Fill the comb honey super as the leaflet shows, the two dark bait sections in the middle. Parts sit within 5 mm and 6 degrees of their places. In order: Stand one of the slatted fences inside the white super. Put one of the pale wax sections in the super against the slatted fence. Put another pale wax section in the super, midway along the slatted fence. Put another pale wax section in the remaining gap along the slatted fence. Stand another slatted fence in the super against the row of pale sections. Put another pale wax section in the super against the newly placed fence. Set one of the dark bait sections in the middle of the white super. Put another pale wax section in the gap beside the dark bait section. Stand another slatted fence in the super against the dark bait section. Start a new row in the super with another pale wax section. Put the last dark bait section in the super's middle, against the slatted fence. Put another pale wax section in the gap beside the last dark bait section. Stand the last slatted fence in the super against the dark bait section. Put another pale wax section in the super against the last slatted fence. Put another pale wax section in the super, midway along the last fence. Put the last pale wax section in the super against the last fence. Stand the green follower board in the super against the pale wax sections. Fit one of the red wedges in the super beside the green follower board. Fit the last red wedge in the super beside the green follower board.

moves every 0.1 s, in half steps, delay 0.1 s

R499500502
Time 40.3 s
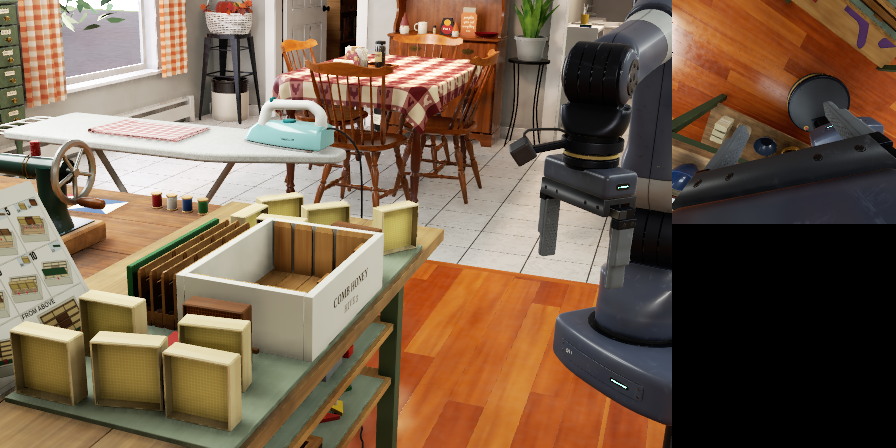C518 R575595493499600500458500591110e620519564

B502501497
B508502489
B516505478
R497500501 B524507466
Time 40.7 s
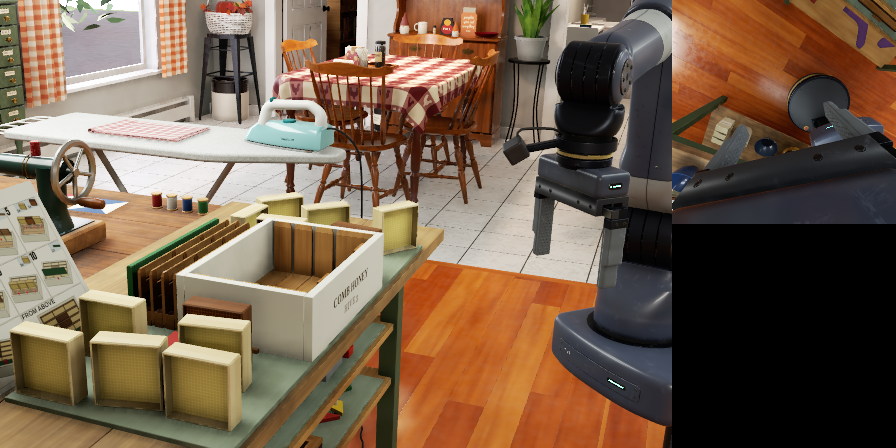C518 R570595493499600500461500592110e616519562

B530509456
B537511447
B542512439
B547513432
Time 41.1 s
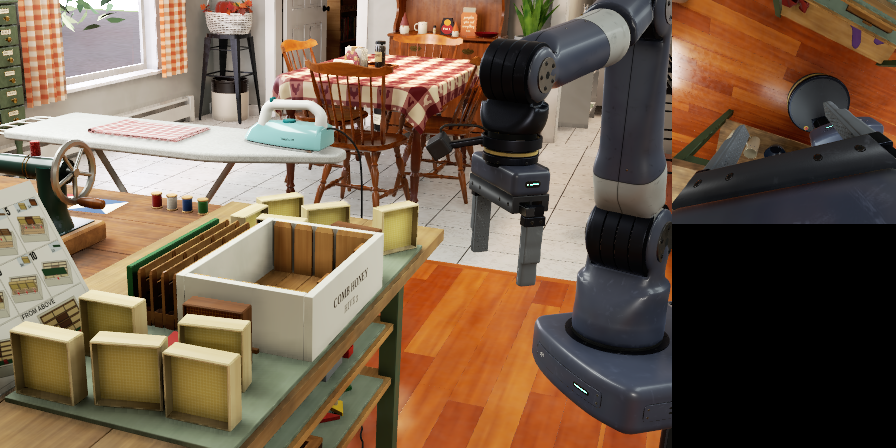C518 R544595495499600500475500597110e601519556

B551513428
B554514424
B555514422
B555514420
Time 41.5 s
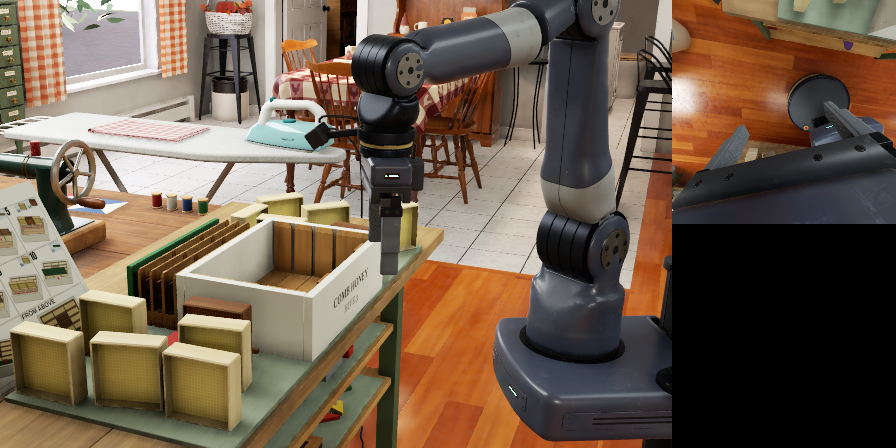C518 R507595505499600500498500600110e576519552

B555514421
B552514426
B548513431
B544511437
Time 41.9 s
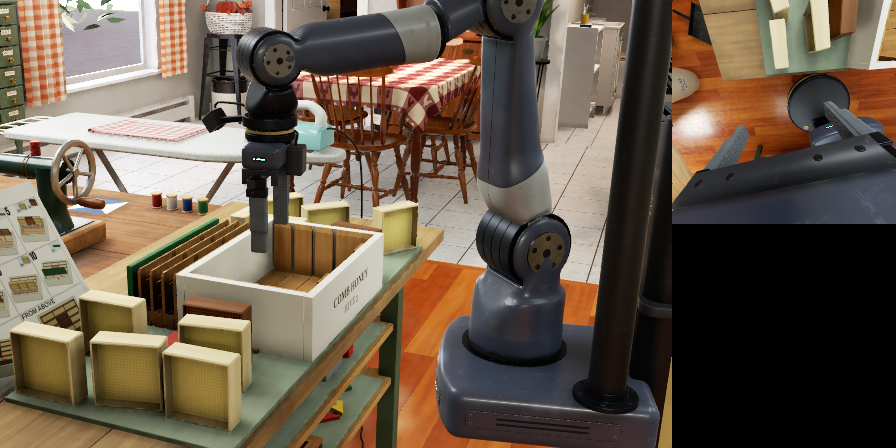C518 R473595524499600500520500598110e552519554

B540511443
B533509453
B525507463
B518506473
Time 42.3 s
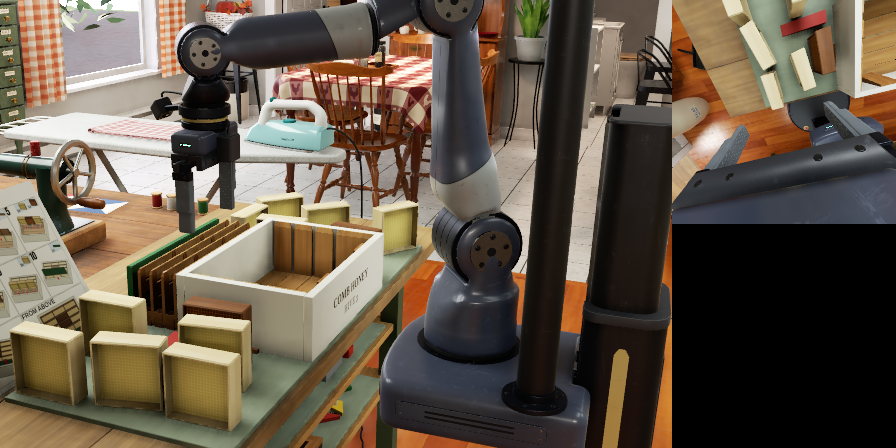C518 R454595541499600500535500594110e536519559

B511504484
hold
hold
hold
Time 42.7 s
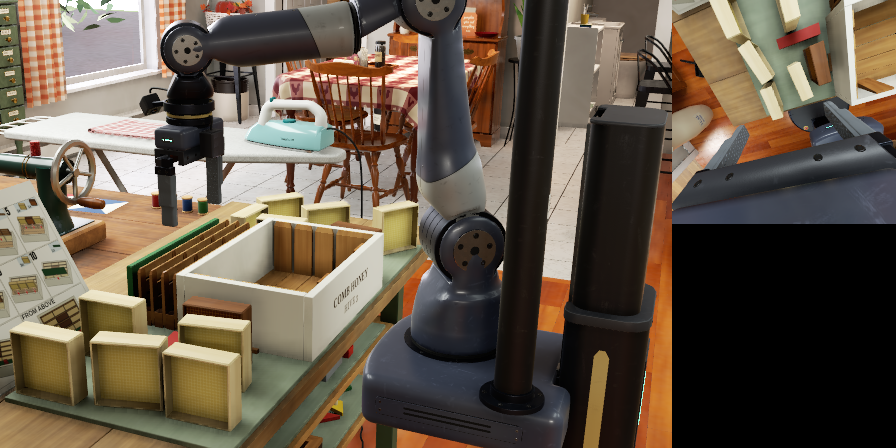C518 R451595544499600500537500593110e533519560

hold
R500502517500506500460
R500506536500514500460
R498510563500526500460
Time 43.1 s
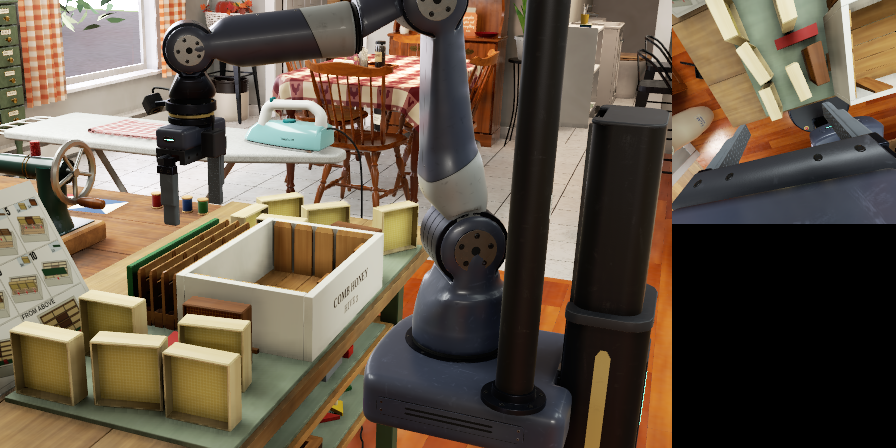C518 R451596548499600501542500591097e533519560

R497514584500538500460
R497518597500542500460
R495520600500544500460
R495518602500544500460
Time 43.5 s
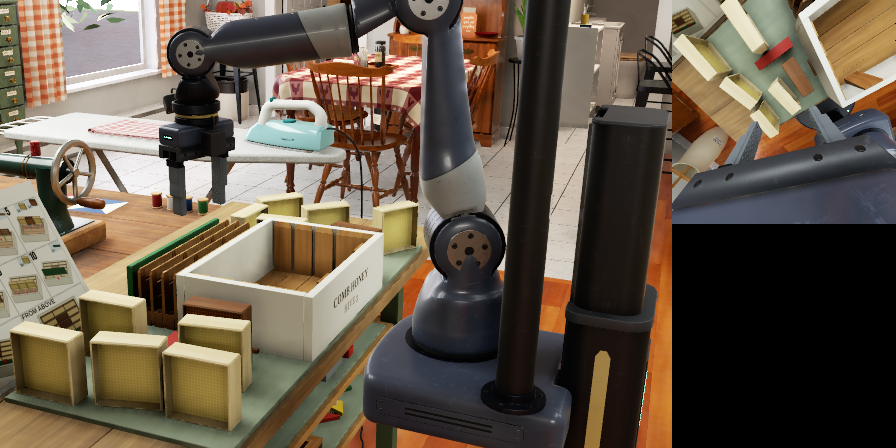C518 R449600567500600500567500574061e532520564

R497518603500544500460
R497518603502544501460
R495518602502546501466
R495518600502544501500
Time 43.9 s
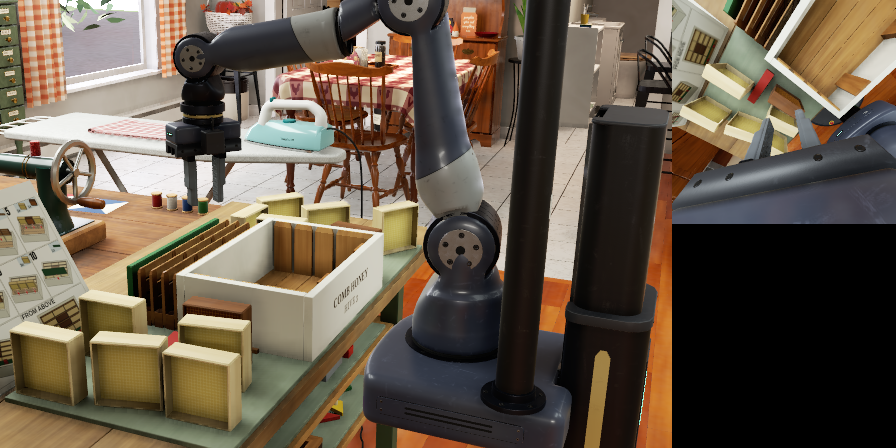C518 R448604590500600500588500547025e527521569

R495518602500544500500
R495518602500544500500
R495520602502544501500
R495520600502544501500
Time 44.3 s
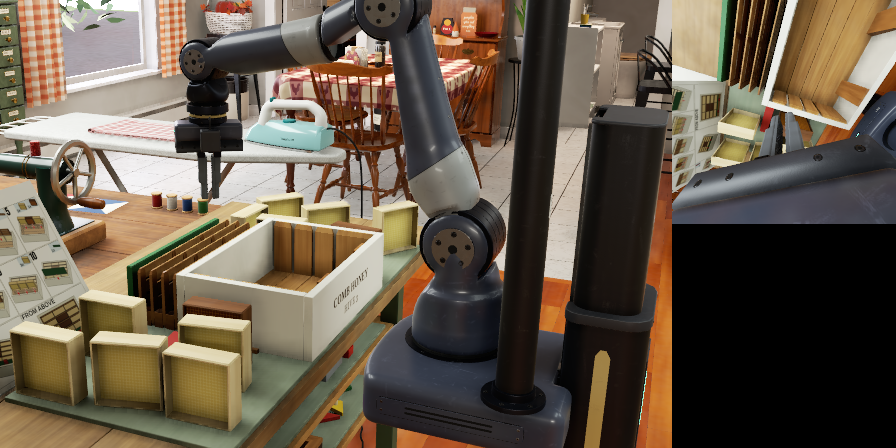C518 R447608612500600500599500516008e521524578

R495520600501544498500
R495524600501542498500
R496530599502542501500
R497540590502540501500
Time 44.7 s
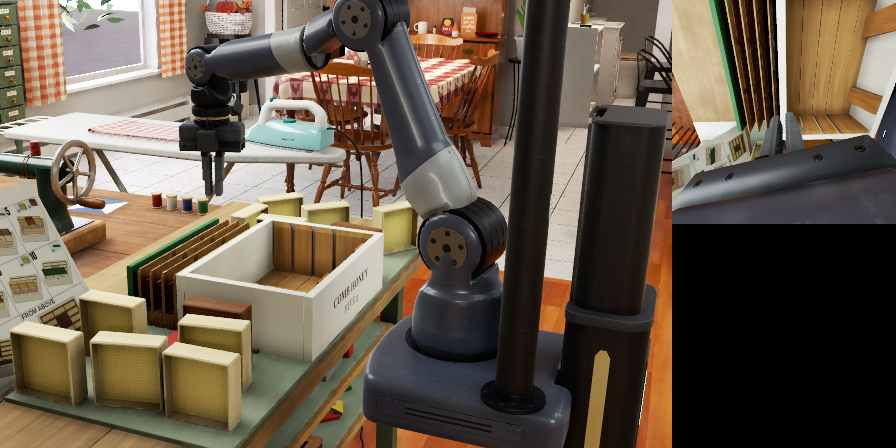C518 R446614634500600500598500483008e513530589

R497548580500536500500
R498546552500524500500
R501540526502512501500
R502520507
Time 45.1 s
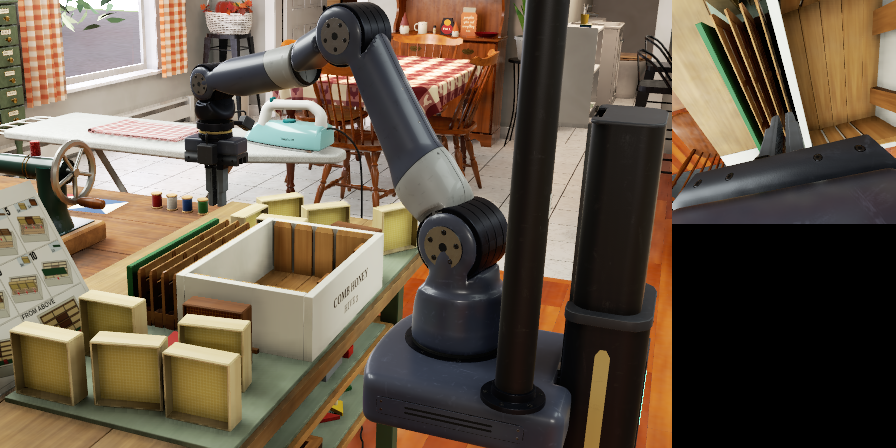C518 R445624647500600500593500464008e508536597

hold
R501500498
hold
hold
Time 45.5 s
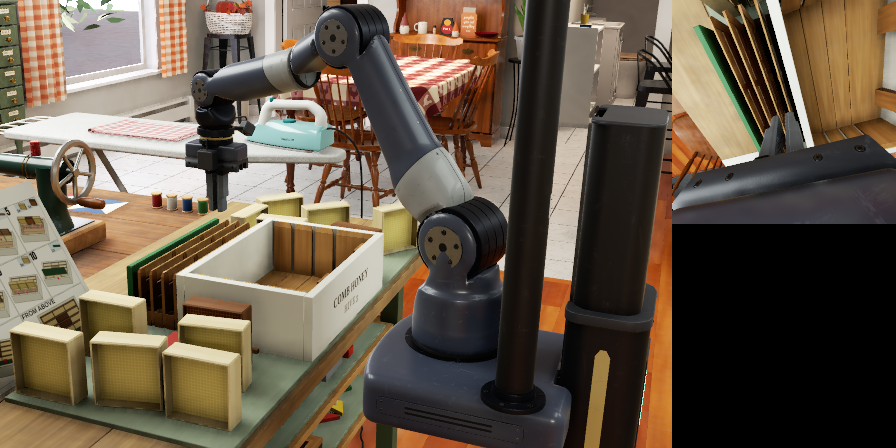C518 R445625647500600500593500464008e508537598

hold
R503496499
R504496499
hold
hold
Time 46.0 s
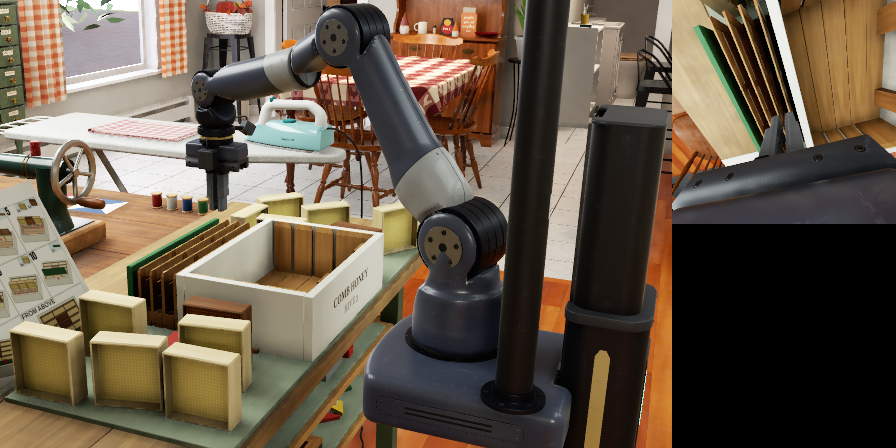C518 R445625647500600500593500464008e508536598

hold
R501516496
R502536494
R502556494
R502566494501500503500
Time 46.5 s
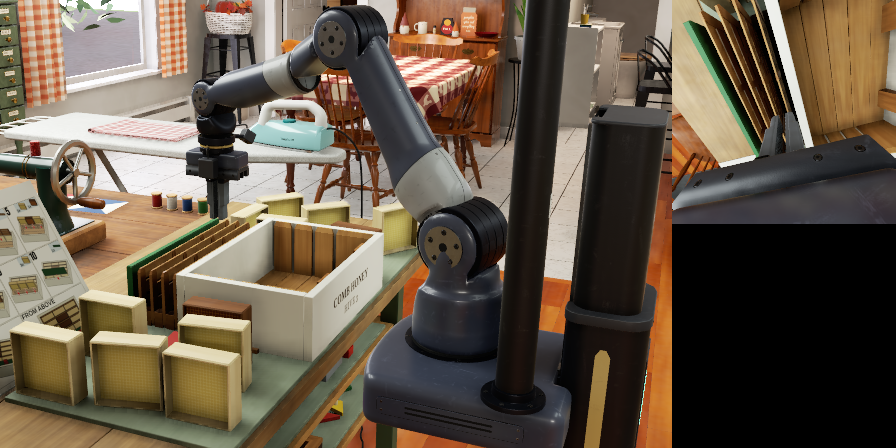C518 R445632646500600500593500464008e506538599

R502558494
R501542496
R502530501
R502524501
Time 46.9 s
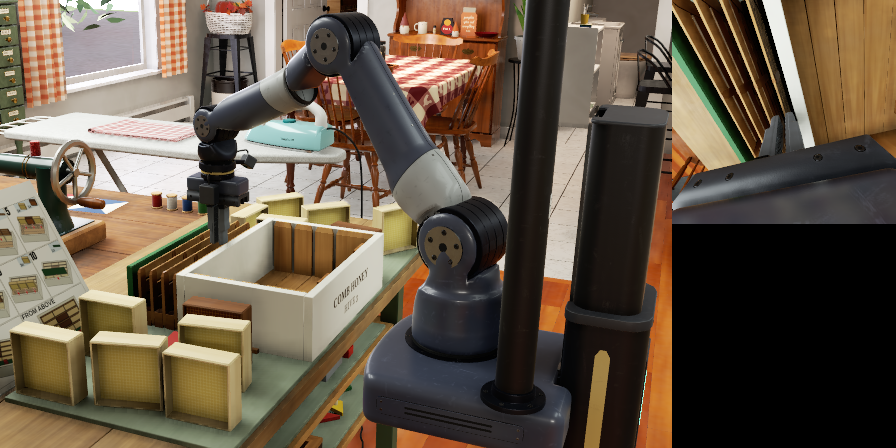C518 R445642646499600501593501464008e504540600

R503514499
R503512499500500500492
hold
hold
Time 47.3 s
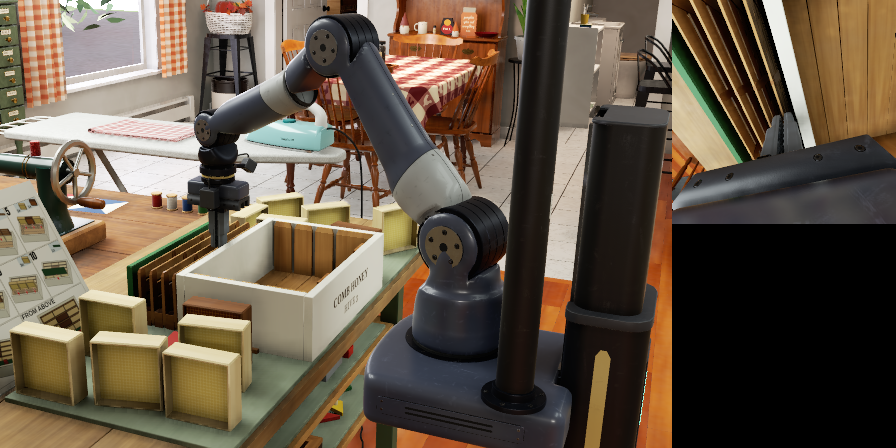C518 R445643646499600501593502464000e504540600

hold
R503510499
R503494499
R505472498
R503434499
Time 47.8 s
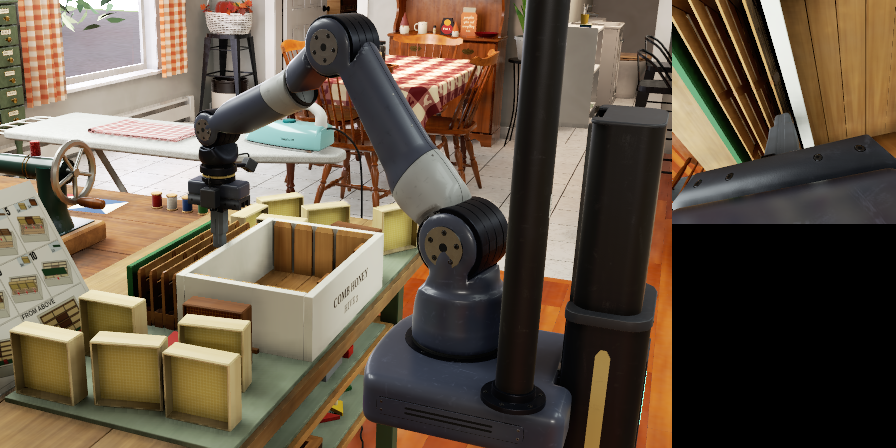C518 R446641645499600501593501464000e505540600

R503408499
R504398499
R507398498
R520408492
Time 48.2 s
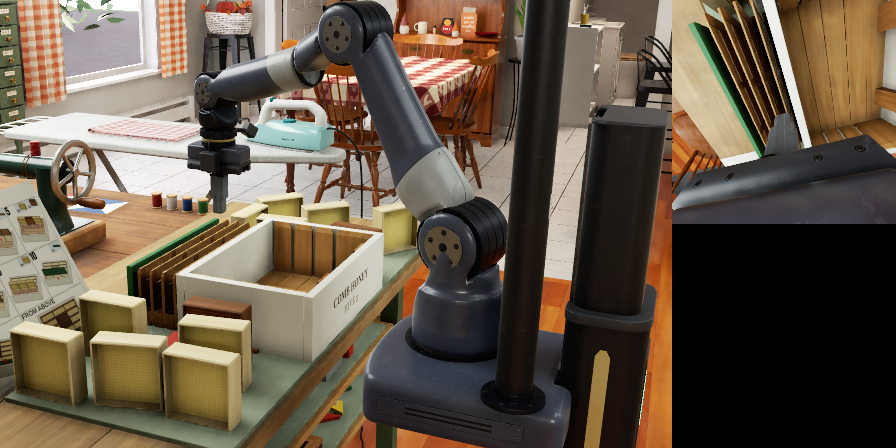C518 R446620645499600501593502464000e511534595

R535428487
R539466487
R535500487
R520510492
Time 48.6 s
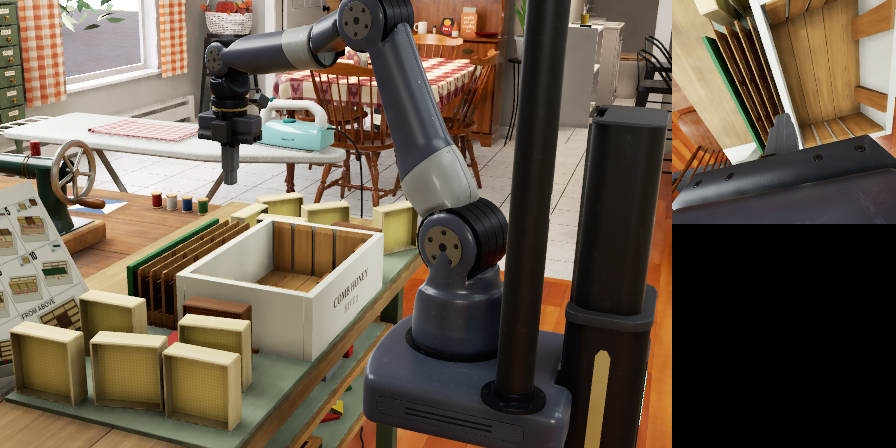C518 R453611643499600501593501464000e518529591

hold
R502500501
hold
hold
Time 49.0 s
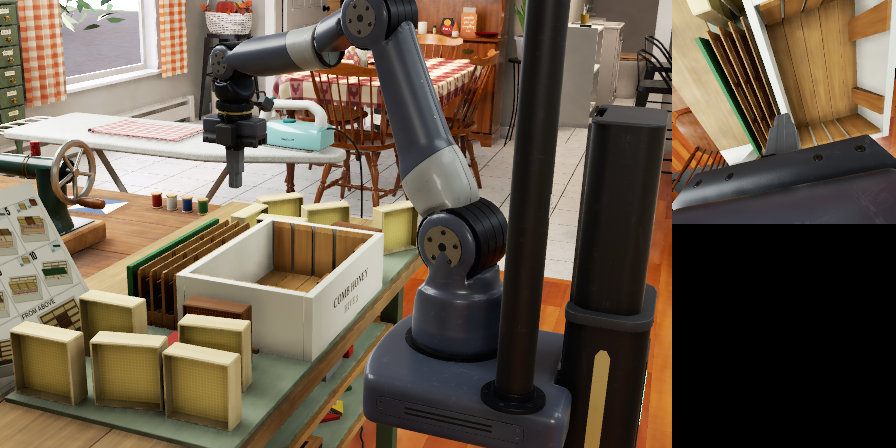C518 R454612642499600501593501464000e518528591

hold
hold
hold
hold
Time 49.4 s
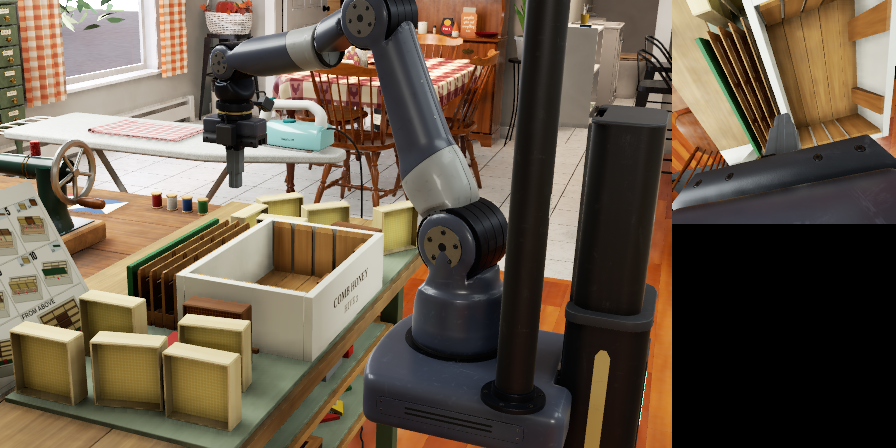C518 R454612642499600501593501464000e518528591

R495514502500500500510
R485532505500500500509
R475556510
R470570512
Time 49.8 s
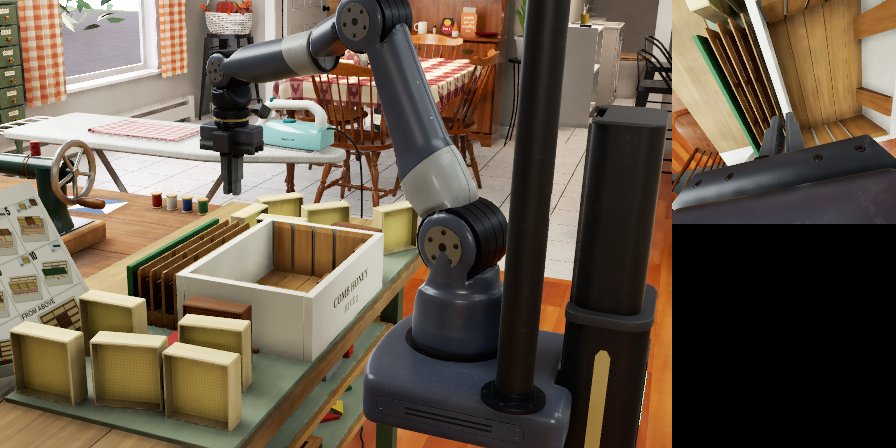C518 R451619644499600501593501464008e514531593

R472568511
R478556507
R486548503
R493544502
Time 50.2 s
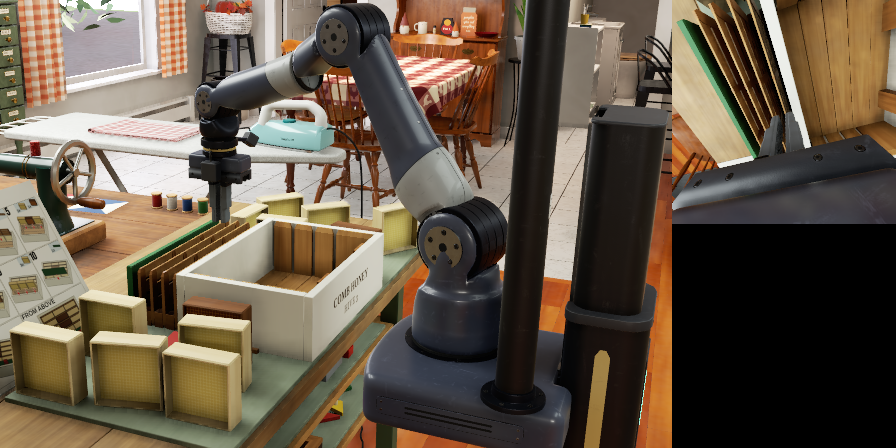C518 R446632646499600501593501464008e507537598

R499538502
R502528501
R502514501
hold
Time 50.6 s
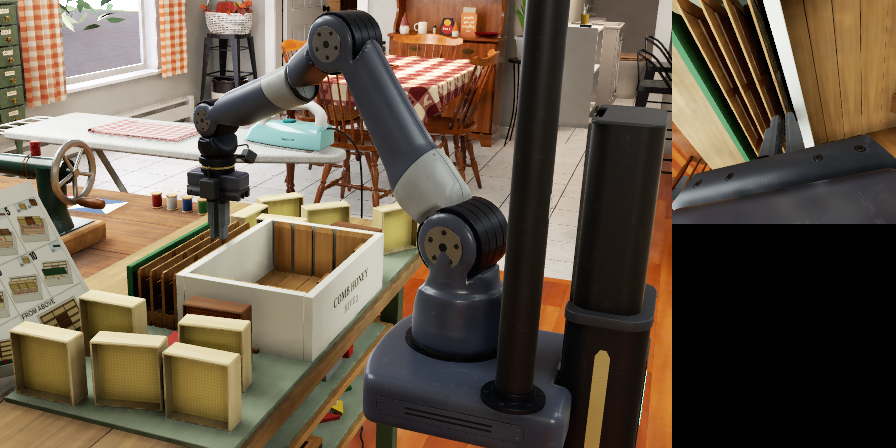C518 R445639646499600501593501464008e505539600

hold
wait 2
R503506497
R504512495
R503514497
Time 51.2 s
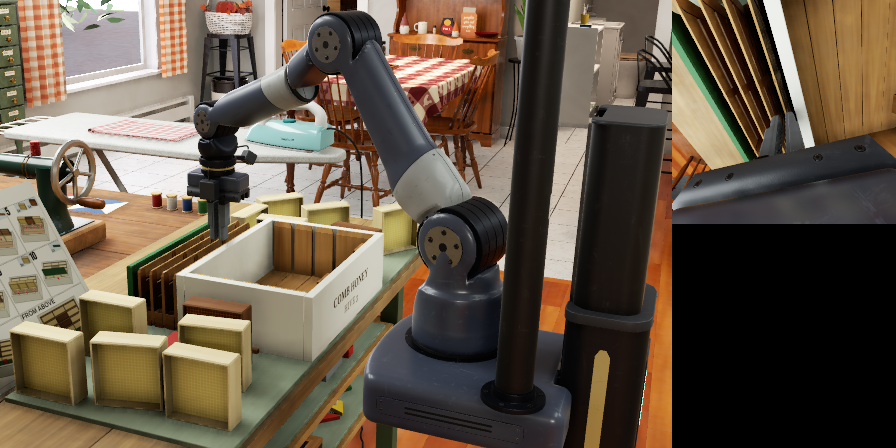C518 R445640646499600501593501464008e505539600

R503512499
R502508501
hold
hold
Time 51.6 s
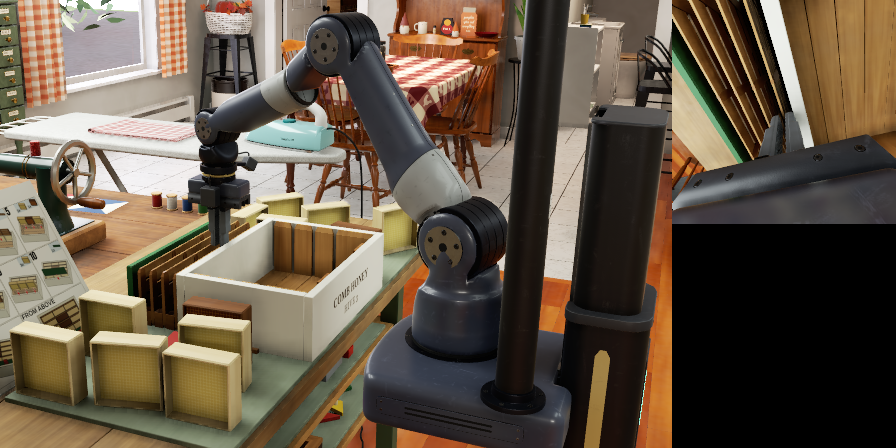C518 R446642645499600501593501464008e504540600

hold
R501504498
R501508498
R503510499
R502508501
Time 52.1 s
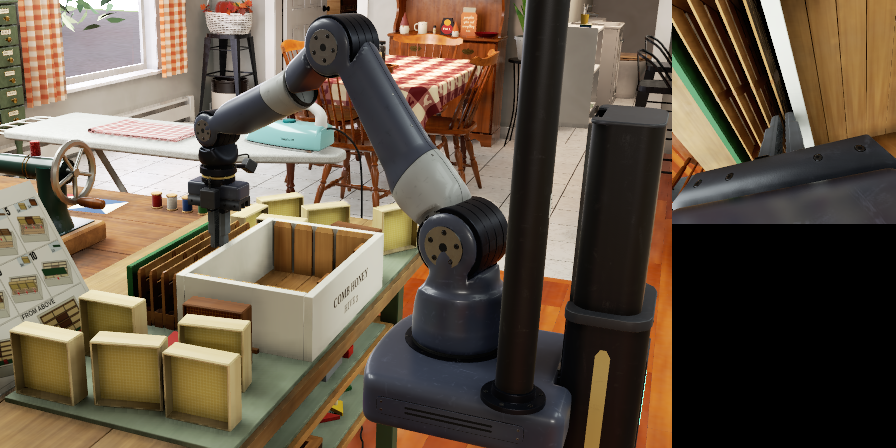C518 R445644645499600501593501464008e504541600

R502504501
hold
R503498499500500500492
hold
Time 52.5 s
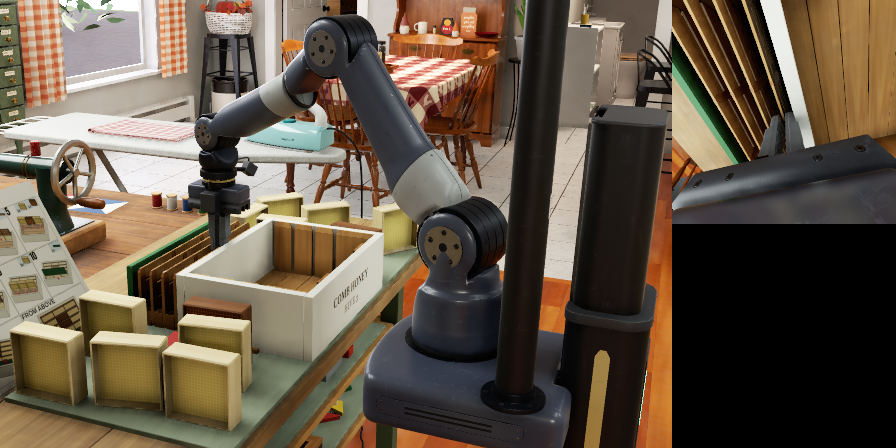C518 R446645645499600501593501464008e503541601

hold
hold
R500496500
R503480499
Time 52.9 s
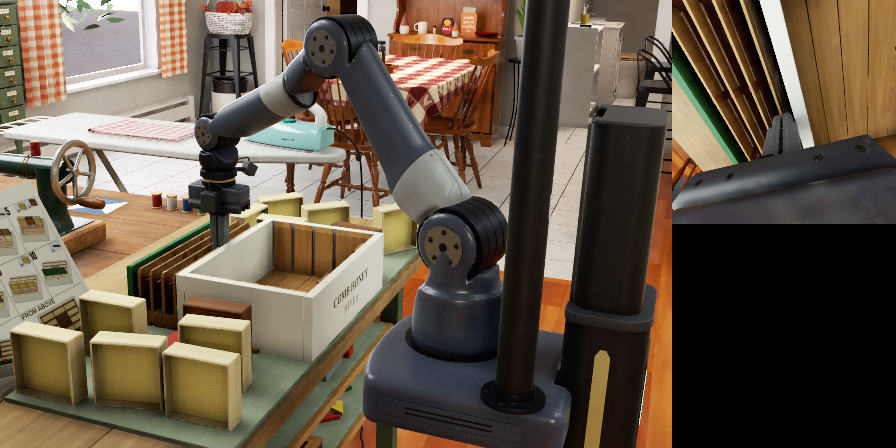C518 R446645645499600501593501464002e503541601

R503460499
R503432499
R503408499
R504396499
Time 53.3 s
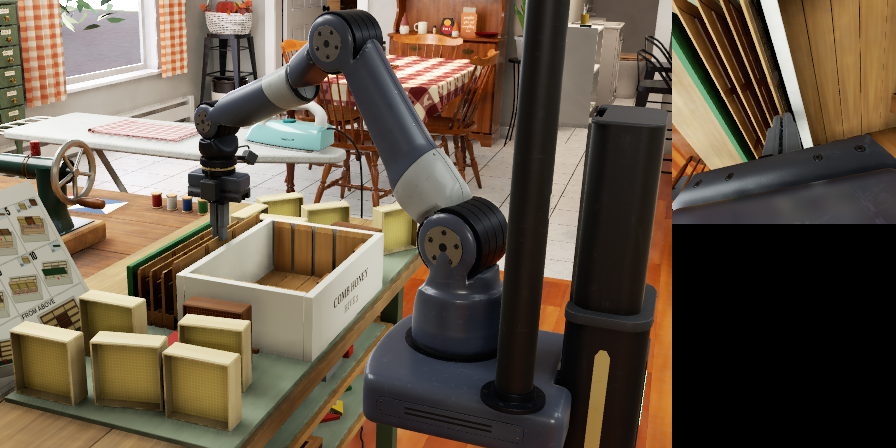C518 R446634645499600501593501464002e508537597

R507398498
R520410492
R533430486
R537466486
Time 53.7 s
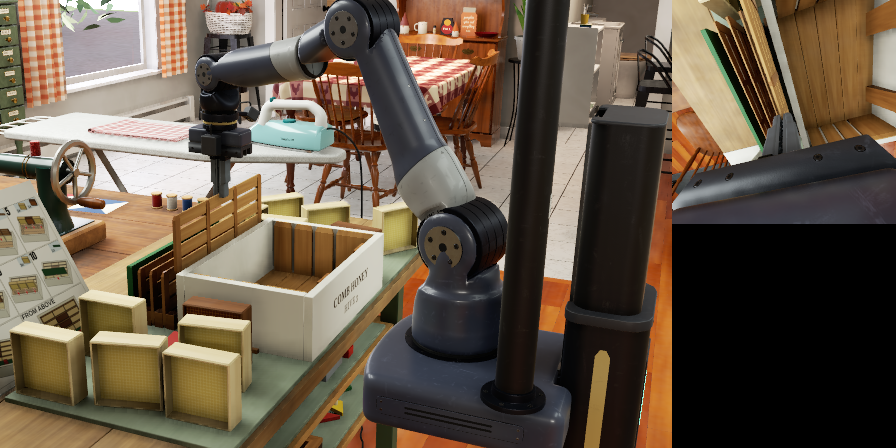C518 R449613644499600501593501464002e515531592

R535498487
R520510492
R508504496501500498500
R502500501
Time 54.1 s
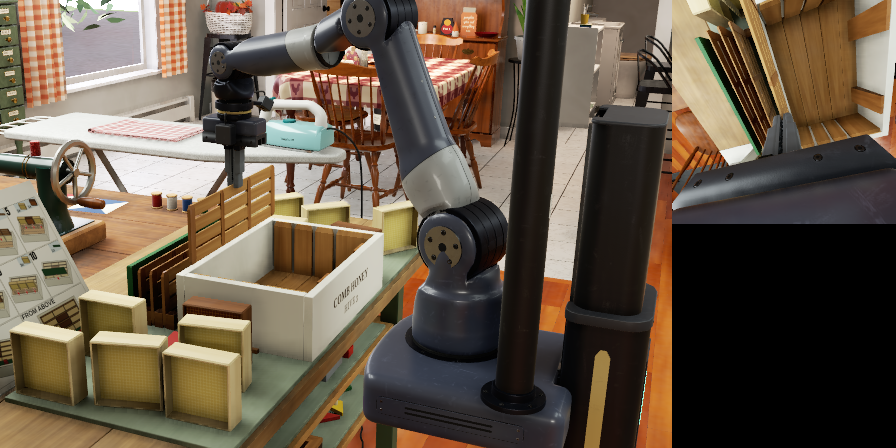C518 R454612642499600501593501464002e518528590

hold
R502500501
R503512499
R501526498
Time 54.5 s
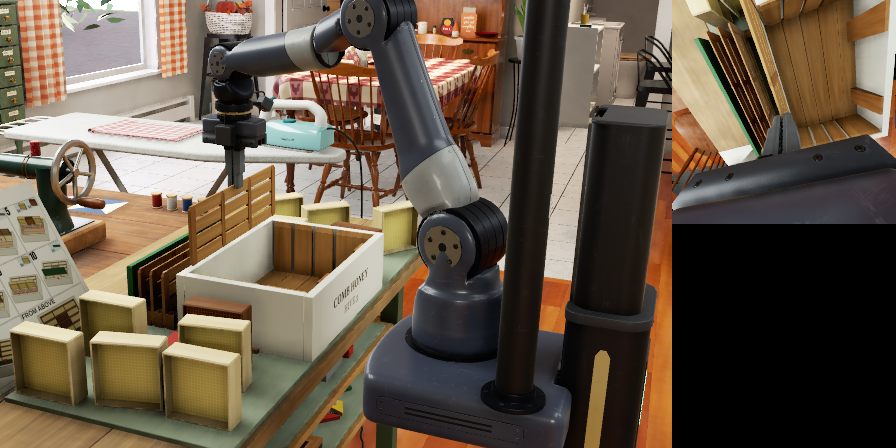C518 R454612642500600501593501464002e518529591

R500538500
R499546502499500502500
R500560500
R500572500
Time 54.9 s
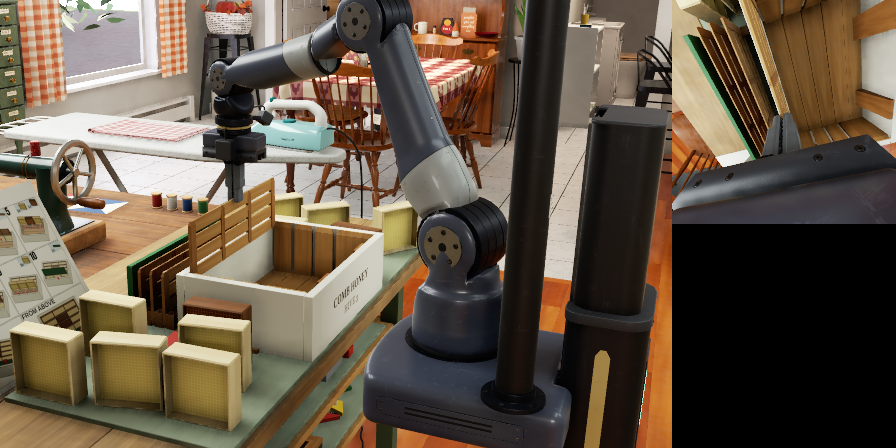C518 R454622642499600501593501464002e515531593

R502576501
R502568501
R503548499
R501530498
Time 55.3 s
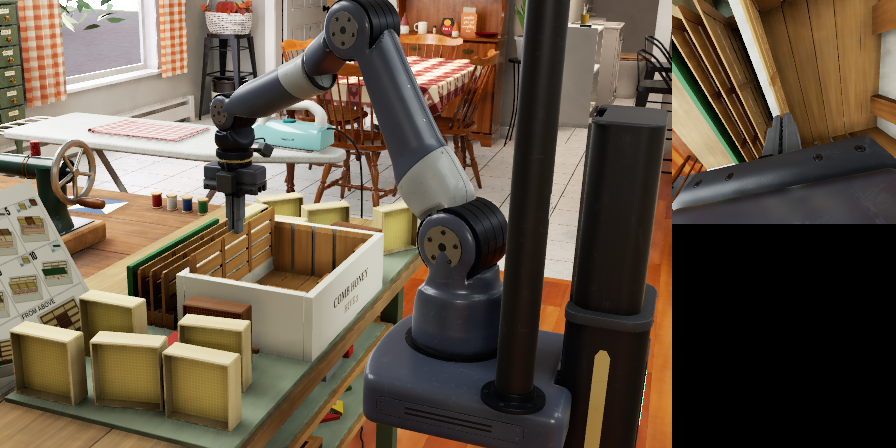C518 R454638642499600501593501464002e510534597

hold
R502502501
R502498501
hold
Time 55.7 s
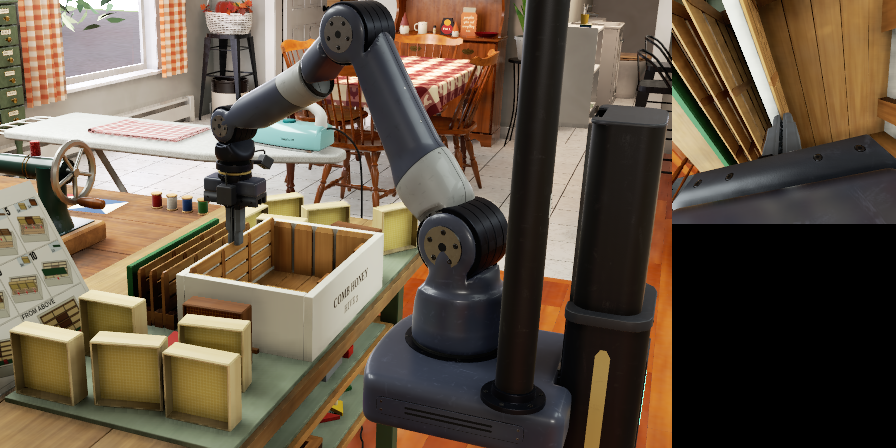C518 R454640642499600501593501464002e510535597

R501498498500500500511
hold
hold
hold
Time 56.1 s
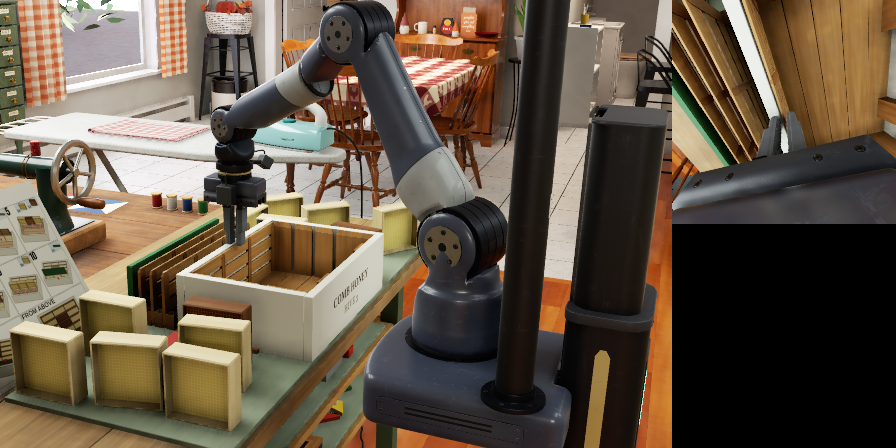C518 R454640642499600501593501464013e510535597

R503496499
R499482496500496500500
R492468487500490500539
R477468464500476500500
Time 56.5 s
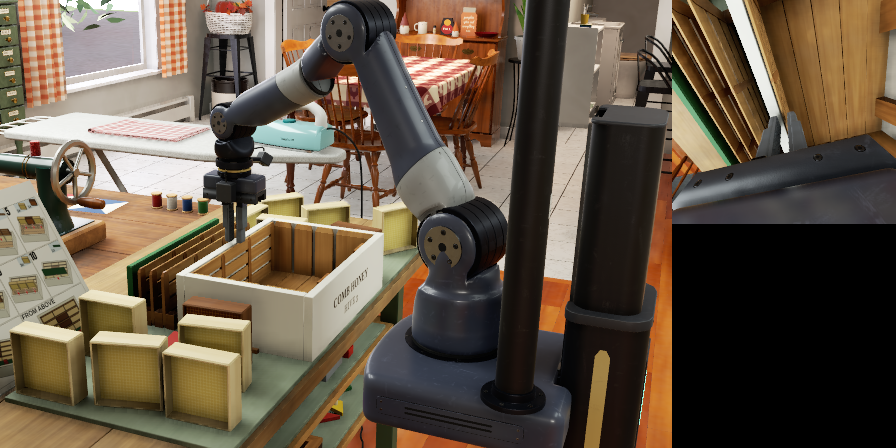C518 R453637641499600501595501467013e511534596

R462476441500458500500
R450488427500448500500
R447498423500444500500
R446502421500442500500
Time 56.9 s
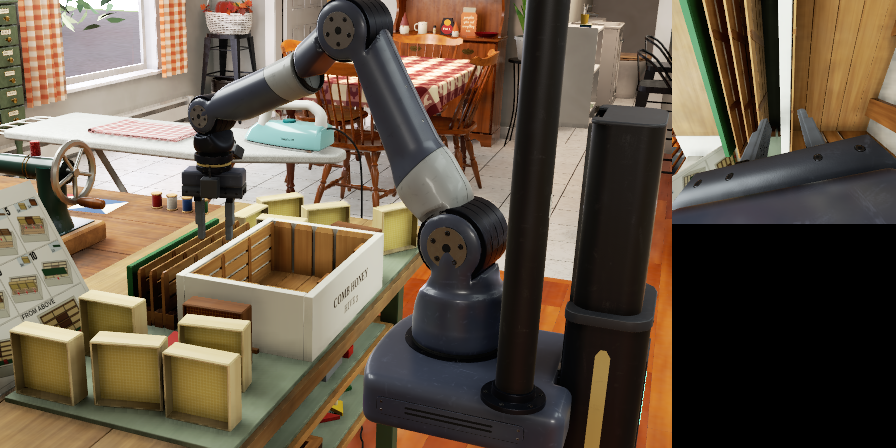C518 R442634626499600501600501504050e507533589

R448502421500444500500
R446500421500442500500
R446500421498442499500
R446502421498442499500
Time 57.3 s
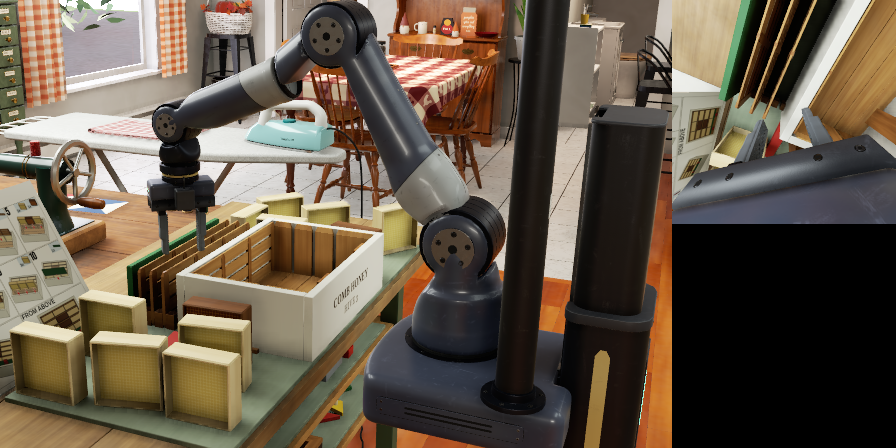C518 R430634609500600501589500546052e501535582

R446502421499442502500
R447500423499444502500
R447500423500444500500
R447502423500444500500
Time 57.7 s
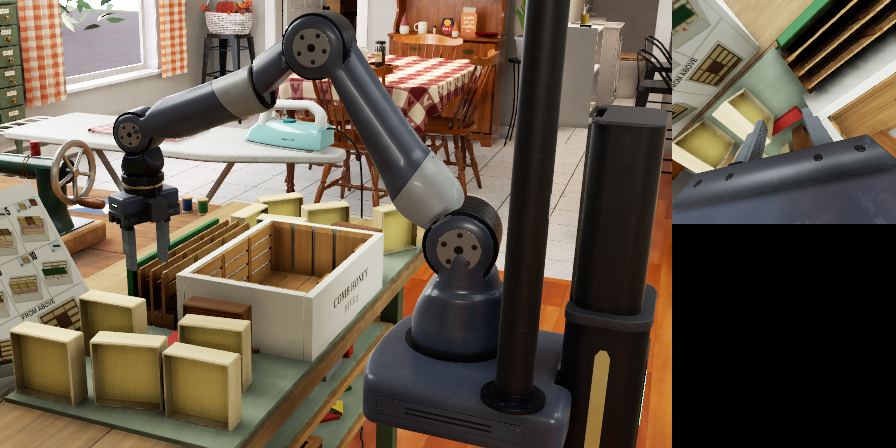C518 R418635591500600501561499579052e494539575

R453502430497448501500
R467500452497464501500
R481498472500480500500
R492498487500490500500
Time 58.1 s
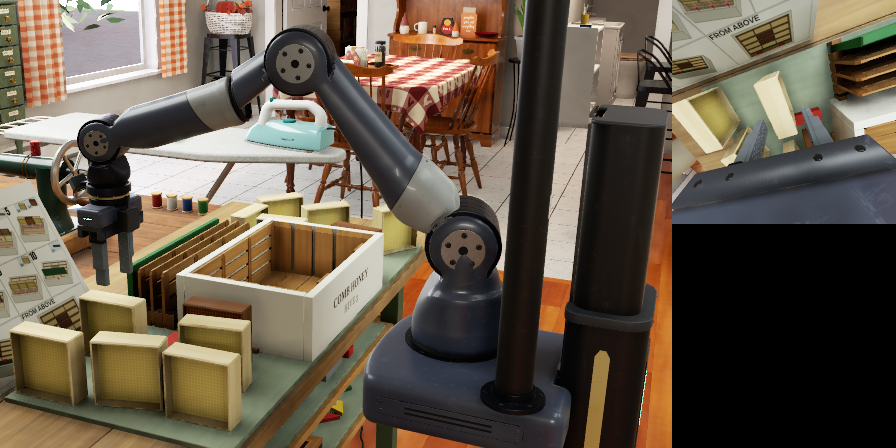C518 R410635580500600501536499593052e488544570

hold
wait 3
R504498501
hold
R504498501
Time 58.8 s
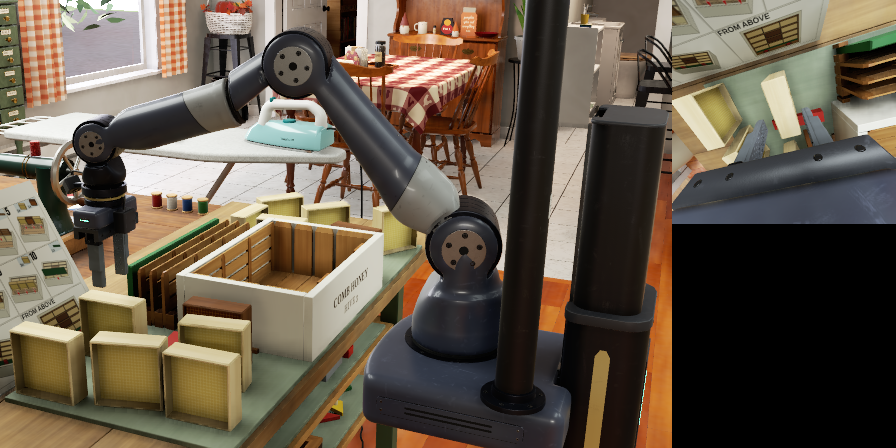C518 R410635579500600500534500594052e488544570

hold
hold
R503516499
R503534497
R501546496
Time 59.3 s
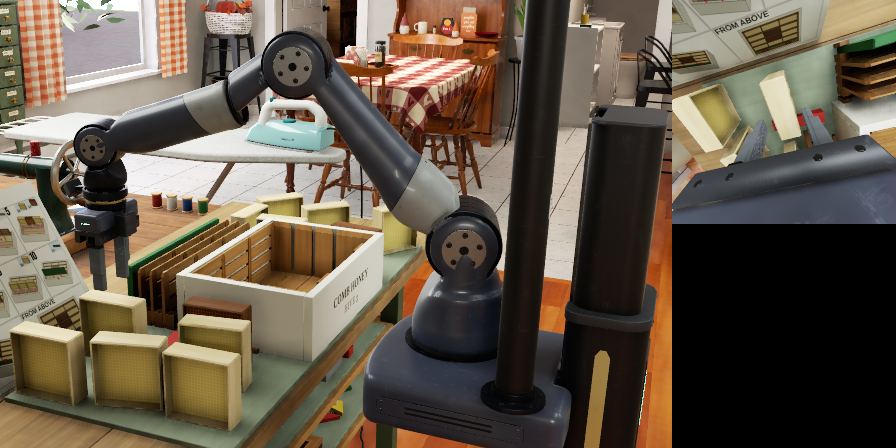C518 R410639579500600500534500594052e487545570

R501548498
R502544501
R504532501499500502482
R502516501
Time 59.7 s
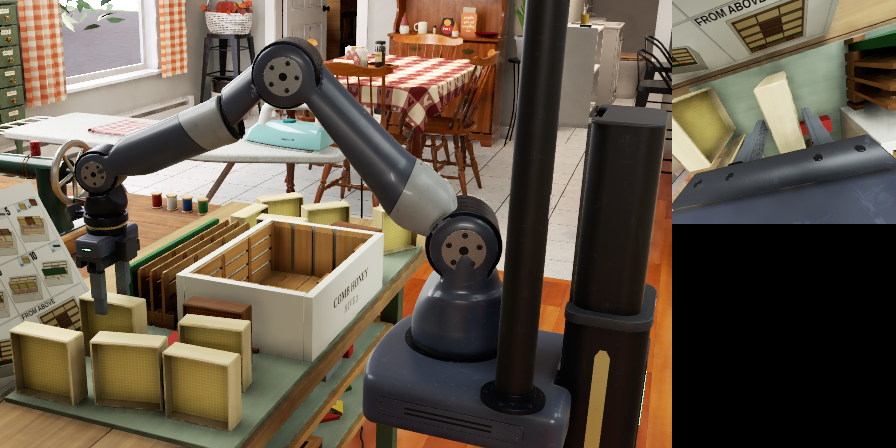C518 R410649579500600500534500594052e484548571

hold
hold
hold
hold
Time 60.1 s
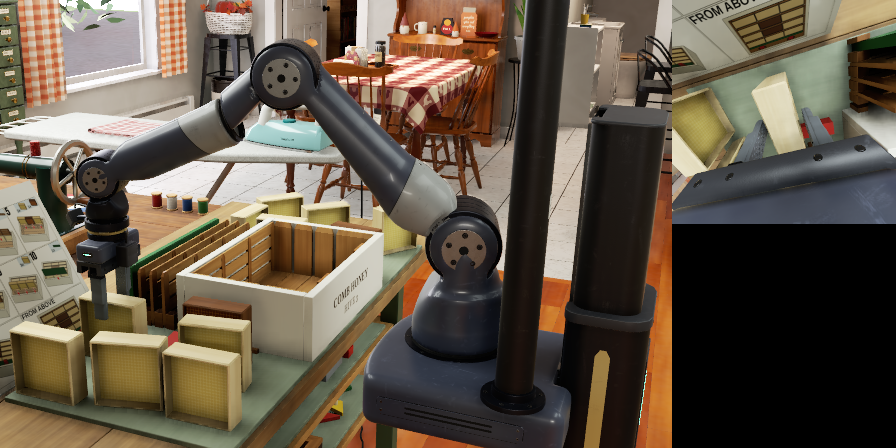C518 R410649579499600500534500594043e484548571

hold
hold
R504494501
R504480501500500500496
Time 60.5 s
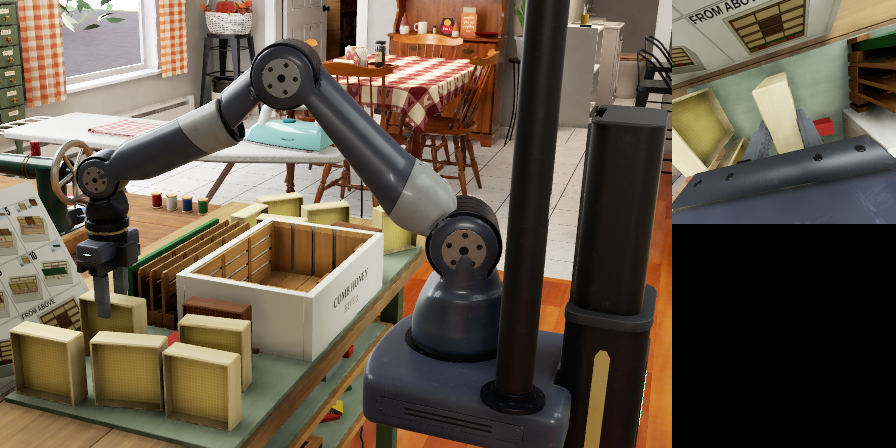C518 R410649579499600500534500594037e484548571

R502460501
R502430501
R502406501
R506396502500502500500
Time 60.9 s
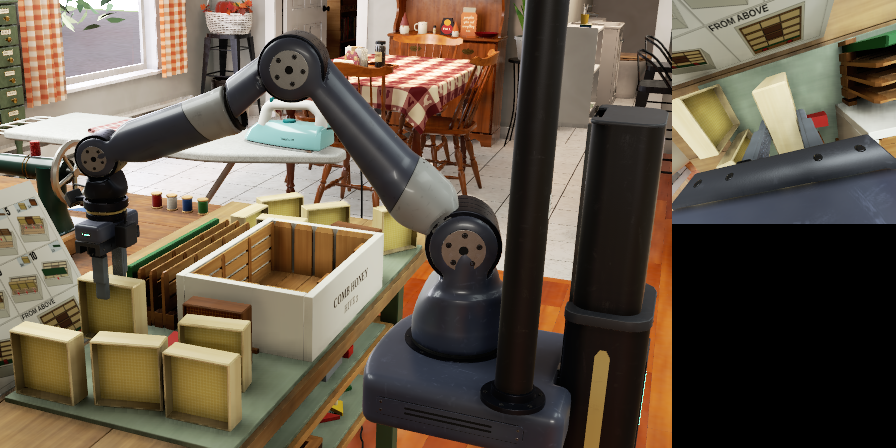C518 R410635579499600500534500594037e489543570

R512402507500508500500
R527416520499526502500
R543434533498544506500
R553454541498552506500
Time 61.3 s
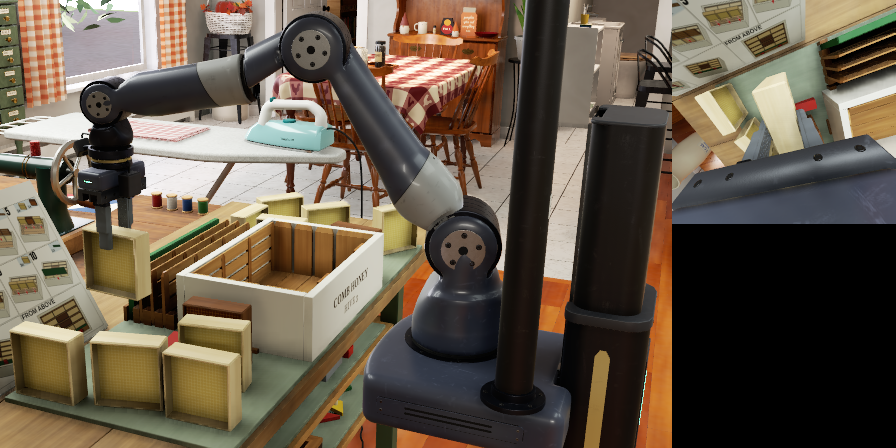C518 R415617583497600500552502586037e498535571

R556470539498554506500
R553482541498554506500
R555488541498556506500
R555492541496556505500
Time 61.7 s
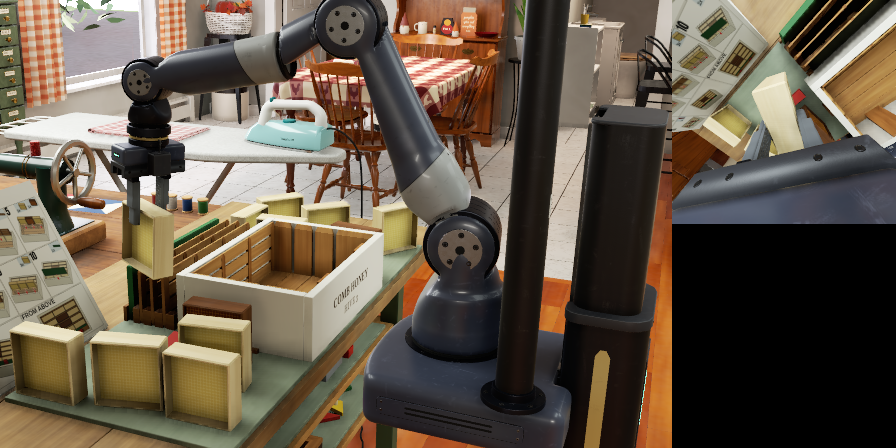C518 R427613592492600500582506557037e510528573

R553494541498554506500
R553498541498554506500
R555498541498554506500
R555498541498554506500
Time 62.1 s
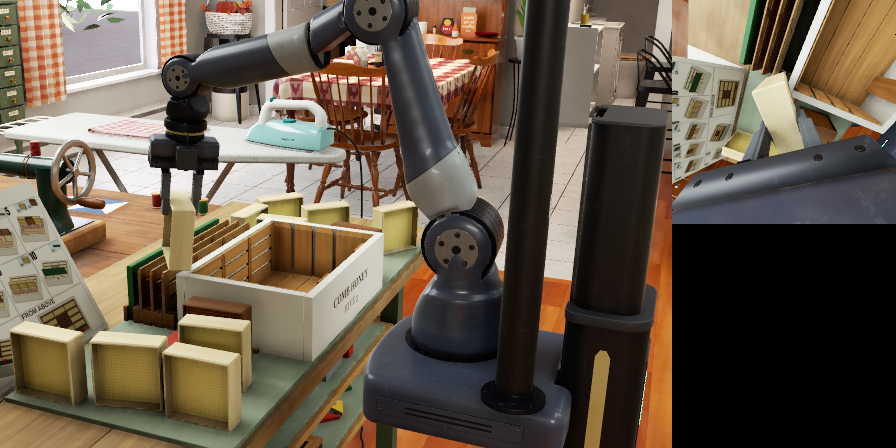C518 R438612601488599502597512520037e521524574

R555498541498556506500
R553500541498554506500
R551504540498552506500
R543508535499544504500
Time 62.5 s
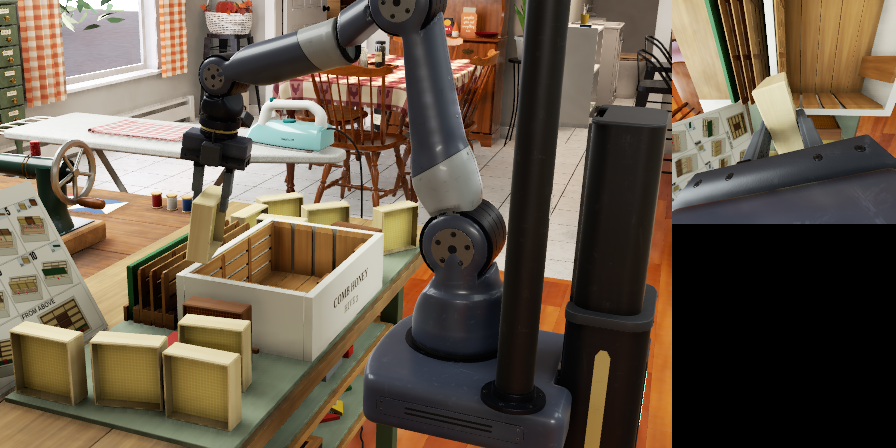C518 R450612610484599505596516478037e530521574

R532510524499530502500
R517506512499516502500
hold
hold
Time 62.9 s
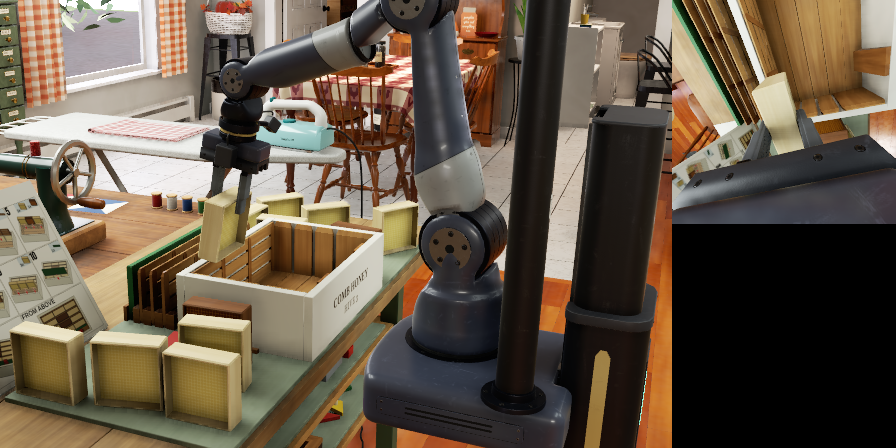C518 R454614613484598507592517464037e532520574

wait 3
R500500500
hold
R500500500
hold
hold
R501514498
R501530498
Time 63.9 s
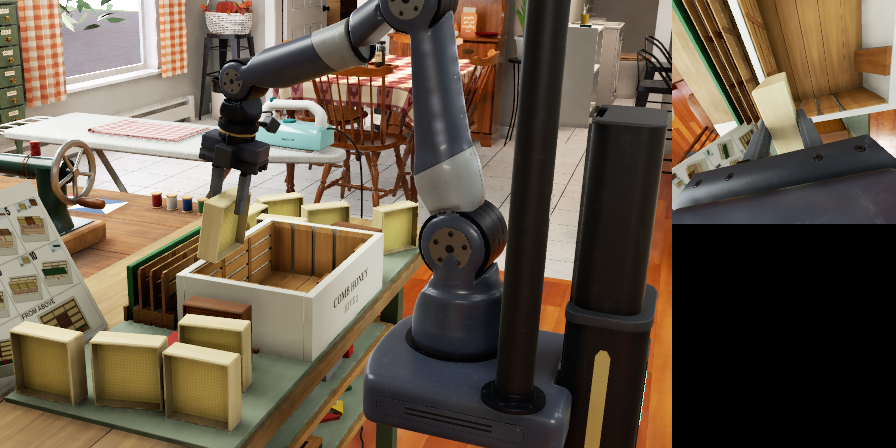C518 R453615613484598507592517465037e531520574

R500540500
R500546500
R497556501
R496566501
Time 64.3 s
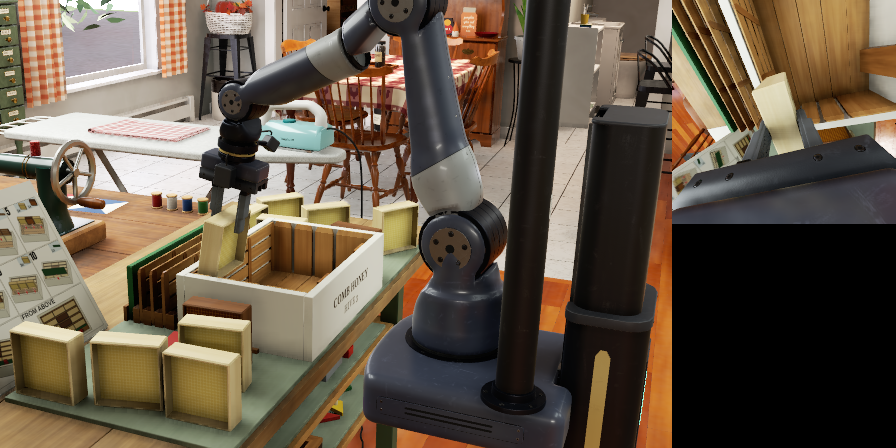C518 R453625613484598507592517465037e526522576

R497570501
R499566502
R500560500
R500552500
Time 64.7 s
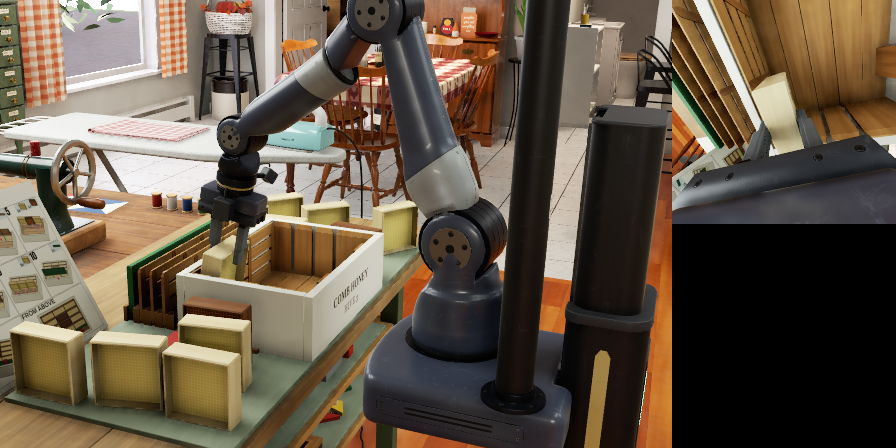C518 R452640613484599507592517465037e518526580

R502538501
R502526501
R500512500
hold
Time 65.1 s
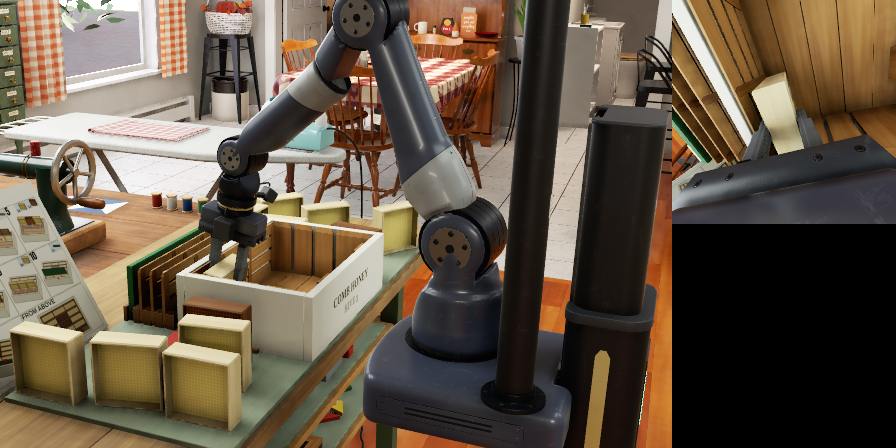C518 R452647613484598507592517465037e514528582

hold
R503500499500500500510
R503500499500500500507
R500500500
hold
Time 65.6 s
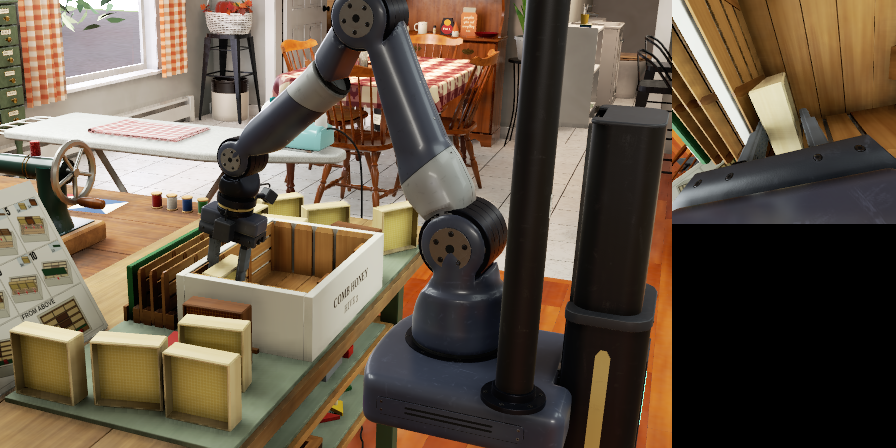C518 R452647613484598507592517465044e514528582

R502488501
R502468501
R498452495500498500500
R488444485501492498500
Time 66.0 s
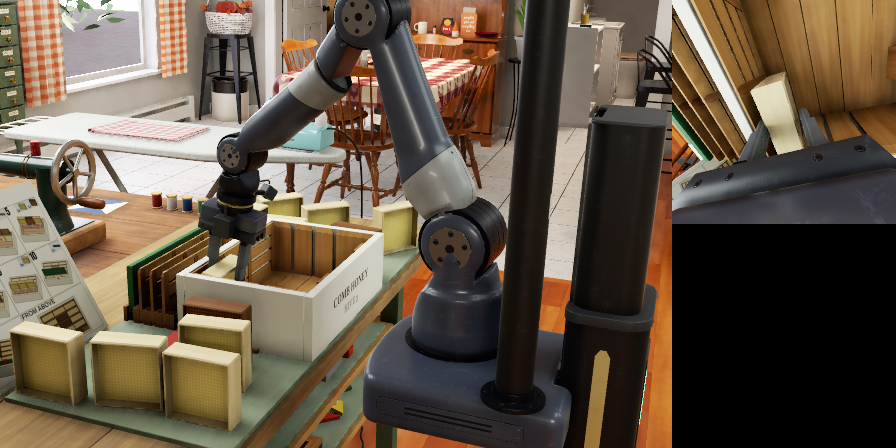C518 R452643613484598507592517465044e517526581

R472450466501478498508
R452468444501462496500
R437486428502450494500
R429496419502444494500
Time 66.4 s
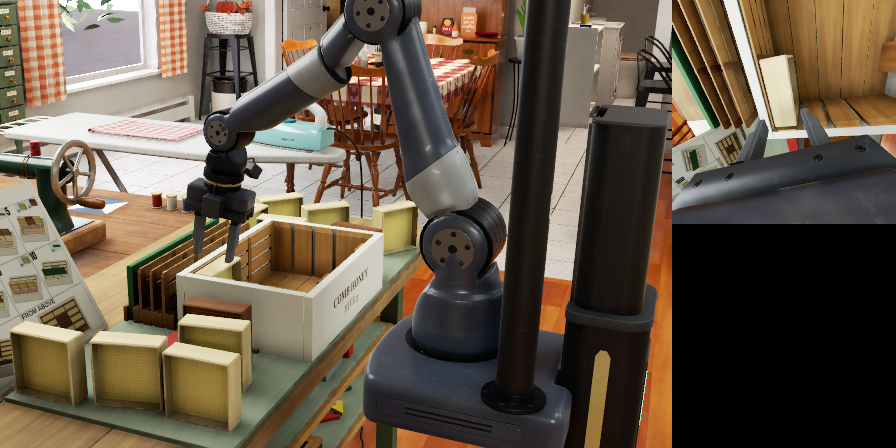C518 R444634604485599505598515485052e515526576

R429500419502444494500
R426502416502444494500
R428502416502444494500
R429502419502444494500
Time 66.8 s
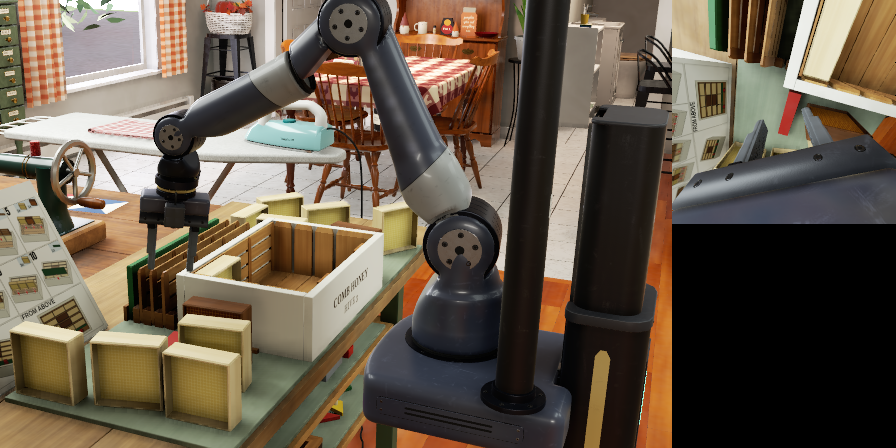C518 R428634585489599501596510527052e504531571

R428502418502442494500
R428502418502444494500
R429500419501444496500
R429500419499444496500
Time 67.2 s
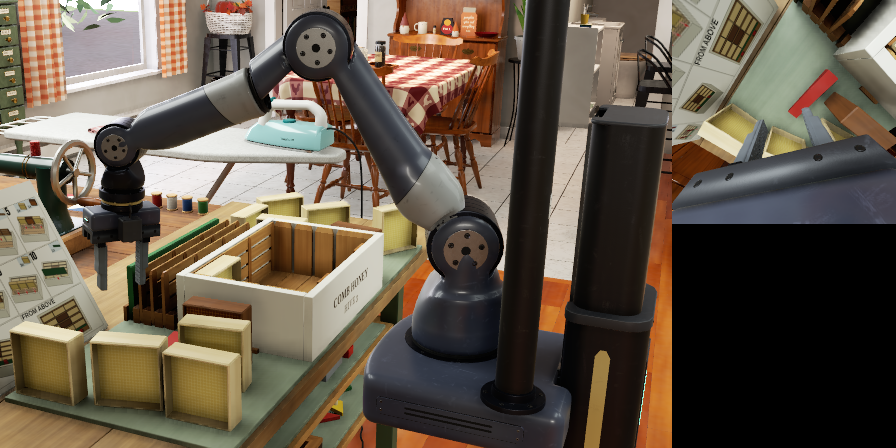C518 R412635567494600500576504565052e491541564

R431502422500446494500
R434502425502448494500
R446500438501456496500
R464498459501470498500
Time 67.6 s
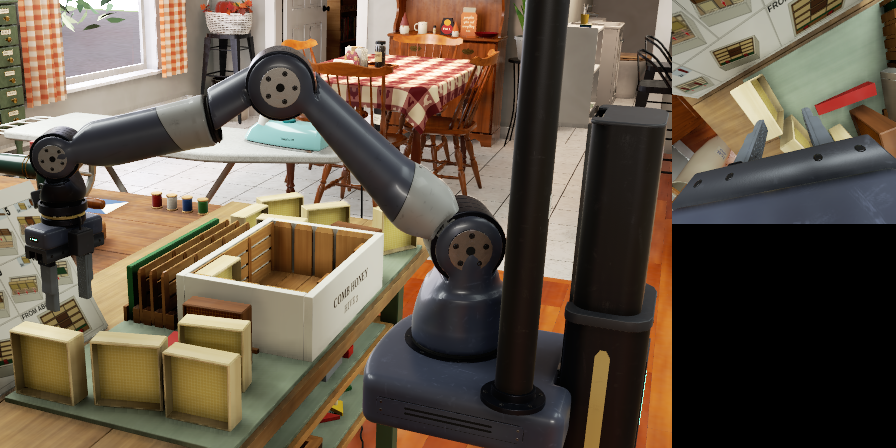C518 R397635550499600500544500590052e478555556

R482498481500486500500
R496498494499496502500
hold
hold
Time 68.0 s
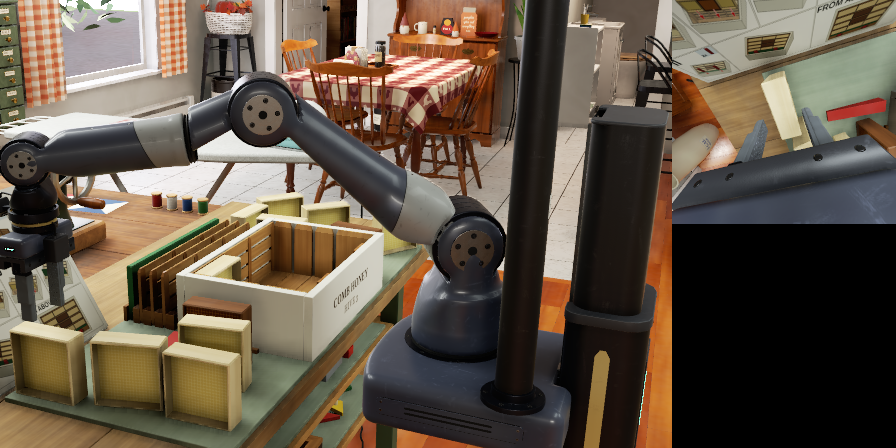C518 R393636546500600501535500594052e476558555

hold
hold
R503496503
hold
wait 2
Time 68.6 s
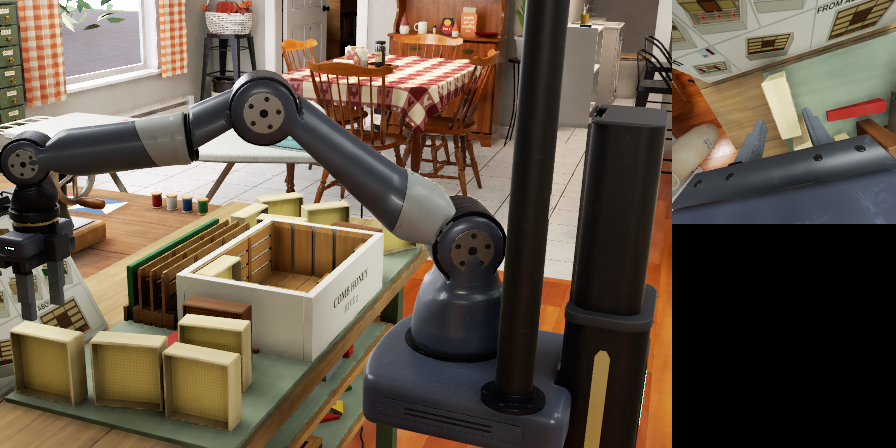C518 R393635546499600500535500594052e476558555

R504516499
R505534498
R503546497
R503546499
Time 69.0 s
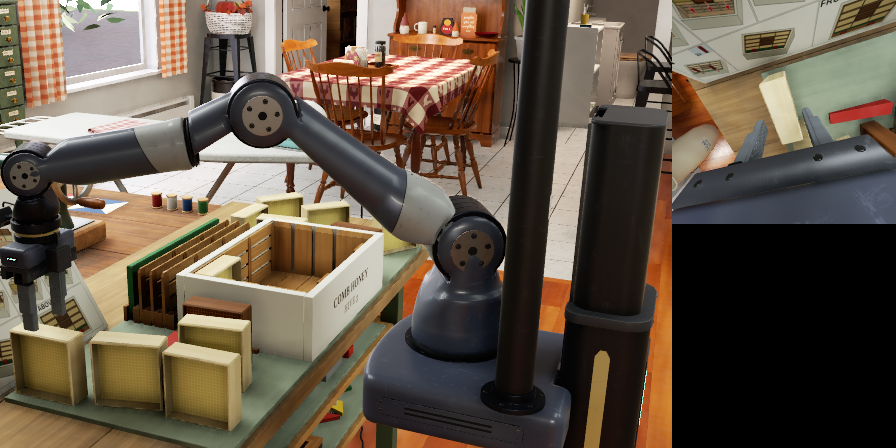C518 R393642545499600500535500594052e475560554

R504544499
R502532501500498500481
R502514501
hold
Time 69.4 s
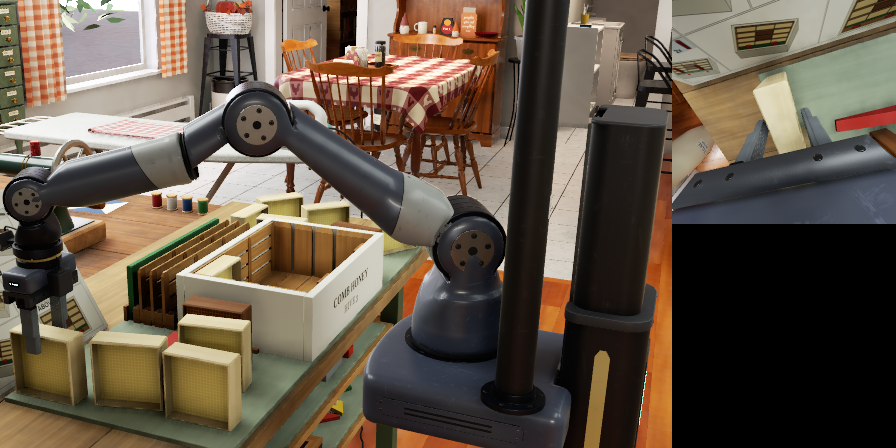C518 R393649545500600500534500594041e474562554

R504498501
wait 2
R502494501
R502478501
R502456501
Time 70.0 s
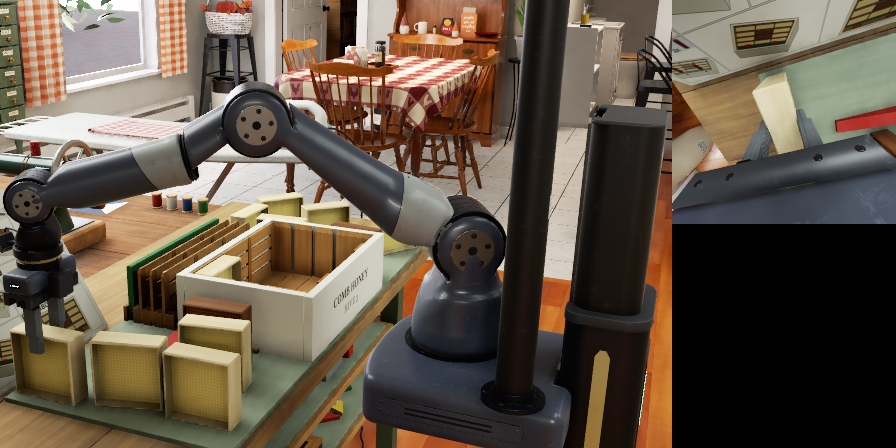C518 R394649545500600500534500594037e474562554

R504428501
R502404501
R502392501
R504392501
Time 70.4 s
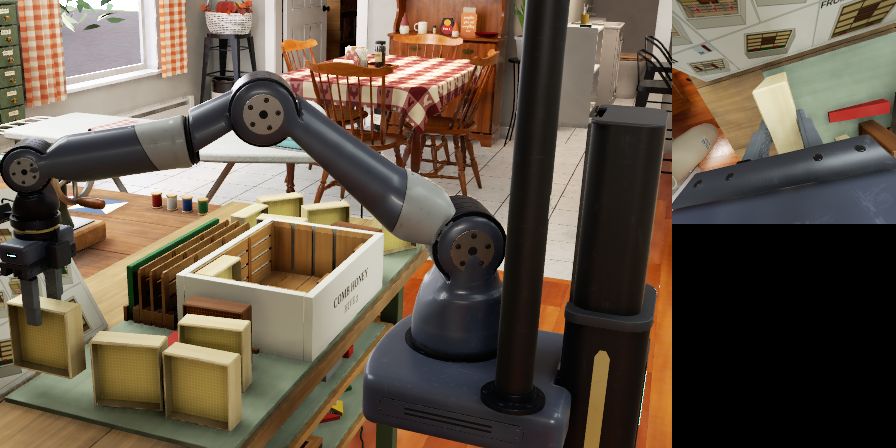C518 R394632545499600500534500594037e477556555

R505396504500502500500
R509408512499506502500
R526438533499516502500
R545472557499526502500
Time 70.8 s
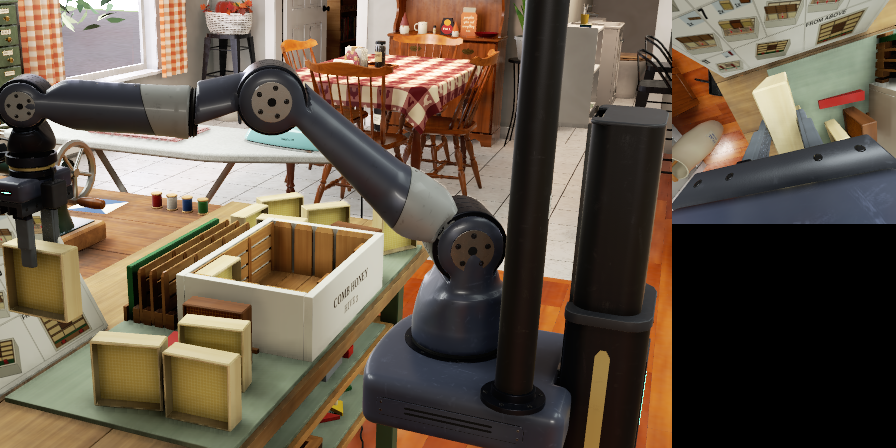C518 R395611547499600500538500593037e482551556

R556490574499534504500
R562496580498540506500
R565498583499542504500
R565500583499540504500
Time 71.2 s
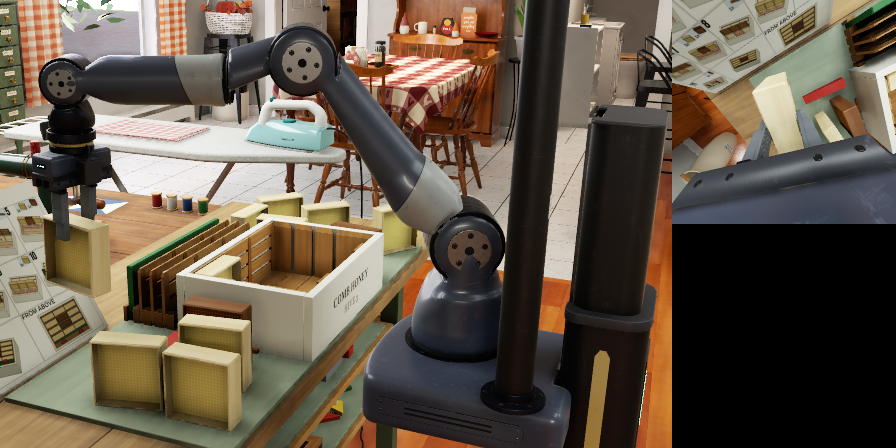C518 R407609563496600499561503579037e495537564

R565500583499540504500
R567498584499540504500
R567496584499542504500
R564496583499540504500
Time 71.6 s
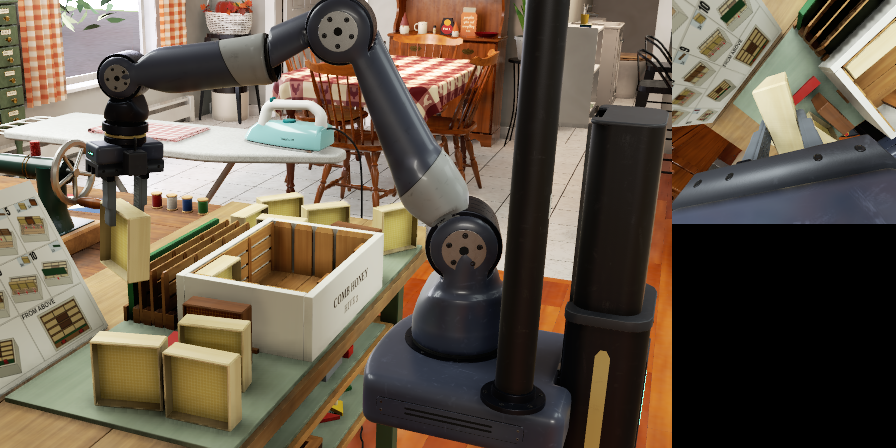C518 R421610582492600500582507557037e509529570

R563498585499540504500
R564500583499540504500
R565498583499540504500
R565498585499542504500
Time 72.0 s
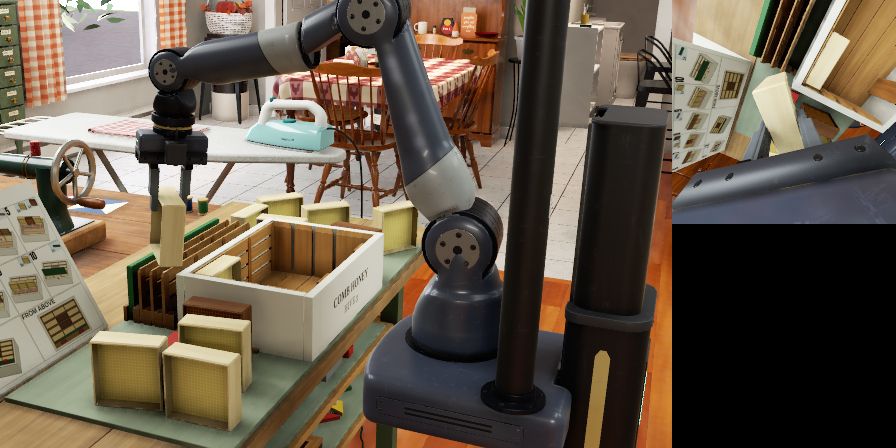C518 R434609600489599501595510529037e519524575

R565498585499542504500
R564500583499540504500
R565498585501542504500
R564500583499540504500
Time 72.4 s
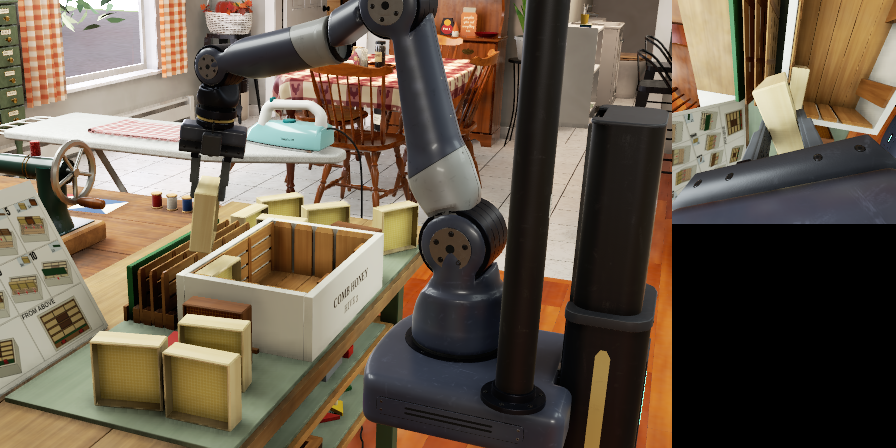C518 R448609619486599503599514498037e527522578

R564504583499540504500
R559510577499538504500
R545518557499528502500
R526522533502516501500
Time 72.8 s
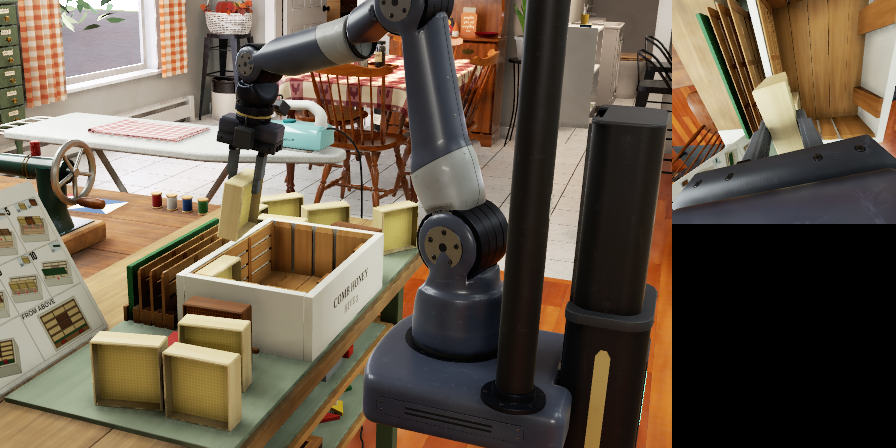C518 R462611636484599506594517469037e531522582

R512516515
hold
hold
hold
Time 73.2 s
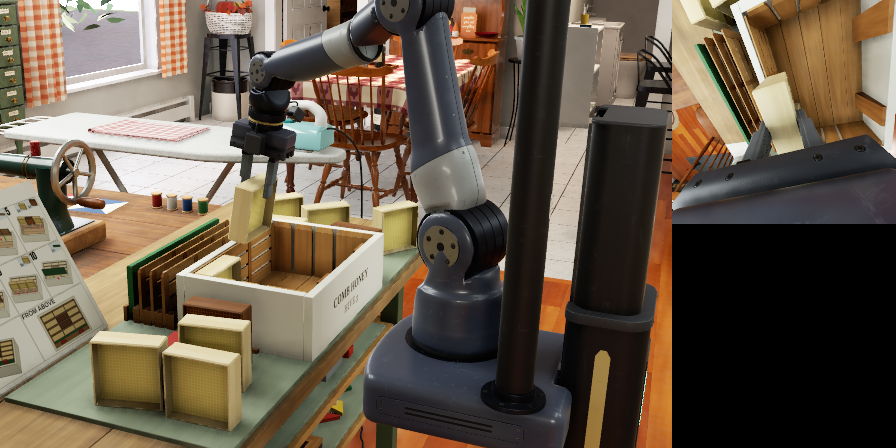C518 R464614639485599507592517465037e531522582

hold
hold
R499500497
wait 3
R503514499497500501500
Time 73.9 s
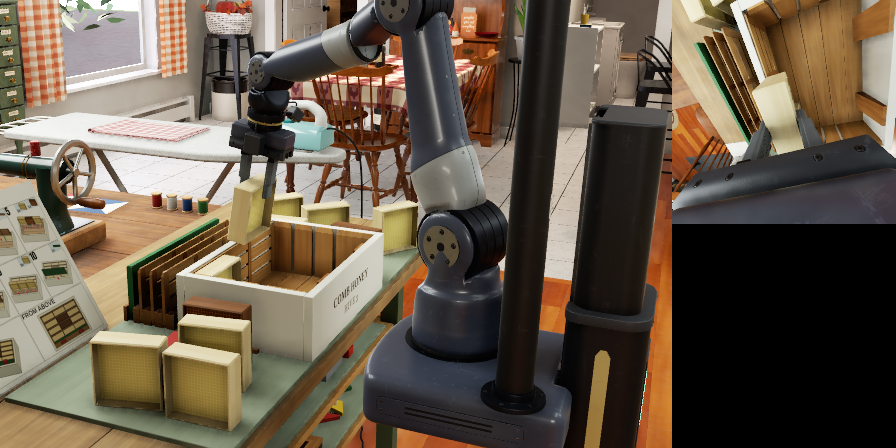C518 R463614639485599507592517465037e530522582

R503530499
R500540500
R500546500
R496558499
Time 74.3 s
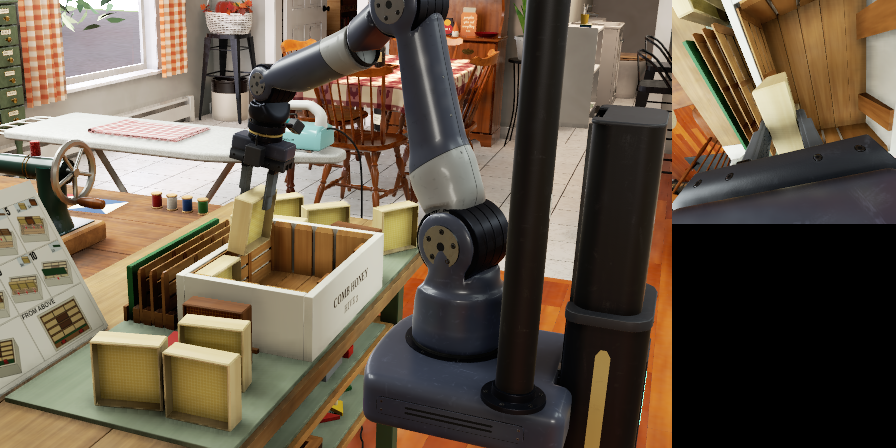C518 R463622639484599506592517465037e528523585

R494566498
R496568499
R500566500
R500558500
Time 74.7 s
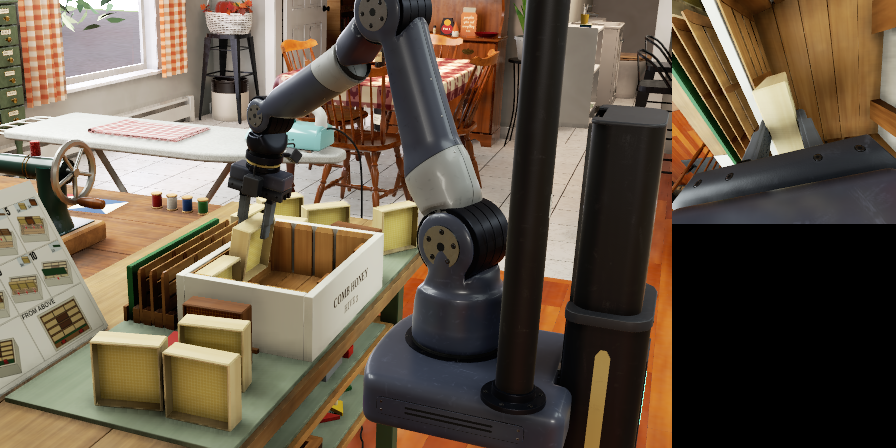C518 R462637639484599506592517465037e522527590

R500552500
R500540500
R500526500
hold
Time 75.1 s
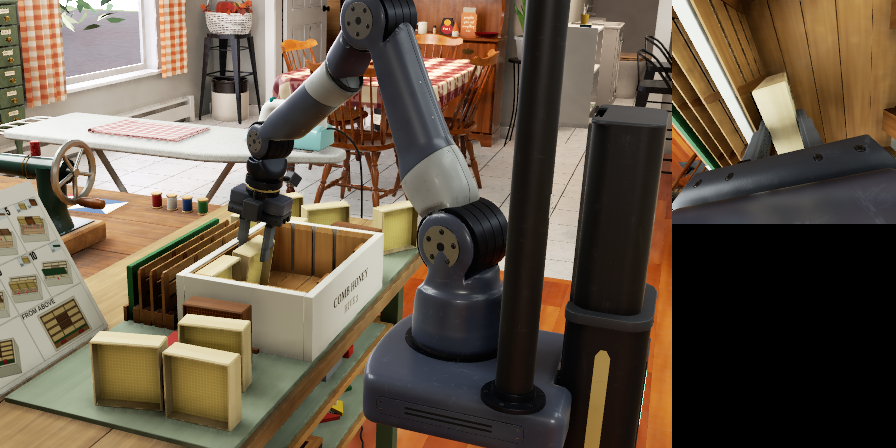C518 R462646639484599506592517465037e517530594

R503502499
hold
hold
R502500501500500500510
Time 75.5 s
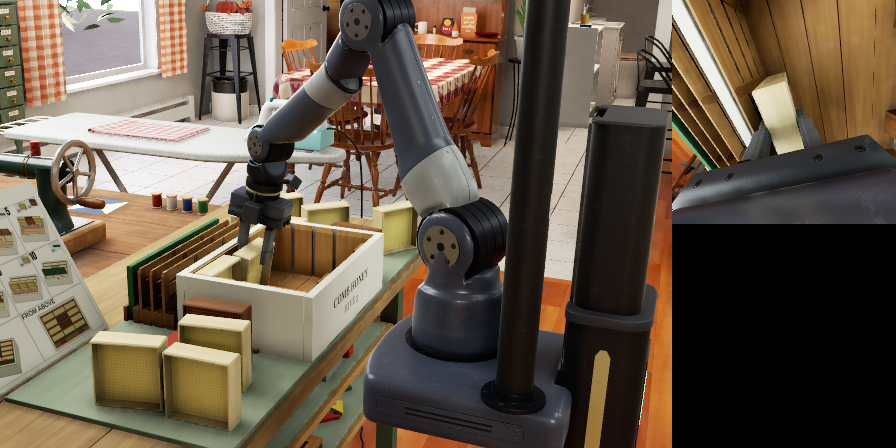C518 R462647639484598506592517465037e517530594

R502500501500500500507
hold
hold
R501488498
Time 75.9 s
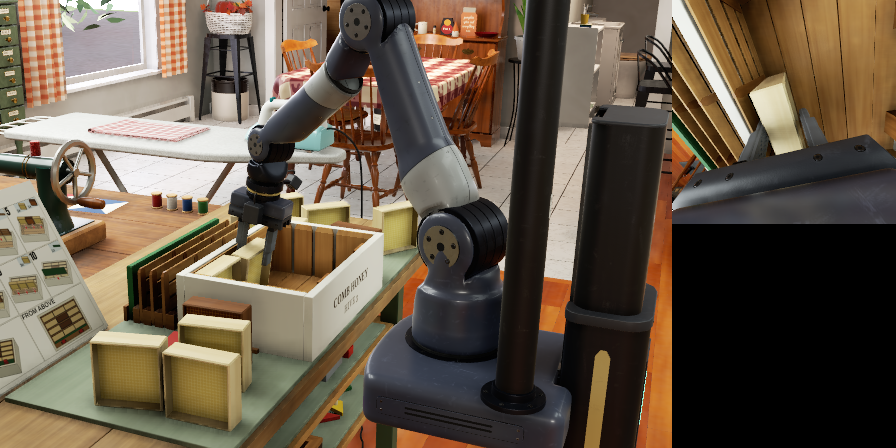C518 R462647639484598506592517465044e517530594

R501470498
R502454505500504500500
R502444518498512499500
R503450539496528499508
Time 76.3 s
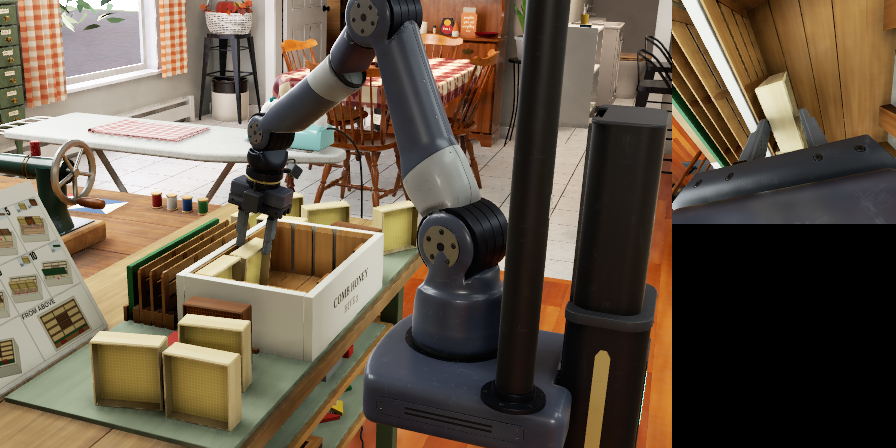C518 R462638640484599506591517461044e521528591

R503466561495544496500
R505486574495554496500
R505496579494558498500
R507500581494558498500
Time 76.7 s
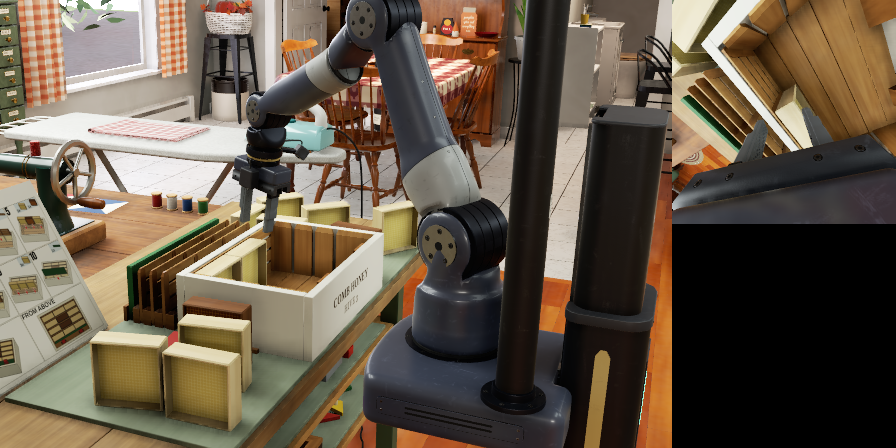C518 R463634655489599507570513430052e519531598

R507502581495558496500
R505502580495560496500
R505502579495560496500
R506502577494558498500
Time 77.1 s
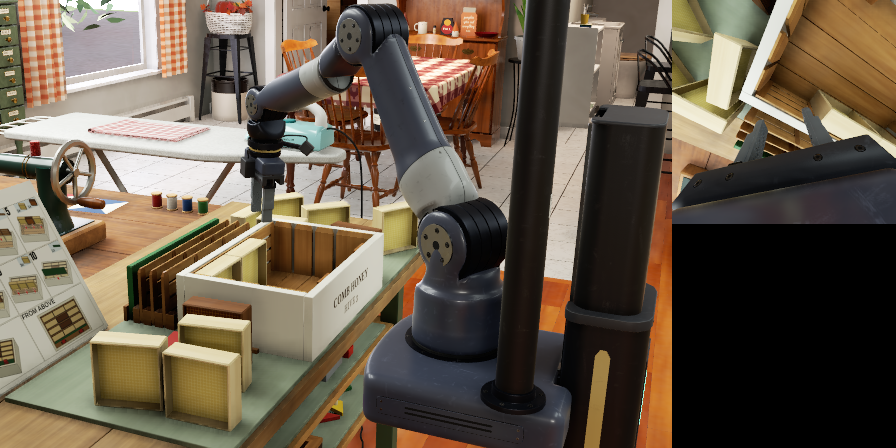C518 R464634673495600506533507406052e515539609

R505502579494558498500
R505502579495558496500
R505502574495556496500
R504502565494550498500
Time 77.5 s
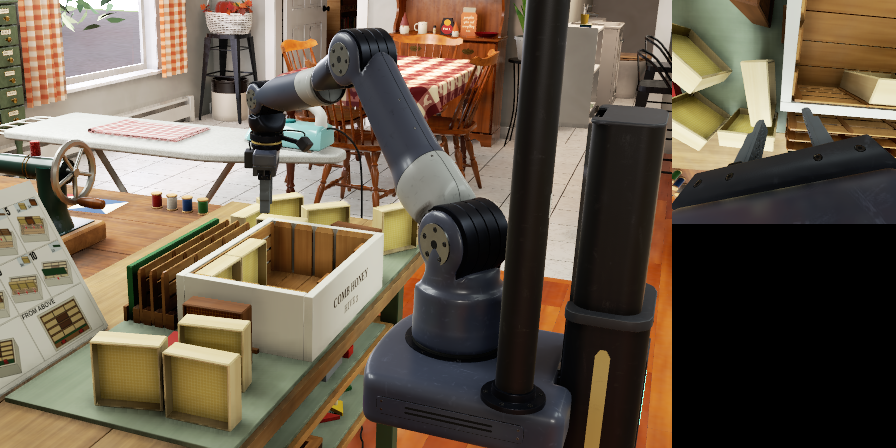C518 R465635690499600503489503401052e512551622

R503500544496534499500
R503500522500518500500
R502498507
R502498501
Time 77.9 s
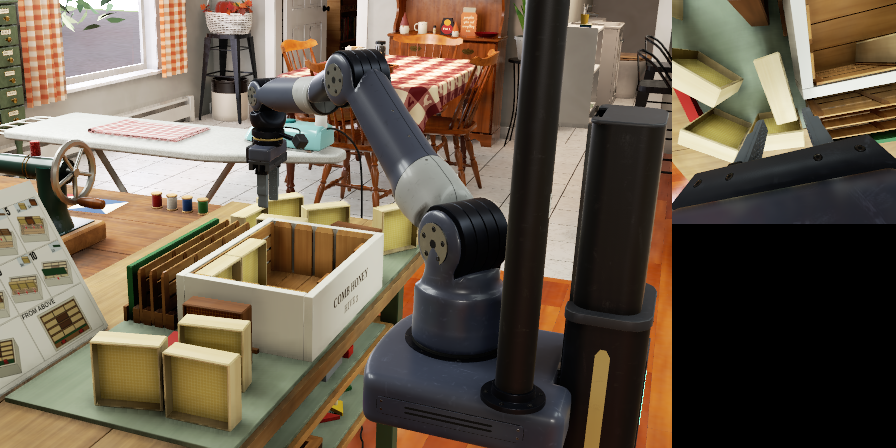C518 R466635697500600501472501404052e511557626

R500498500500500500500
hold
hold
R503516497
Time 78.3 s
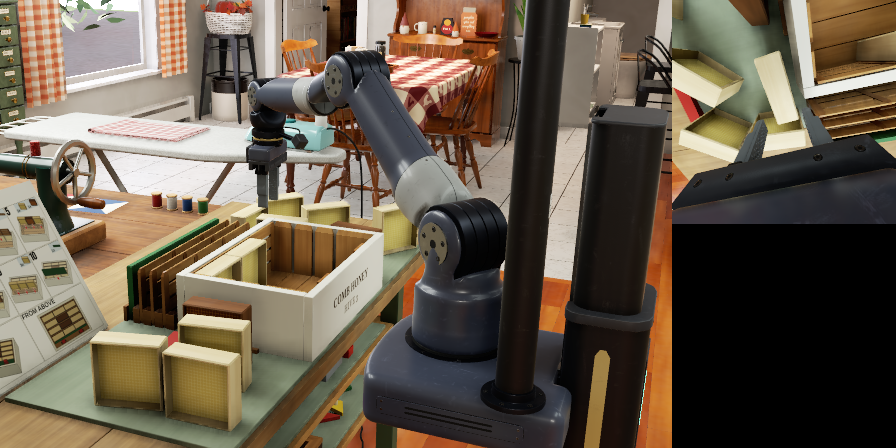C518 R465636697500600501472501404052e511558627

R503534497
R503546499
R503548499
R501542498
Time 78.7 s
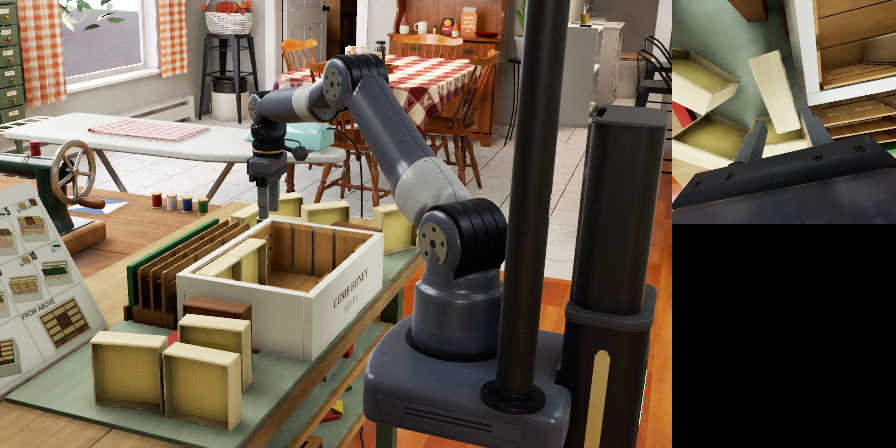C518 R466645697500600501472501404052e510560628

R501532498500500500481
R501516498
hold
hold
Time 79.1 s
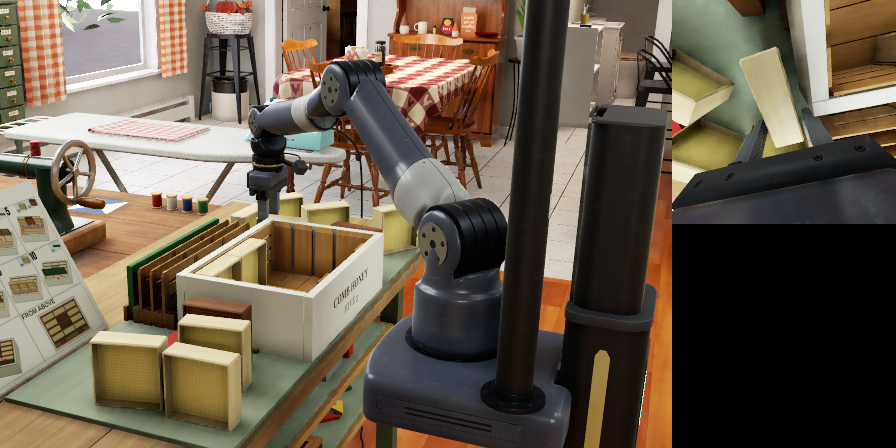C518 R466649697500600501472501404052e509562629

hold
hold
hold
hold
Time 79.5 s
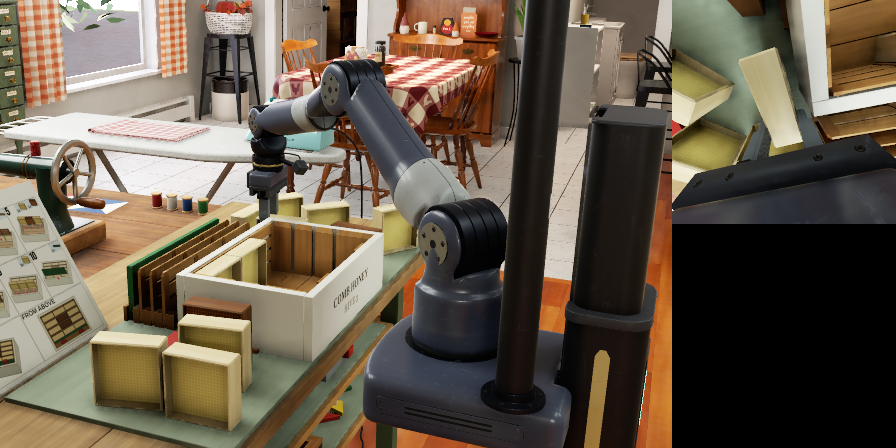C518 R466649697500600501472501404037e509562629

R503496499
R503478499
R501454498
R501424498
R501400498
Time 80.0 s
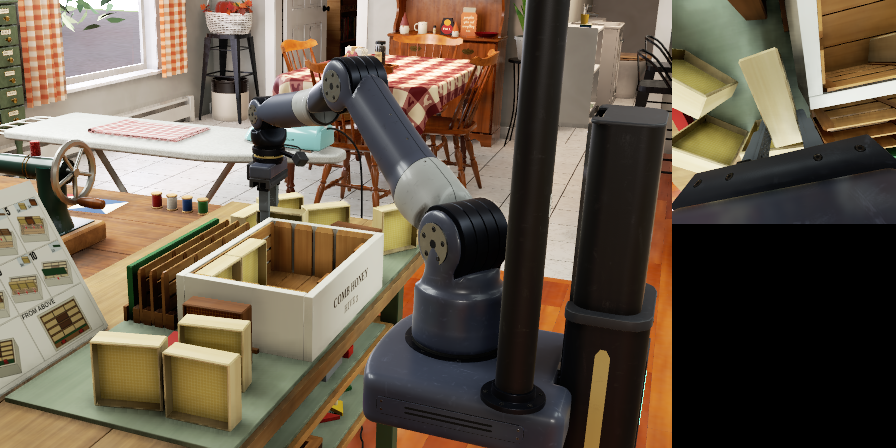C518 R466640697500600501472501404037e510558627

R501392496500498500500
R503392491502490501500
R506410472504472501500
R508434456504454501500
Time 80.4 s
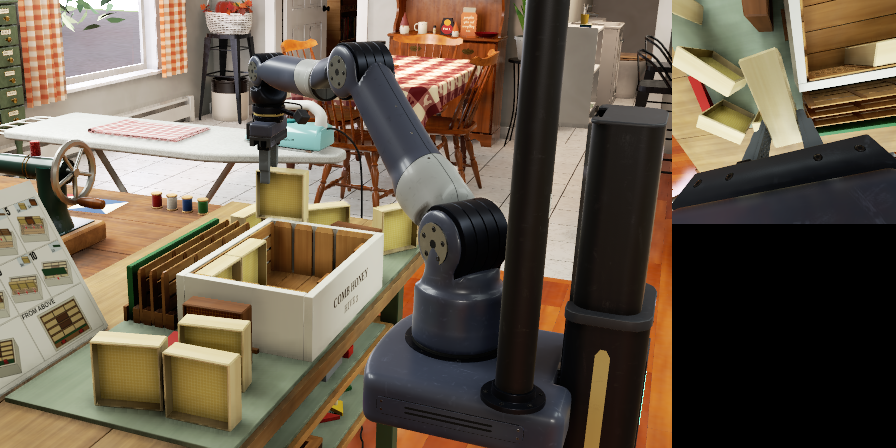C518 R466618694499600502482502402037e513551622

R508456448506444502500
R509478446506442502500
R508490443505442504500
R508496443505442504500
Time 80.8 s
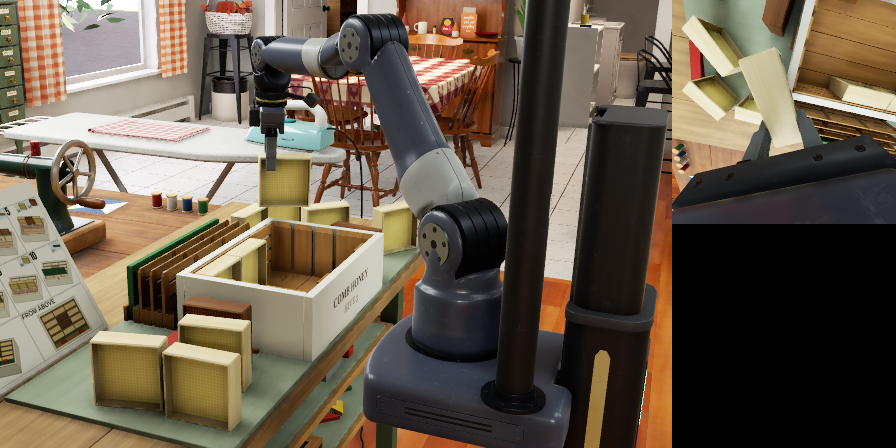C518 R468612683496600506525506403037e518538611

R509498446508442503500
R509498446508442503500
R508498443505442504500
R508500443505442504500
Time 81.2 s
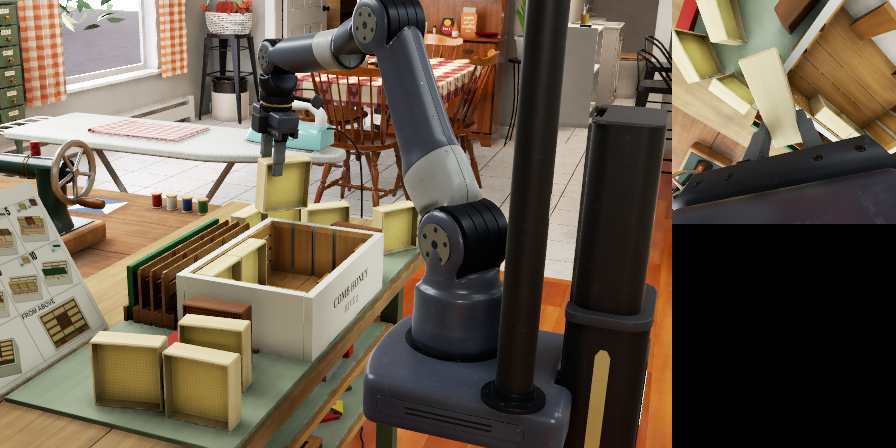C518 R469612671490599508564512424037e524530601

R509500446506442502500
R508502448506442502500
R506506455506452502500
R504510465504464501500
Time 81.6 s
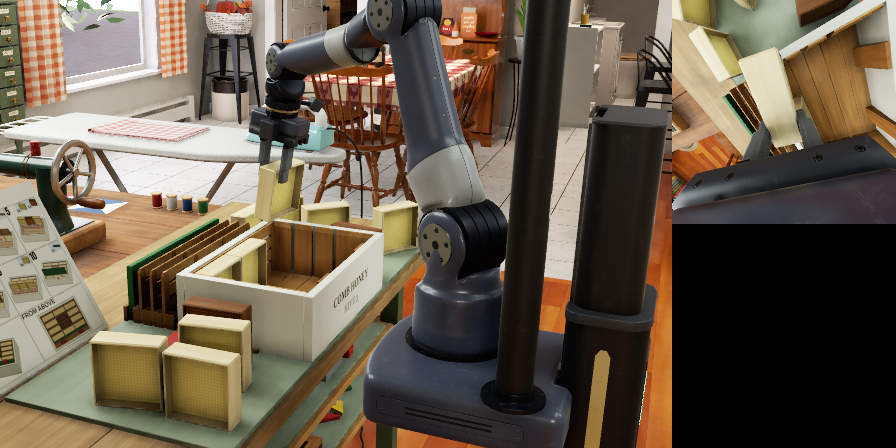C518 R471613660486599508589516457037e528526593

R505506481502480501500
hold
hold
R500500500
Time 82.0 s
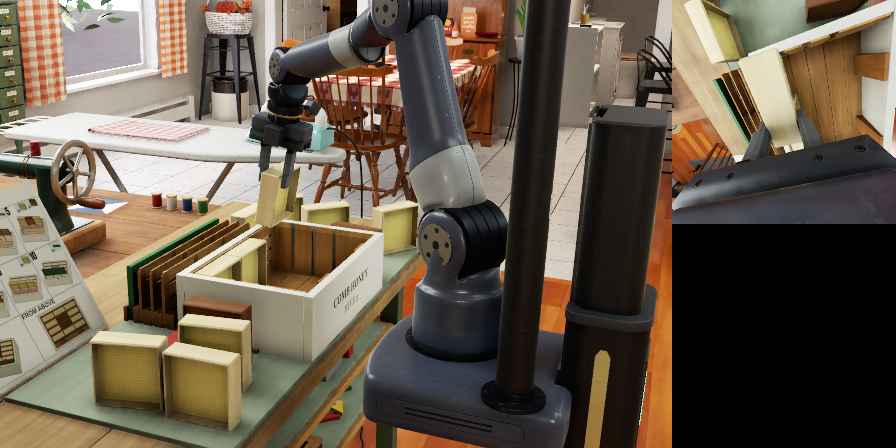C518 R471614657485599507592517465037e529525591

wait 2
R500514500
R500530500499500502500
R498540499
R498544499
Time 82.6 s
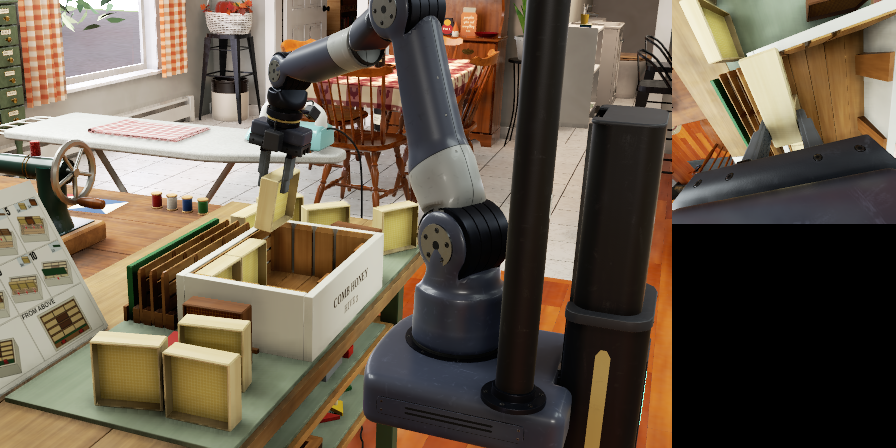C518 R471618657484599507592517465037e528526593

R496556499
R496568499
R498570499
R500564500
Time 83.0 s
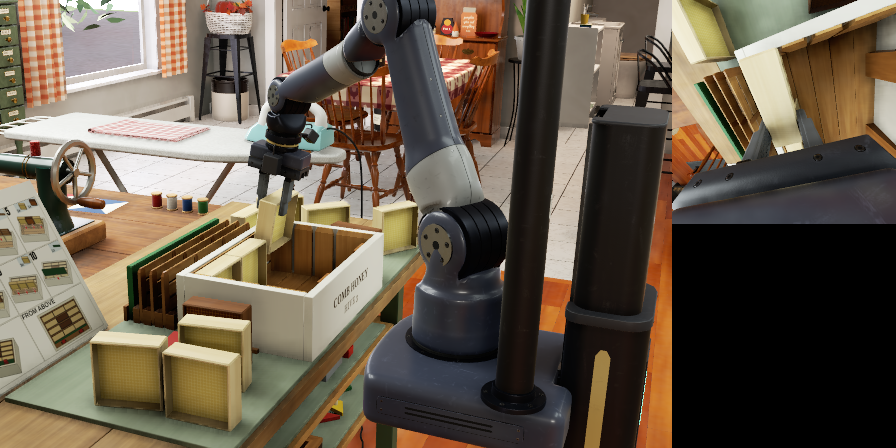C518 R470632657484599506592517465037e524529598

R500560500
R500552500
R500538500
R501526498
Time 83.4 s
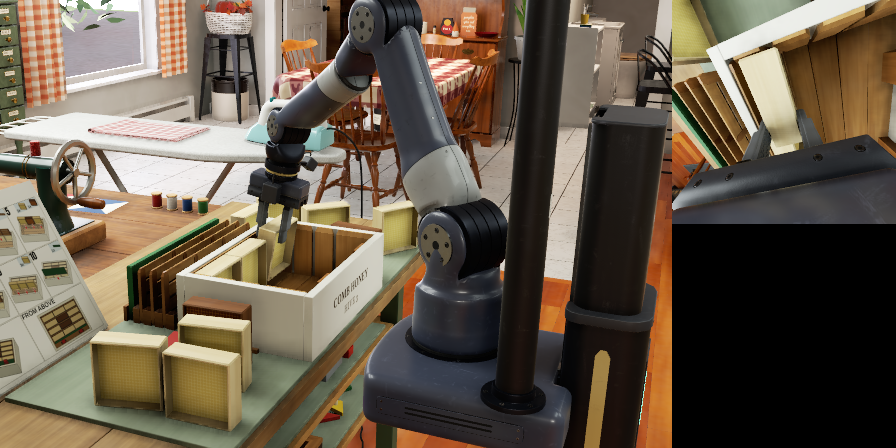C518 R469644657484599506592517465037e520533603

R501512498
hold
hold
R502500501500500500510
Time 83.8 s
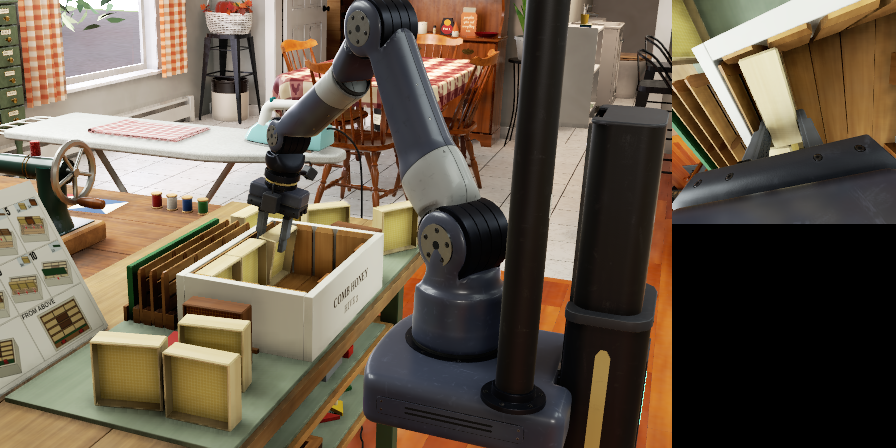C518 R469647657484598507592517465037e519533603

R502500501500500500507
hold
R501498498
R501490498
R501474498
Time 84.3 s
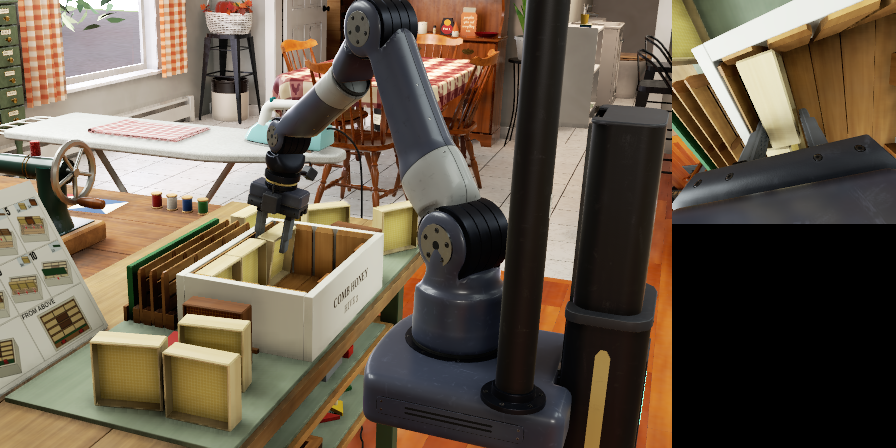C518 R469647657484599507592517465044e520533603

R500456500
R498442499
R485442495499500497469
R462456486498500493500
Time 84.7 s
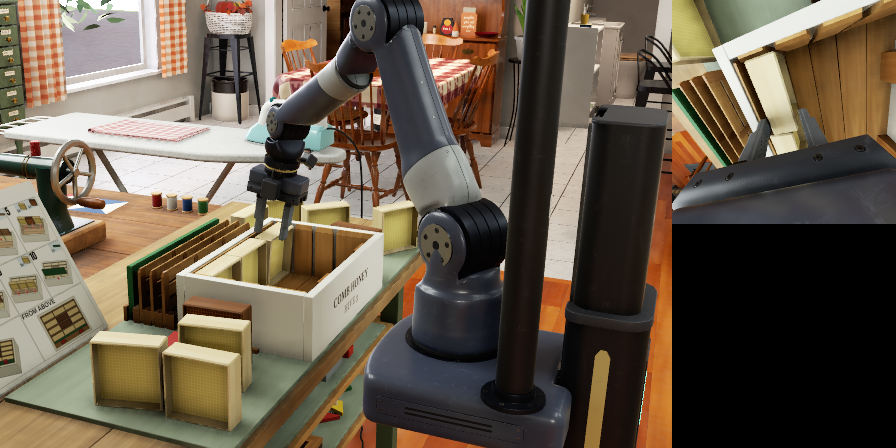C518 R469637657484599507592517465044e522530599

R439474480497500490500
R422490474496500488500
R413498470494500487500
R413504470494500487500
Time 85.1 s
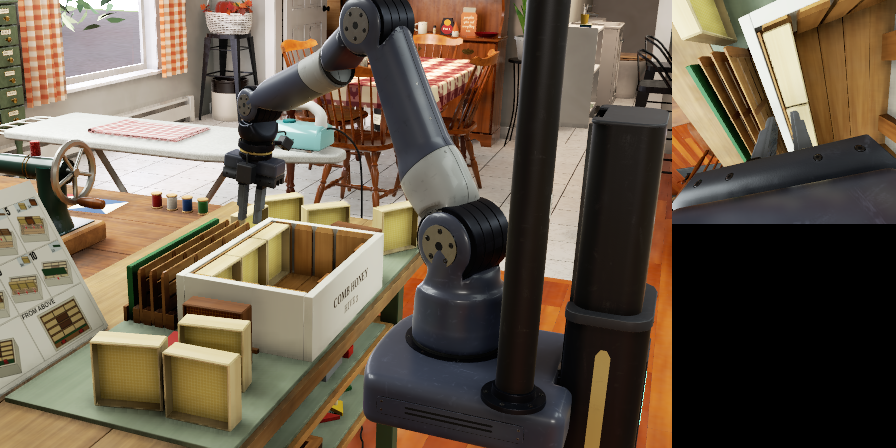C518 R454632652492600504593509464013e512535599

R428504476495500490500
R453504483496500492500
R476500491
hold
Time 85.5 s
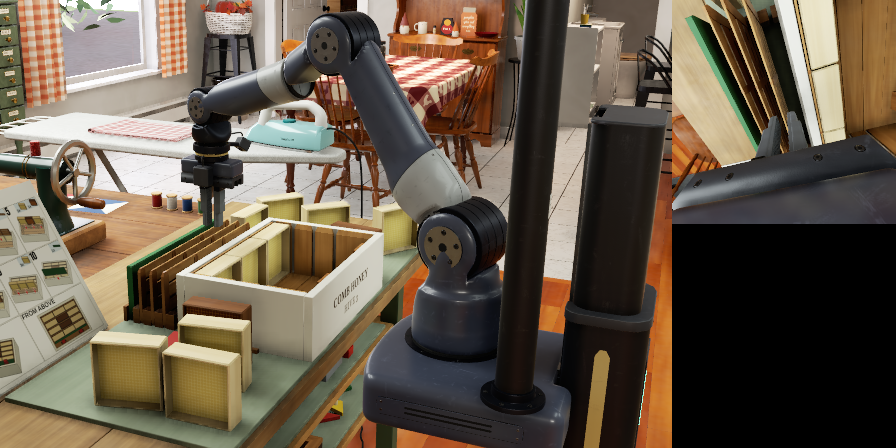C518 R440633648500600501593500464013e503541600

R501498498
hold
hold
R502514501
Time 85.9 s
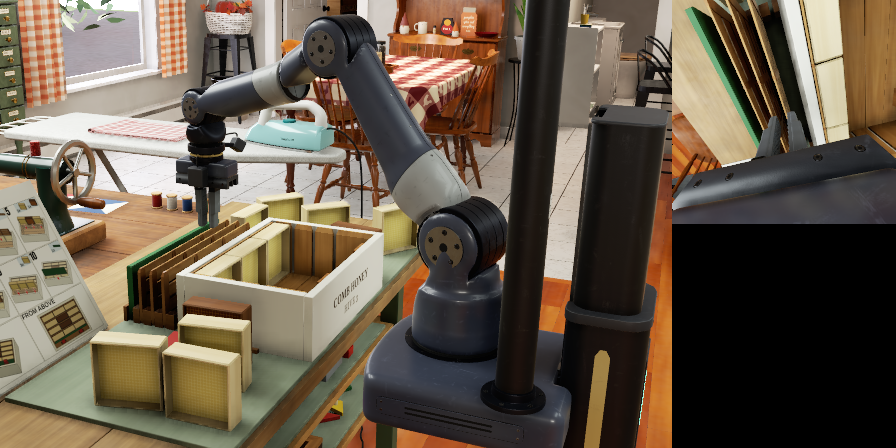C518 R440633647500600501593501464013e503541600

R502530501
R503540499
R503542499
R503536499
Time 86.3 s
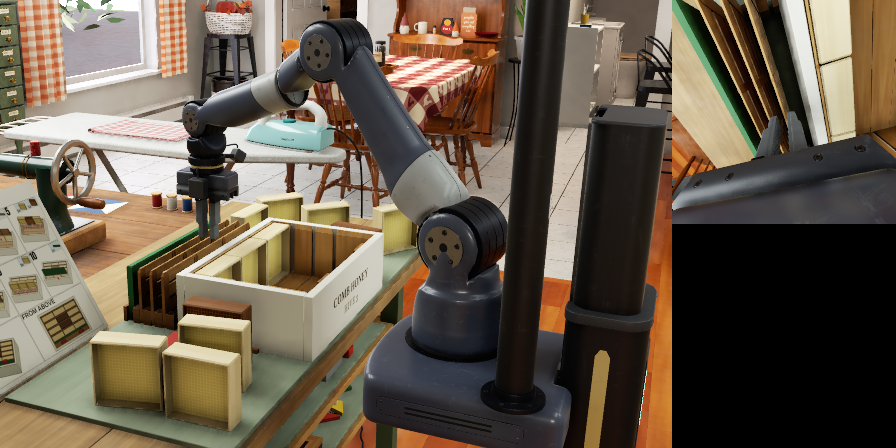C518 R440641647500600501593501464013e501543602

R503524499
R503512499
R500504500
R500498500
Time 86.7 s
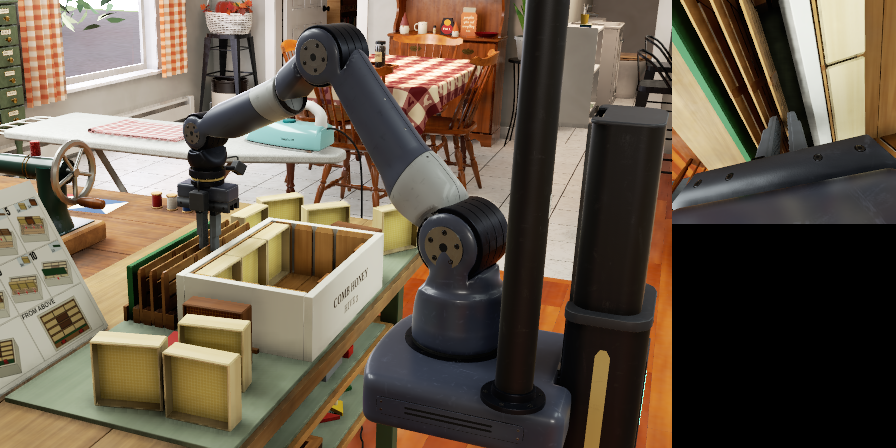C518 R440645647500600501593501464013e500545602

hold
R503498499500500500487
hold
hold
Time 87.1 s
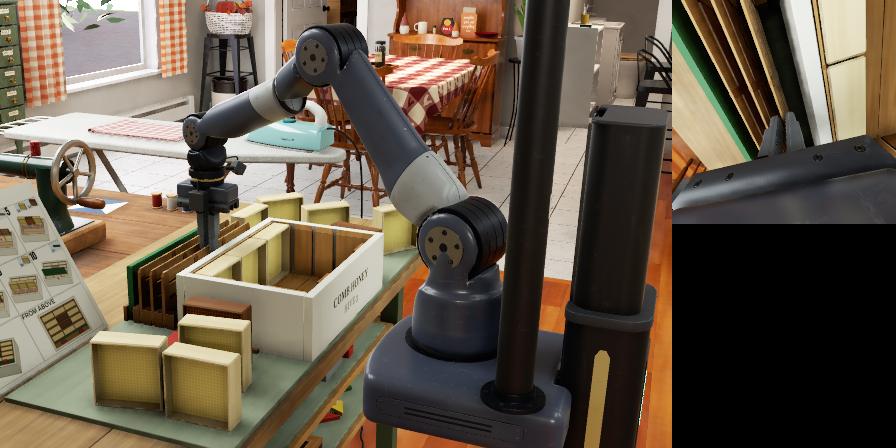C518 R440645647500600501593501464003e500545602

hold
R502494501
R502478501
R503458499
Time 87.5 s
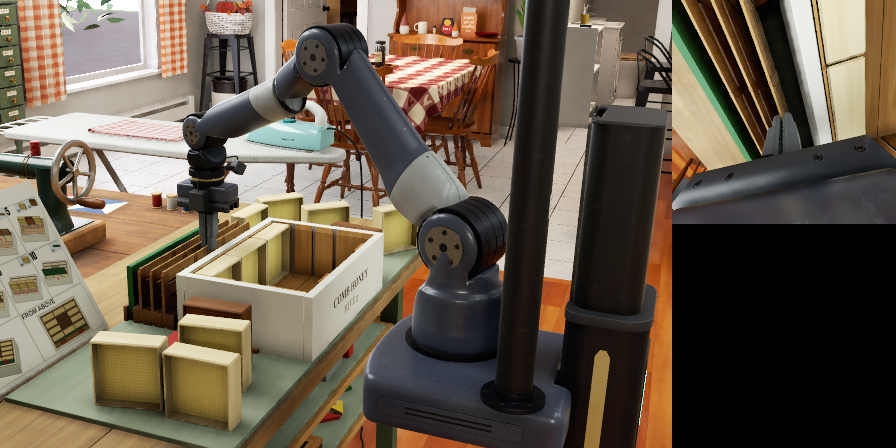C518 R440643647500600501593501464002e500544602

R503430499
R503408499
R507396498
R515398495
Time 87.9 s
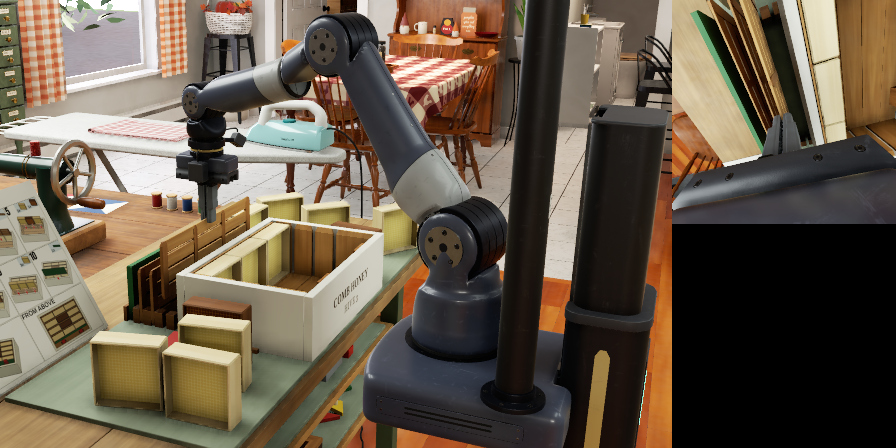C518 R440625647499600501593501464002e505538598

R540412485
R567432473
R587460466
R591486465
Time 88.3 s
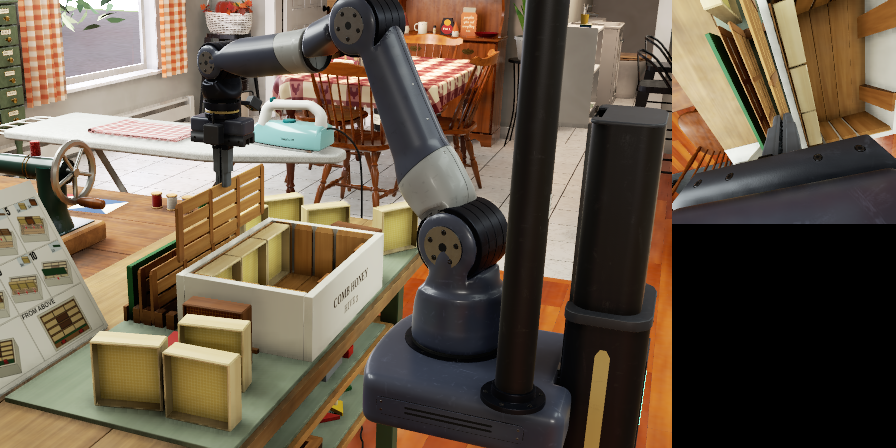C518 R453610642499600501593501464002e518529591

R575504470
R550510480
R525508490
hold
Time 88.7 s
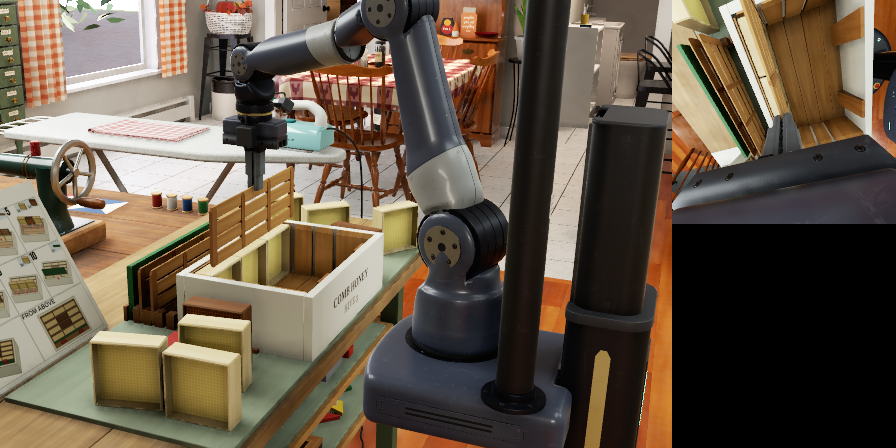C518 R465612638499600501593501464002e526524585

R502500501
hold
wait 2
R500512500
R500526500
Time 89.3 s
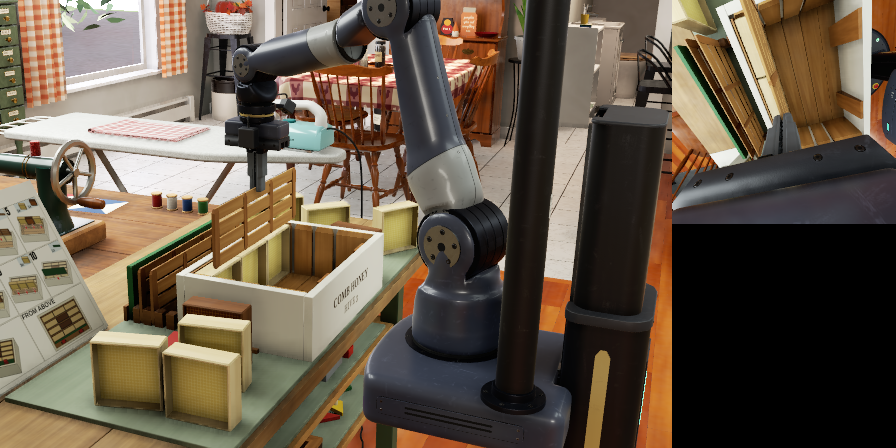C518 R465612638500600501593501464002e526524586

R500538500
R500548500
R500564500
R500576500
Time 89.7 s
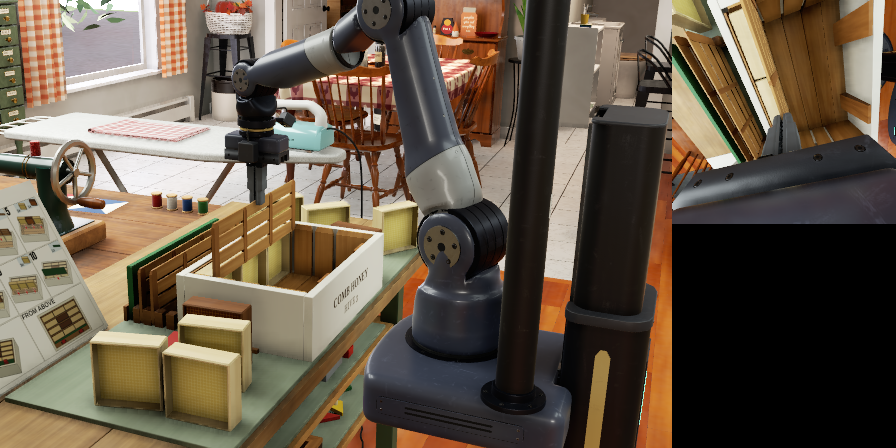C518 R465622638500600501593501464002e522526588

R501578498
R501570498
R503548499
R502528501
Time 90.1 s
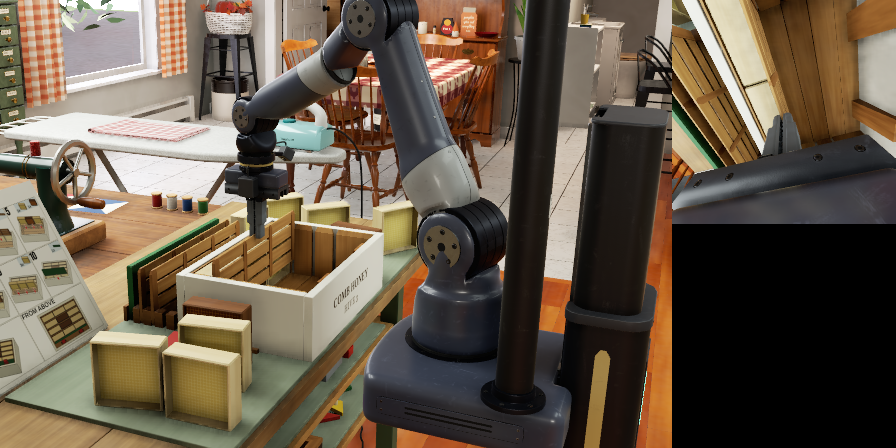C518 R464638638500600500593500464002e517530593

R502512501
hold
hold
hold
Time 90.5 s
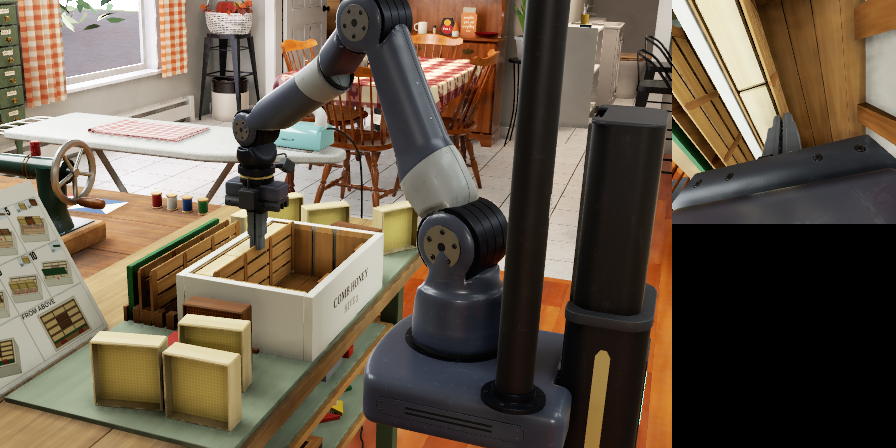C518 R465641638500600501593501464002e516530594

R501498498500500500511
hold
hold
hold
R501490498500498500500
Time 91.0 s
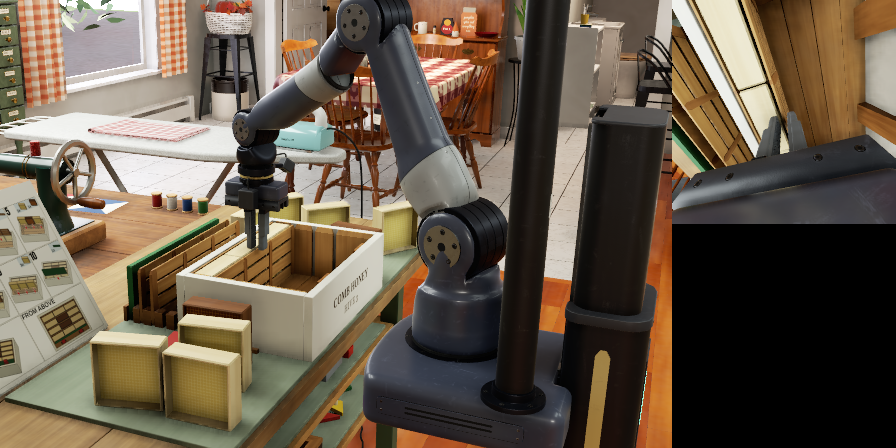C518 R464641638500600501593501464013e516530593

R498474493500496500500
R491466473500486500539
R481470446500472500500
R472480426500460500500
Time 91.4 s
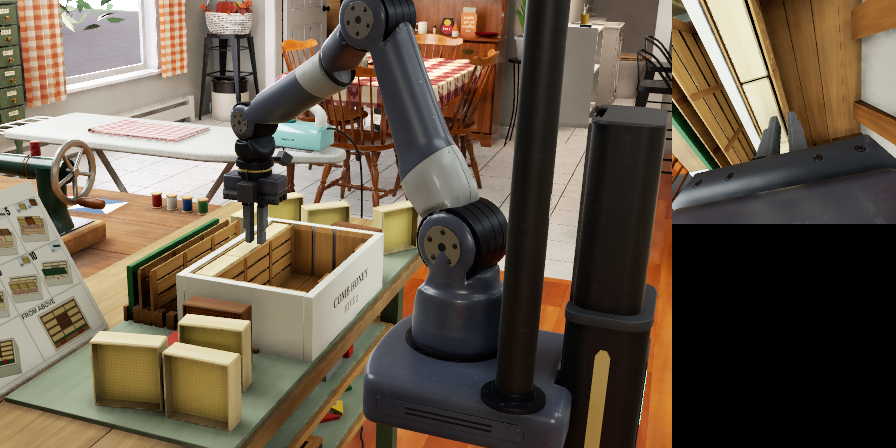C518 R463635634500600501596500471021e518528589

R464490410500452500500
R462498405500448500500
R462502401500448500500
R461502403497448501500
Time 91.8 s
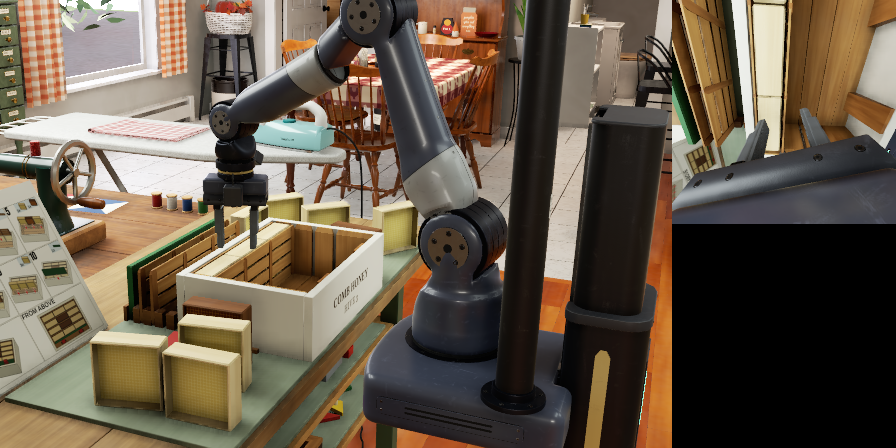C518 R455634614500600501600500508052e517526580

R463502403497448501500
R463502403500448500500
R463500403500448500500
R463500403498448499500
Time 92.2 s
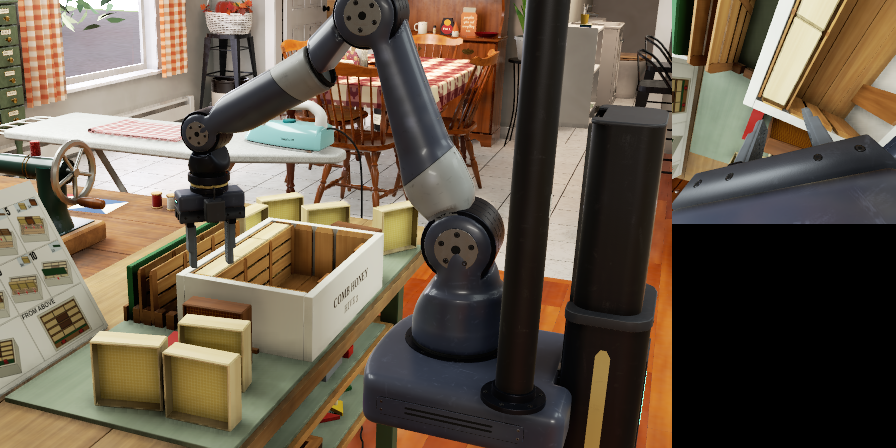C518 R446634592500600501589500546052e513527573

R461500403497446501500
R463502403497448501500
R463502403500448500500
R463500403500448500500
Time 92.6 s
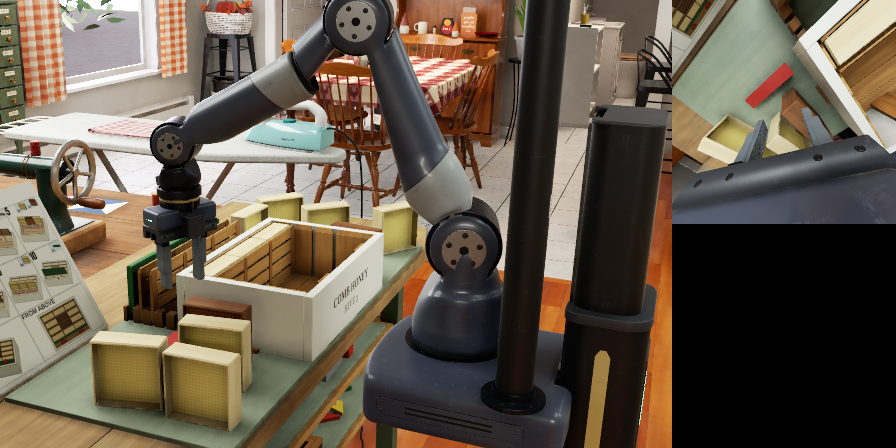C518 R438635571500600501564500577052e508529565

R461500403497448501500
R463500408497450501500
R464502410500452500500
R473502428500462500500
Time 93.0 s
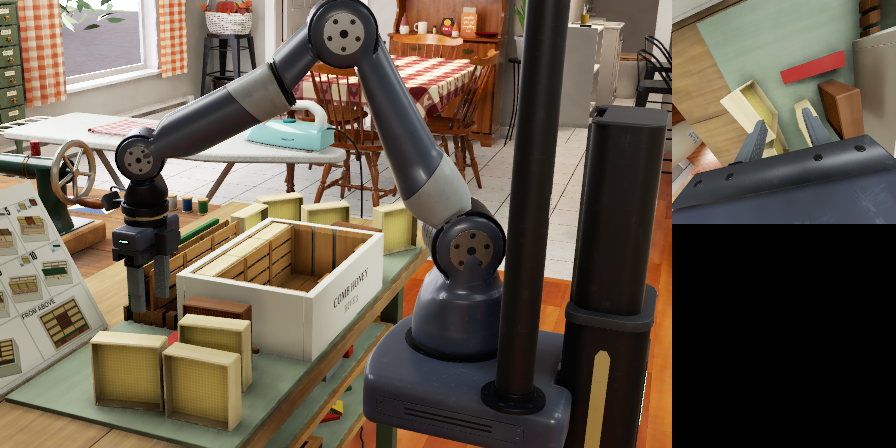C518 R429635550500600501529499596052e501533556

R483500453498474499500
R491498478497486501500
hold
hold
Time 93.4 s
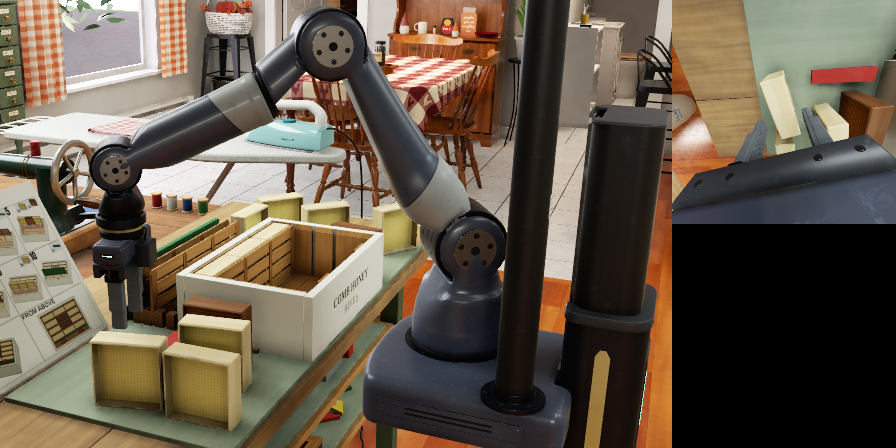C518 R425636540500600500512500599052e499535553

hold
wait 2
R503498503
hold
hold
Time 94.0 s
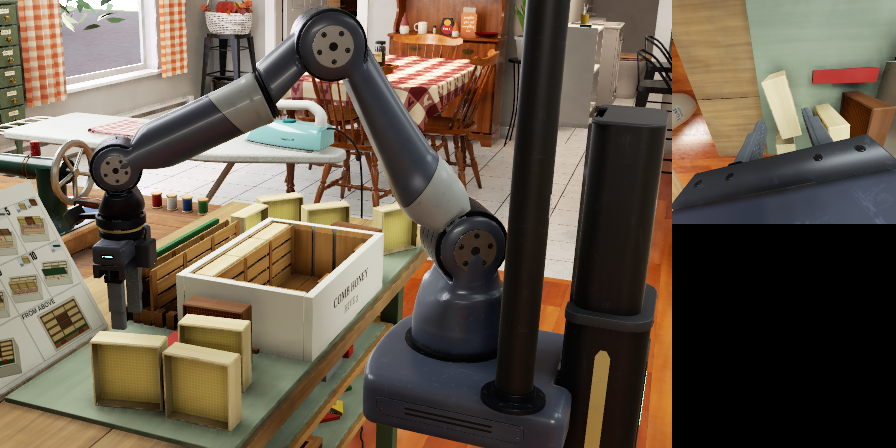C518 R426635540500600500513500599052e499535554

hold
R502516501
R503534499500502500500
R503546499
R503548499
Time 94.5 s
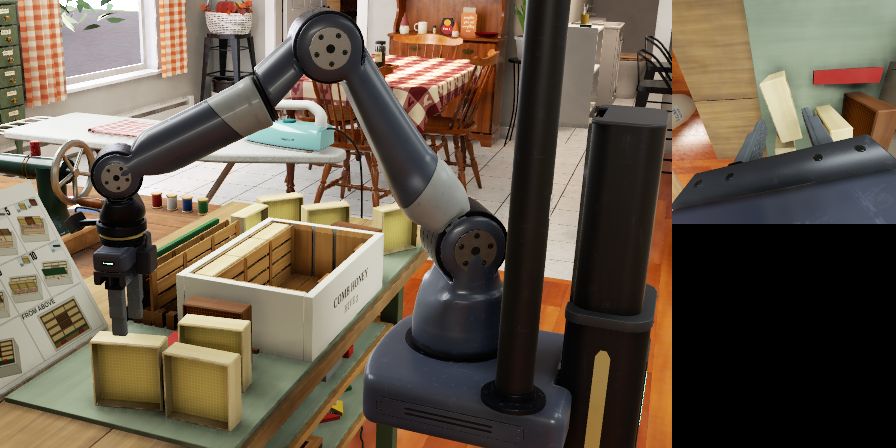C518 R426641540500600500514500599052e496537553

R504542501
R504532501500500500482
R501518503
hold
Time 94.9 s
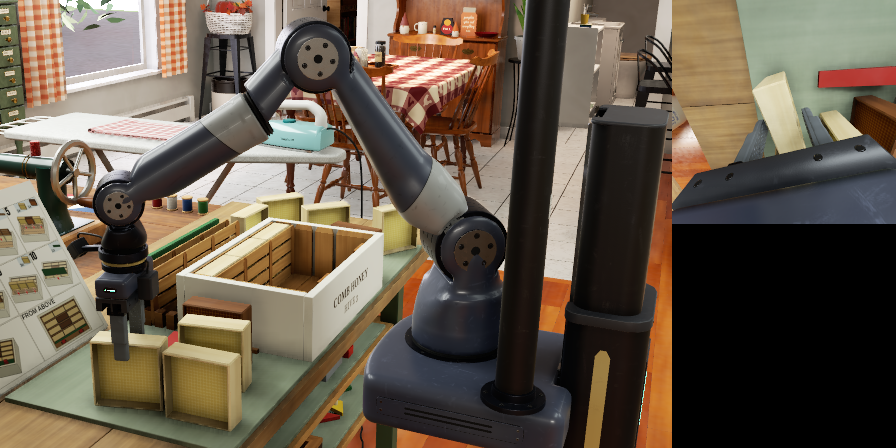C518 R426649540500600500514500599047e493540552

hold
hold
hold
R502494501499500502495
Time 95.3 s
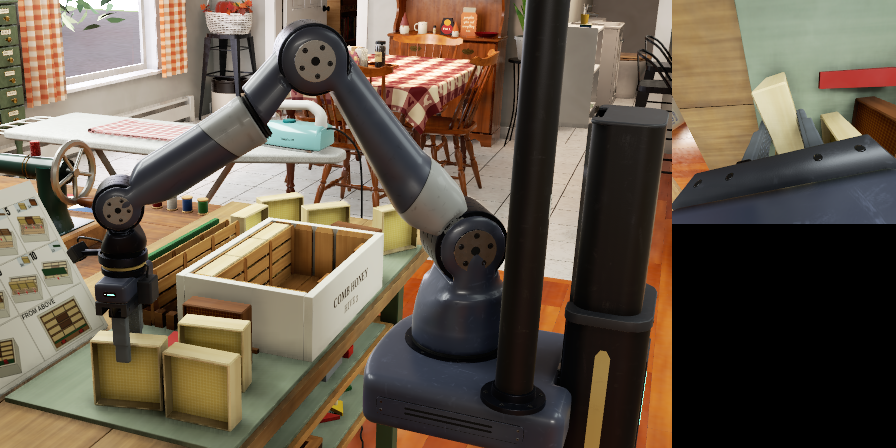C518 R426649540500600500514500599038e493540552

R502476501
R504452501
R502422501
R502398501
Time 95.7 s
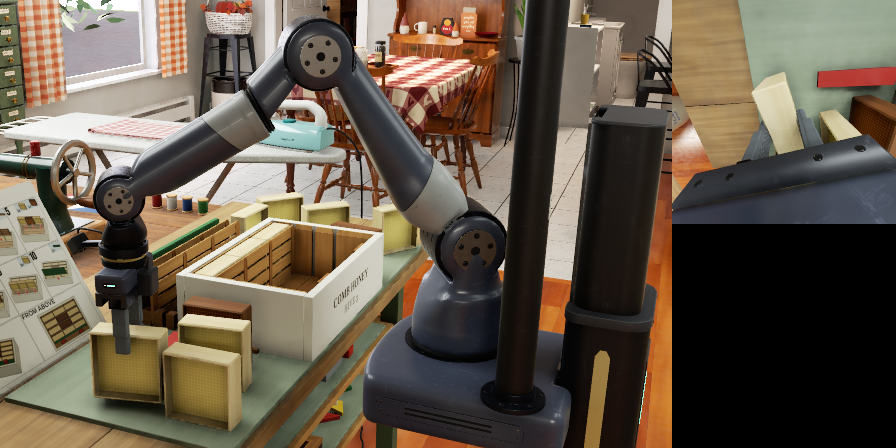C518 R426643540499600500514500599037e498536553

R502386501
R505390504
R510408514500510500500
R517430530499522502500
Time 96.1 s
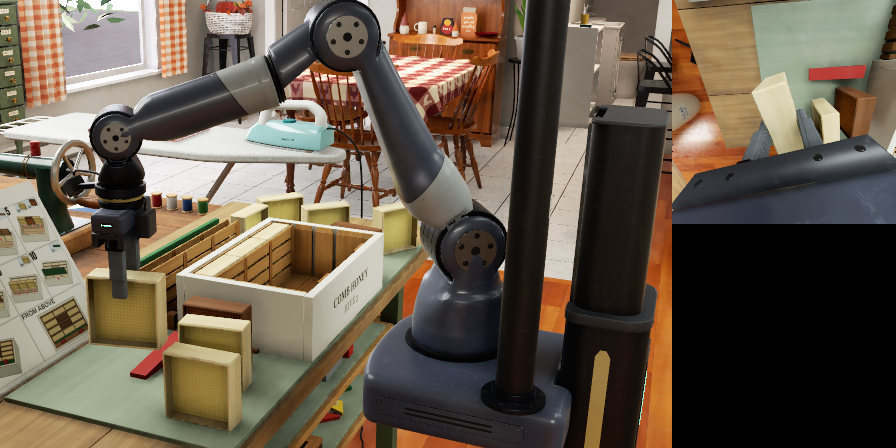C518 R426619541499600500515500599037e506530555

R530460551499538504500
R540486570499552504500
R546498578496558505500
R546500578496560505500
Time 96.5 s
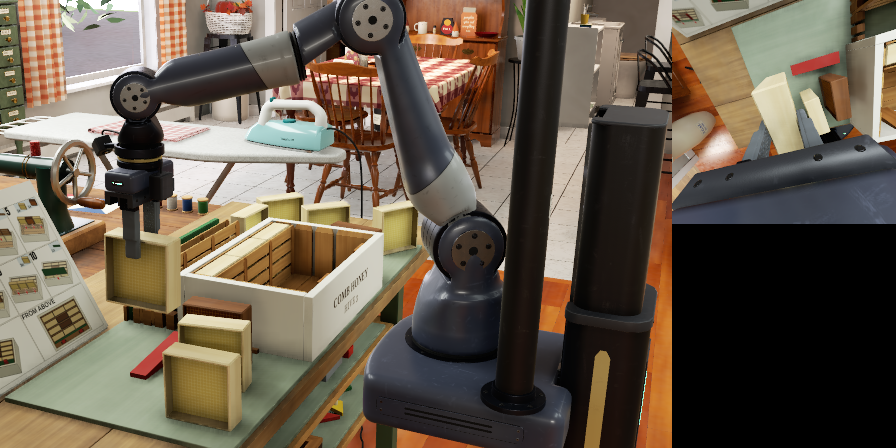C518 R433612553496600499545502589037e517524561

R547500581498560506500
R546498578498560506500
R547498581498560506500
R546500578498558506500
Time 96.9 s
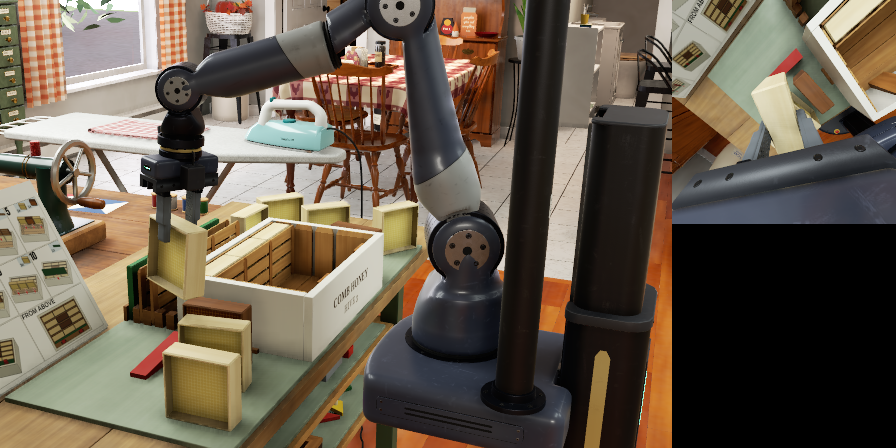C518 R442612570491600499580508560037e528521565

R545500580498560506500
R547498581496560505500
R547498581496560505500
R547498581499560504500
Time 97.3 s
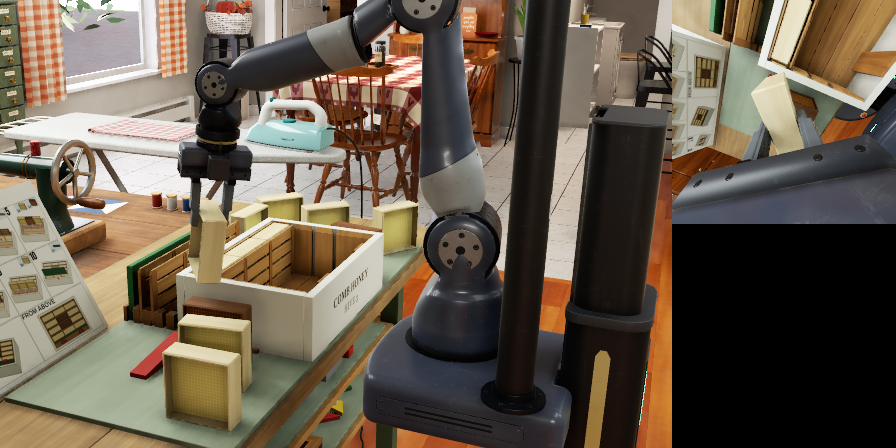C518 R452612588487599501597513519037e536519568

R545500580499560504500
R545502576498558506500
R537508562499546504500
R527510544499532502500
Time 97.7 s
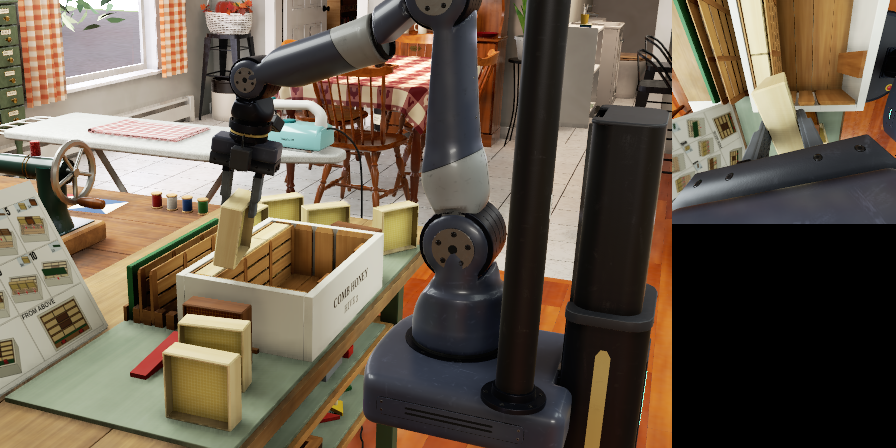C518 R462612605484599505595517475037e541518569

R513508524500518500500
hold
hold
hold
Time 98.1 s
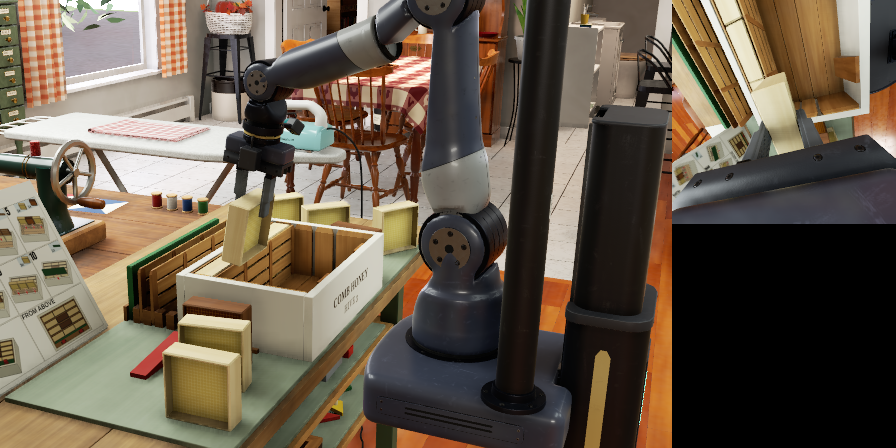C518 R464614609485599507592517464037e541518569

hold
hold
R501500498
hold
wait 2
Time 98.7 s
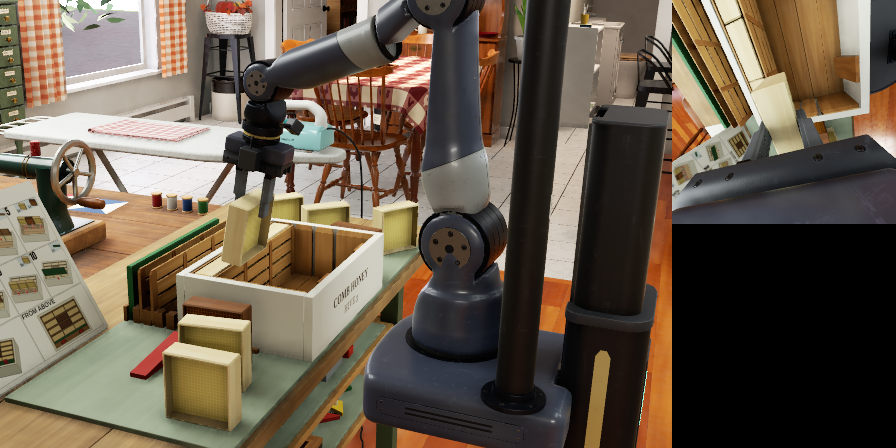C518 R464614609485599507592517465037e541518569

R500516500
R500532500498500499500
R500542500
R500546500
R497556501499502502500
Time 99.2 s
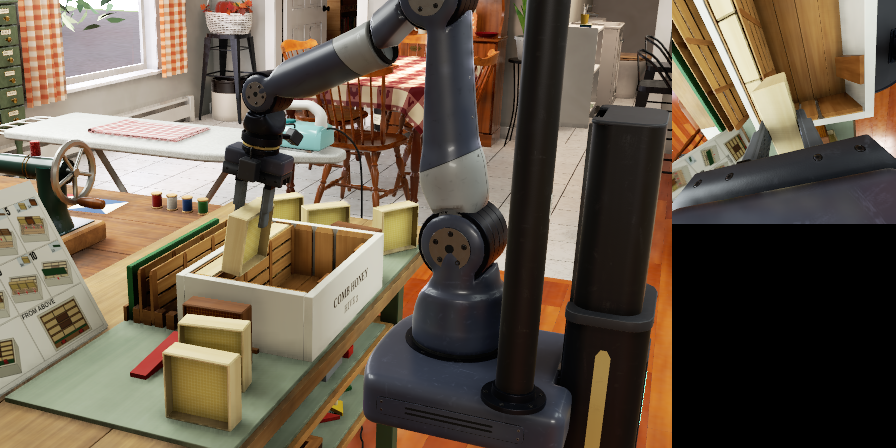C518 R464621609485599506592516465037e536519571

R496568501
R497570501500500500500
R499566502
R500562500
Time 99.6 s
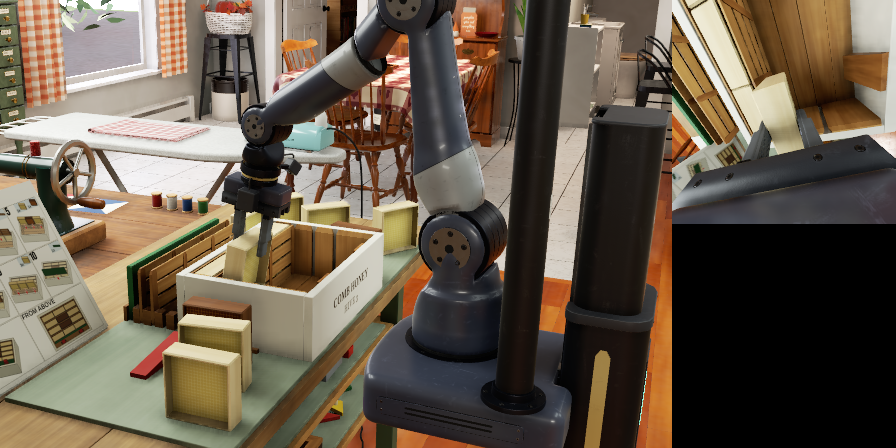C518 R463636609485599506592516464037e527522576

R500552500
R502538501
R502526501
hold
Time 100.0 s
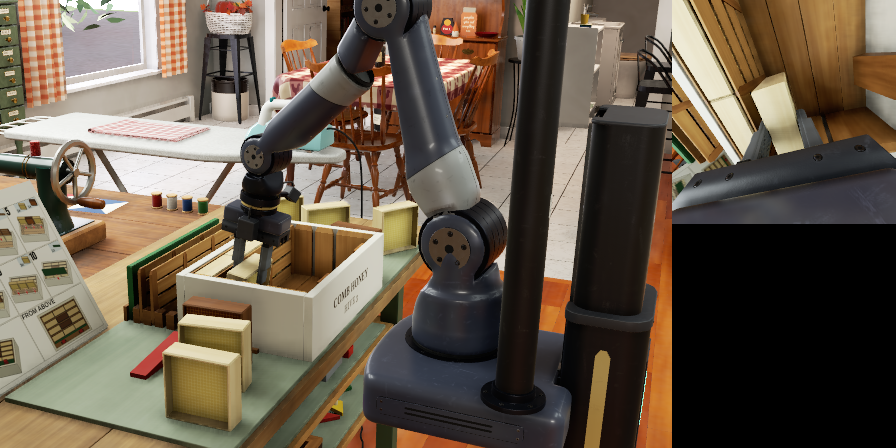C518 R463646609485599506592516464037e521524580

R500502500
hold
hold
R500502500500500500510
R500502500500500500507
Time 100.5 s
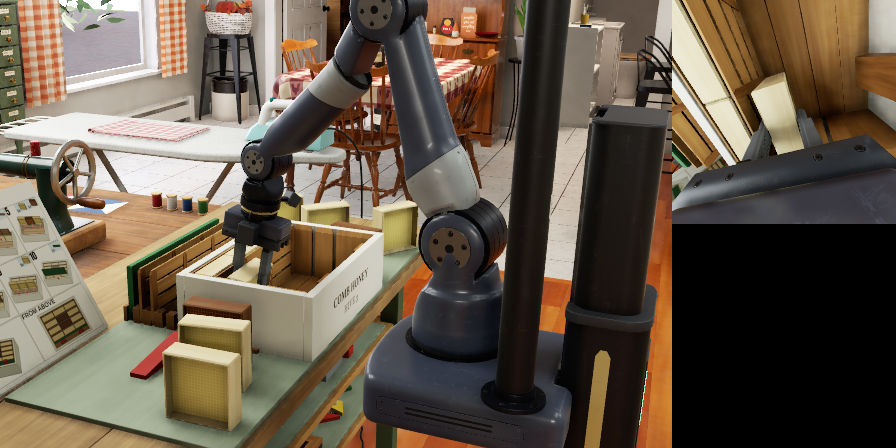C518 R463647609485599506592516464037e521524580

hold
hold
R502488501
R502472501
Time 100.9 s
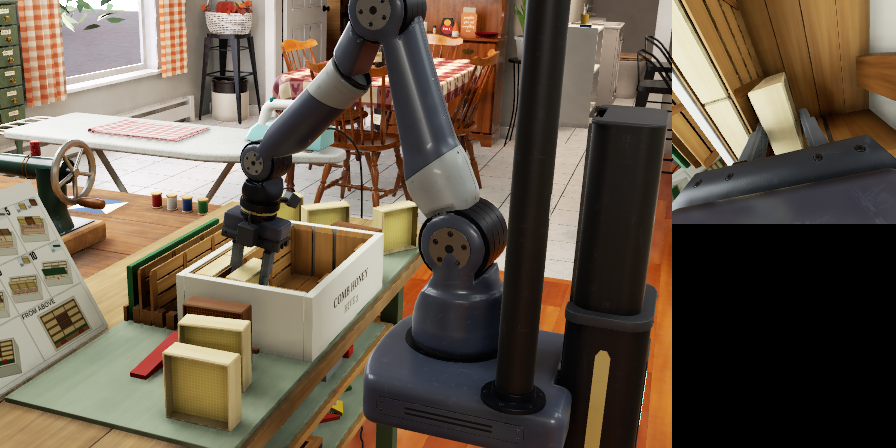C518 R463647609485599506592516464044e521524579

R499456496500496500500
R498446489500486500500
R495452479501472498508
R492468469501458496500
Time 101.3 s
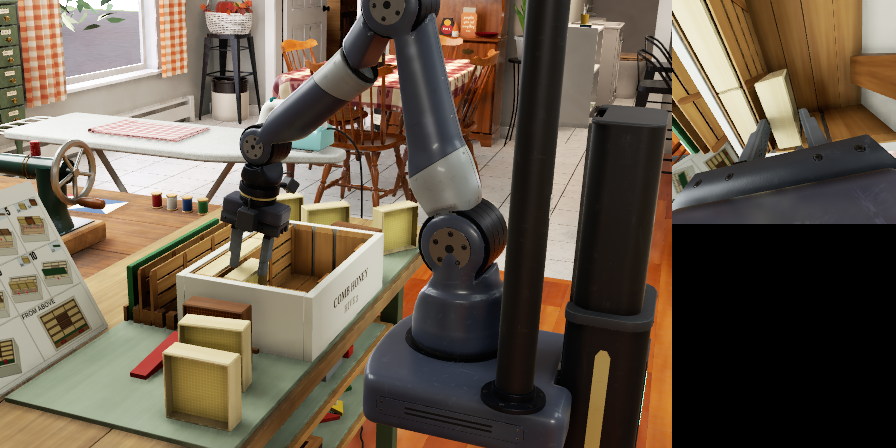C518 R463637607485599505594516471044e528522575

R490482462502448494500
R489492460502446494500
R489496460502446494500
R491500461502446494500
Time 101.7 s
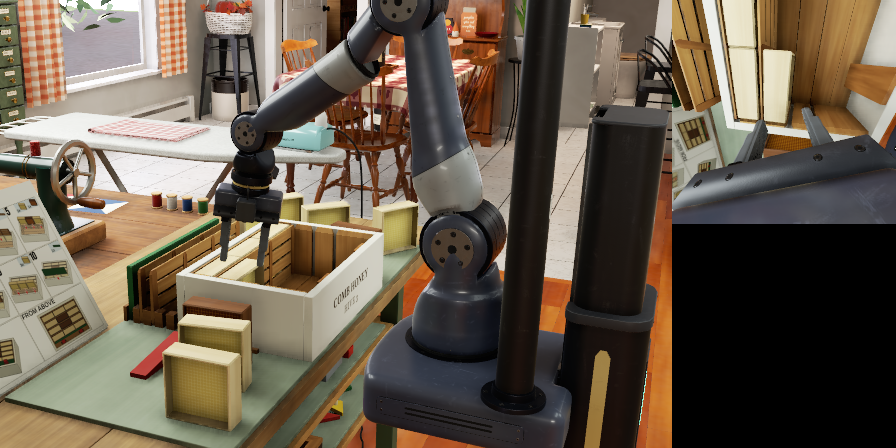C518 R460634599488599502599512509052e527521573

R491500461504446495500
R491502461501446496500
R491502461501446496500
R490502462502446494500
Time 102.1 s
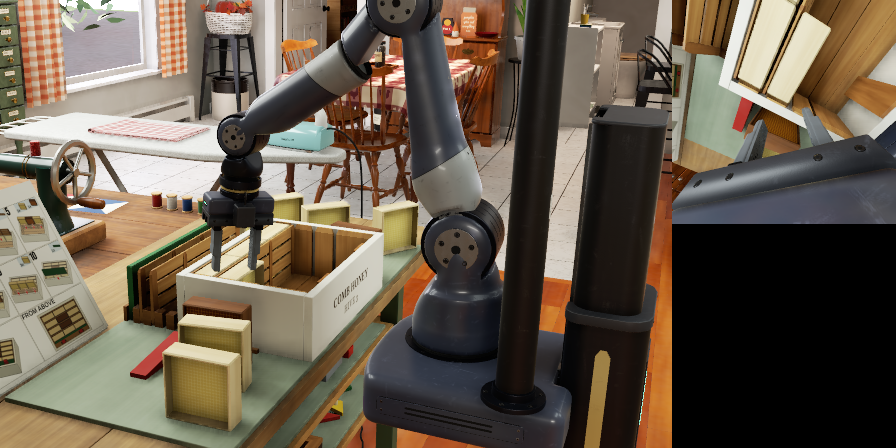C518 R458634590492600499587508548052e525522571

R489502460502444494500
R489502460502446494500
R490502462502446494500
R491502461502446494500
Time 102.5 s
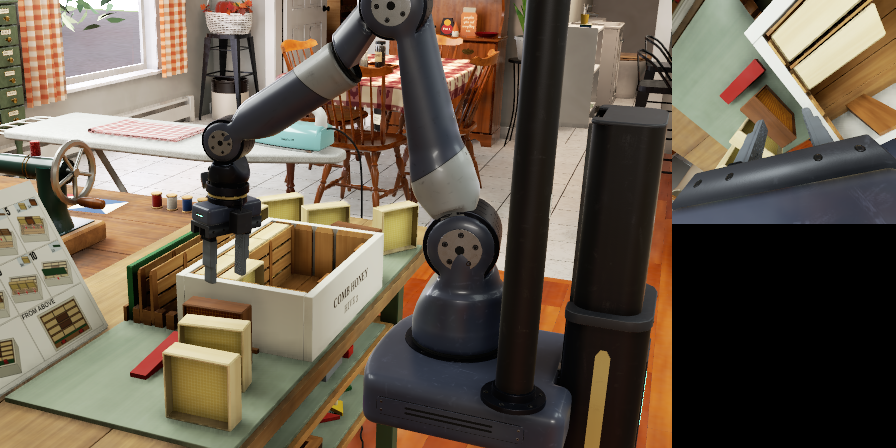C518 R455635581496600499560503580052e522523569

R493502468501454496500
R494500475501464498500
R497500486501478498500
hold
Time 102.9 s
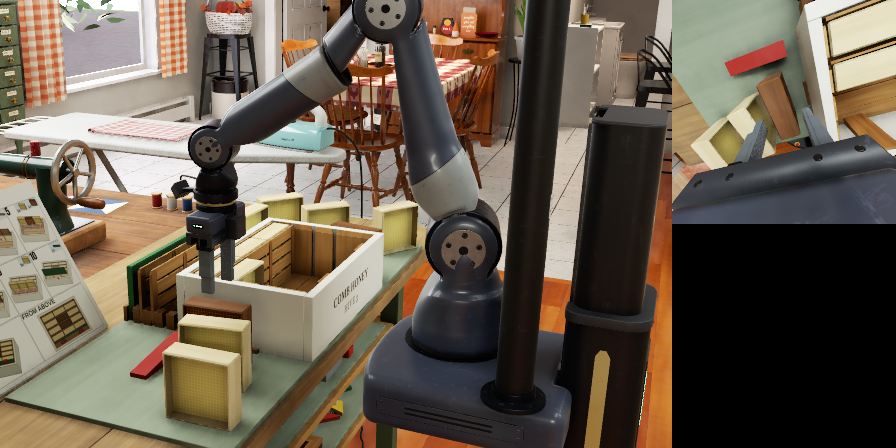C518 R454635575499600500532500595052e520523567

R500498500500498500500
R502498501
hold
R502508501
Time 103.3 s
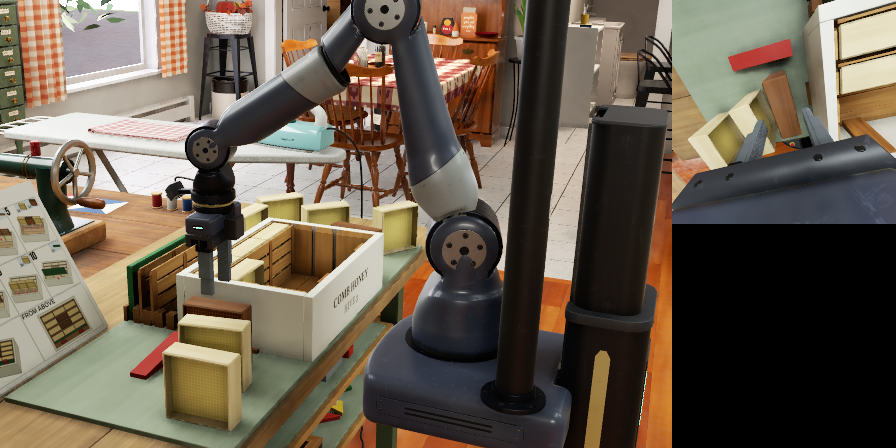C518 R454635574500600501530499595052e520523567

R500524500
R501540498
R503550499
R502548501
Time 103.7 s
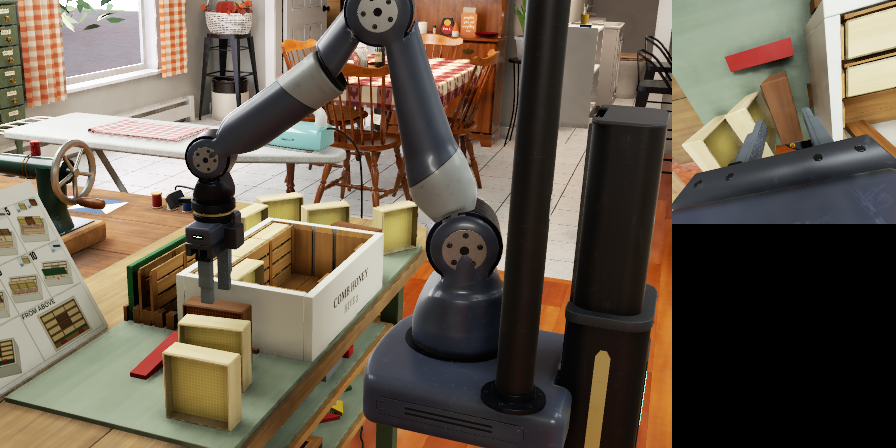C518 R453642574500600501530500595052e514525567

R501538503
R502524501499500502481
R502510501
R502502501
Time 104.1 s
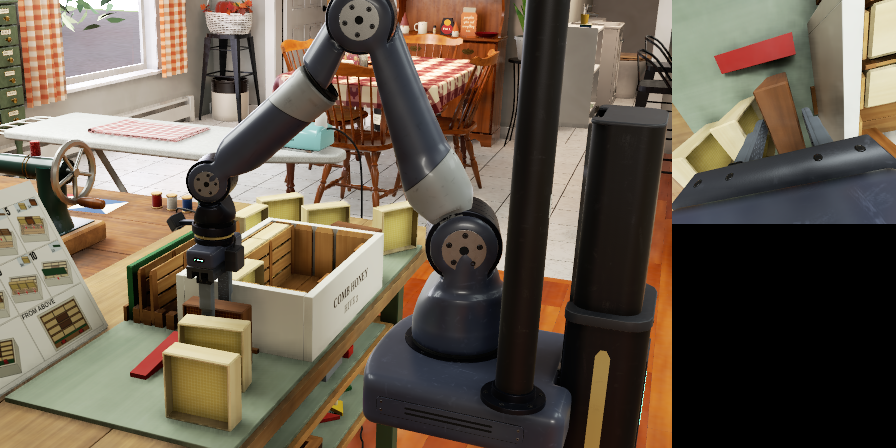C518 R453649574499600500530500595043e511527568

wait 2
R502498501500500500496
R502488501
R502470501
R502442501
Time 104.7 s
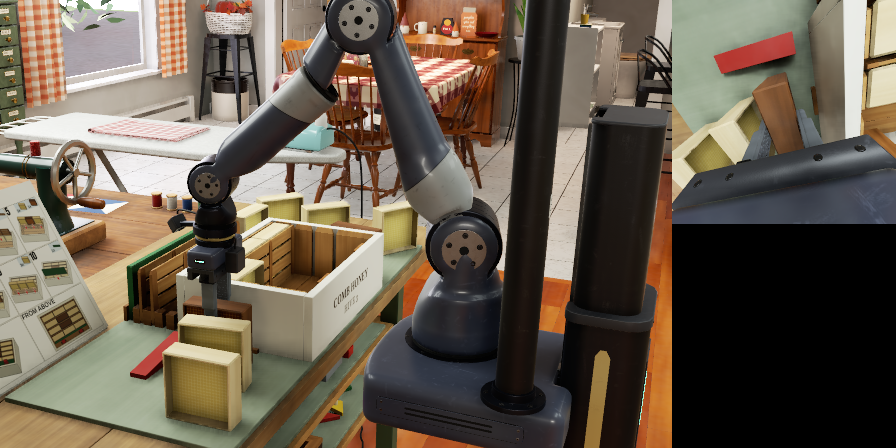C518 R454648574499600500530500595037e513526567

R502414501
R501396503500502500500
R502394505500504500500
R506402517500514500500
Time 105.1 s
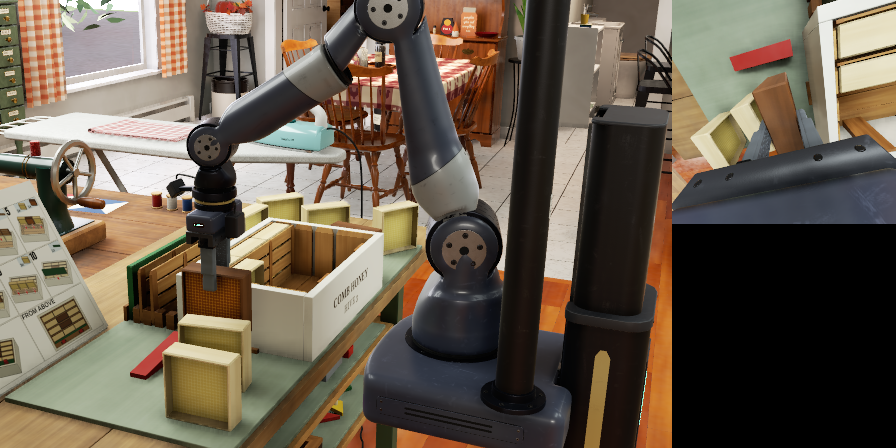C518 R454629574499600500531500595037e526521566

R515416542499532502500
R521442561496546505500
R526470569496554505500
R526488573498556506500
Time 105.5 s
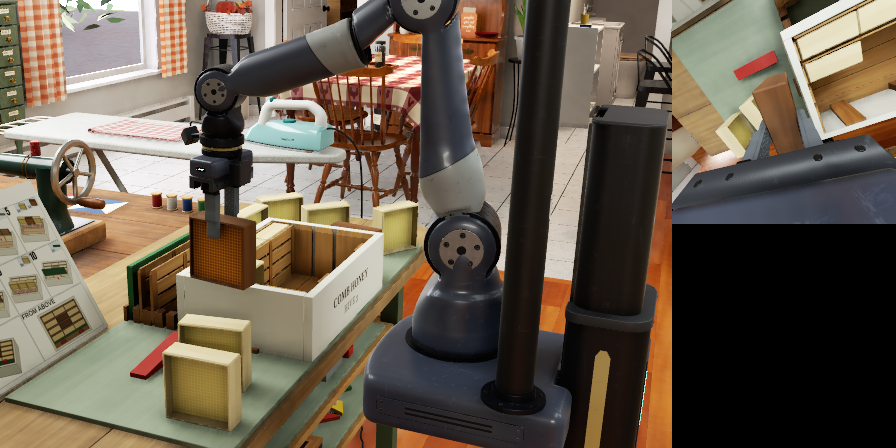C518 R457613584496600499555503584037e535519567

R526496575500558506500
R526500575498558506500
R526500573498556506500
R526500573498556506500
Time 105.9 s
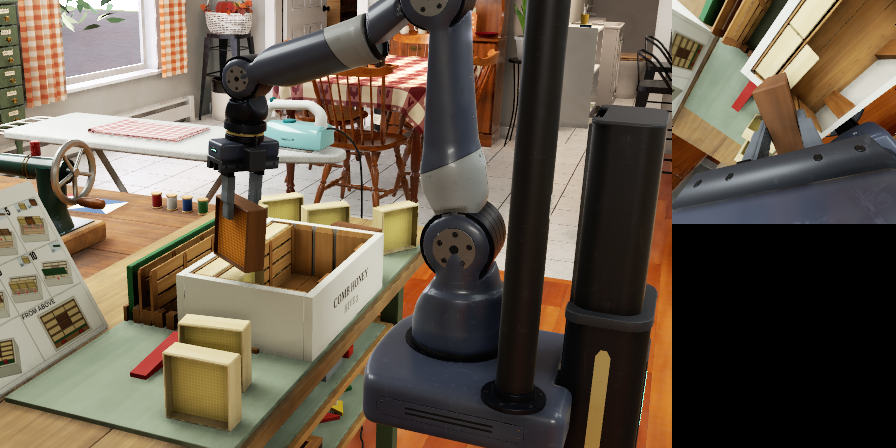C518 R463612600492600499585508552037e539519569

R526498573498558506500
R526500575498558506500
R526500575500558506500
R526500573498556506500
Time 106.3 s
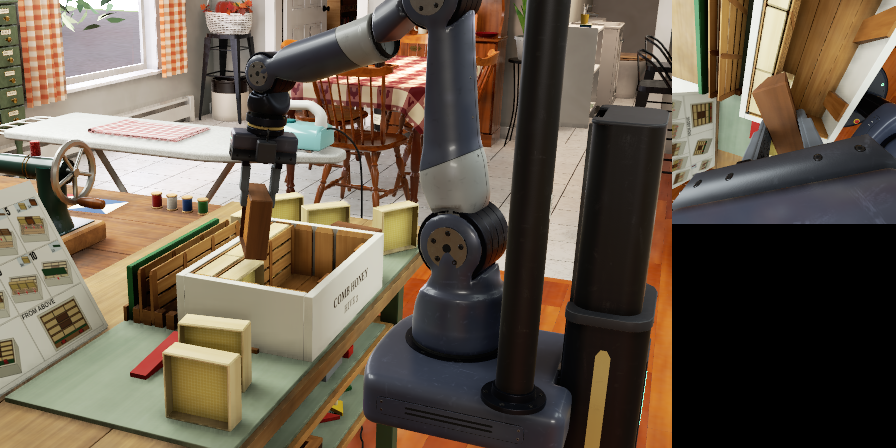C518 R468612617487599502599513511037e539519572

R526500573498556506500
R523504566499550504500
R519510552499540504500
R512510532501524503500
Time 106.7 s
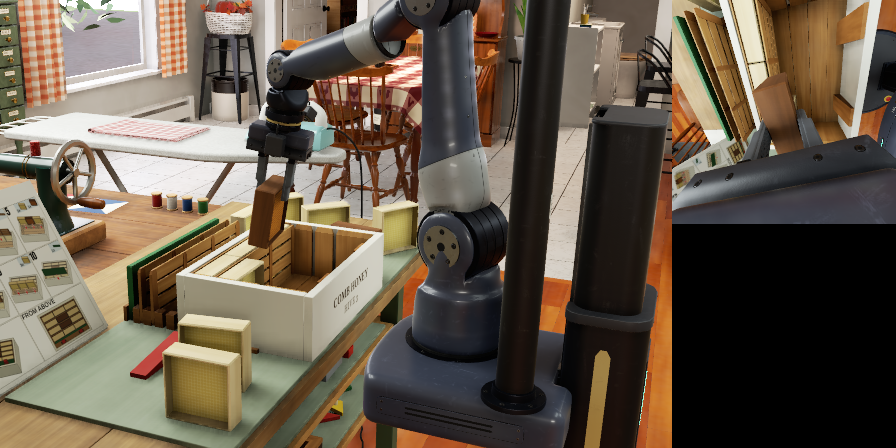C518 R473613632485599505595516472037e538519576

R506504513502510501500
hold
hold
hold
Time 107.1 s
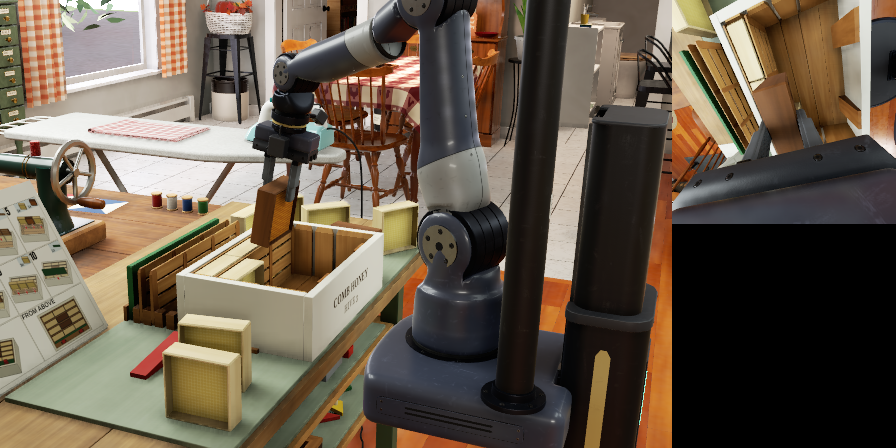C518 R475614635484599507592517465037e538519577

R500514500
R500530500
R500542500
R498544499
R496558499
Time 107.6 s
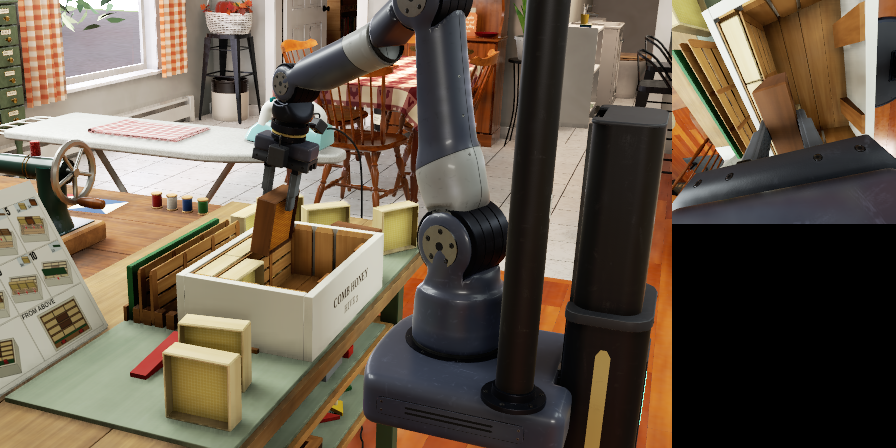C518 R474621635484599507592517465037e535520579

R494568498
R496570499
R498566499
R500560500
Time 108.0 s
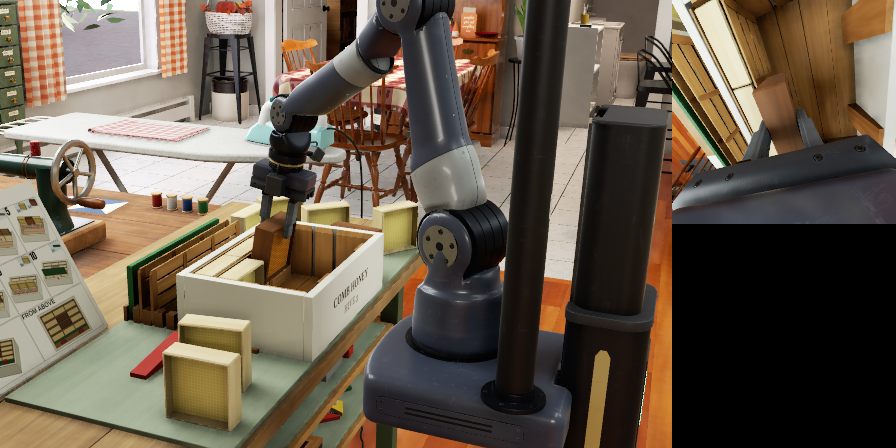C518 R473636635484599507592517465037e528523586

R500552500
R500538500
R500526500
R501512498
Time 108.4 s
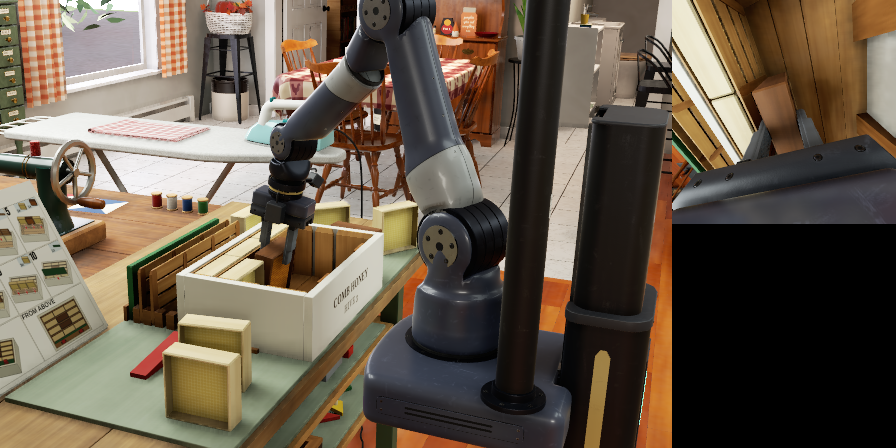C518 R473646635484599507592517465037e524526590

hold
hold
R502502501500498500510
R502502501500498500507
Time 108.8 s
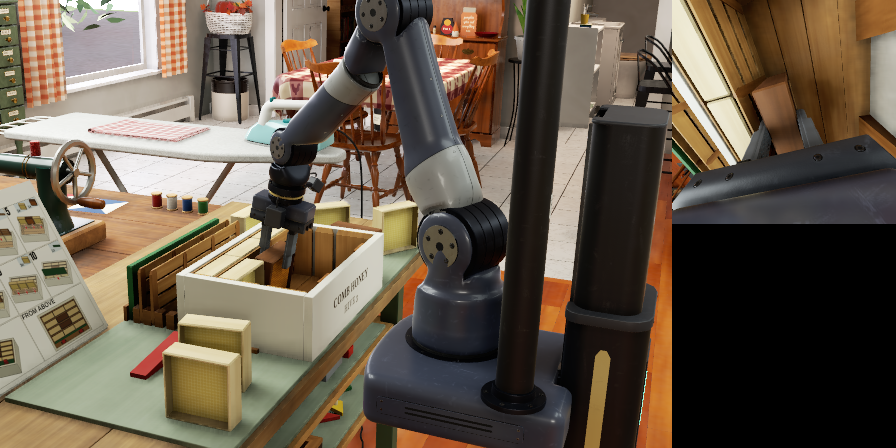C518 R473647635484598507592517465039e523526591

hold
R501498498
R501494498
R500480500
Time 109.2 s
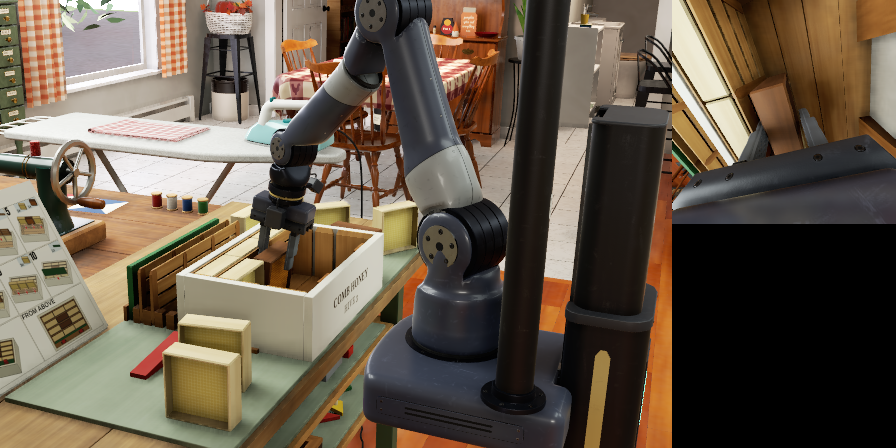C518 R473647634484598507592517466044e524526590

R500464500
R499450502500502500500
R497440508498504499508
R485446522496512499500
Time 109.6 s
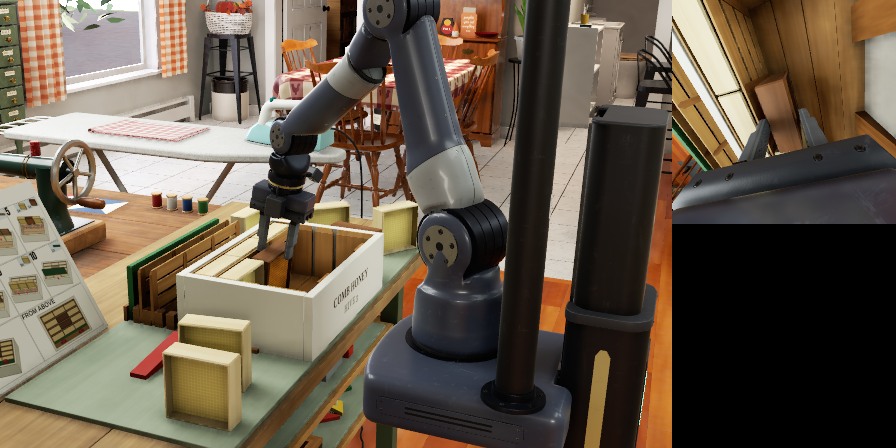C518 R473639635484598507592517465045e528524586

R472462543497520497500
R456480563496530494500
R447492576494536494500
R443500581494538494500
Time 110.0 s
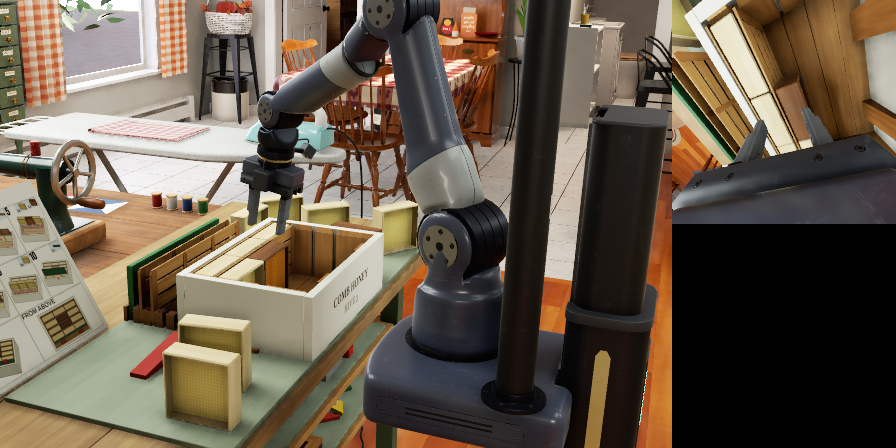C518 R465631645489599506585513449052e521528593

R443504581494538494500
R443504579494538494500
R444504578496538494500
R444502578496538494500
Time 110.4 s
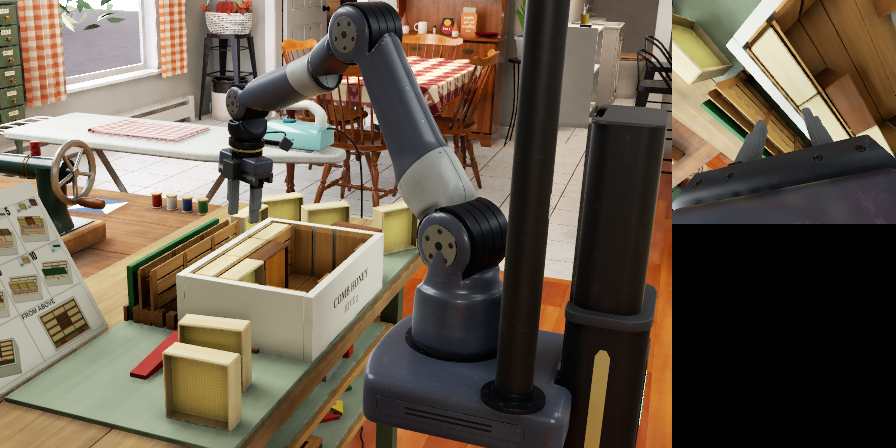C518 R453632663495600503567506426052e509541607

R451502570496534494500
R464500551499524497500
R478498530500514500500
R491496512500506500500
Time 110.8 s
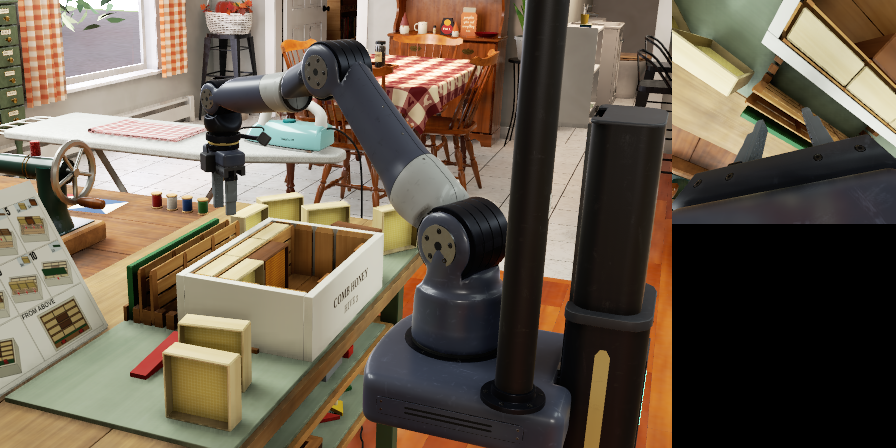C518 R443633676500600501549501413052e501555616

hold
hold
hold
hold
hold
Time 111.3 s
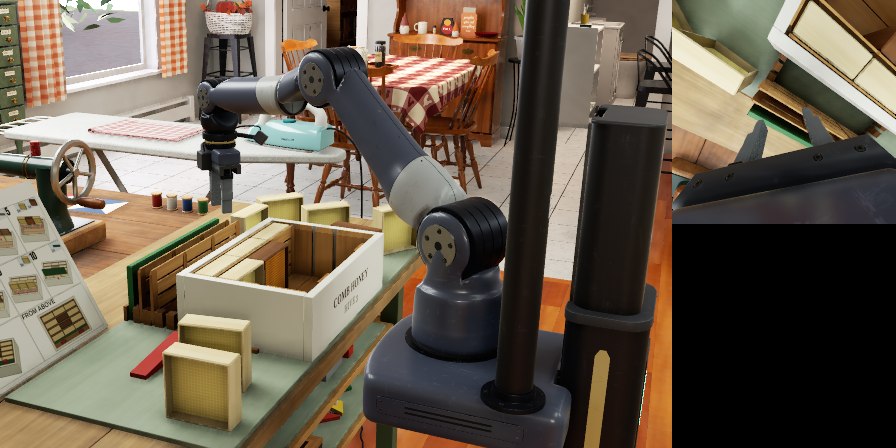C518 R443633677500600501548501412052e500556617

hold
R503498497
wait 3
B500497500
B499488500
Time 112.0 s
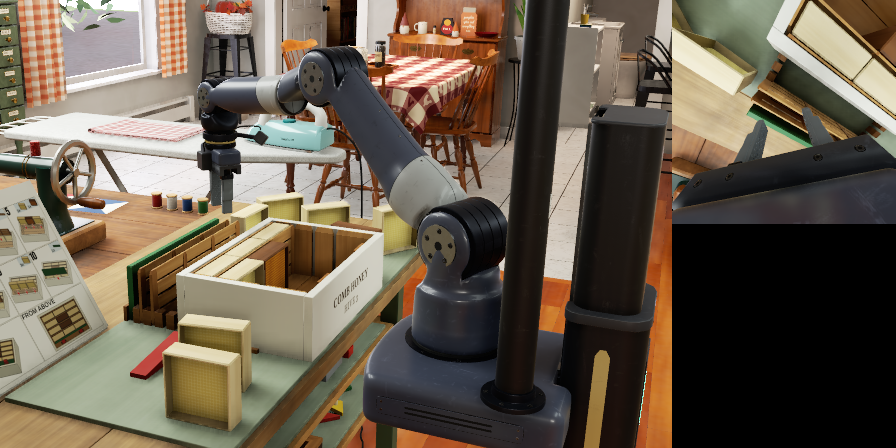C518 R443633677500600501548501412052e501555617

R502498501 B499476500
B498464501
B498454501
B498446501
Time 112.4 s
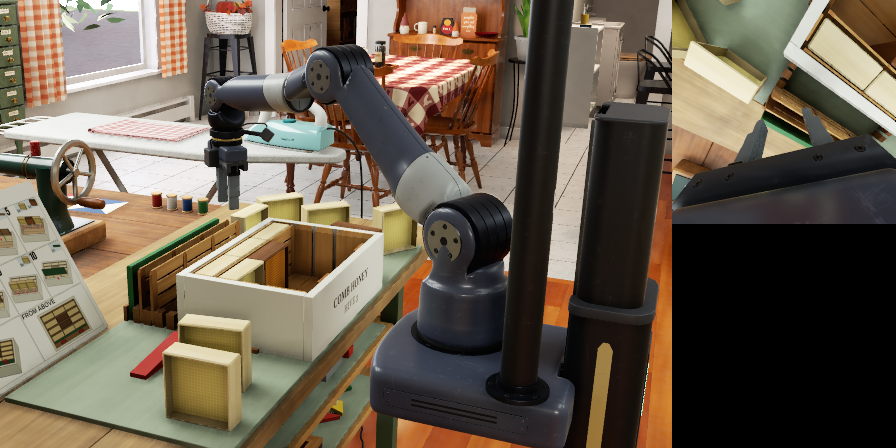C518 R447633687500600501548501412052e507555630

B498440502
B497437502
B497437502
B497439501
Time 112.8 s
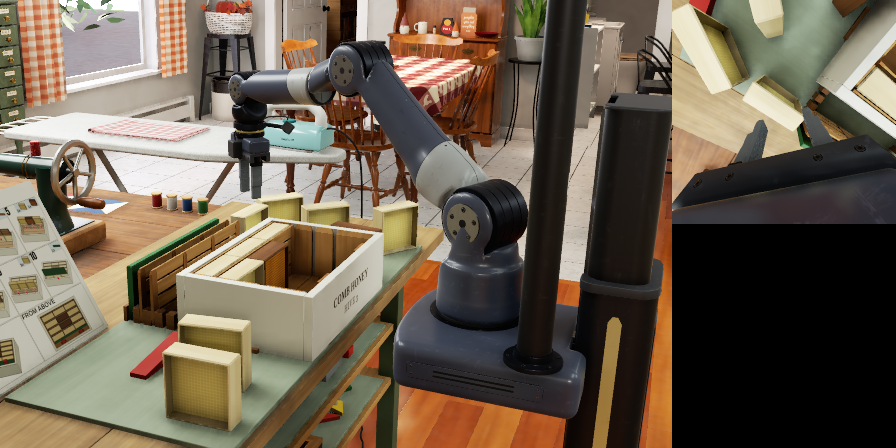C518 R458633711500600501548501412052e517555654

B498444501
B498451501
B498460501
B499471501
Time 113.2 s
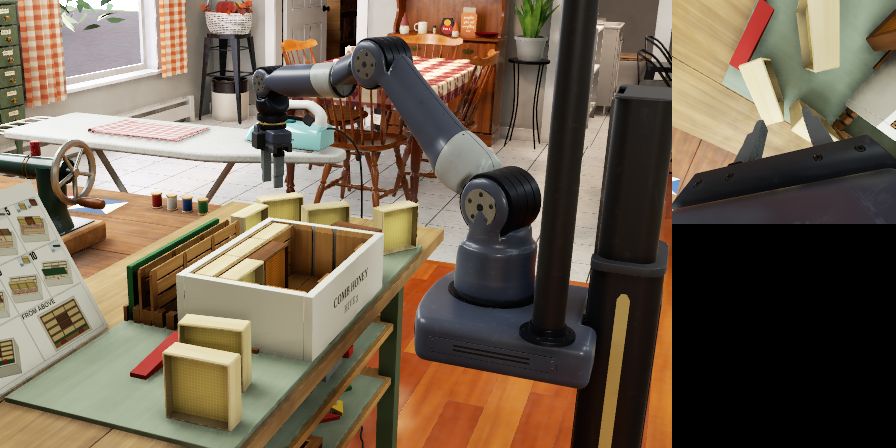C518 R467633732500600501549501413052e526555674

B500483501
hold
hold
hold
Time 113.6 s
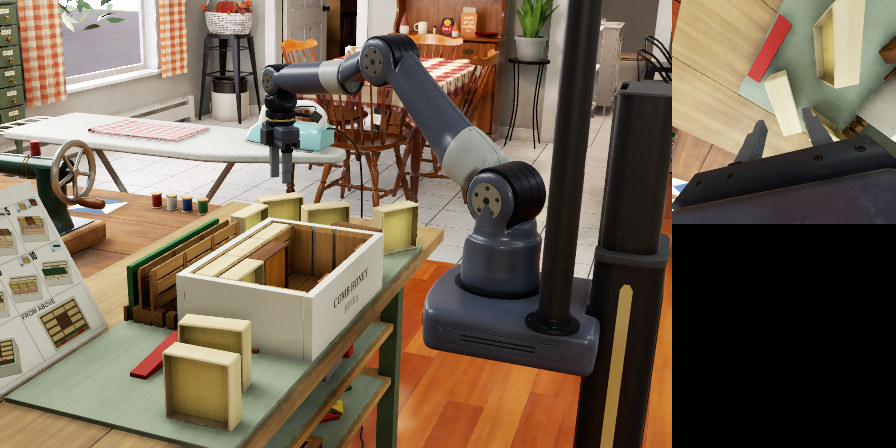C518 R469633737500600501549501413052e527555678

hold
hold
hold
hold
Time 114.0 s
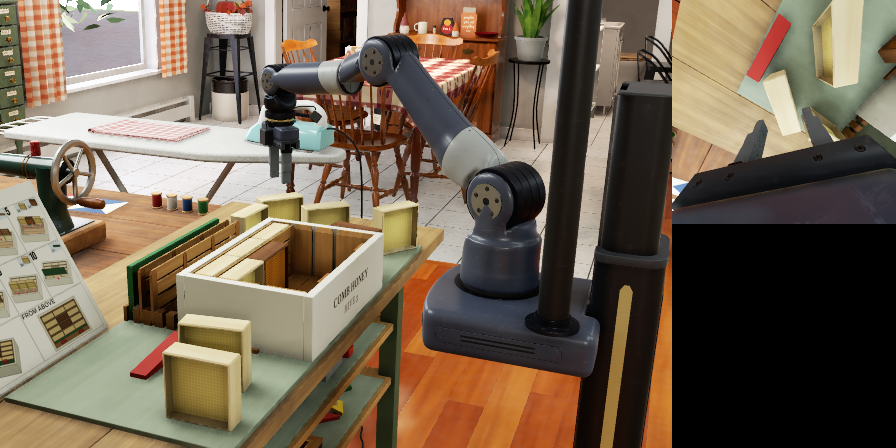C518 R469633737500600501549501413052e527555678

R503510499
R503524499
R501540498500498500500
R501546498
R501548498
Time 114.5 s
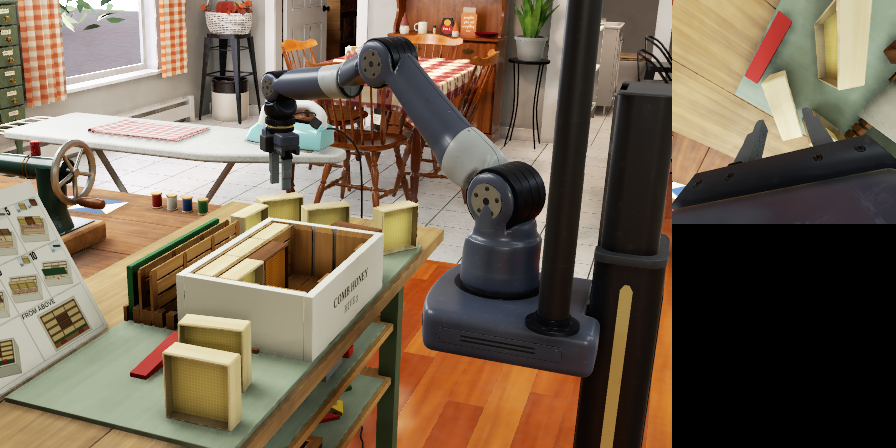C518 R469640737500600501549501413052e526557679

R502544501
R503532499
R503522499
R503510499
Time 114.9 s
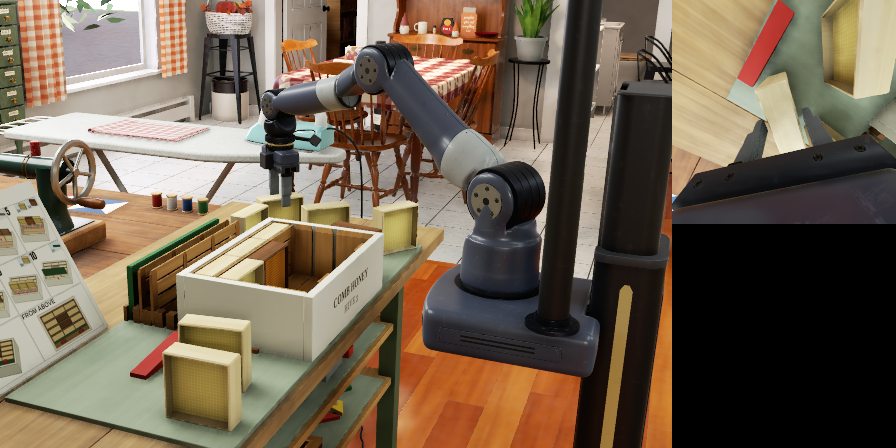C518 R469648737500600501550501413052e525560680

hold
hold
R501498498500500500481
hold
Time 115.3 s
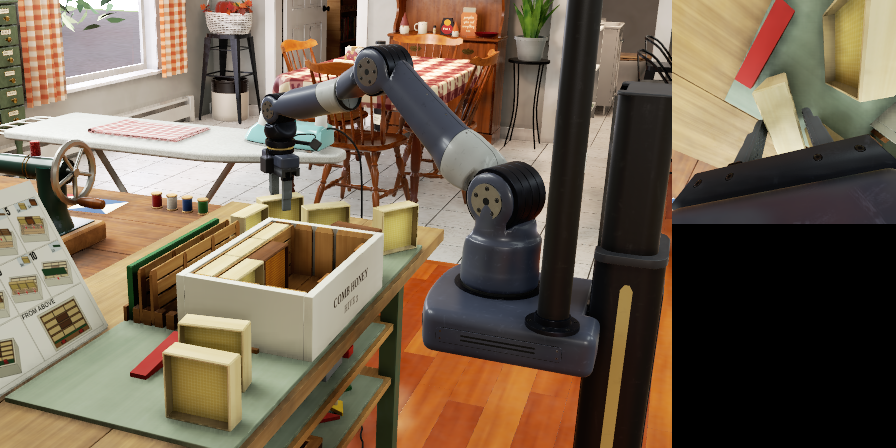C518 R469649737500600501550501413051e525560680

hold
hold
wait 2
R502494501500500500496
R502478501
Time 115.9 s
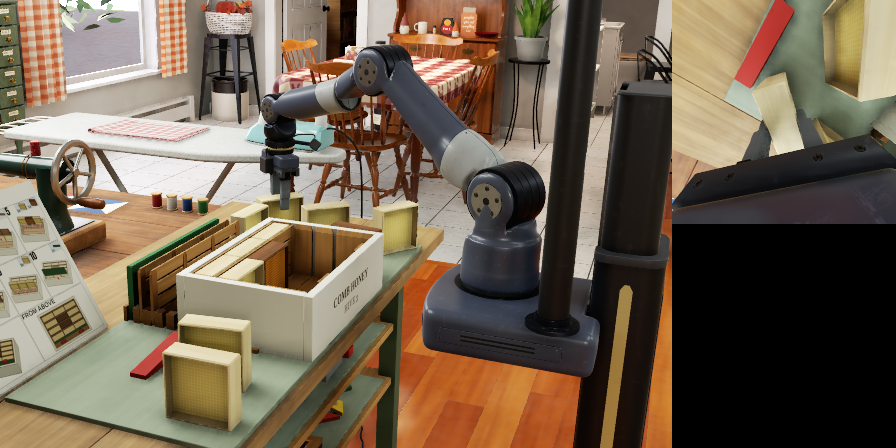C518 R469649737500600501550501413037e525560680

R503458499
R503430499
R501406498
R501396498
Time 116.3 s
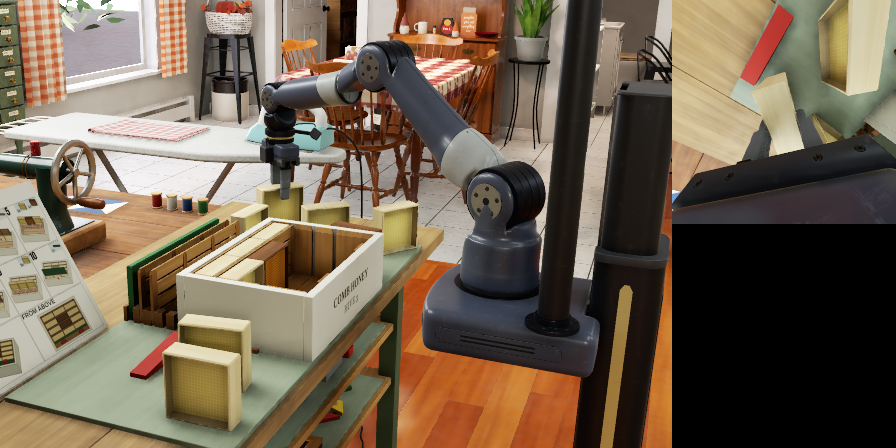C518 R469638737500600501550501413037e527556678

R502396494
R506406477502494501500
R511416453503488503500
R517446425503482503500
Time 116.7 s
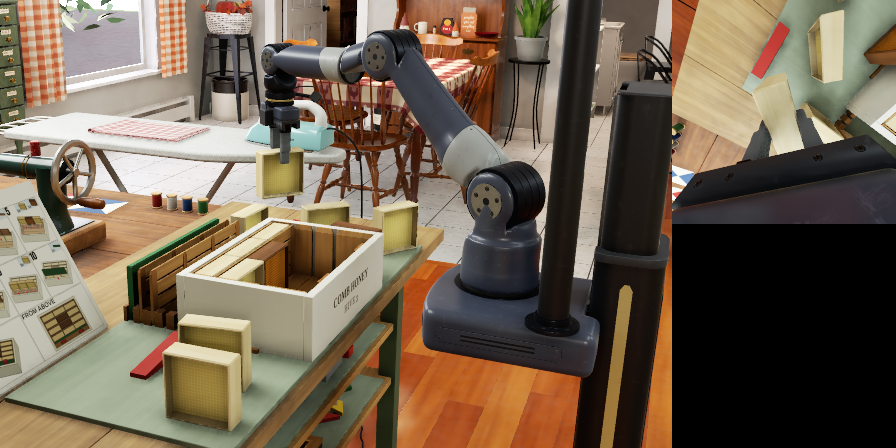C518 R469617734499600502552502415037e531547672

R521478408503476503500
R522494397502474505500
R522498397502474505500
R521500395502474505500
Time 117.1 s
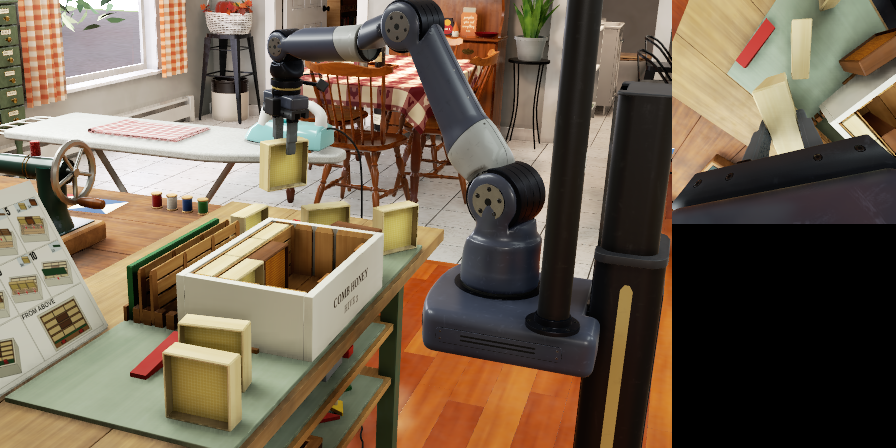C518 R473612714495600504566506425037e541532656

R522498399504476506500
R522498399505474504500
R522498397503474503500
R522498399502474505500
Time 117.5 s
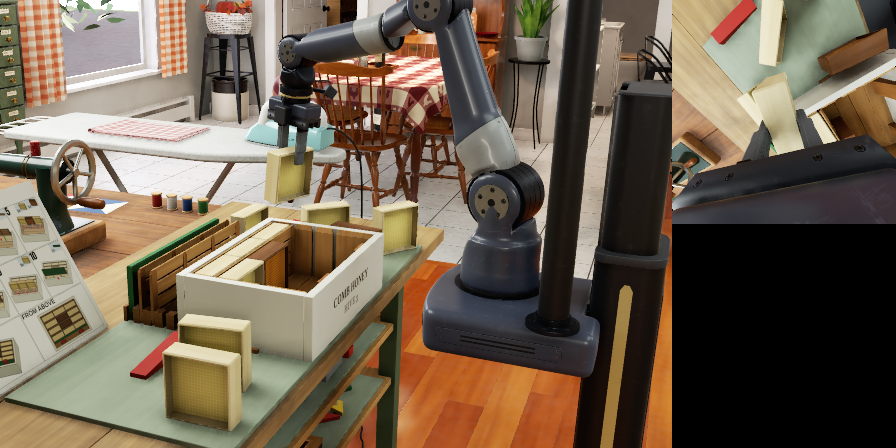C518 R478612692491599507579511440037e551524643

R522498399502474505500
R522500399503476503500
R520502403503476503500
R515506424501480504500
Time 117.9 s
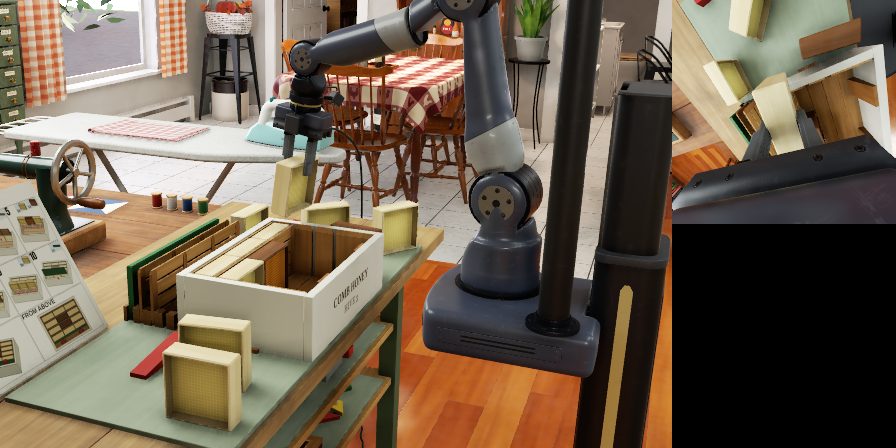C518 R482612669486599507589515457037e562519632

R511510447501486503500
R508508473
R503502492499498502500
hold
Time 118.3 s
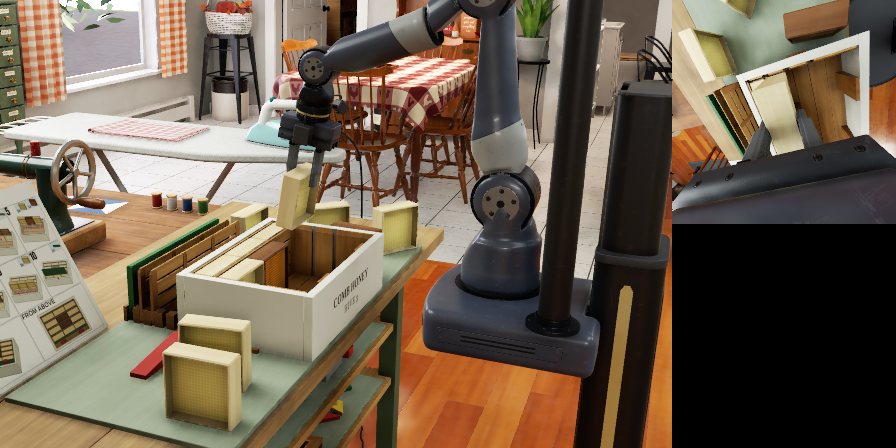C518 R484614659484598507592517465037e566519630

hold
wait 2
R499500502
hold
hold
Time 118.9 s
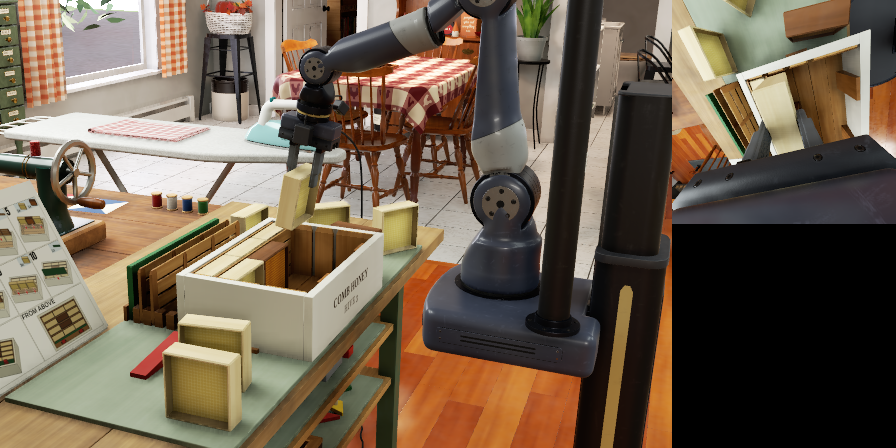C518 R484614660484598507592518465037e565519630

hold
R502514501501500498500
R502532501
R499540502
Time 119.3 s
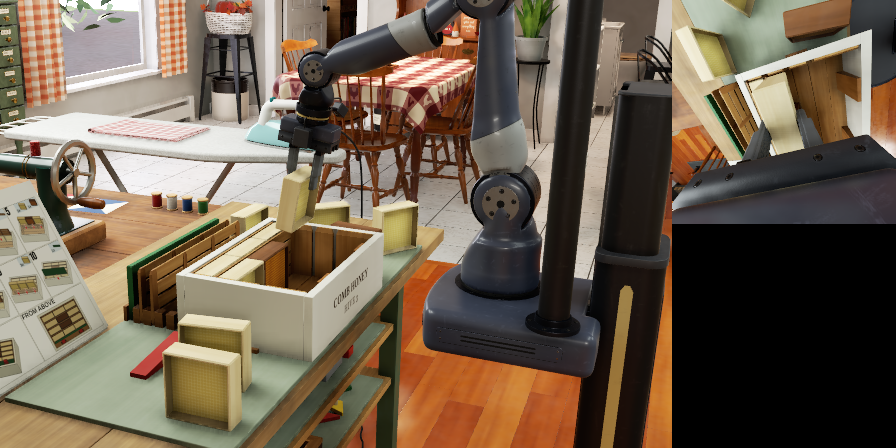C518 R484617660485599507592517465037e564519631

R499546502
R497558501
R496566501
R496570501
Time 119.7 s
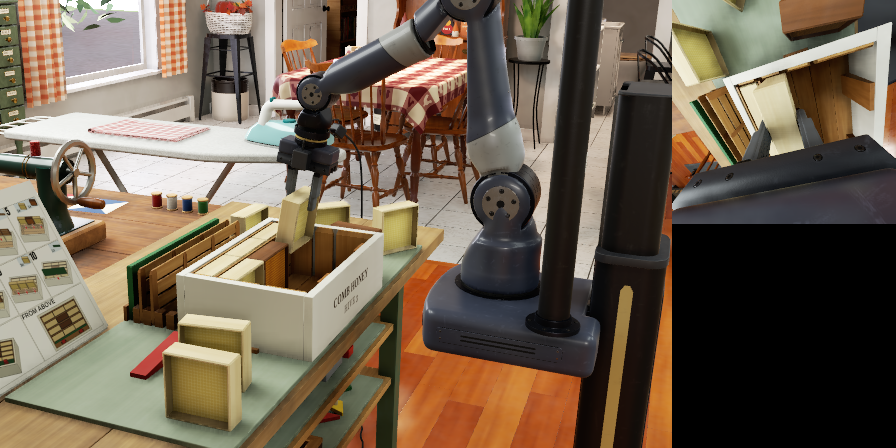C518 R483630660485599507592517465037e556521633

R498568499
R500560500
R502554501
R502538501
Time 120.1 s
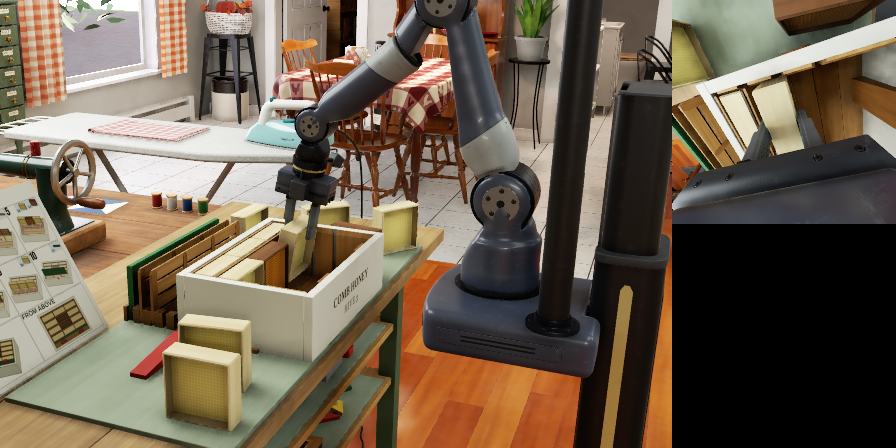C518 R482644660484599507592517465037e547524636

R502526501
R500512500
hold
R502502501
hold
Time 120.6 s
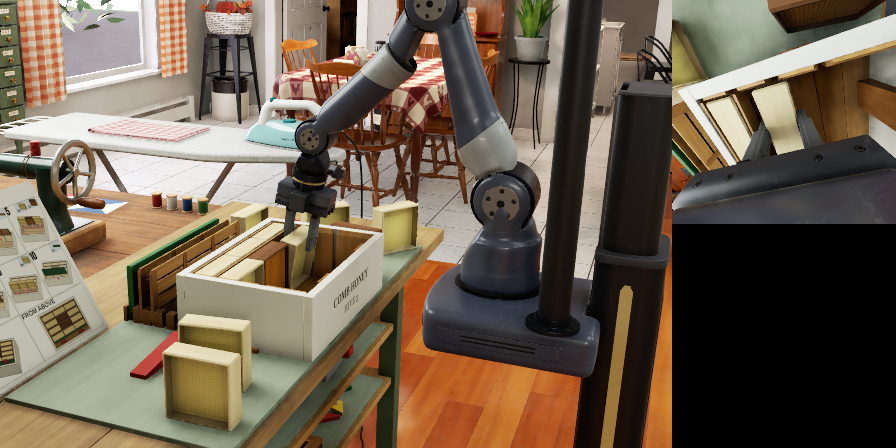C518 R482647660484599507592517465037e545525637

R502502501498500499510
R502502501498500499507
hold
hold
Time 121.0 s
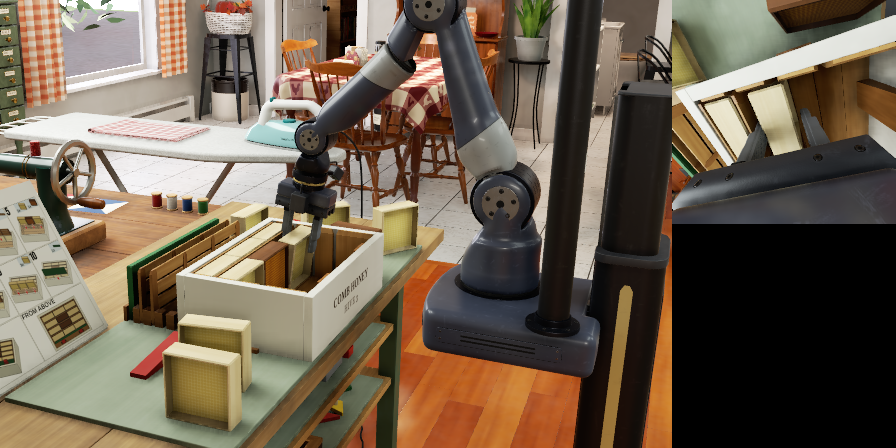C518 R483647660485599506592517465044e544525638

R500494500
R500478500
R500460500
R498444499
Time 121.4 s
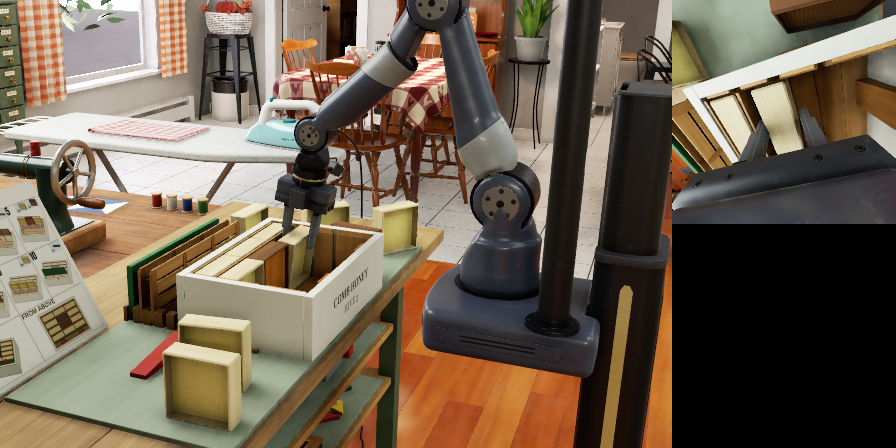C518 R482643660485599506592517465044e547524636

R488436498501500498469
R460446492499500496500
R433466486498500493500
R411486482496500492500
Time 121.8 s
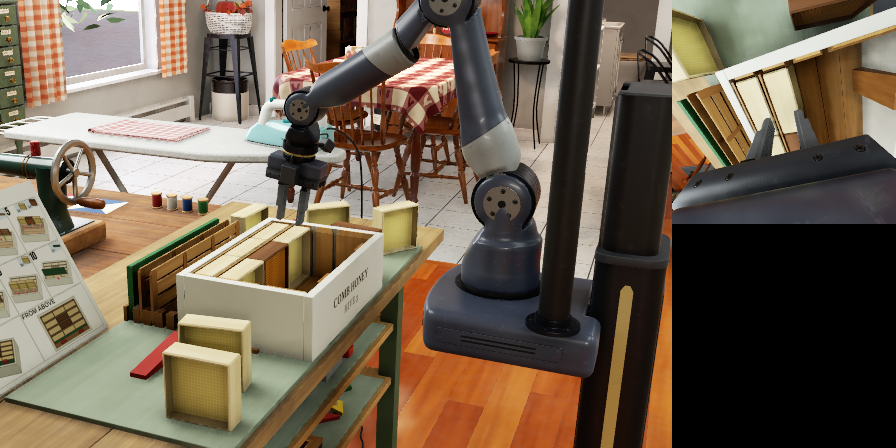C518 R474632658487599506593514465022e547524635

R399498480496500492500
R393504478495500490500
R393504478495500492500
R395504479496500492500
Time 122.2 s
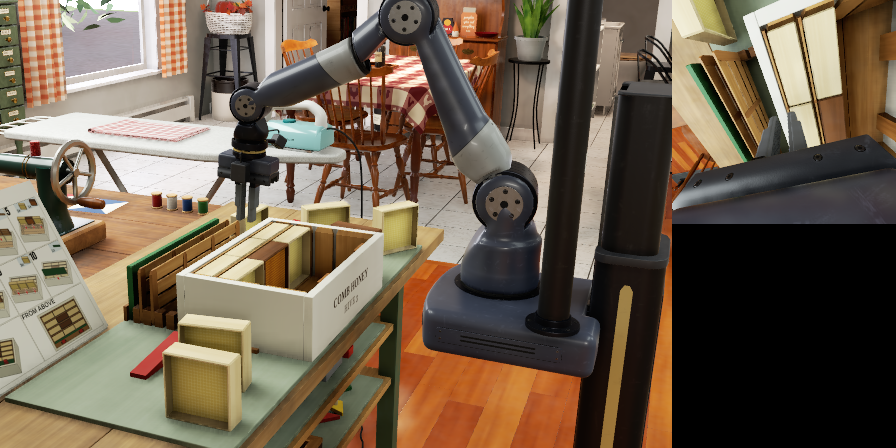C518 R451632653495600503593506464013e528534636

R401504479496500492500
R427504484498500495500
R456500492
R480496497499500502500
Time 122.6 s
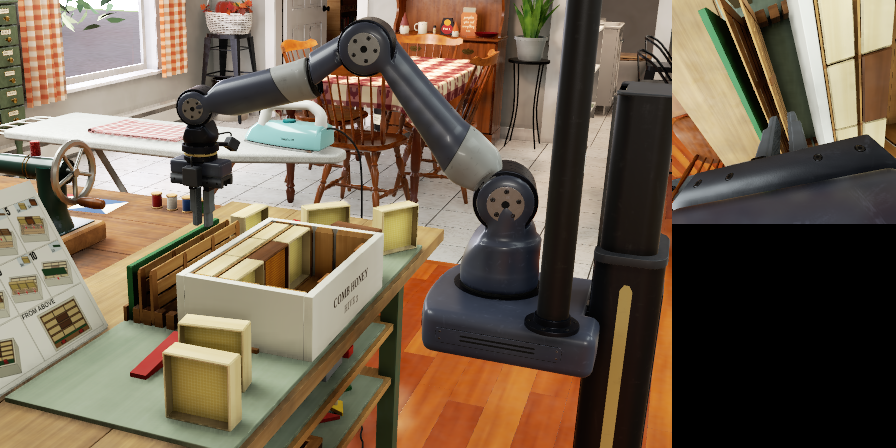C518 R435633649500600501593501464013e514546636

hold
hold
R502498501500500500500
hold
hold
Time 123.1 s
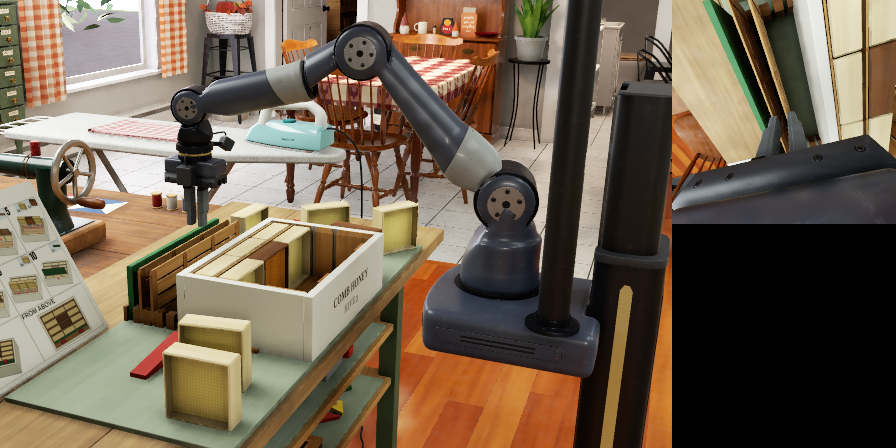C518 R434633649500600501593501464013e514546636

hold
hold
hold
R504496501
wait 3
R502516501
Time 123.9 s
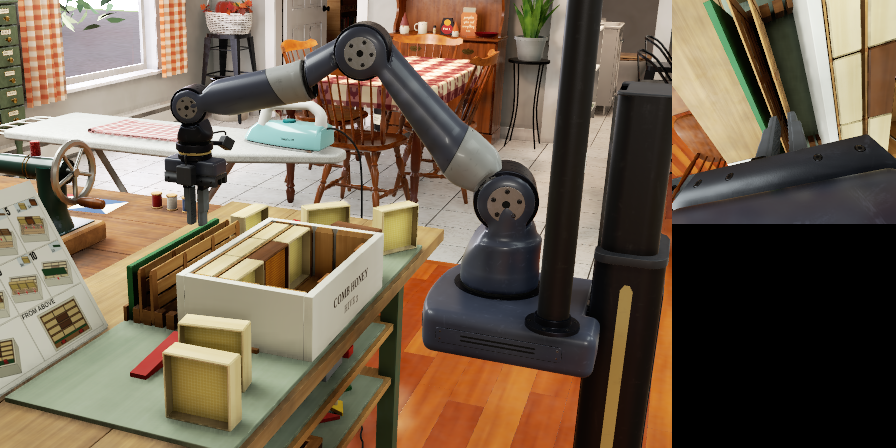C518 R434633649499600501593501464013e514546636

R504532501
R504540501
R502538501499500502500
R503534499
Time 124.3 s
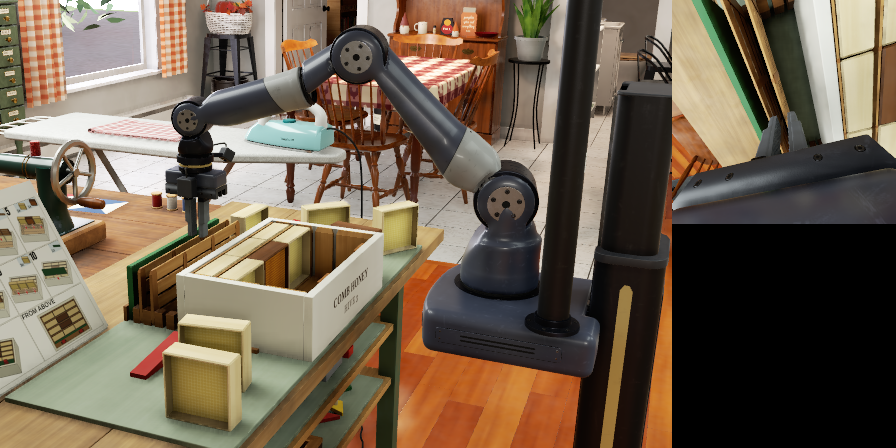C518 R434641649499600501593501464013e512548636

R504524499
R502510501
R502502501
hold
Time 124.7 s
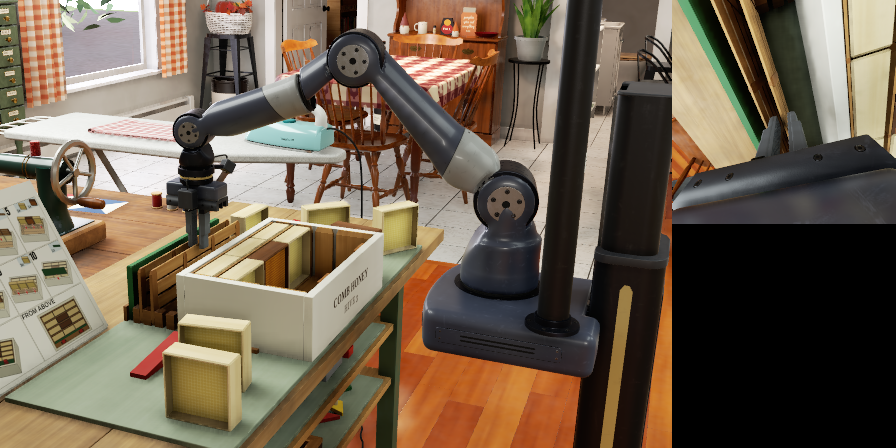C518 R434645649499600501593501464013e511550636

R502498501500500500487
hold
hold
hold
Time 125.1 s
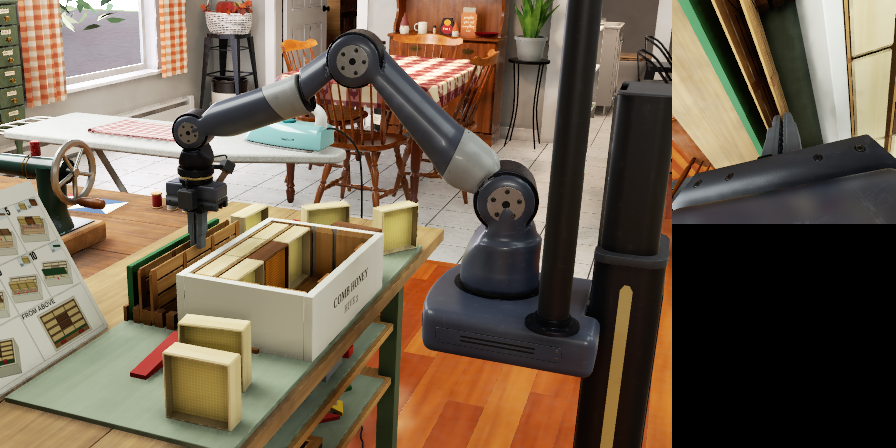C518 R434645649499600501593501464002e511550636

R504494501
R504478501
R502454501
R502422501
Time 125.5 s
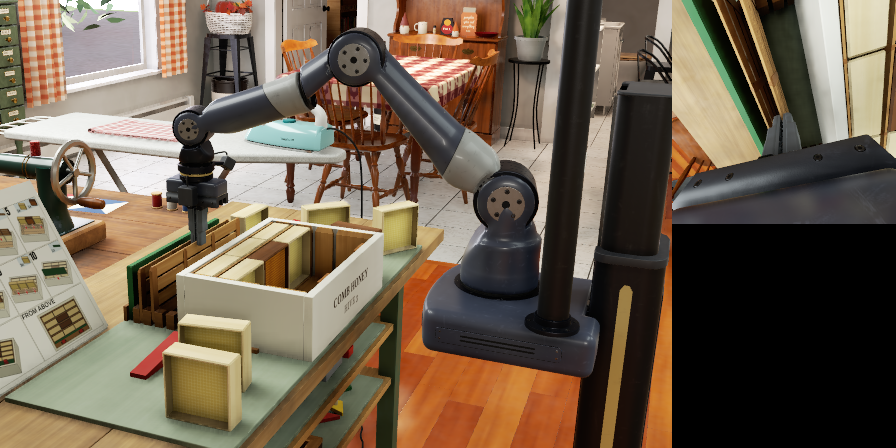C518 R434640649499600501593501464002e512548636

R504400499
R515394495
R530400488
R559420479
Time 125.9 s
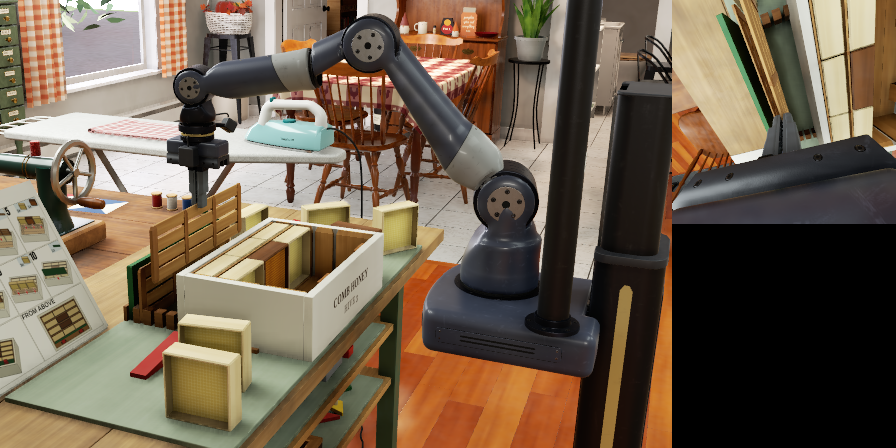C518 R437619648499600501593501464002e520540635

R584444469
R597466463
R601482462
R606492460
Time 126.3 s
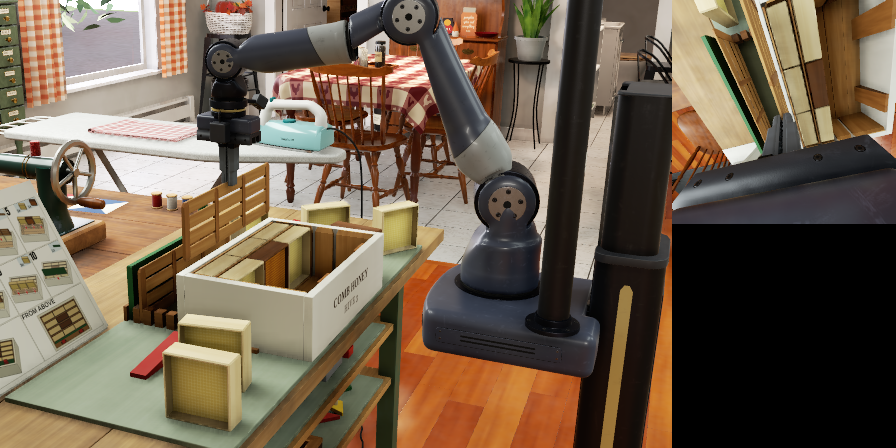C518 R457610641499600501593502464002e539527630

R601498462
R584506469
R559510479
R531508490
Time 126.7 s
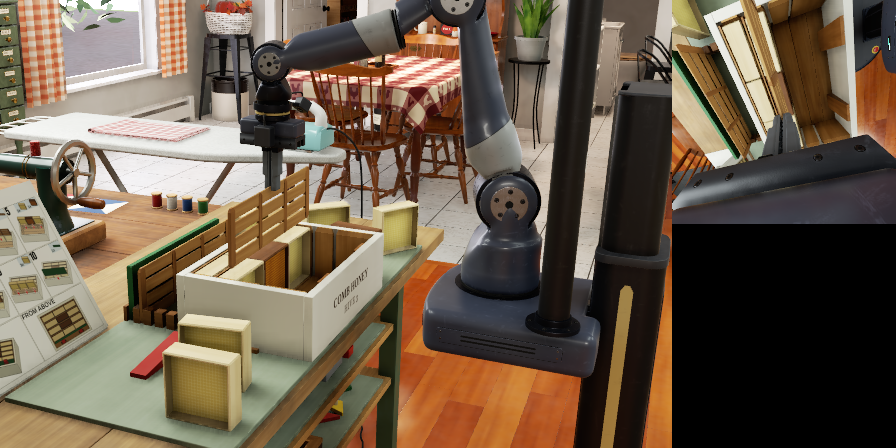C518 R474611634499600501593501464002e554521627

hold
hold
R500500500
R502502501
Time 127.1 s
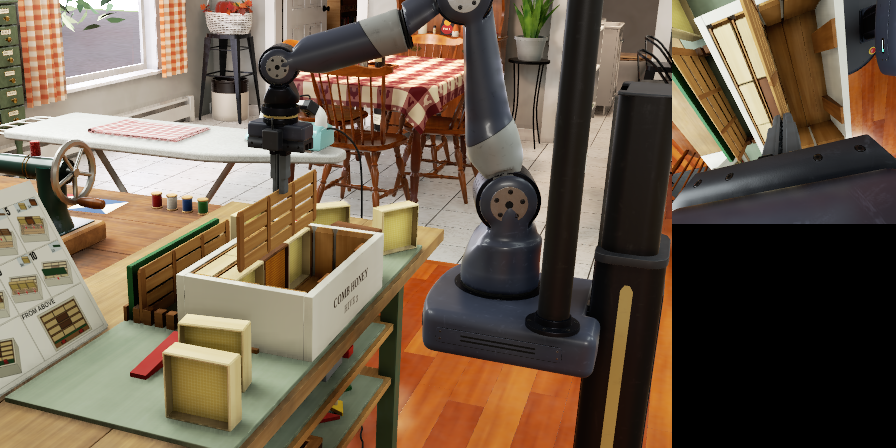C518 R475612633499600501593501464002e555521627

R502512501
R500526500
R500538500
R499546502
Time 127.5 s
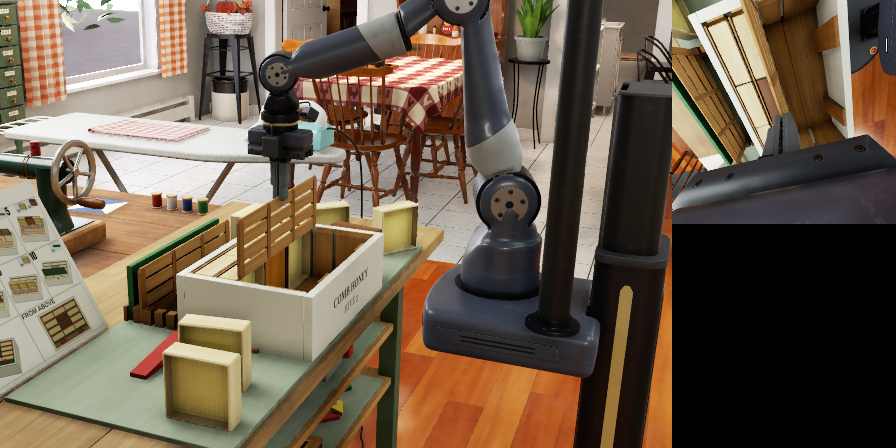C518 R475617633499600501593501464002e552522627

R499562502
R500576500
R502580501
R502568501
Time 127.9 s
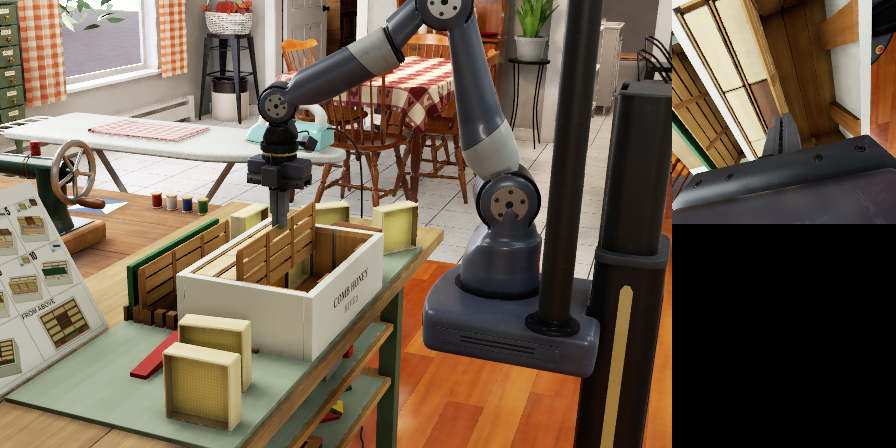C518 R475633633499600500593501464002e544524628

R502548501
R502530501
R502512501
hold
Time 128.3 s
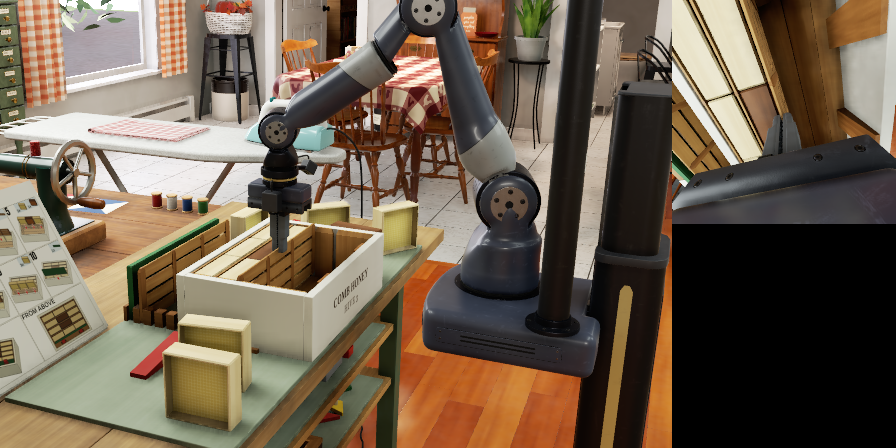C518 R475641633499600500593501464002e540526628

hold
R502498501500500500511
hold
hold
hold
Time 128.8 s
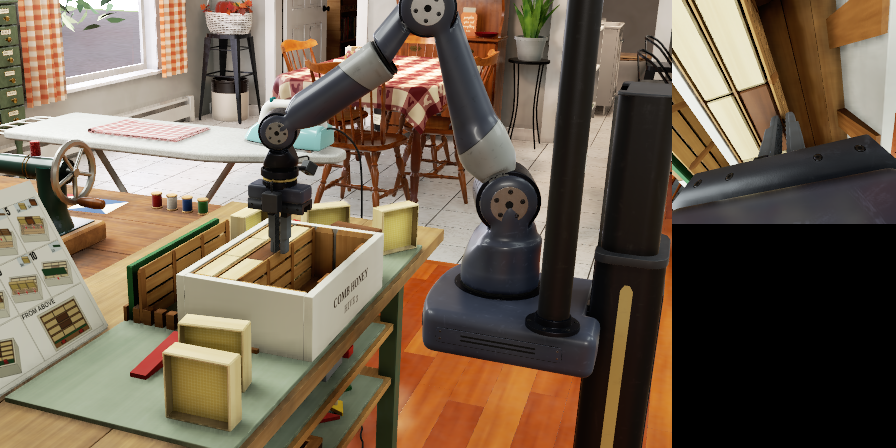C518 R475641633499600500593501464013e540526628

R501490504
R499476508
R496468524500500500539
R489470549
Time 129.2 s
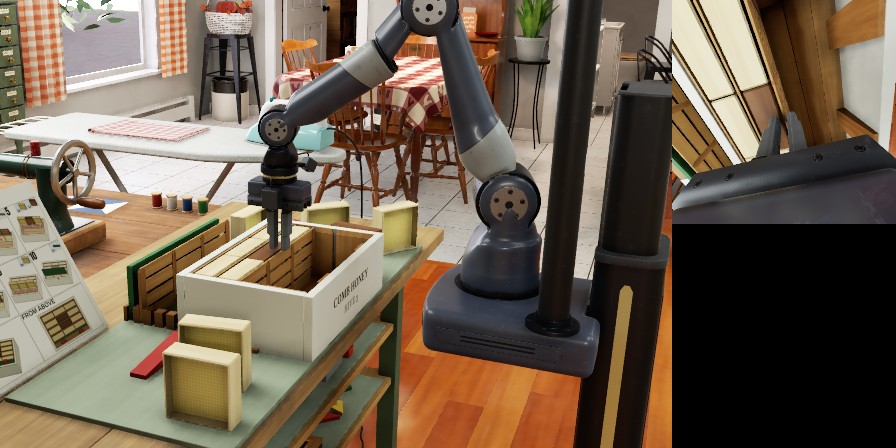C518 R475637634499600501593501464013e542525629

R480480573500502500500
R474490589
R473498597500502500500
R473502597500502500500
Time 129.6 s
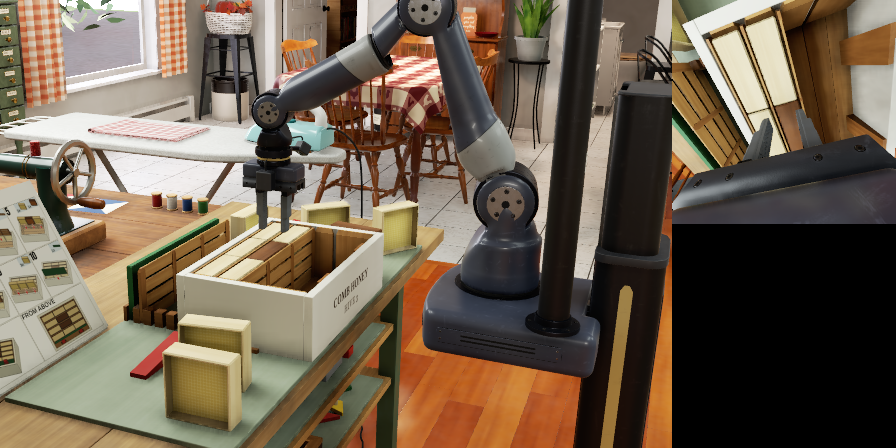C518 R470634651499600500593501463045e538528636

R473502597500502500500
R473502597
R475502597502502501500
R475502597502504501500
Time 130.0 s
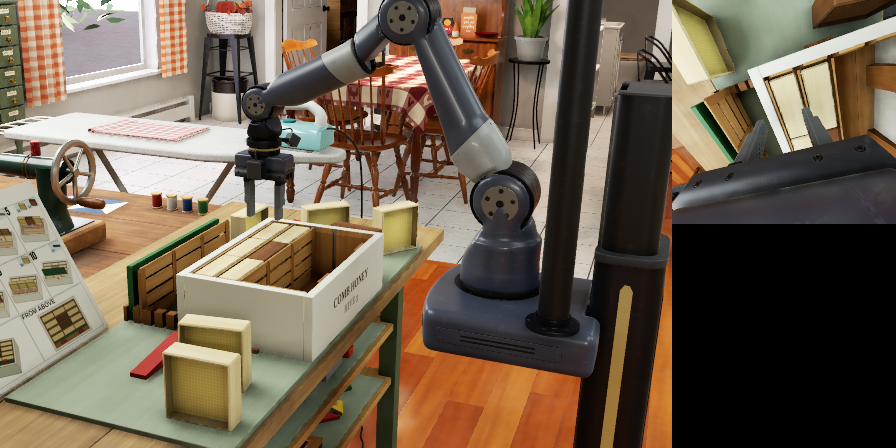C518 R464634672500600500593500462052e532534646

R473502597
R474502595
R475502593500502500500
R475502591
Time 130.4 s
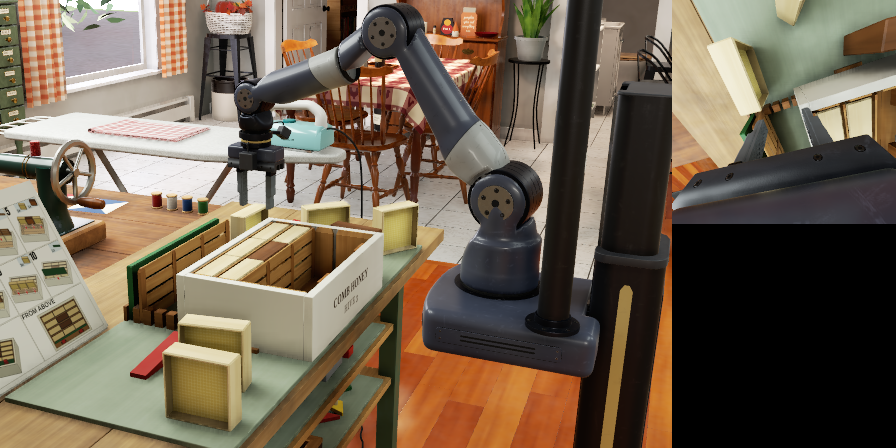C518 R458635693500600500592500460052e525543657

R480502578
R489500549502502501500
R493498525
R498498510
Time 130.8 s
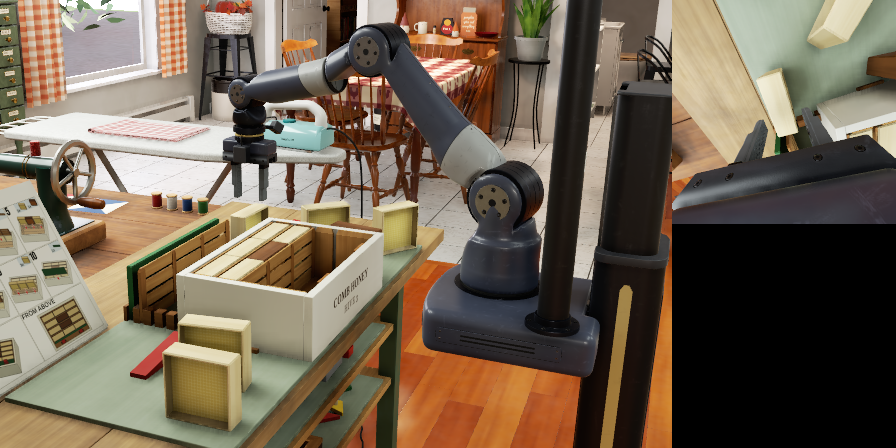C518 R454636708500600500591500459052e521550663

hold
hold
hold
hold
hold
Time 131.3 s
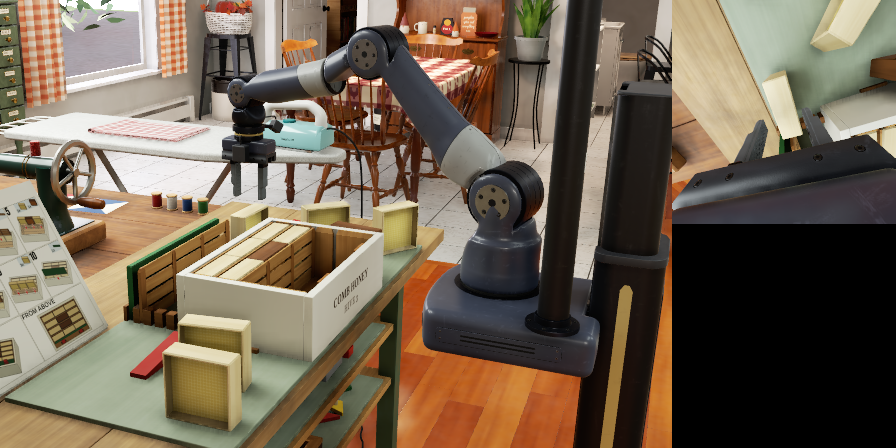C518 R454636708500600501591500459052e521550664

R501498496
hold
hold
hold
R502516501
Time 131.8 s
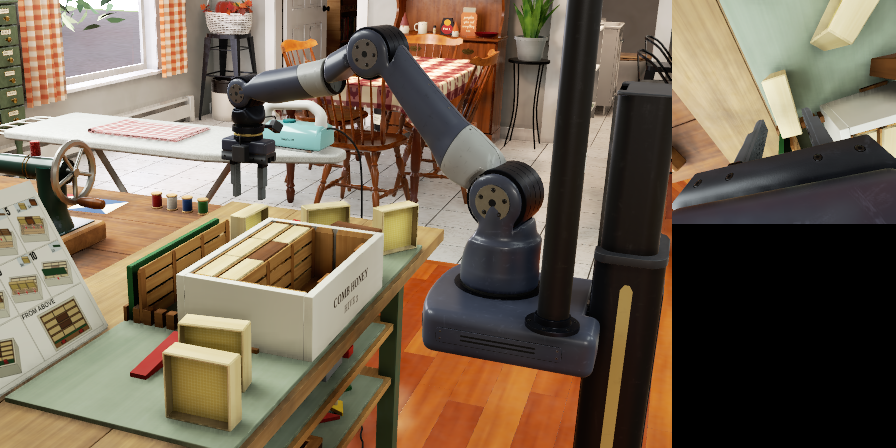C518 R454636708500600501591500459052e521550663

R502534501
R504546501
R504548499
R503544499
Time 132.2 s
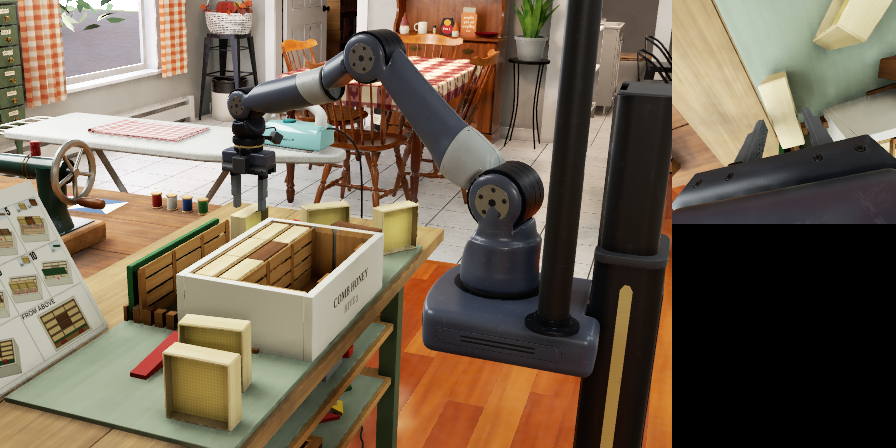C518 R454645708500600501591500459052e519553665

R501534498
R500516500
hold
hold
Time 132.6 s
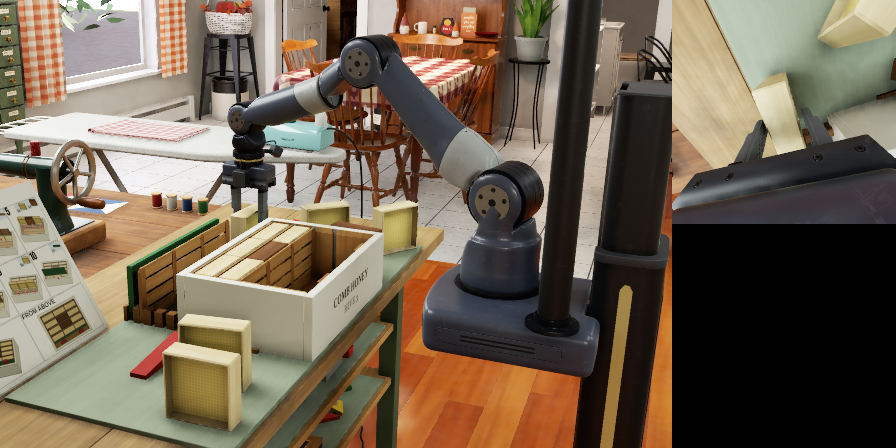C518 R454650708500600501591501459052e518554665

R503498499500498500482
hold
hold
hold
hold
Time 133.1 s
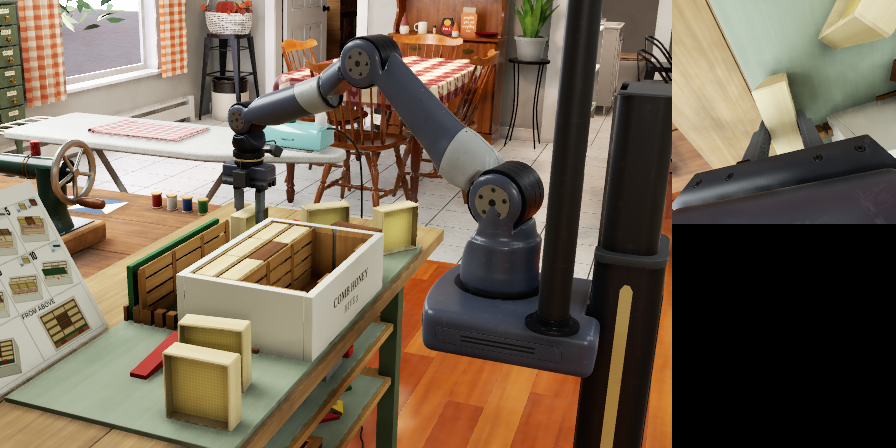C518 R454650708500600501592500460038e518554665

hold
R502496501500500500495
R502478501
R503456499
R503426499
R503404499
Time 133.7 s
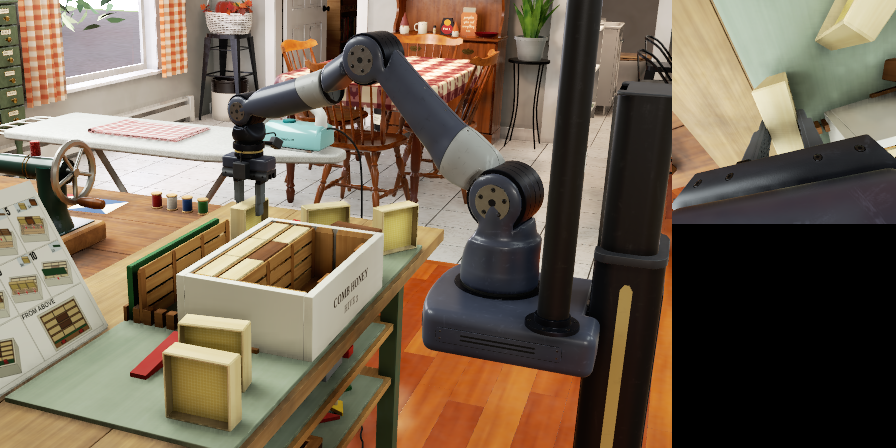C518 R454641708500600501592500460038e520551664

R501392498
R502396494
R506404472499500502500
R514420445501500503500
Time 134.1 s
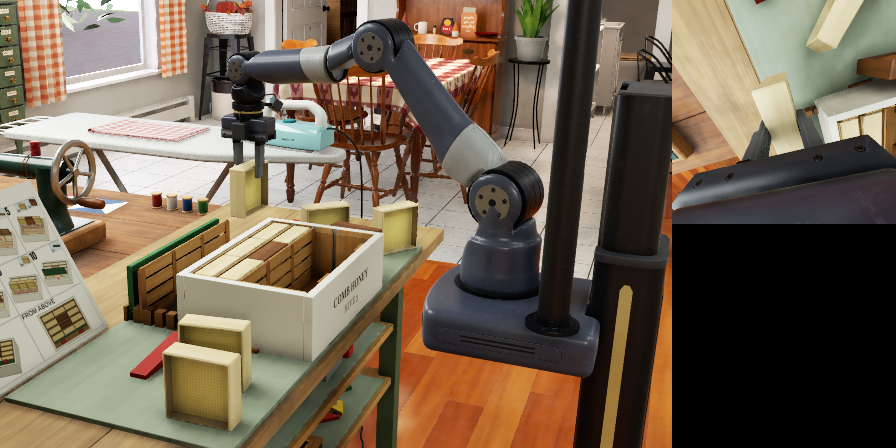C518 R454618706499600501592501460038e525544660

R519452420501500503500
R520482403501498504500
R523498396501498504500
R526498394502498505500
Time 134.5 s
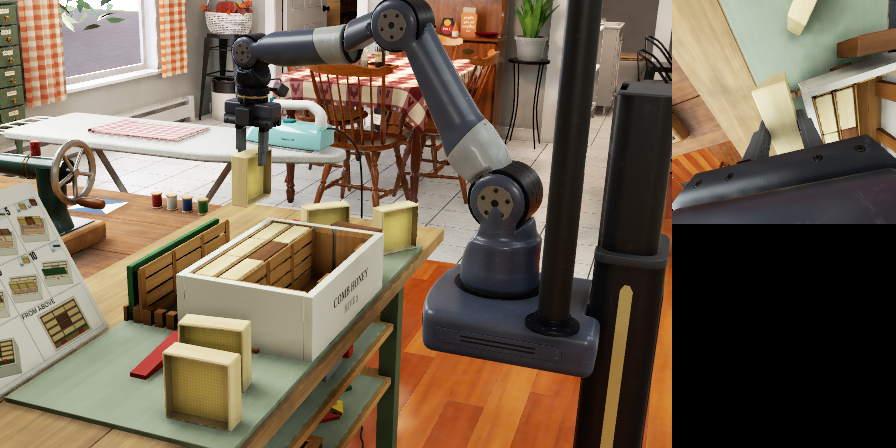C518 R458612686496600502592504461037e534533648

R525498396
R523498396501500504500
R521498395501498504500
R522498397501498504500
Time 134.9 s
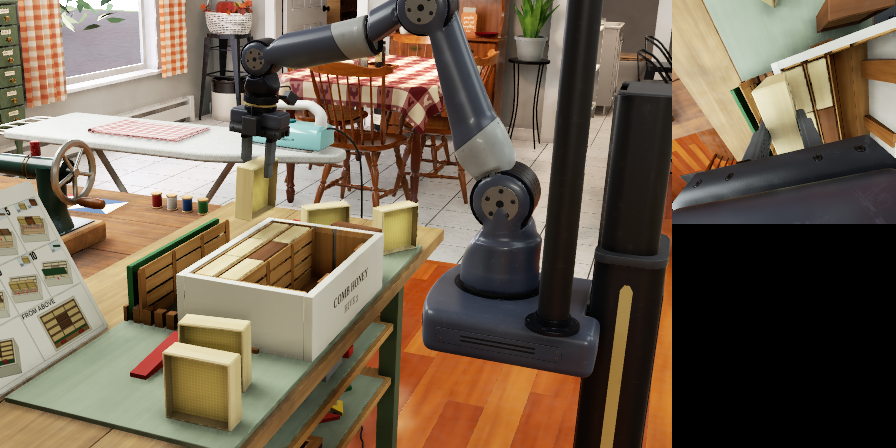C518 R463612663493600504592508462037e544525636

R523498396501498504500
R523498396501498504500
R522498397501498504500
R524498398501498504500
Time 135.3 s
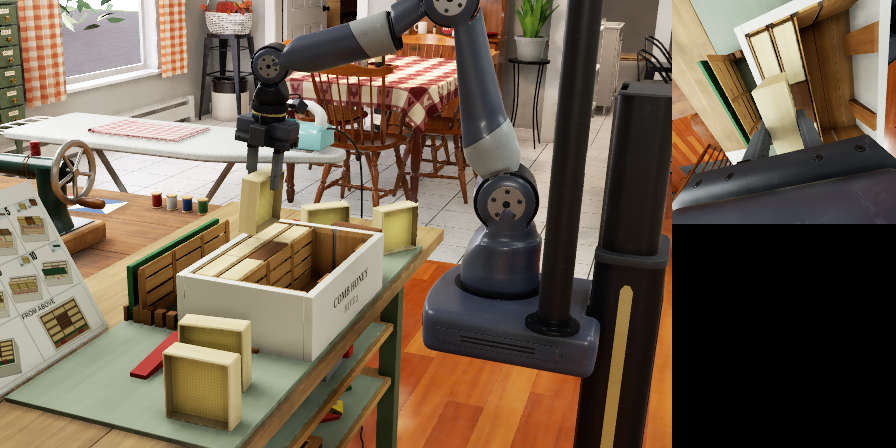C518 R467612640489599505592512463037e552522628

R522498397501500504500
R522500397501500504500
R522500397501498504500
R522502399501498504500
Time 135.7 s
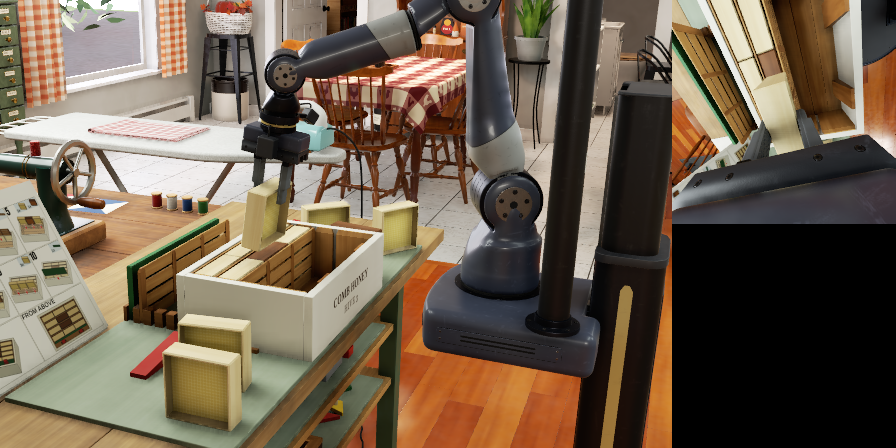C518 R472612617485599506592516464037e558520623

R519506420501498503500
R512510443
R508508473
R503502492499500502500
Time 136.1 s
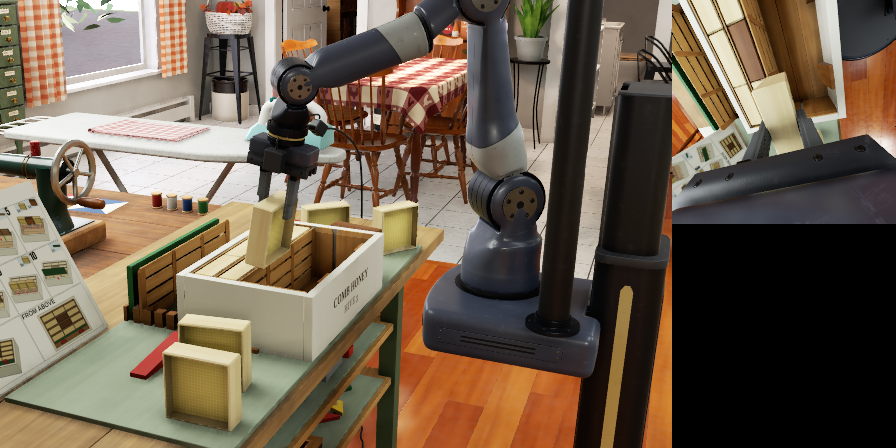C518 R475614603484599506592517465037e559520620

hold
hold
R501500503
hold
R502508501
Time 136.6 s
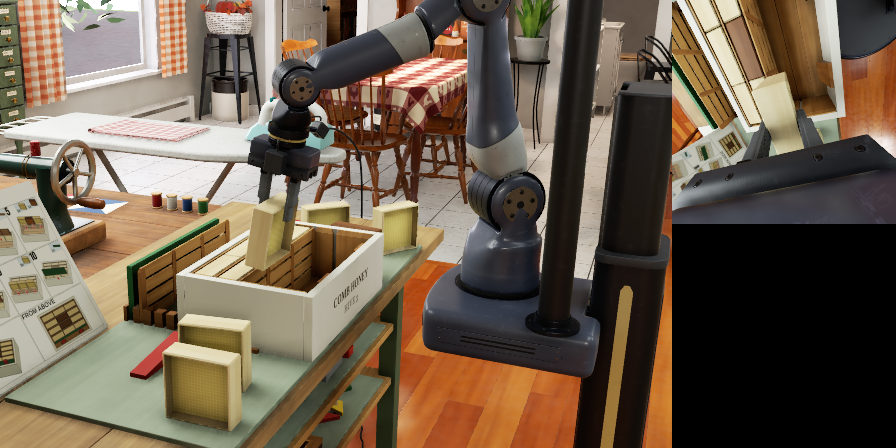C518 R475614603483598506592518465037e559520620

R502522501501498498500
R499536502
R499542502
R499550502
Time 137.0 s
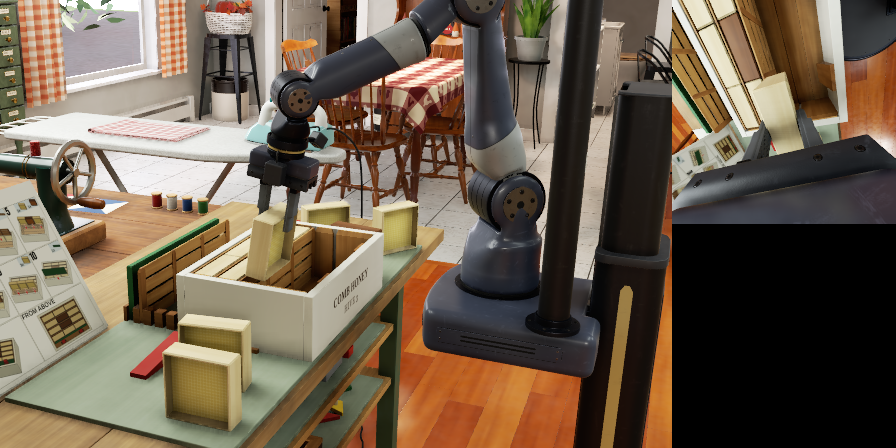C518 R475621603484599506592517466037e555521619

R497562503
R495568502
R499570502
R502566501
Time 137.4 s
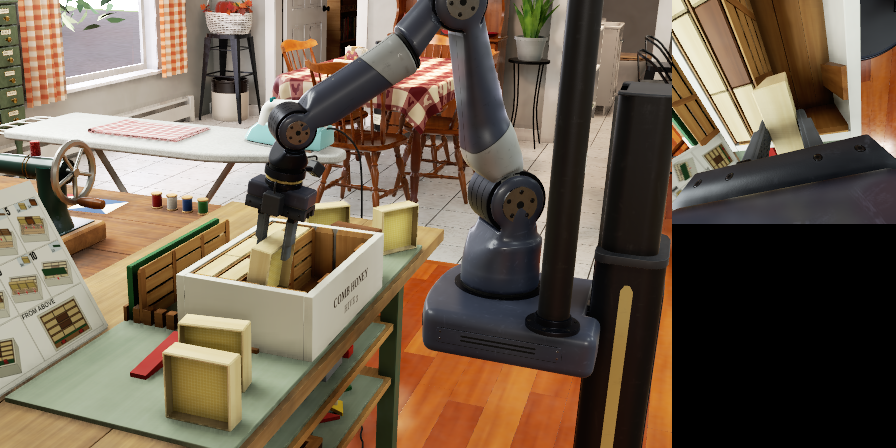C518 R474636604484599506592517466037e547524617

R502558501
R499544502
R499532502
R501518503
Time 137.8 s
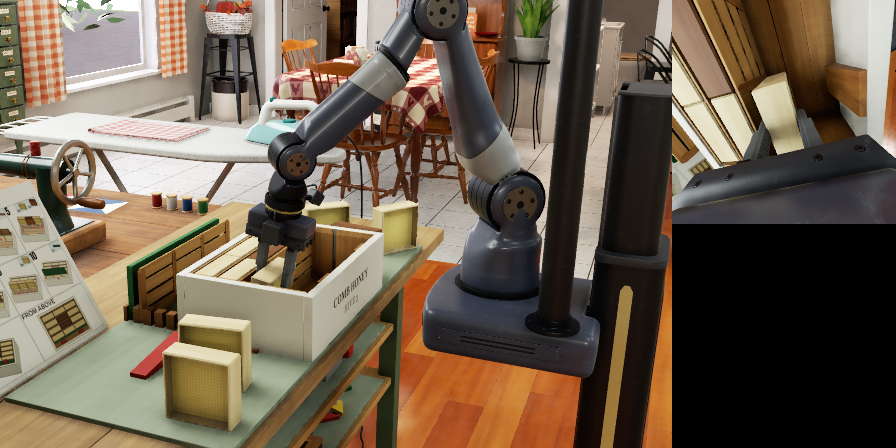C518 R474646604484599506592517466037e540527615

R502506501
R502502501
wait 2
R502502501500500500510
R502502501500500500506
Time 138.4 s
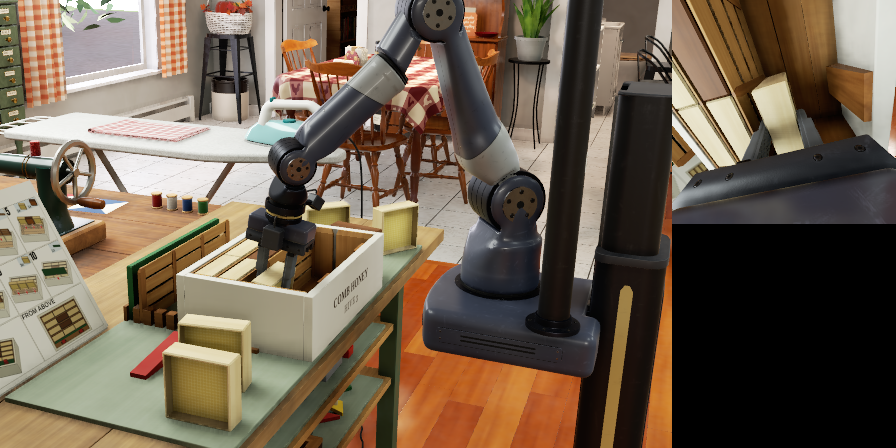C518 R474647604484599506592517466038e540527615

hold
hold
R502488501
R502470501
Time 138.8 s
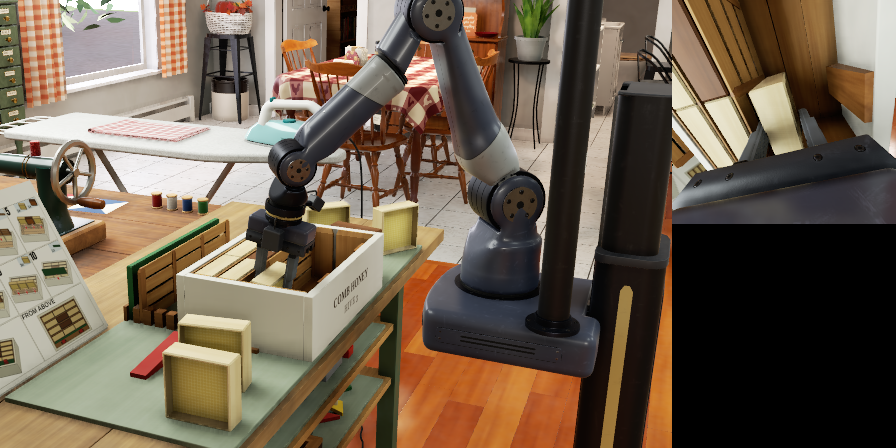C518 R474647604484599506592517466044e540527615

R504452506500498500500
R507442515500494500500
R517448536501482498503
R529464560501468496500
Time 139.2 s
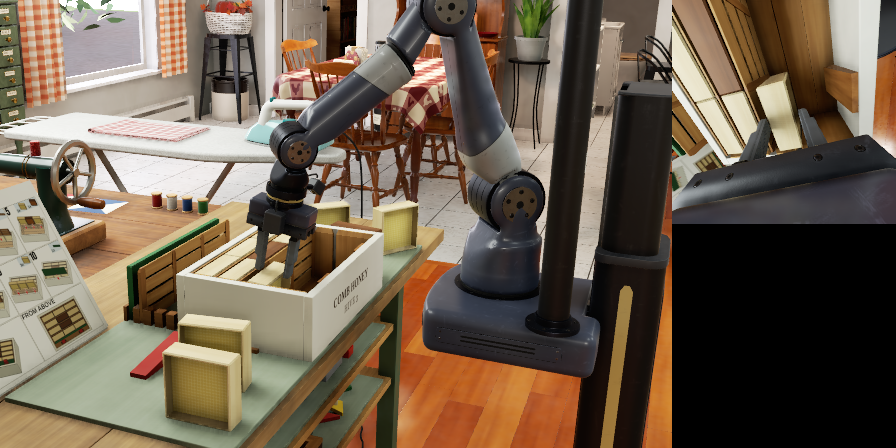C518 R475637606484599506594517469045e548523618

R541482581502458494500
R547494592503452492500
R550500597503448492500
R551502595502448494500
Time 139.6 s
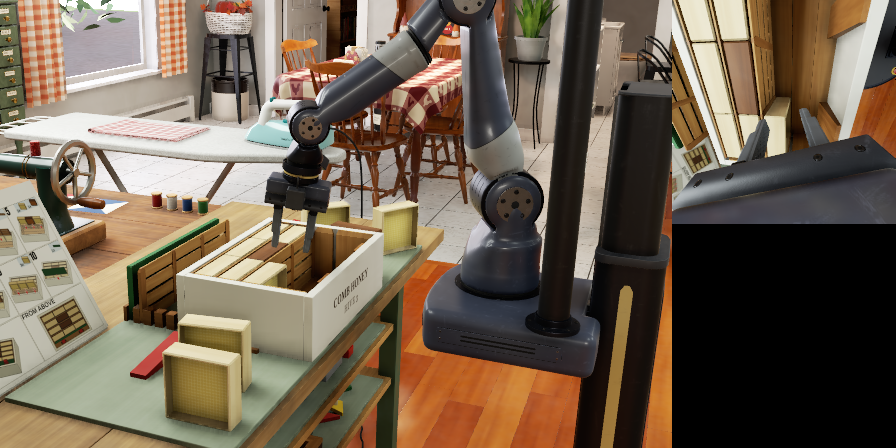C518 R483634624487599503599513501047e557520625

R551502595502448494500
R550502597503448492500
R549504599503448492500
R550504597503448492500
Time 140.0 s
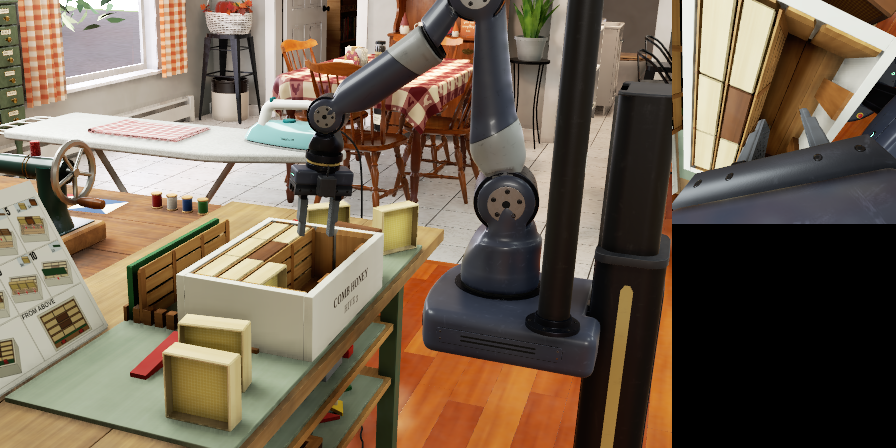C518 R494634645491600500592508539047e561519630

R550502597505448493500
R549502599505448493500
R547502598505448493500
R547504594503450492500
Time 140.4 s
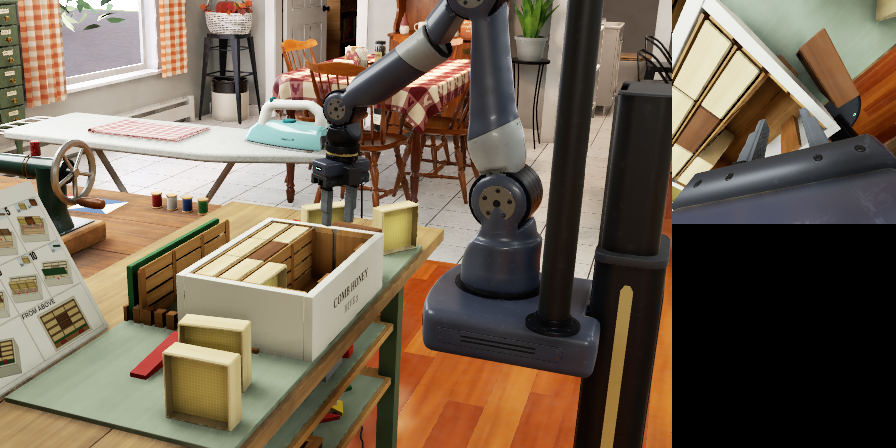C518 R505635667496600500570503571047e562520636

R537502573502460494500
R525502549503474497500
R512500526503486497500
hold
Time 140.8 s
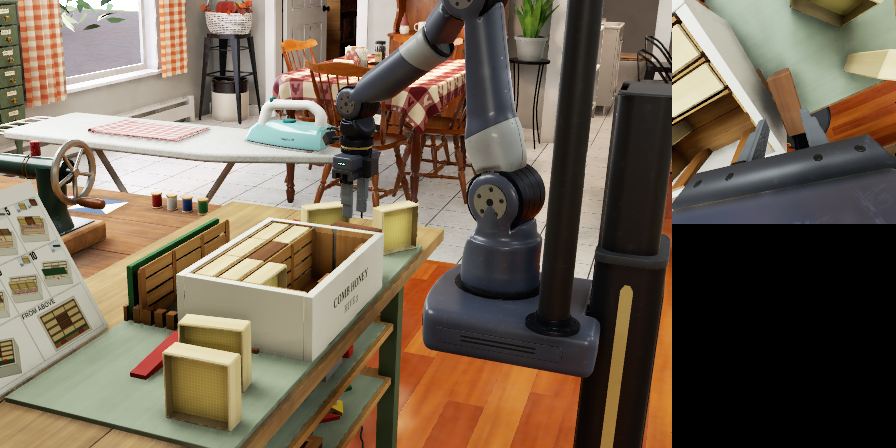C518 R512635680500600500550500587047e561520640

hold
R500500500500500500500
hold
hold
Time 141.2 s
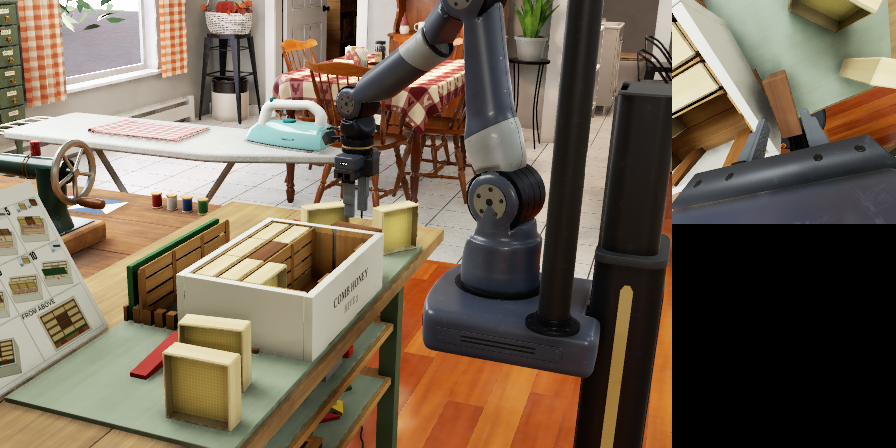C518 R512635681500600501549499587047e561520640

hold
hold
R500500500
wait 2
R502516501
R502536501
R502548501
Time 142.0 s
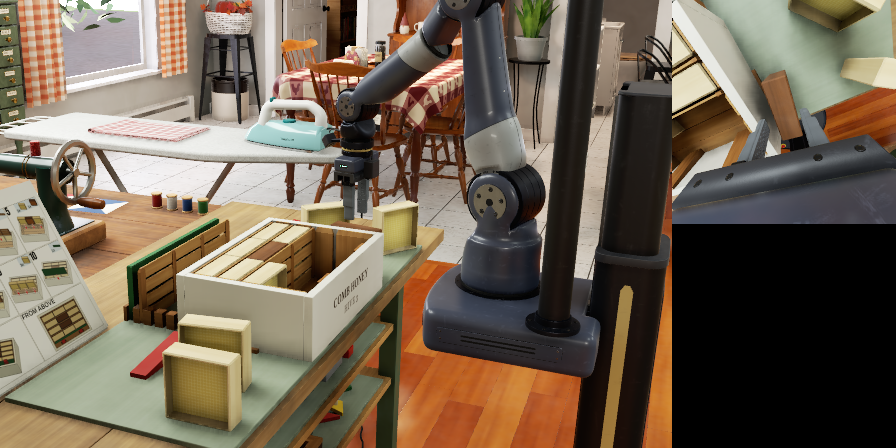C518 R512639681500600501549499587047e559521642

R500550500
R500544500
R500532500499500502487
R502516501
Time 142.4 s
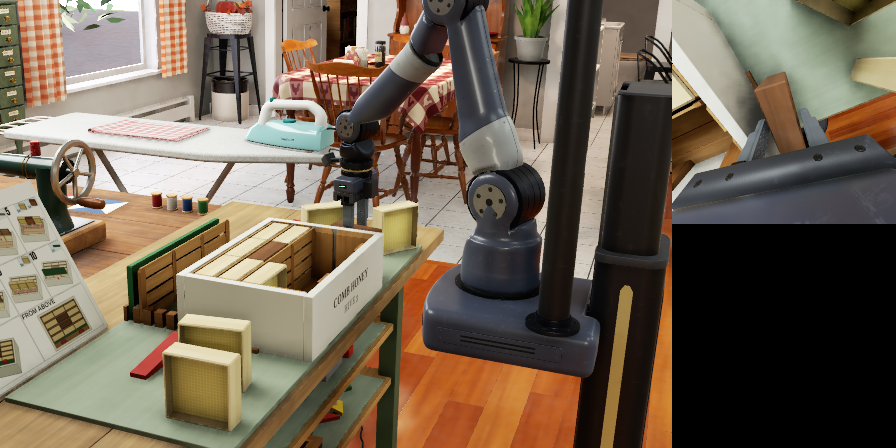C518 R512649681500600500549500587043e553524647

R502506501
hold
R500498500
R500482500500500500496
R502460501
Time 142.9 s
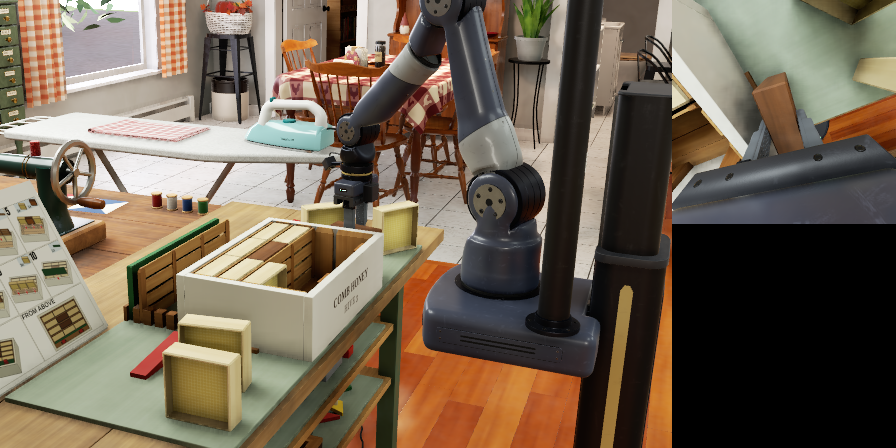C518 R512648681500600500549500587037e554524646

R502428501
R500406500
R500396500
R500396500
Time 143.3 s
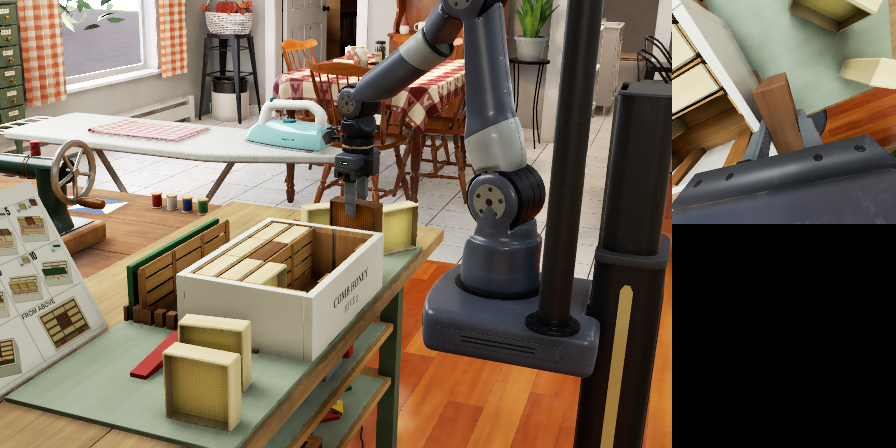C518 R512629681499600500549500587037e565519637

R498406493500506500500
R493420485500514500500
R481450463499530502500
R469482444498544506500
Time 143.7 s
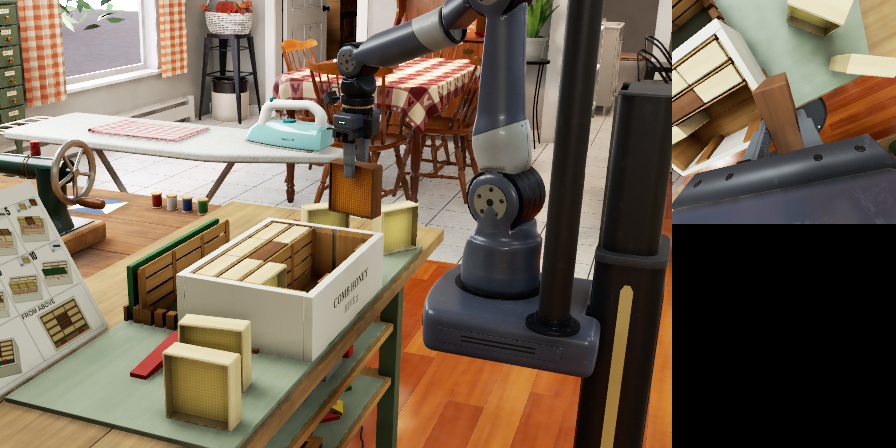C518 R510612677499600501559500580037e572518630

R464498434497552508500
R464500429497556508500
R464500429497556508500
R463500431497556508500
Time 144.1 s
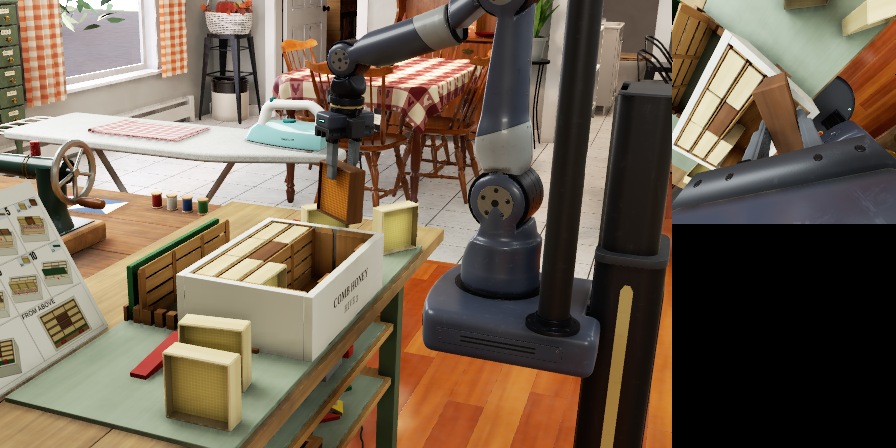C518 R502612662494600501586505551037e575518627

R461500431497558509500
R463498431495558509500
R463498431495558507500
R464500434497556508500
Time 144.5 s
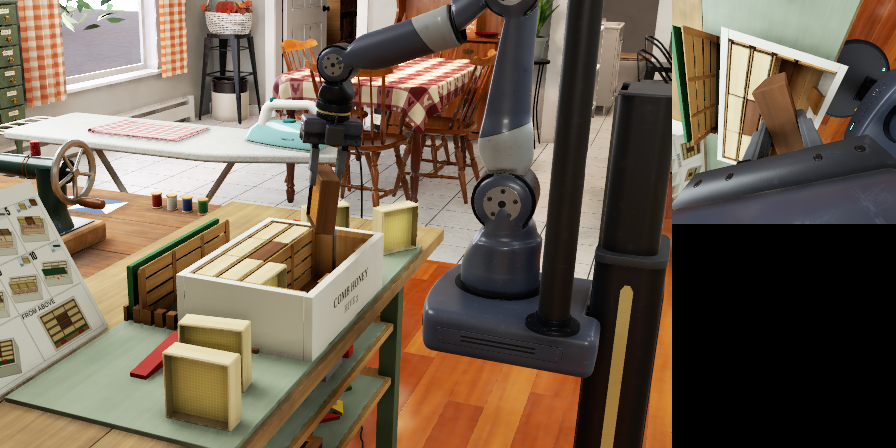C518 R493612646488599502599511509037e575517626

R464502434497554508500
R466504435497554508500
R472508447498544506500
R481508463496532505500
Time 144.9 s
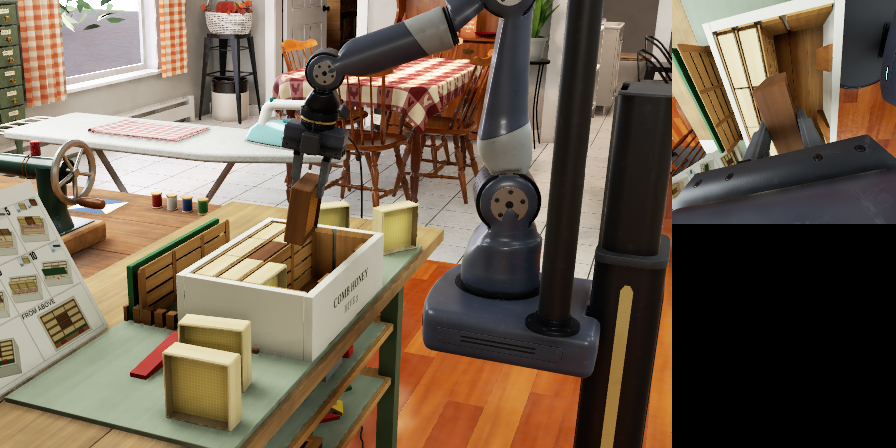C518 R486613632485599506595516472037e572518625

R489506483497518503500
hold
hold
hold
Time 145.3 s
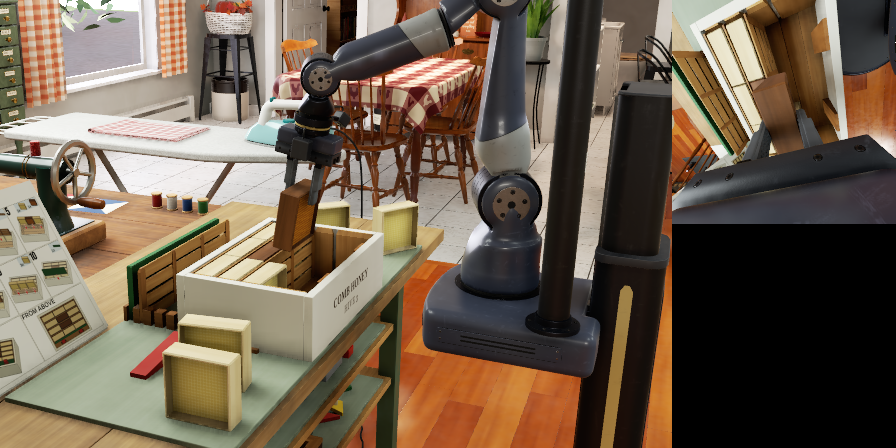C518 R485614630484598506592517465037e570518625

hold
hold
hold
R503498503
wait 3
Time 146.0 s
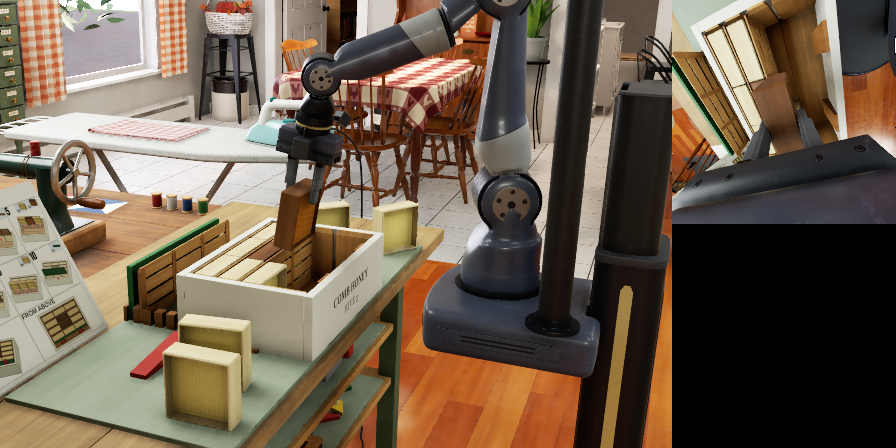C518 R485614630484598506592517465037e571518625

R500516500
R501532498
R500540500
R500544500
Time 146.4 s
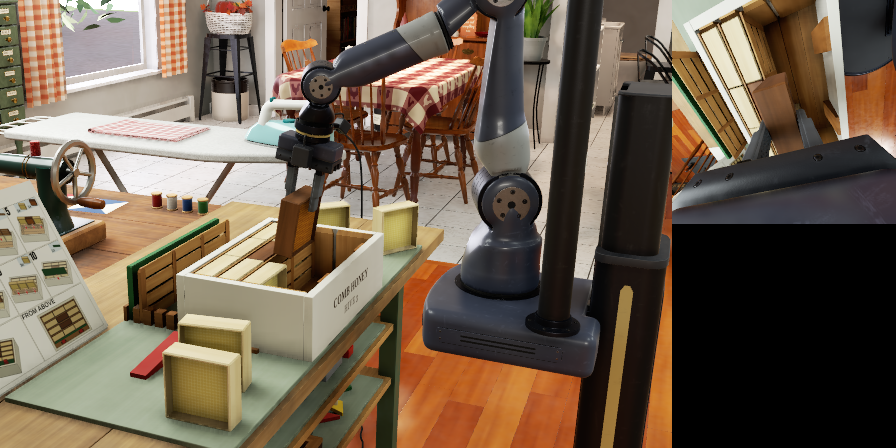C518 R485620630484599506592517465037e567518625

R496556501
R494568500
R496572501
R500566500
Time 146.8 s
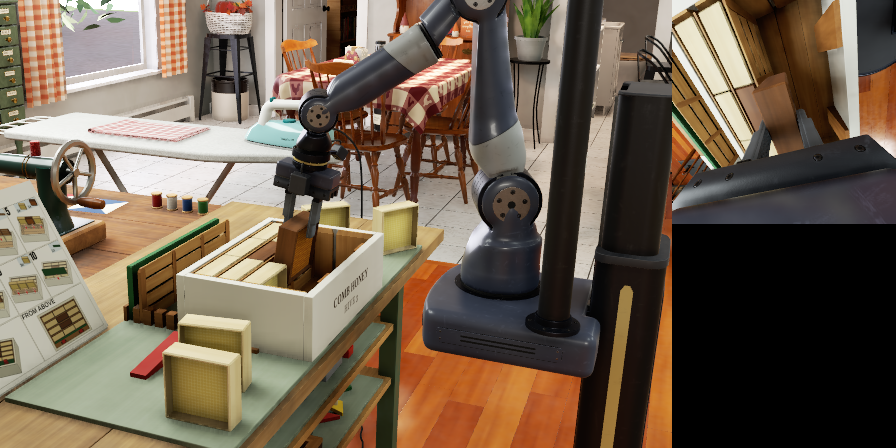C518 R484634630484599506592517465037e557520625

R502558501
R502552501500498500500
R499538502
R499524502
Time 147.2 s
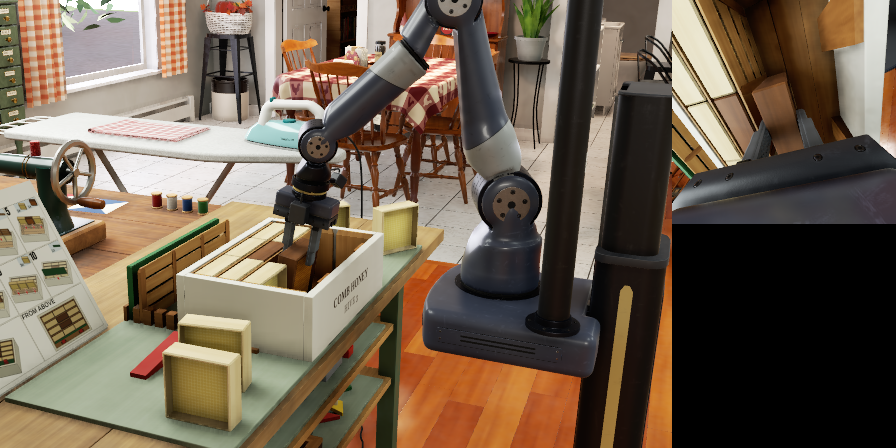C518 R483645630484599506592517466037e548523626

R502512501
hold
hold
R502502501500500500510
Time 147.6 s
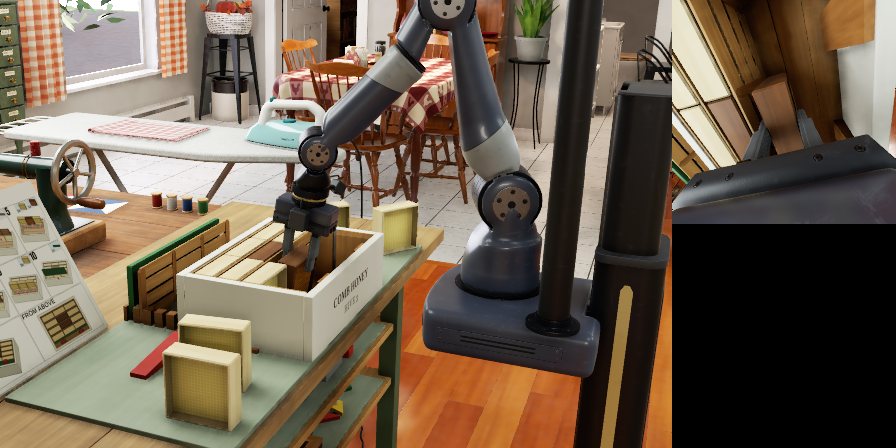C518 R483647630484598506592517466037e547523626

R502502501500500500507
hold
hold
R502496501
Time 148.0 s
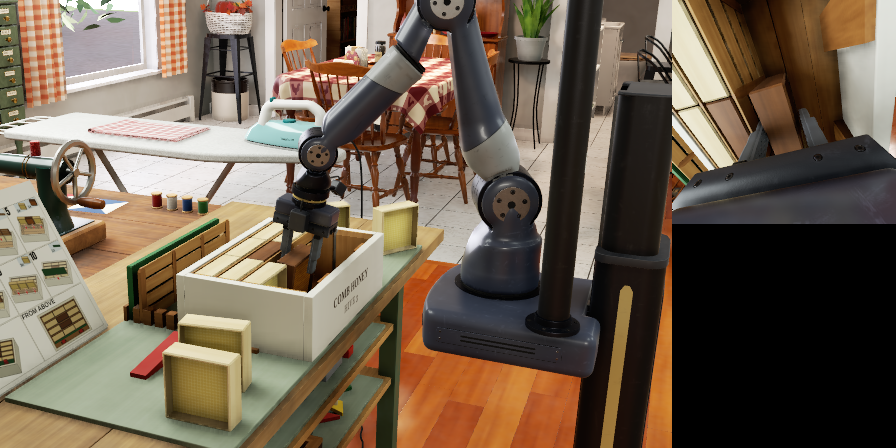C518 R483647630484598506592517466044e547523626

R502480501
R501464503
R501450509500502500500
R503446520499506497508
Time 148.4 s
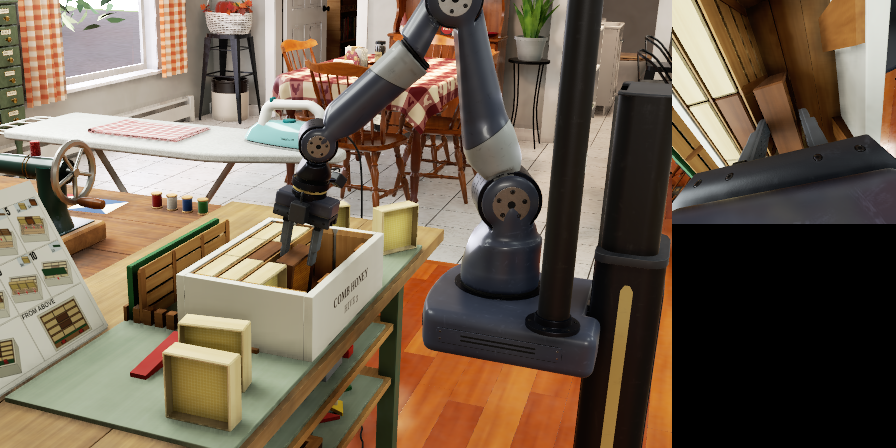C518 R483640630484598506592517465044e552521626

R508456548499512497500
R512472572497518497500
R511486591497522497500
R513498598497524497500
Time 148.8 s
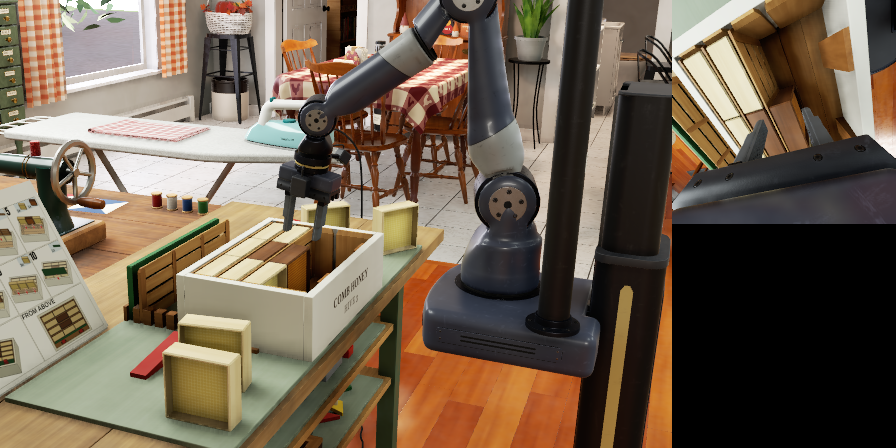C518 R485633645487599506587515453052e557520629

R514502601497524497500
R514502603497526497500
R516502604498526495500
R516502604498526495500
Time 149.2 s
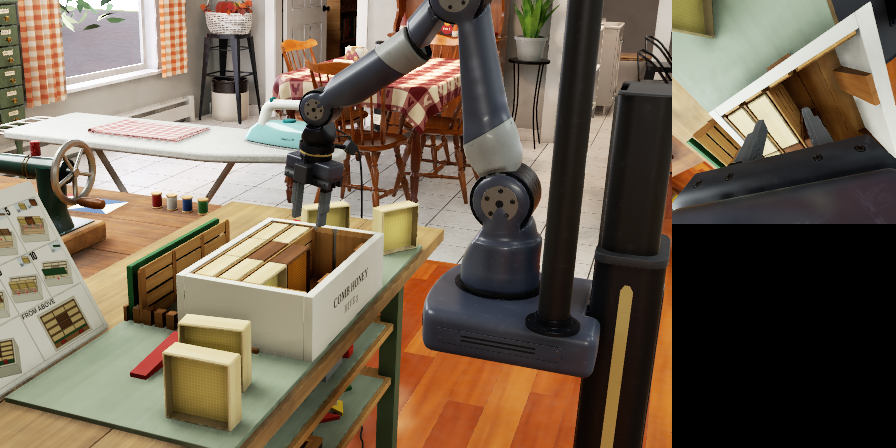C518 R488634667491599505577510437052e554522637

R514502601498524495500
R514502601497524497500
R514502601497526497500
R514502603498526495500
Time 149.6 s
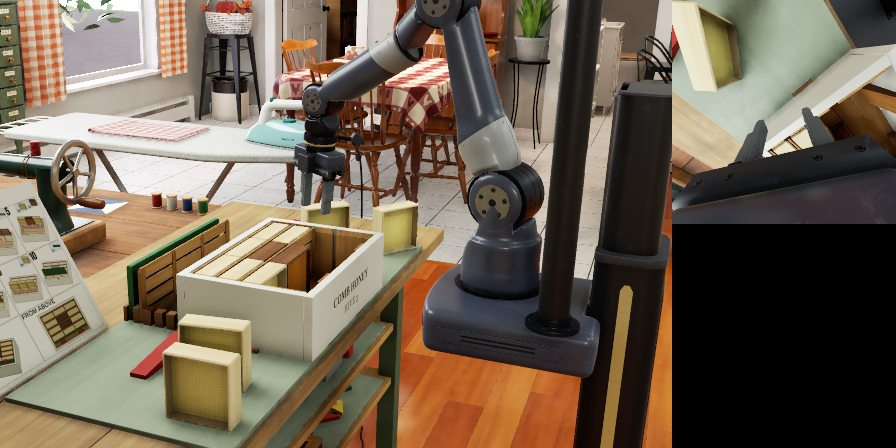C518 R492634690495600503564506423052e550525647

R514504601499524496500
R514504601499524496500
R515502595497524497500
R513500588497522497500
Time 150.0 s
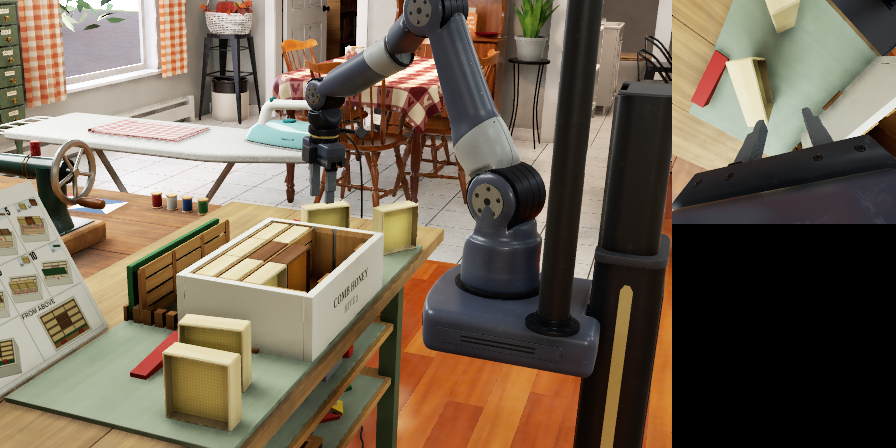C518 R494635711498600502549502413052e546531659

R510500565499516497500
R505500538501510498500
R503500516
hold
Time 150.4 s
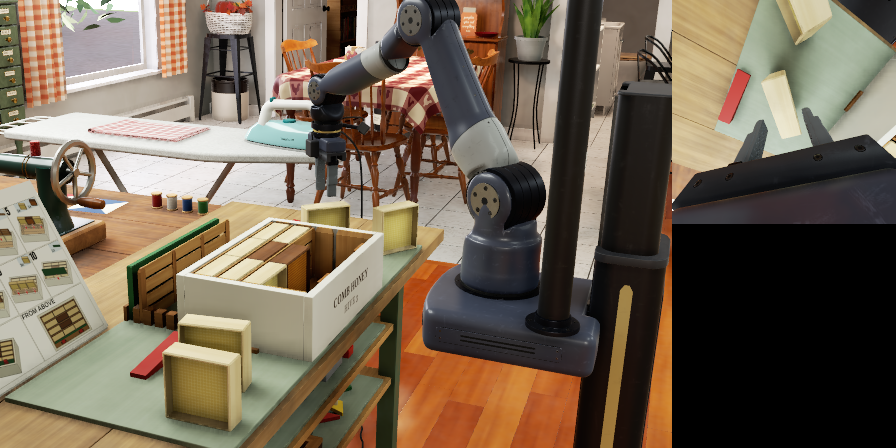C518 R496636722500600501541501409052e544535665

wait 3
R501498498
hold
R501498498
hold
hold
R503516499
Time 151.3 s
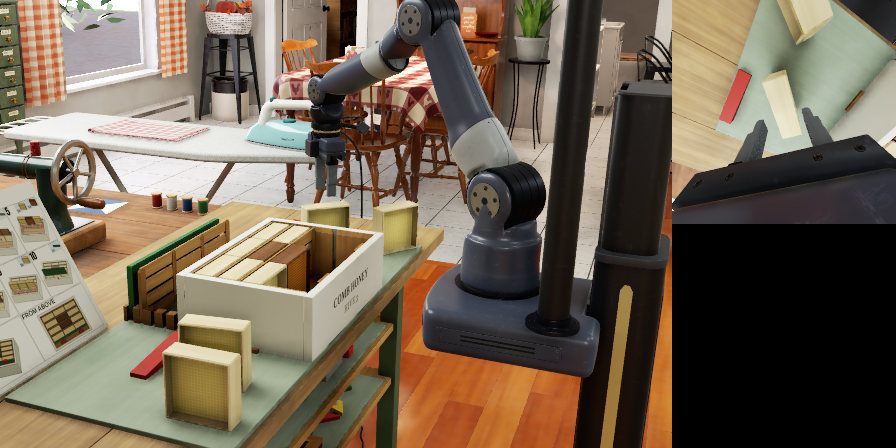C518 R496636721500600501541501409052e544534665

R503534499
R503546499
R503548499
R503544499
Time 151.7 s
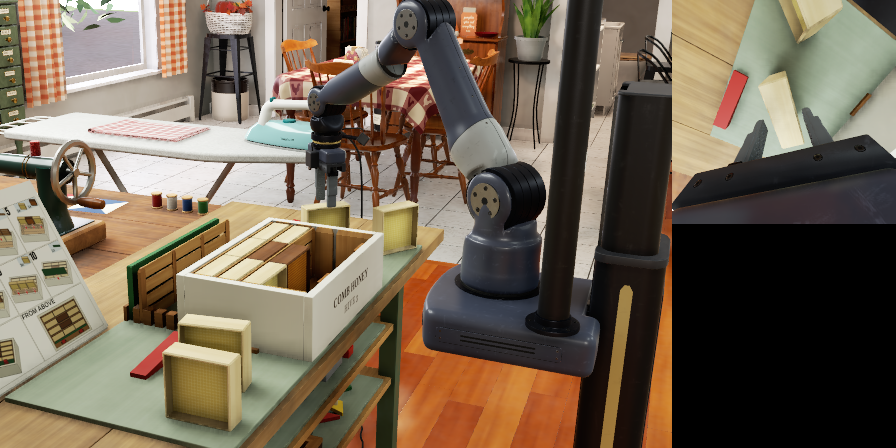C518 R496645721500600501541501409052e542537668

R500532500
R500518500
hold
hold
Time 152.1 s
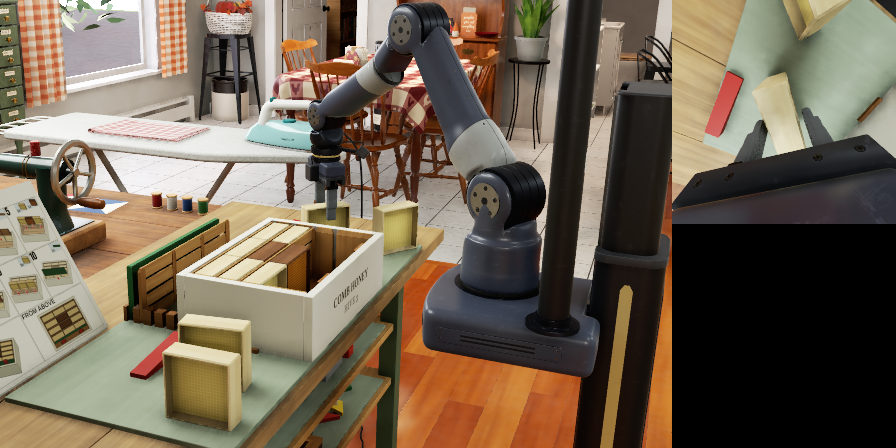C518 R496650721500600501541501409052e540539670

R503498499500502500481
hold
hold
hold
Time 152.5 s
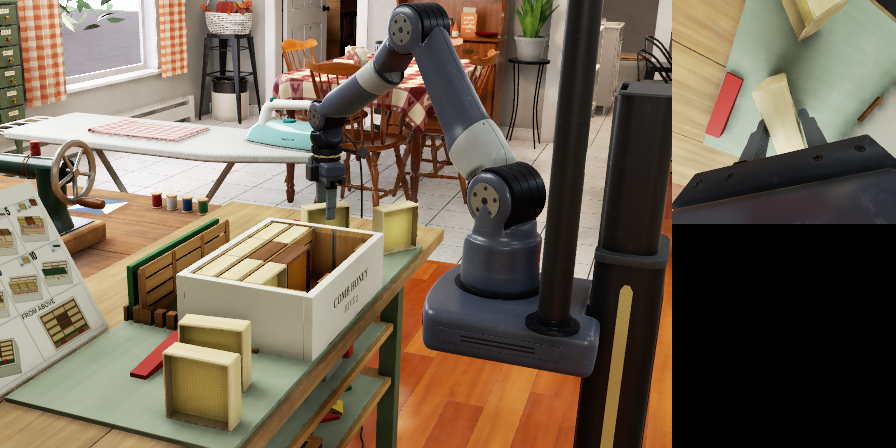C518 R496650721500600501541501409038e541539670

hold
hold
R501494498
R501478498
R500454500
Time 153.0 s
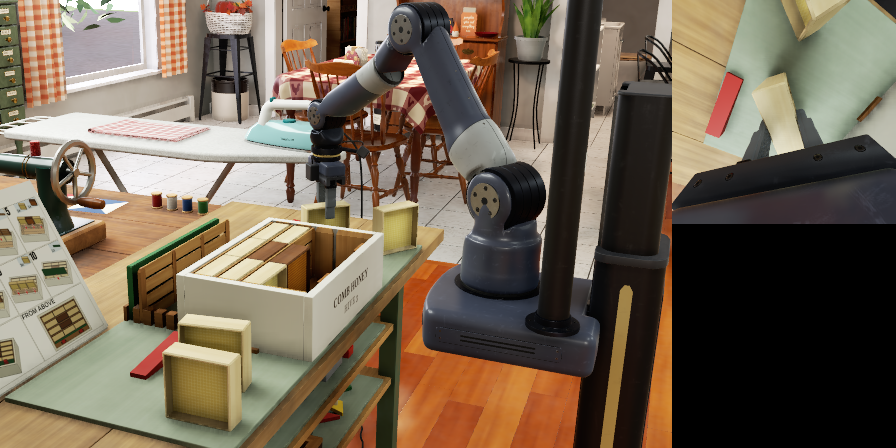C518 R496648721500600501541501409037e541538669

R500424500
R501400498
R502392490500496500500
R501396479499492502500
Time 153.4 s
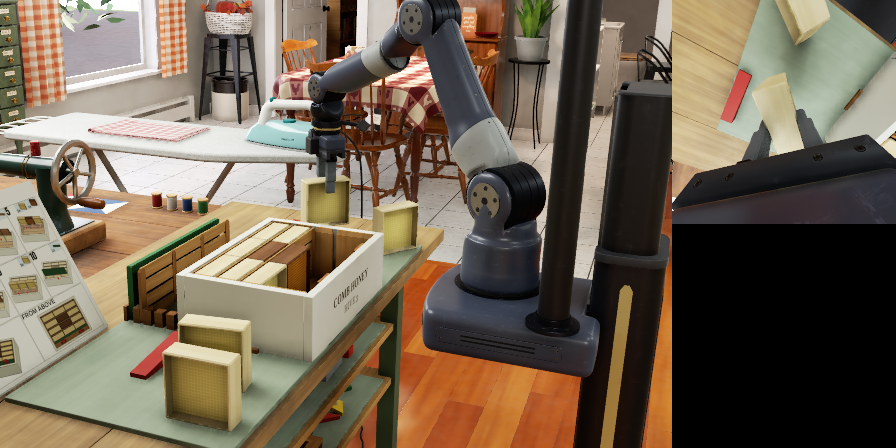C518 R496628720500600501542501409037e547532662

R501414449501482503500
R500436419505472504500
R500460400506466506500
R500478396504464506500
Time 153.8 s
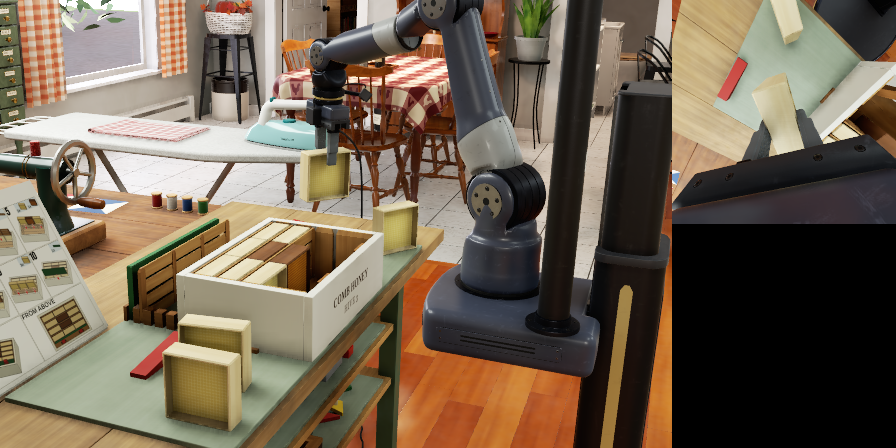C518 R496614705496600504558506419037e555524648

R500488394504464506500
R499494391504464506500
R499496391504462506500
R500498389504462506500
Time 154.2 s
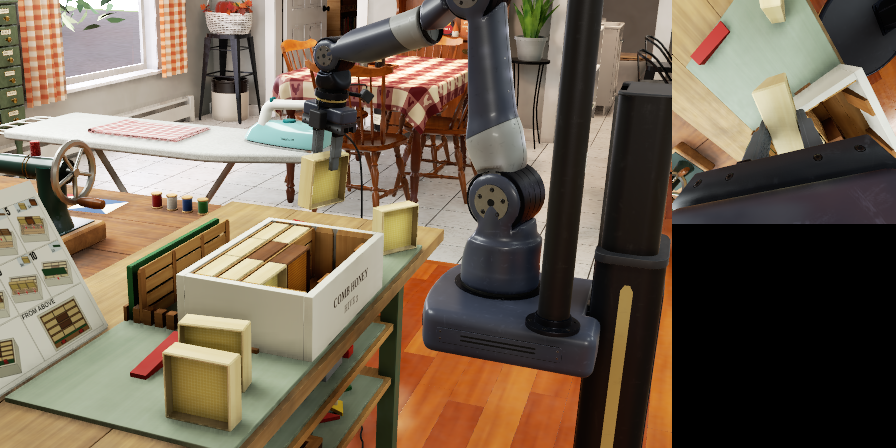C518 R495612681491599507578512438037e566519634

R499500391504464506500
R500502396504464506500
R500508417502472505500
R500512442501480503500
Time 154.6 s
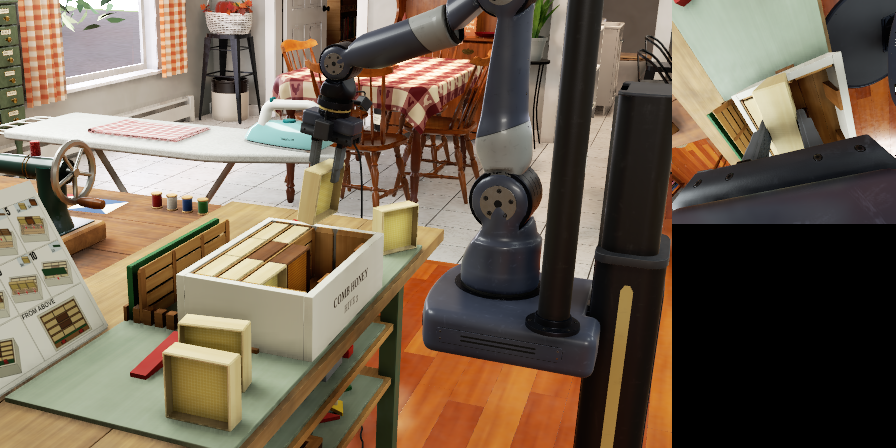C518 R495612659485599507590517460037e575517627

R498508471
hold
R502500501
hold
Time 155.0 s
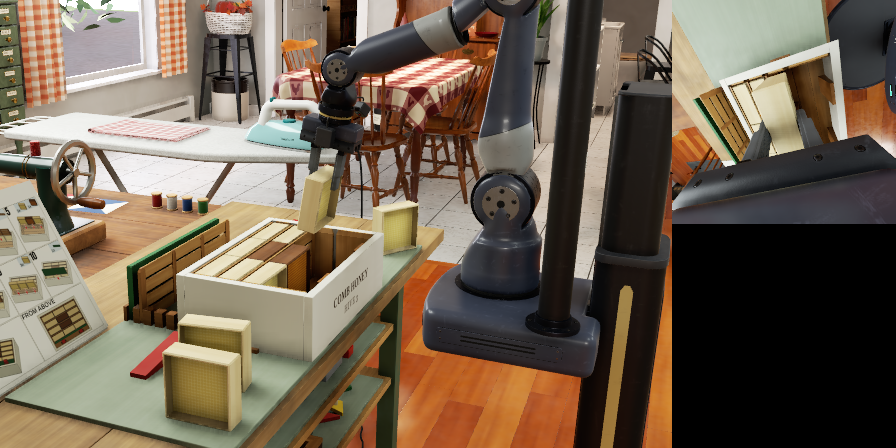C518 R495614655484599507592517464037e576517626

R499502502500498500500
R499514502
R501530503
R501540503
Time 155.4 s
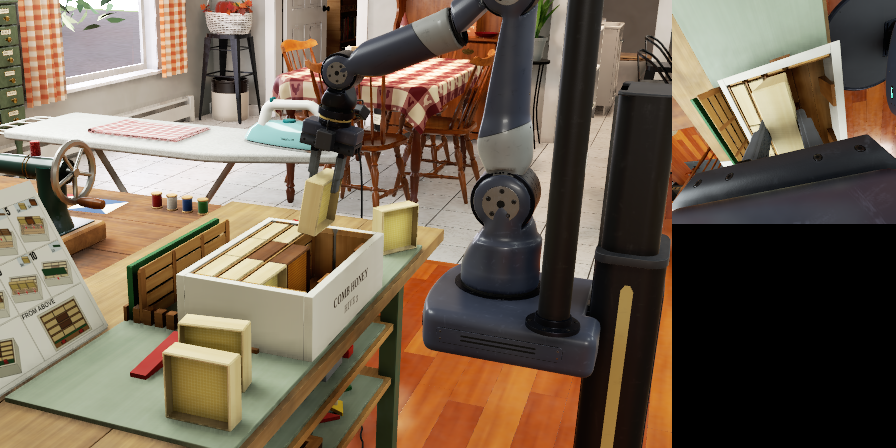C518 R495617655484599507592517465037e574518627

R497546501
R496556501
R496568501
R497572501
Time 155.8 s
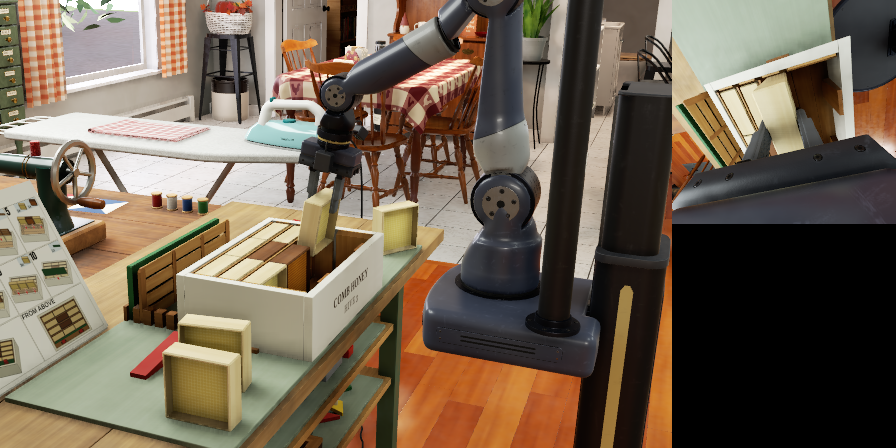C518 R494630655484599507592517465037e566519630

R498568499
R500562500
R502554501
R501538503
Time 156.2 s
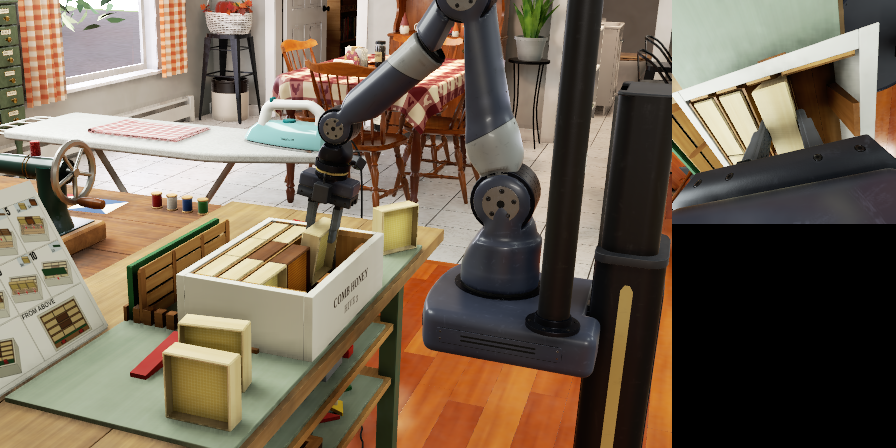C518 R494644655484599506592517465037e555521634

R502526501
R500512500
R500502500
hold
hold
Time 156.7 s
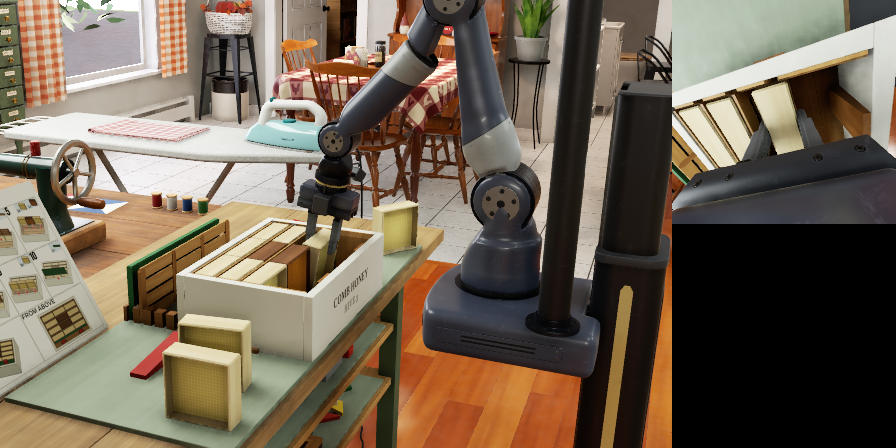C518 R494647655484599506592517465037e552522635

R500502500500500500510
R500502500500502500507
hold
hold
R502488501
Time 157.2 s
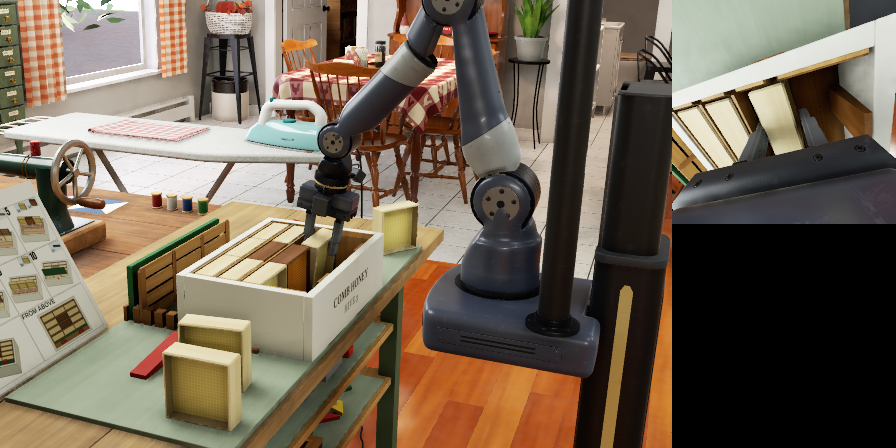C518 R493647655484599507592517464044e552522635

R502472501
R500454500
R497442501
R483442500500500500469
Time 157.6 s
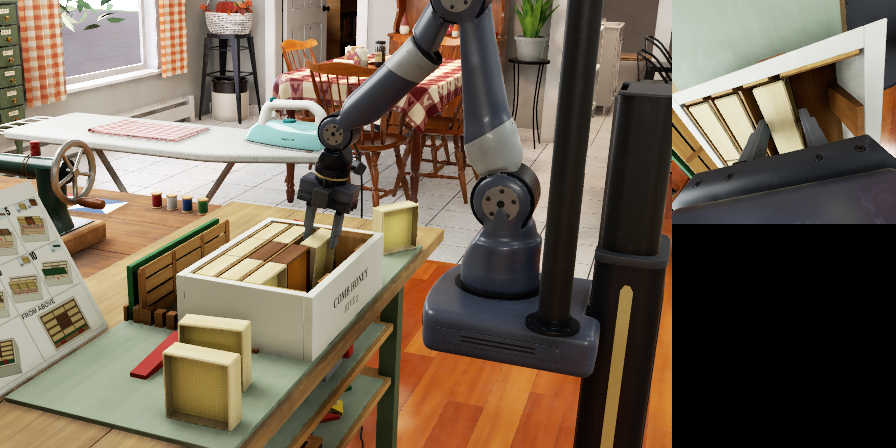C518 R493640655484599507592517464044e559520632

R460454498499500497500
R433470497498498495500
R412486496498498493500
R402498494498500493500
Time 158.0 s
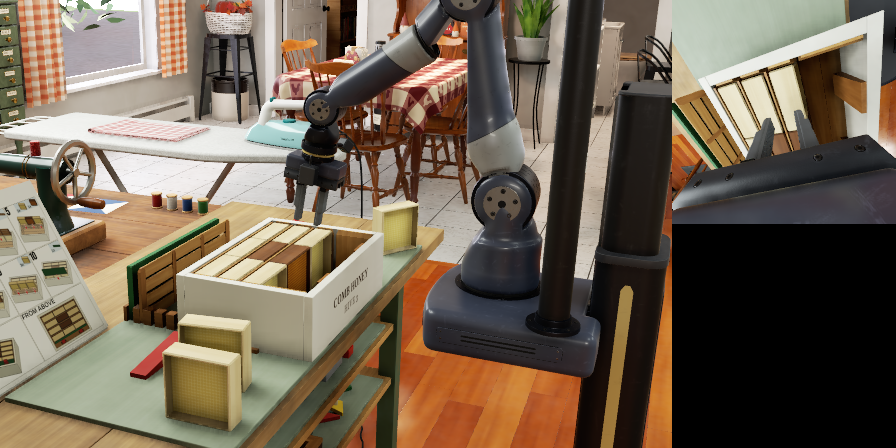C518 R482631655487599506593514465022e552522633

R400502494496500494500
R401502496496500494500
R402502494498500495500
R402504494498500495500
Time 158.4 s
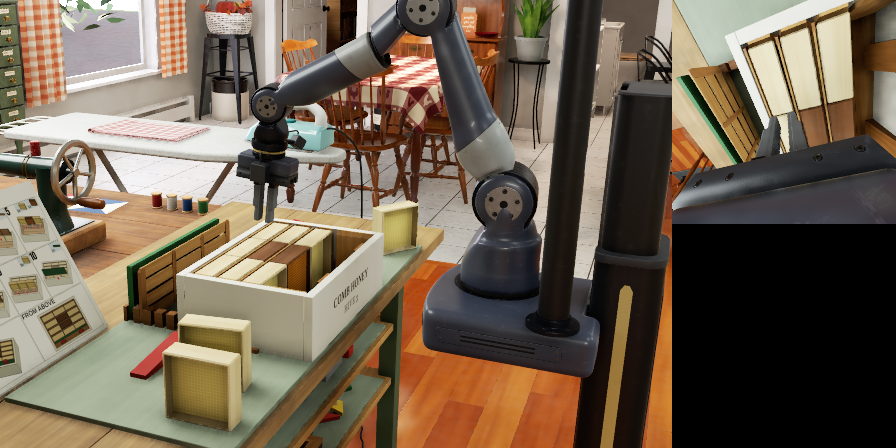C518 R460632653492600504593508465013e534530635

R402504494498500495500
R401502496498500495500
R406502496498500495500
R418502496497500497500
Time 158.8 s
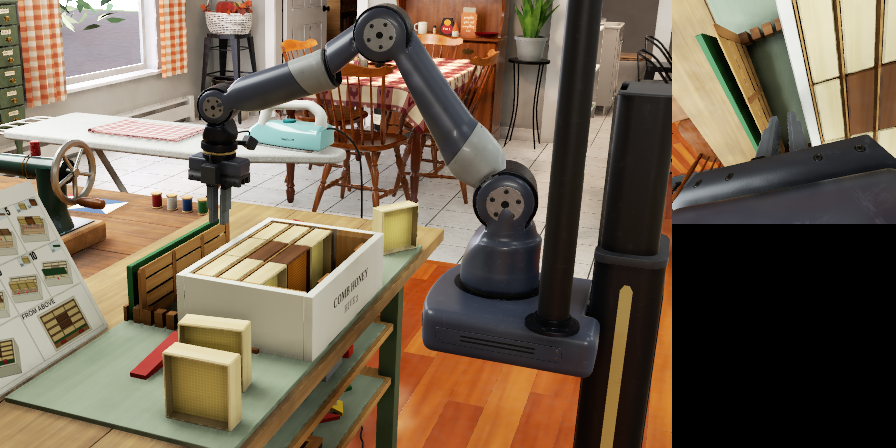C518 R439633652497600502593503464013e516544637

R448500498498500499500
R473496499498500499500
hold
R499498502
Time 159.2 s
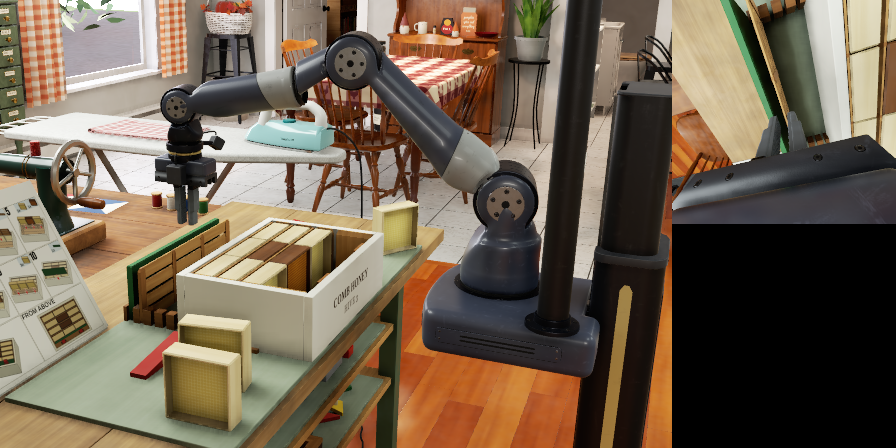C518 R428633651500600500593500464013e509552637

hold
hold
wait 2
R504496501
hold
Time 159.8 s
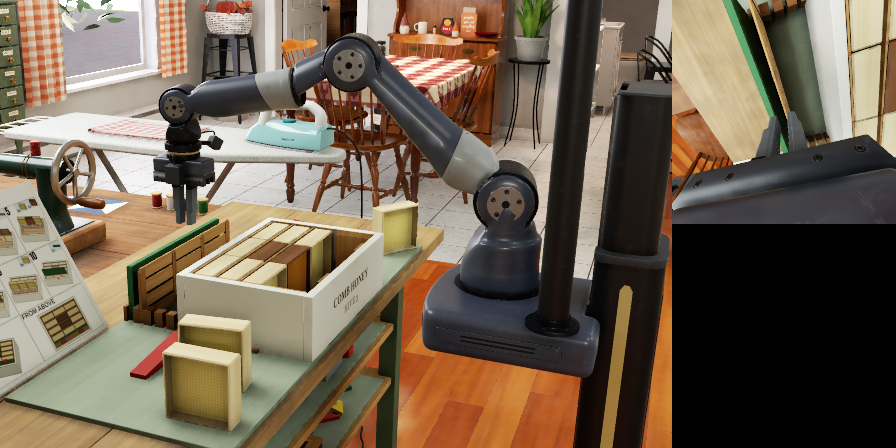C518 R428633651500600500593500464013e509551637

hold
hold
R502516501
R504532501
R504540501501500503500
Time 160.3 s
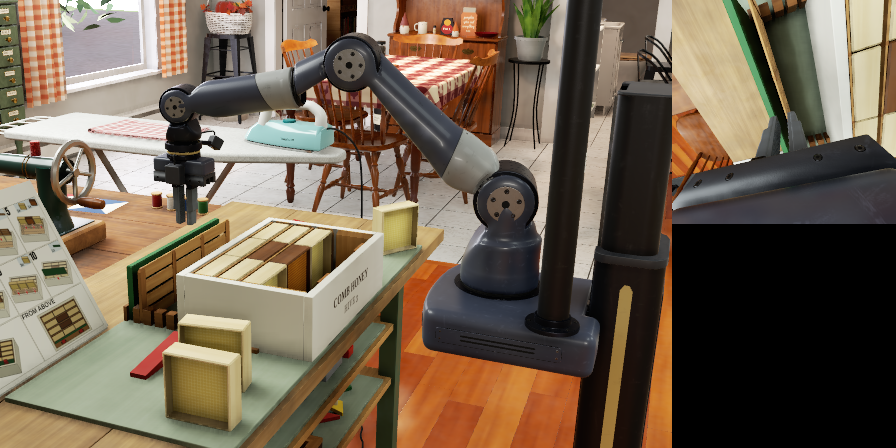C518 R428636651500600500593501464013e509552637

R504540501
R503534499
R502524501
R502512501
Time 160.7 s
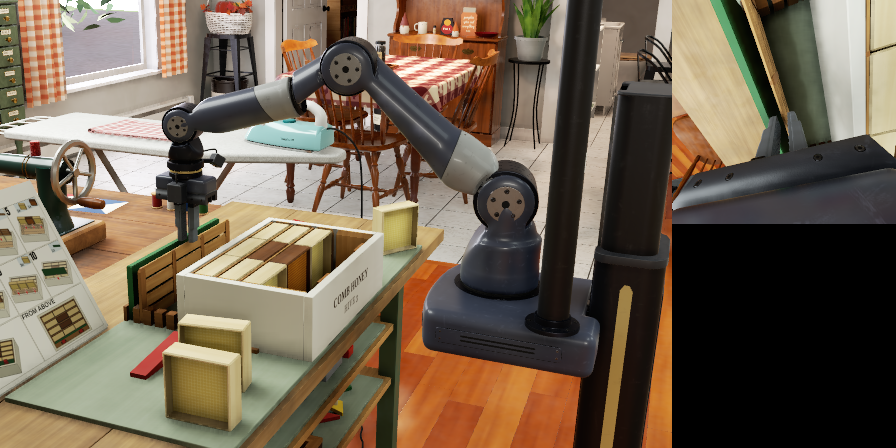C518 R428644652499600501593502464013e507554638

hold
hold
R502498501500500500487
hold
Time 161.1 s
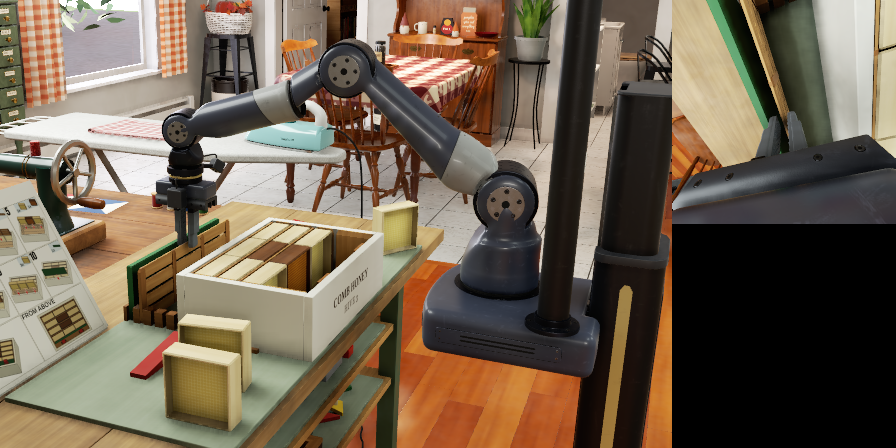C518 R428645652499600501593502464013e507554638

hold
hold
R502496501
R502480501
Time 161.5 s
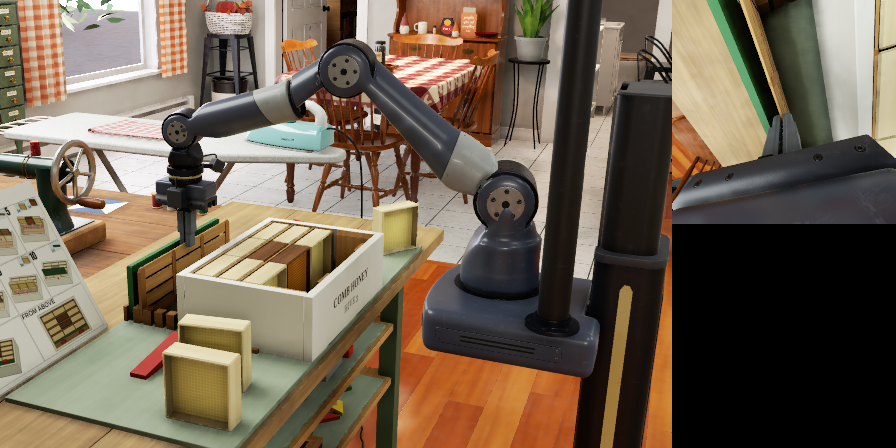C518 R428645652499600501593502464002e507554638

R502458501
R502428501
R504406499
R511400498
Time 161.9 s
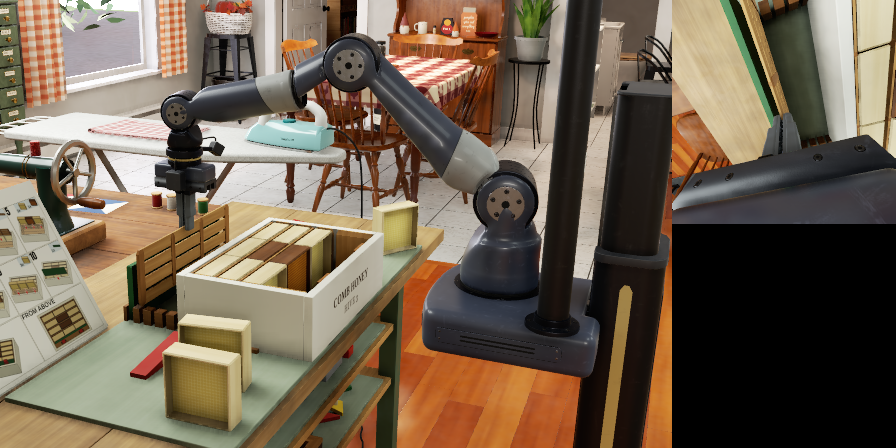C518 R428631652498600501593502464002e511550637

R522402493
R547418483
R573440474
R589460466
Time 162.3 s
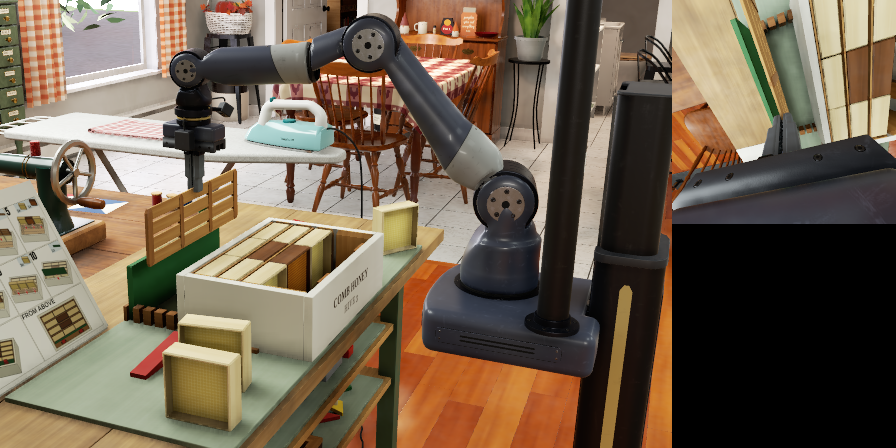C518 R438613648498600501593502464002e522538634

R594476464
R597486463
R601492462
R601496462
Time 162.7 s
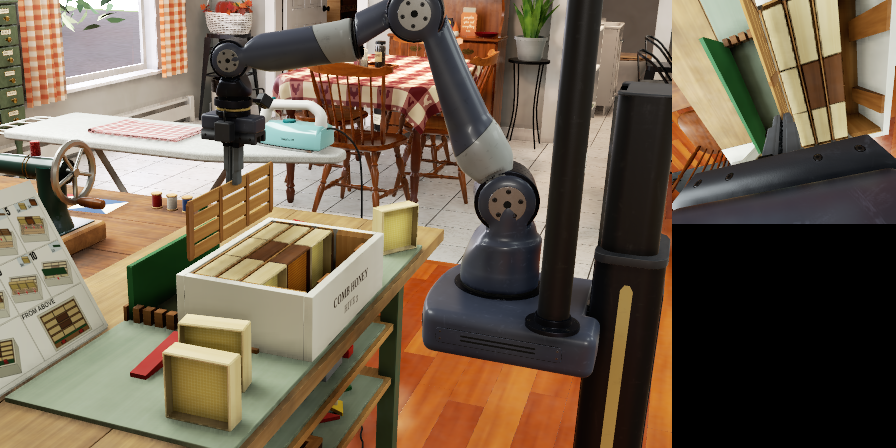C518 R458610640498600501593502464002e540526630

R598498463499500497500
R597498463
R594500464
R576506472
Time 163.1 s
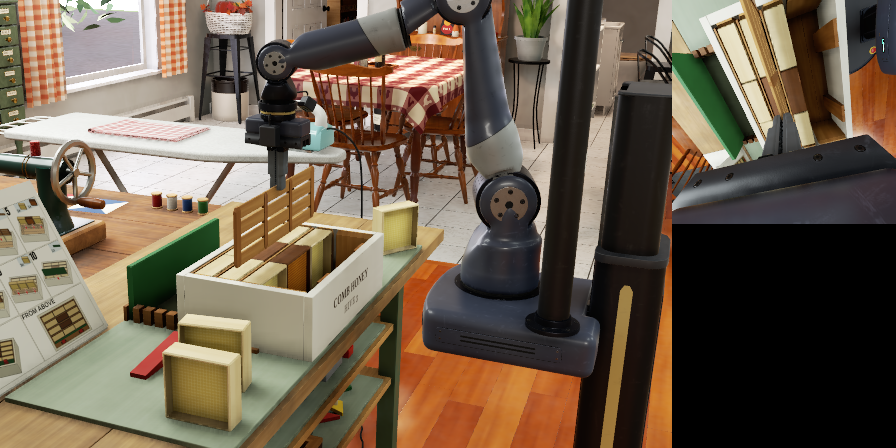C518 R479610632499600501593501464002e559520626

R554512481
R527508491
hold
hold
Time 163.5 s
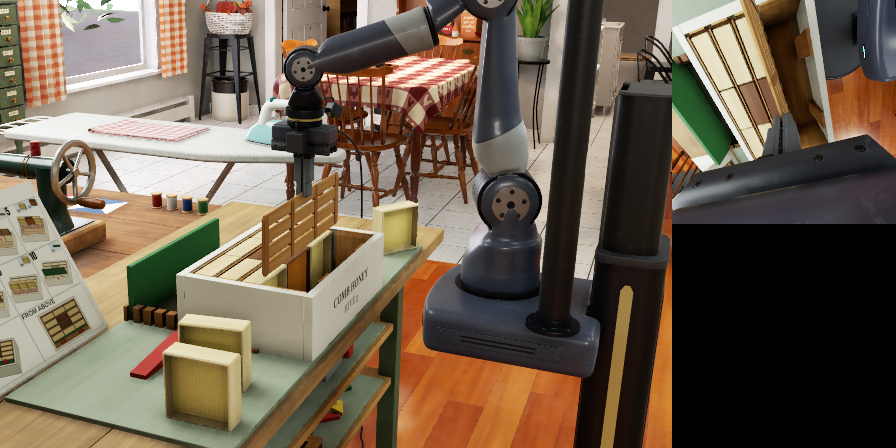C518 R486612629499600501593501464002e565519626

hold
hold
hold
R500500500
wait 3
R501512503
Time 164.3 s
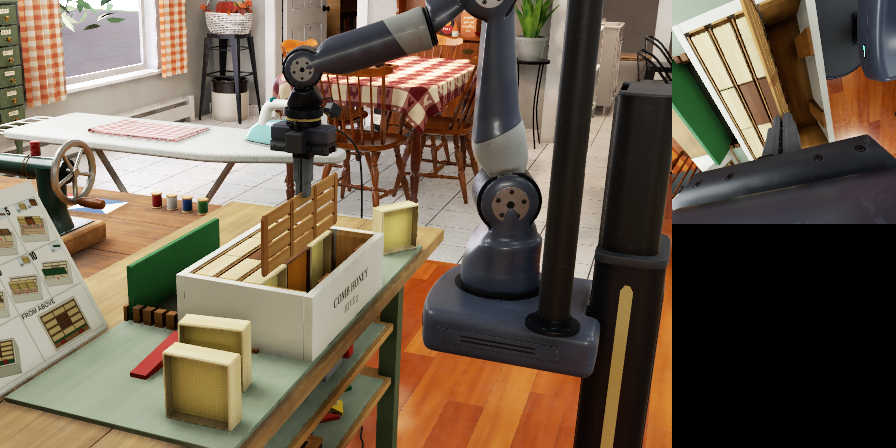C518 R486612629499600500593501464002e564519626

R501526503
R501540503
R499548502
R499562502
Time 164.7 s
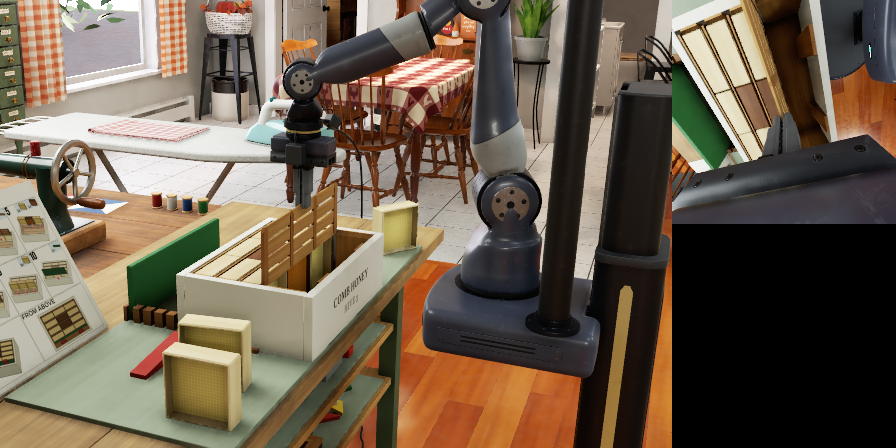C518 R486620629499600500593501464002e560519626

R502576501
R502578501
R502570501
R502550501
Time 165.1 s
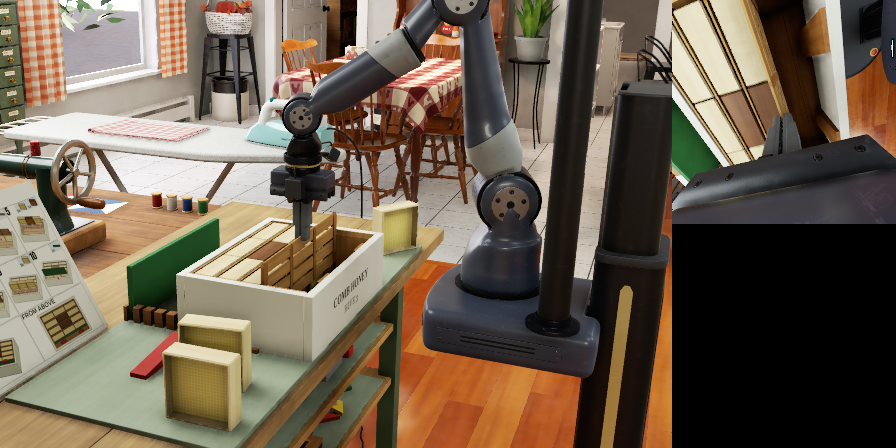C518 R486636629499600500593501464002e551522626

R502530501
R502512501
hold
hold
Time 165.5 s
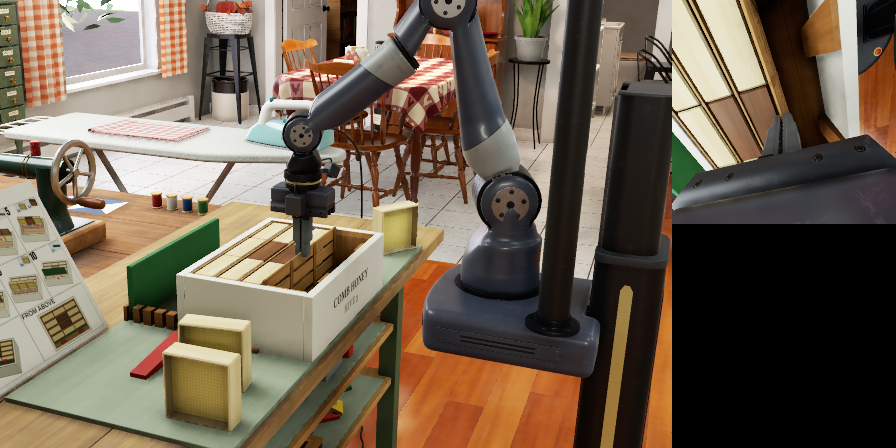C518 R486641629499600500593501464002e548523626

R500498500500500500511
hold
hold
hold
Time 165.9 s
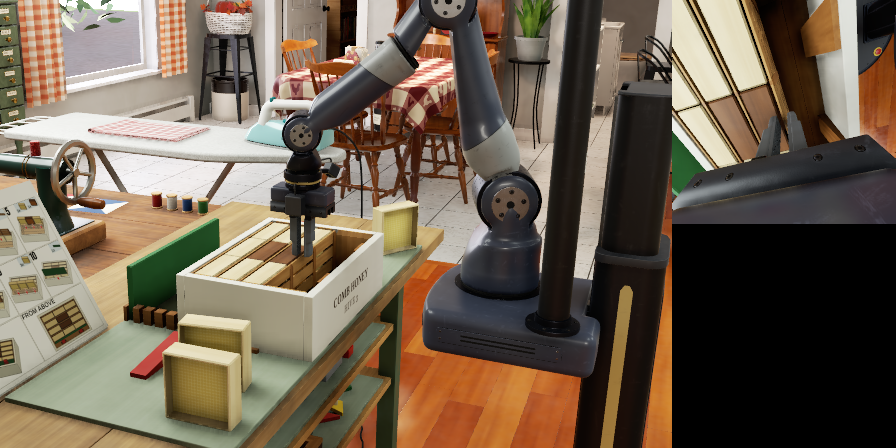C518 R486641629499600500593501464013e548523626

R502496501
R499482497500498500500
R495468490500492500539
R486468467500476500500
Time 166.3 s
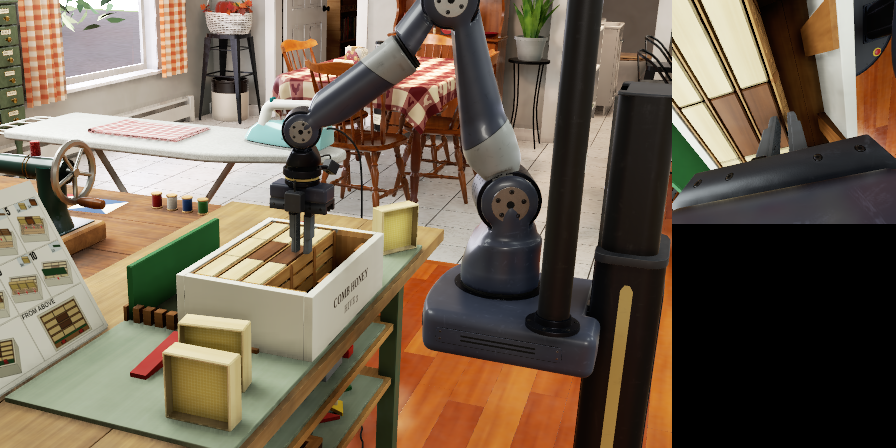C518 R485637628499600501594501467017e550522626

R478476443500462500500
R469486427500450500500
R469496423500446500500
R465500419498444499500
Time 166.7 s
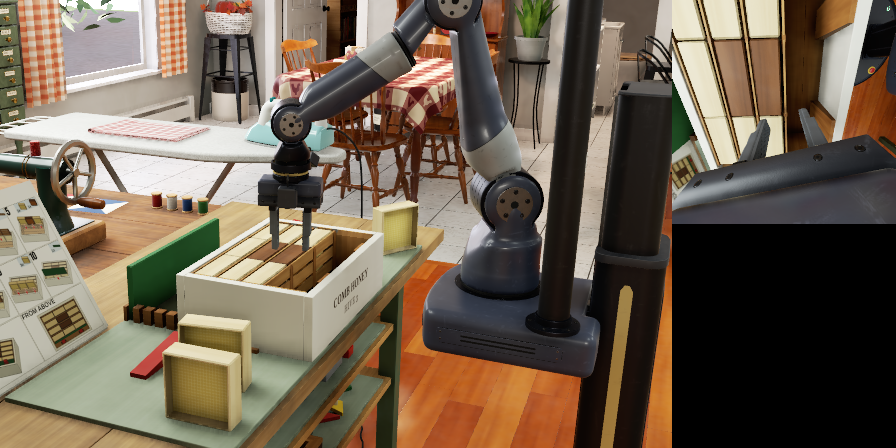C518 R479634613499600501600501501052e547523621

R465500419498444499500
R467502422497446501500
R467502420499446502500
R467502422500446500500
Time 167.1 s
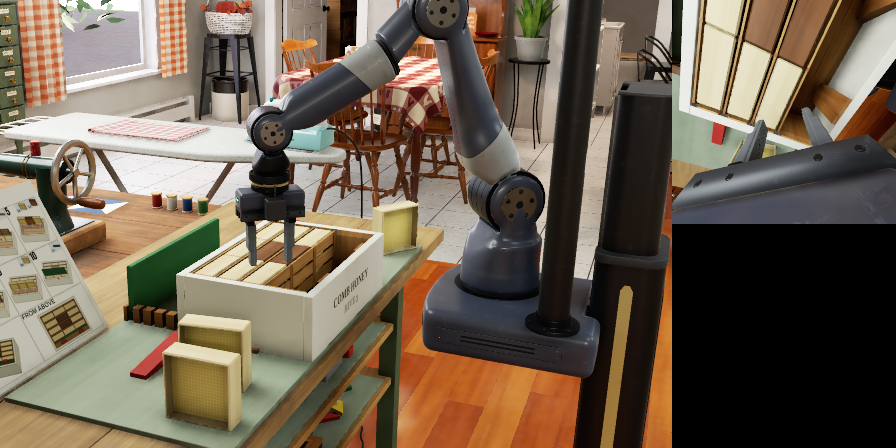C518 R472634595499600500591501541052e540527614

R465502419498444499500
R467502422498444499500
R467500420499444502500
R467500422499446502500
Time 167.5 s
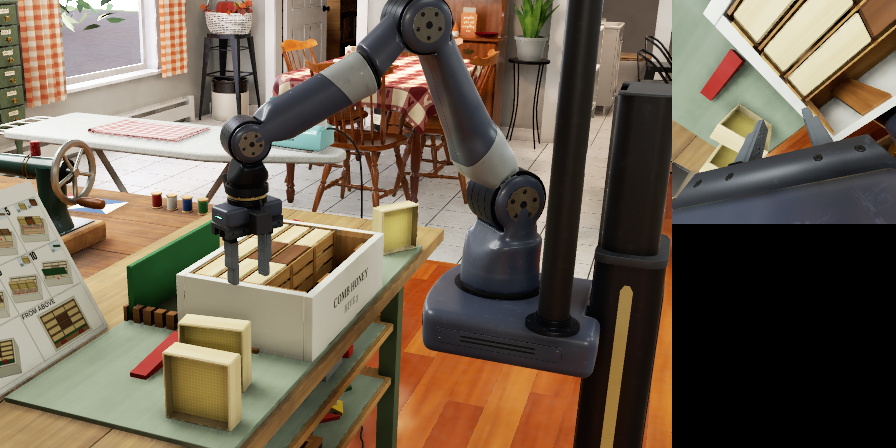C518 R464635578499600501566500575052e532533606

R467500422498446499500
R468502424498446499500
R470502430499452502500
R479500448499464502500
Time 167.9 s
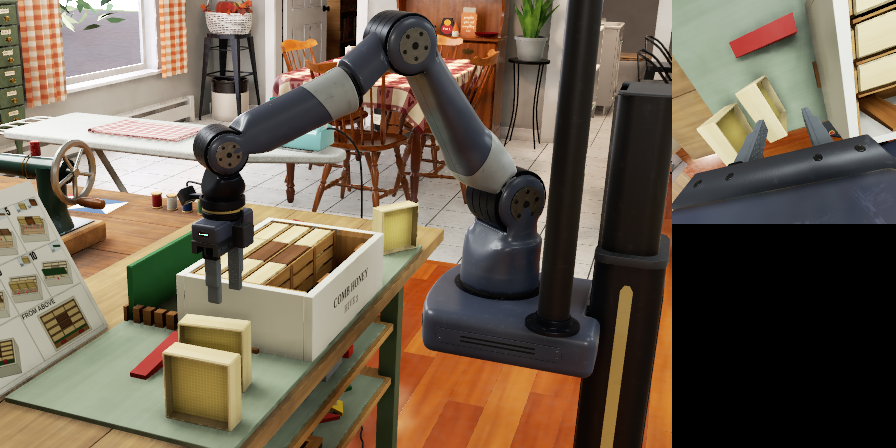C518 R457635560499600500531500595052e526541597

R488498470498478499500
R496498488498490499500
hold
hold
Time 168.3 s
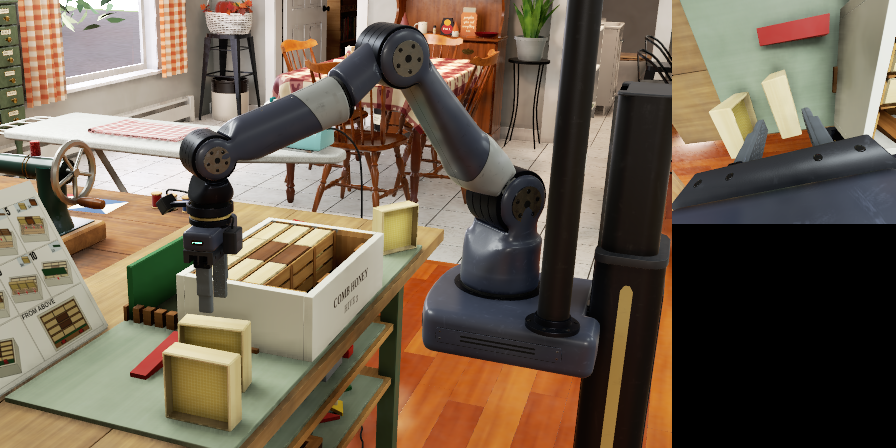C518 R455636556500600500521500598052e524543594

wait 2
R501516503
R502534501
R502546501
R502548501
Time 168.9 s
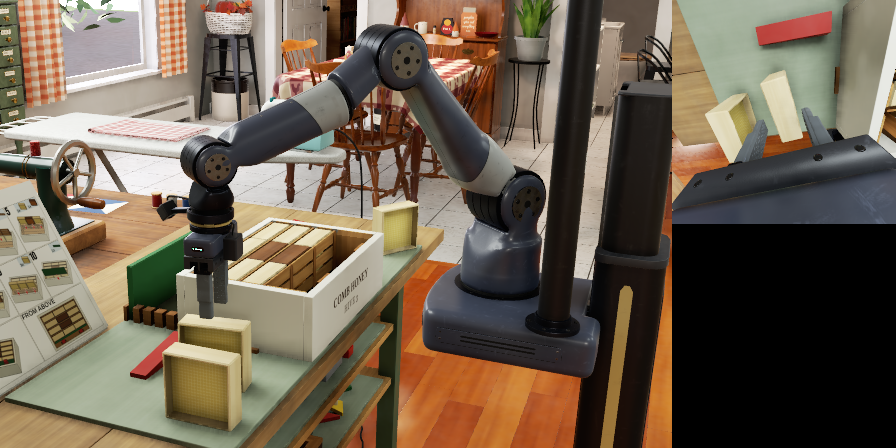C518 R455641556500600500521500598052e522545593

R501542503
R503534503499500502482
R502516501
hold
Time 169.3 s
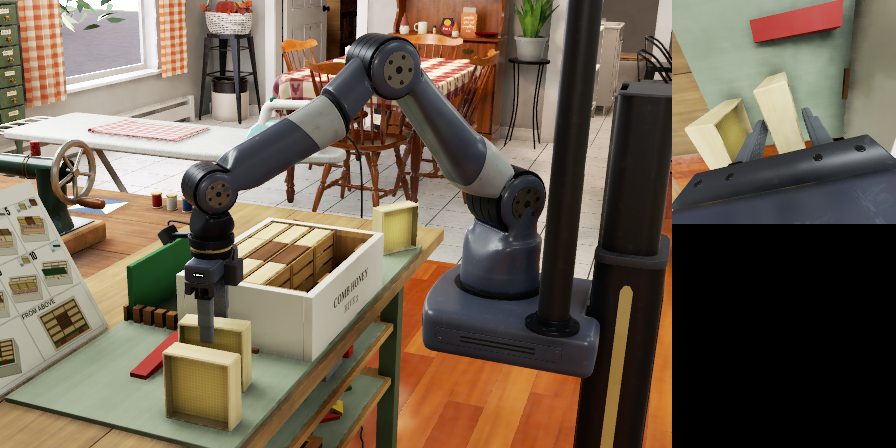C518 R455649556499600500521501598047e520548592

R502498501
hold
hold
R502494501500500500496
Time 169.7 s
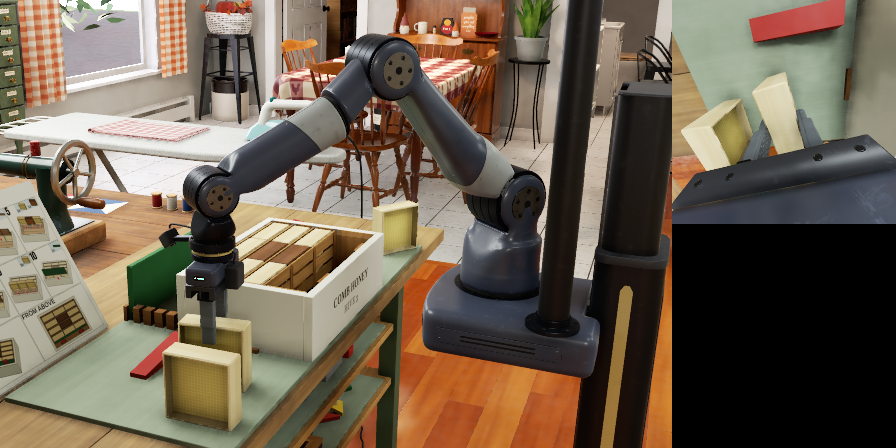C518 R455649556499600500521501598037e520548592

R502478501
R502456501
R501426503
R501402503
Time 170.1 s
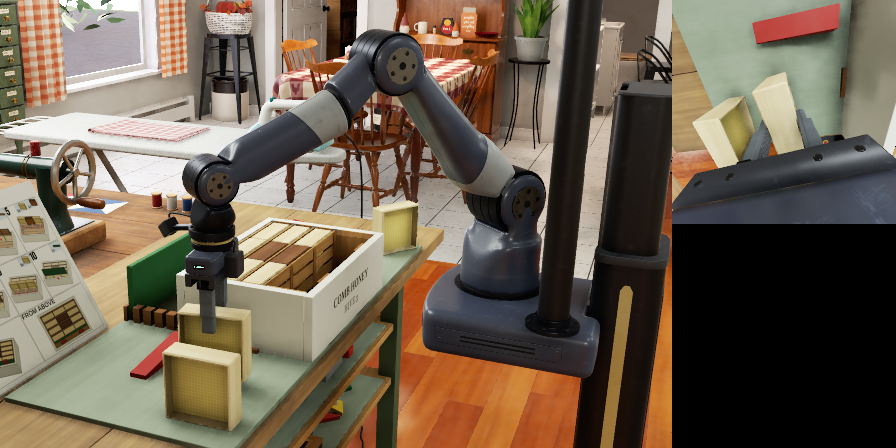C518 R455640556499600500521501598037e523544594

R506394506500506500500
R512396515500516500500
R521420529499534502500
R531442543498548506500
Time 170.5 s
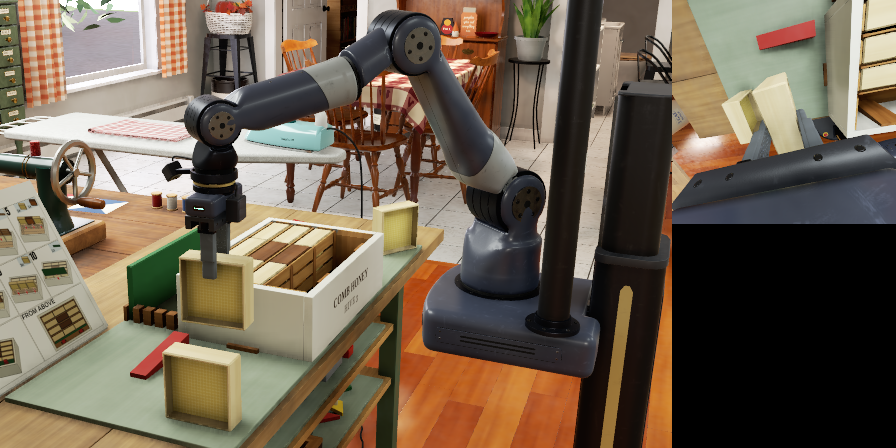C518 R457619559498600499534501594037e530536599

R537462550498556506500
R538474552498558506500
R537484552498558506500
R537488552498558506500
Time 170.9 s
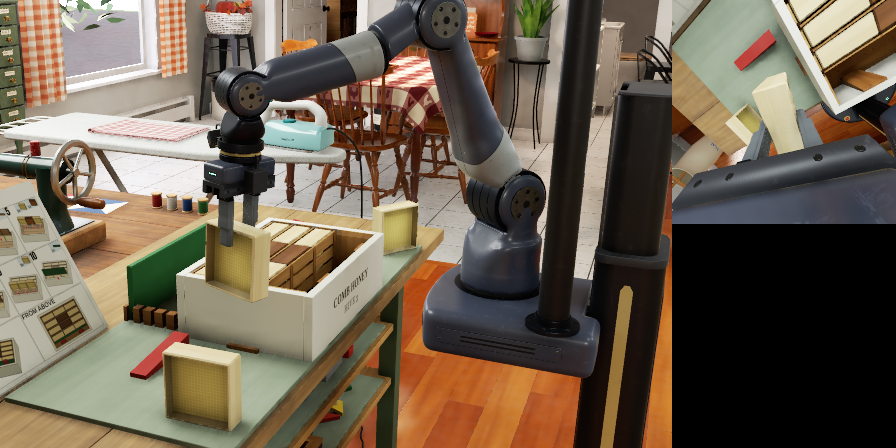C518 R465613570493600499570506571037e542528607

R538492552496558505500
R538494552496558505500
R537496552498558506500
R537498550498556506500
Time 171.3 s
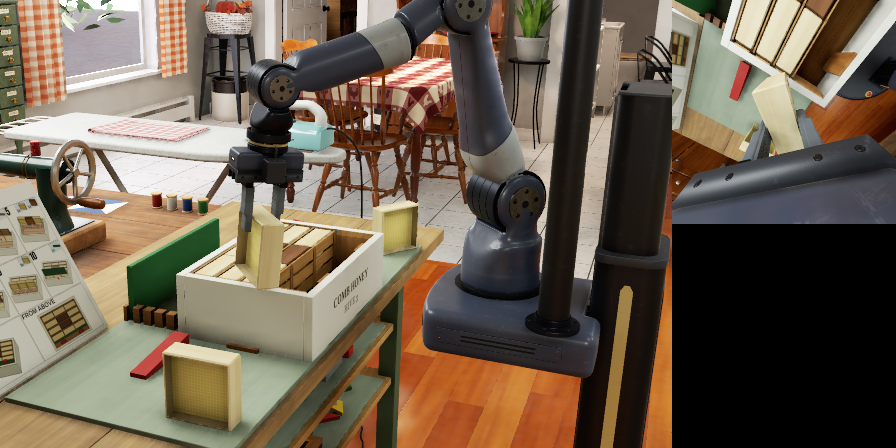C518 R473612581488599500593511534037e552522613

R538498552498558506500
R538498552498558506500
R537500552498558506500
R537502552498556506500
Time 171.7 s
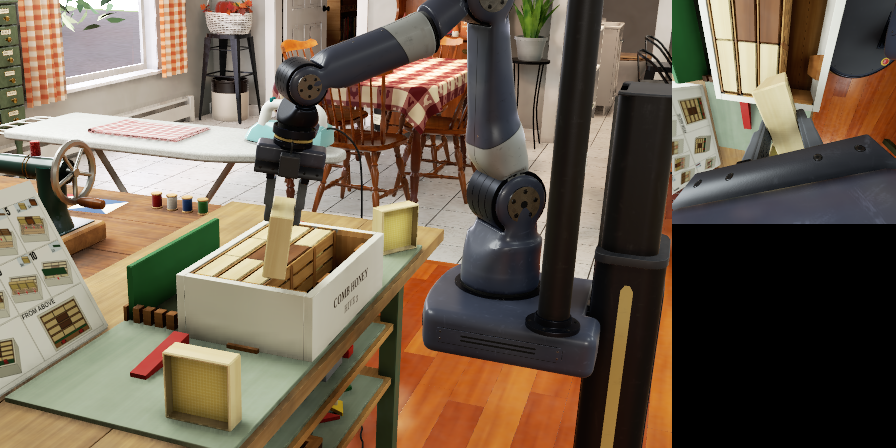C518 R481612592485599504598516491037e562519618

R533508544497548503500
R523510532499534504500
R513506517499518502500
hold
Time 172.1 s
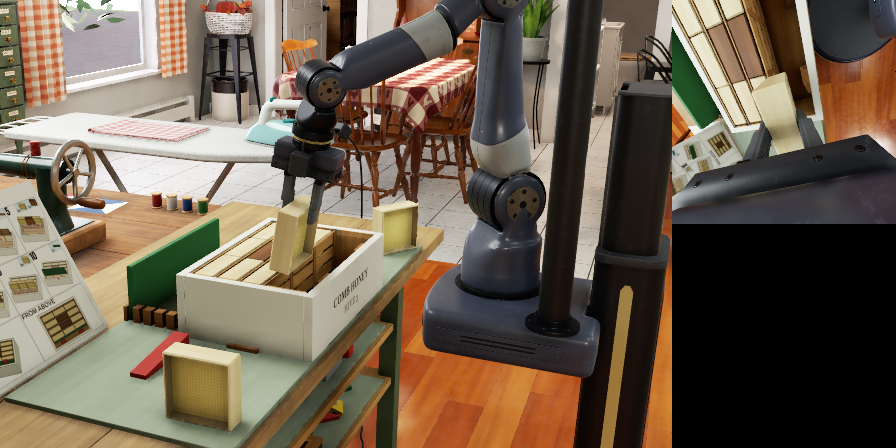C518 R486614599483598506592518465037e568518621

hold
R499500502500500500500
R499502502
R502514501
R502528501
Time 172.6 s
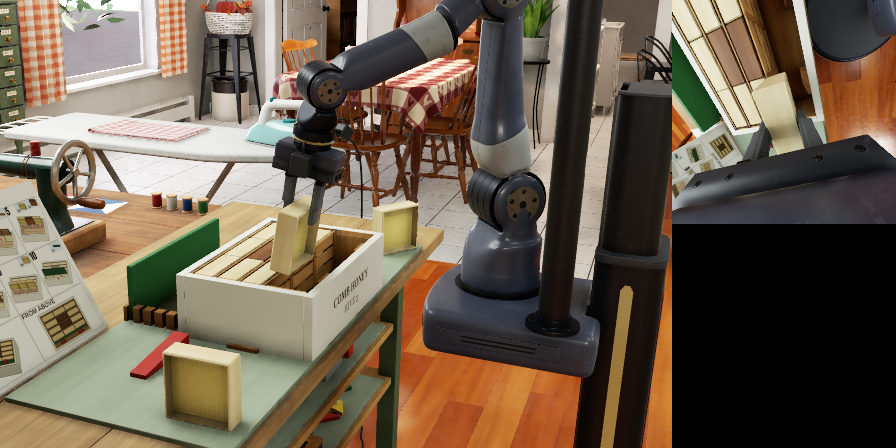C518 R486615599484598506592517465037e567518621

R501538503
R499546502
R497556501
R495568502
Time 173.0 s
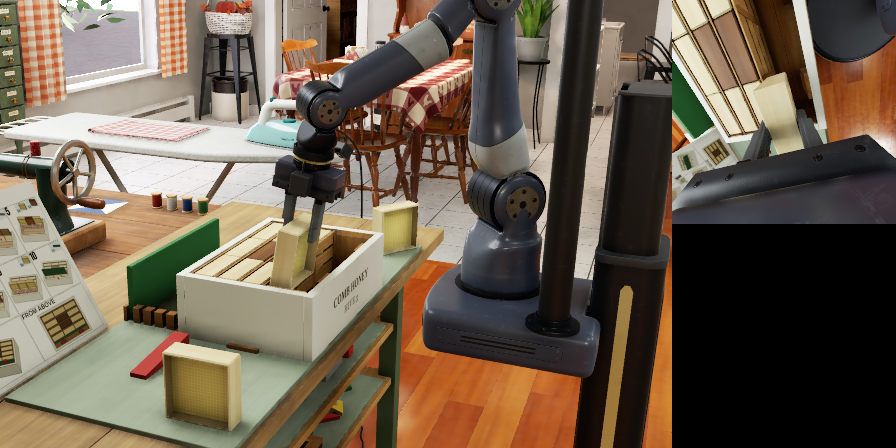C518 R485626599484598506592517465037e561519619

R497570503
R499568502
R501560503
R499554502
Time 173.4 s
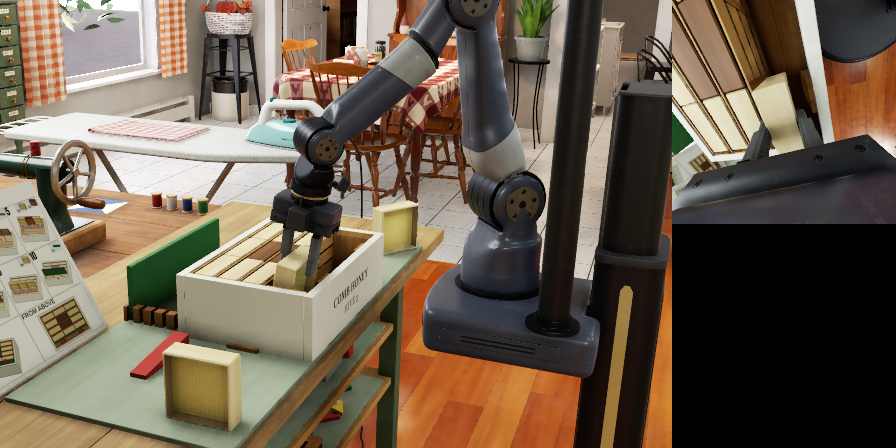C518 R485641600484598506592517465037e551522615

R499538502
R502524501
R502512501
hold
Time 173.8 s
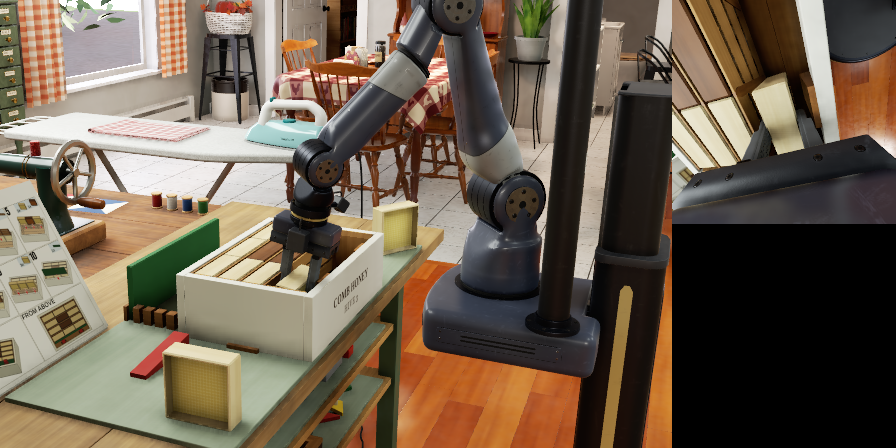C518 R485647600484599506592517465037e546524614

hold
R501500503500500500510
R501500503500500500507
hold
R502500501
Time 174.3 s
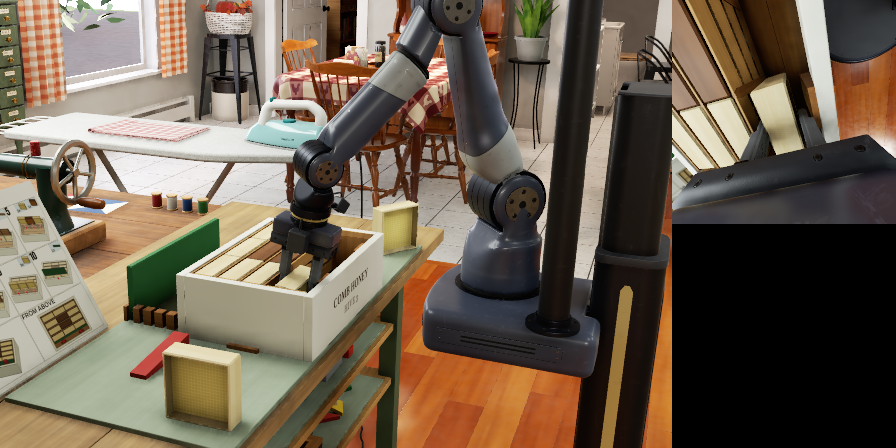C518 R484647600484599506592517465044e546524614

R502490501
R502472501
R499452496500496500500
R495442485500492500500
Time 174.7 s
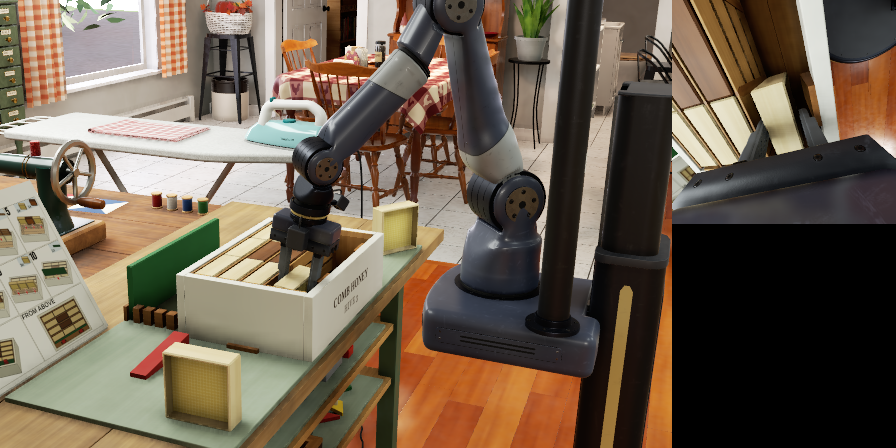C518 R484643600484599506592517465044e550523615

R486448467501480498508
R476466444501464496500
R467484426504452495500
R464494417502444494500
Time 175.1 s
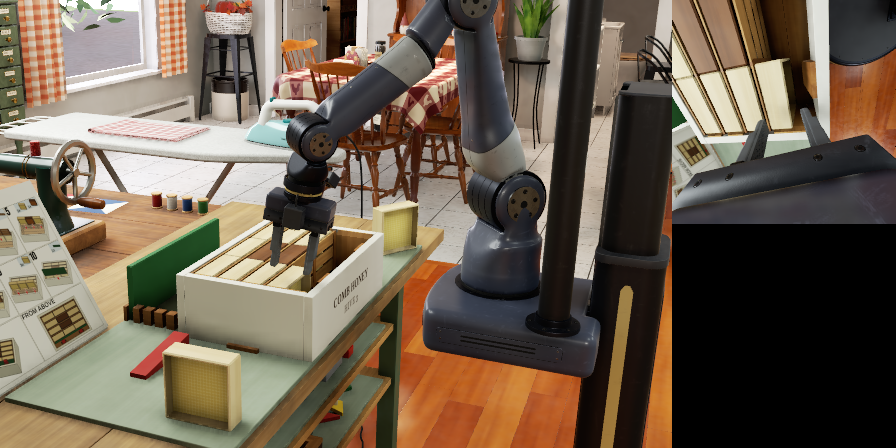C518 R480634590485599504598516485052e550523612

R464500412502442494500
R461502414502442494500
R461502414502444494500
R463502414502444494500
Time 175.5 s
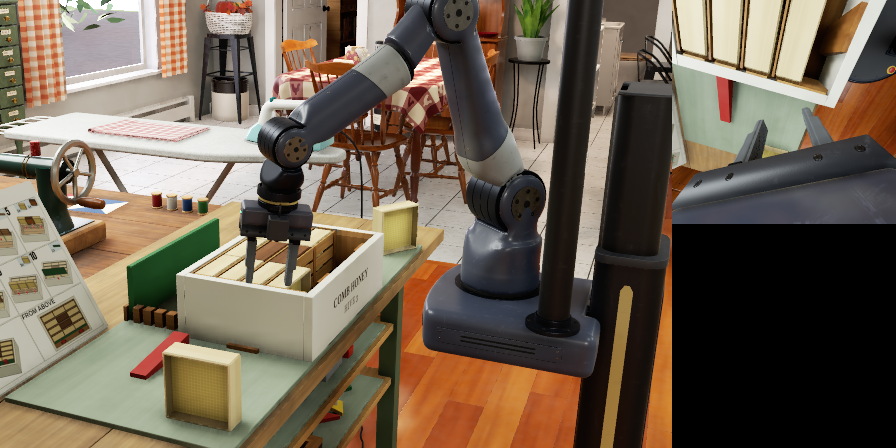C518 R472634571488599501595511528052e540529603

R465502415502444494500
R464502417500444494500
R463502414500444494500
R463502414502444494500
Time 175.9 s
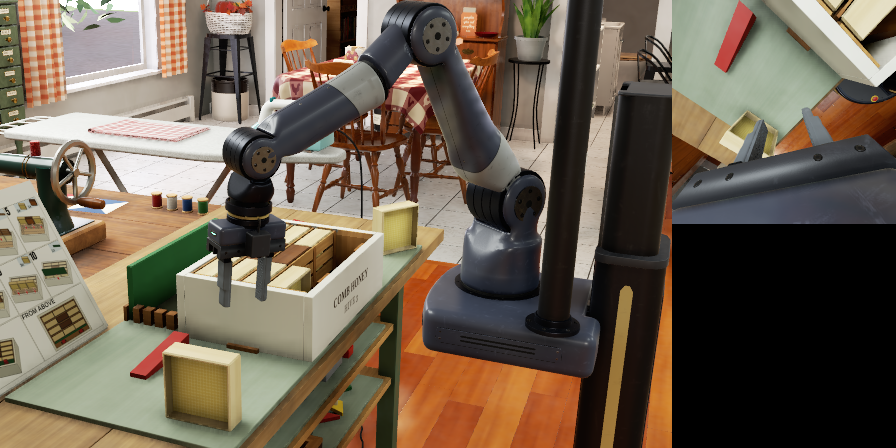C518 R464635552493600499576506565052e530539592

R464502417502444494500
R465502419502444494500
R471500434501454496500
R482500455501470498500
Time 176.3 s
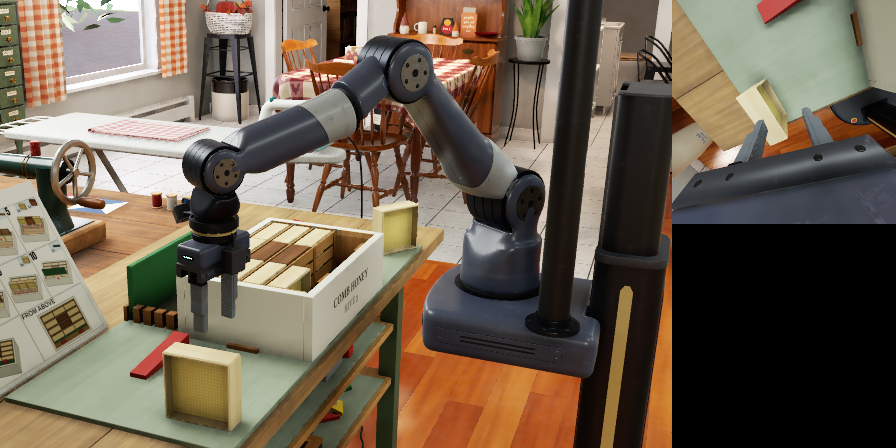C518 R456636534498600500543501590052e522553582

R491498478498484499500
R496498492
hold
hold
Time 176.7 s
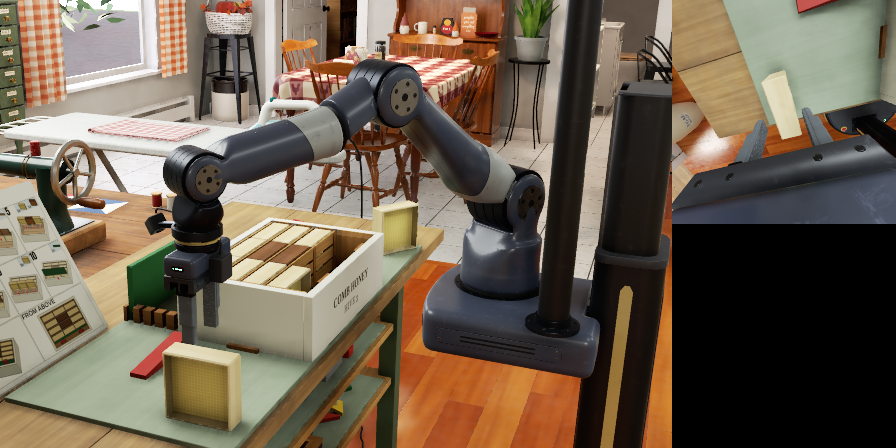C518 R454636529499600500533500594052e520556580

R502516501
R502534501
R504546501
R504548501
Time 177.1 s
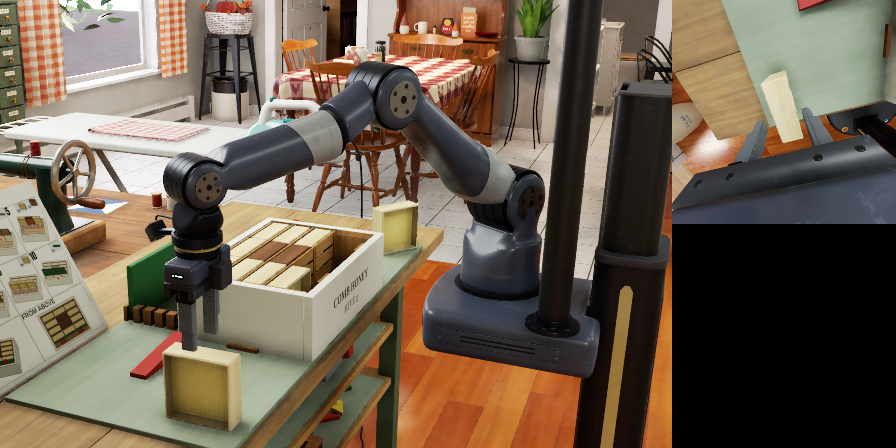C518 R454641529499600500534501594052e519558579

R502542501
R501530503500500500481
R501516503
hold
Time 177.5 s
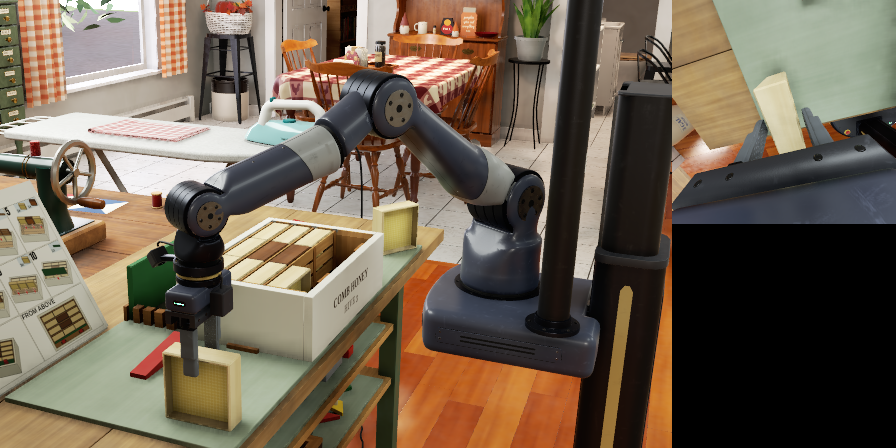C518 R454649529499600500534500594044e518560578

hold
R502494501
R502480501
R502458501
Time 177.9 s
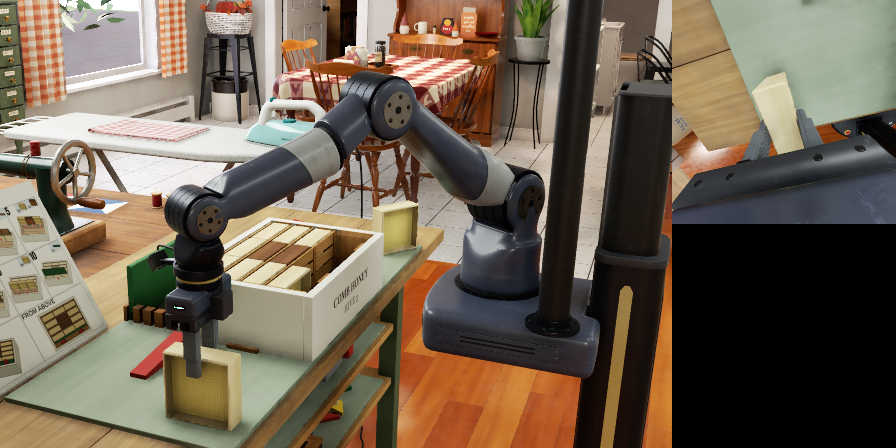C518 R454649529499600500534500594038e518560578

R502430501
R501406503
R502398505500502500500
R506400513500506500500
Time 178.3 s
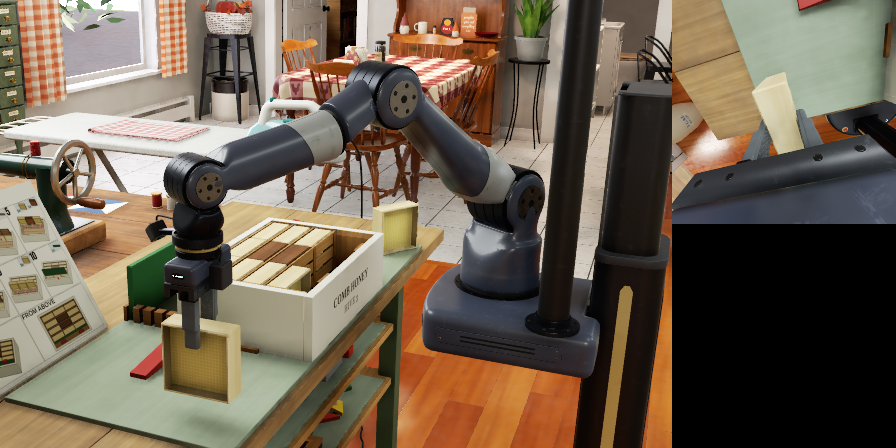C518 R454633529499600500534501594037e521554580

R518414538499518502500
R528430563499530504500
R536452581499538504500
R540470589499542504500
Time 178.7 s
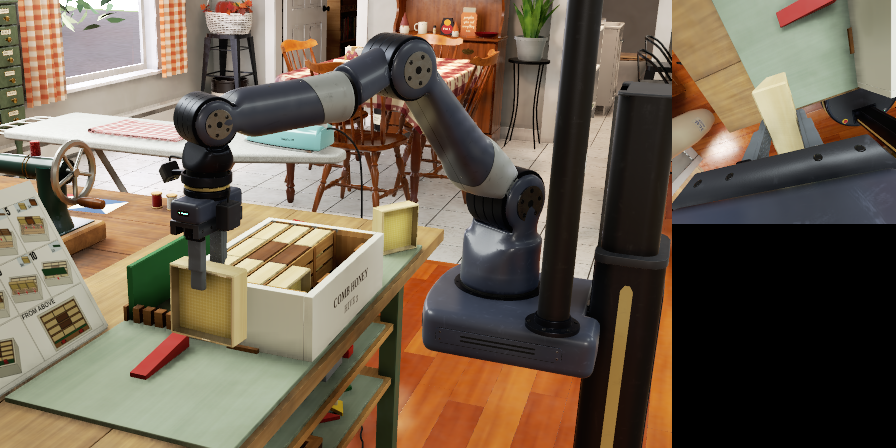C518 R458615539497600499549503587037e530540590

R542482594499544504500
R544490597499544504500
R544496597499544504500
R542498596499546504500
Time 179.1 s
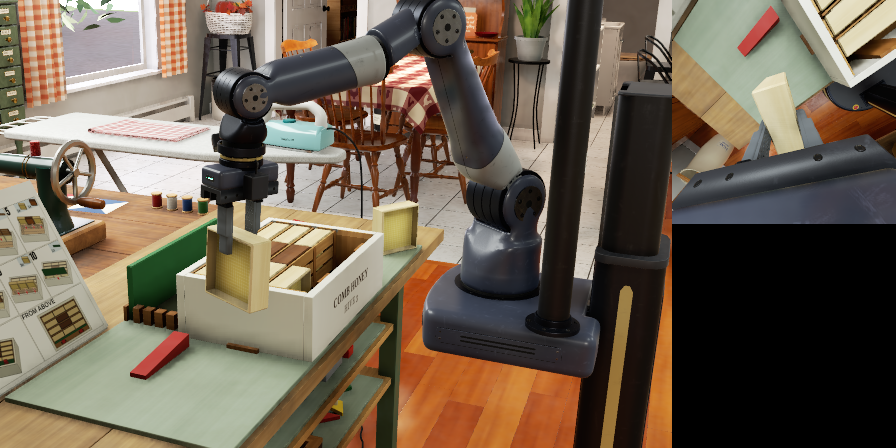C518 R467612559493600499575506566037e543528604

R542498594498546506500
R544498597500544506500
R544496597501544504500
R542498596499546504500
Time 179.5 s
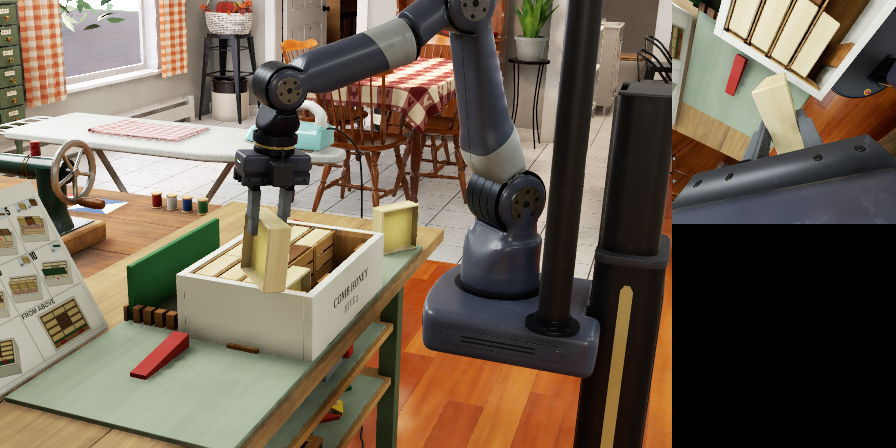C518 R476612580489599500592510537037e556521615

R542498596499546504500
R544498597499544504500
R543498599499544504500
R544498597498546506500
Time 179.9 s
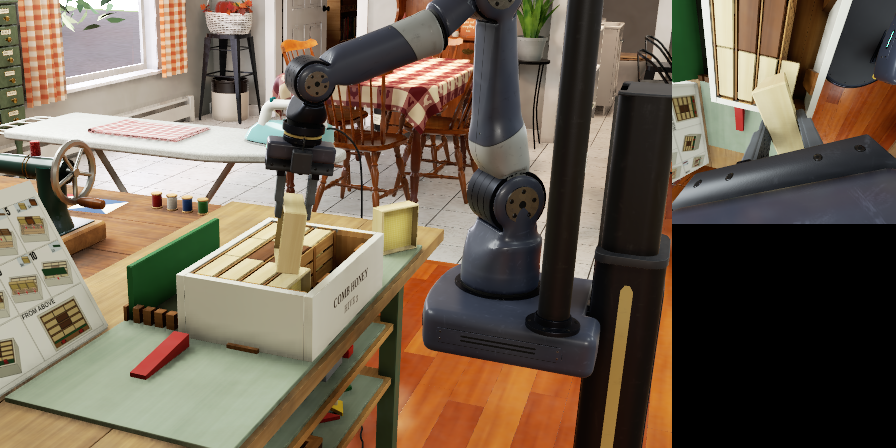C518 R485612601486599502599513504037e569518622

R544500597498546506500
R541502592499542504500
R531506573501534503500
R521510548501522503500
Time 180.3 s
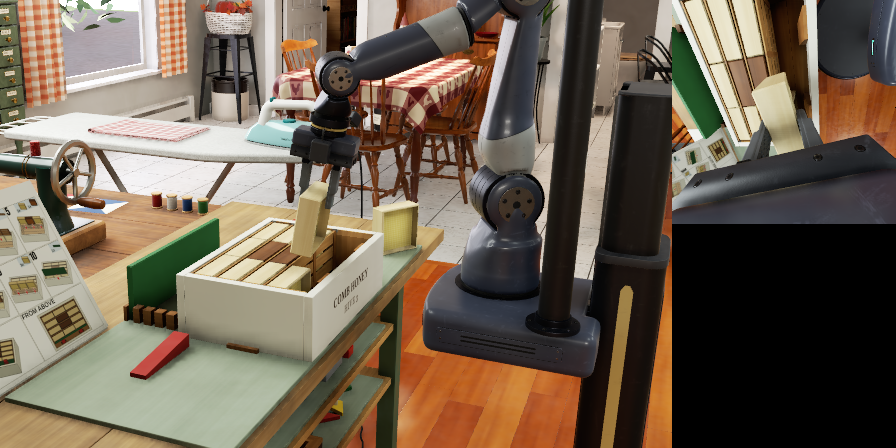C518 R494612621484599505594517471037e580517625

R511508523500510500500
hold
R499500502
hold
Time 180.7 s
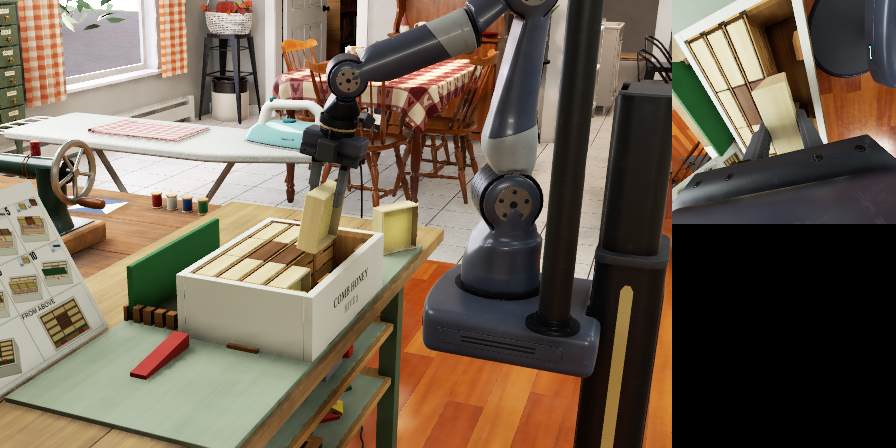C518 R496614626484599506592517465037e581517625

R500502500
R500514500
R502528501
R500540500
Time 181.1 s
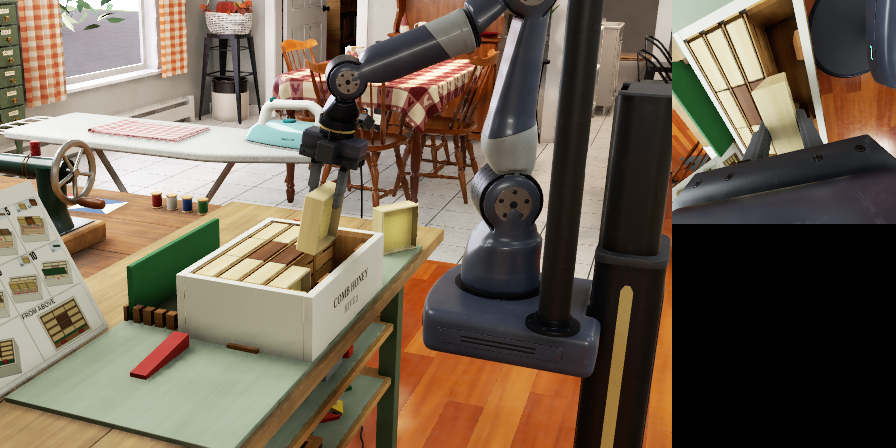C518 R496616626484599506592517465037e579517625

R498546499
R496556499
R496568501
R496572501
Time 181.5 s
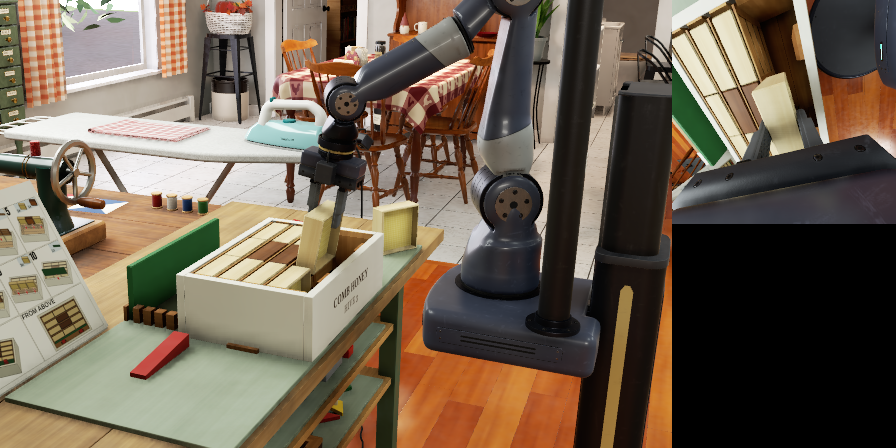C518 R495627625484599506592517465037e570518625

R499566502
R500558500
R502554501
R500540500
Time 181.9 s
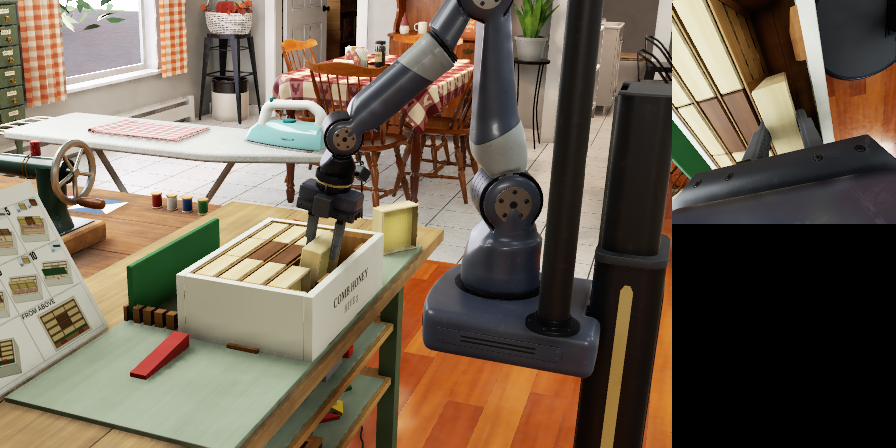C518 R494642625484599506592517465037e558520624

R501524503
R501512503
hold
hold
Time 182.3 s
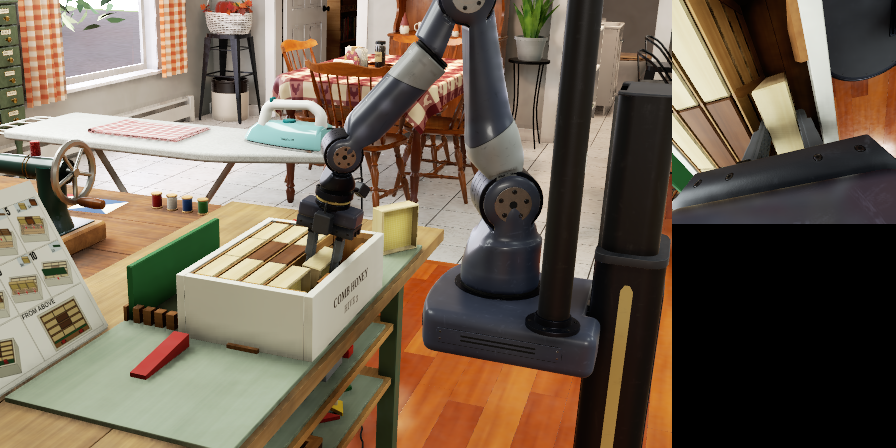C518 R495647625484599506592517465037e555521624

R500498500500500500510
R500498500500500500507
hold
hold
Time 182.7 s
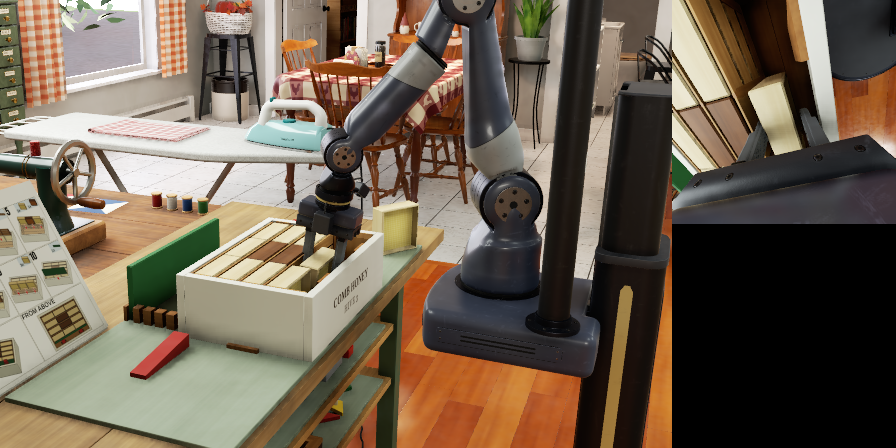C518 R494647625484599506592517465044e555521624

R502498501
R502482501
R501464503
R503450510500502500500
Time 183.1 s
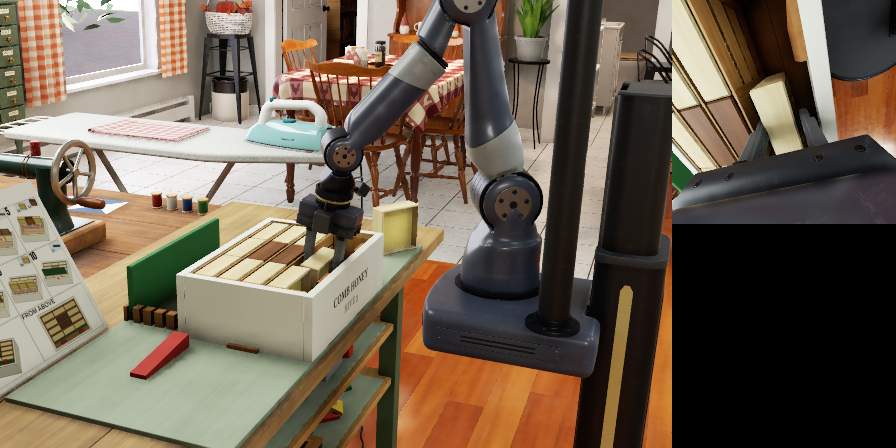C518 R494644625484599506592517465044e558520624

R510446521500504500508
R522456546498508499500
R530472570499512497500
R536488588498514495500
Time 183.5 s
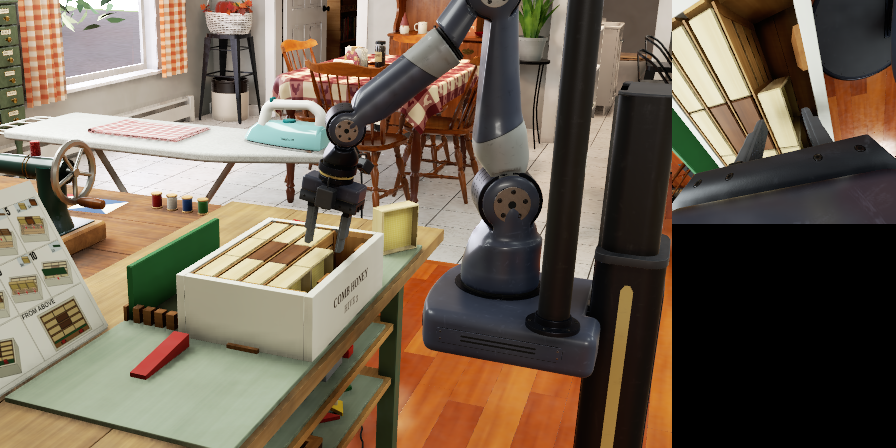C518 R497634633485599506591517461052e569518626

R540498593498516495500
R542502596497518497500
R544502597497518497500
R542504596499516496500
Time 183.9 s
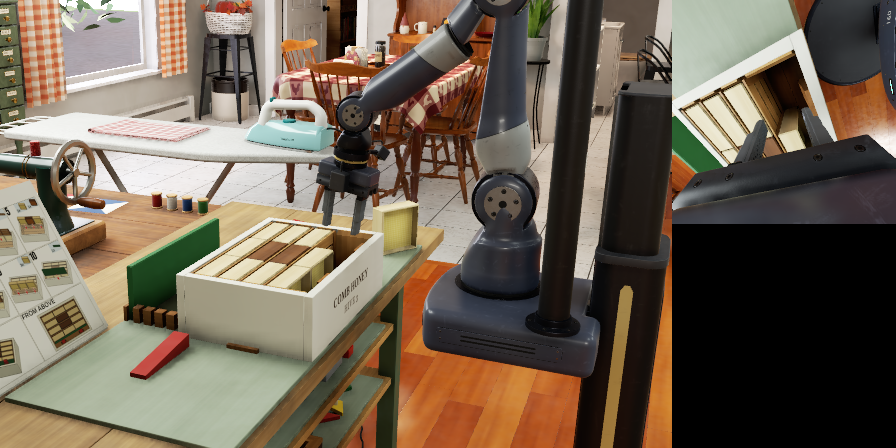C518 R506633653488599505585513450052e572518628

R542504596499516496500
R544504597499516496500
R544502597498516495500
R540502595498516495500
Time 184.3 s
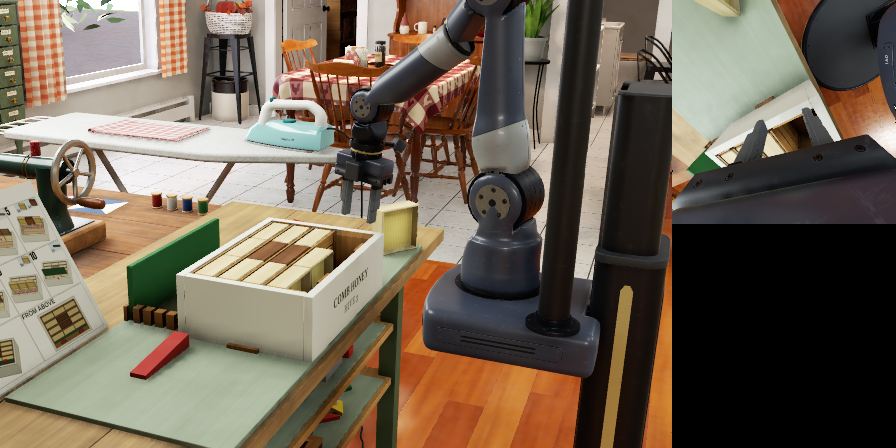C518 R515634674492600505579509440052e569518634

R540502595499518496500
R542504596499516496500
R542504596498516495500
R542504596498516495500
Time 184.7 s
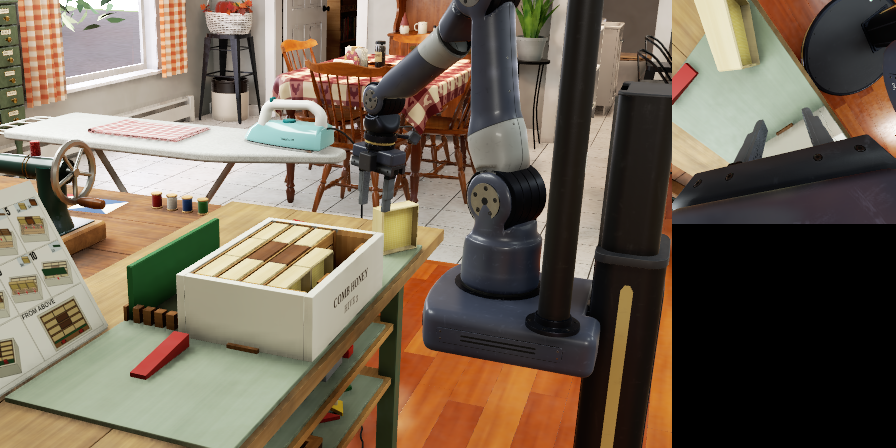C518 R524634695495600503571506430052e566520644

R540504595499516496500
R539502593499516496500
R536502588498516495500
R528502563499512496500
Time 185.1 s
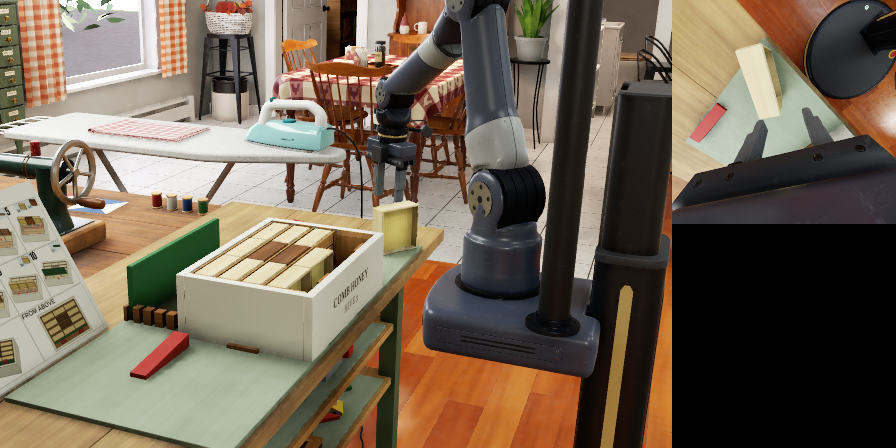C518 R533635715499600501562502422052e564524657

R518502538501506498500
R507500515
hold
hold
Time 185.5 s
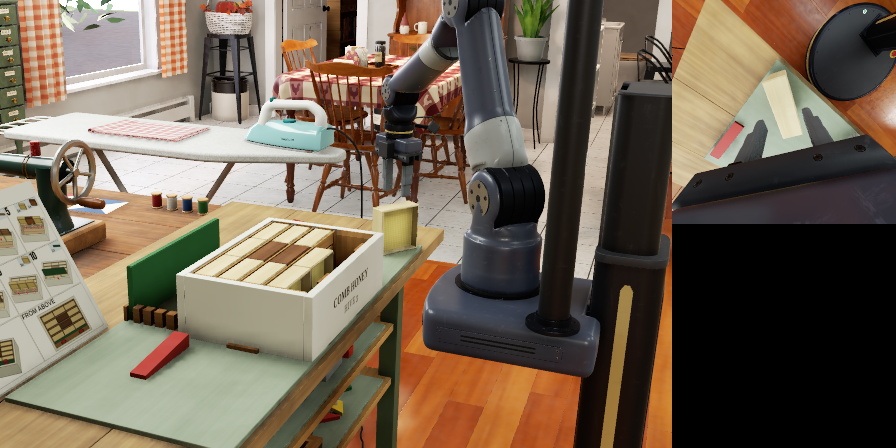C518 R536635723500600501559501419052e564526660

hold
hold
hold
R501500498
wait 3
R501516498
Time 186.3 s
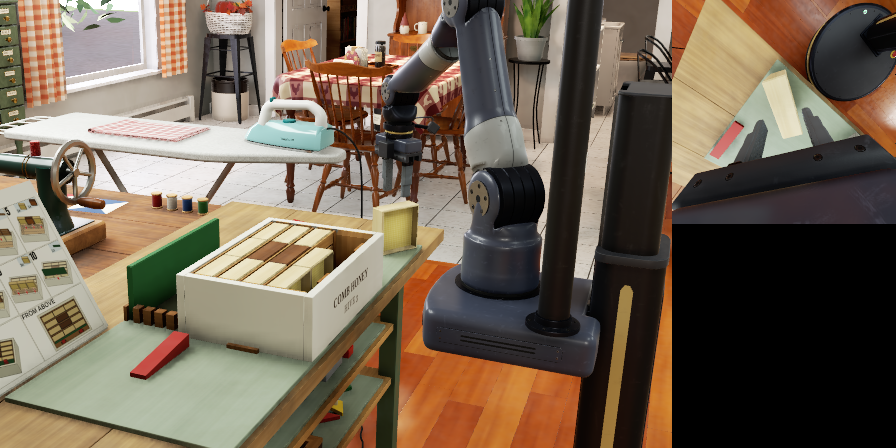C518 R536636723500600501559501419052e564526660

R503534499
R502546501
R502550501
R501546498
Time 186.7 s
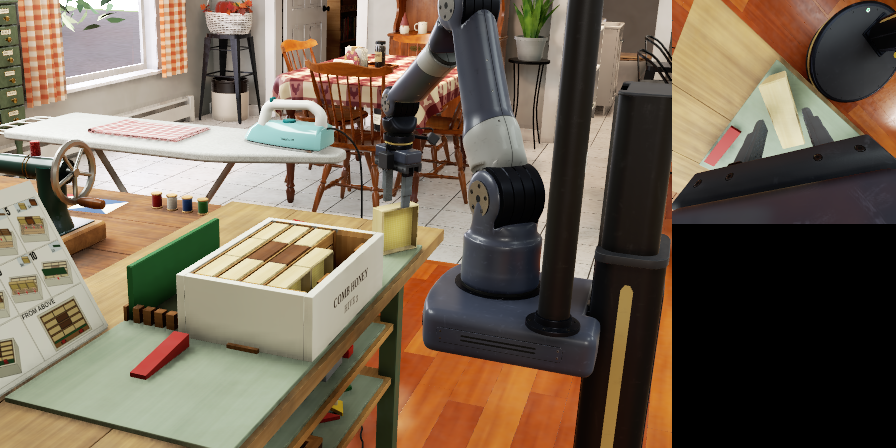C518 R536645723500600501559501419052e562528665

R501532498500500500500
R500516500
hold
hold
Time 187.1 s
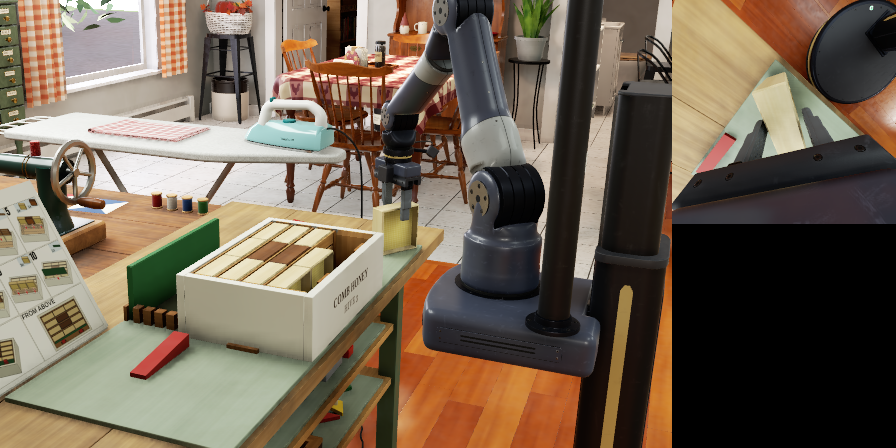C518 R536649723500600501559501419052e561530668

R501500498500500500481
hold
hold
hold
hold
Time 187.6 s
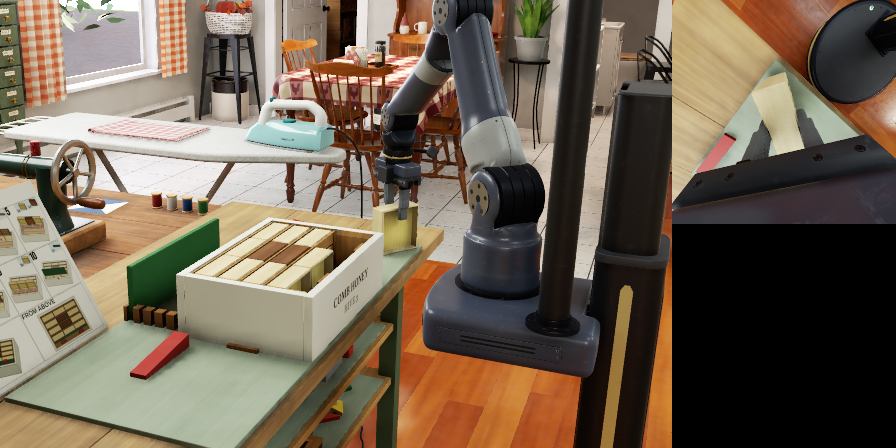C518 R536650723500600501559501419038e561530668

hold
R500496500500500500495
R500478500
R500454500
R501426498
R501402498
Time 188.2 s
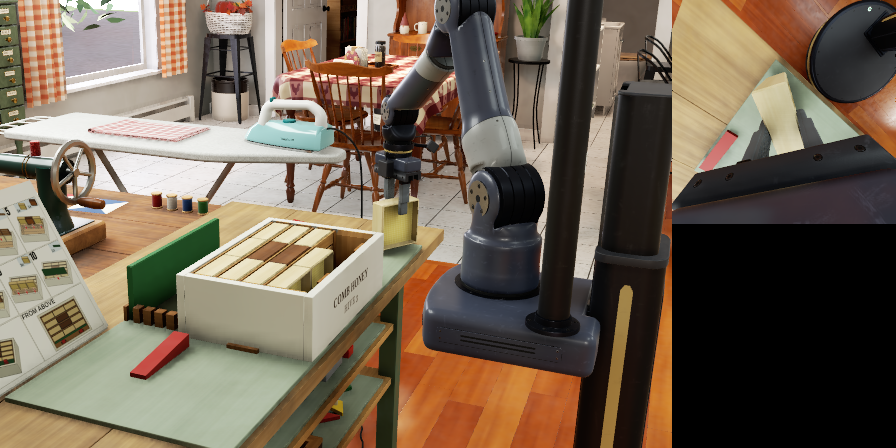C518 R536643723500600501559501419038e563527662

R498394493500498500500
R494398483500496500500
R480414455501490503500
R469436427502484505500
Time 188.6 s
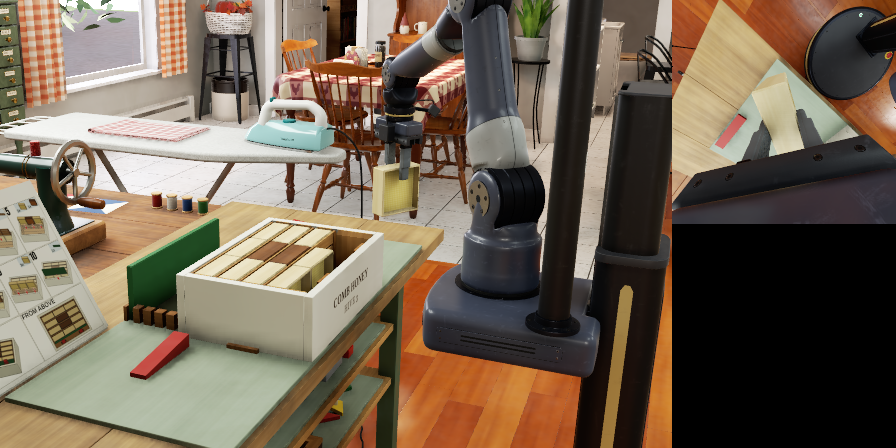C518 R535620720500600502561501421038e568521649

R463458410502480505500
R460474405502478505500
R459488402504476506500
R458496400504476506500
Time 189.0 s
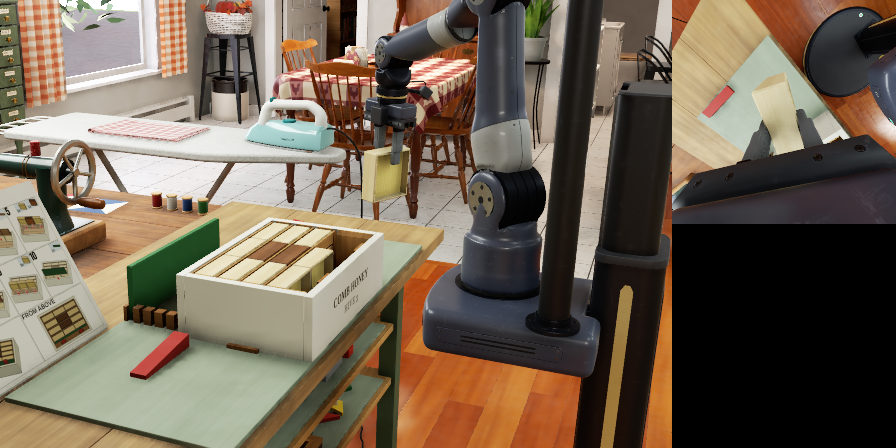C518 R527612700496600504572506431038e574518632

R458498400502476505500
R456500399502476505500
R457500401502478507500
R458500400502478507500
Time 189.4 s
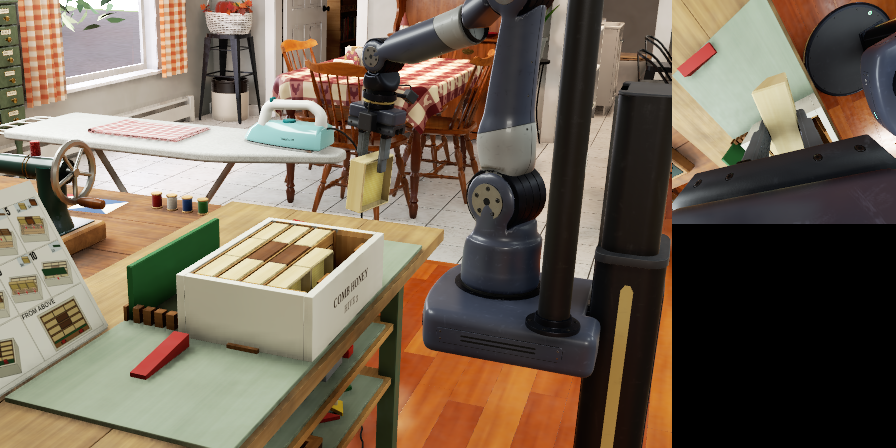C518 R517612678491599506583511445038e582517623

R456502399504476506500
R458504404504478506500
R467508422501482504500
R475512446499486504500
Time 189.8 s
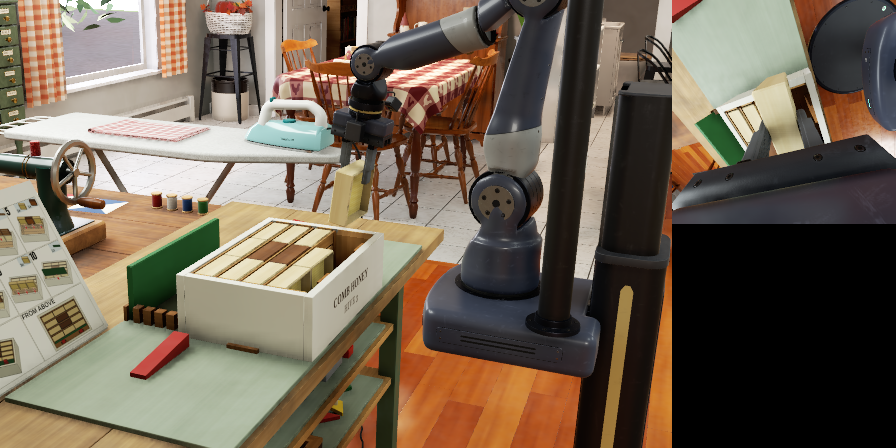C518 R508612656486599508590516460038e587518622

R486510474
R496504492
hold
hold
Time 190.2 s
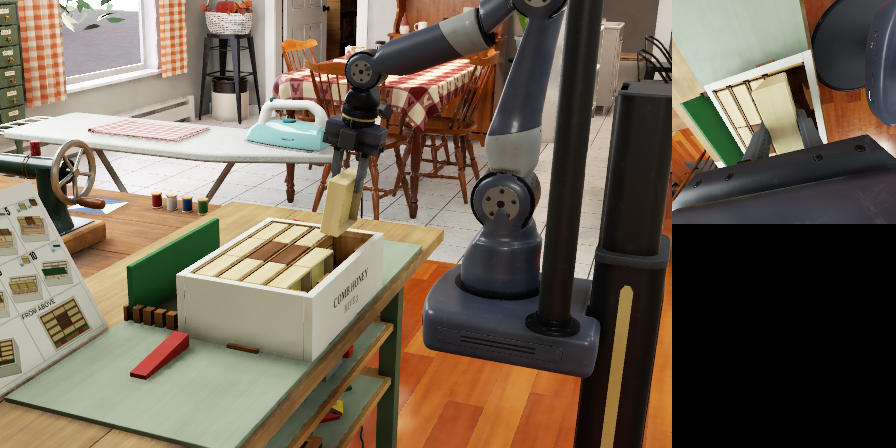C518 R506614651484599506592517464038e587518623

hold
hold
R499500502
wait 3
R501514503502500501500
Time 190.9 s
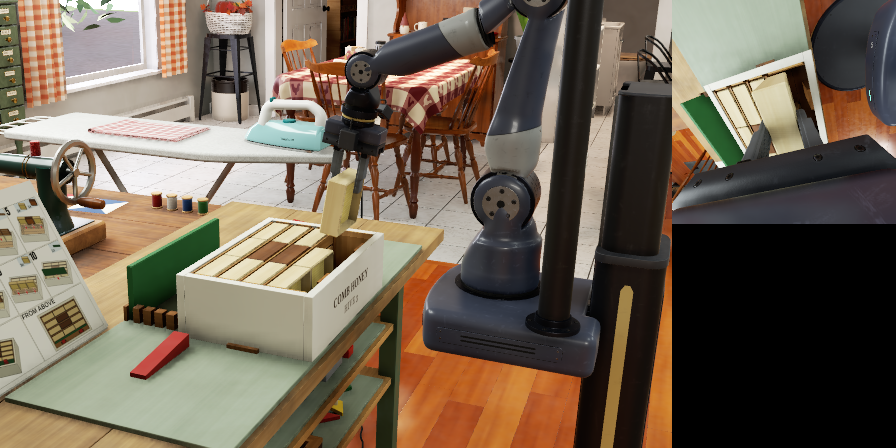C518 R506614651484599506592517464038e586518623

R501532503
R499540502
R497546501
R496556501
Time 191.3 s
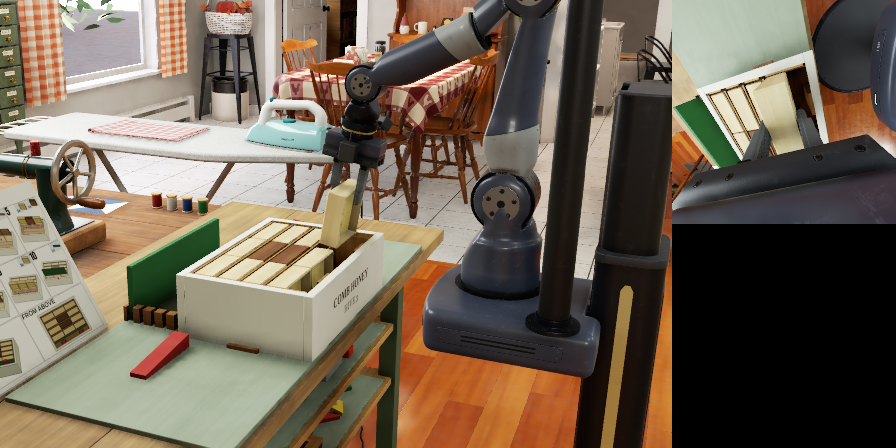C518 R505622652484598507592517465038e582517624

R496568501
R496570501
R499566502
R500562500
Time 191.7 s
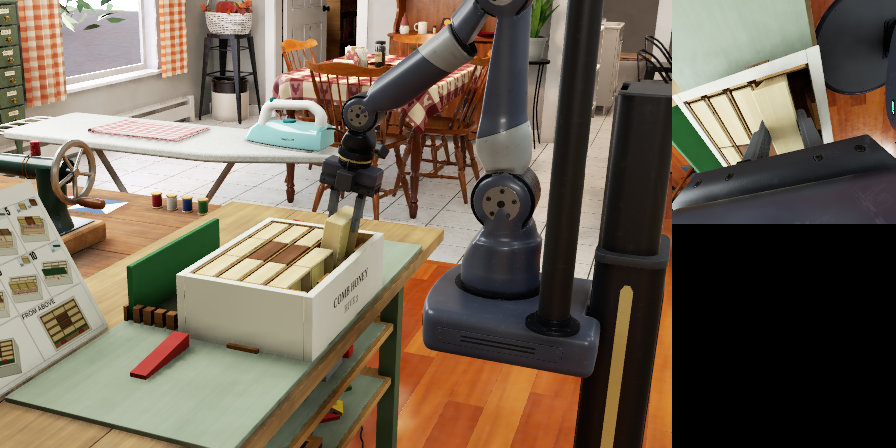C518 R504637651484599507592517465038e569518629

R500554500
R502540501
R501526503
R499510502
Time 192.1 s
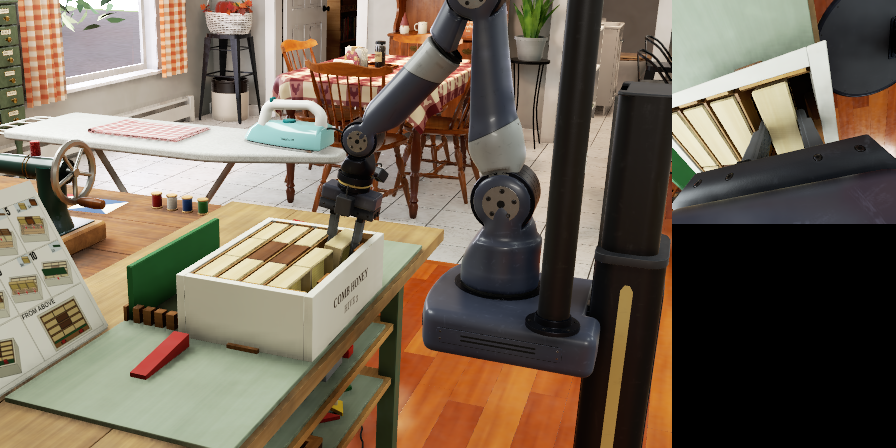C518 R504647652484598507592517465038e560520632

R500504500
hold
hold
R502500501500500500510
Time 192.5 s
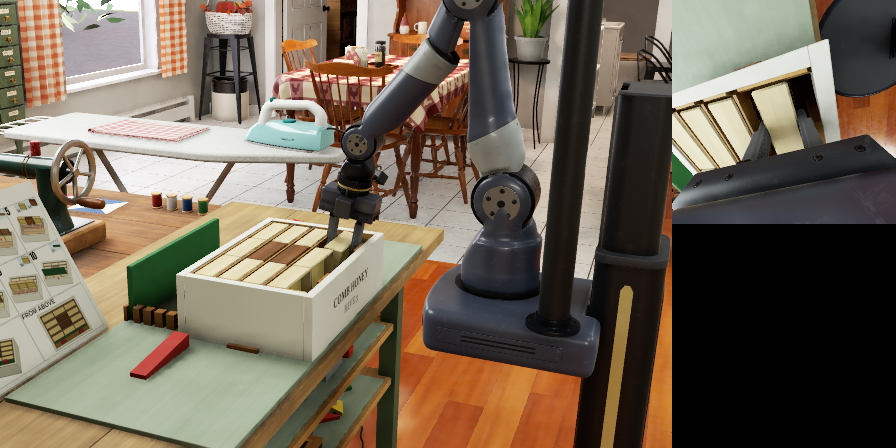C518 R504647652484598507592518465038e560520632

R502500501500500500506
hold
hold
R502490501
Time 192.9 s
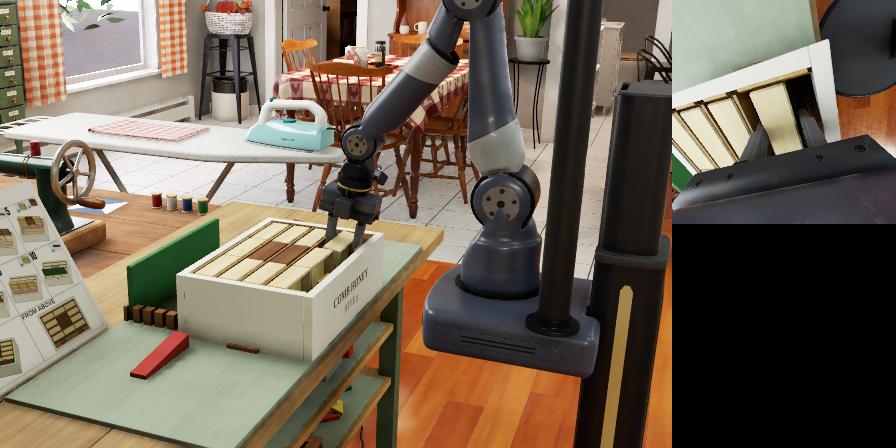C518 R504647652484598507592518465043e560520632

R502472501
R500452500
R496438501
R478440501498500499478
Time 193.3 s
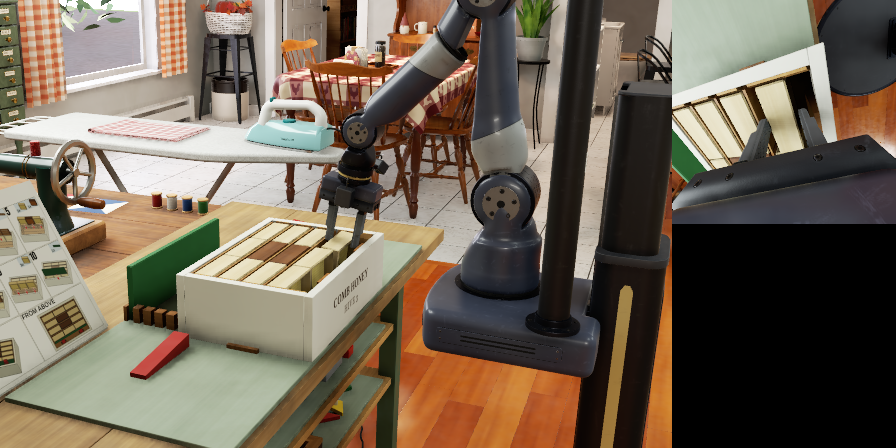C518 R504638652484598507592518465044e568518629

R451454501499500497500
R424472504498500495500
R407490504498498495500
R396500505498500495500
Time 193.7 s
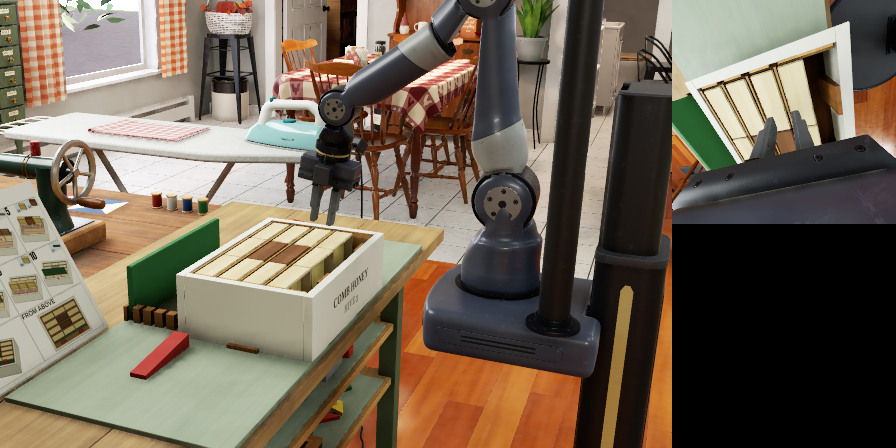C518 R489631652487599506592514465022e560520631

R392502503498500495500
R394502504498500495500
R394502504498500495500
R397502503498500495500
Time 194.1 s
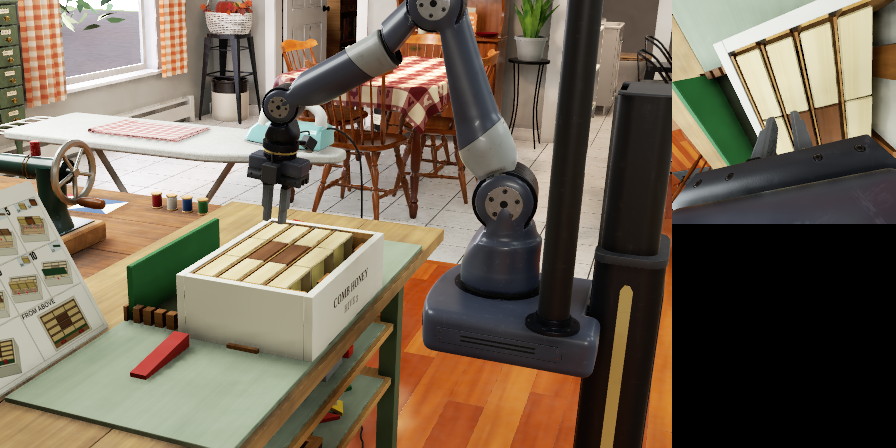C518 R465632653492600504593509464022e540527634

R397502503498500495500
R394502504497500497500
R396502505499500497500
R398502505499500497500
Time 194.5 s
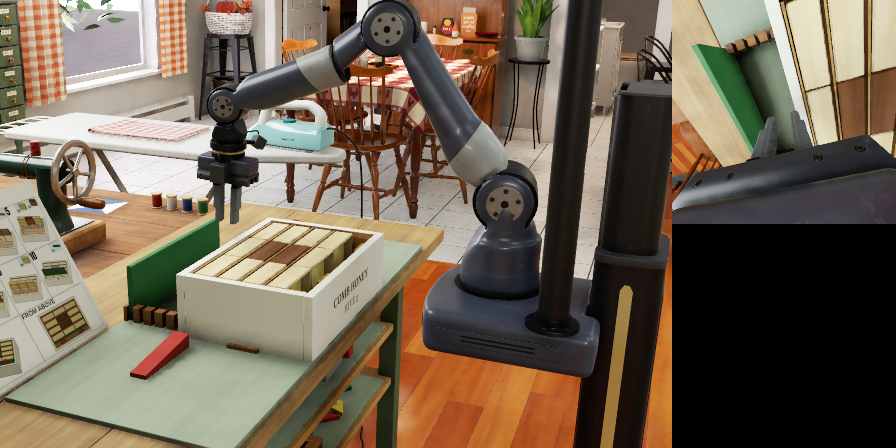C518 R442633653496600502593504464022e521539637

R399502504497500497500
R414500503497500497500
R442498502
R470496502500500500500
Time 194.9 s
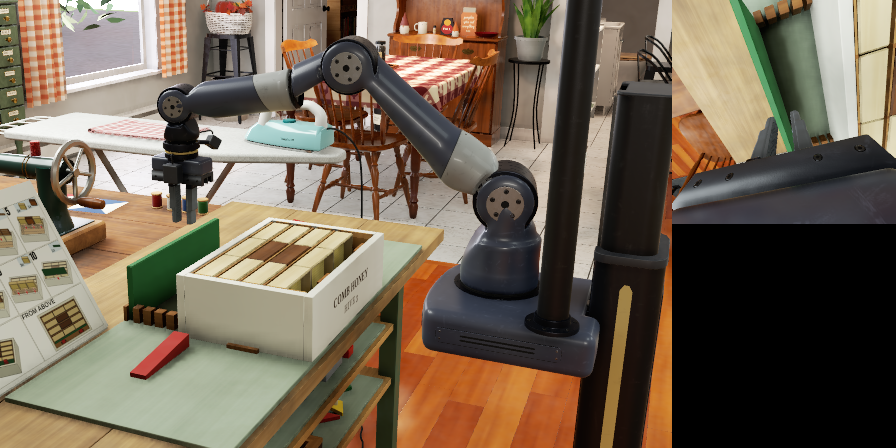C518 R424634654499600501593501464022e506555638

R489496502
R497498501
hold
hold
hold
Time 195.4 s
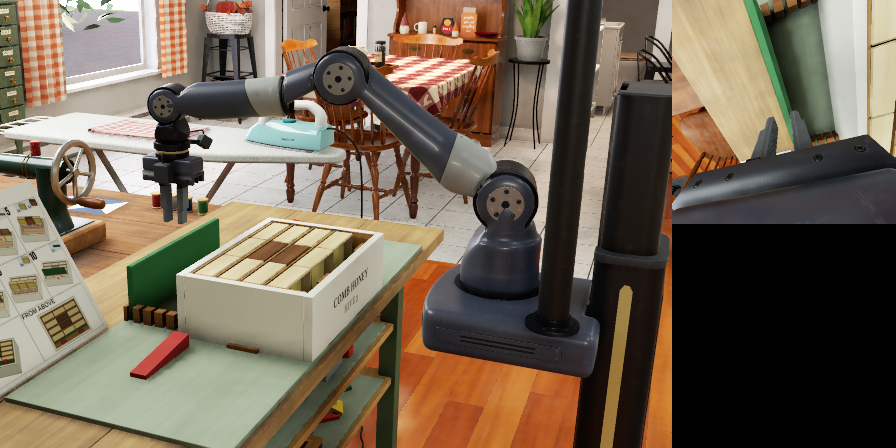C518 R422633654500600501593501464022e505558639

hold
R504496501
hold
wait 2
R502514501
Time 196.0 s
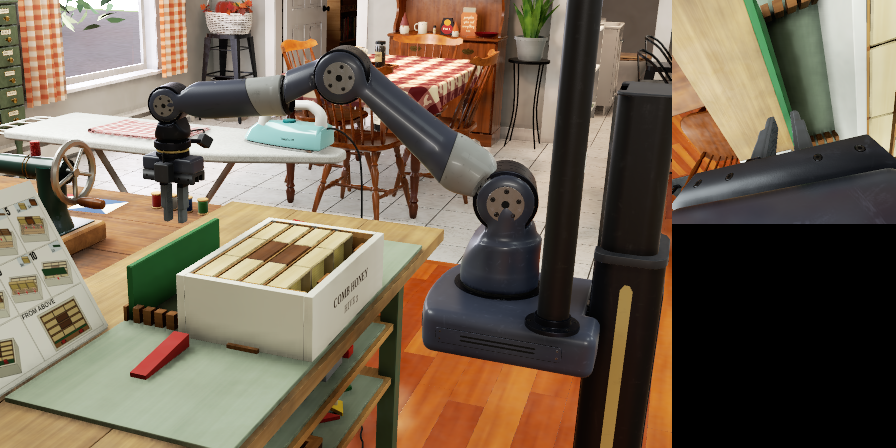C518 R423633654499600501593501464022e505557639

R502532501
R502542501
R504540501
R504532501
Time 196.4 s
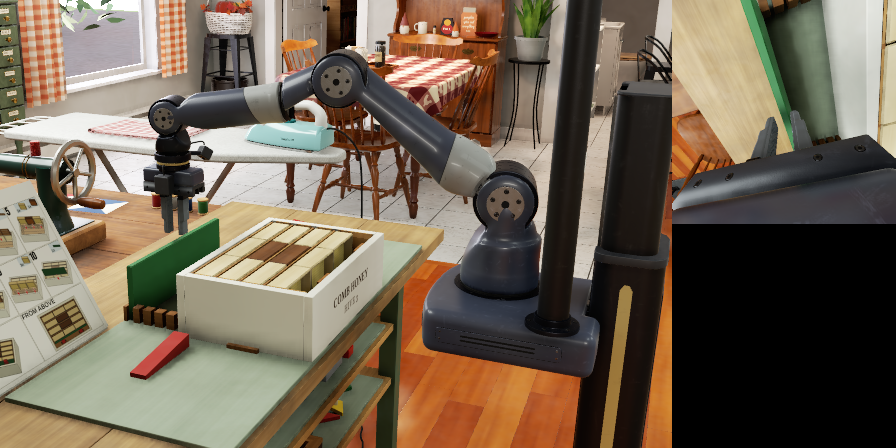C518 R423641654499600501593501464022e504559639

R502526501
R502514501
hold
hold
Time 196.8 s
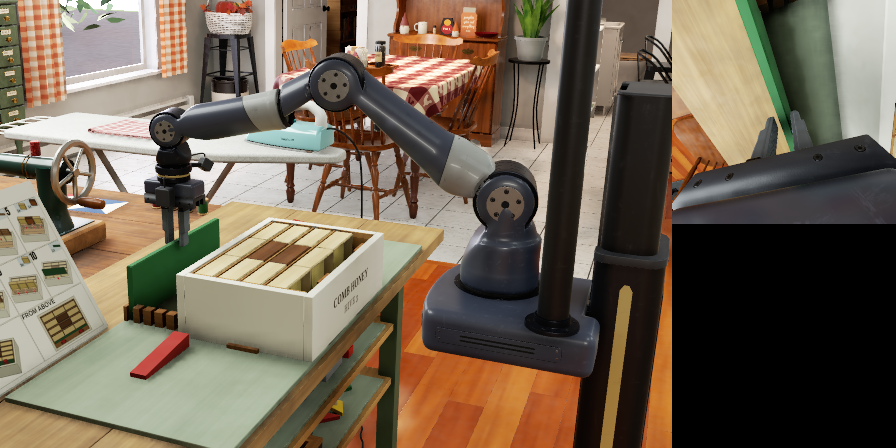C518 R423645654500600501593501464022e503561639

R502496501500500500485
hold
hold
hold
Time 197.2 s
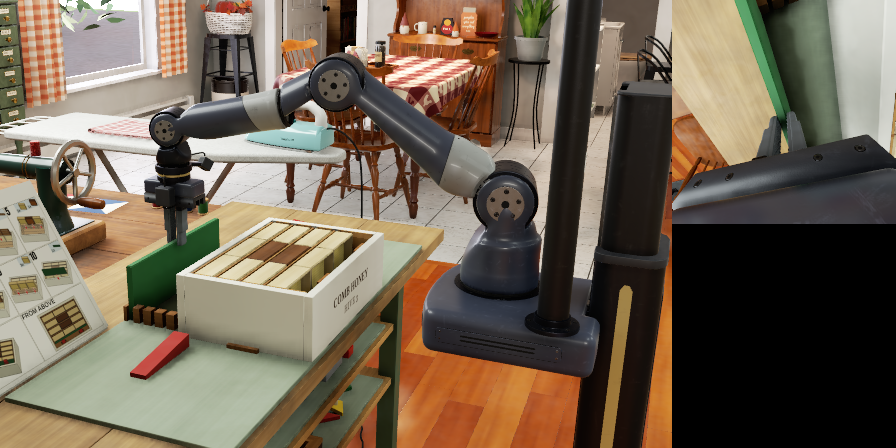C518 R423645654500600501593501464012e503561639

R502496501
R502478501
R502452501
R502420501
R504400499
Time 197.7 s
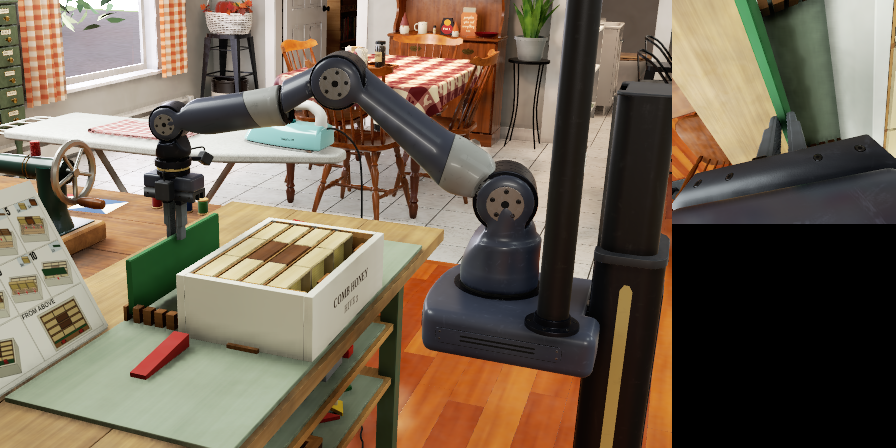C518 R423638654500600501593501464012e505558639

R515390495
R535398487
R561420478
R586444469
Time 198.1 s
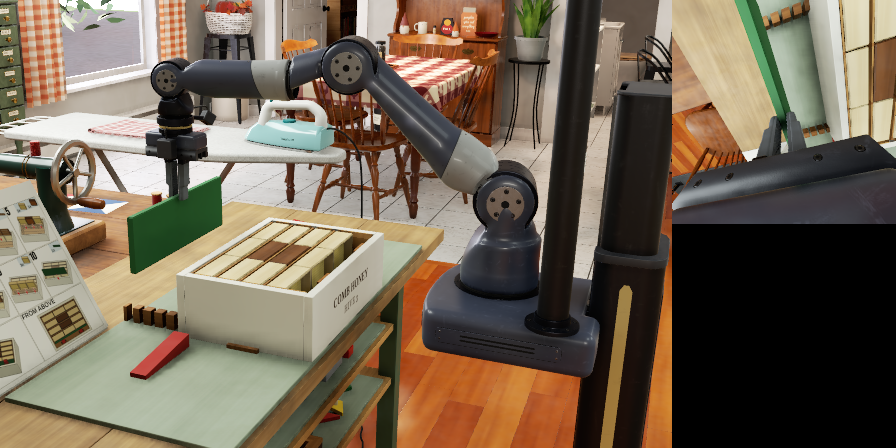C518 R428616652499600501593501464012e514546636

R597466463
R602480460
R604490461
R606494460
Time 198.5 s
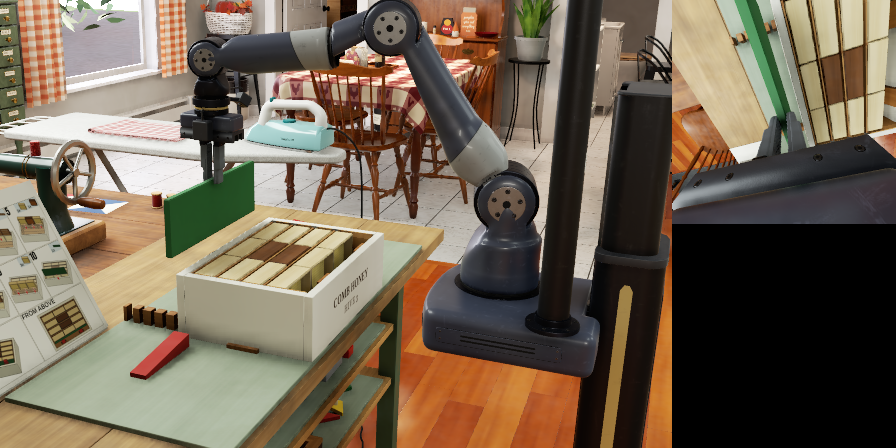C518 R448610644499600501593501464012e533530631

R606496460
R606496460
R606496460
R606498460
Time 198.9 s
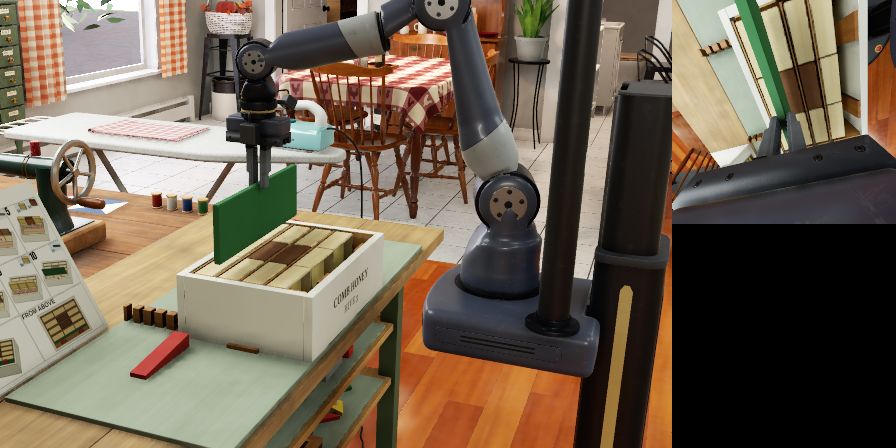C518 R471610635499600501593501464012e554521627

R605498462
R598500463
R582506468
R559510477
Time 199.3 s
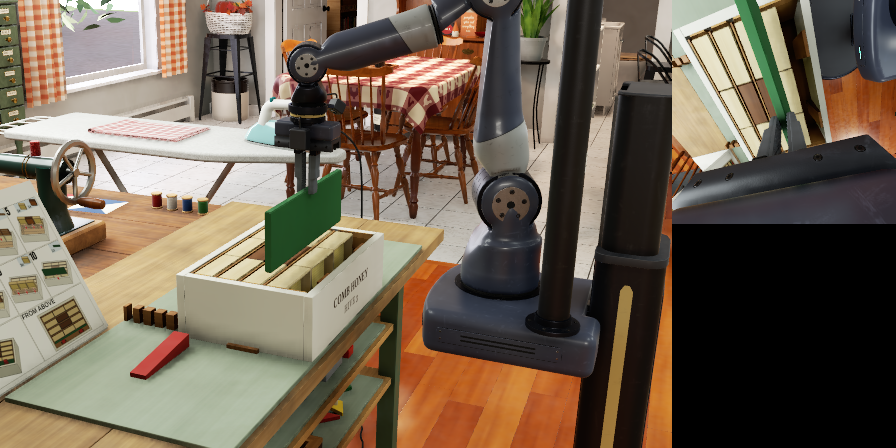C518 R493610627499600501593501464012e573518625

R531506490
hold
hold
hold
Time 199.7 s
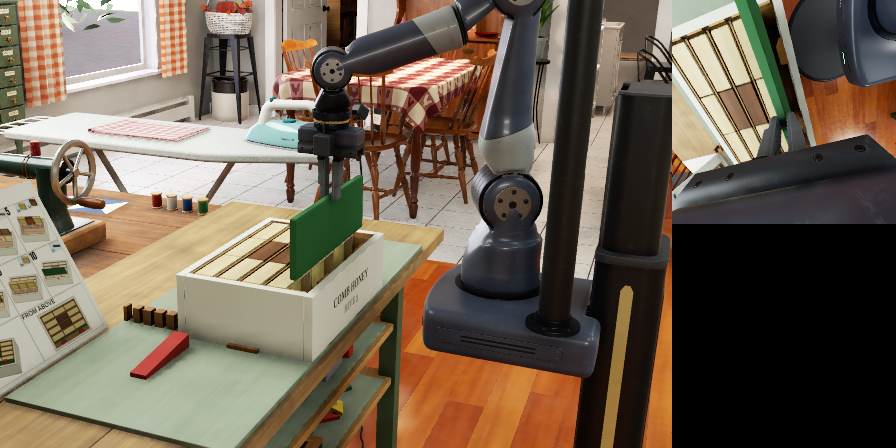C518 R498611624499600501593501464012e576517625

hold
hold
R500500500
hold
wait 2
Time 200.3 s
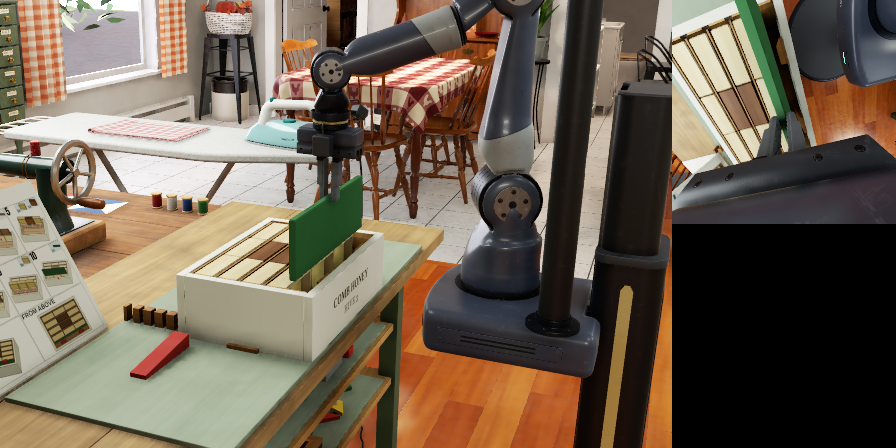C518 R498612624499600501593501464012e576517625

R502512501
R501528503499500502500
R499544502
R497556503
R495568502
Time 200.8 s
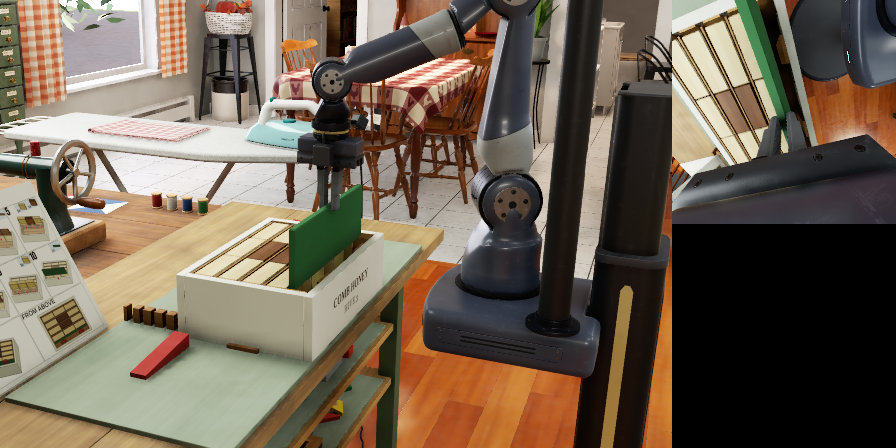C518 R498619624499600500593501464012e571518625

R497574503
R499570502
R500560500
R502544501
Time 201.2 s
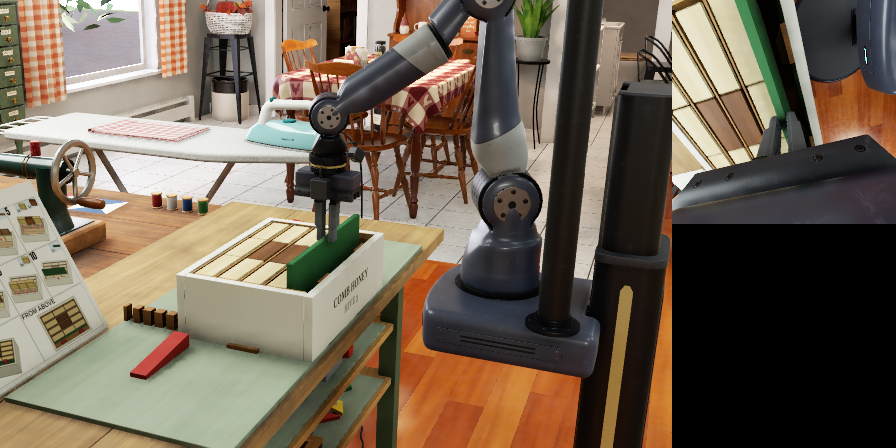C518 R497635625499600500593501464012e560520625

R502526501
R502510501
hold
hold
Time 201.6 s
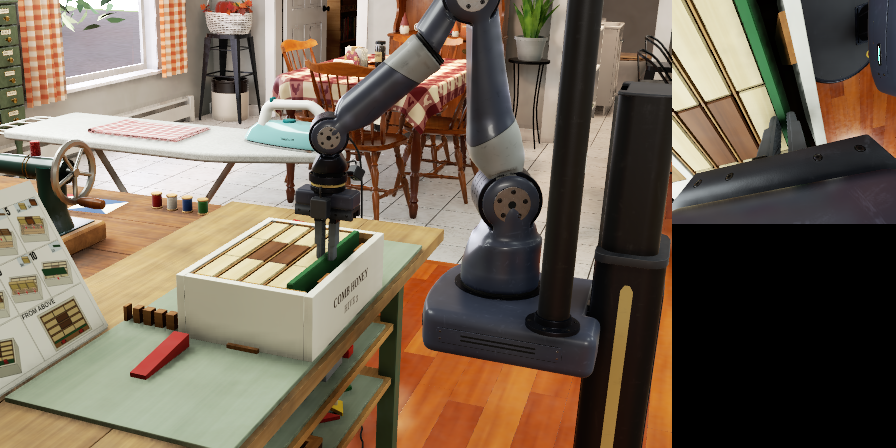C518 R497641625499600500593501464012e557520625

R500498500500500500510
R499500502500500500507
hold
hold
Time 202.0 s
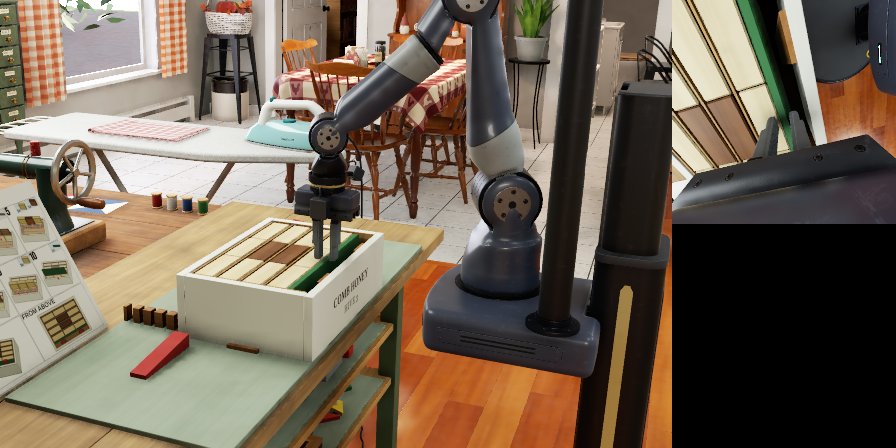C518 R497641625499600500593501464019e556520625

R502496501
R501480503
R500464511500500500527
R495464543500504500500
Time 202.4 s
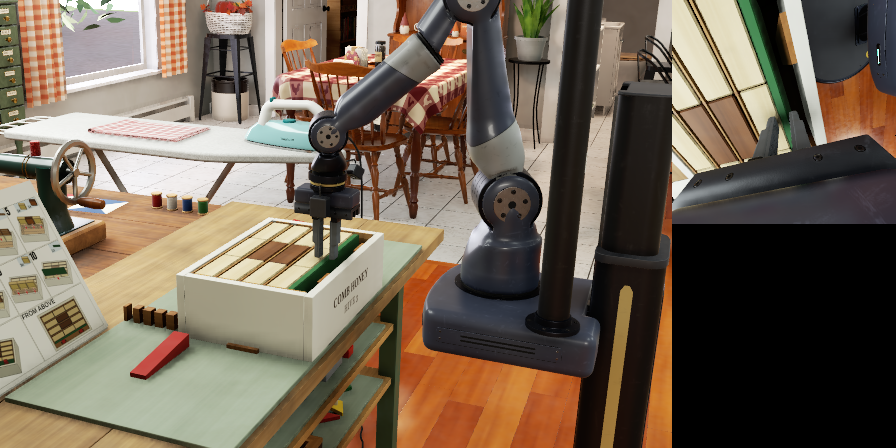C518 R497638625499600500593501464019e560520625

R488470579500510500500
R485482599500520500500
R484490607500528500500
R484496609500534500500
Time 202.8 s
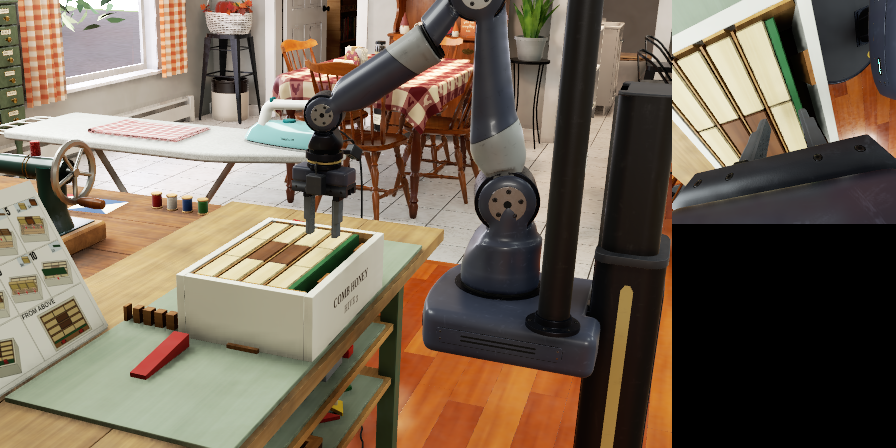C518 R494632642499600500589501454046e559520630

R484498607502538501500
R486498608503540499500
R486500608503538499500
R484500607502538501500
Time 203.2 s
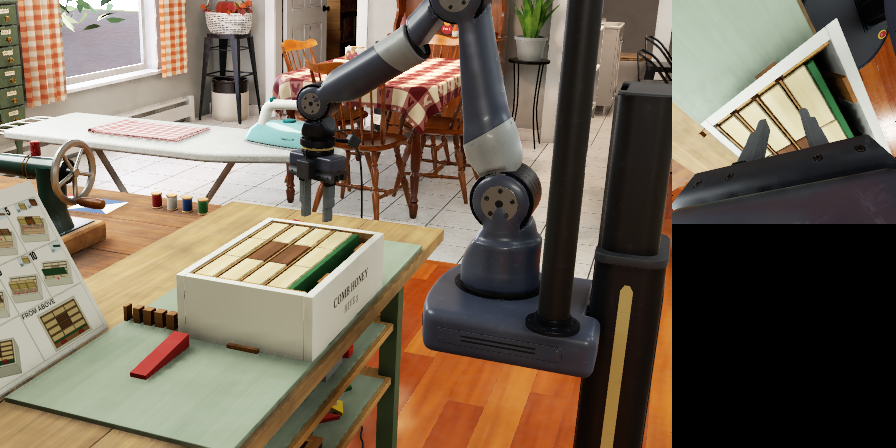C518 R491632666499600501572501431046e552523638

R483500605502538501500
R484500607500540500500
R485500605500538500500
R485500605502538501500
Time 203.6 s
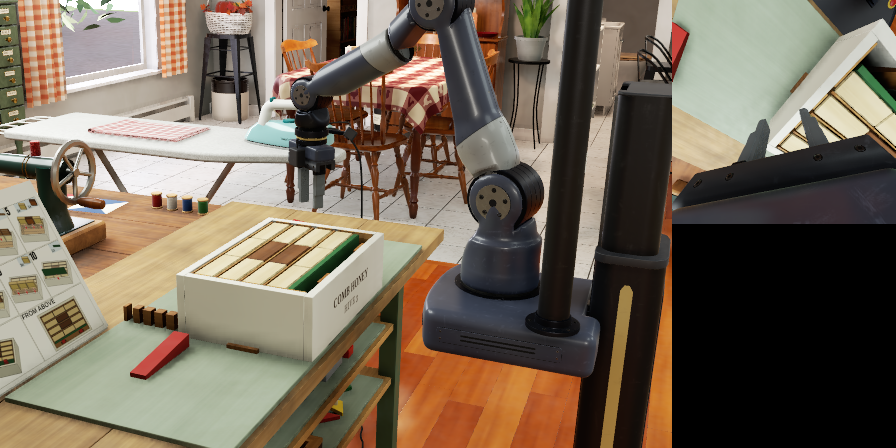C518 R487632689499600500549500413046e546528650

R484500607502538501500
R484500607502538501500
R486500603502538501500
R486500603500538500500
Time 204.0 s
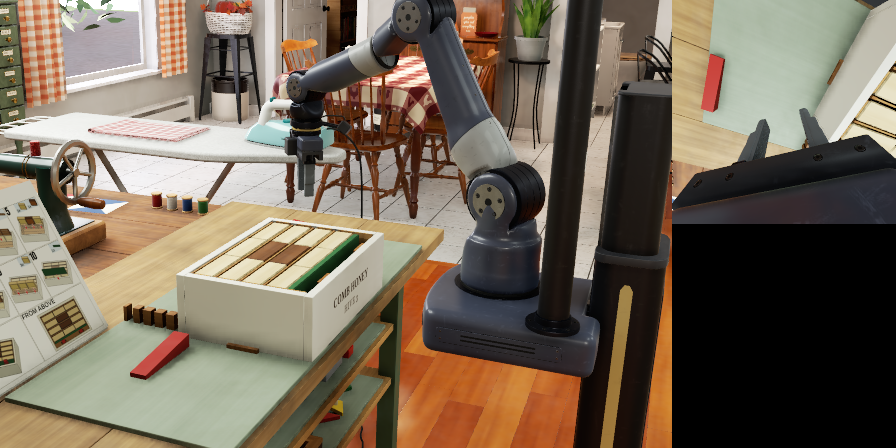C518 R484632713499600501522501403046e539536663

R485502605500538500500
R485510605502538501500
R486518603502538501500
R486534597502538501500
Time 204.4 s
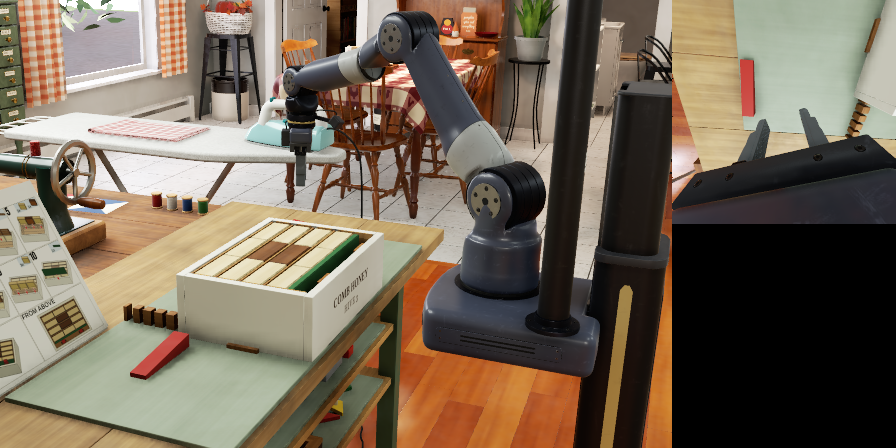C518 R481634736500600501493501400046e534549677

R487548589502538501500
R489568572500532500500
R492578550500522500500
R497566526502512501500
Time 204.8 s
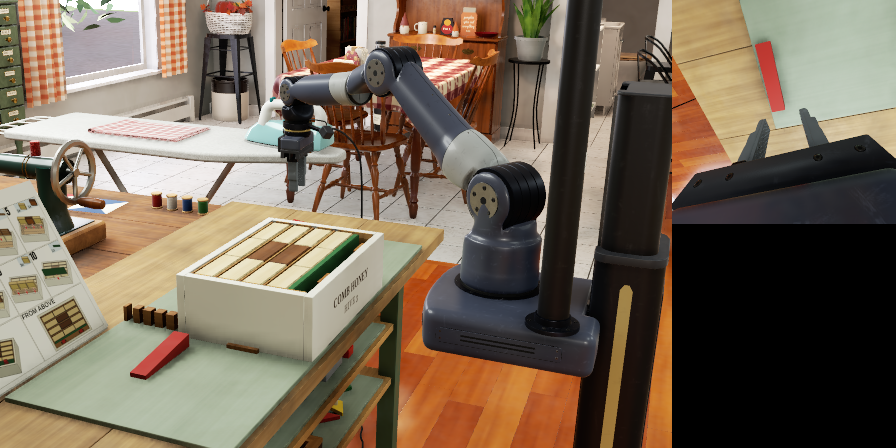C518 R478646753500600500468500405046e529569690

R499542508
R500518500502502501500
hold
R501498498
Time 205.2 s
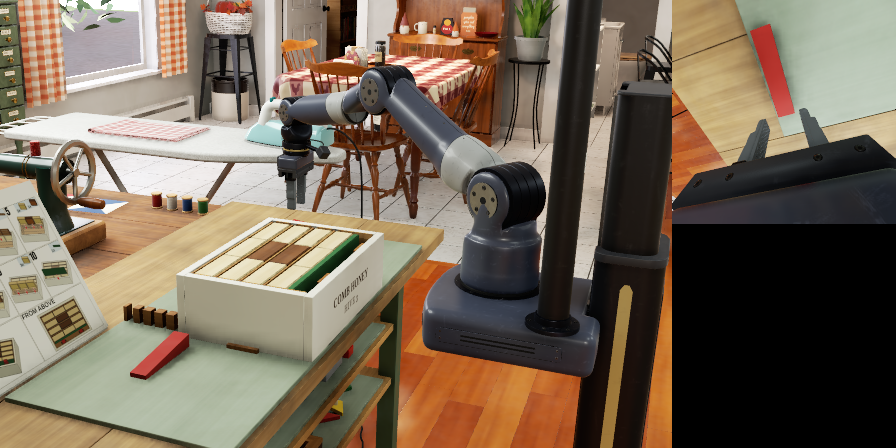C518 R477655756500600501464501407046e528572691

hold
hold
hold
R501498496
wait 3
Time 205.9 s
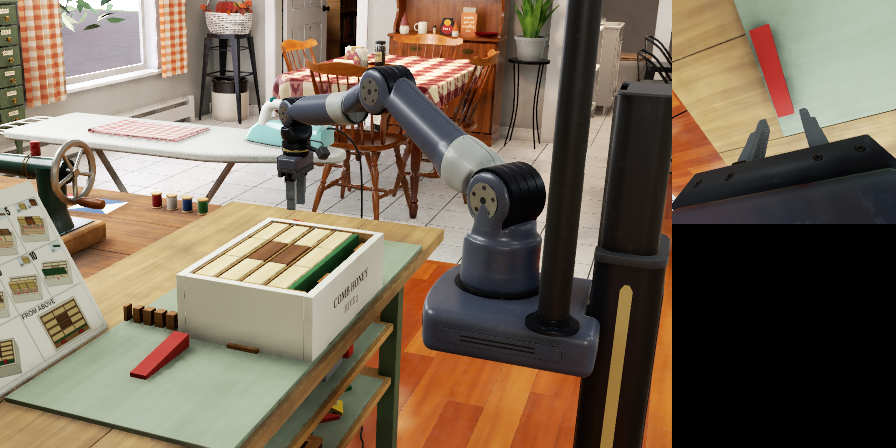C518 R477655756500600501464501407046e528572691

R503516499
R503536499
R503550499
R503554499
R503546499
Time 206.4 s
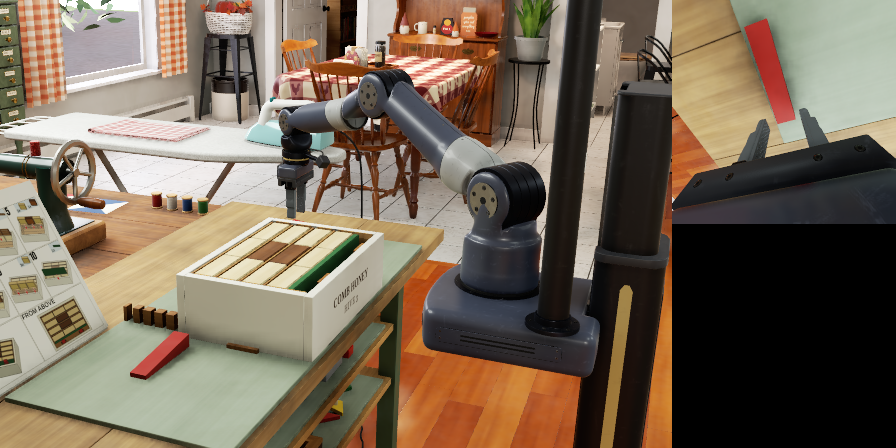C518 R478663756500600501464501407046e527576692

R503532499
R501516498
R501504498
hold
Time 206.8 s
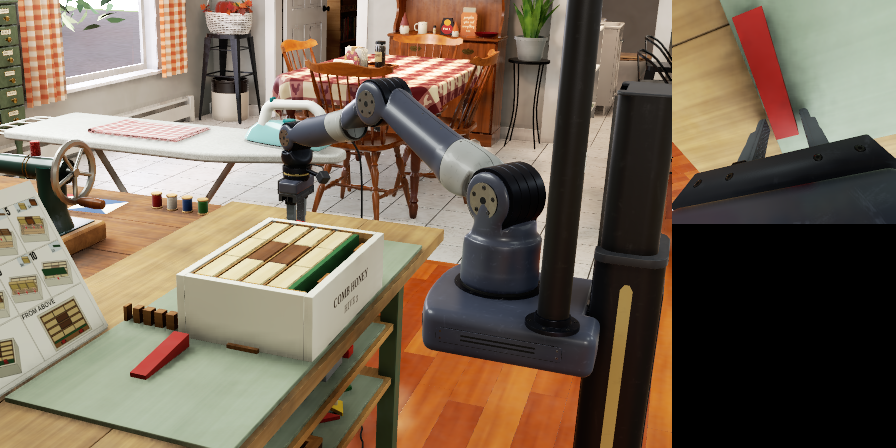C518 R478670756500600501464501407046e526578693

R501498498500500500476
hold
hold
R503496499
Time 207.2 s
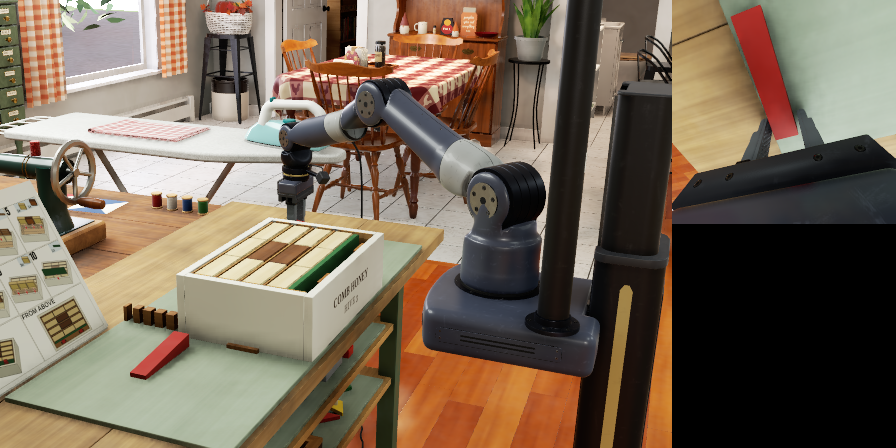C518 R478670755500600501464501407030e526579693

hold
hold
R500498500500500500492
hold
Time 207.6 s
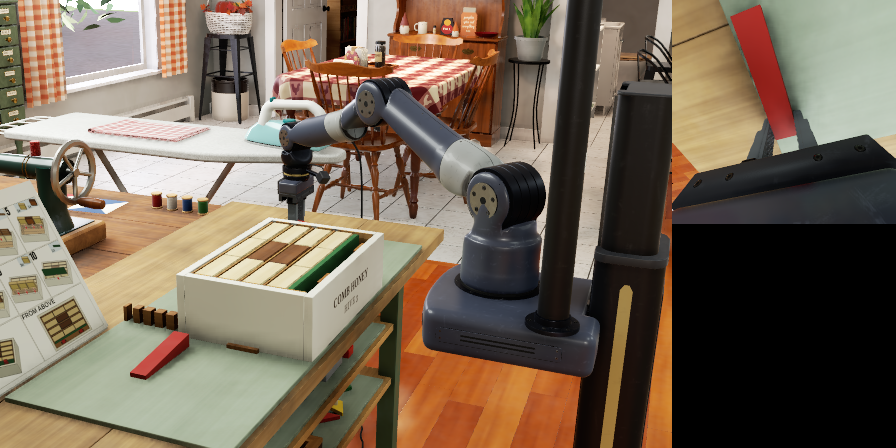C518 R478669755500600501464501407029e526579693

hold
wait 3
R503478499
R503454499500498500500
R503424497501490496500
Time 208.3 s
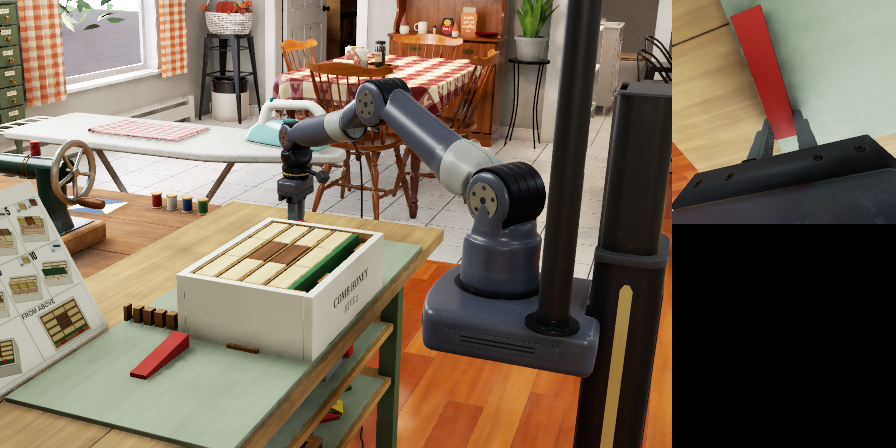C518 R478667756500600501464501407029e527576692

R504404495501480492500
R505400491501464485500
R508410490499452480500
R509418488499446478500
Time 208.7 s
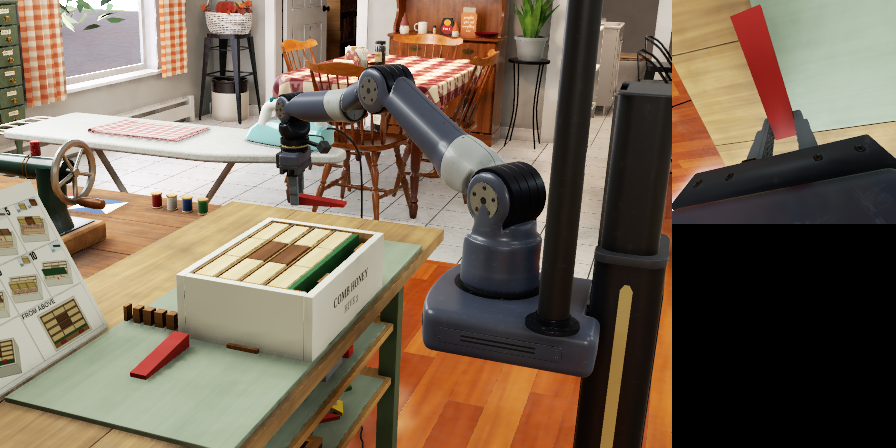C518 R478647755508600503485504401029e526570689

R509432488499446478500
R509436486499446478500
R508438484500446477500
R508438479500446477500
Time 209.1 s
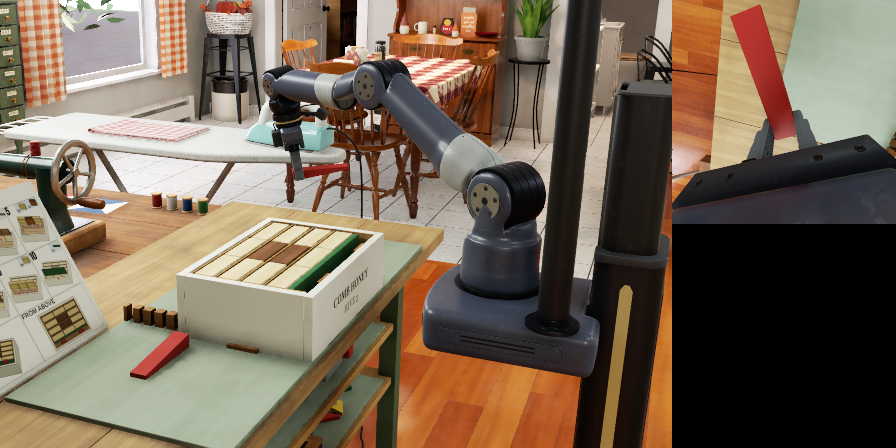C518 R480632752522597508526502403029e524566684

R509442476498446476500
R512442472498446476500
R511446470497446478500
R511450464496446475500
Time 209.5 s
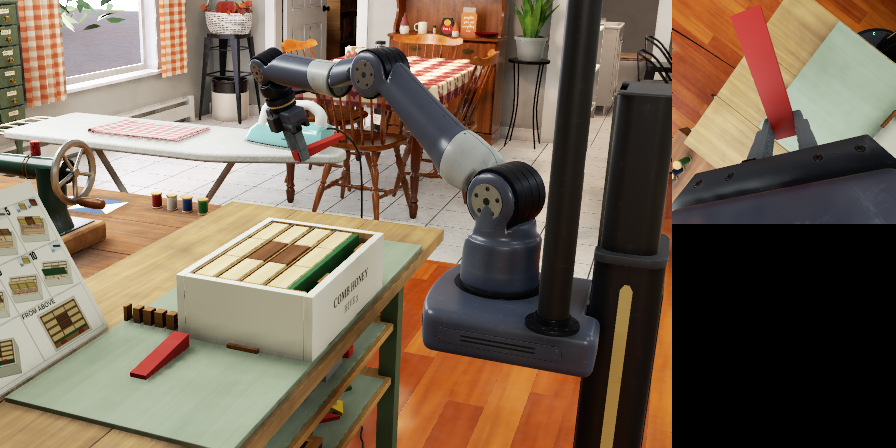C518 R482619747534592519562494422029e524557676

R511454459497448473500
R510460455499448474500
R511464451499446474500
R512472449497448473500
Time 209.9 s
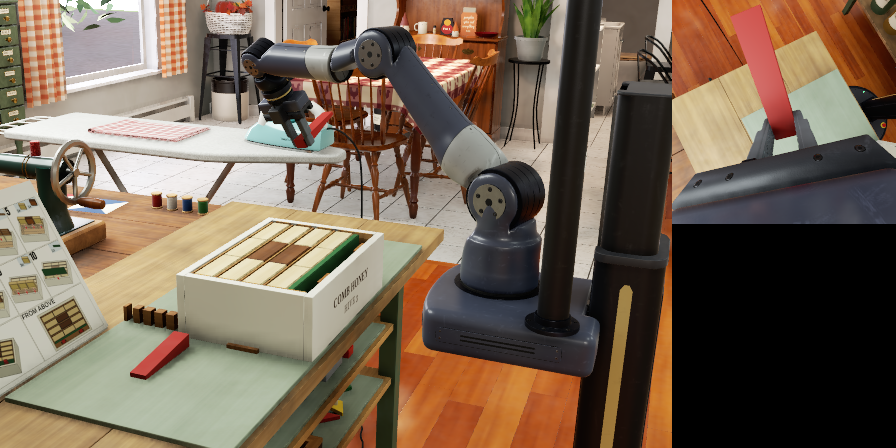C518 R483610738541585533585478453029e527546665

R511478447497448473500
R509484446499450472500
R510488444499450472500
R510494444499452472500
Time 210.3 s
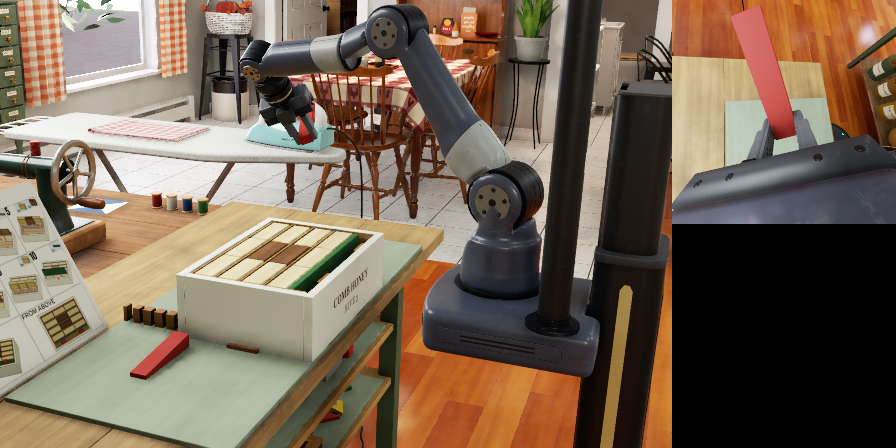C518 R485606726542576549590458489029e531536653

R510496444500450470500
R510496444501450468500
R510494444501452468500
R508494443503452467500
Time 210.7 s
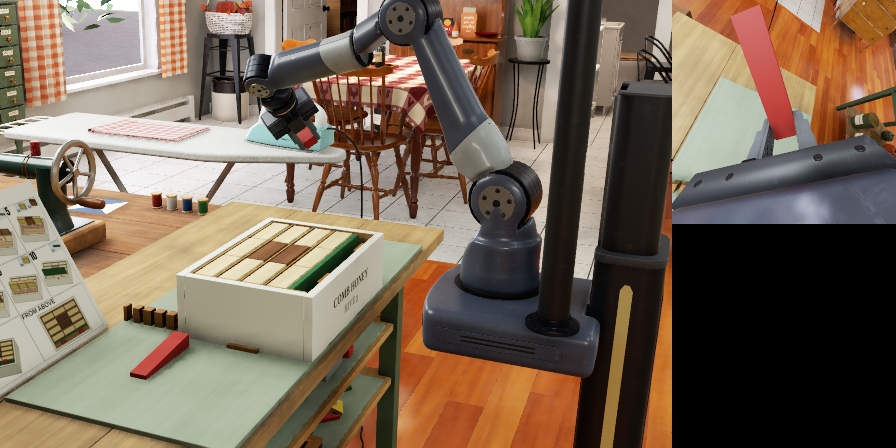C518 R487605714537567565576438520029e537530643

R506494443503452467500
R506496443503452467500
R508496443506454466500
R506496443508454467500
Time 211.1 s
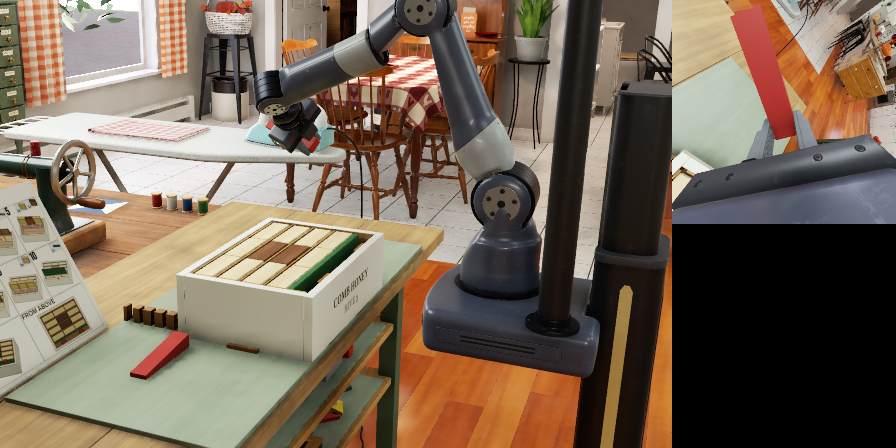C518 R488604701526556579546421541029e543526635

R506494443508454467500
R506494443508456467500
R505496440510454465500
R504496442513456464500
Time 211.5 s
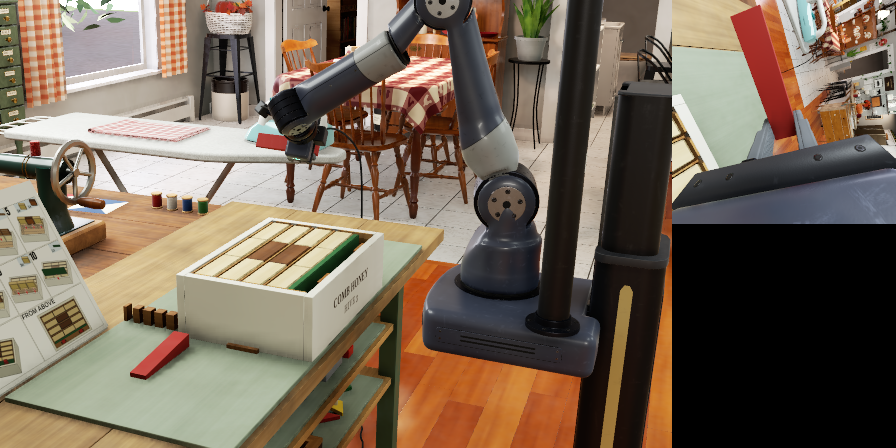C518 R489603688510545589508411545029e549522628

R504496442515456465500
R502496441517456466500
R504496437519456466500
R504494437519458466500
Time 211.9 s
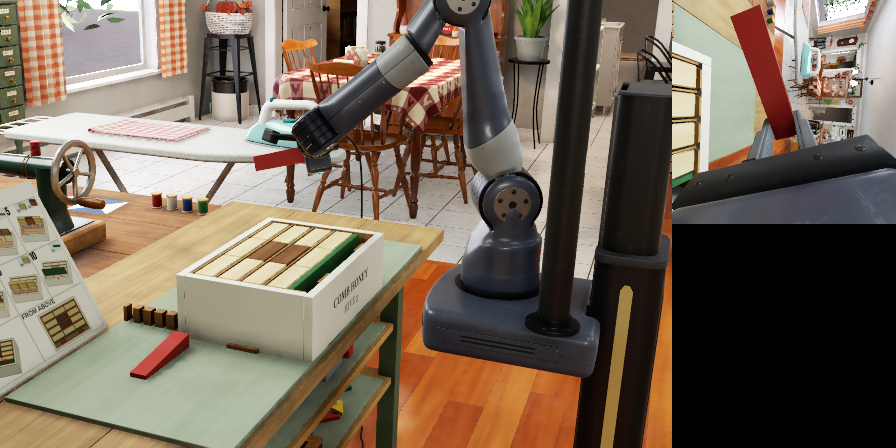C518 R489603674489534593471409530029e555521623

R503496439521458467500
R503496439522458468500
R502496437525458467500
R502496435526460469500
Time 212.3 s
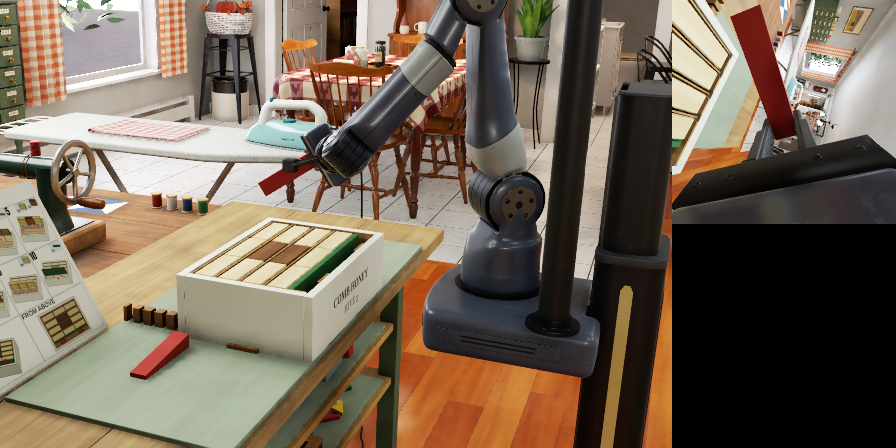C518 R490602660466524591443418500029e560520619

R502496435527460472500
R503496433530458470500
R503498433532458471500
R503498433535460474500
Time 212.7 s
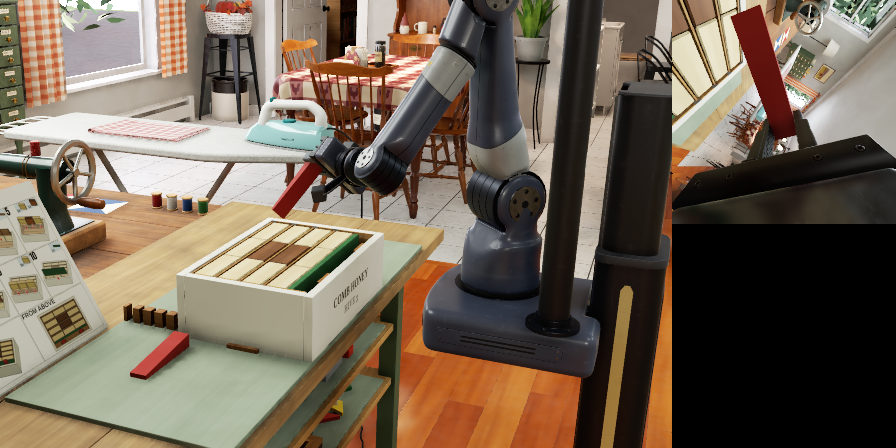C518 R490601644443515581432436464029e563519616

R504498437532464477500
R501498462520478486500
hold
R499500502
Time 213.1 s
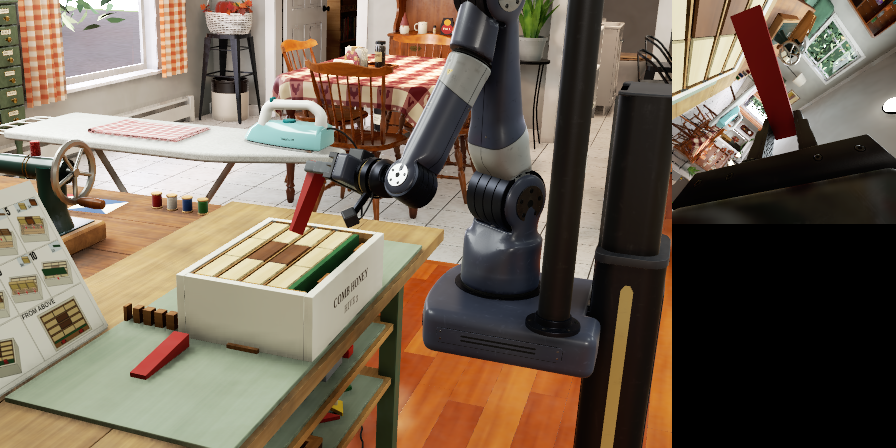C518 R491601633429509569435455439029e564519614

hold
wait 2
R501500503
R501500504
hold
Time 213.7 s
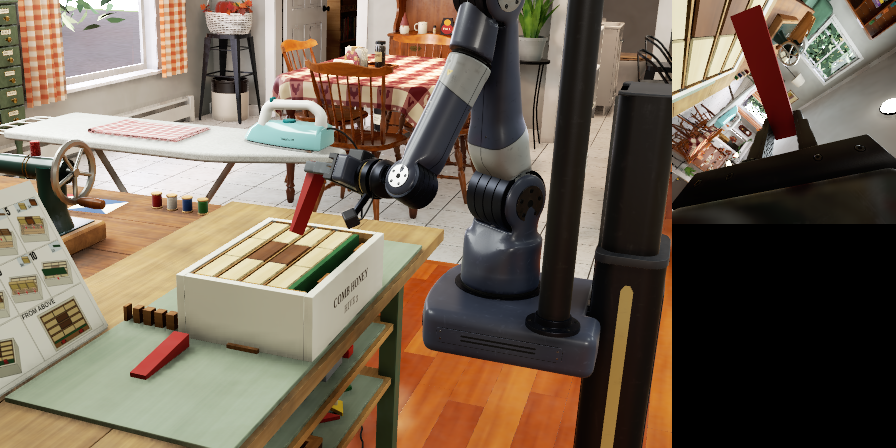C518 R491601634429509570435455439029e563519614

hold
hold
R502500471516482491500
R503500439532466482500
R506500424539460480500
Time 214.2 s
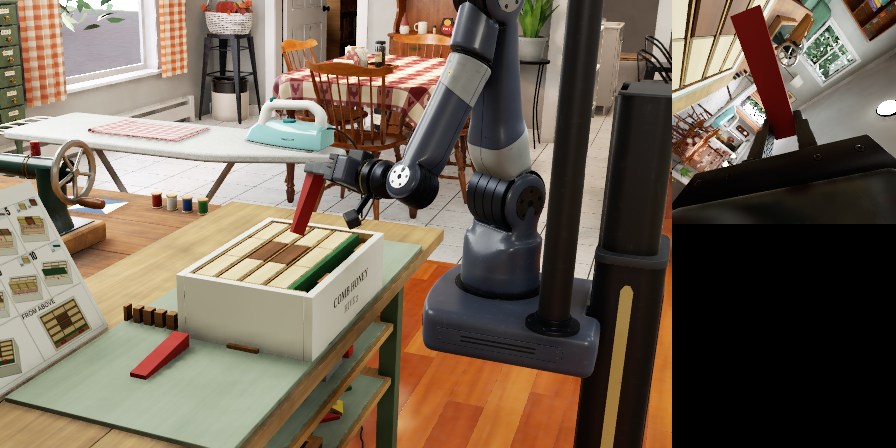C518 R491601629423507564439463430029e564520613

R506502419540460483500
R508508409537464486500
R510514402531470490500
R509522422521482495500
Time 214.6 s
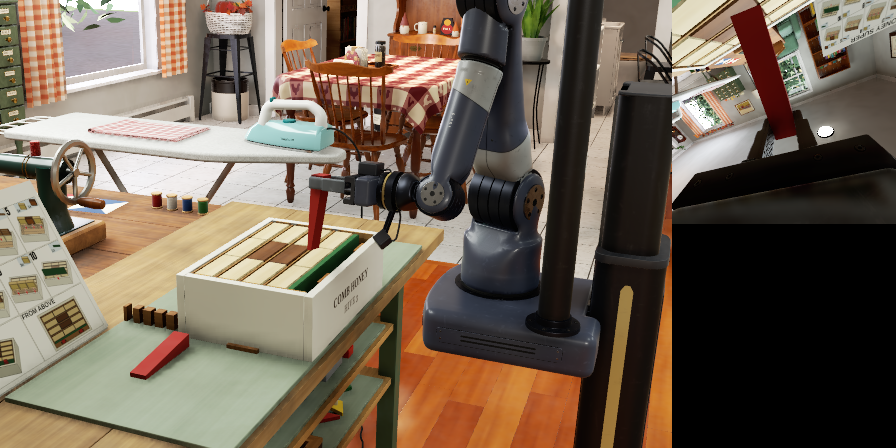C518 R493602610409502541459493409029e563521604

R506526453509492499500
R503518480
R501506496500498500500
hold
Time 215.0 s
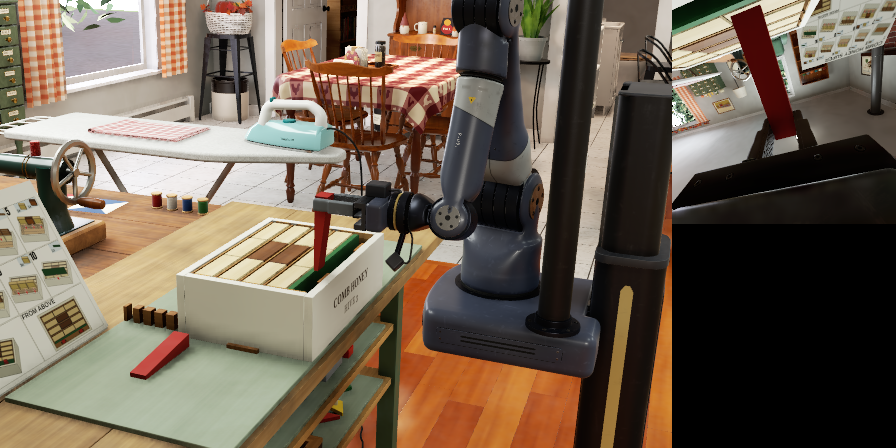C518 R494607600407500536464500407029e560524596

hold
R499512504
R498526506
R496544505
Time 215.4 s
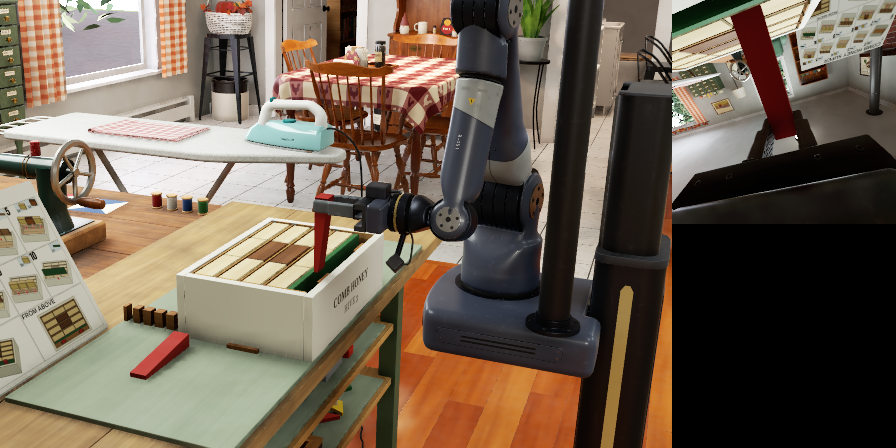C518 R494609601406500535465500406029e557526593

R496558505498502499500
R495568502
R495572502
R496572505
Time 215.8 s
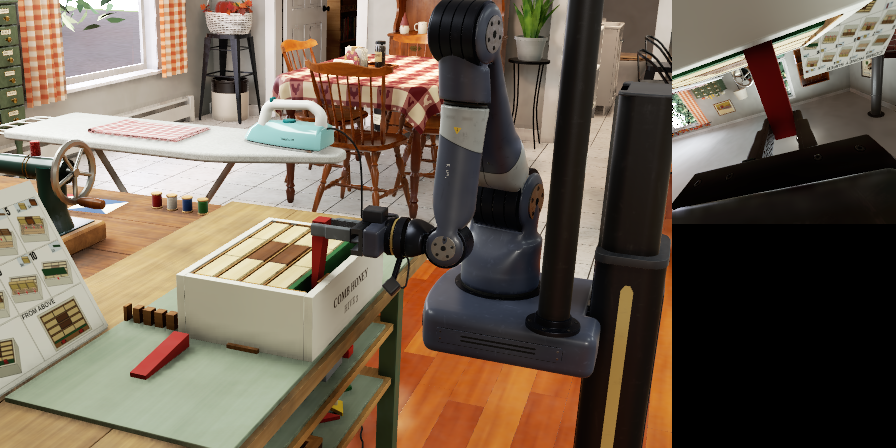C518 R493622601407500536464499407029e545539577

R496566505
R497548503
R499532504
R501522504
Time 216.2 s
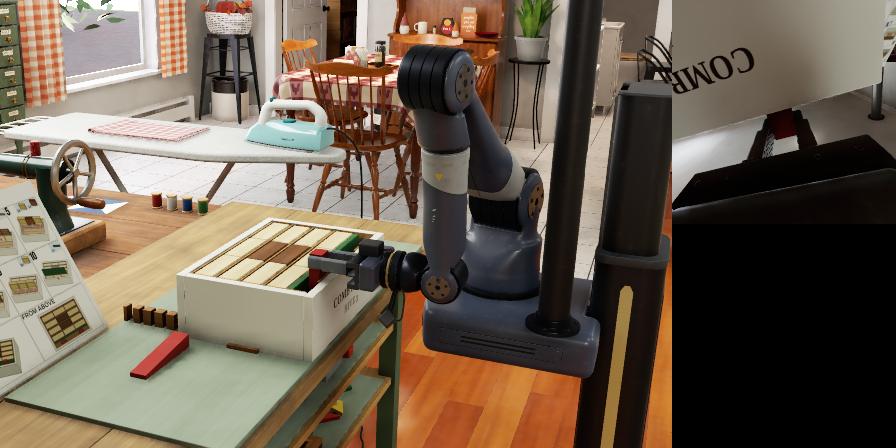C518 R492635602407501536464499407029e537552567

R499516502
R499510502
hold
hold
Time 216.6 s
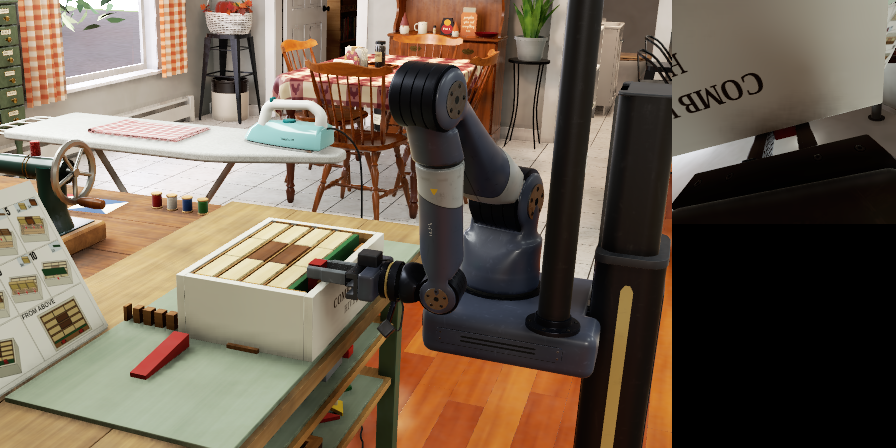C518 R492638602407501536464499407029e536555566

R502500501500500500512
hold
hold
hold
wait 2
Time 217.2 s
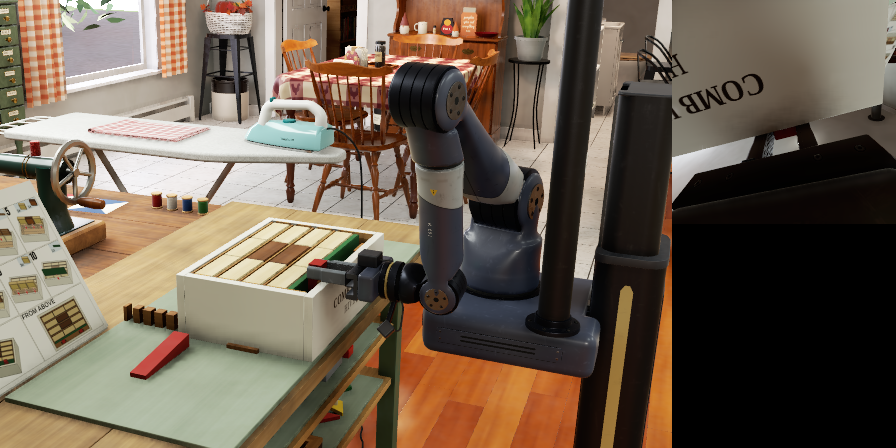C518 R492638602407501536464499407039e536555566

hold
hold
R501496503
R501480503
R498460506498502499500
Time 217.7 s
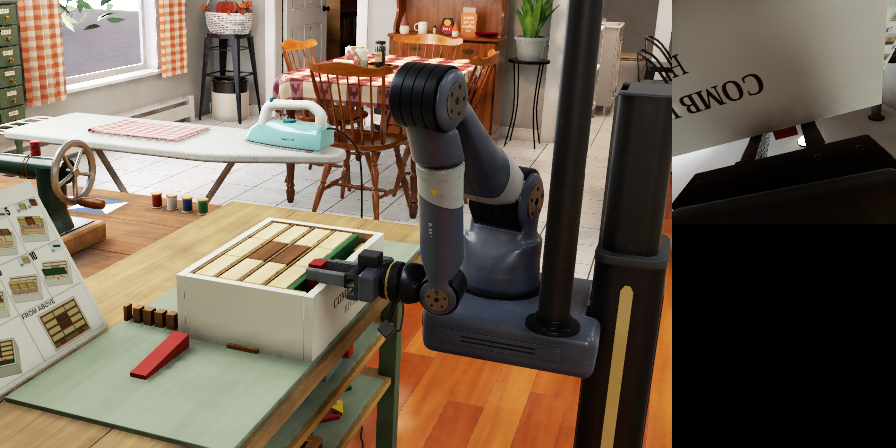C518 R492637602407501536464499407041e537553567

R486440521487512495500
R473432539476524491505
R463446555469532487500
R455468558464536483500
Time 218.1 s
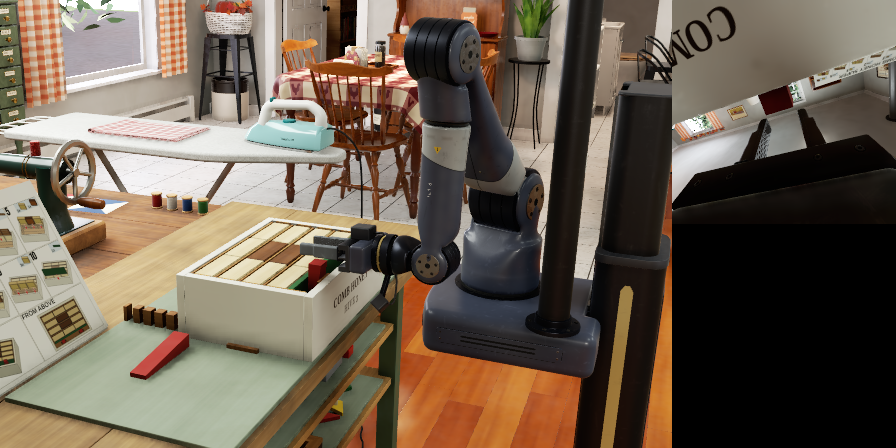C518 R488625608412510547452490413046e545532589

R451482563459538483500
R453492564461538484500
R453498566461540484500
R451502563459540483500
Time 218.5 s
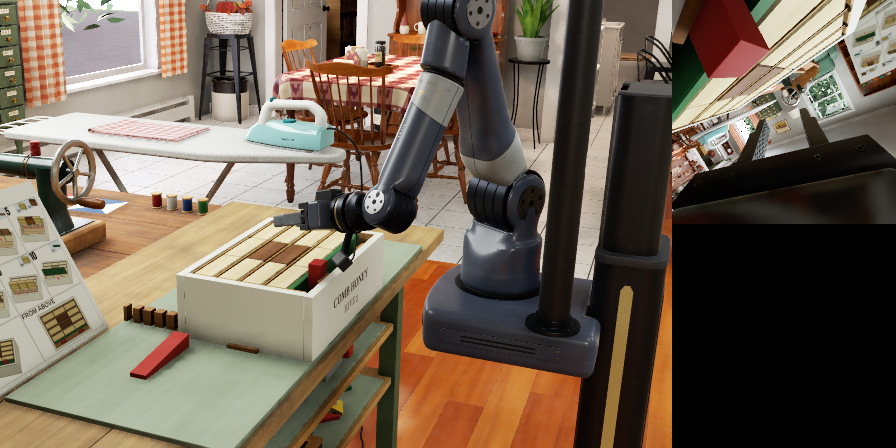C518 R477621621431537563428476435046e550524607

R451506563459540483500
R452508561462538482500
R453508559462538482500
R455508558461538484500
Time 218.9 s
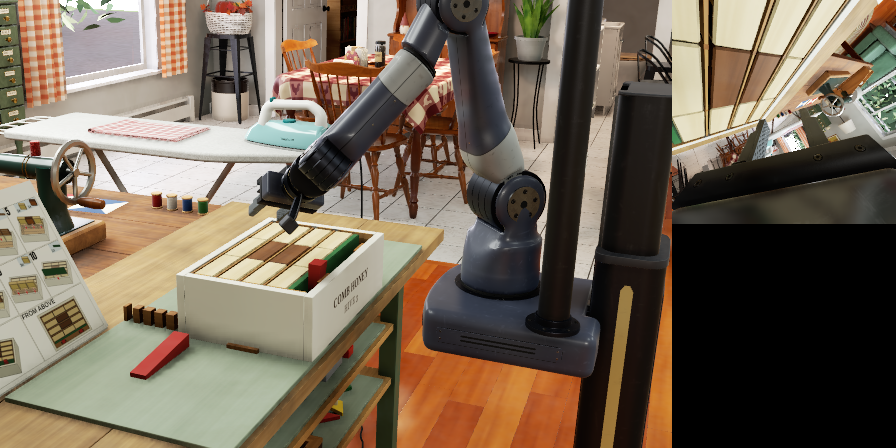C518 R465622635458563565409472468046e546524616

R454508558461540484500
R455508554462540482500
R455510554462538482500
R453510553461538484500
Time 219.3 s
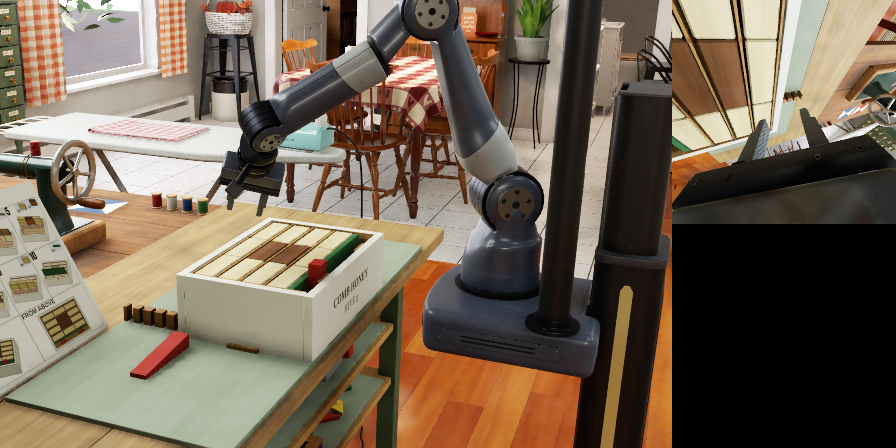C518 R455624648486584552402481504046e533530623

R450514554461538484500
R451518552465534485500
R459526543476524491500
R473526528489512496500
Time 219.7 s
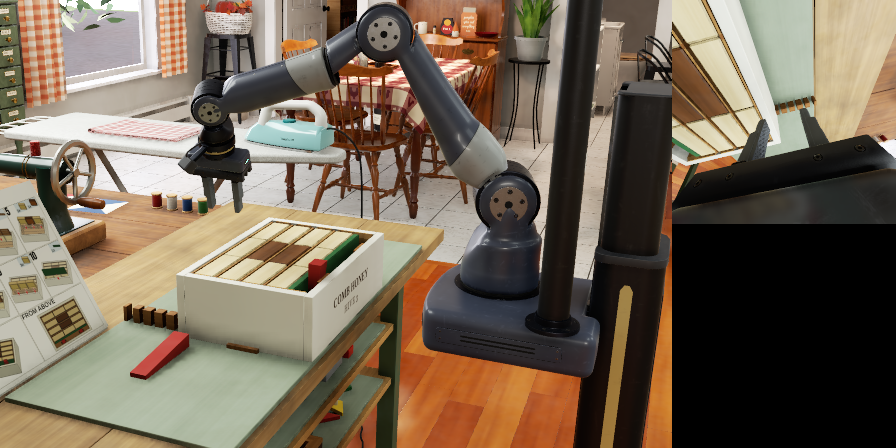C518 R444628660507596528406498533046e517542634

R488516515
hold
hold
hold
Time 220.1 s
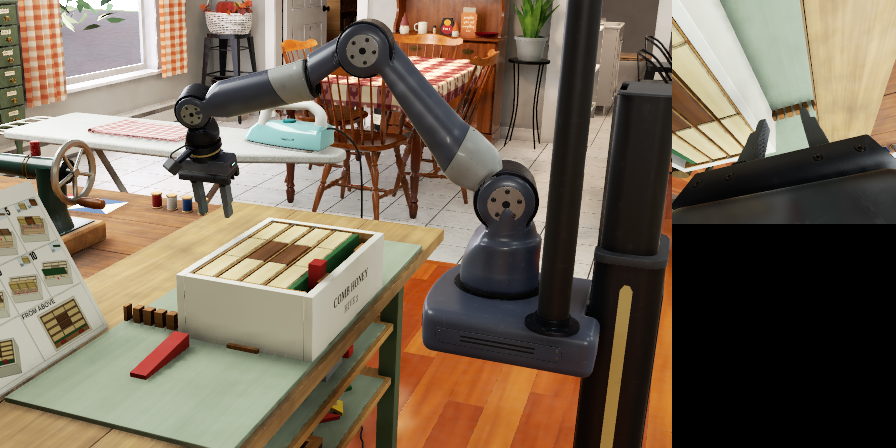C518 R442631662509596525407500536046e515545635

hold
hold
R503496499
hold
hold
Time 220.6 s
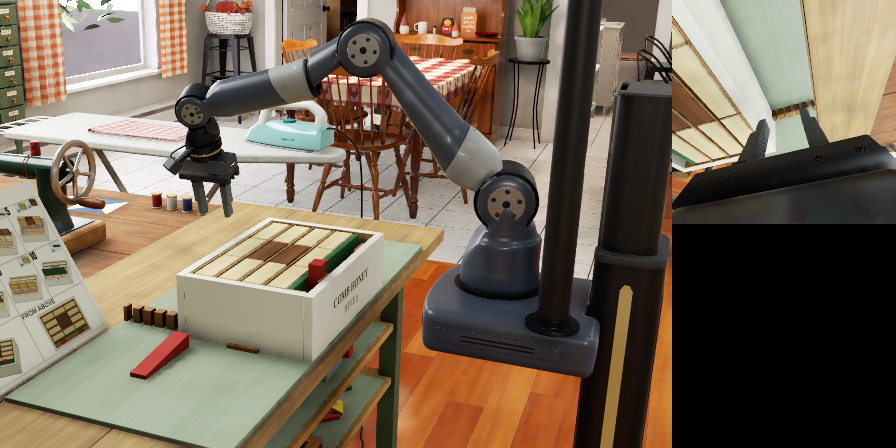C518 R442631662509596525407500536046e515545635

hold
B499503500
B497511500
R503498497500502500500 B494522500
B490533500
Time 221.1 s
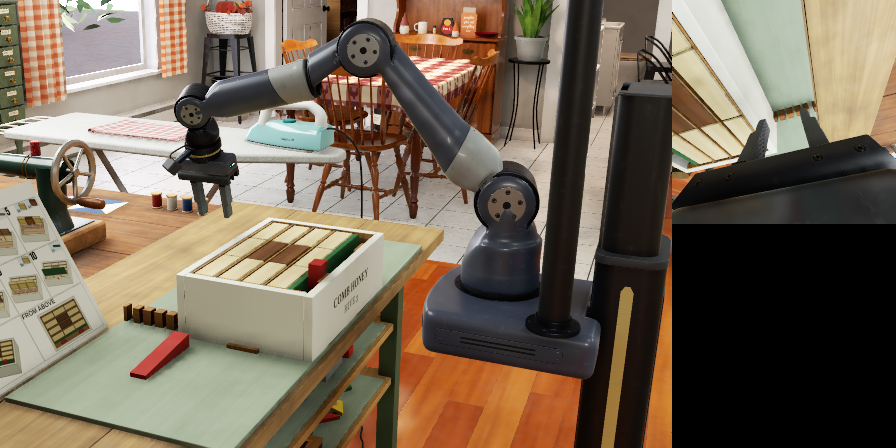C518 R441631658509596525407500536046e515545630

B487544499
B485551499
B483557499
B482560500
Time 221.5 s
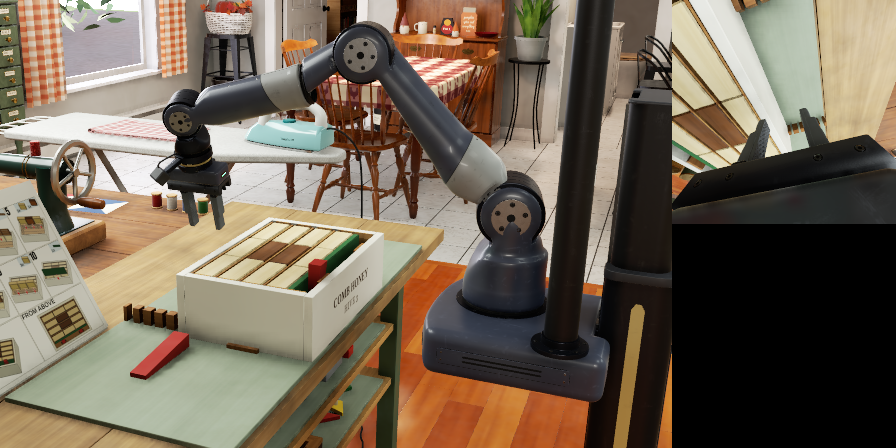C518 R439631635510596525407500537046e513545608

R502498501 B481562500
B482561499
B483558499
B485553500
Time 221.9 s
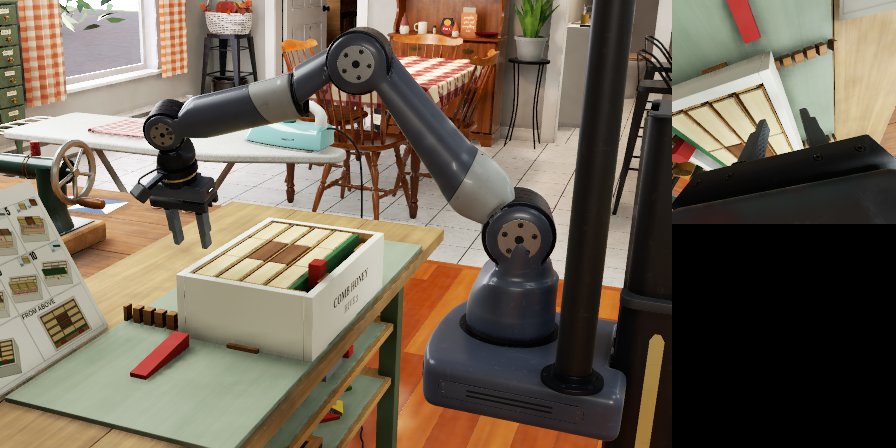C518 R437631608510596525407500537046e511545581

B487545500
B489535499
B492525500
B496513500
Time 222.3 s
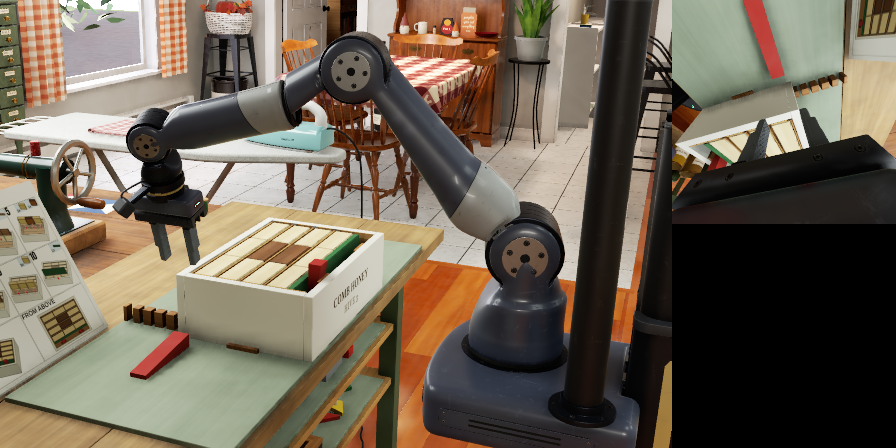C518 R436631591510596525407500537046e509545564

hold
hold
hold
hold
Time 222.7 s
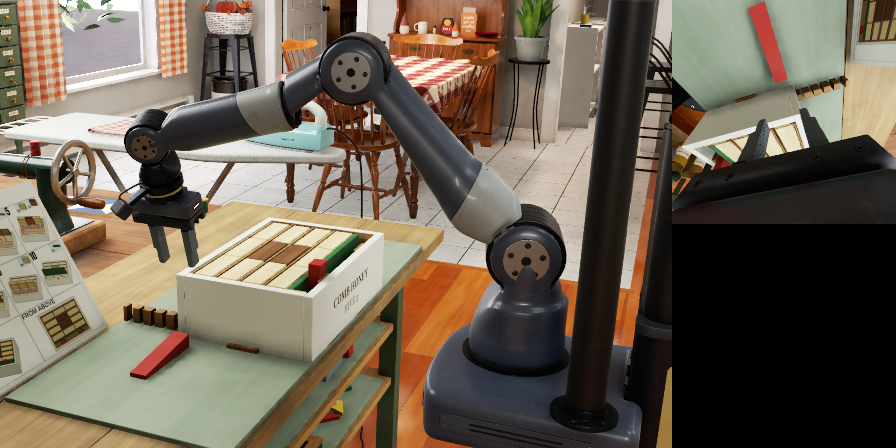C518 R436631591510596525407500537046e509545563

R502516501
R501540503
R501568503
R502592501499498502500
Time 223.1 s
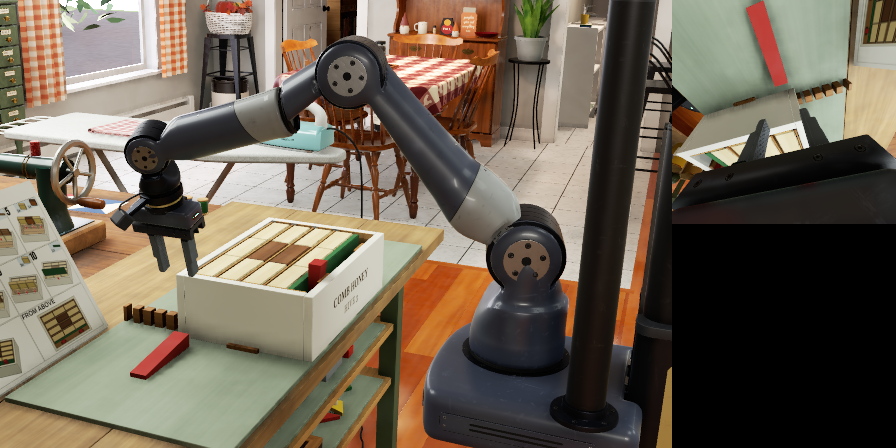C518 R436640591510596525407500537046e506548564

R500602500
R500598500
R500582500
R502564501
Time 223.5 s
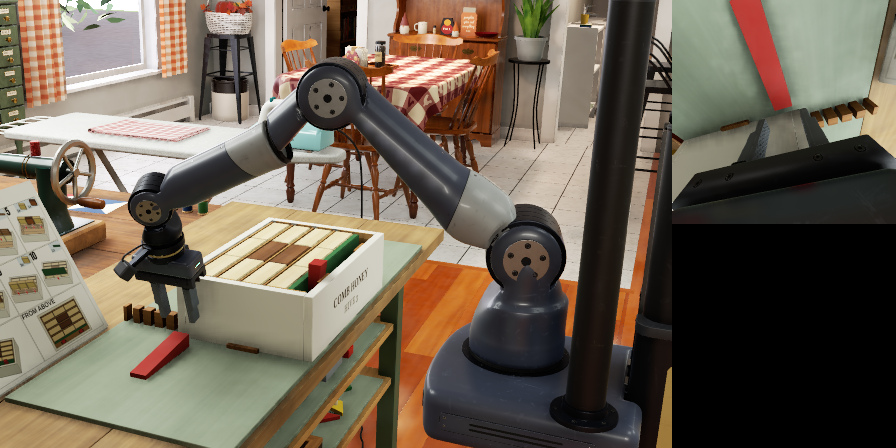C518 R435661591509596525407499536046e500556565

R502546501
R502534501
R502516501
hold
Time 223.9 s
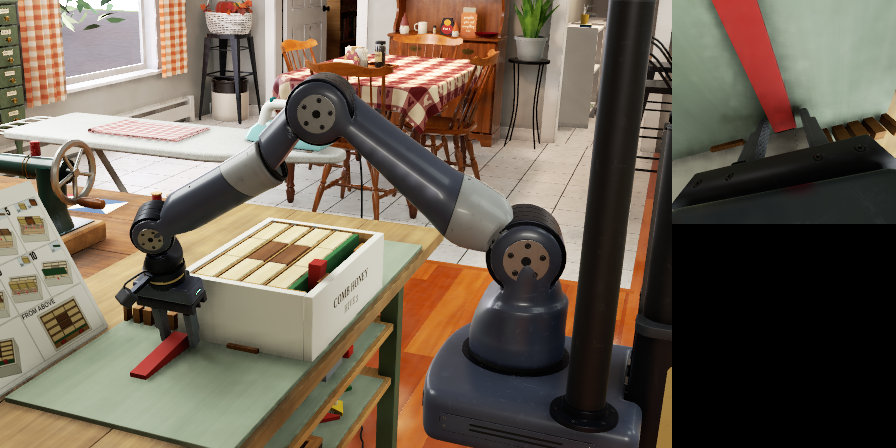C518 R435669591509596525407499536046e497560565

R502498501
R502498501500500500476
hold
hold
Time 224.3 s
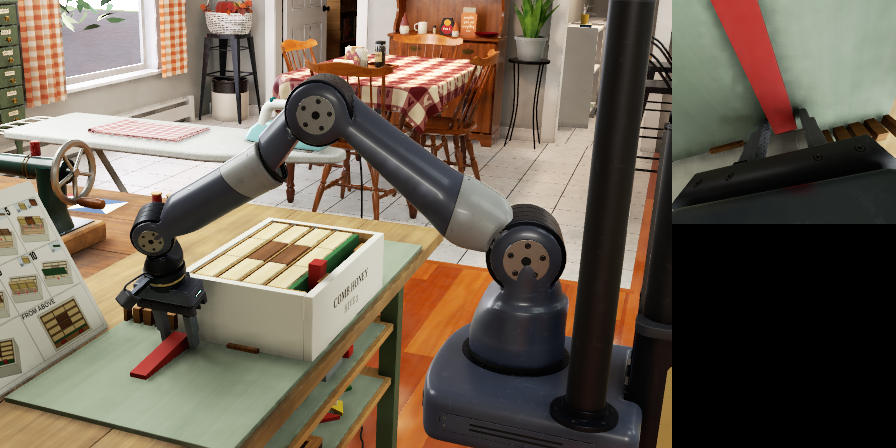C518 R435669591509596525407499536035e497560565

hold
hold
hold
R502498501500500500492
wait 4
R503478499
R503456499500502500500
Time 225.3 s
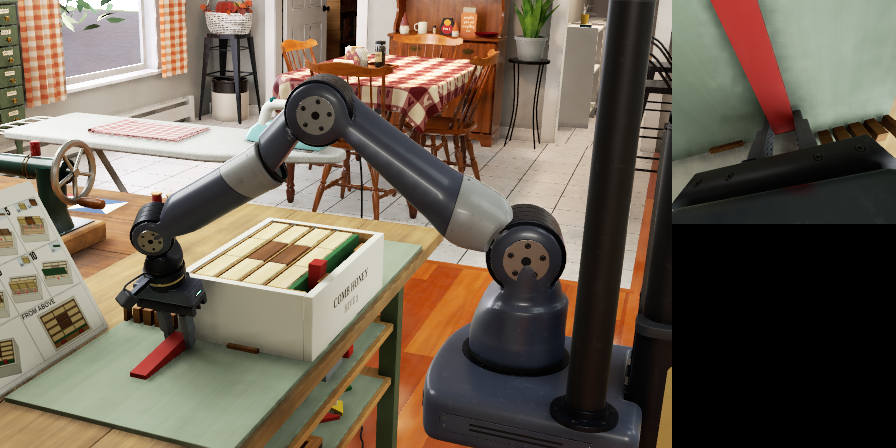C518 R435668591509596525407500536029e497560565

R505428498494514500500
R507410498486528497500
R509412499479540492500
R510428497476548491500
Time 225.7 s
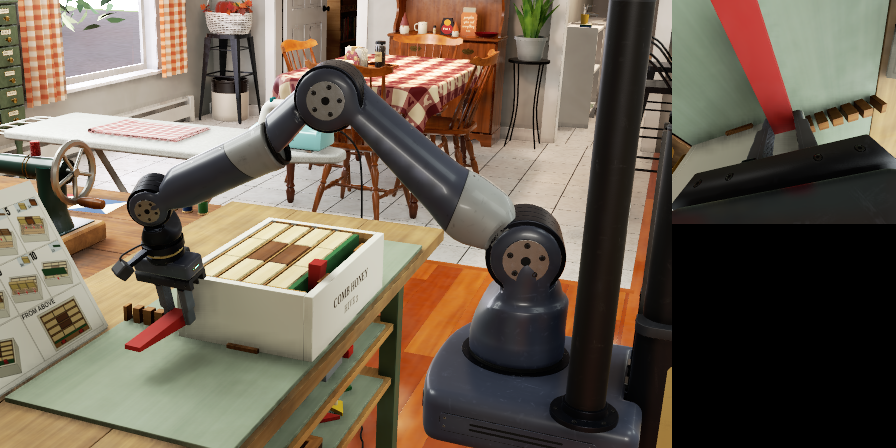C518 R436652590513598517413504549029e502554567

R510442495476552491500
R512444496476554489500
R514444497474554489500
R513446498474552490500
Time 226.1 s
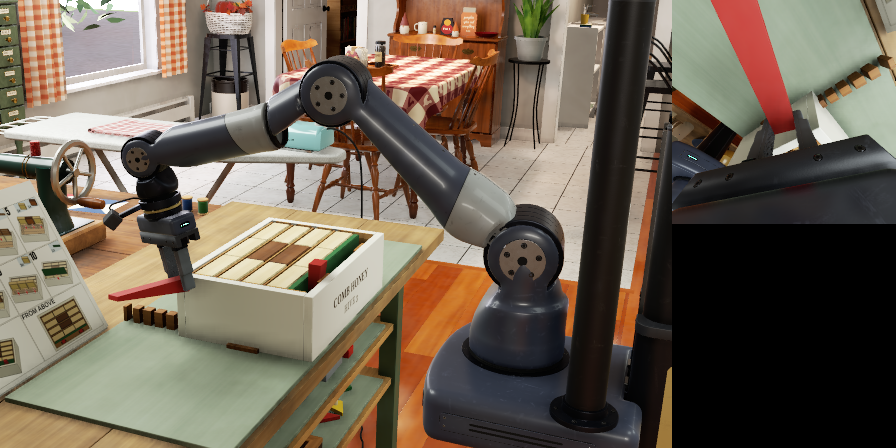C518 R438639589522597491439521577029e503555574

R515446499474552490500
R515446501474552489500
R516444502474552489500
R518446502474550489500
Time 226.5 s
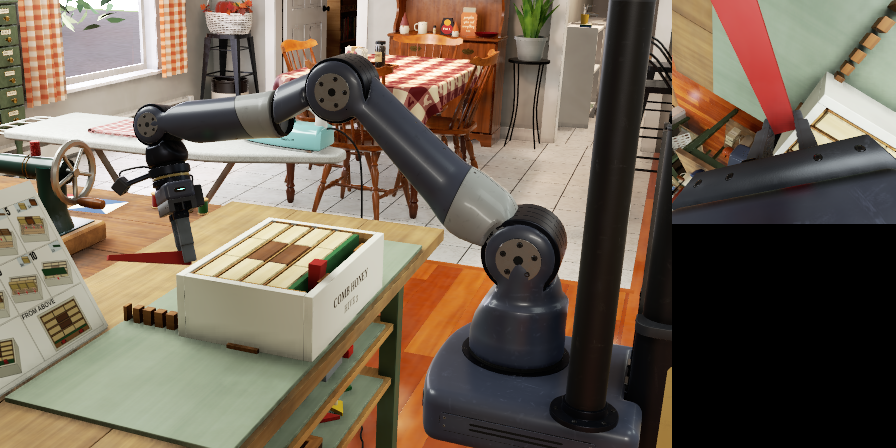C518 R441628589521591464476540588029e506553581

R521448506474550489500
R523450508472550488500
R526452511472550488500
R527454514472550488500
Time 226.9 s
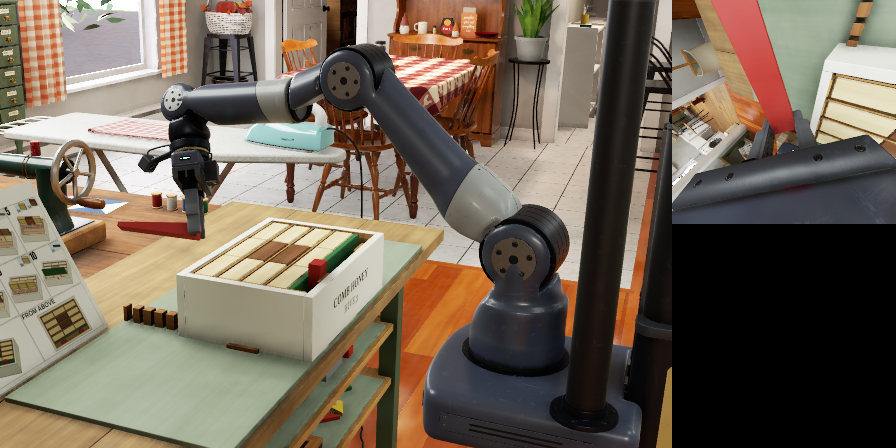C518 R445617591510580440513558580029e513549587

R531458515472550490500
R532464518472550490500
R535468521470550489500
R536472524469548491500
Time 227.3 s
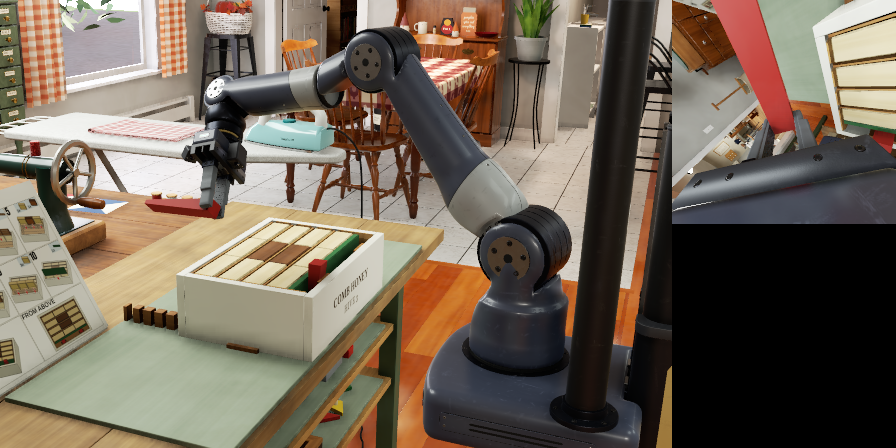C518 R452608595489565425546570554029e524542591

R540478525469546493500
R541482528467548492500
R540486530467548492500
R540490530467546492500
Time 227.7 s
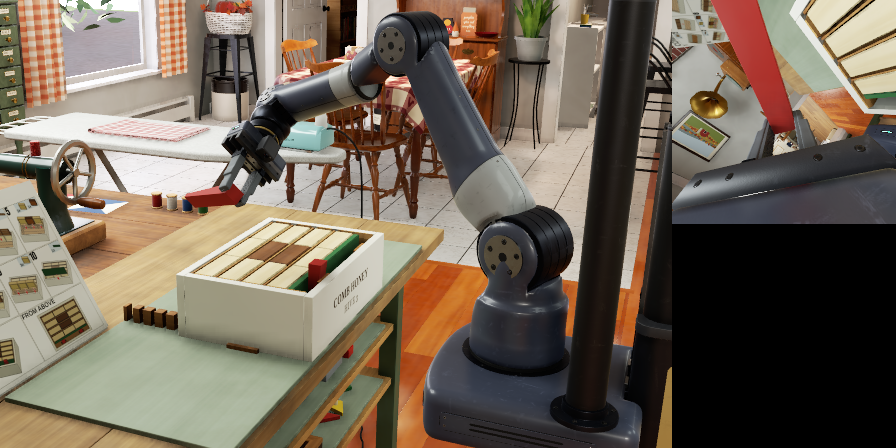C518 R460604600464547419564576515029e535537594

R540492530466544494500
R542492532465546496500
R541492534465546498500
R543494535465546498500
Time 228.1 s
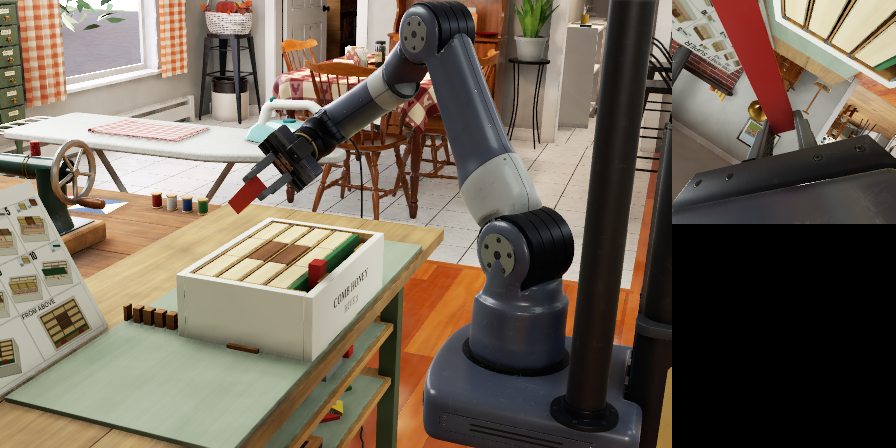C518 R469602608438528427564571473029e545533596

R542492537464546500500
R542492537465544502500
R543494539463544503500
R545494540464544506500
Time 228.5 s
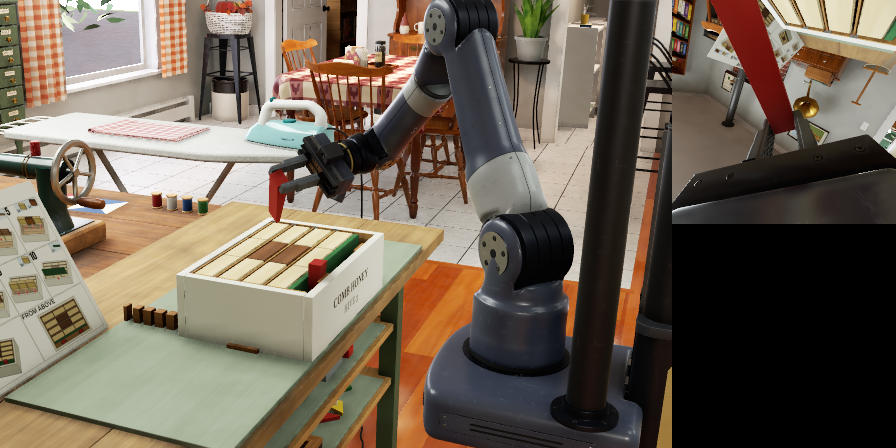C518 R478601616416510447548558434029e553531597

R547494540463544508500
R549494541464544510500
R548494543465544513500
R548496543465544515500
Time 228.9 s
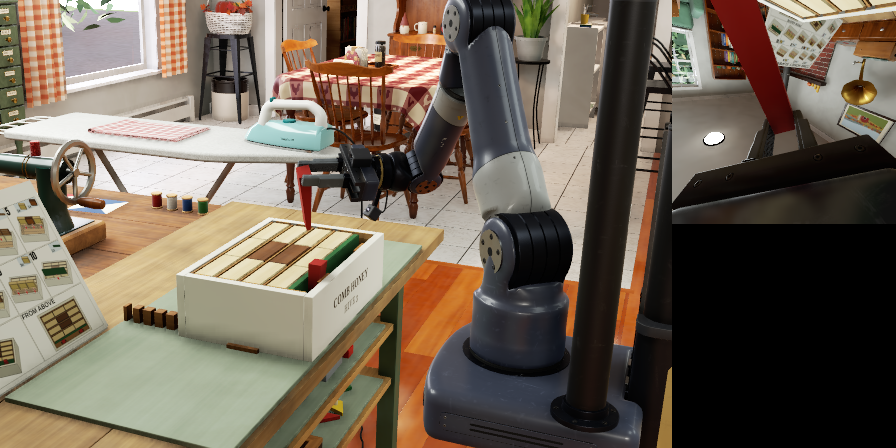C518 R488600625403493478518538409029e559530598

R550498544465544515500
R556500546466546517500
R565506549470544519500
R570512553474540518500
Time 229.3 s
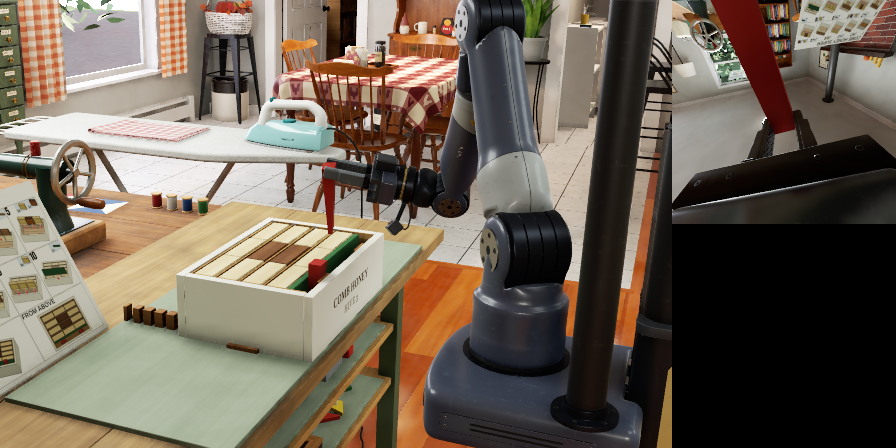C518 R500600635403480516482513403029e564532601

R557520542483526513500
R537526526493512508500
R519518513
R506504502500502500500
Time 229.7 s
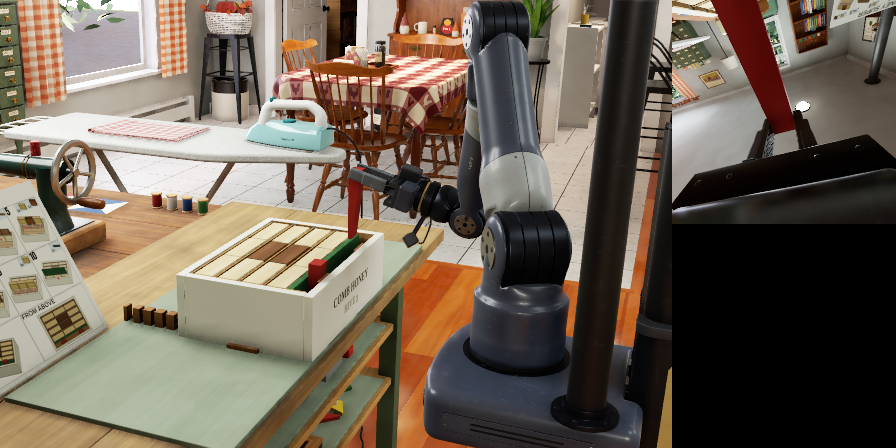C518 R511605644409474534465500406029e567536608

hold
hold
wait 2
R498500499
hold
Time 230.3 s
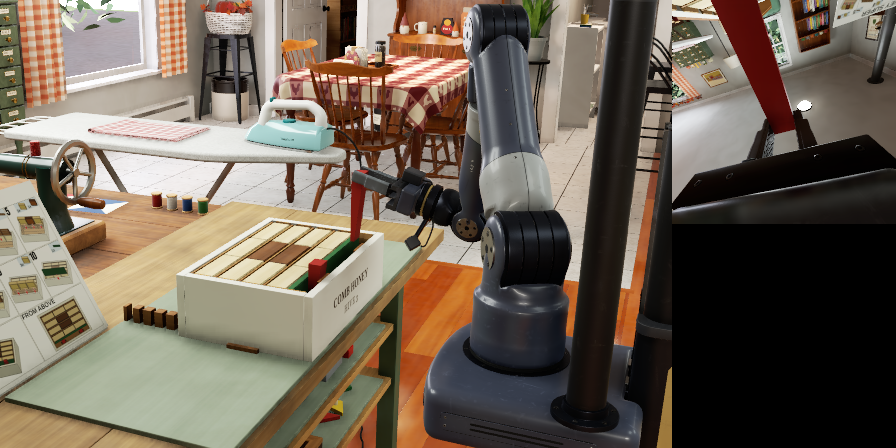C518 R511605643410475534464500407029e566536608

R498500499
hold
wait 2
R500512500
R499528502
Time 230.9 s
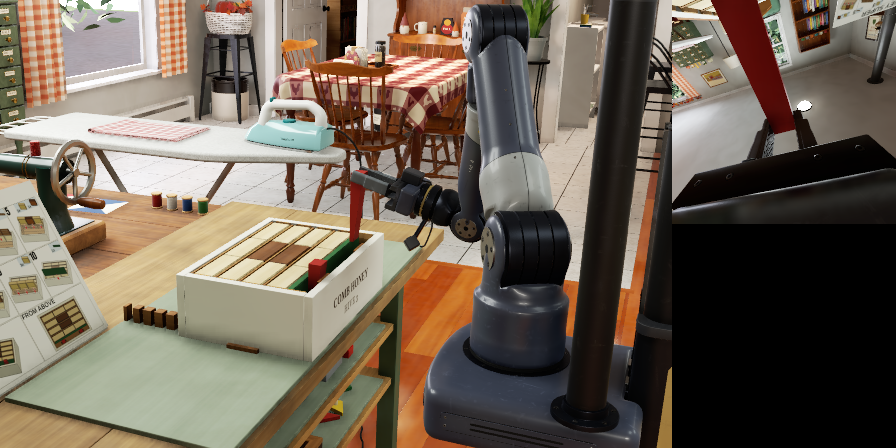C518 R511605643410475534464500407029e566537609

R497546503
R495558502
R496566501
R496570501
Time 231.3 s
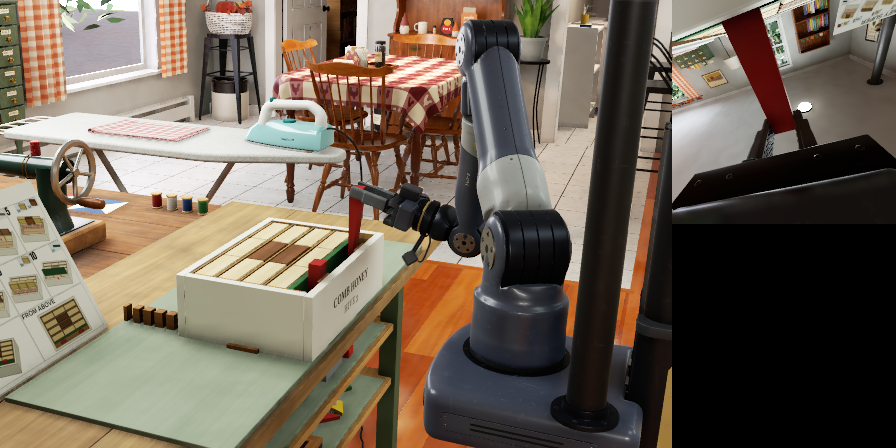C518 R510616644410475534465500406029e564548620

R495572502
R496566501
R496548499
R496532499
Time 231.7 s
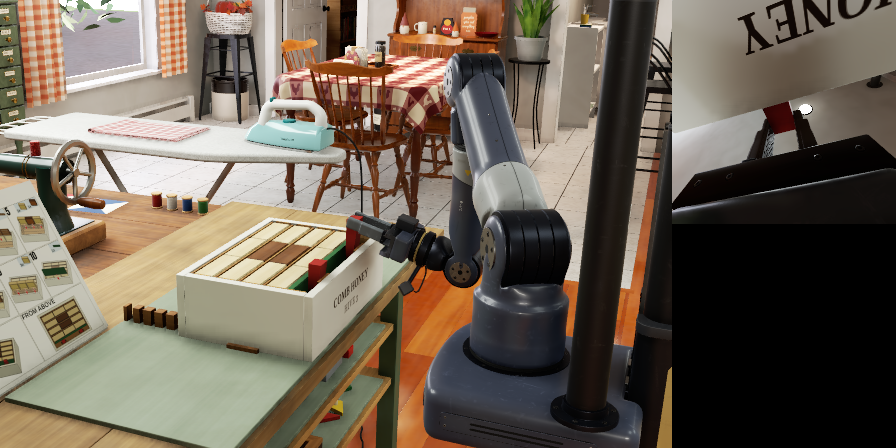C518 R509631644410475534465500407029e561562630

R498522499
R498518499
hold
R500502500
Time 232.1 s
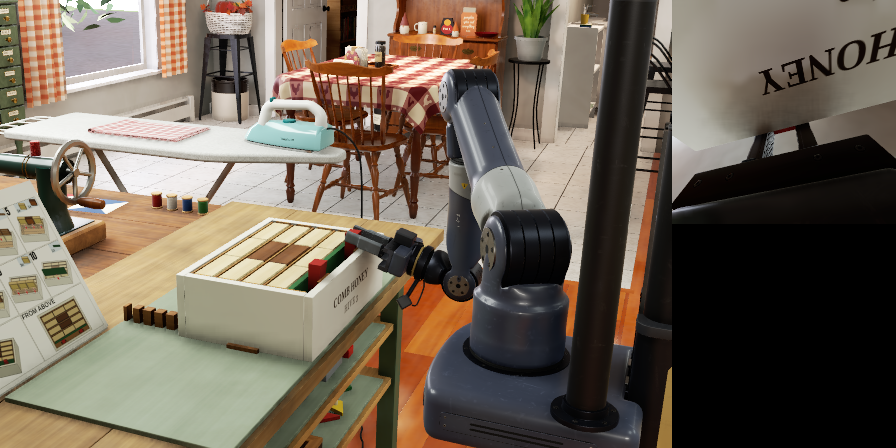C518 R509635644410474534465500406029e561566632

hold
hold
R500502500499500497512
hold
R500502500
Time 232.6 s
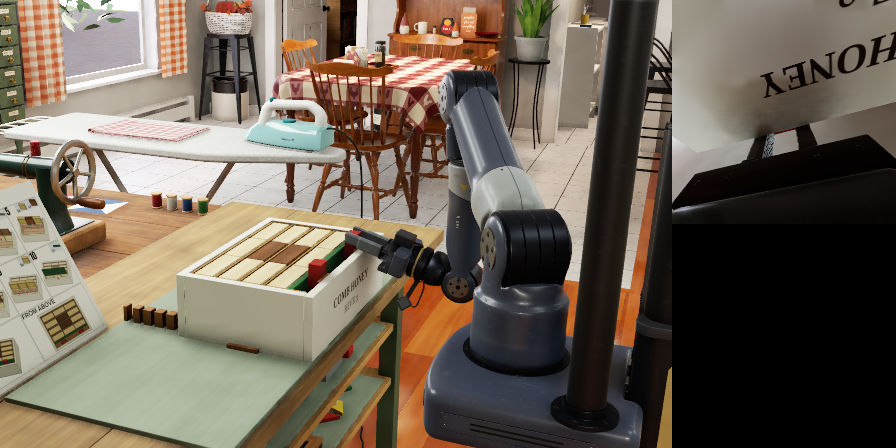C518 R509635644409475534465500406036e561566632

R499500502500500500500
R501498503
R500484500
R500466500500500500524
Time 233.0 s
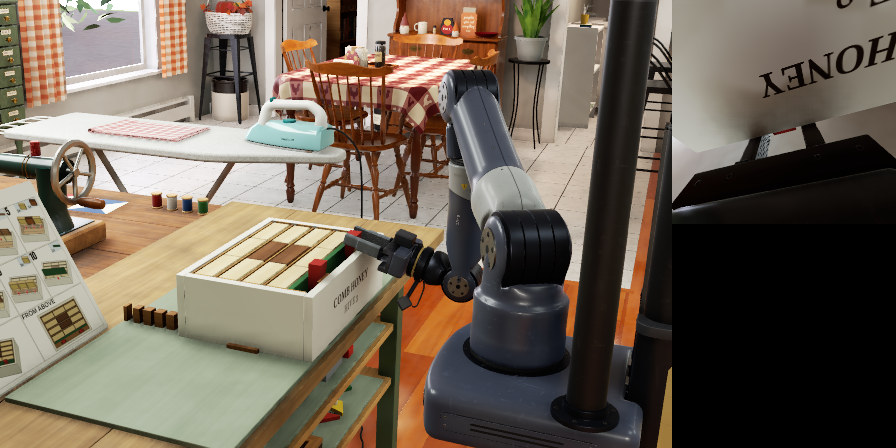C518 R509635644409475534465500406041e561564632

R503450497
R510442495
R521430490
R533420486
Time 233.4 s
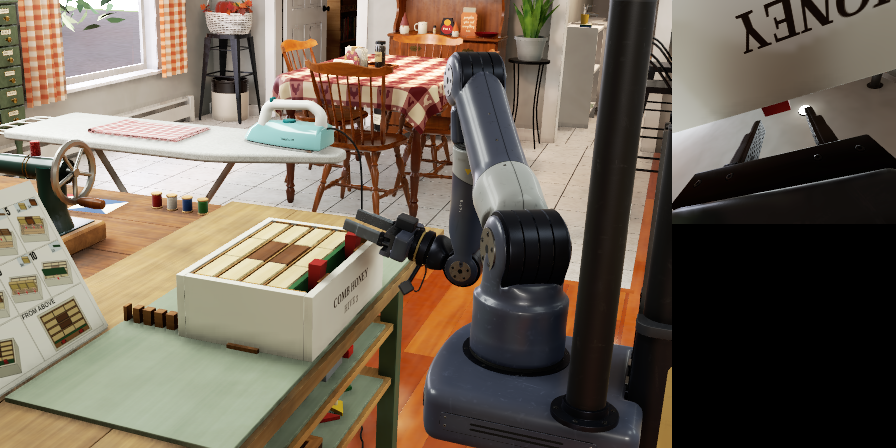C518 R510624644409475534465500407065e564551623

R540414483
R540418483
R530438488
R520460492
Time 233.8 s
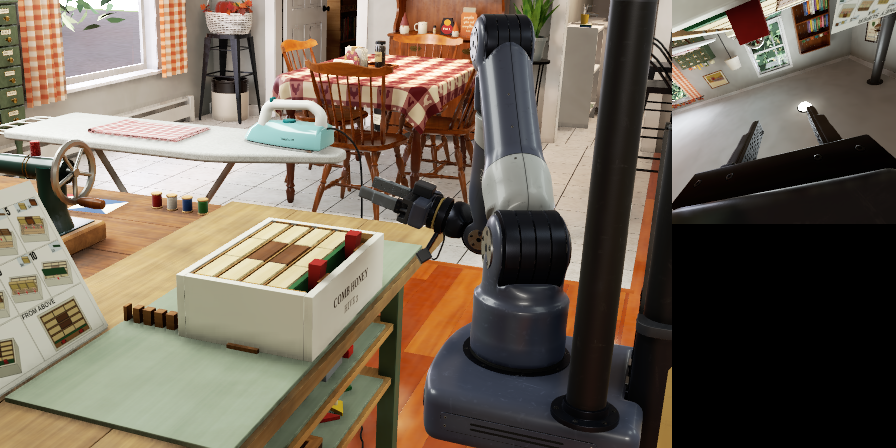C518 R519606641409476535464500407065e572536608

R508482496
hold
hold
hold
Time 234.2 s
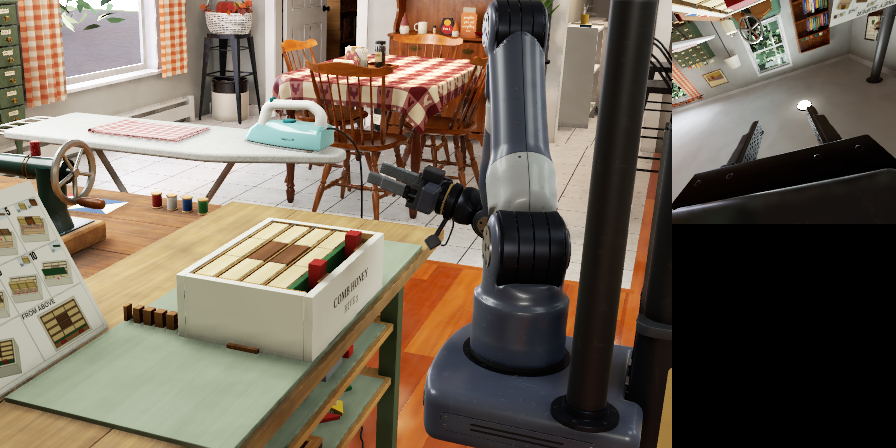C518 R520603640409476535464500407065e573534605

hold
hold
hold
hold
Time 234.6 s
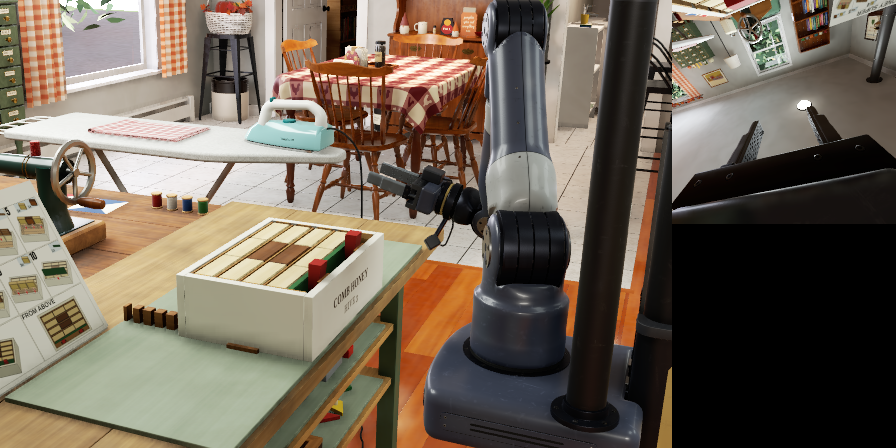C518 R520603640409475534464500407065e573534605

hold
hold
hold
hold
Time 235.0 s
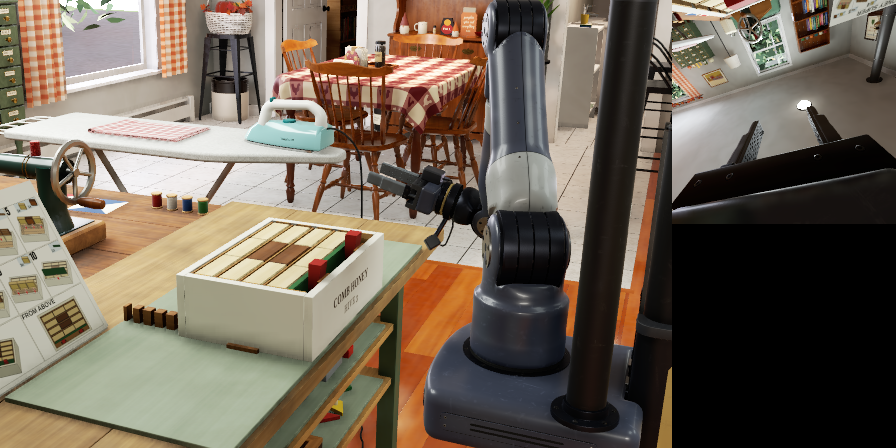C518 R520603640409475534464500407065e573534605

done
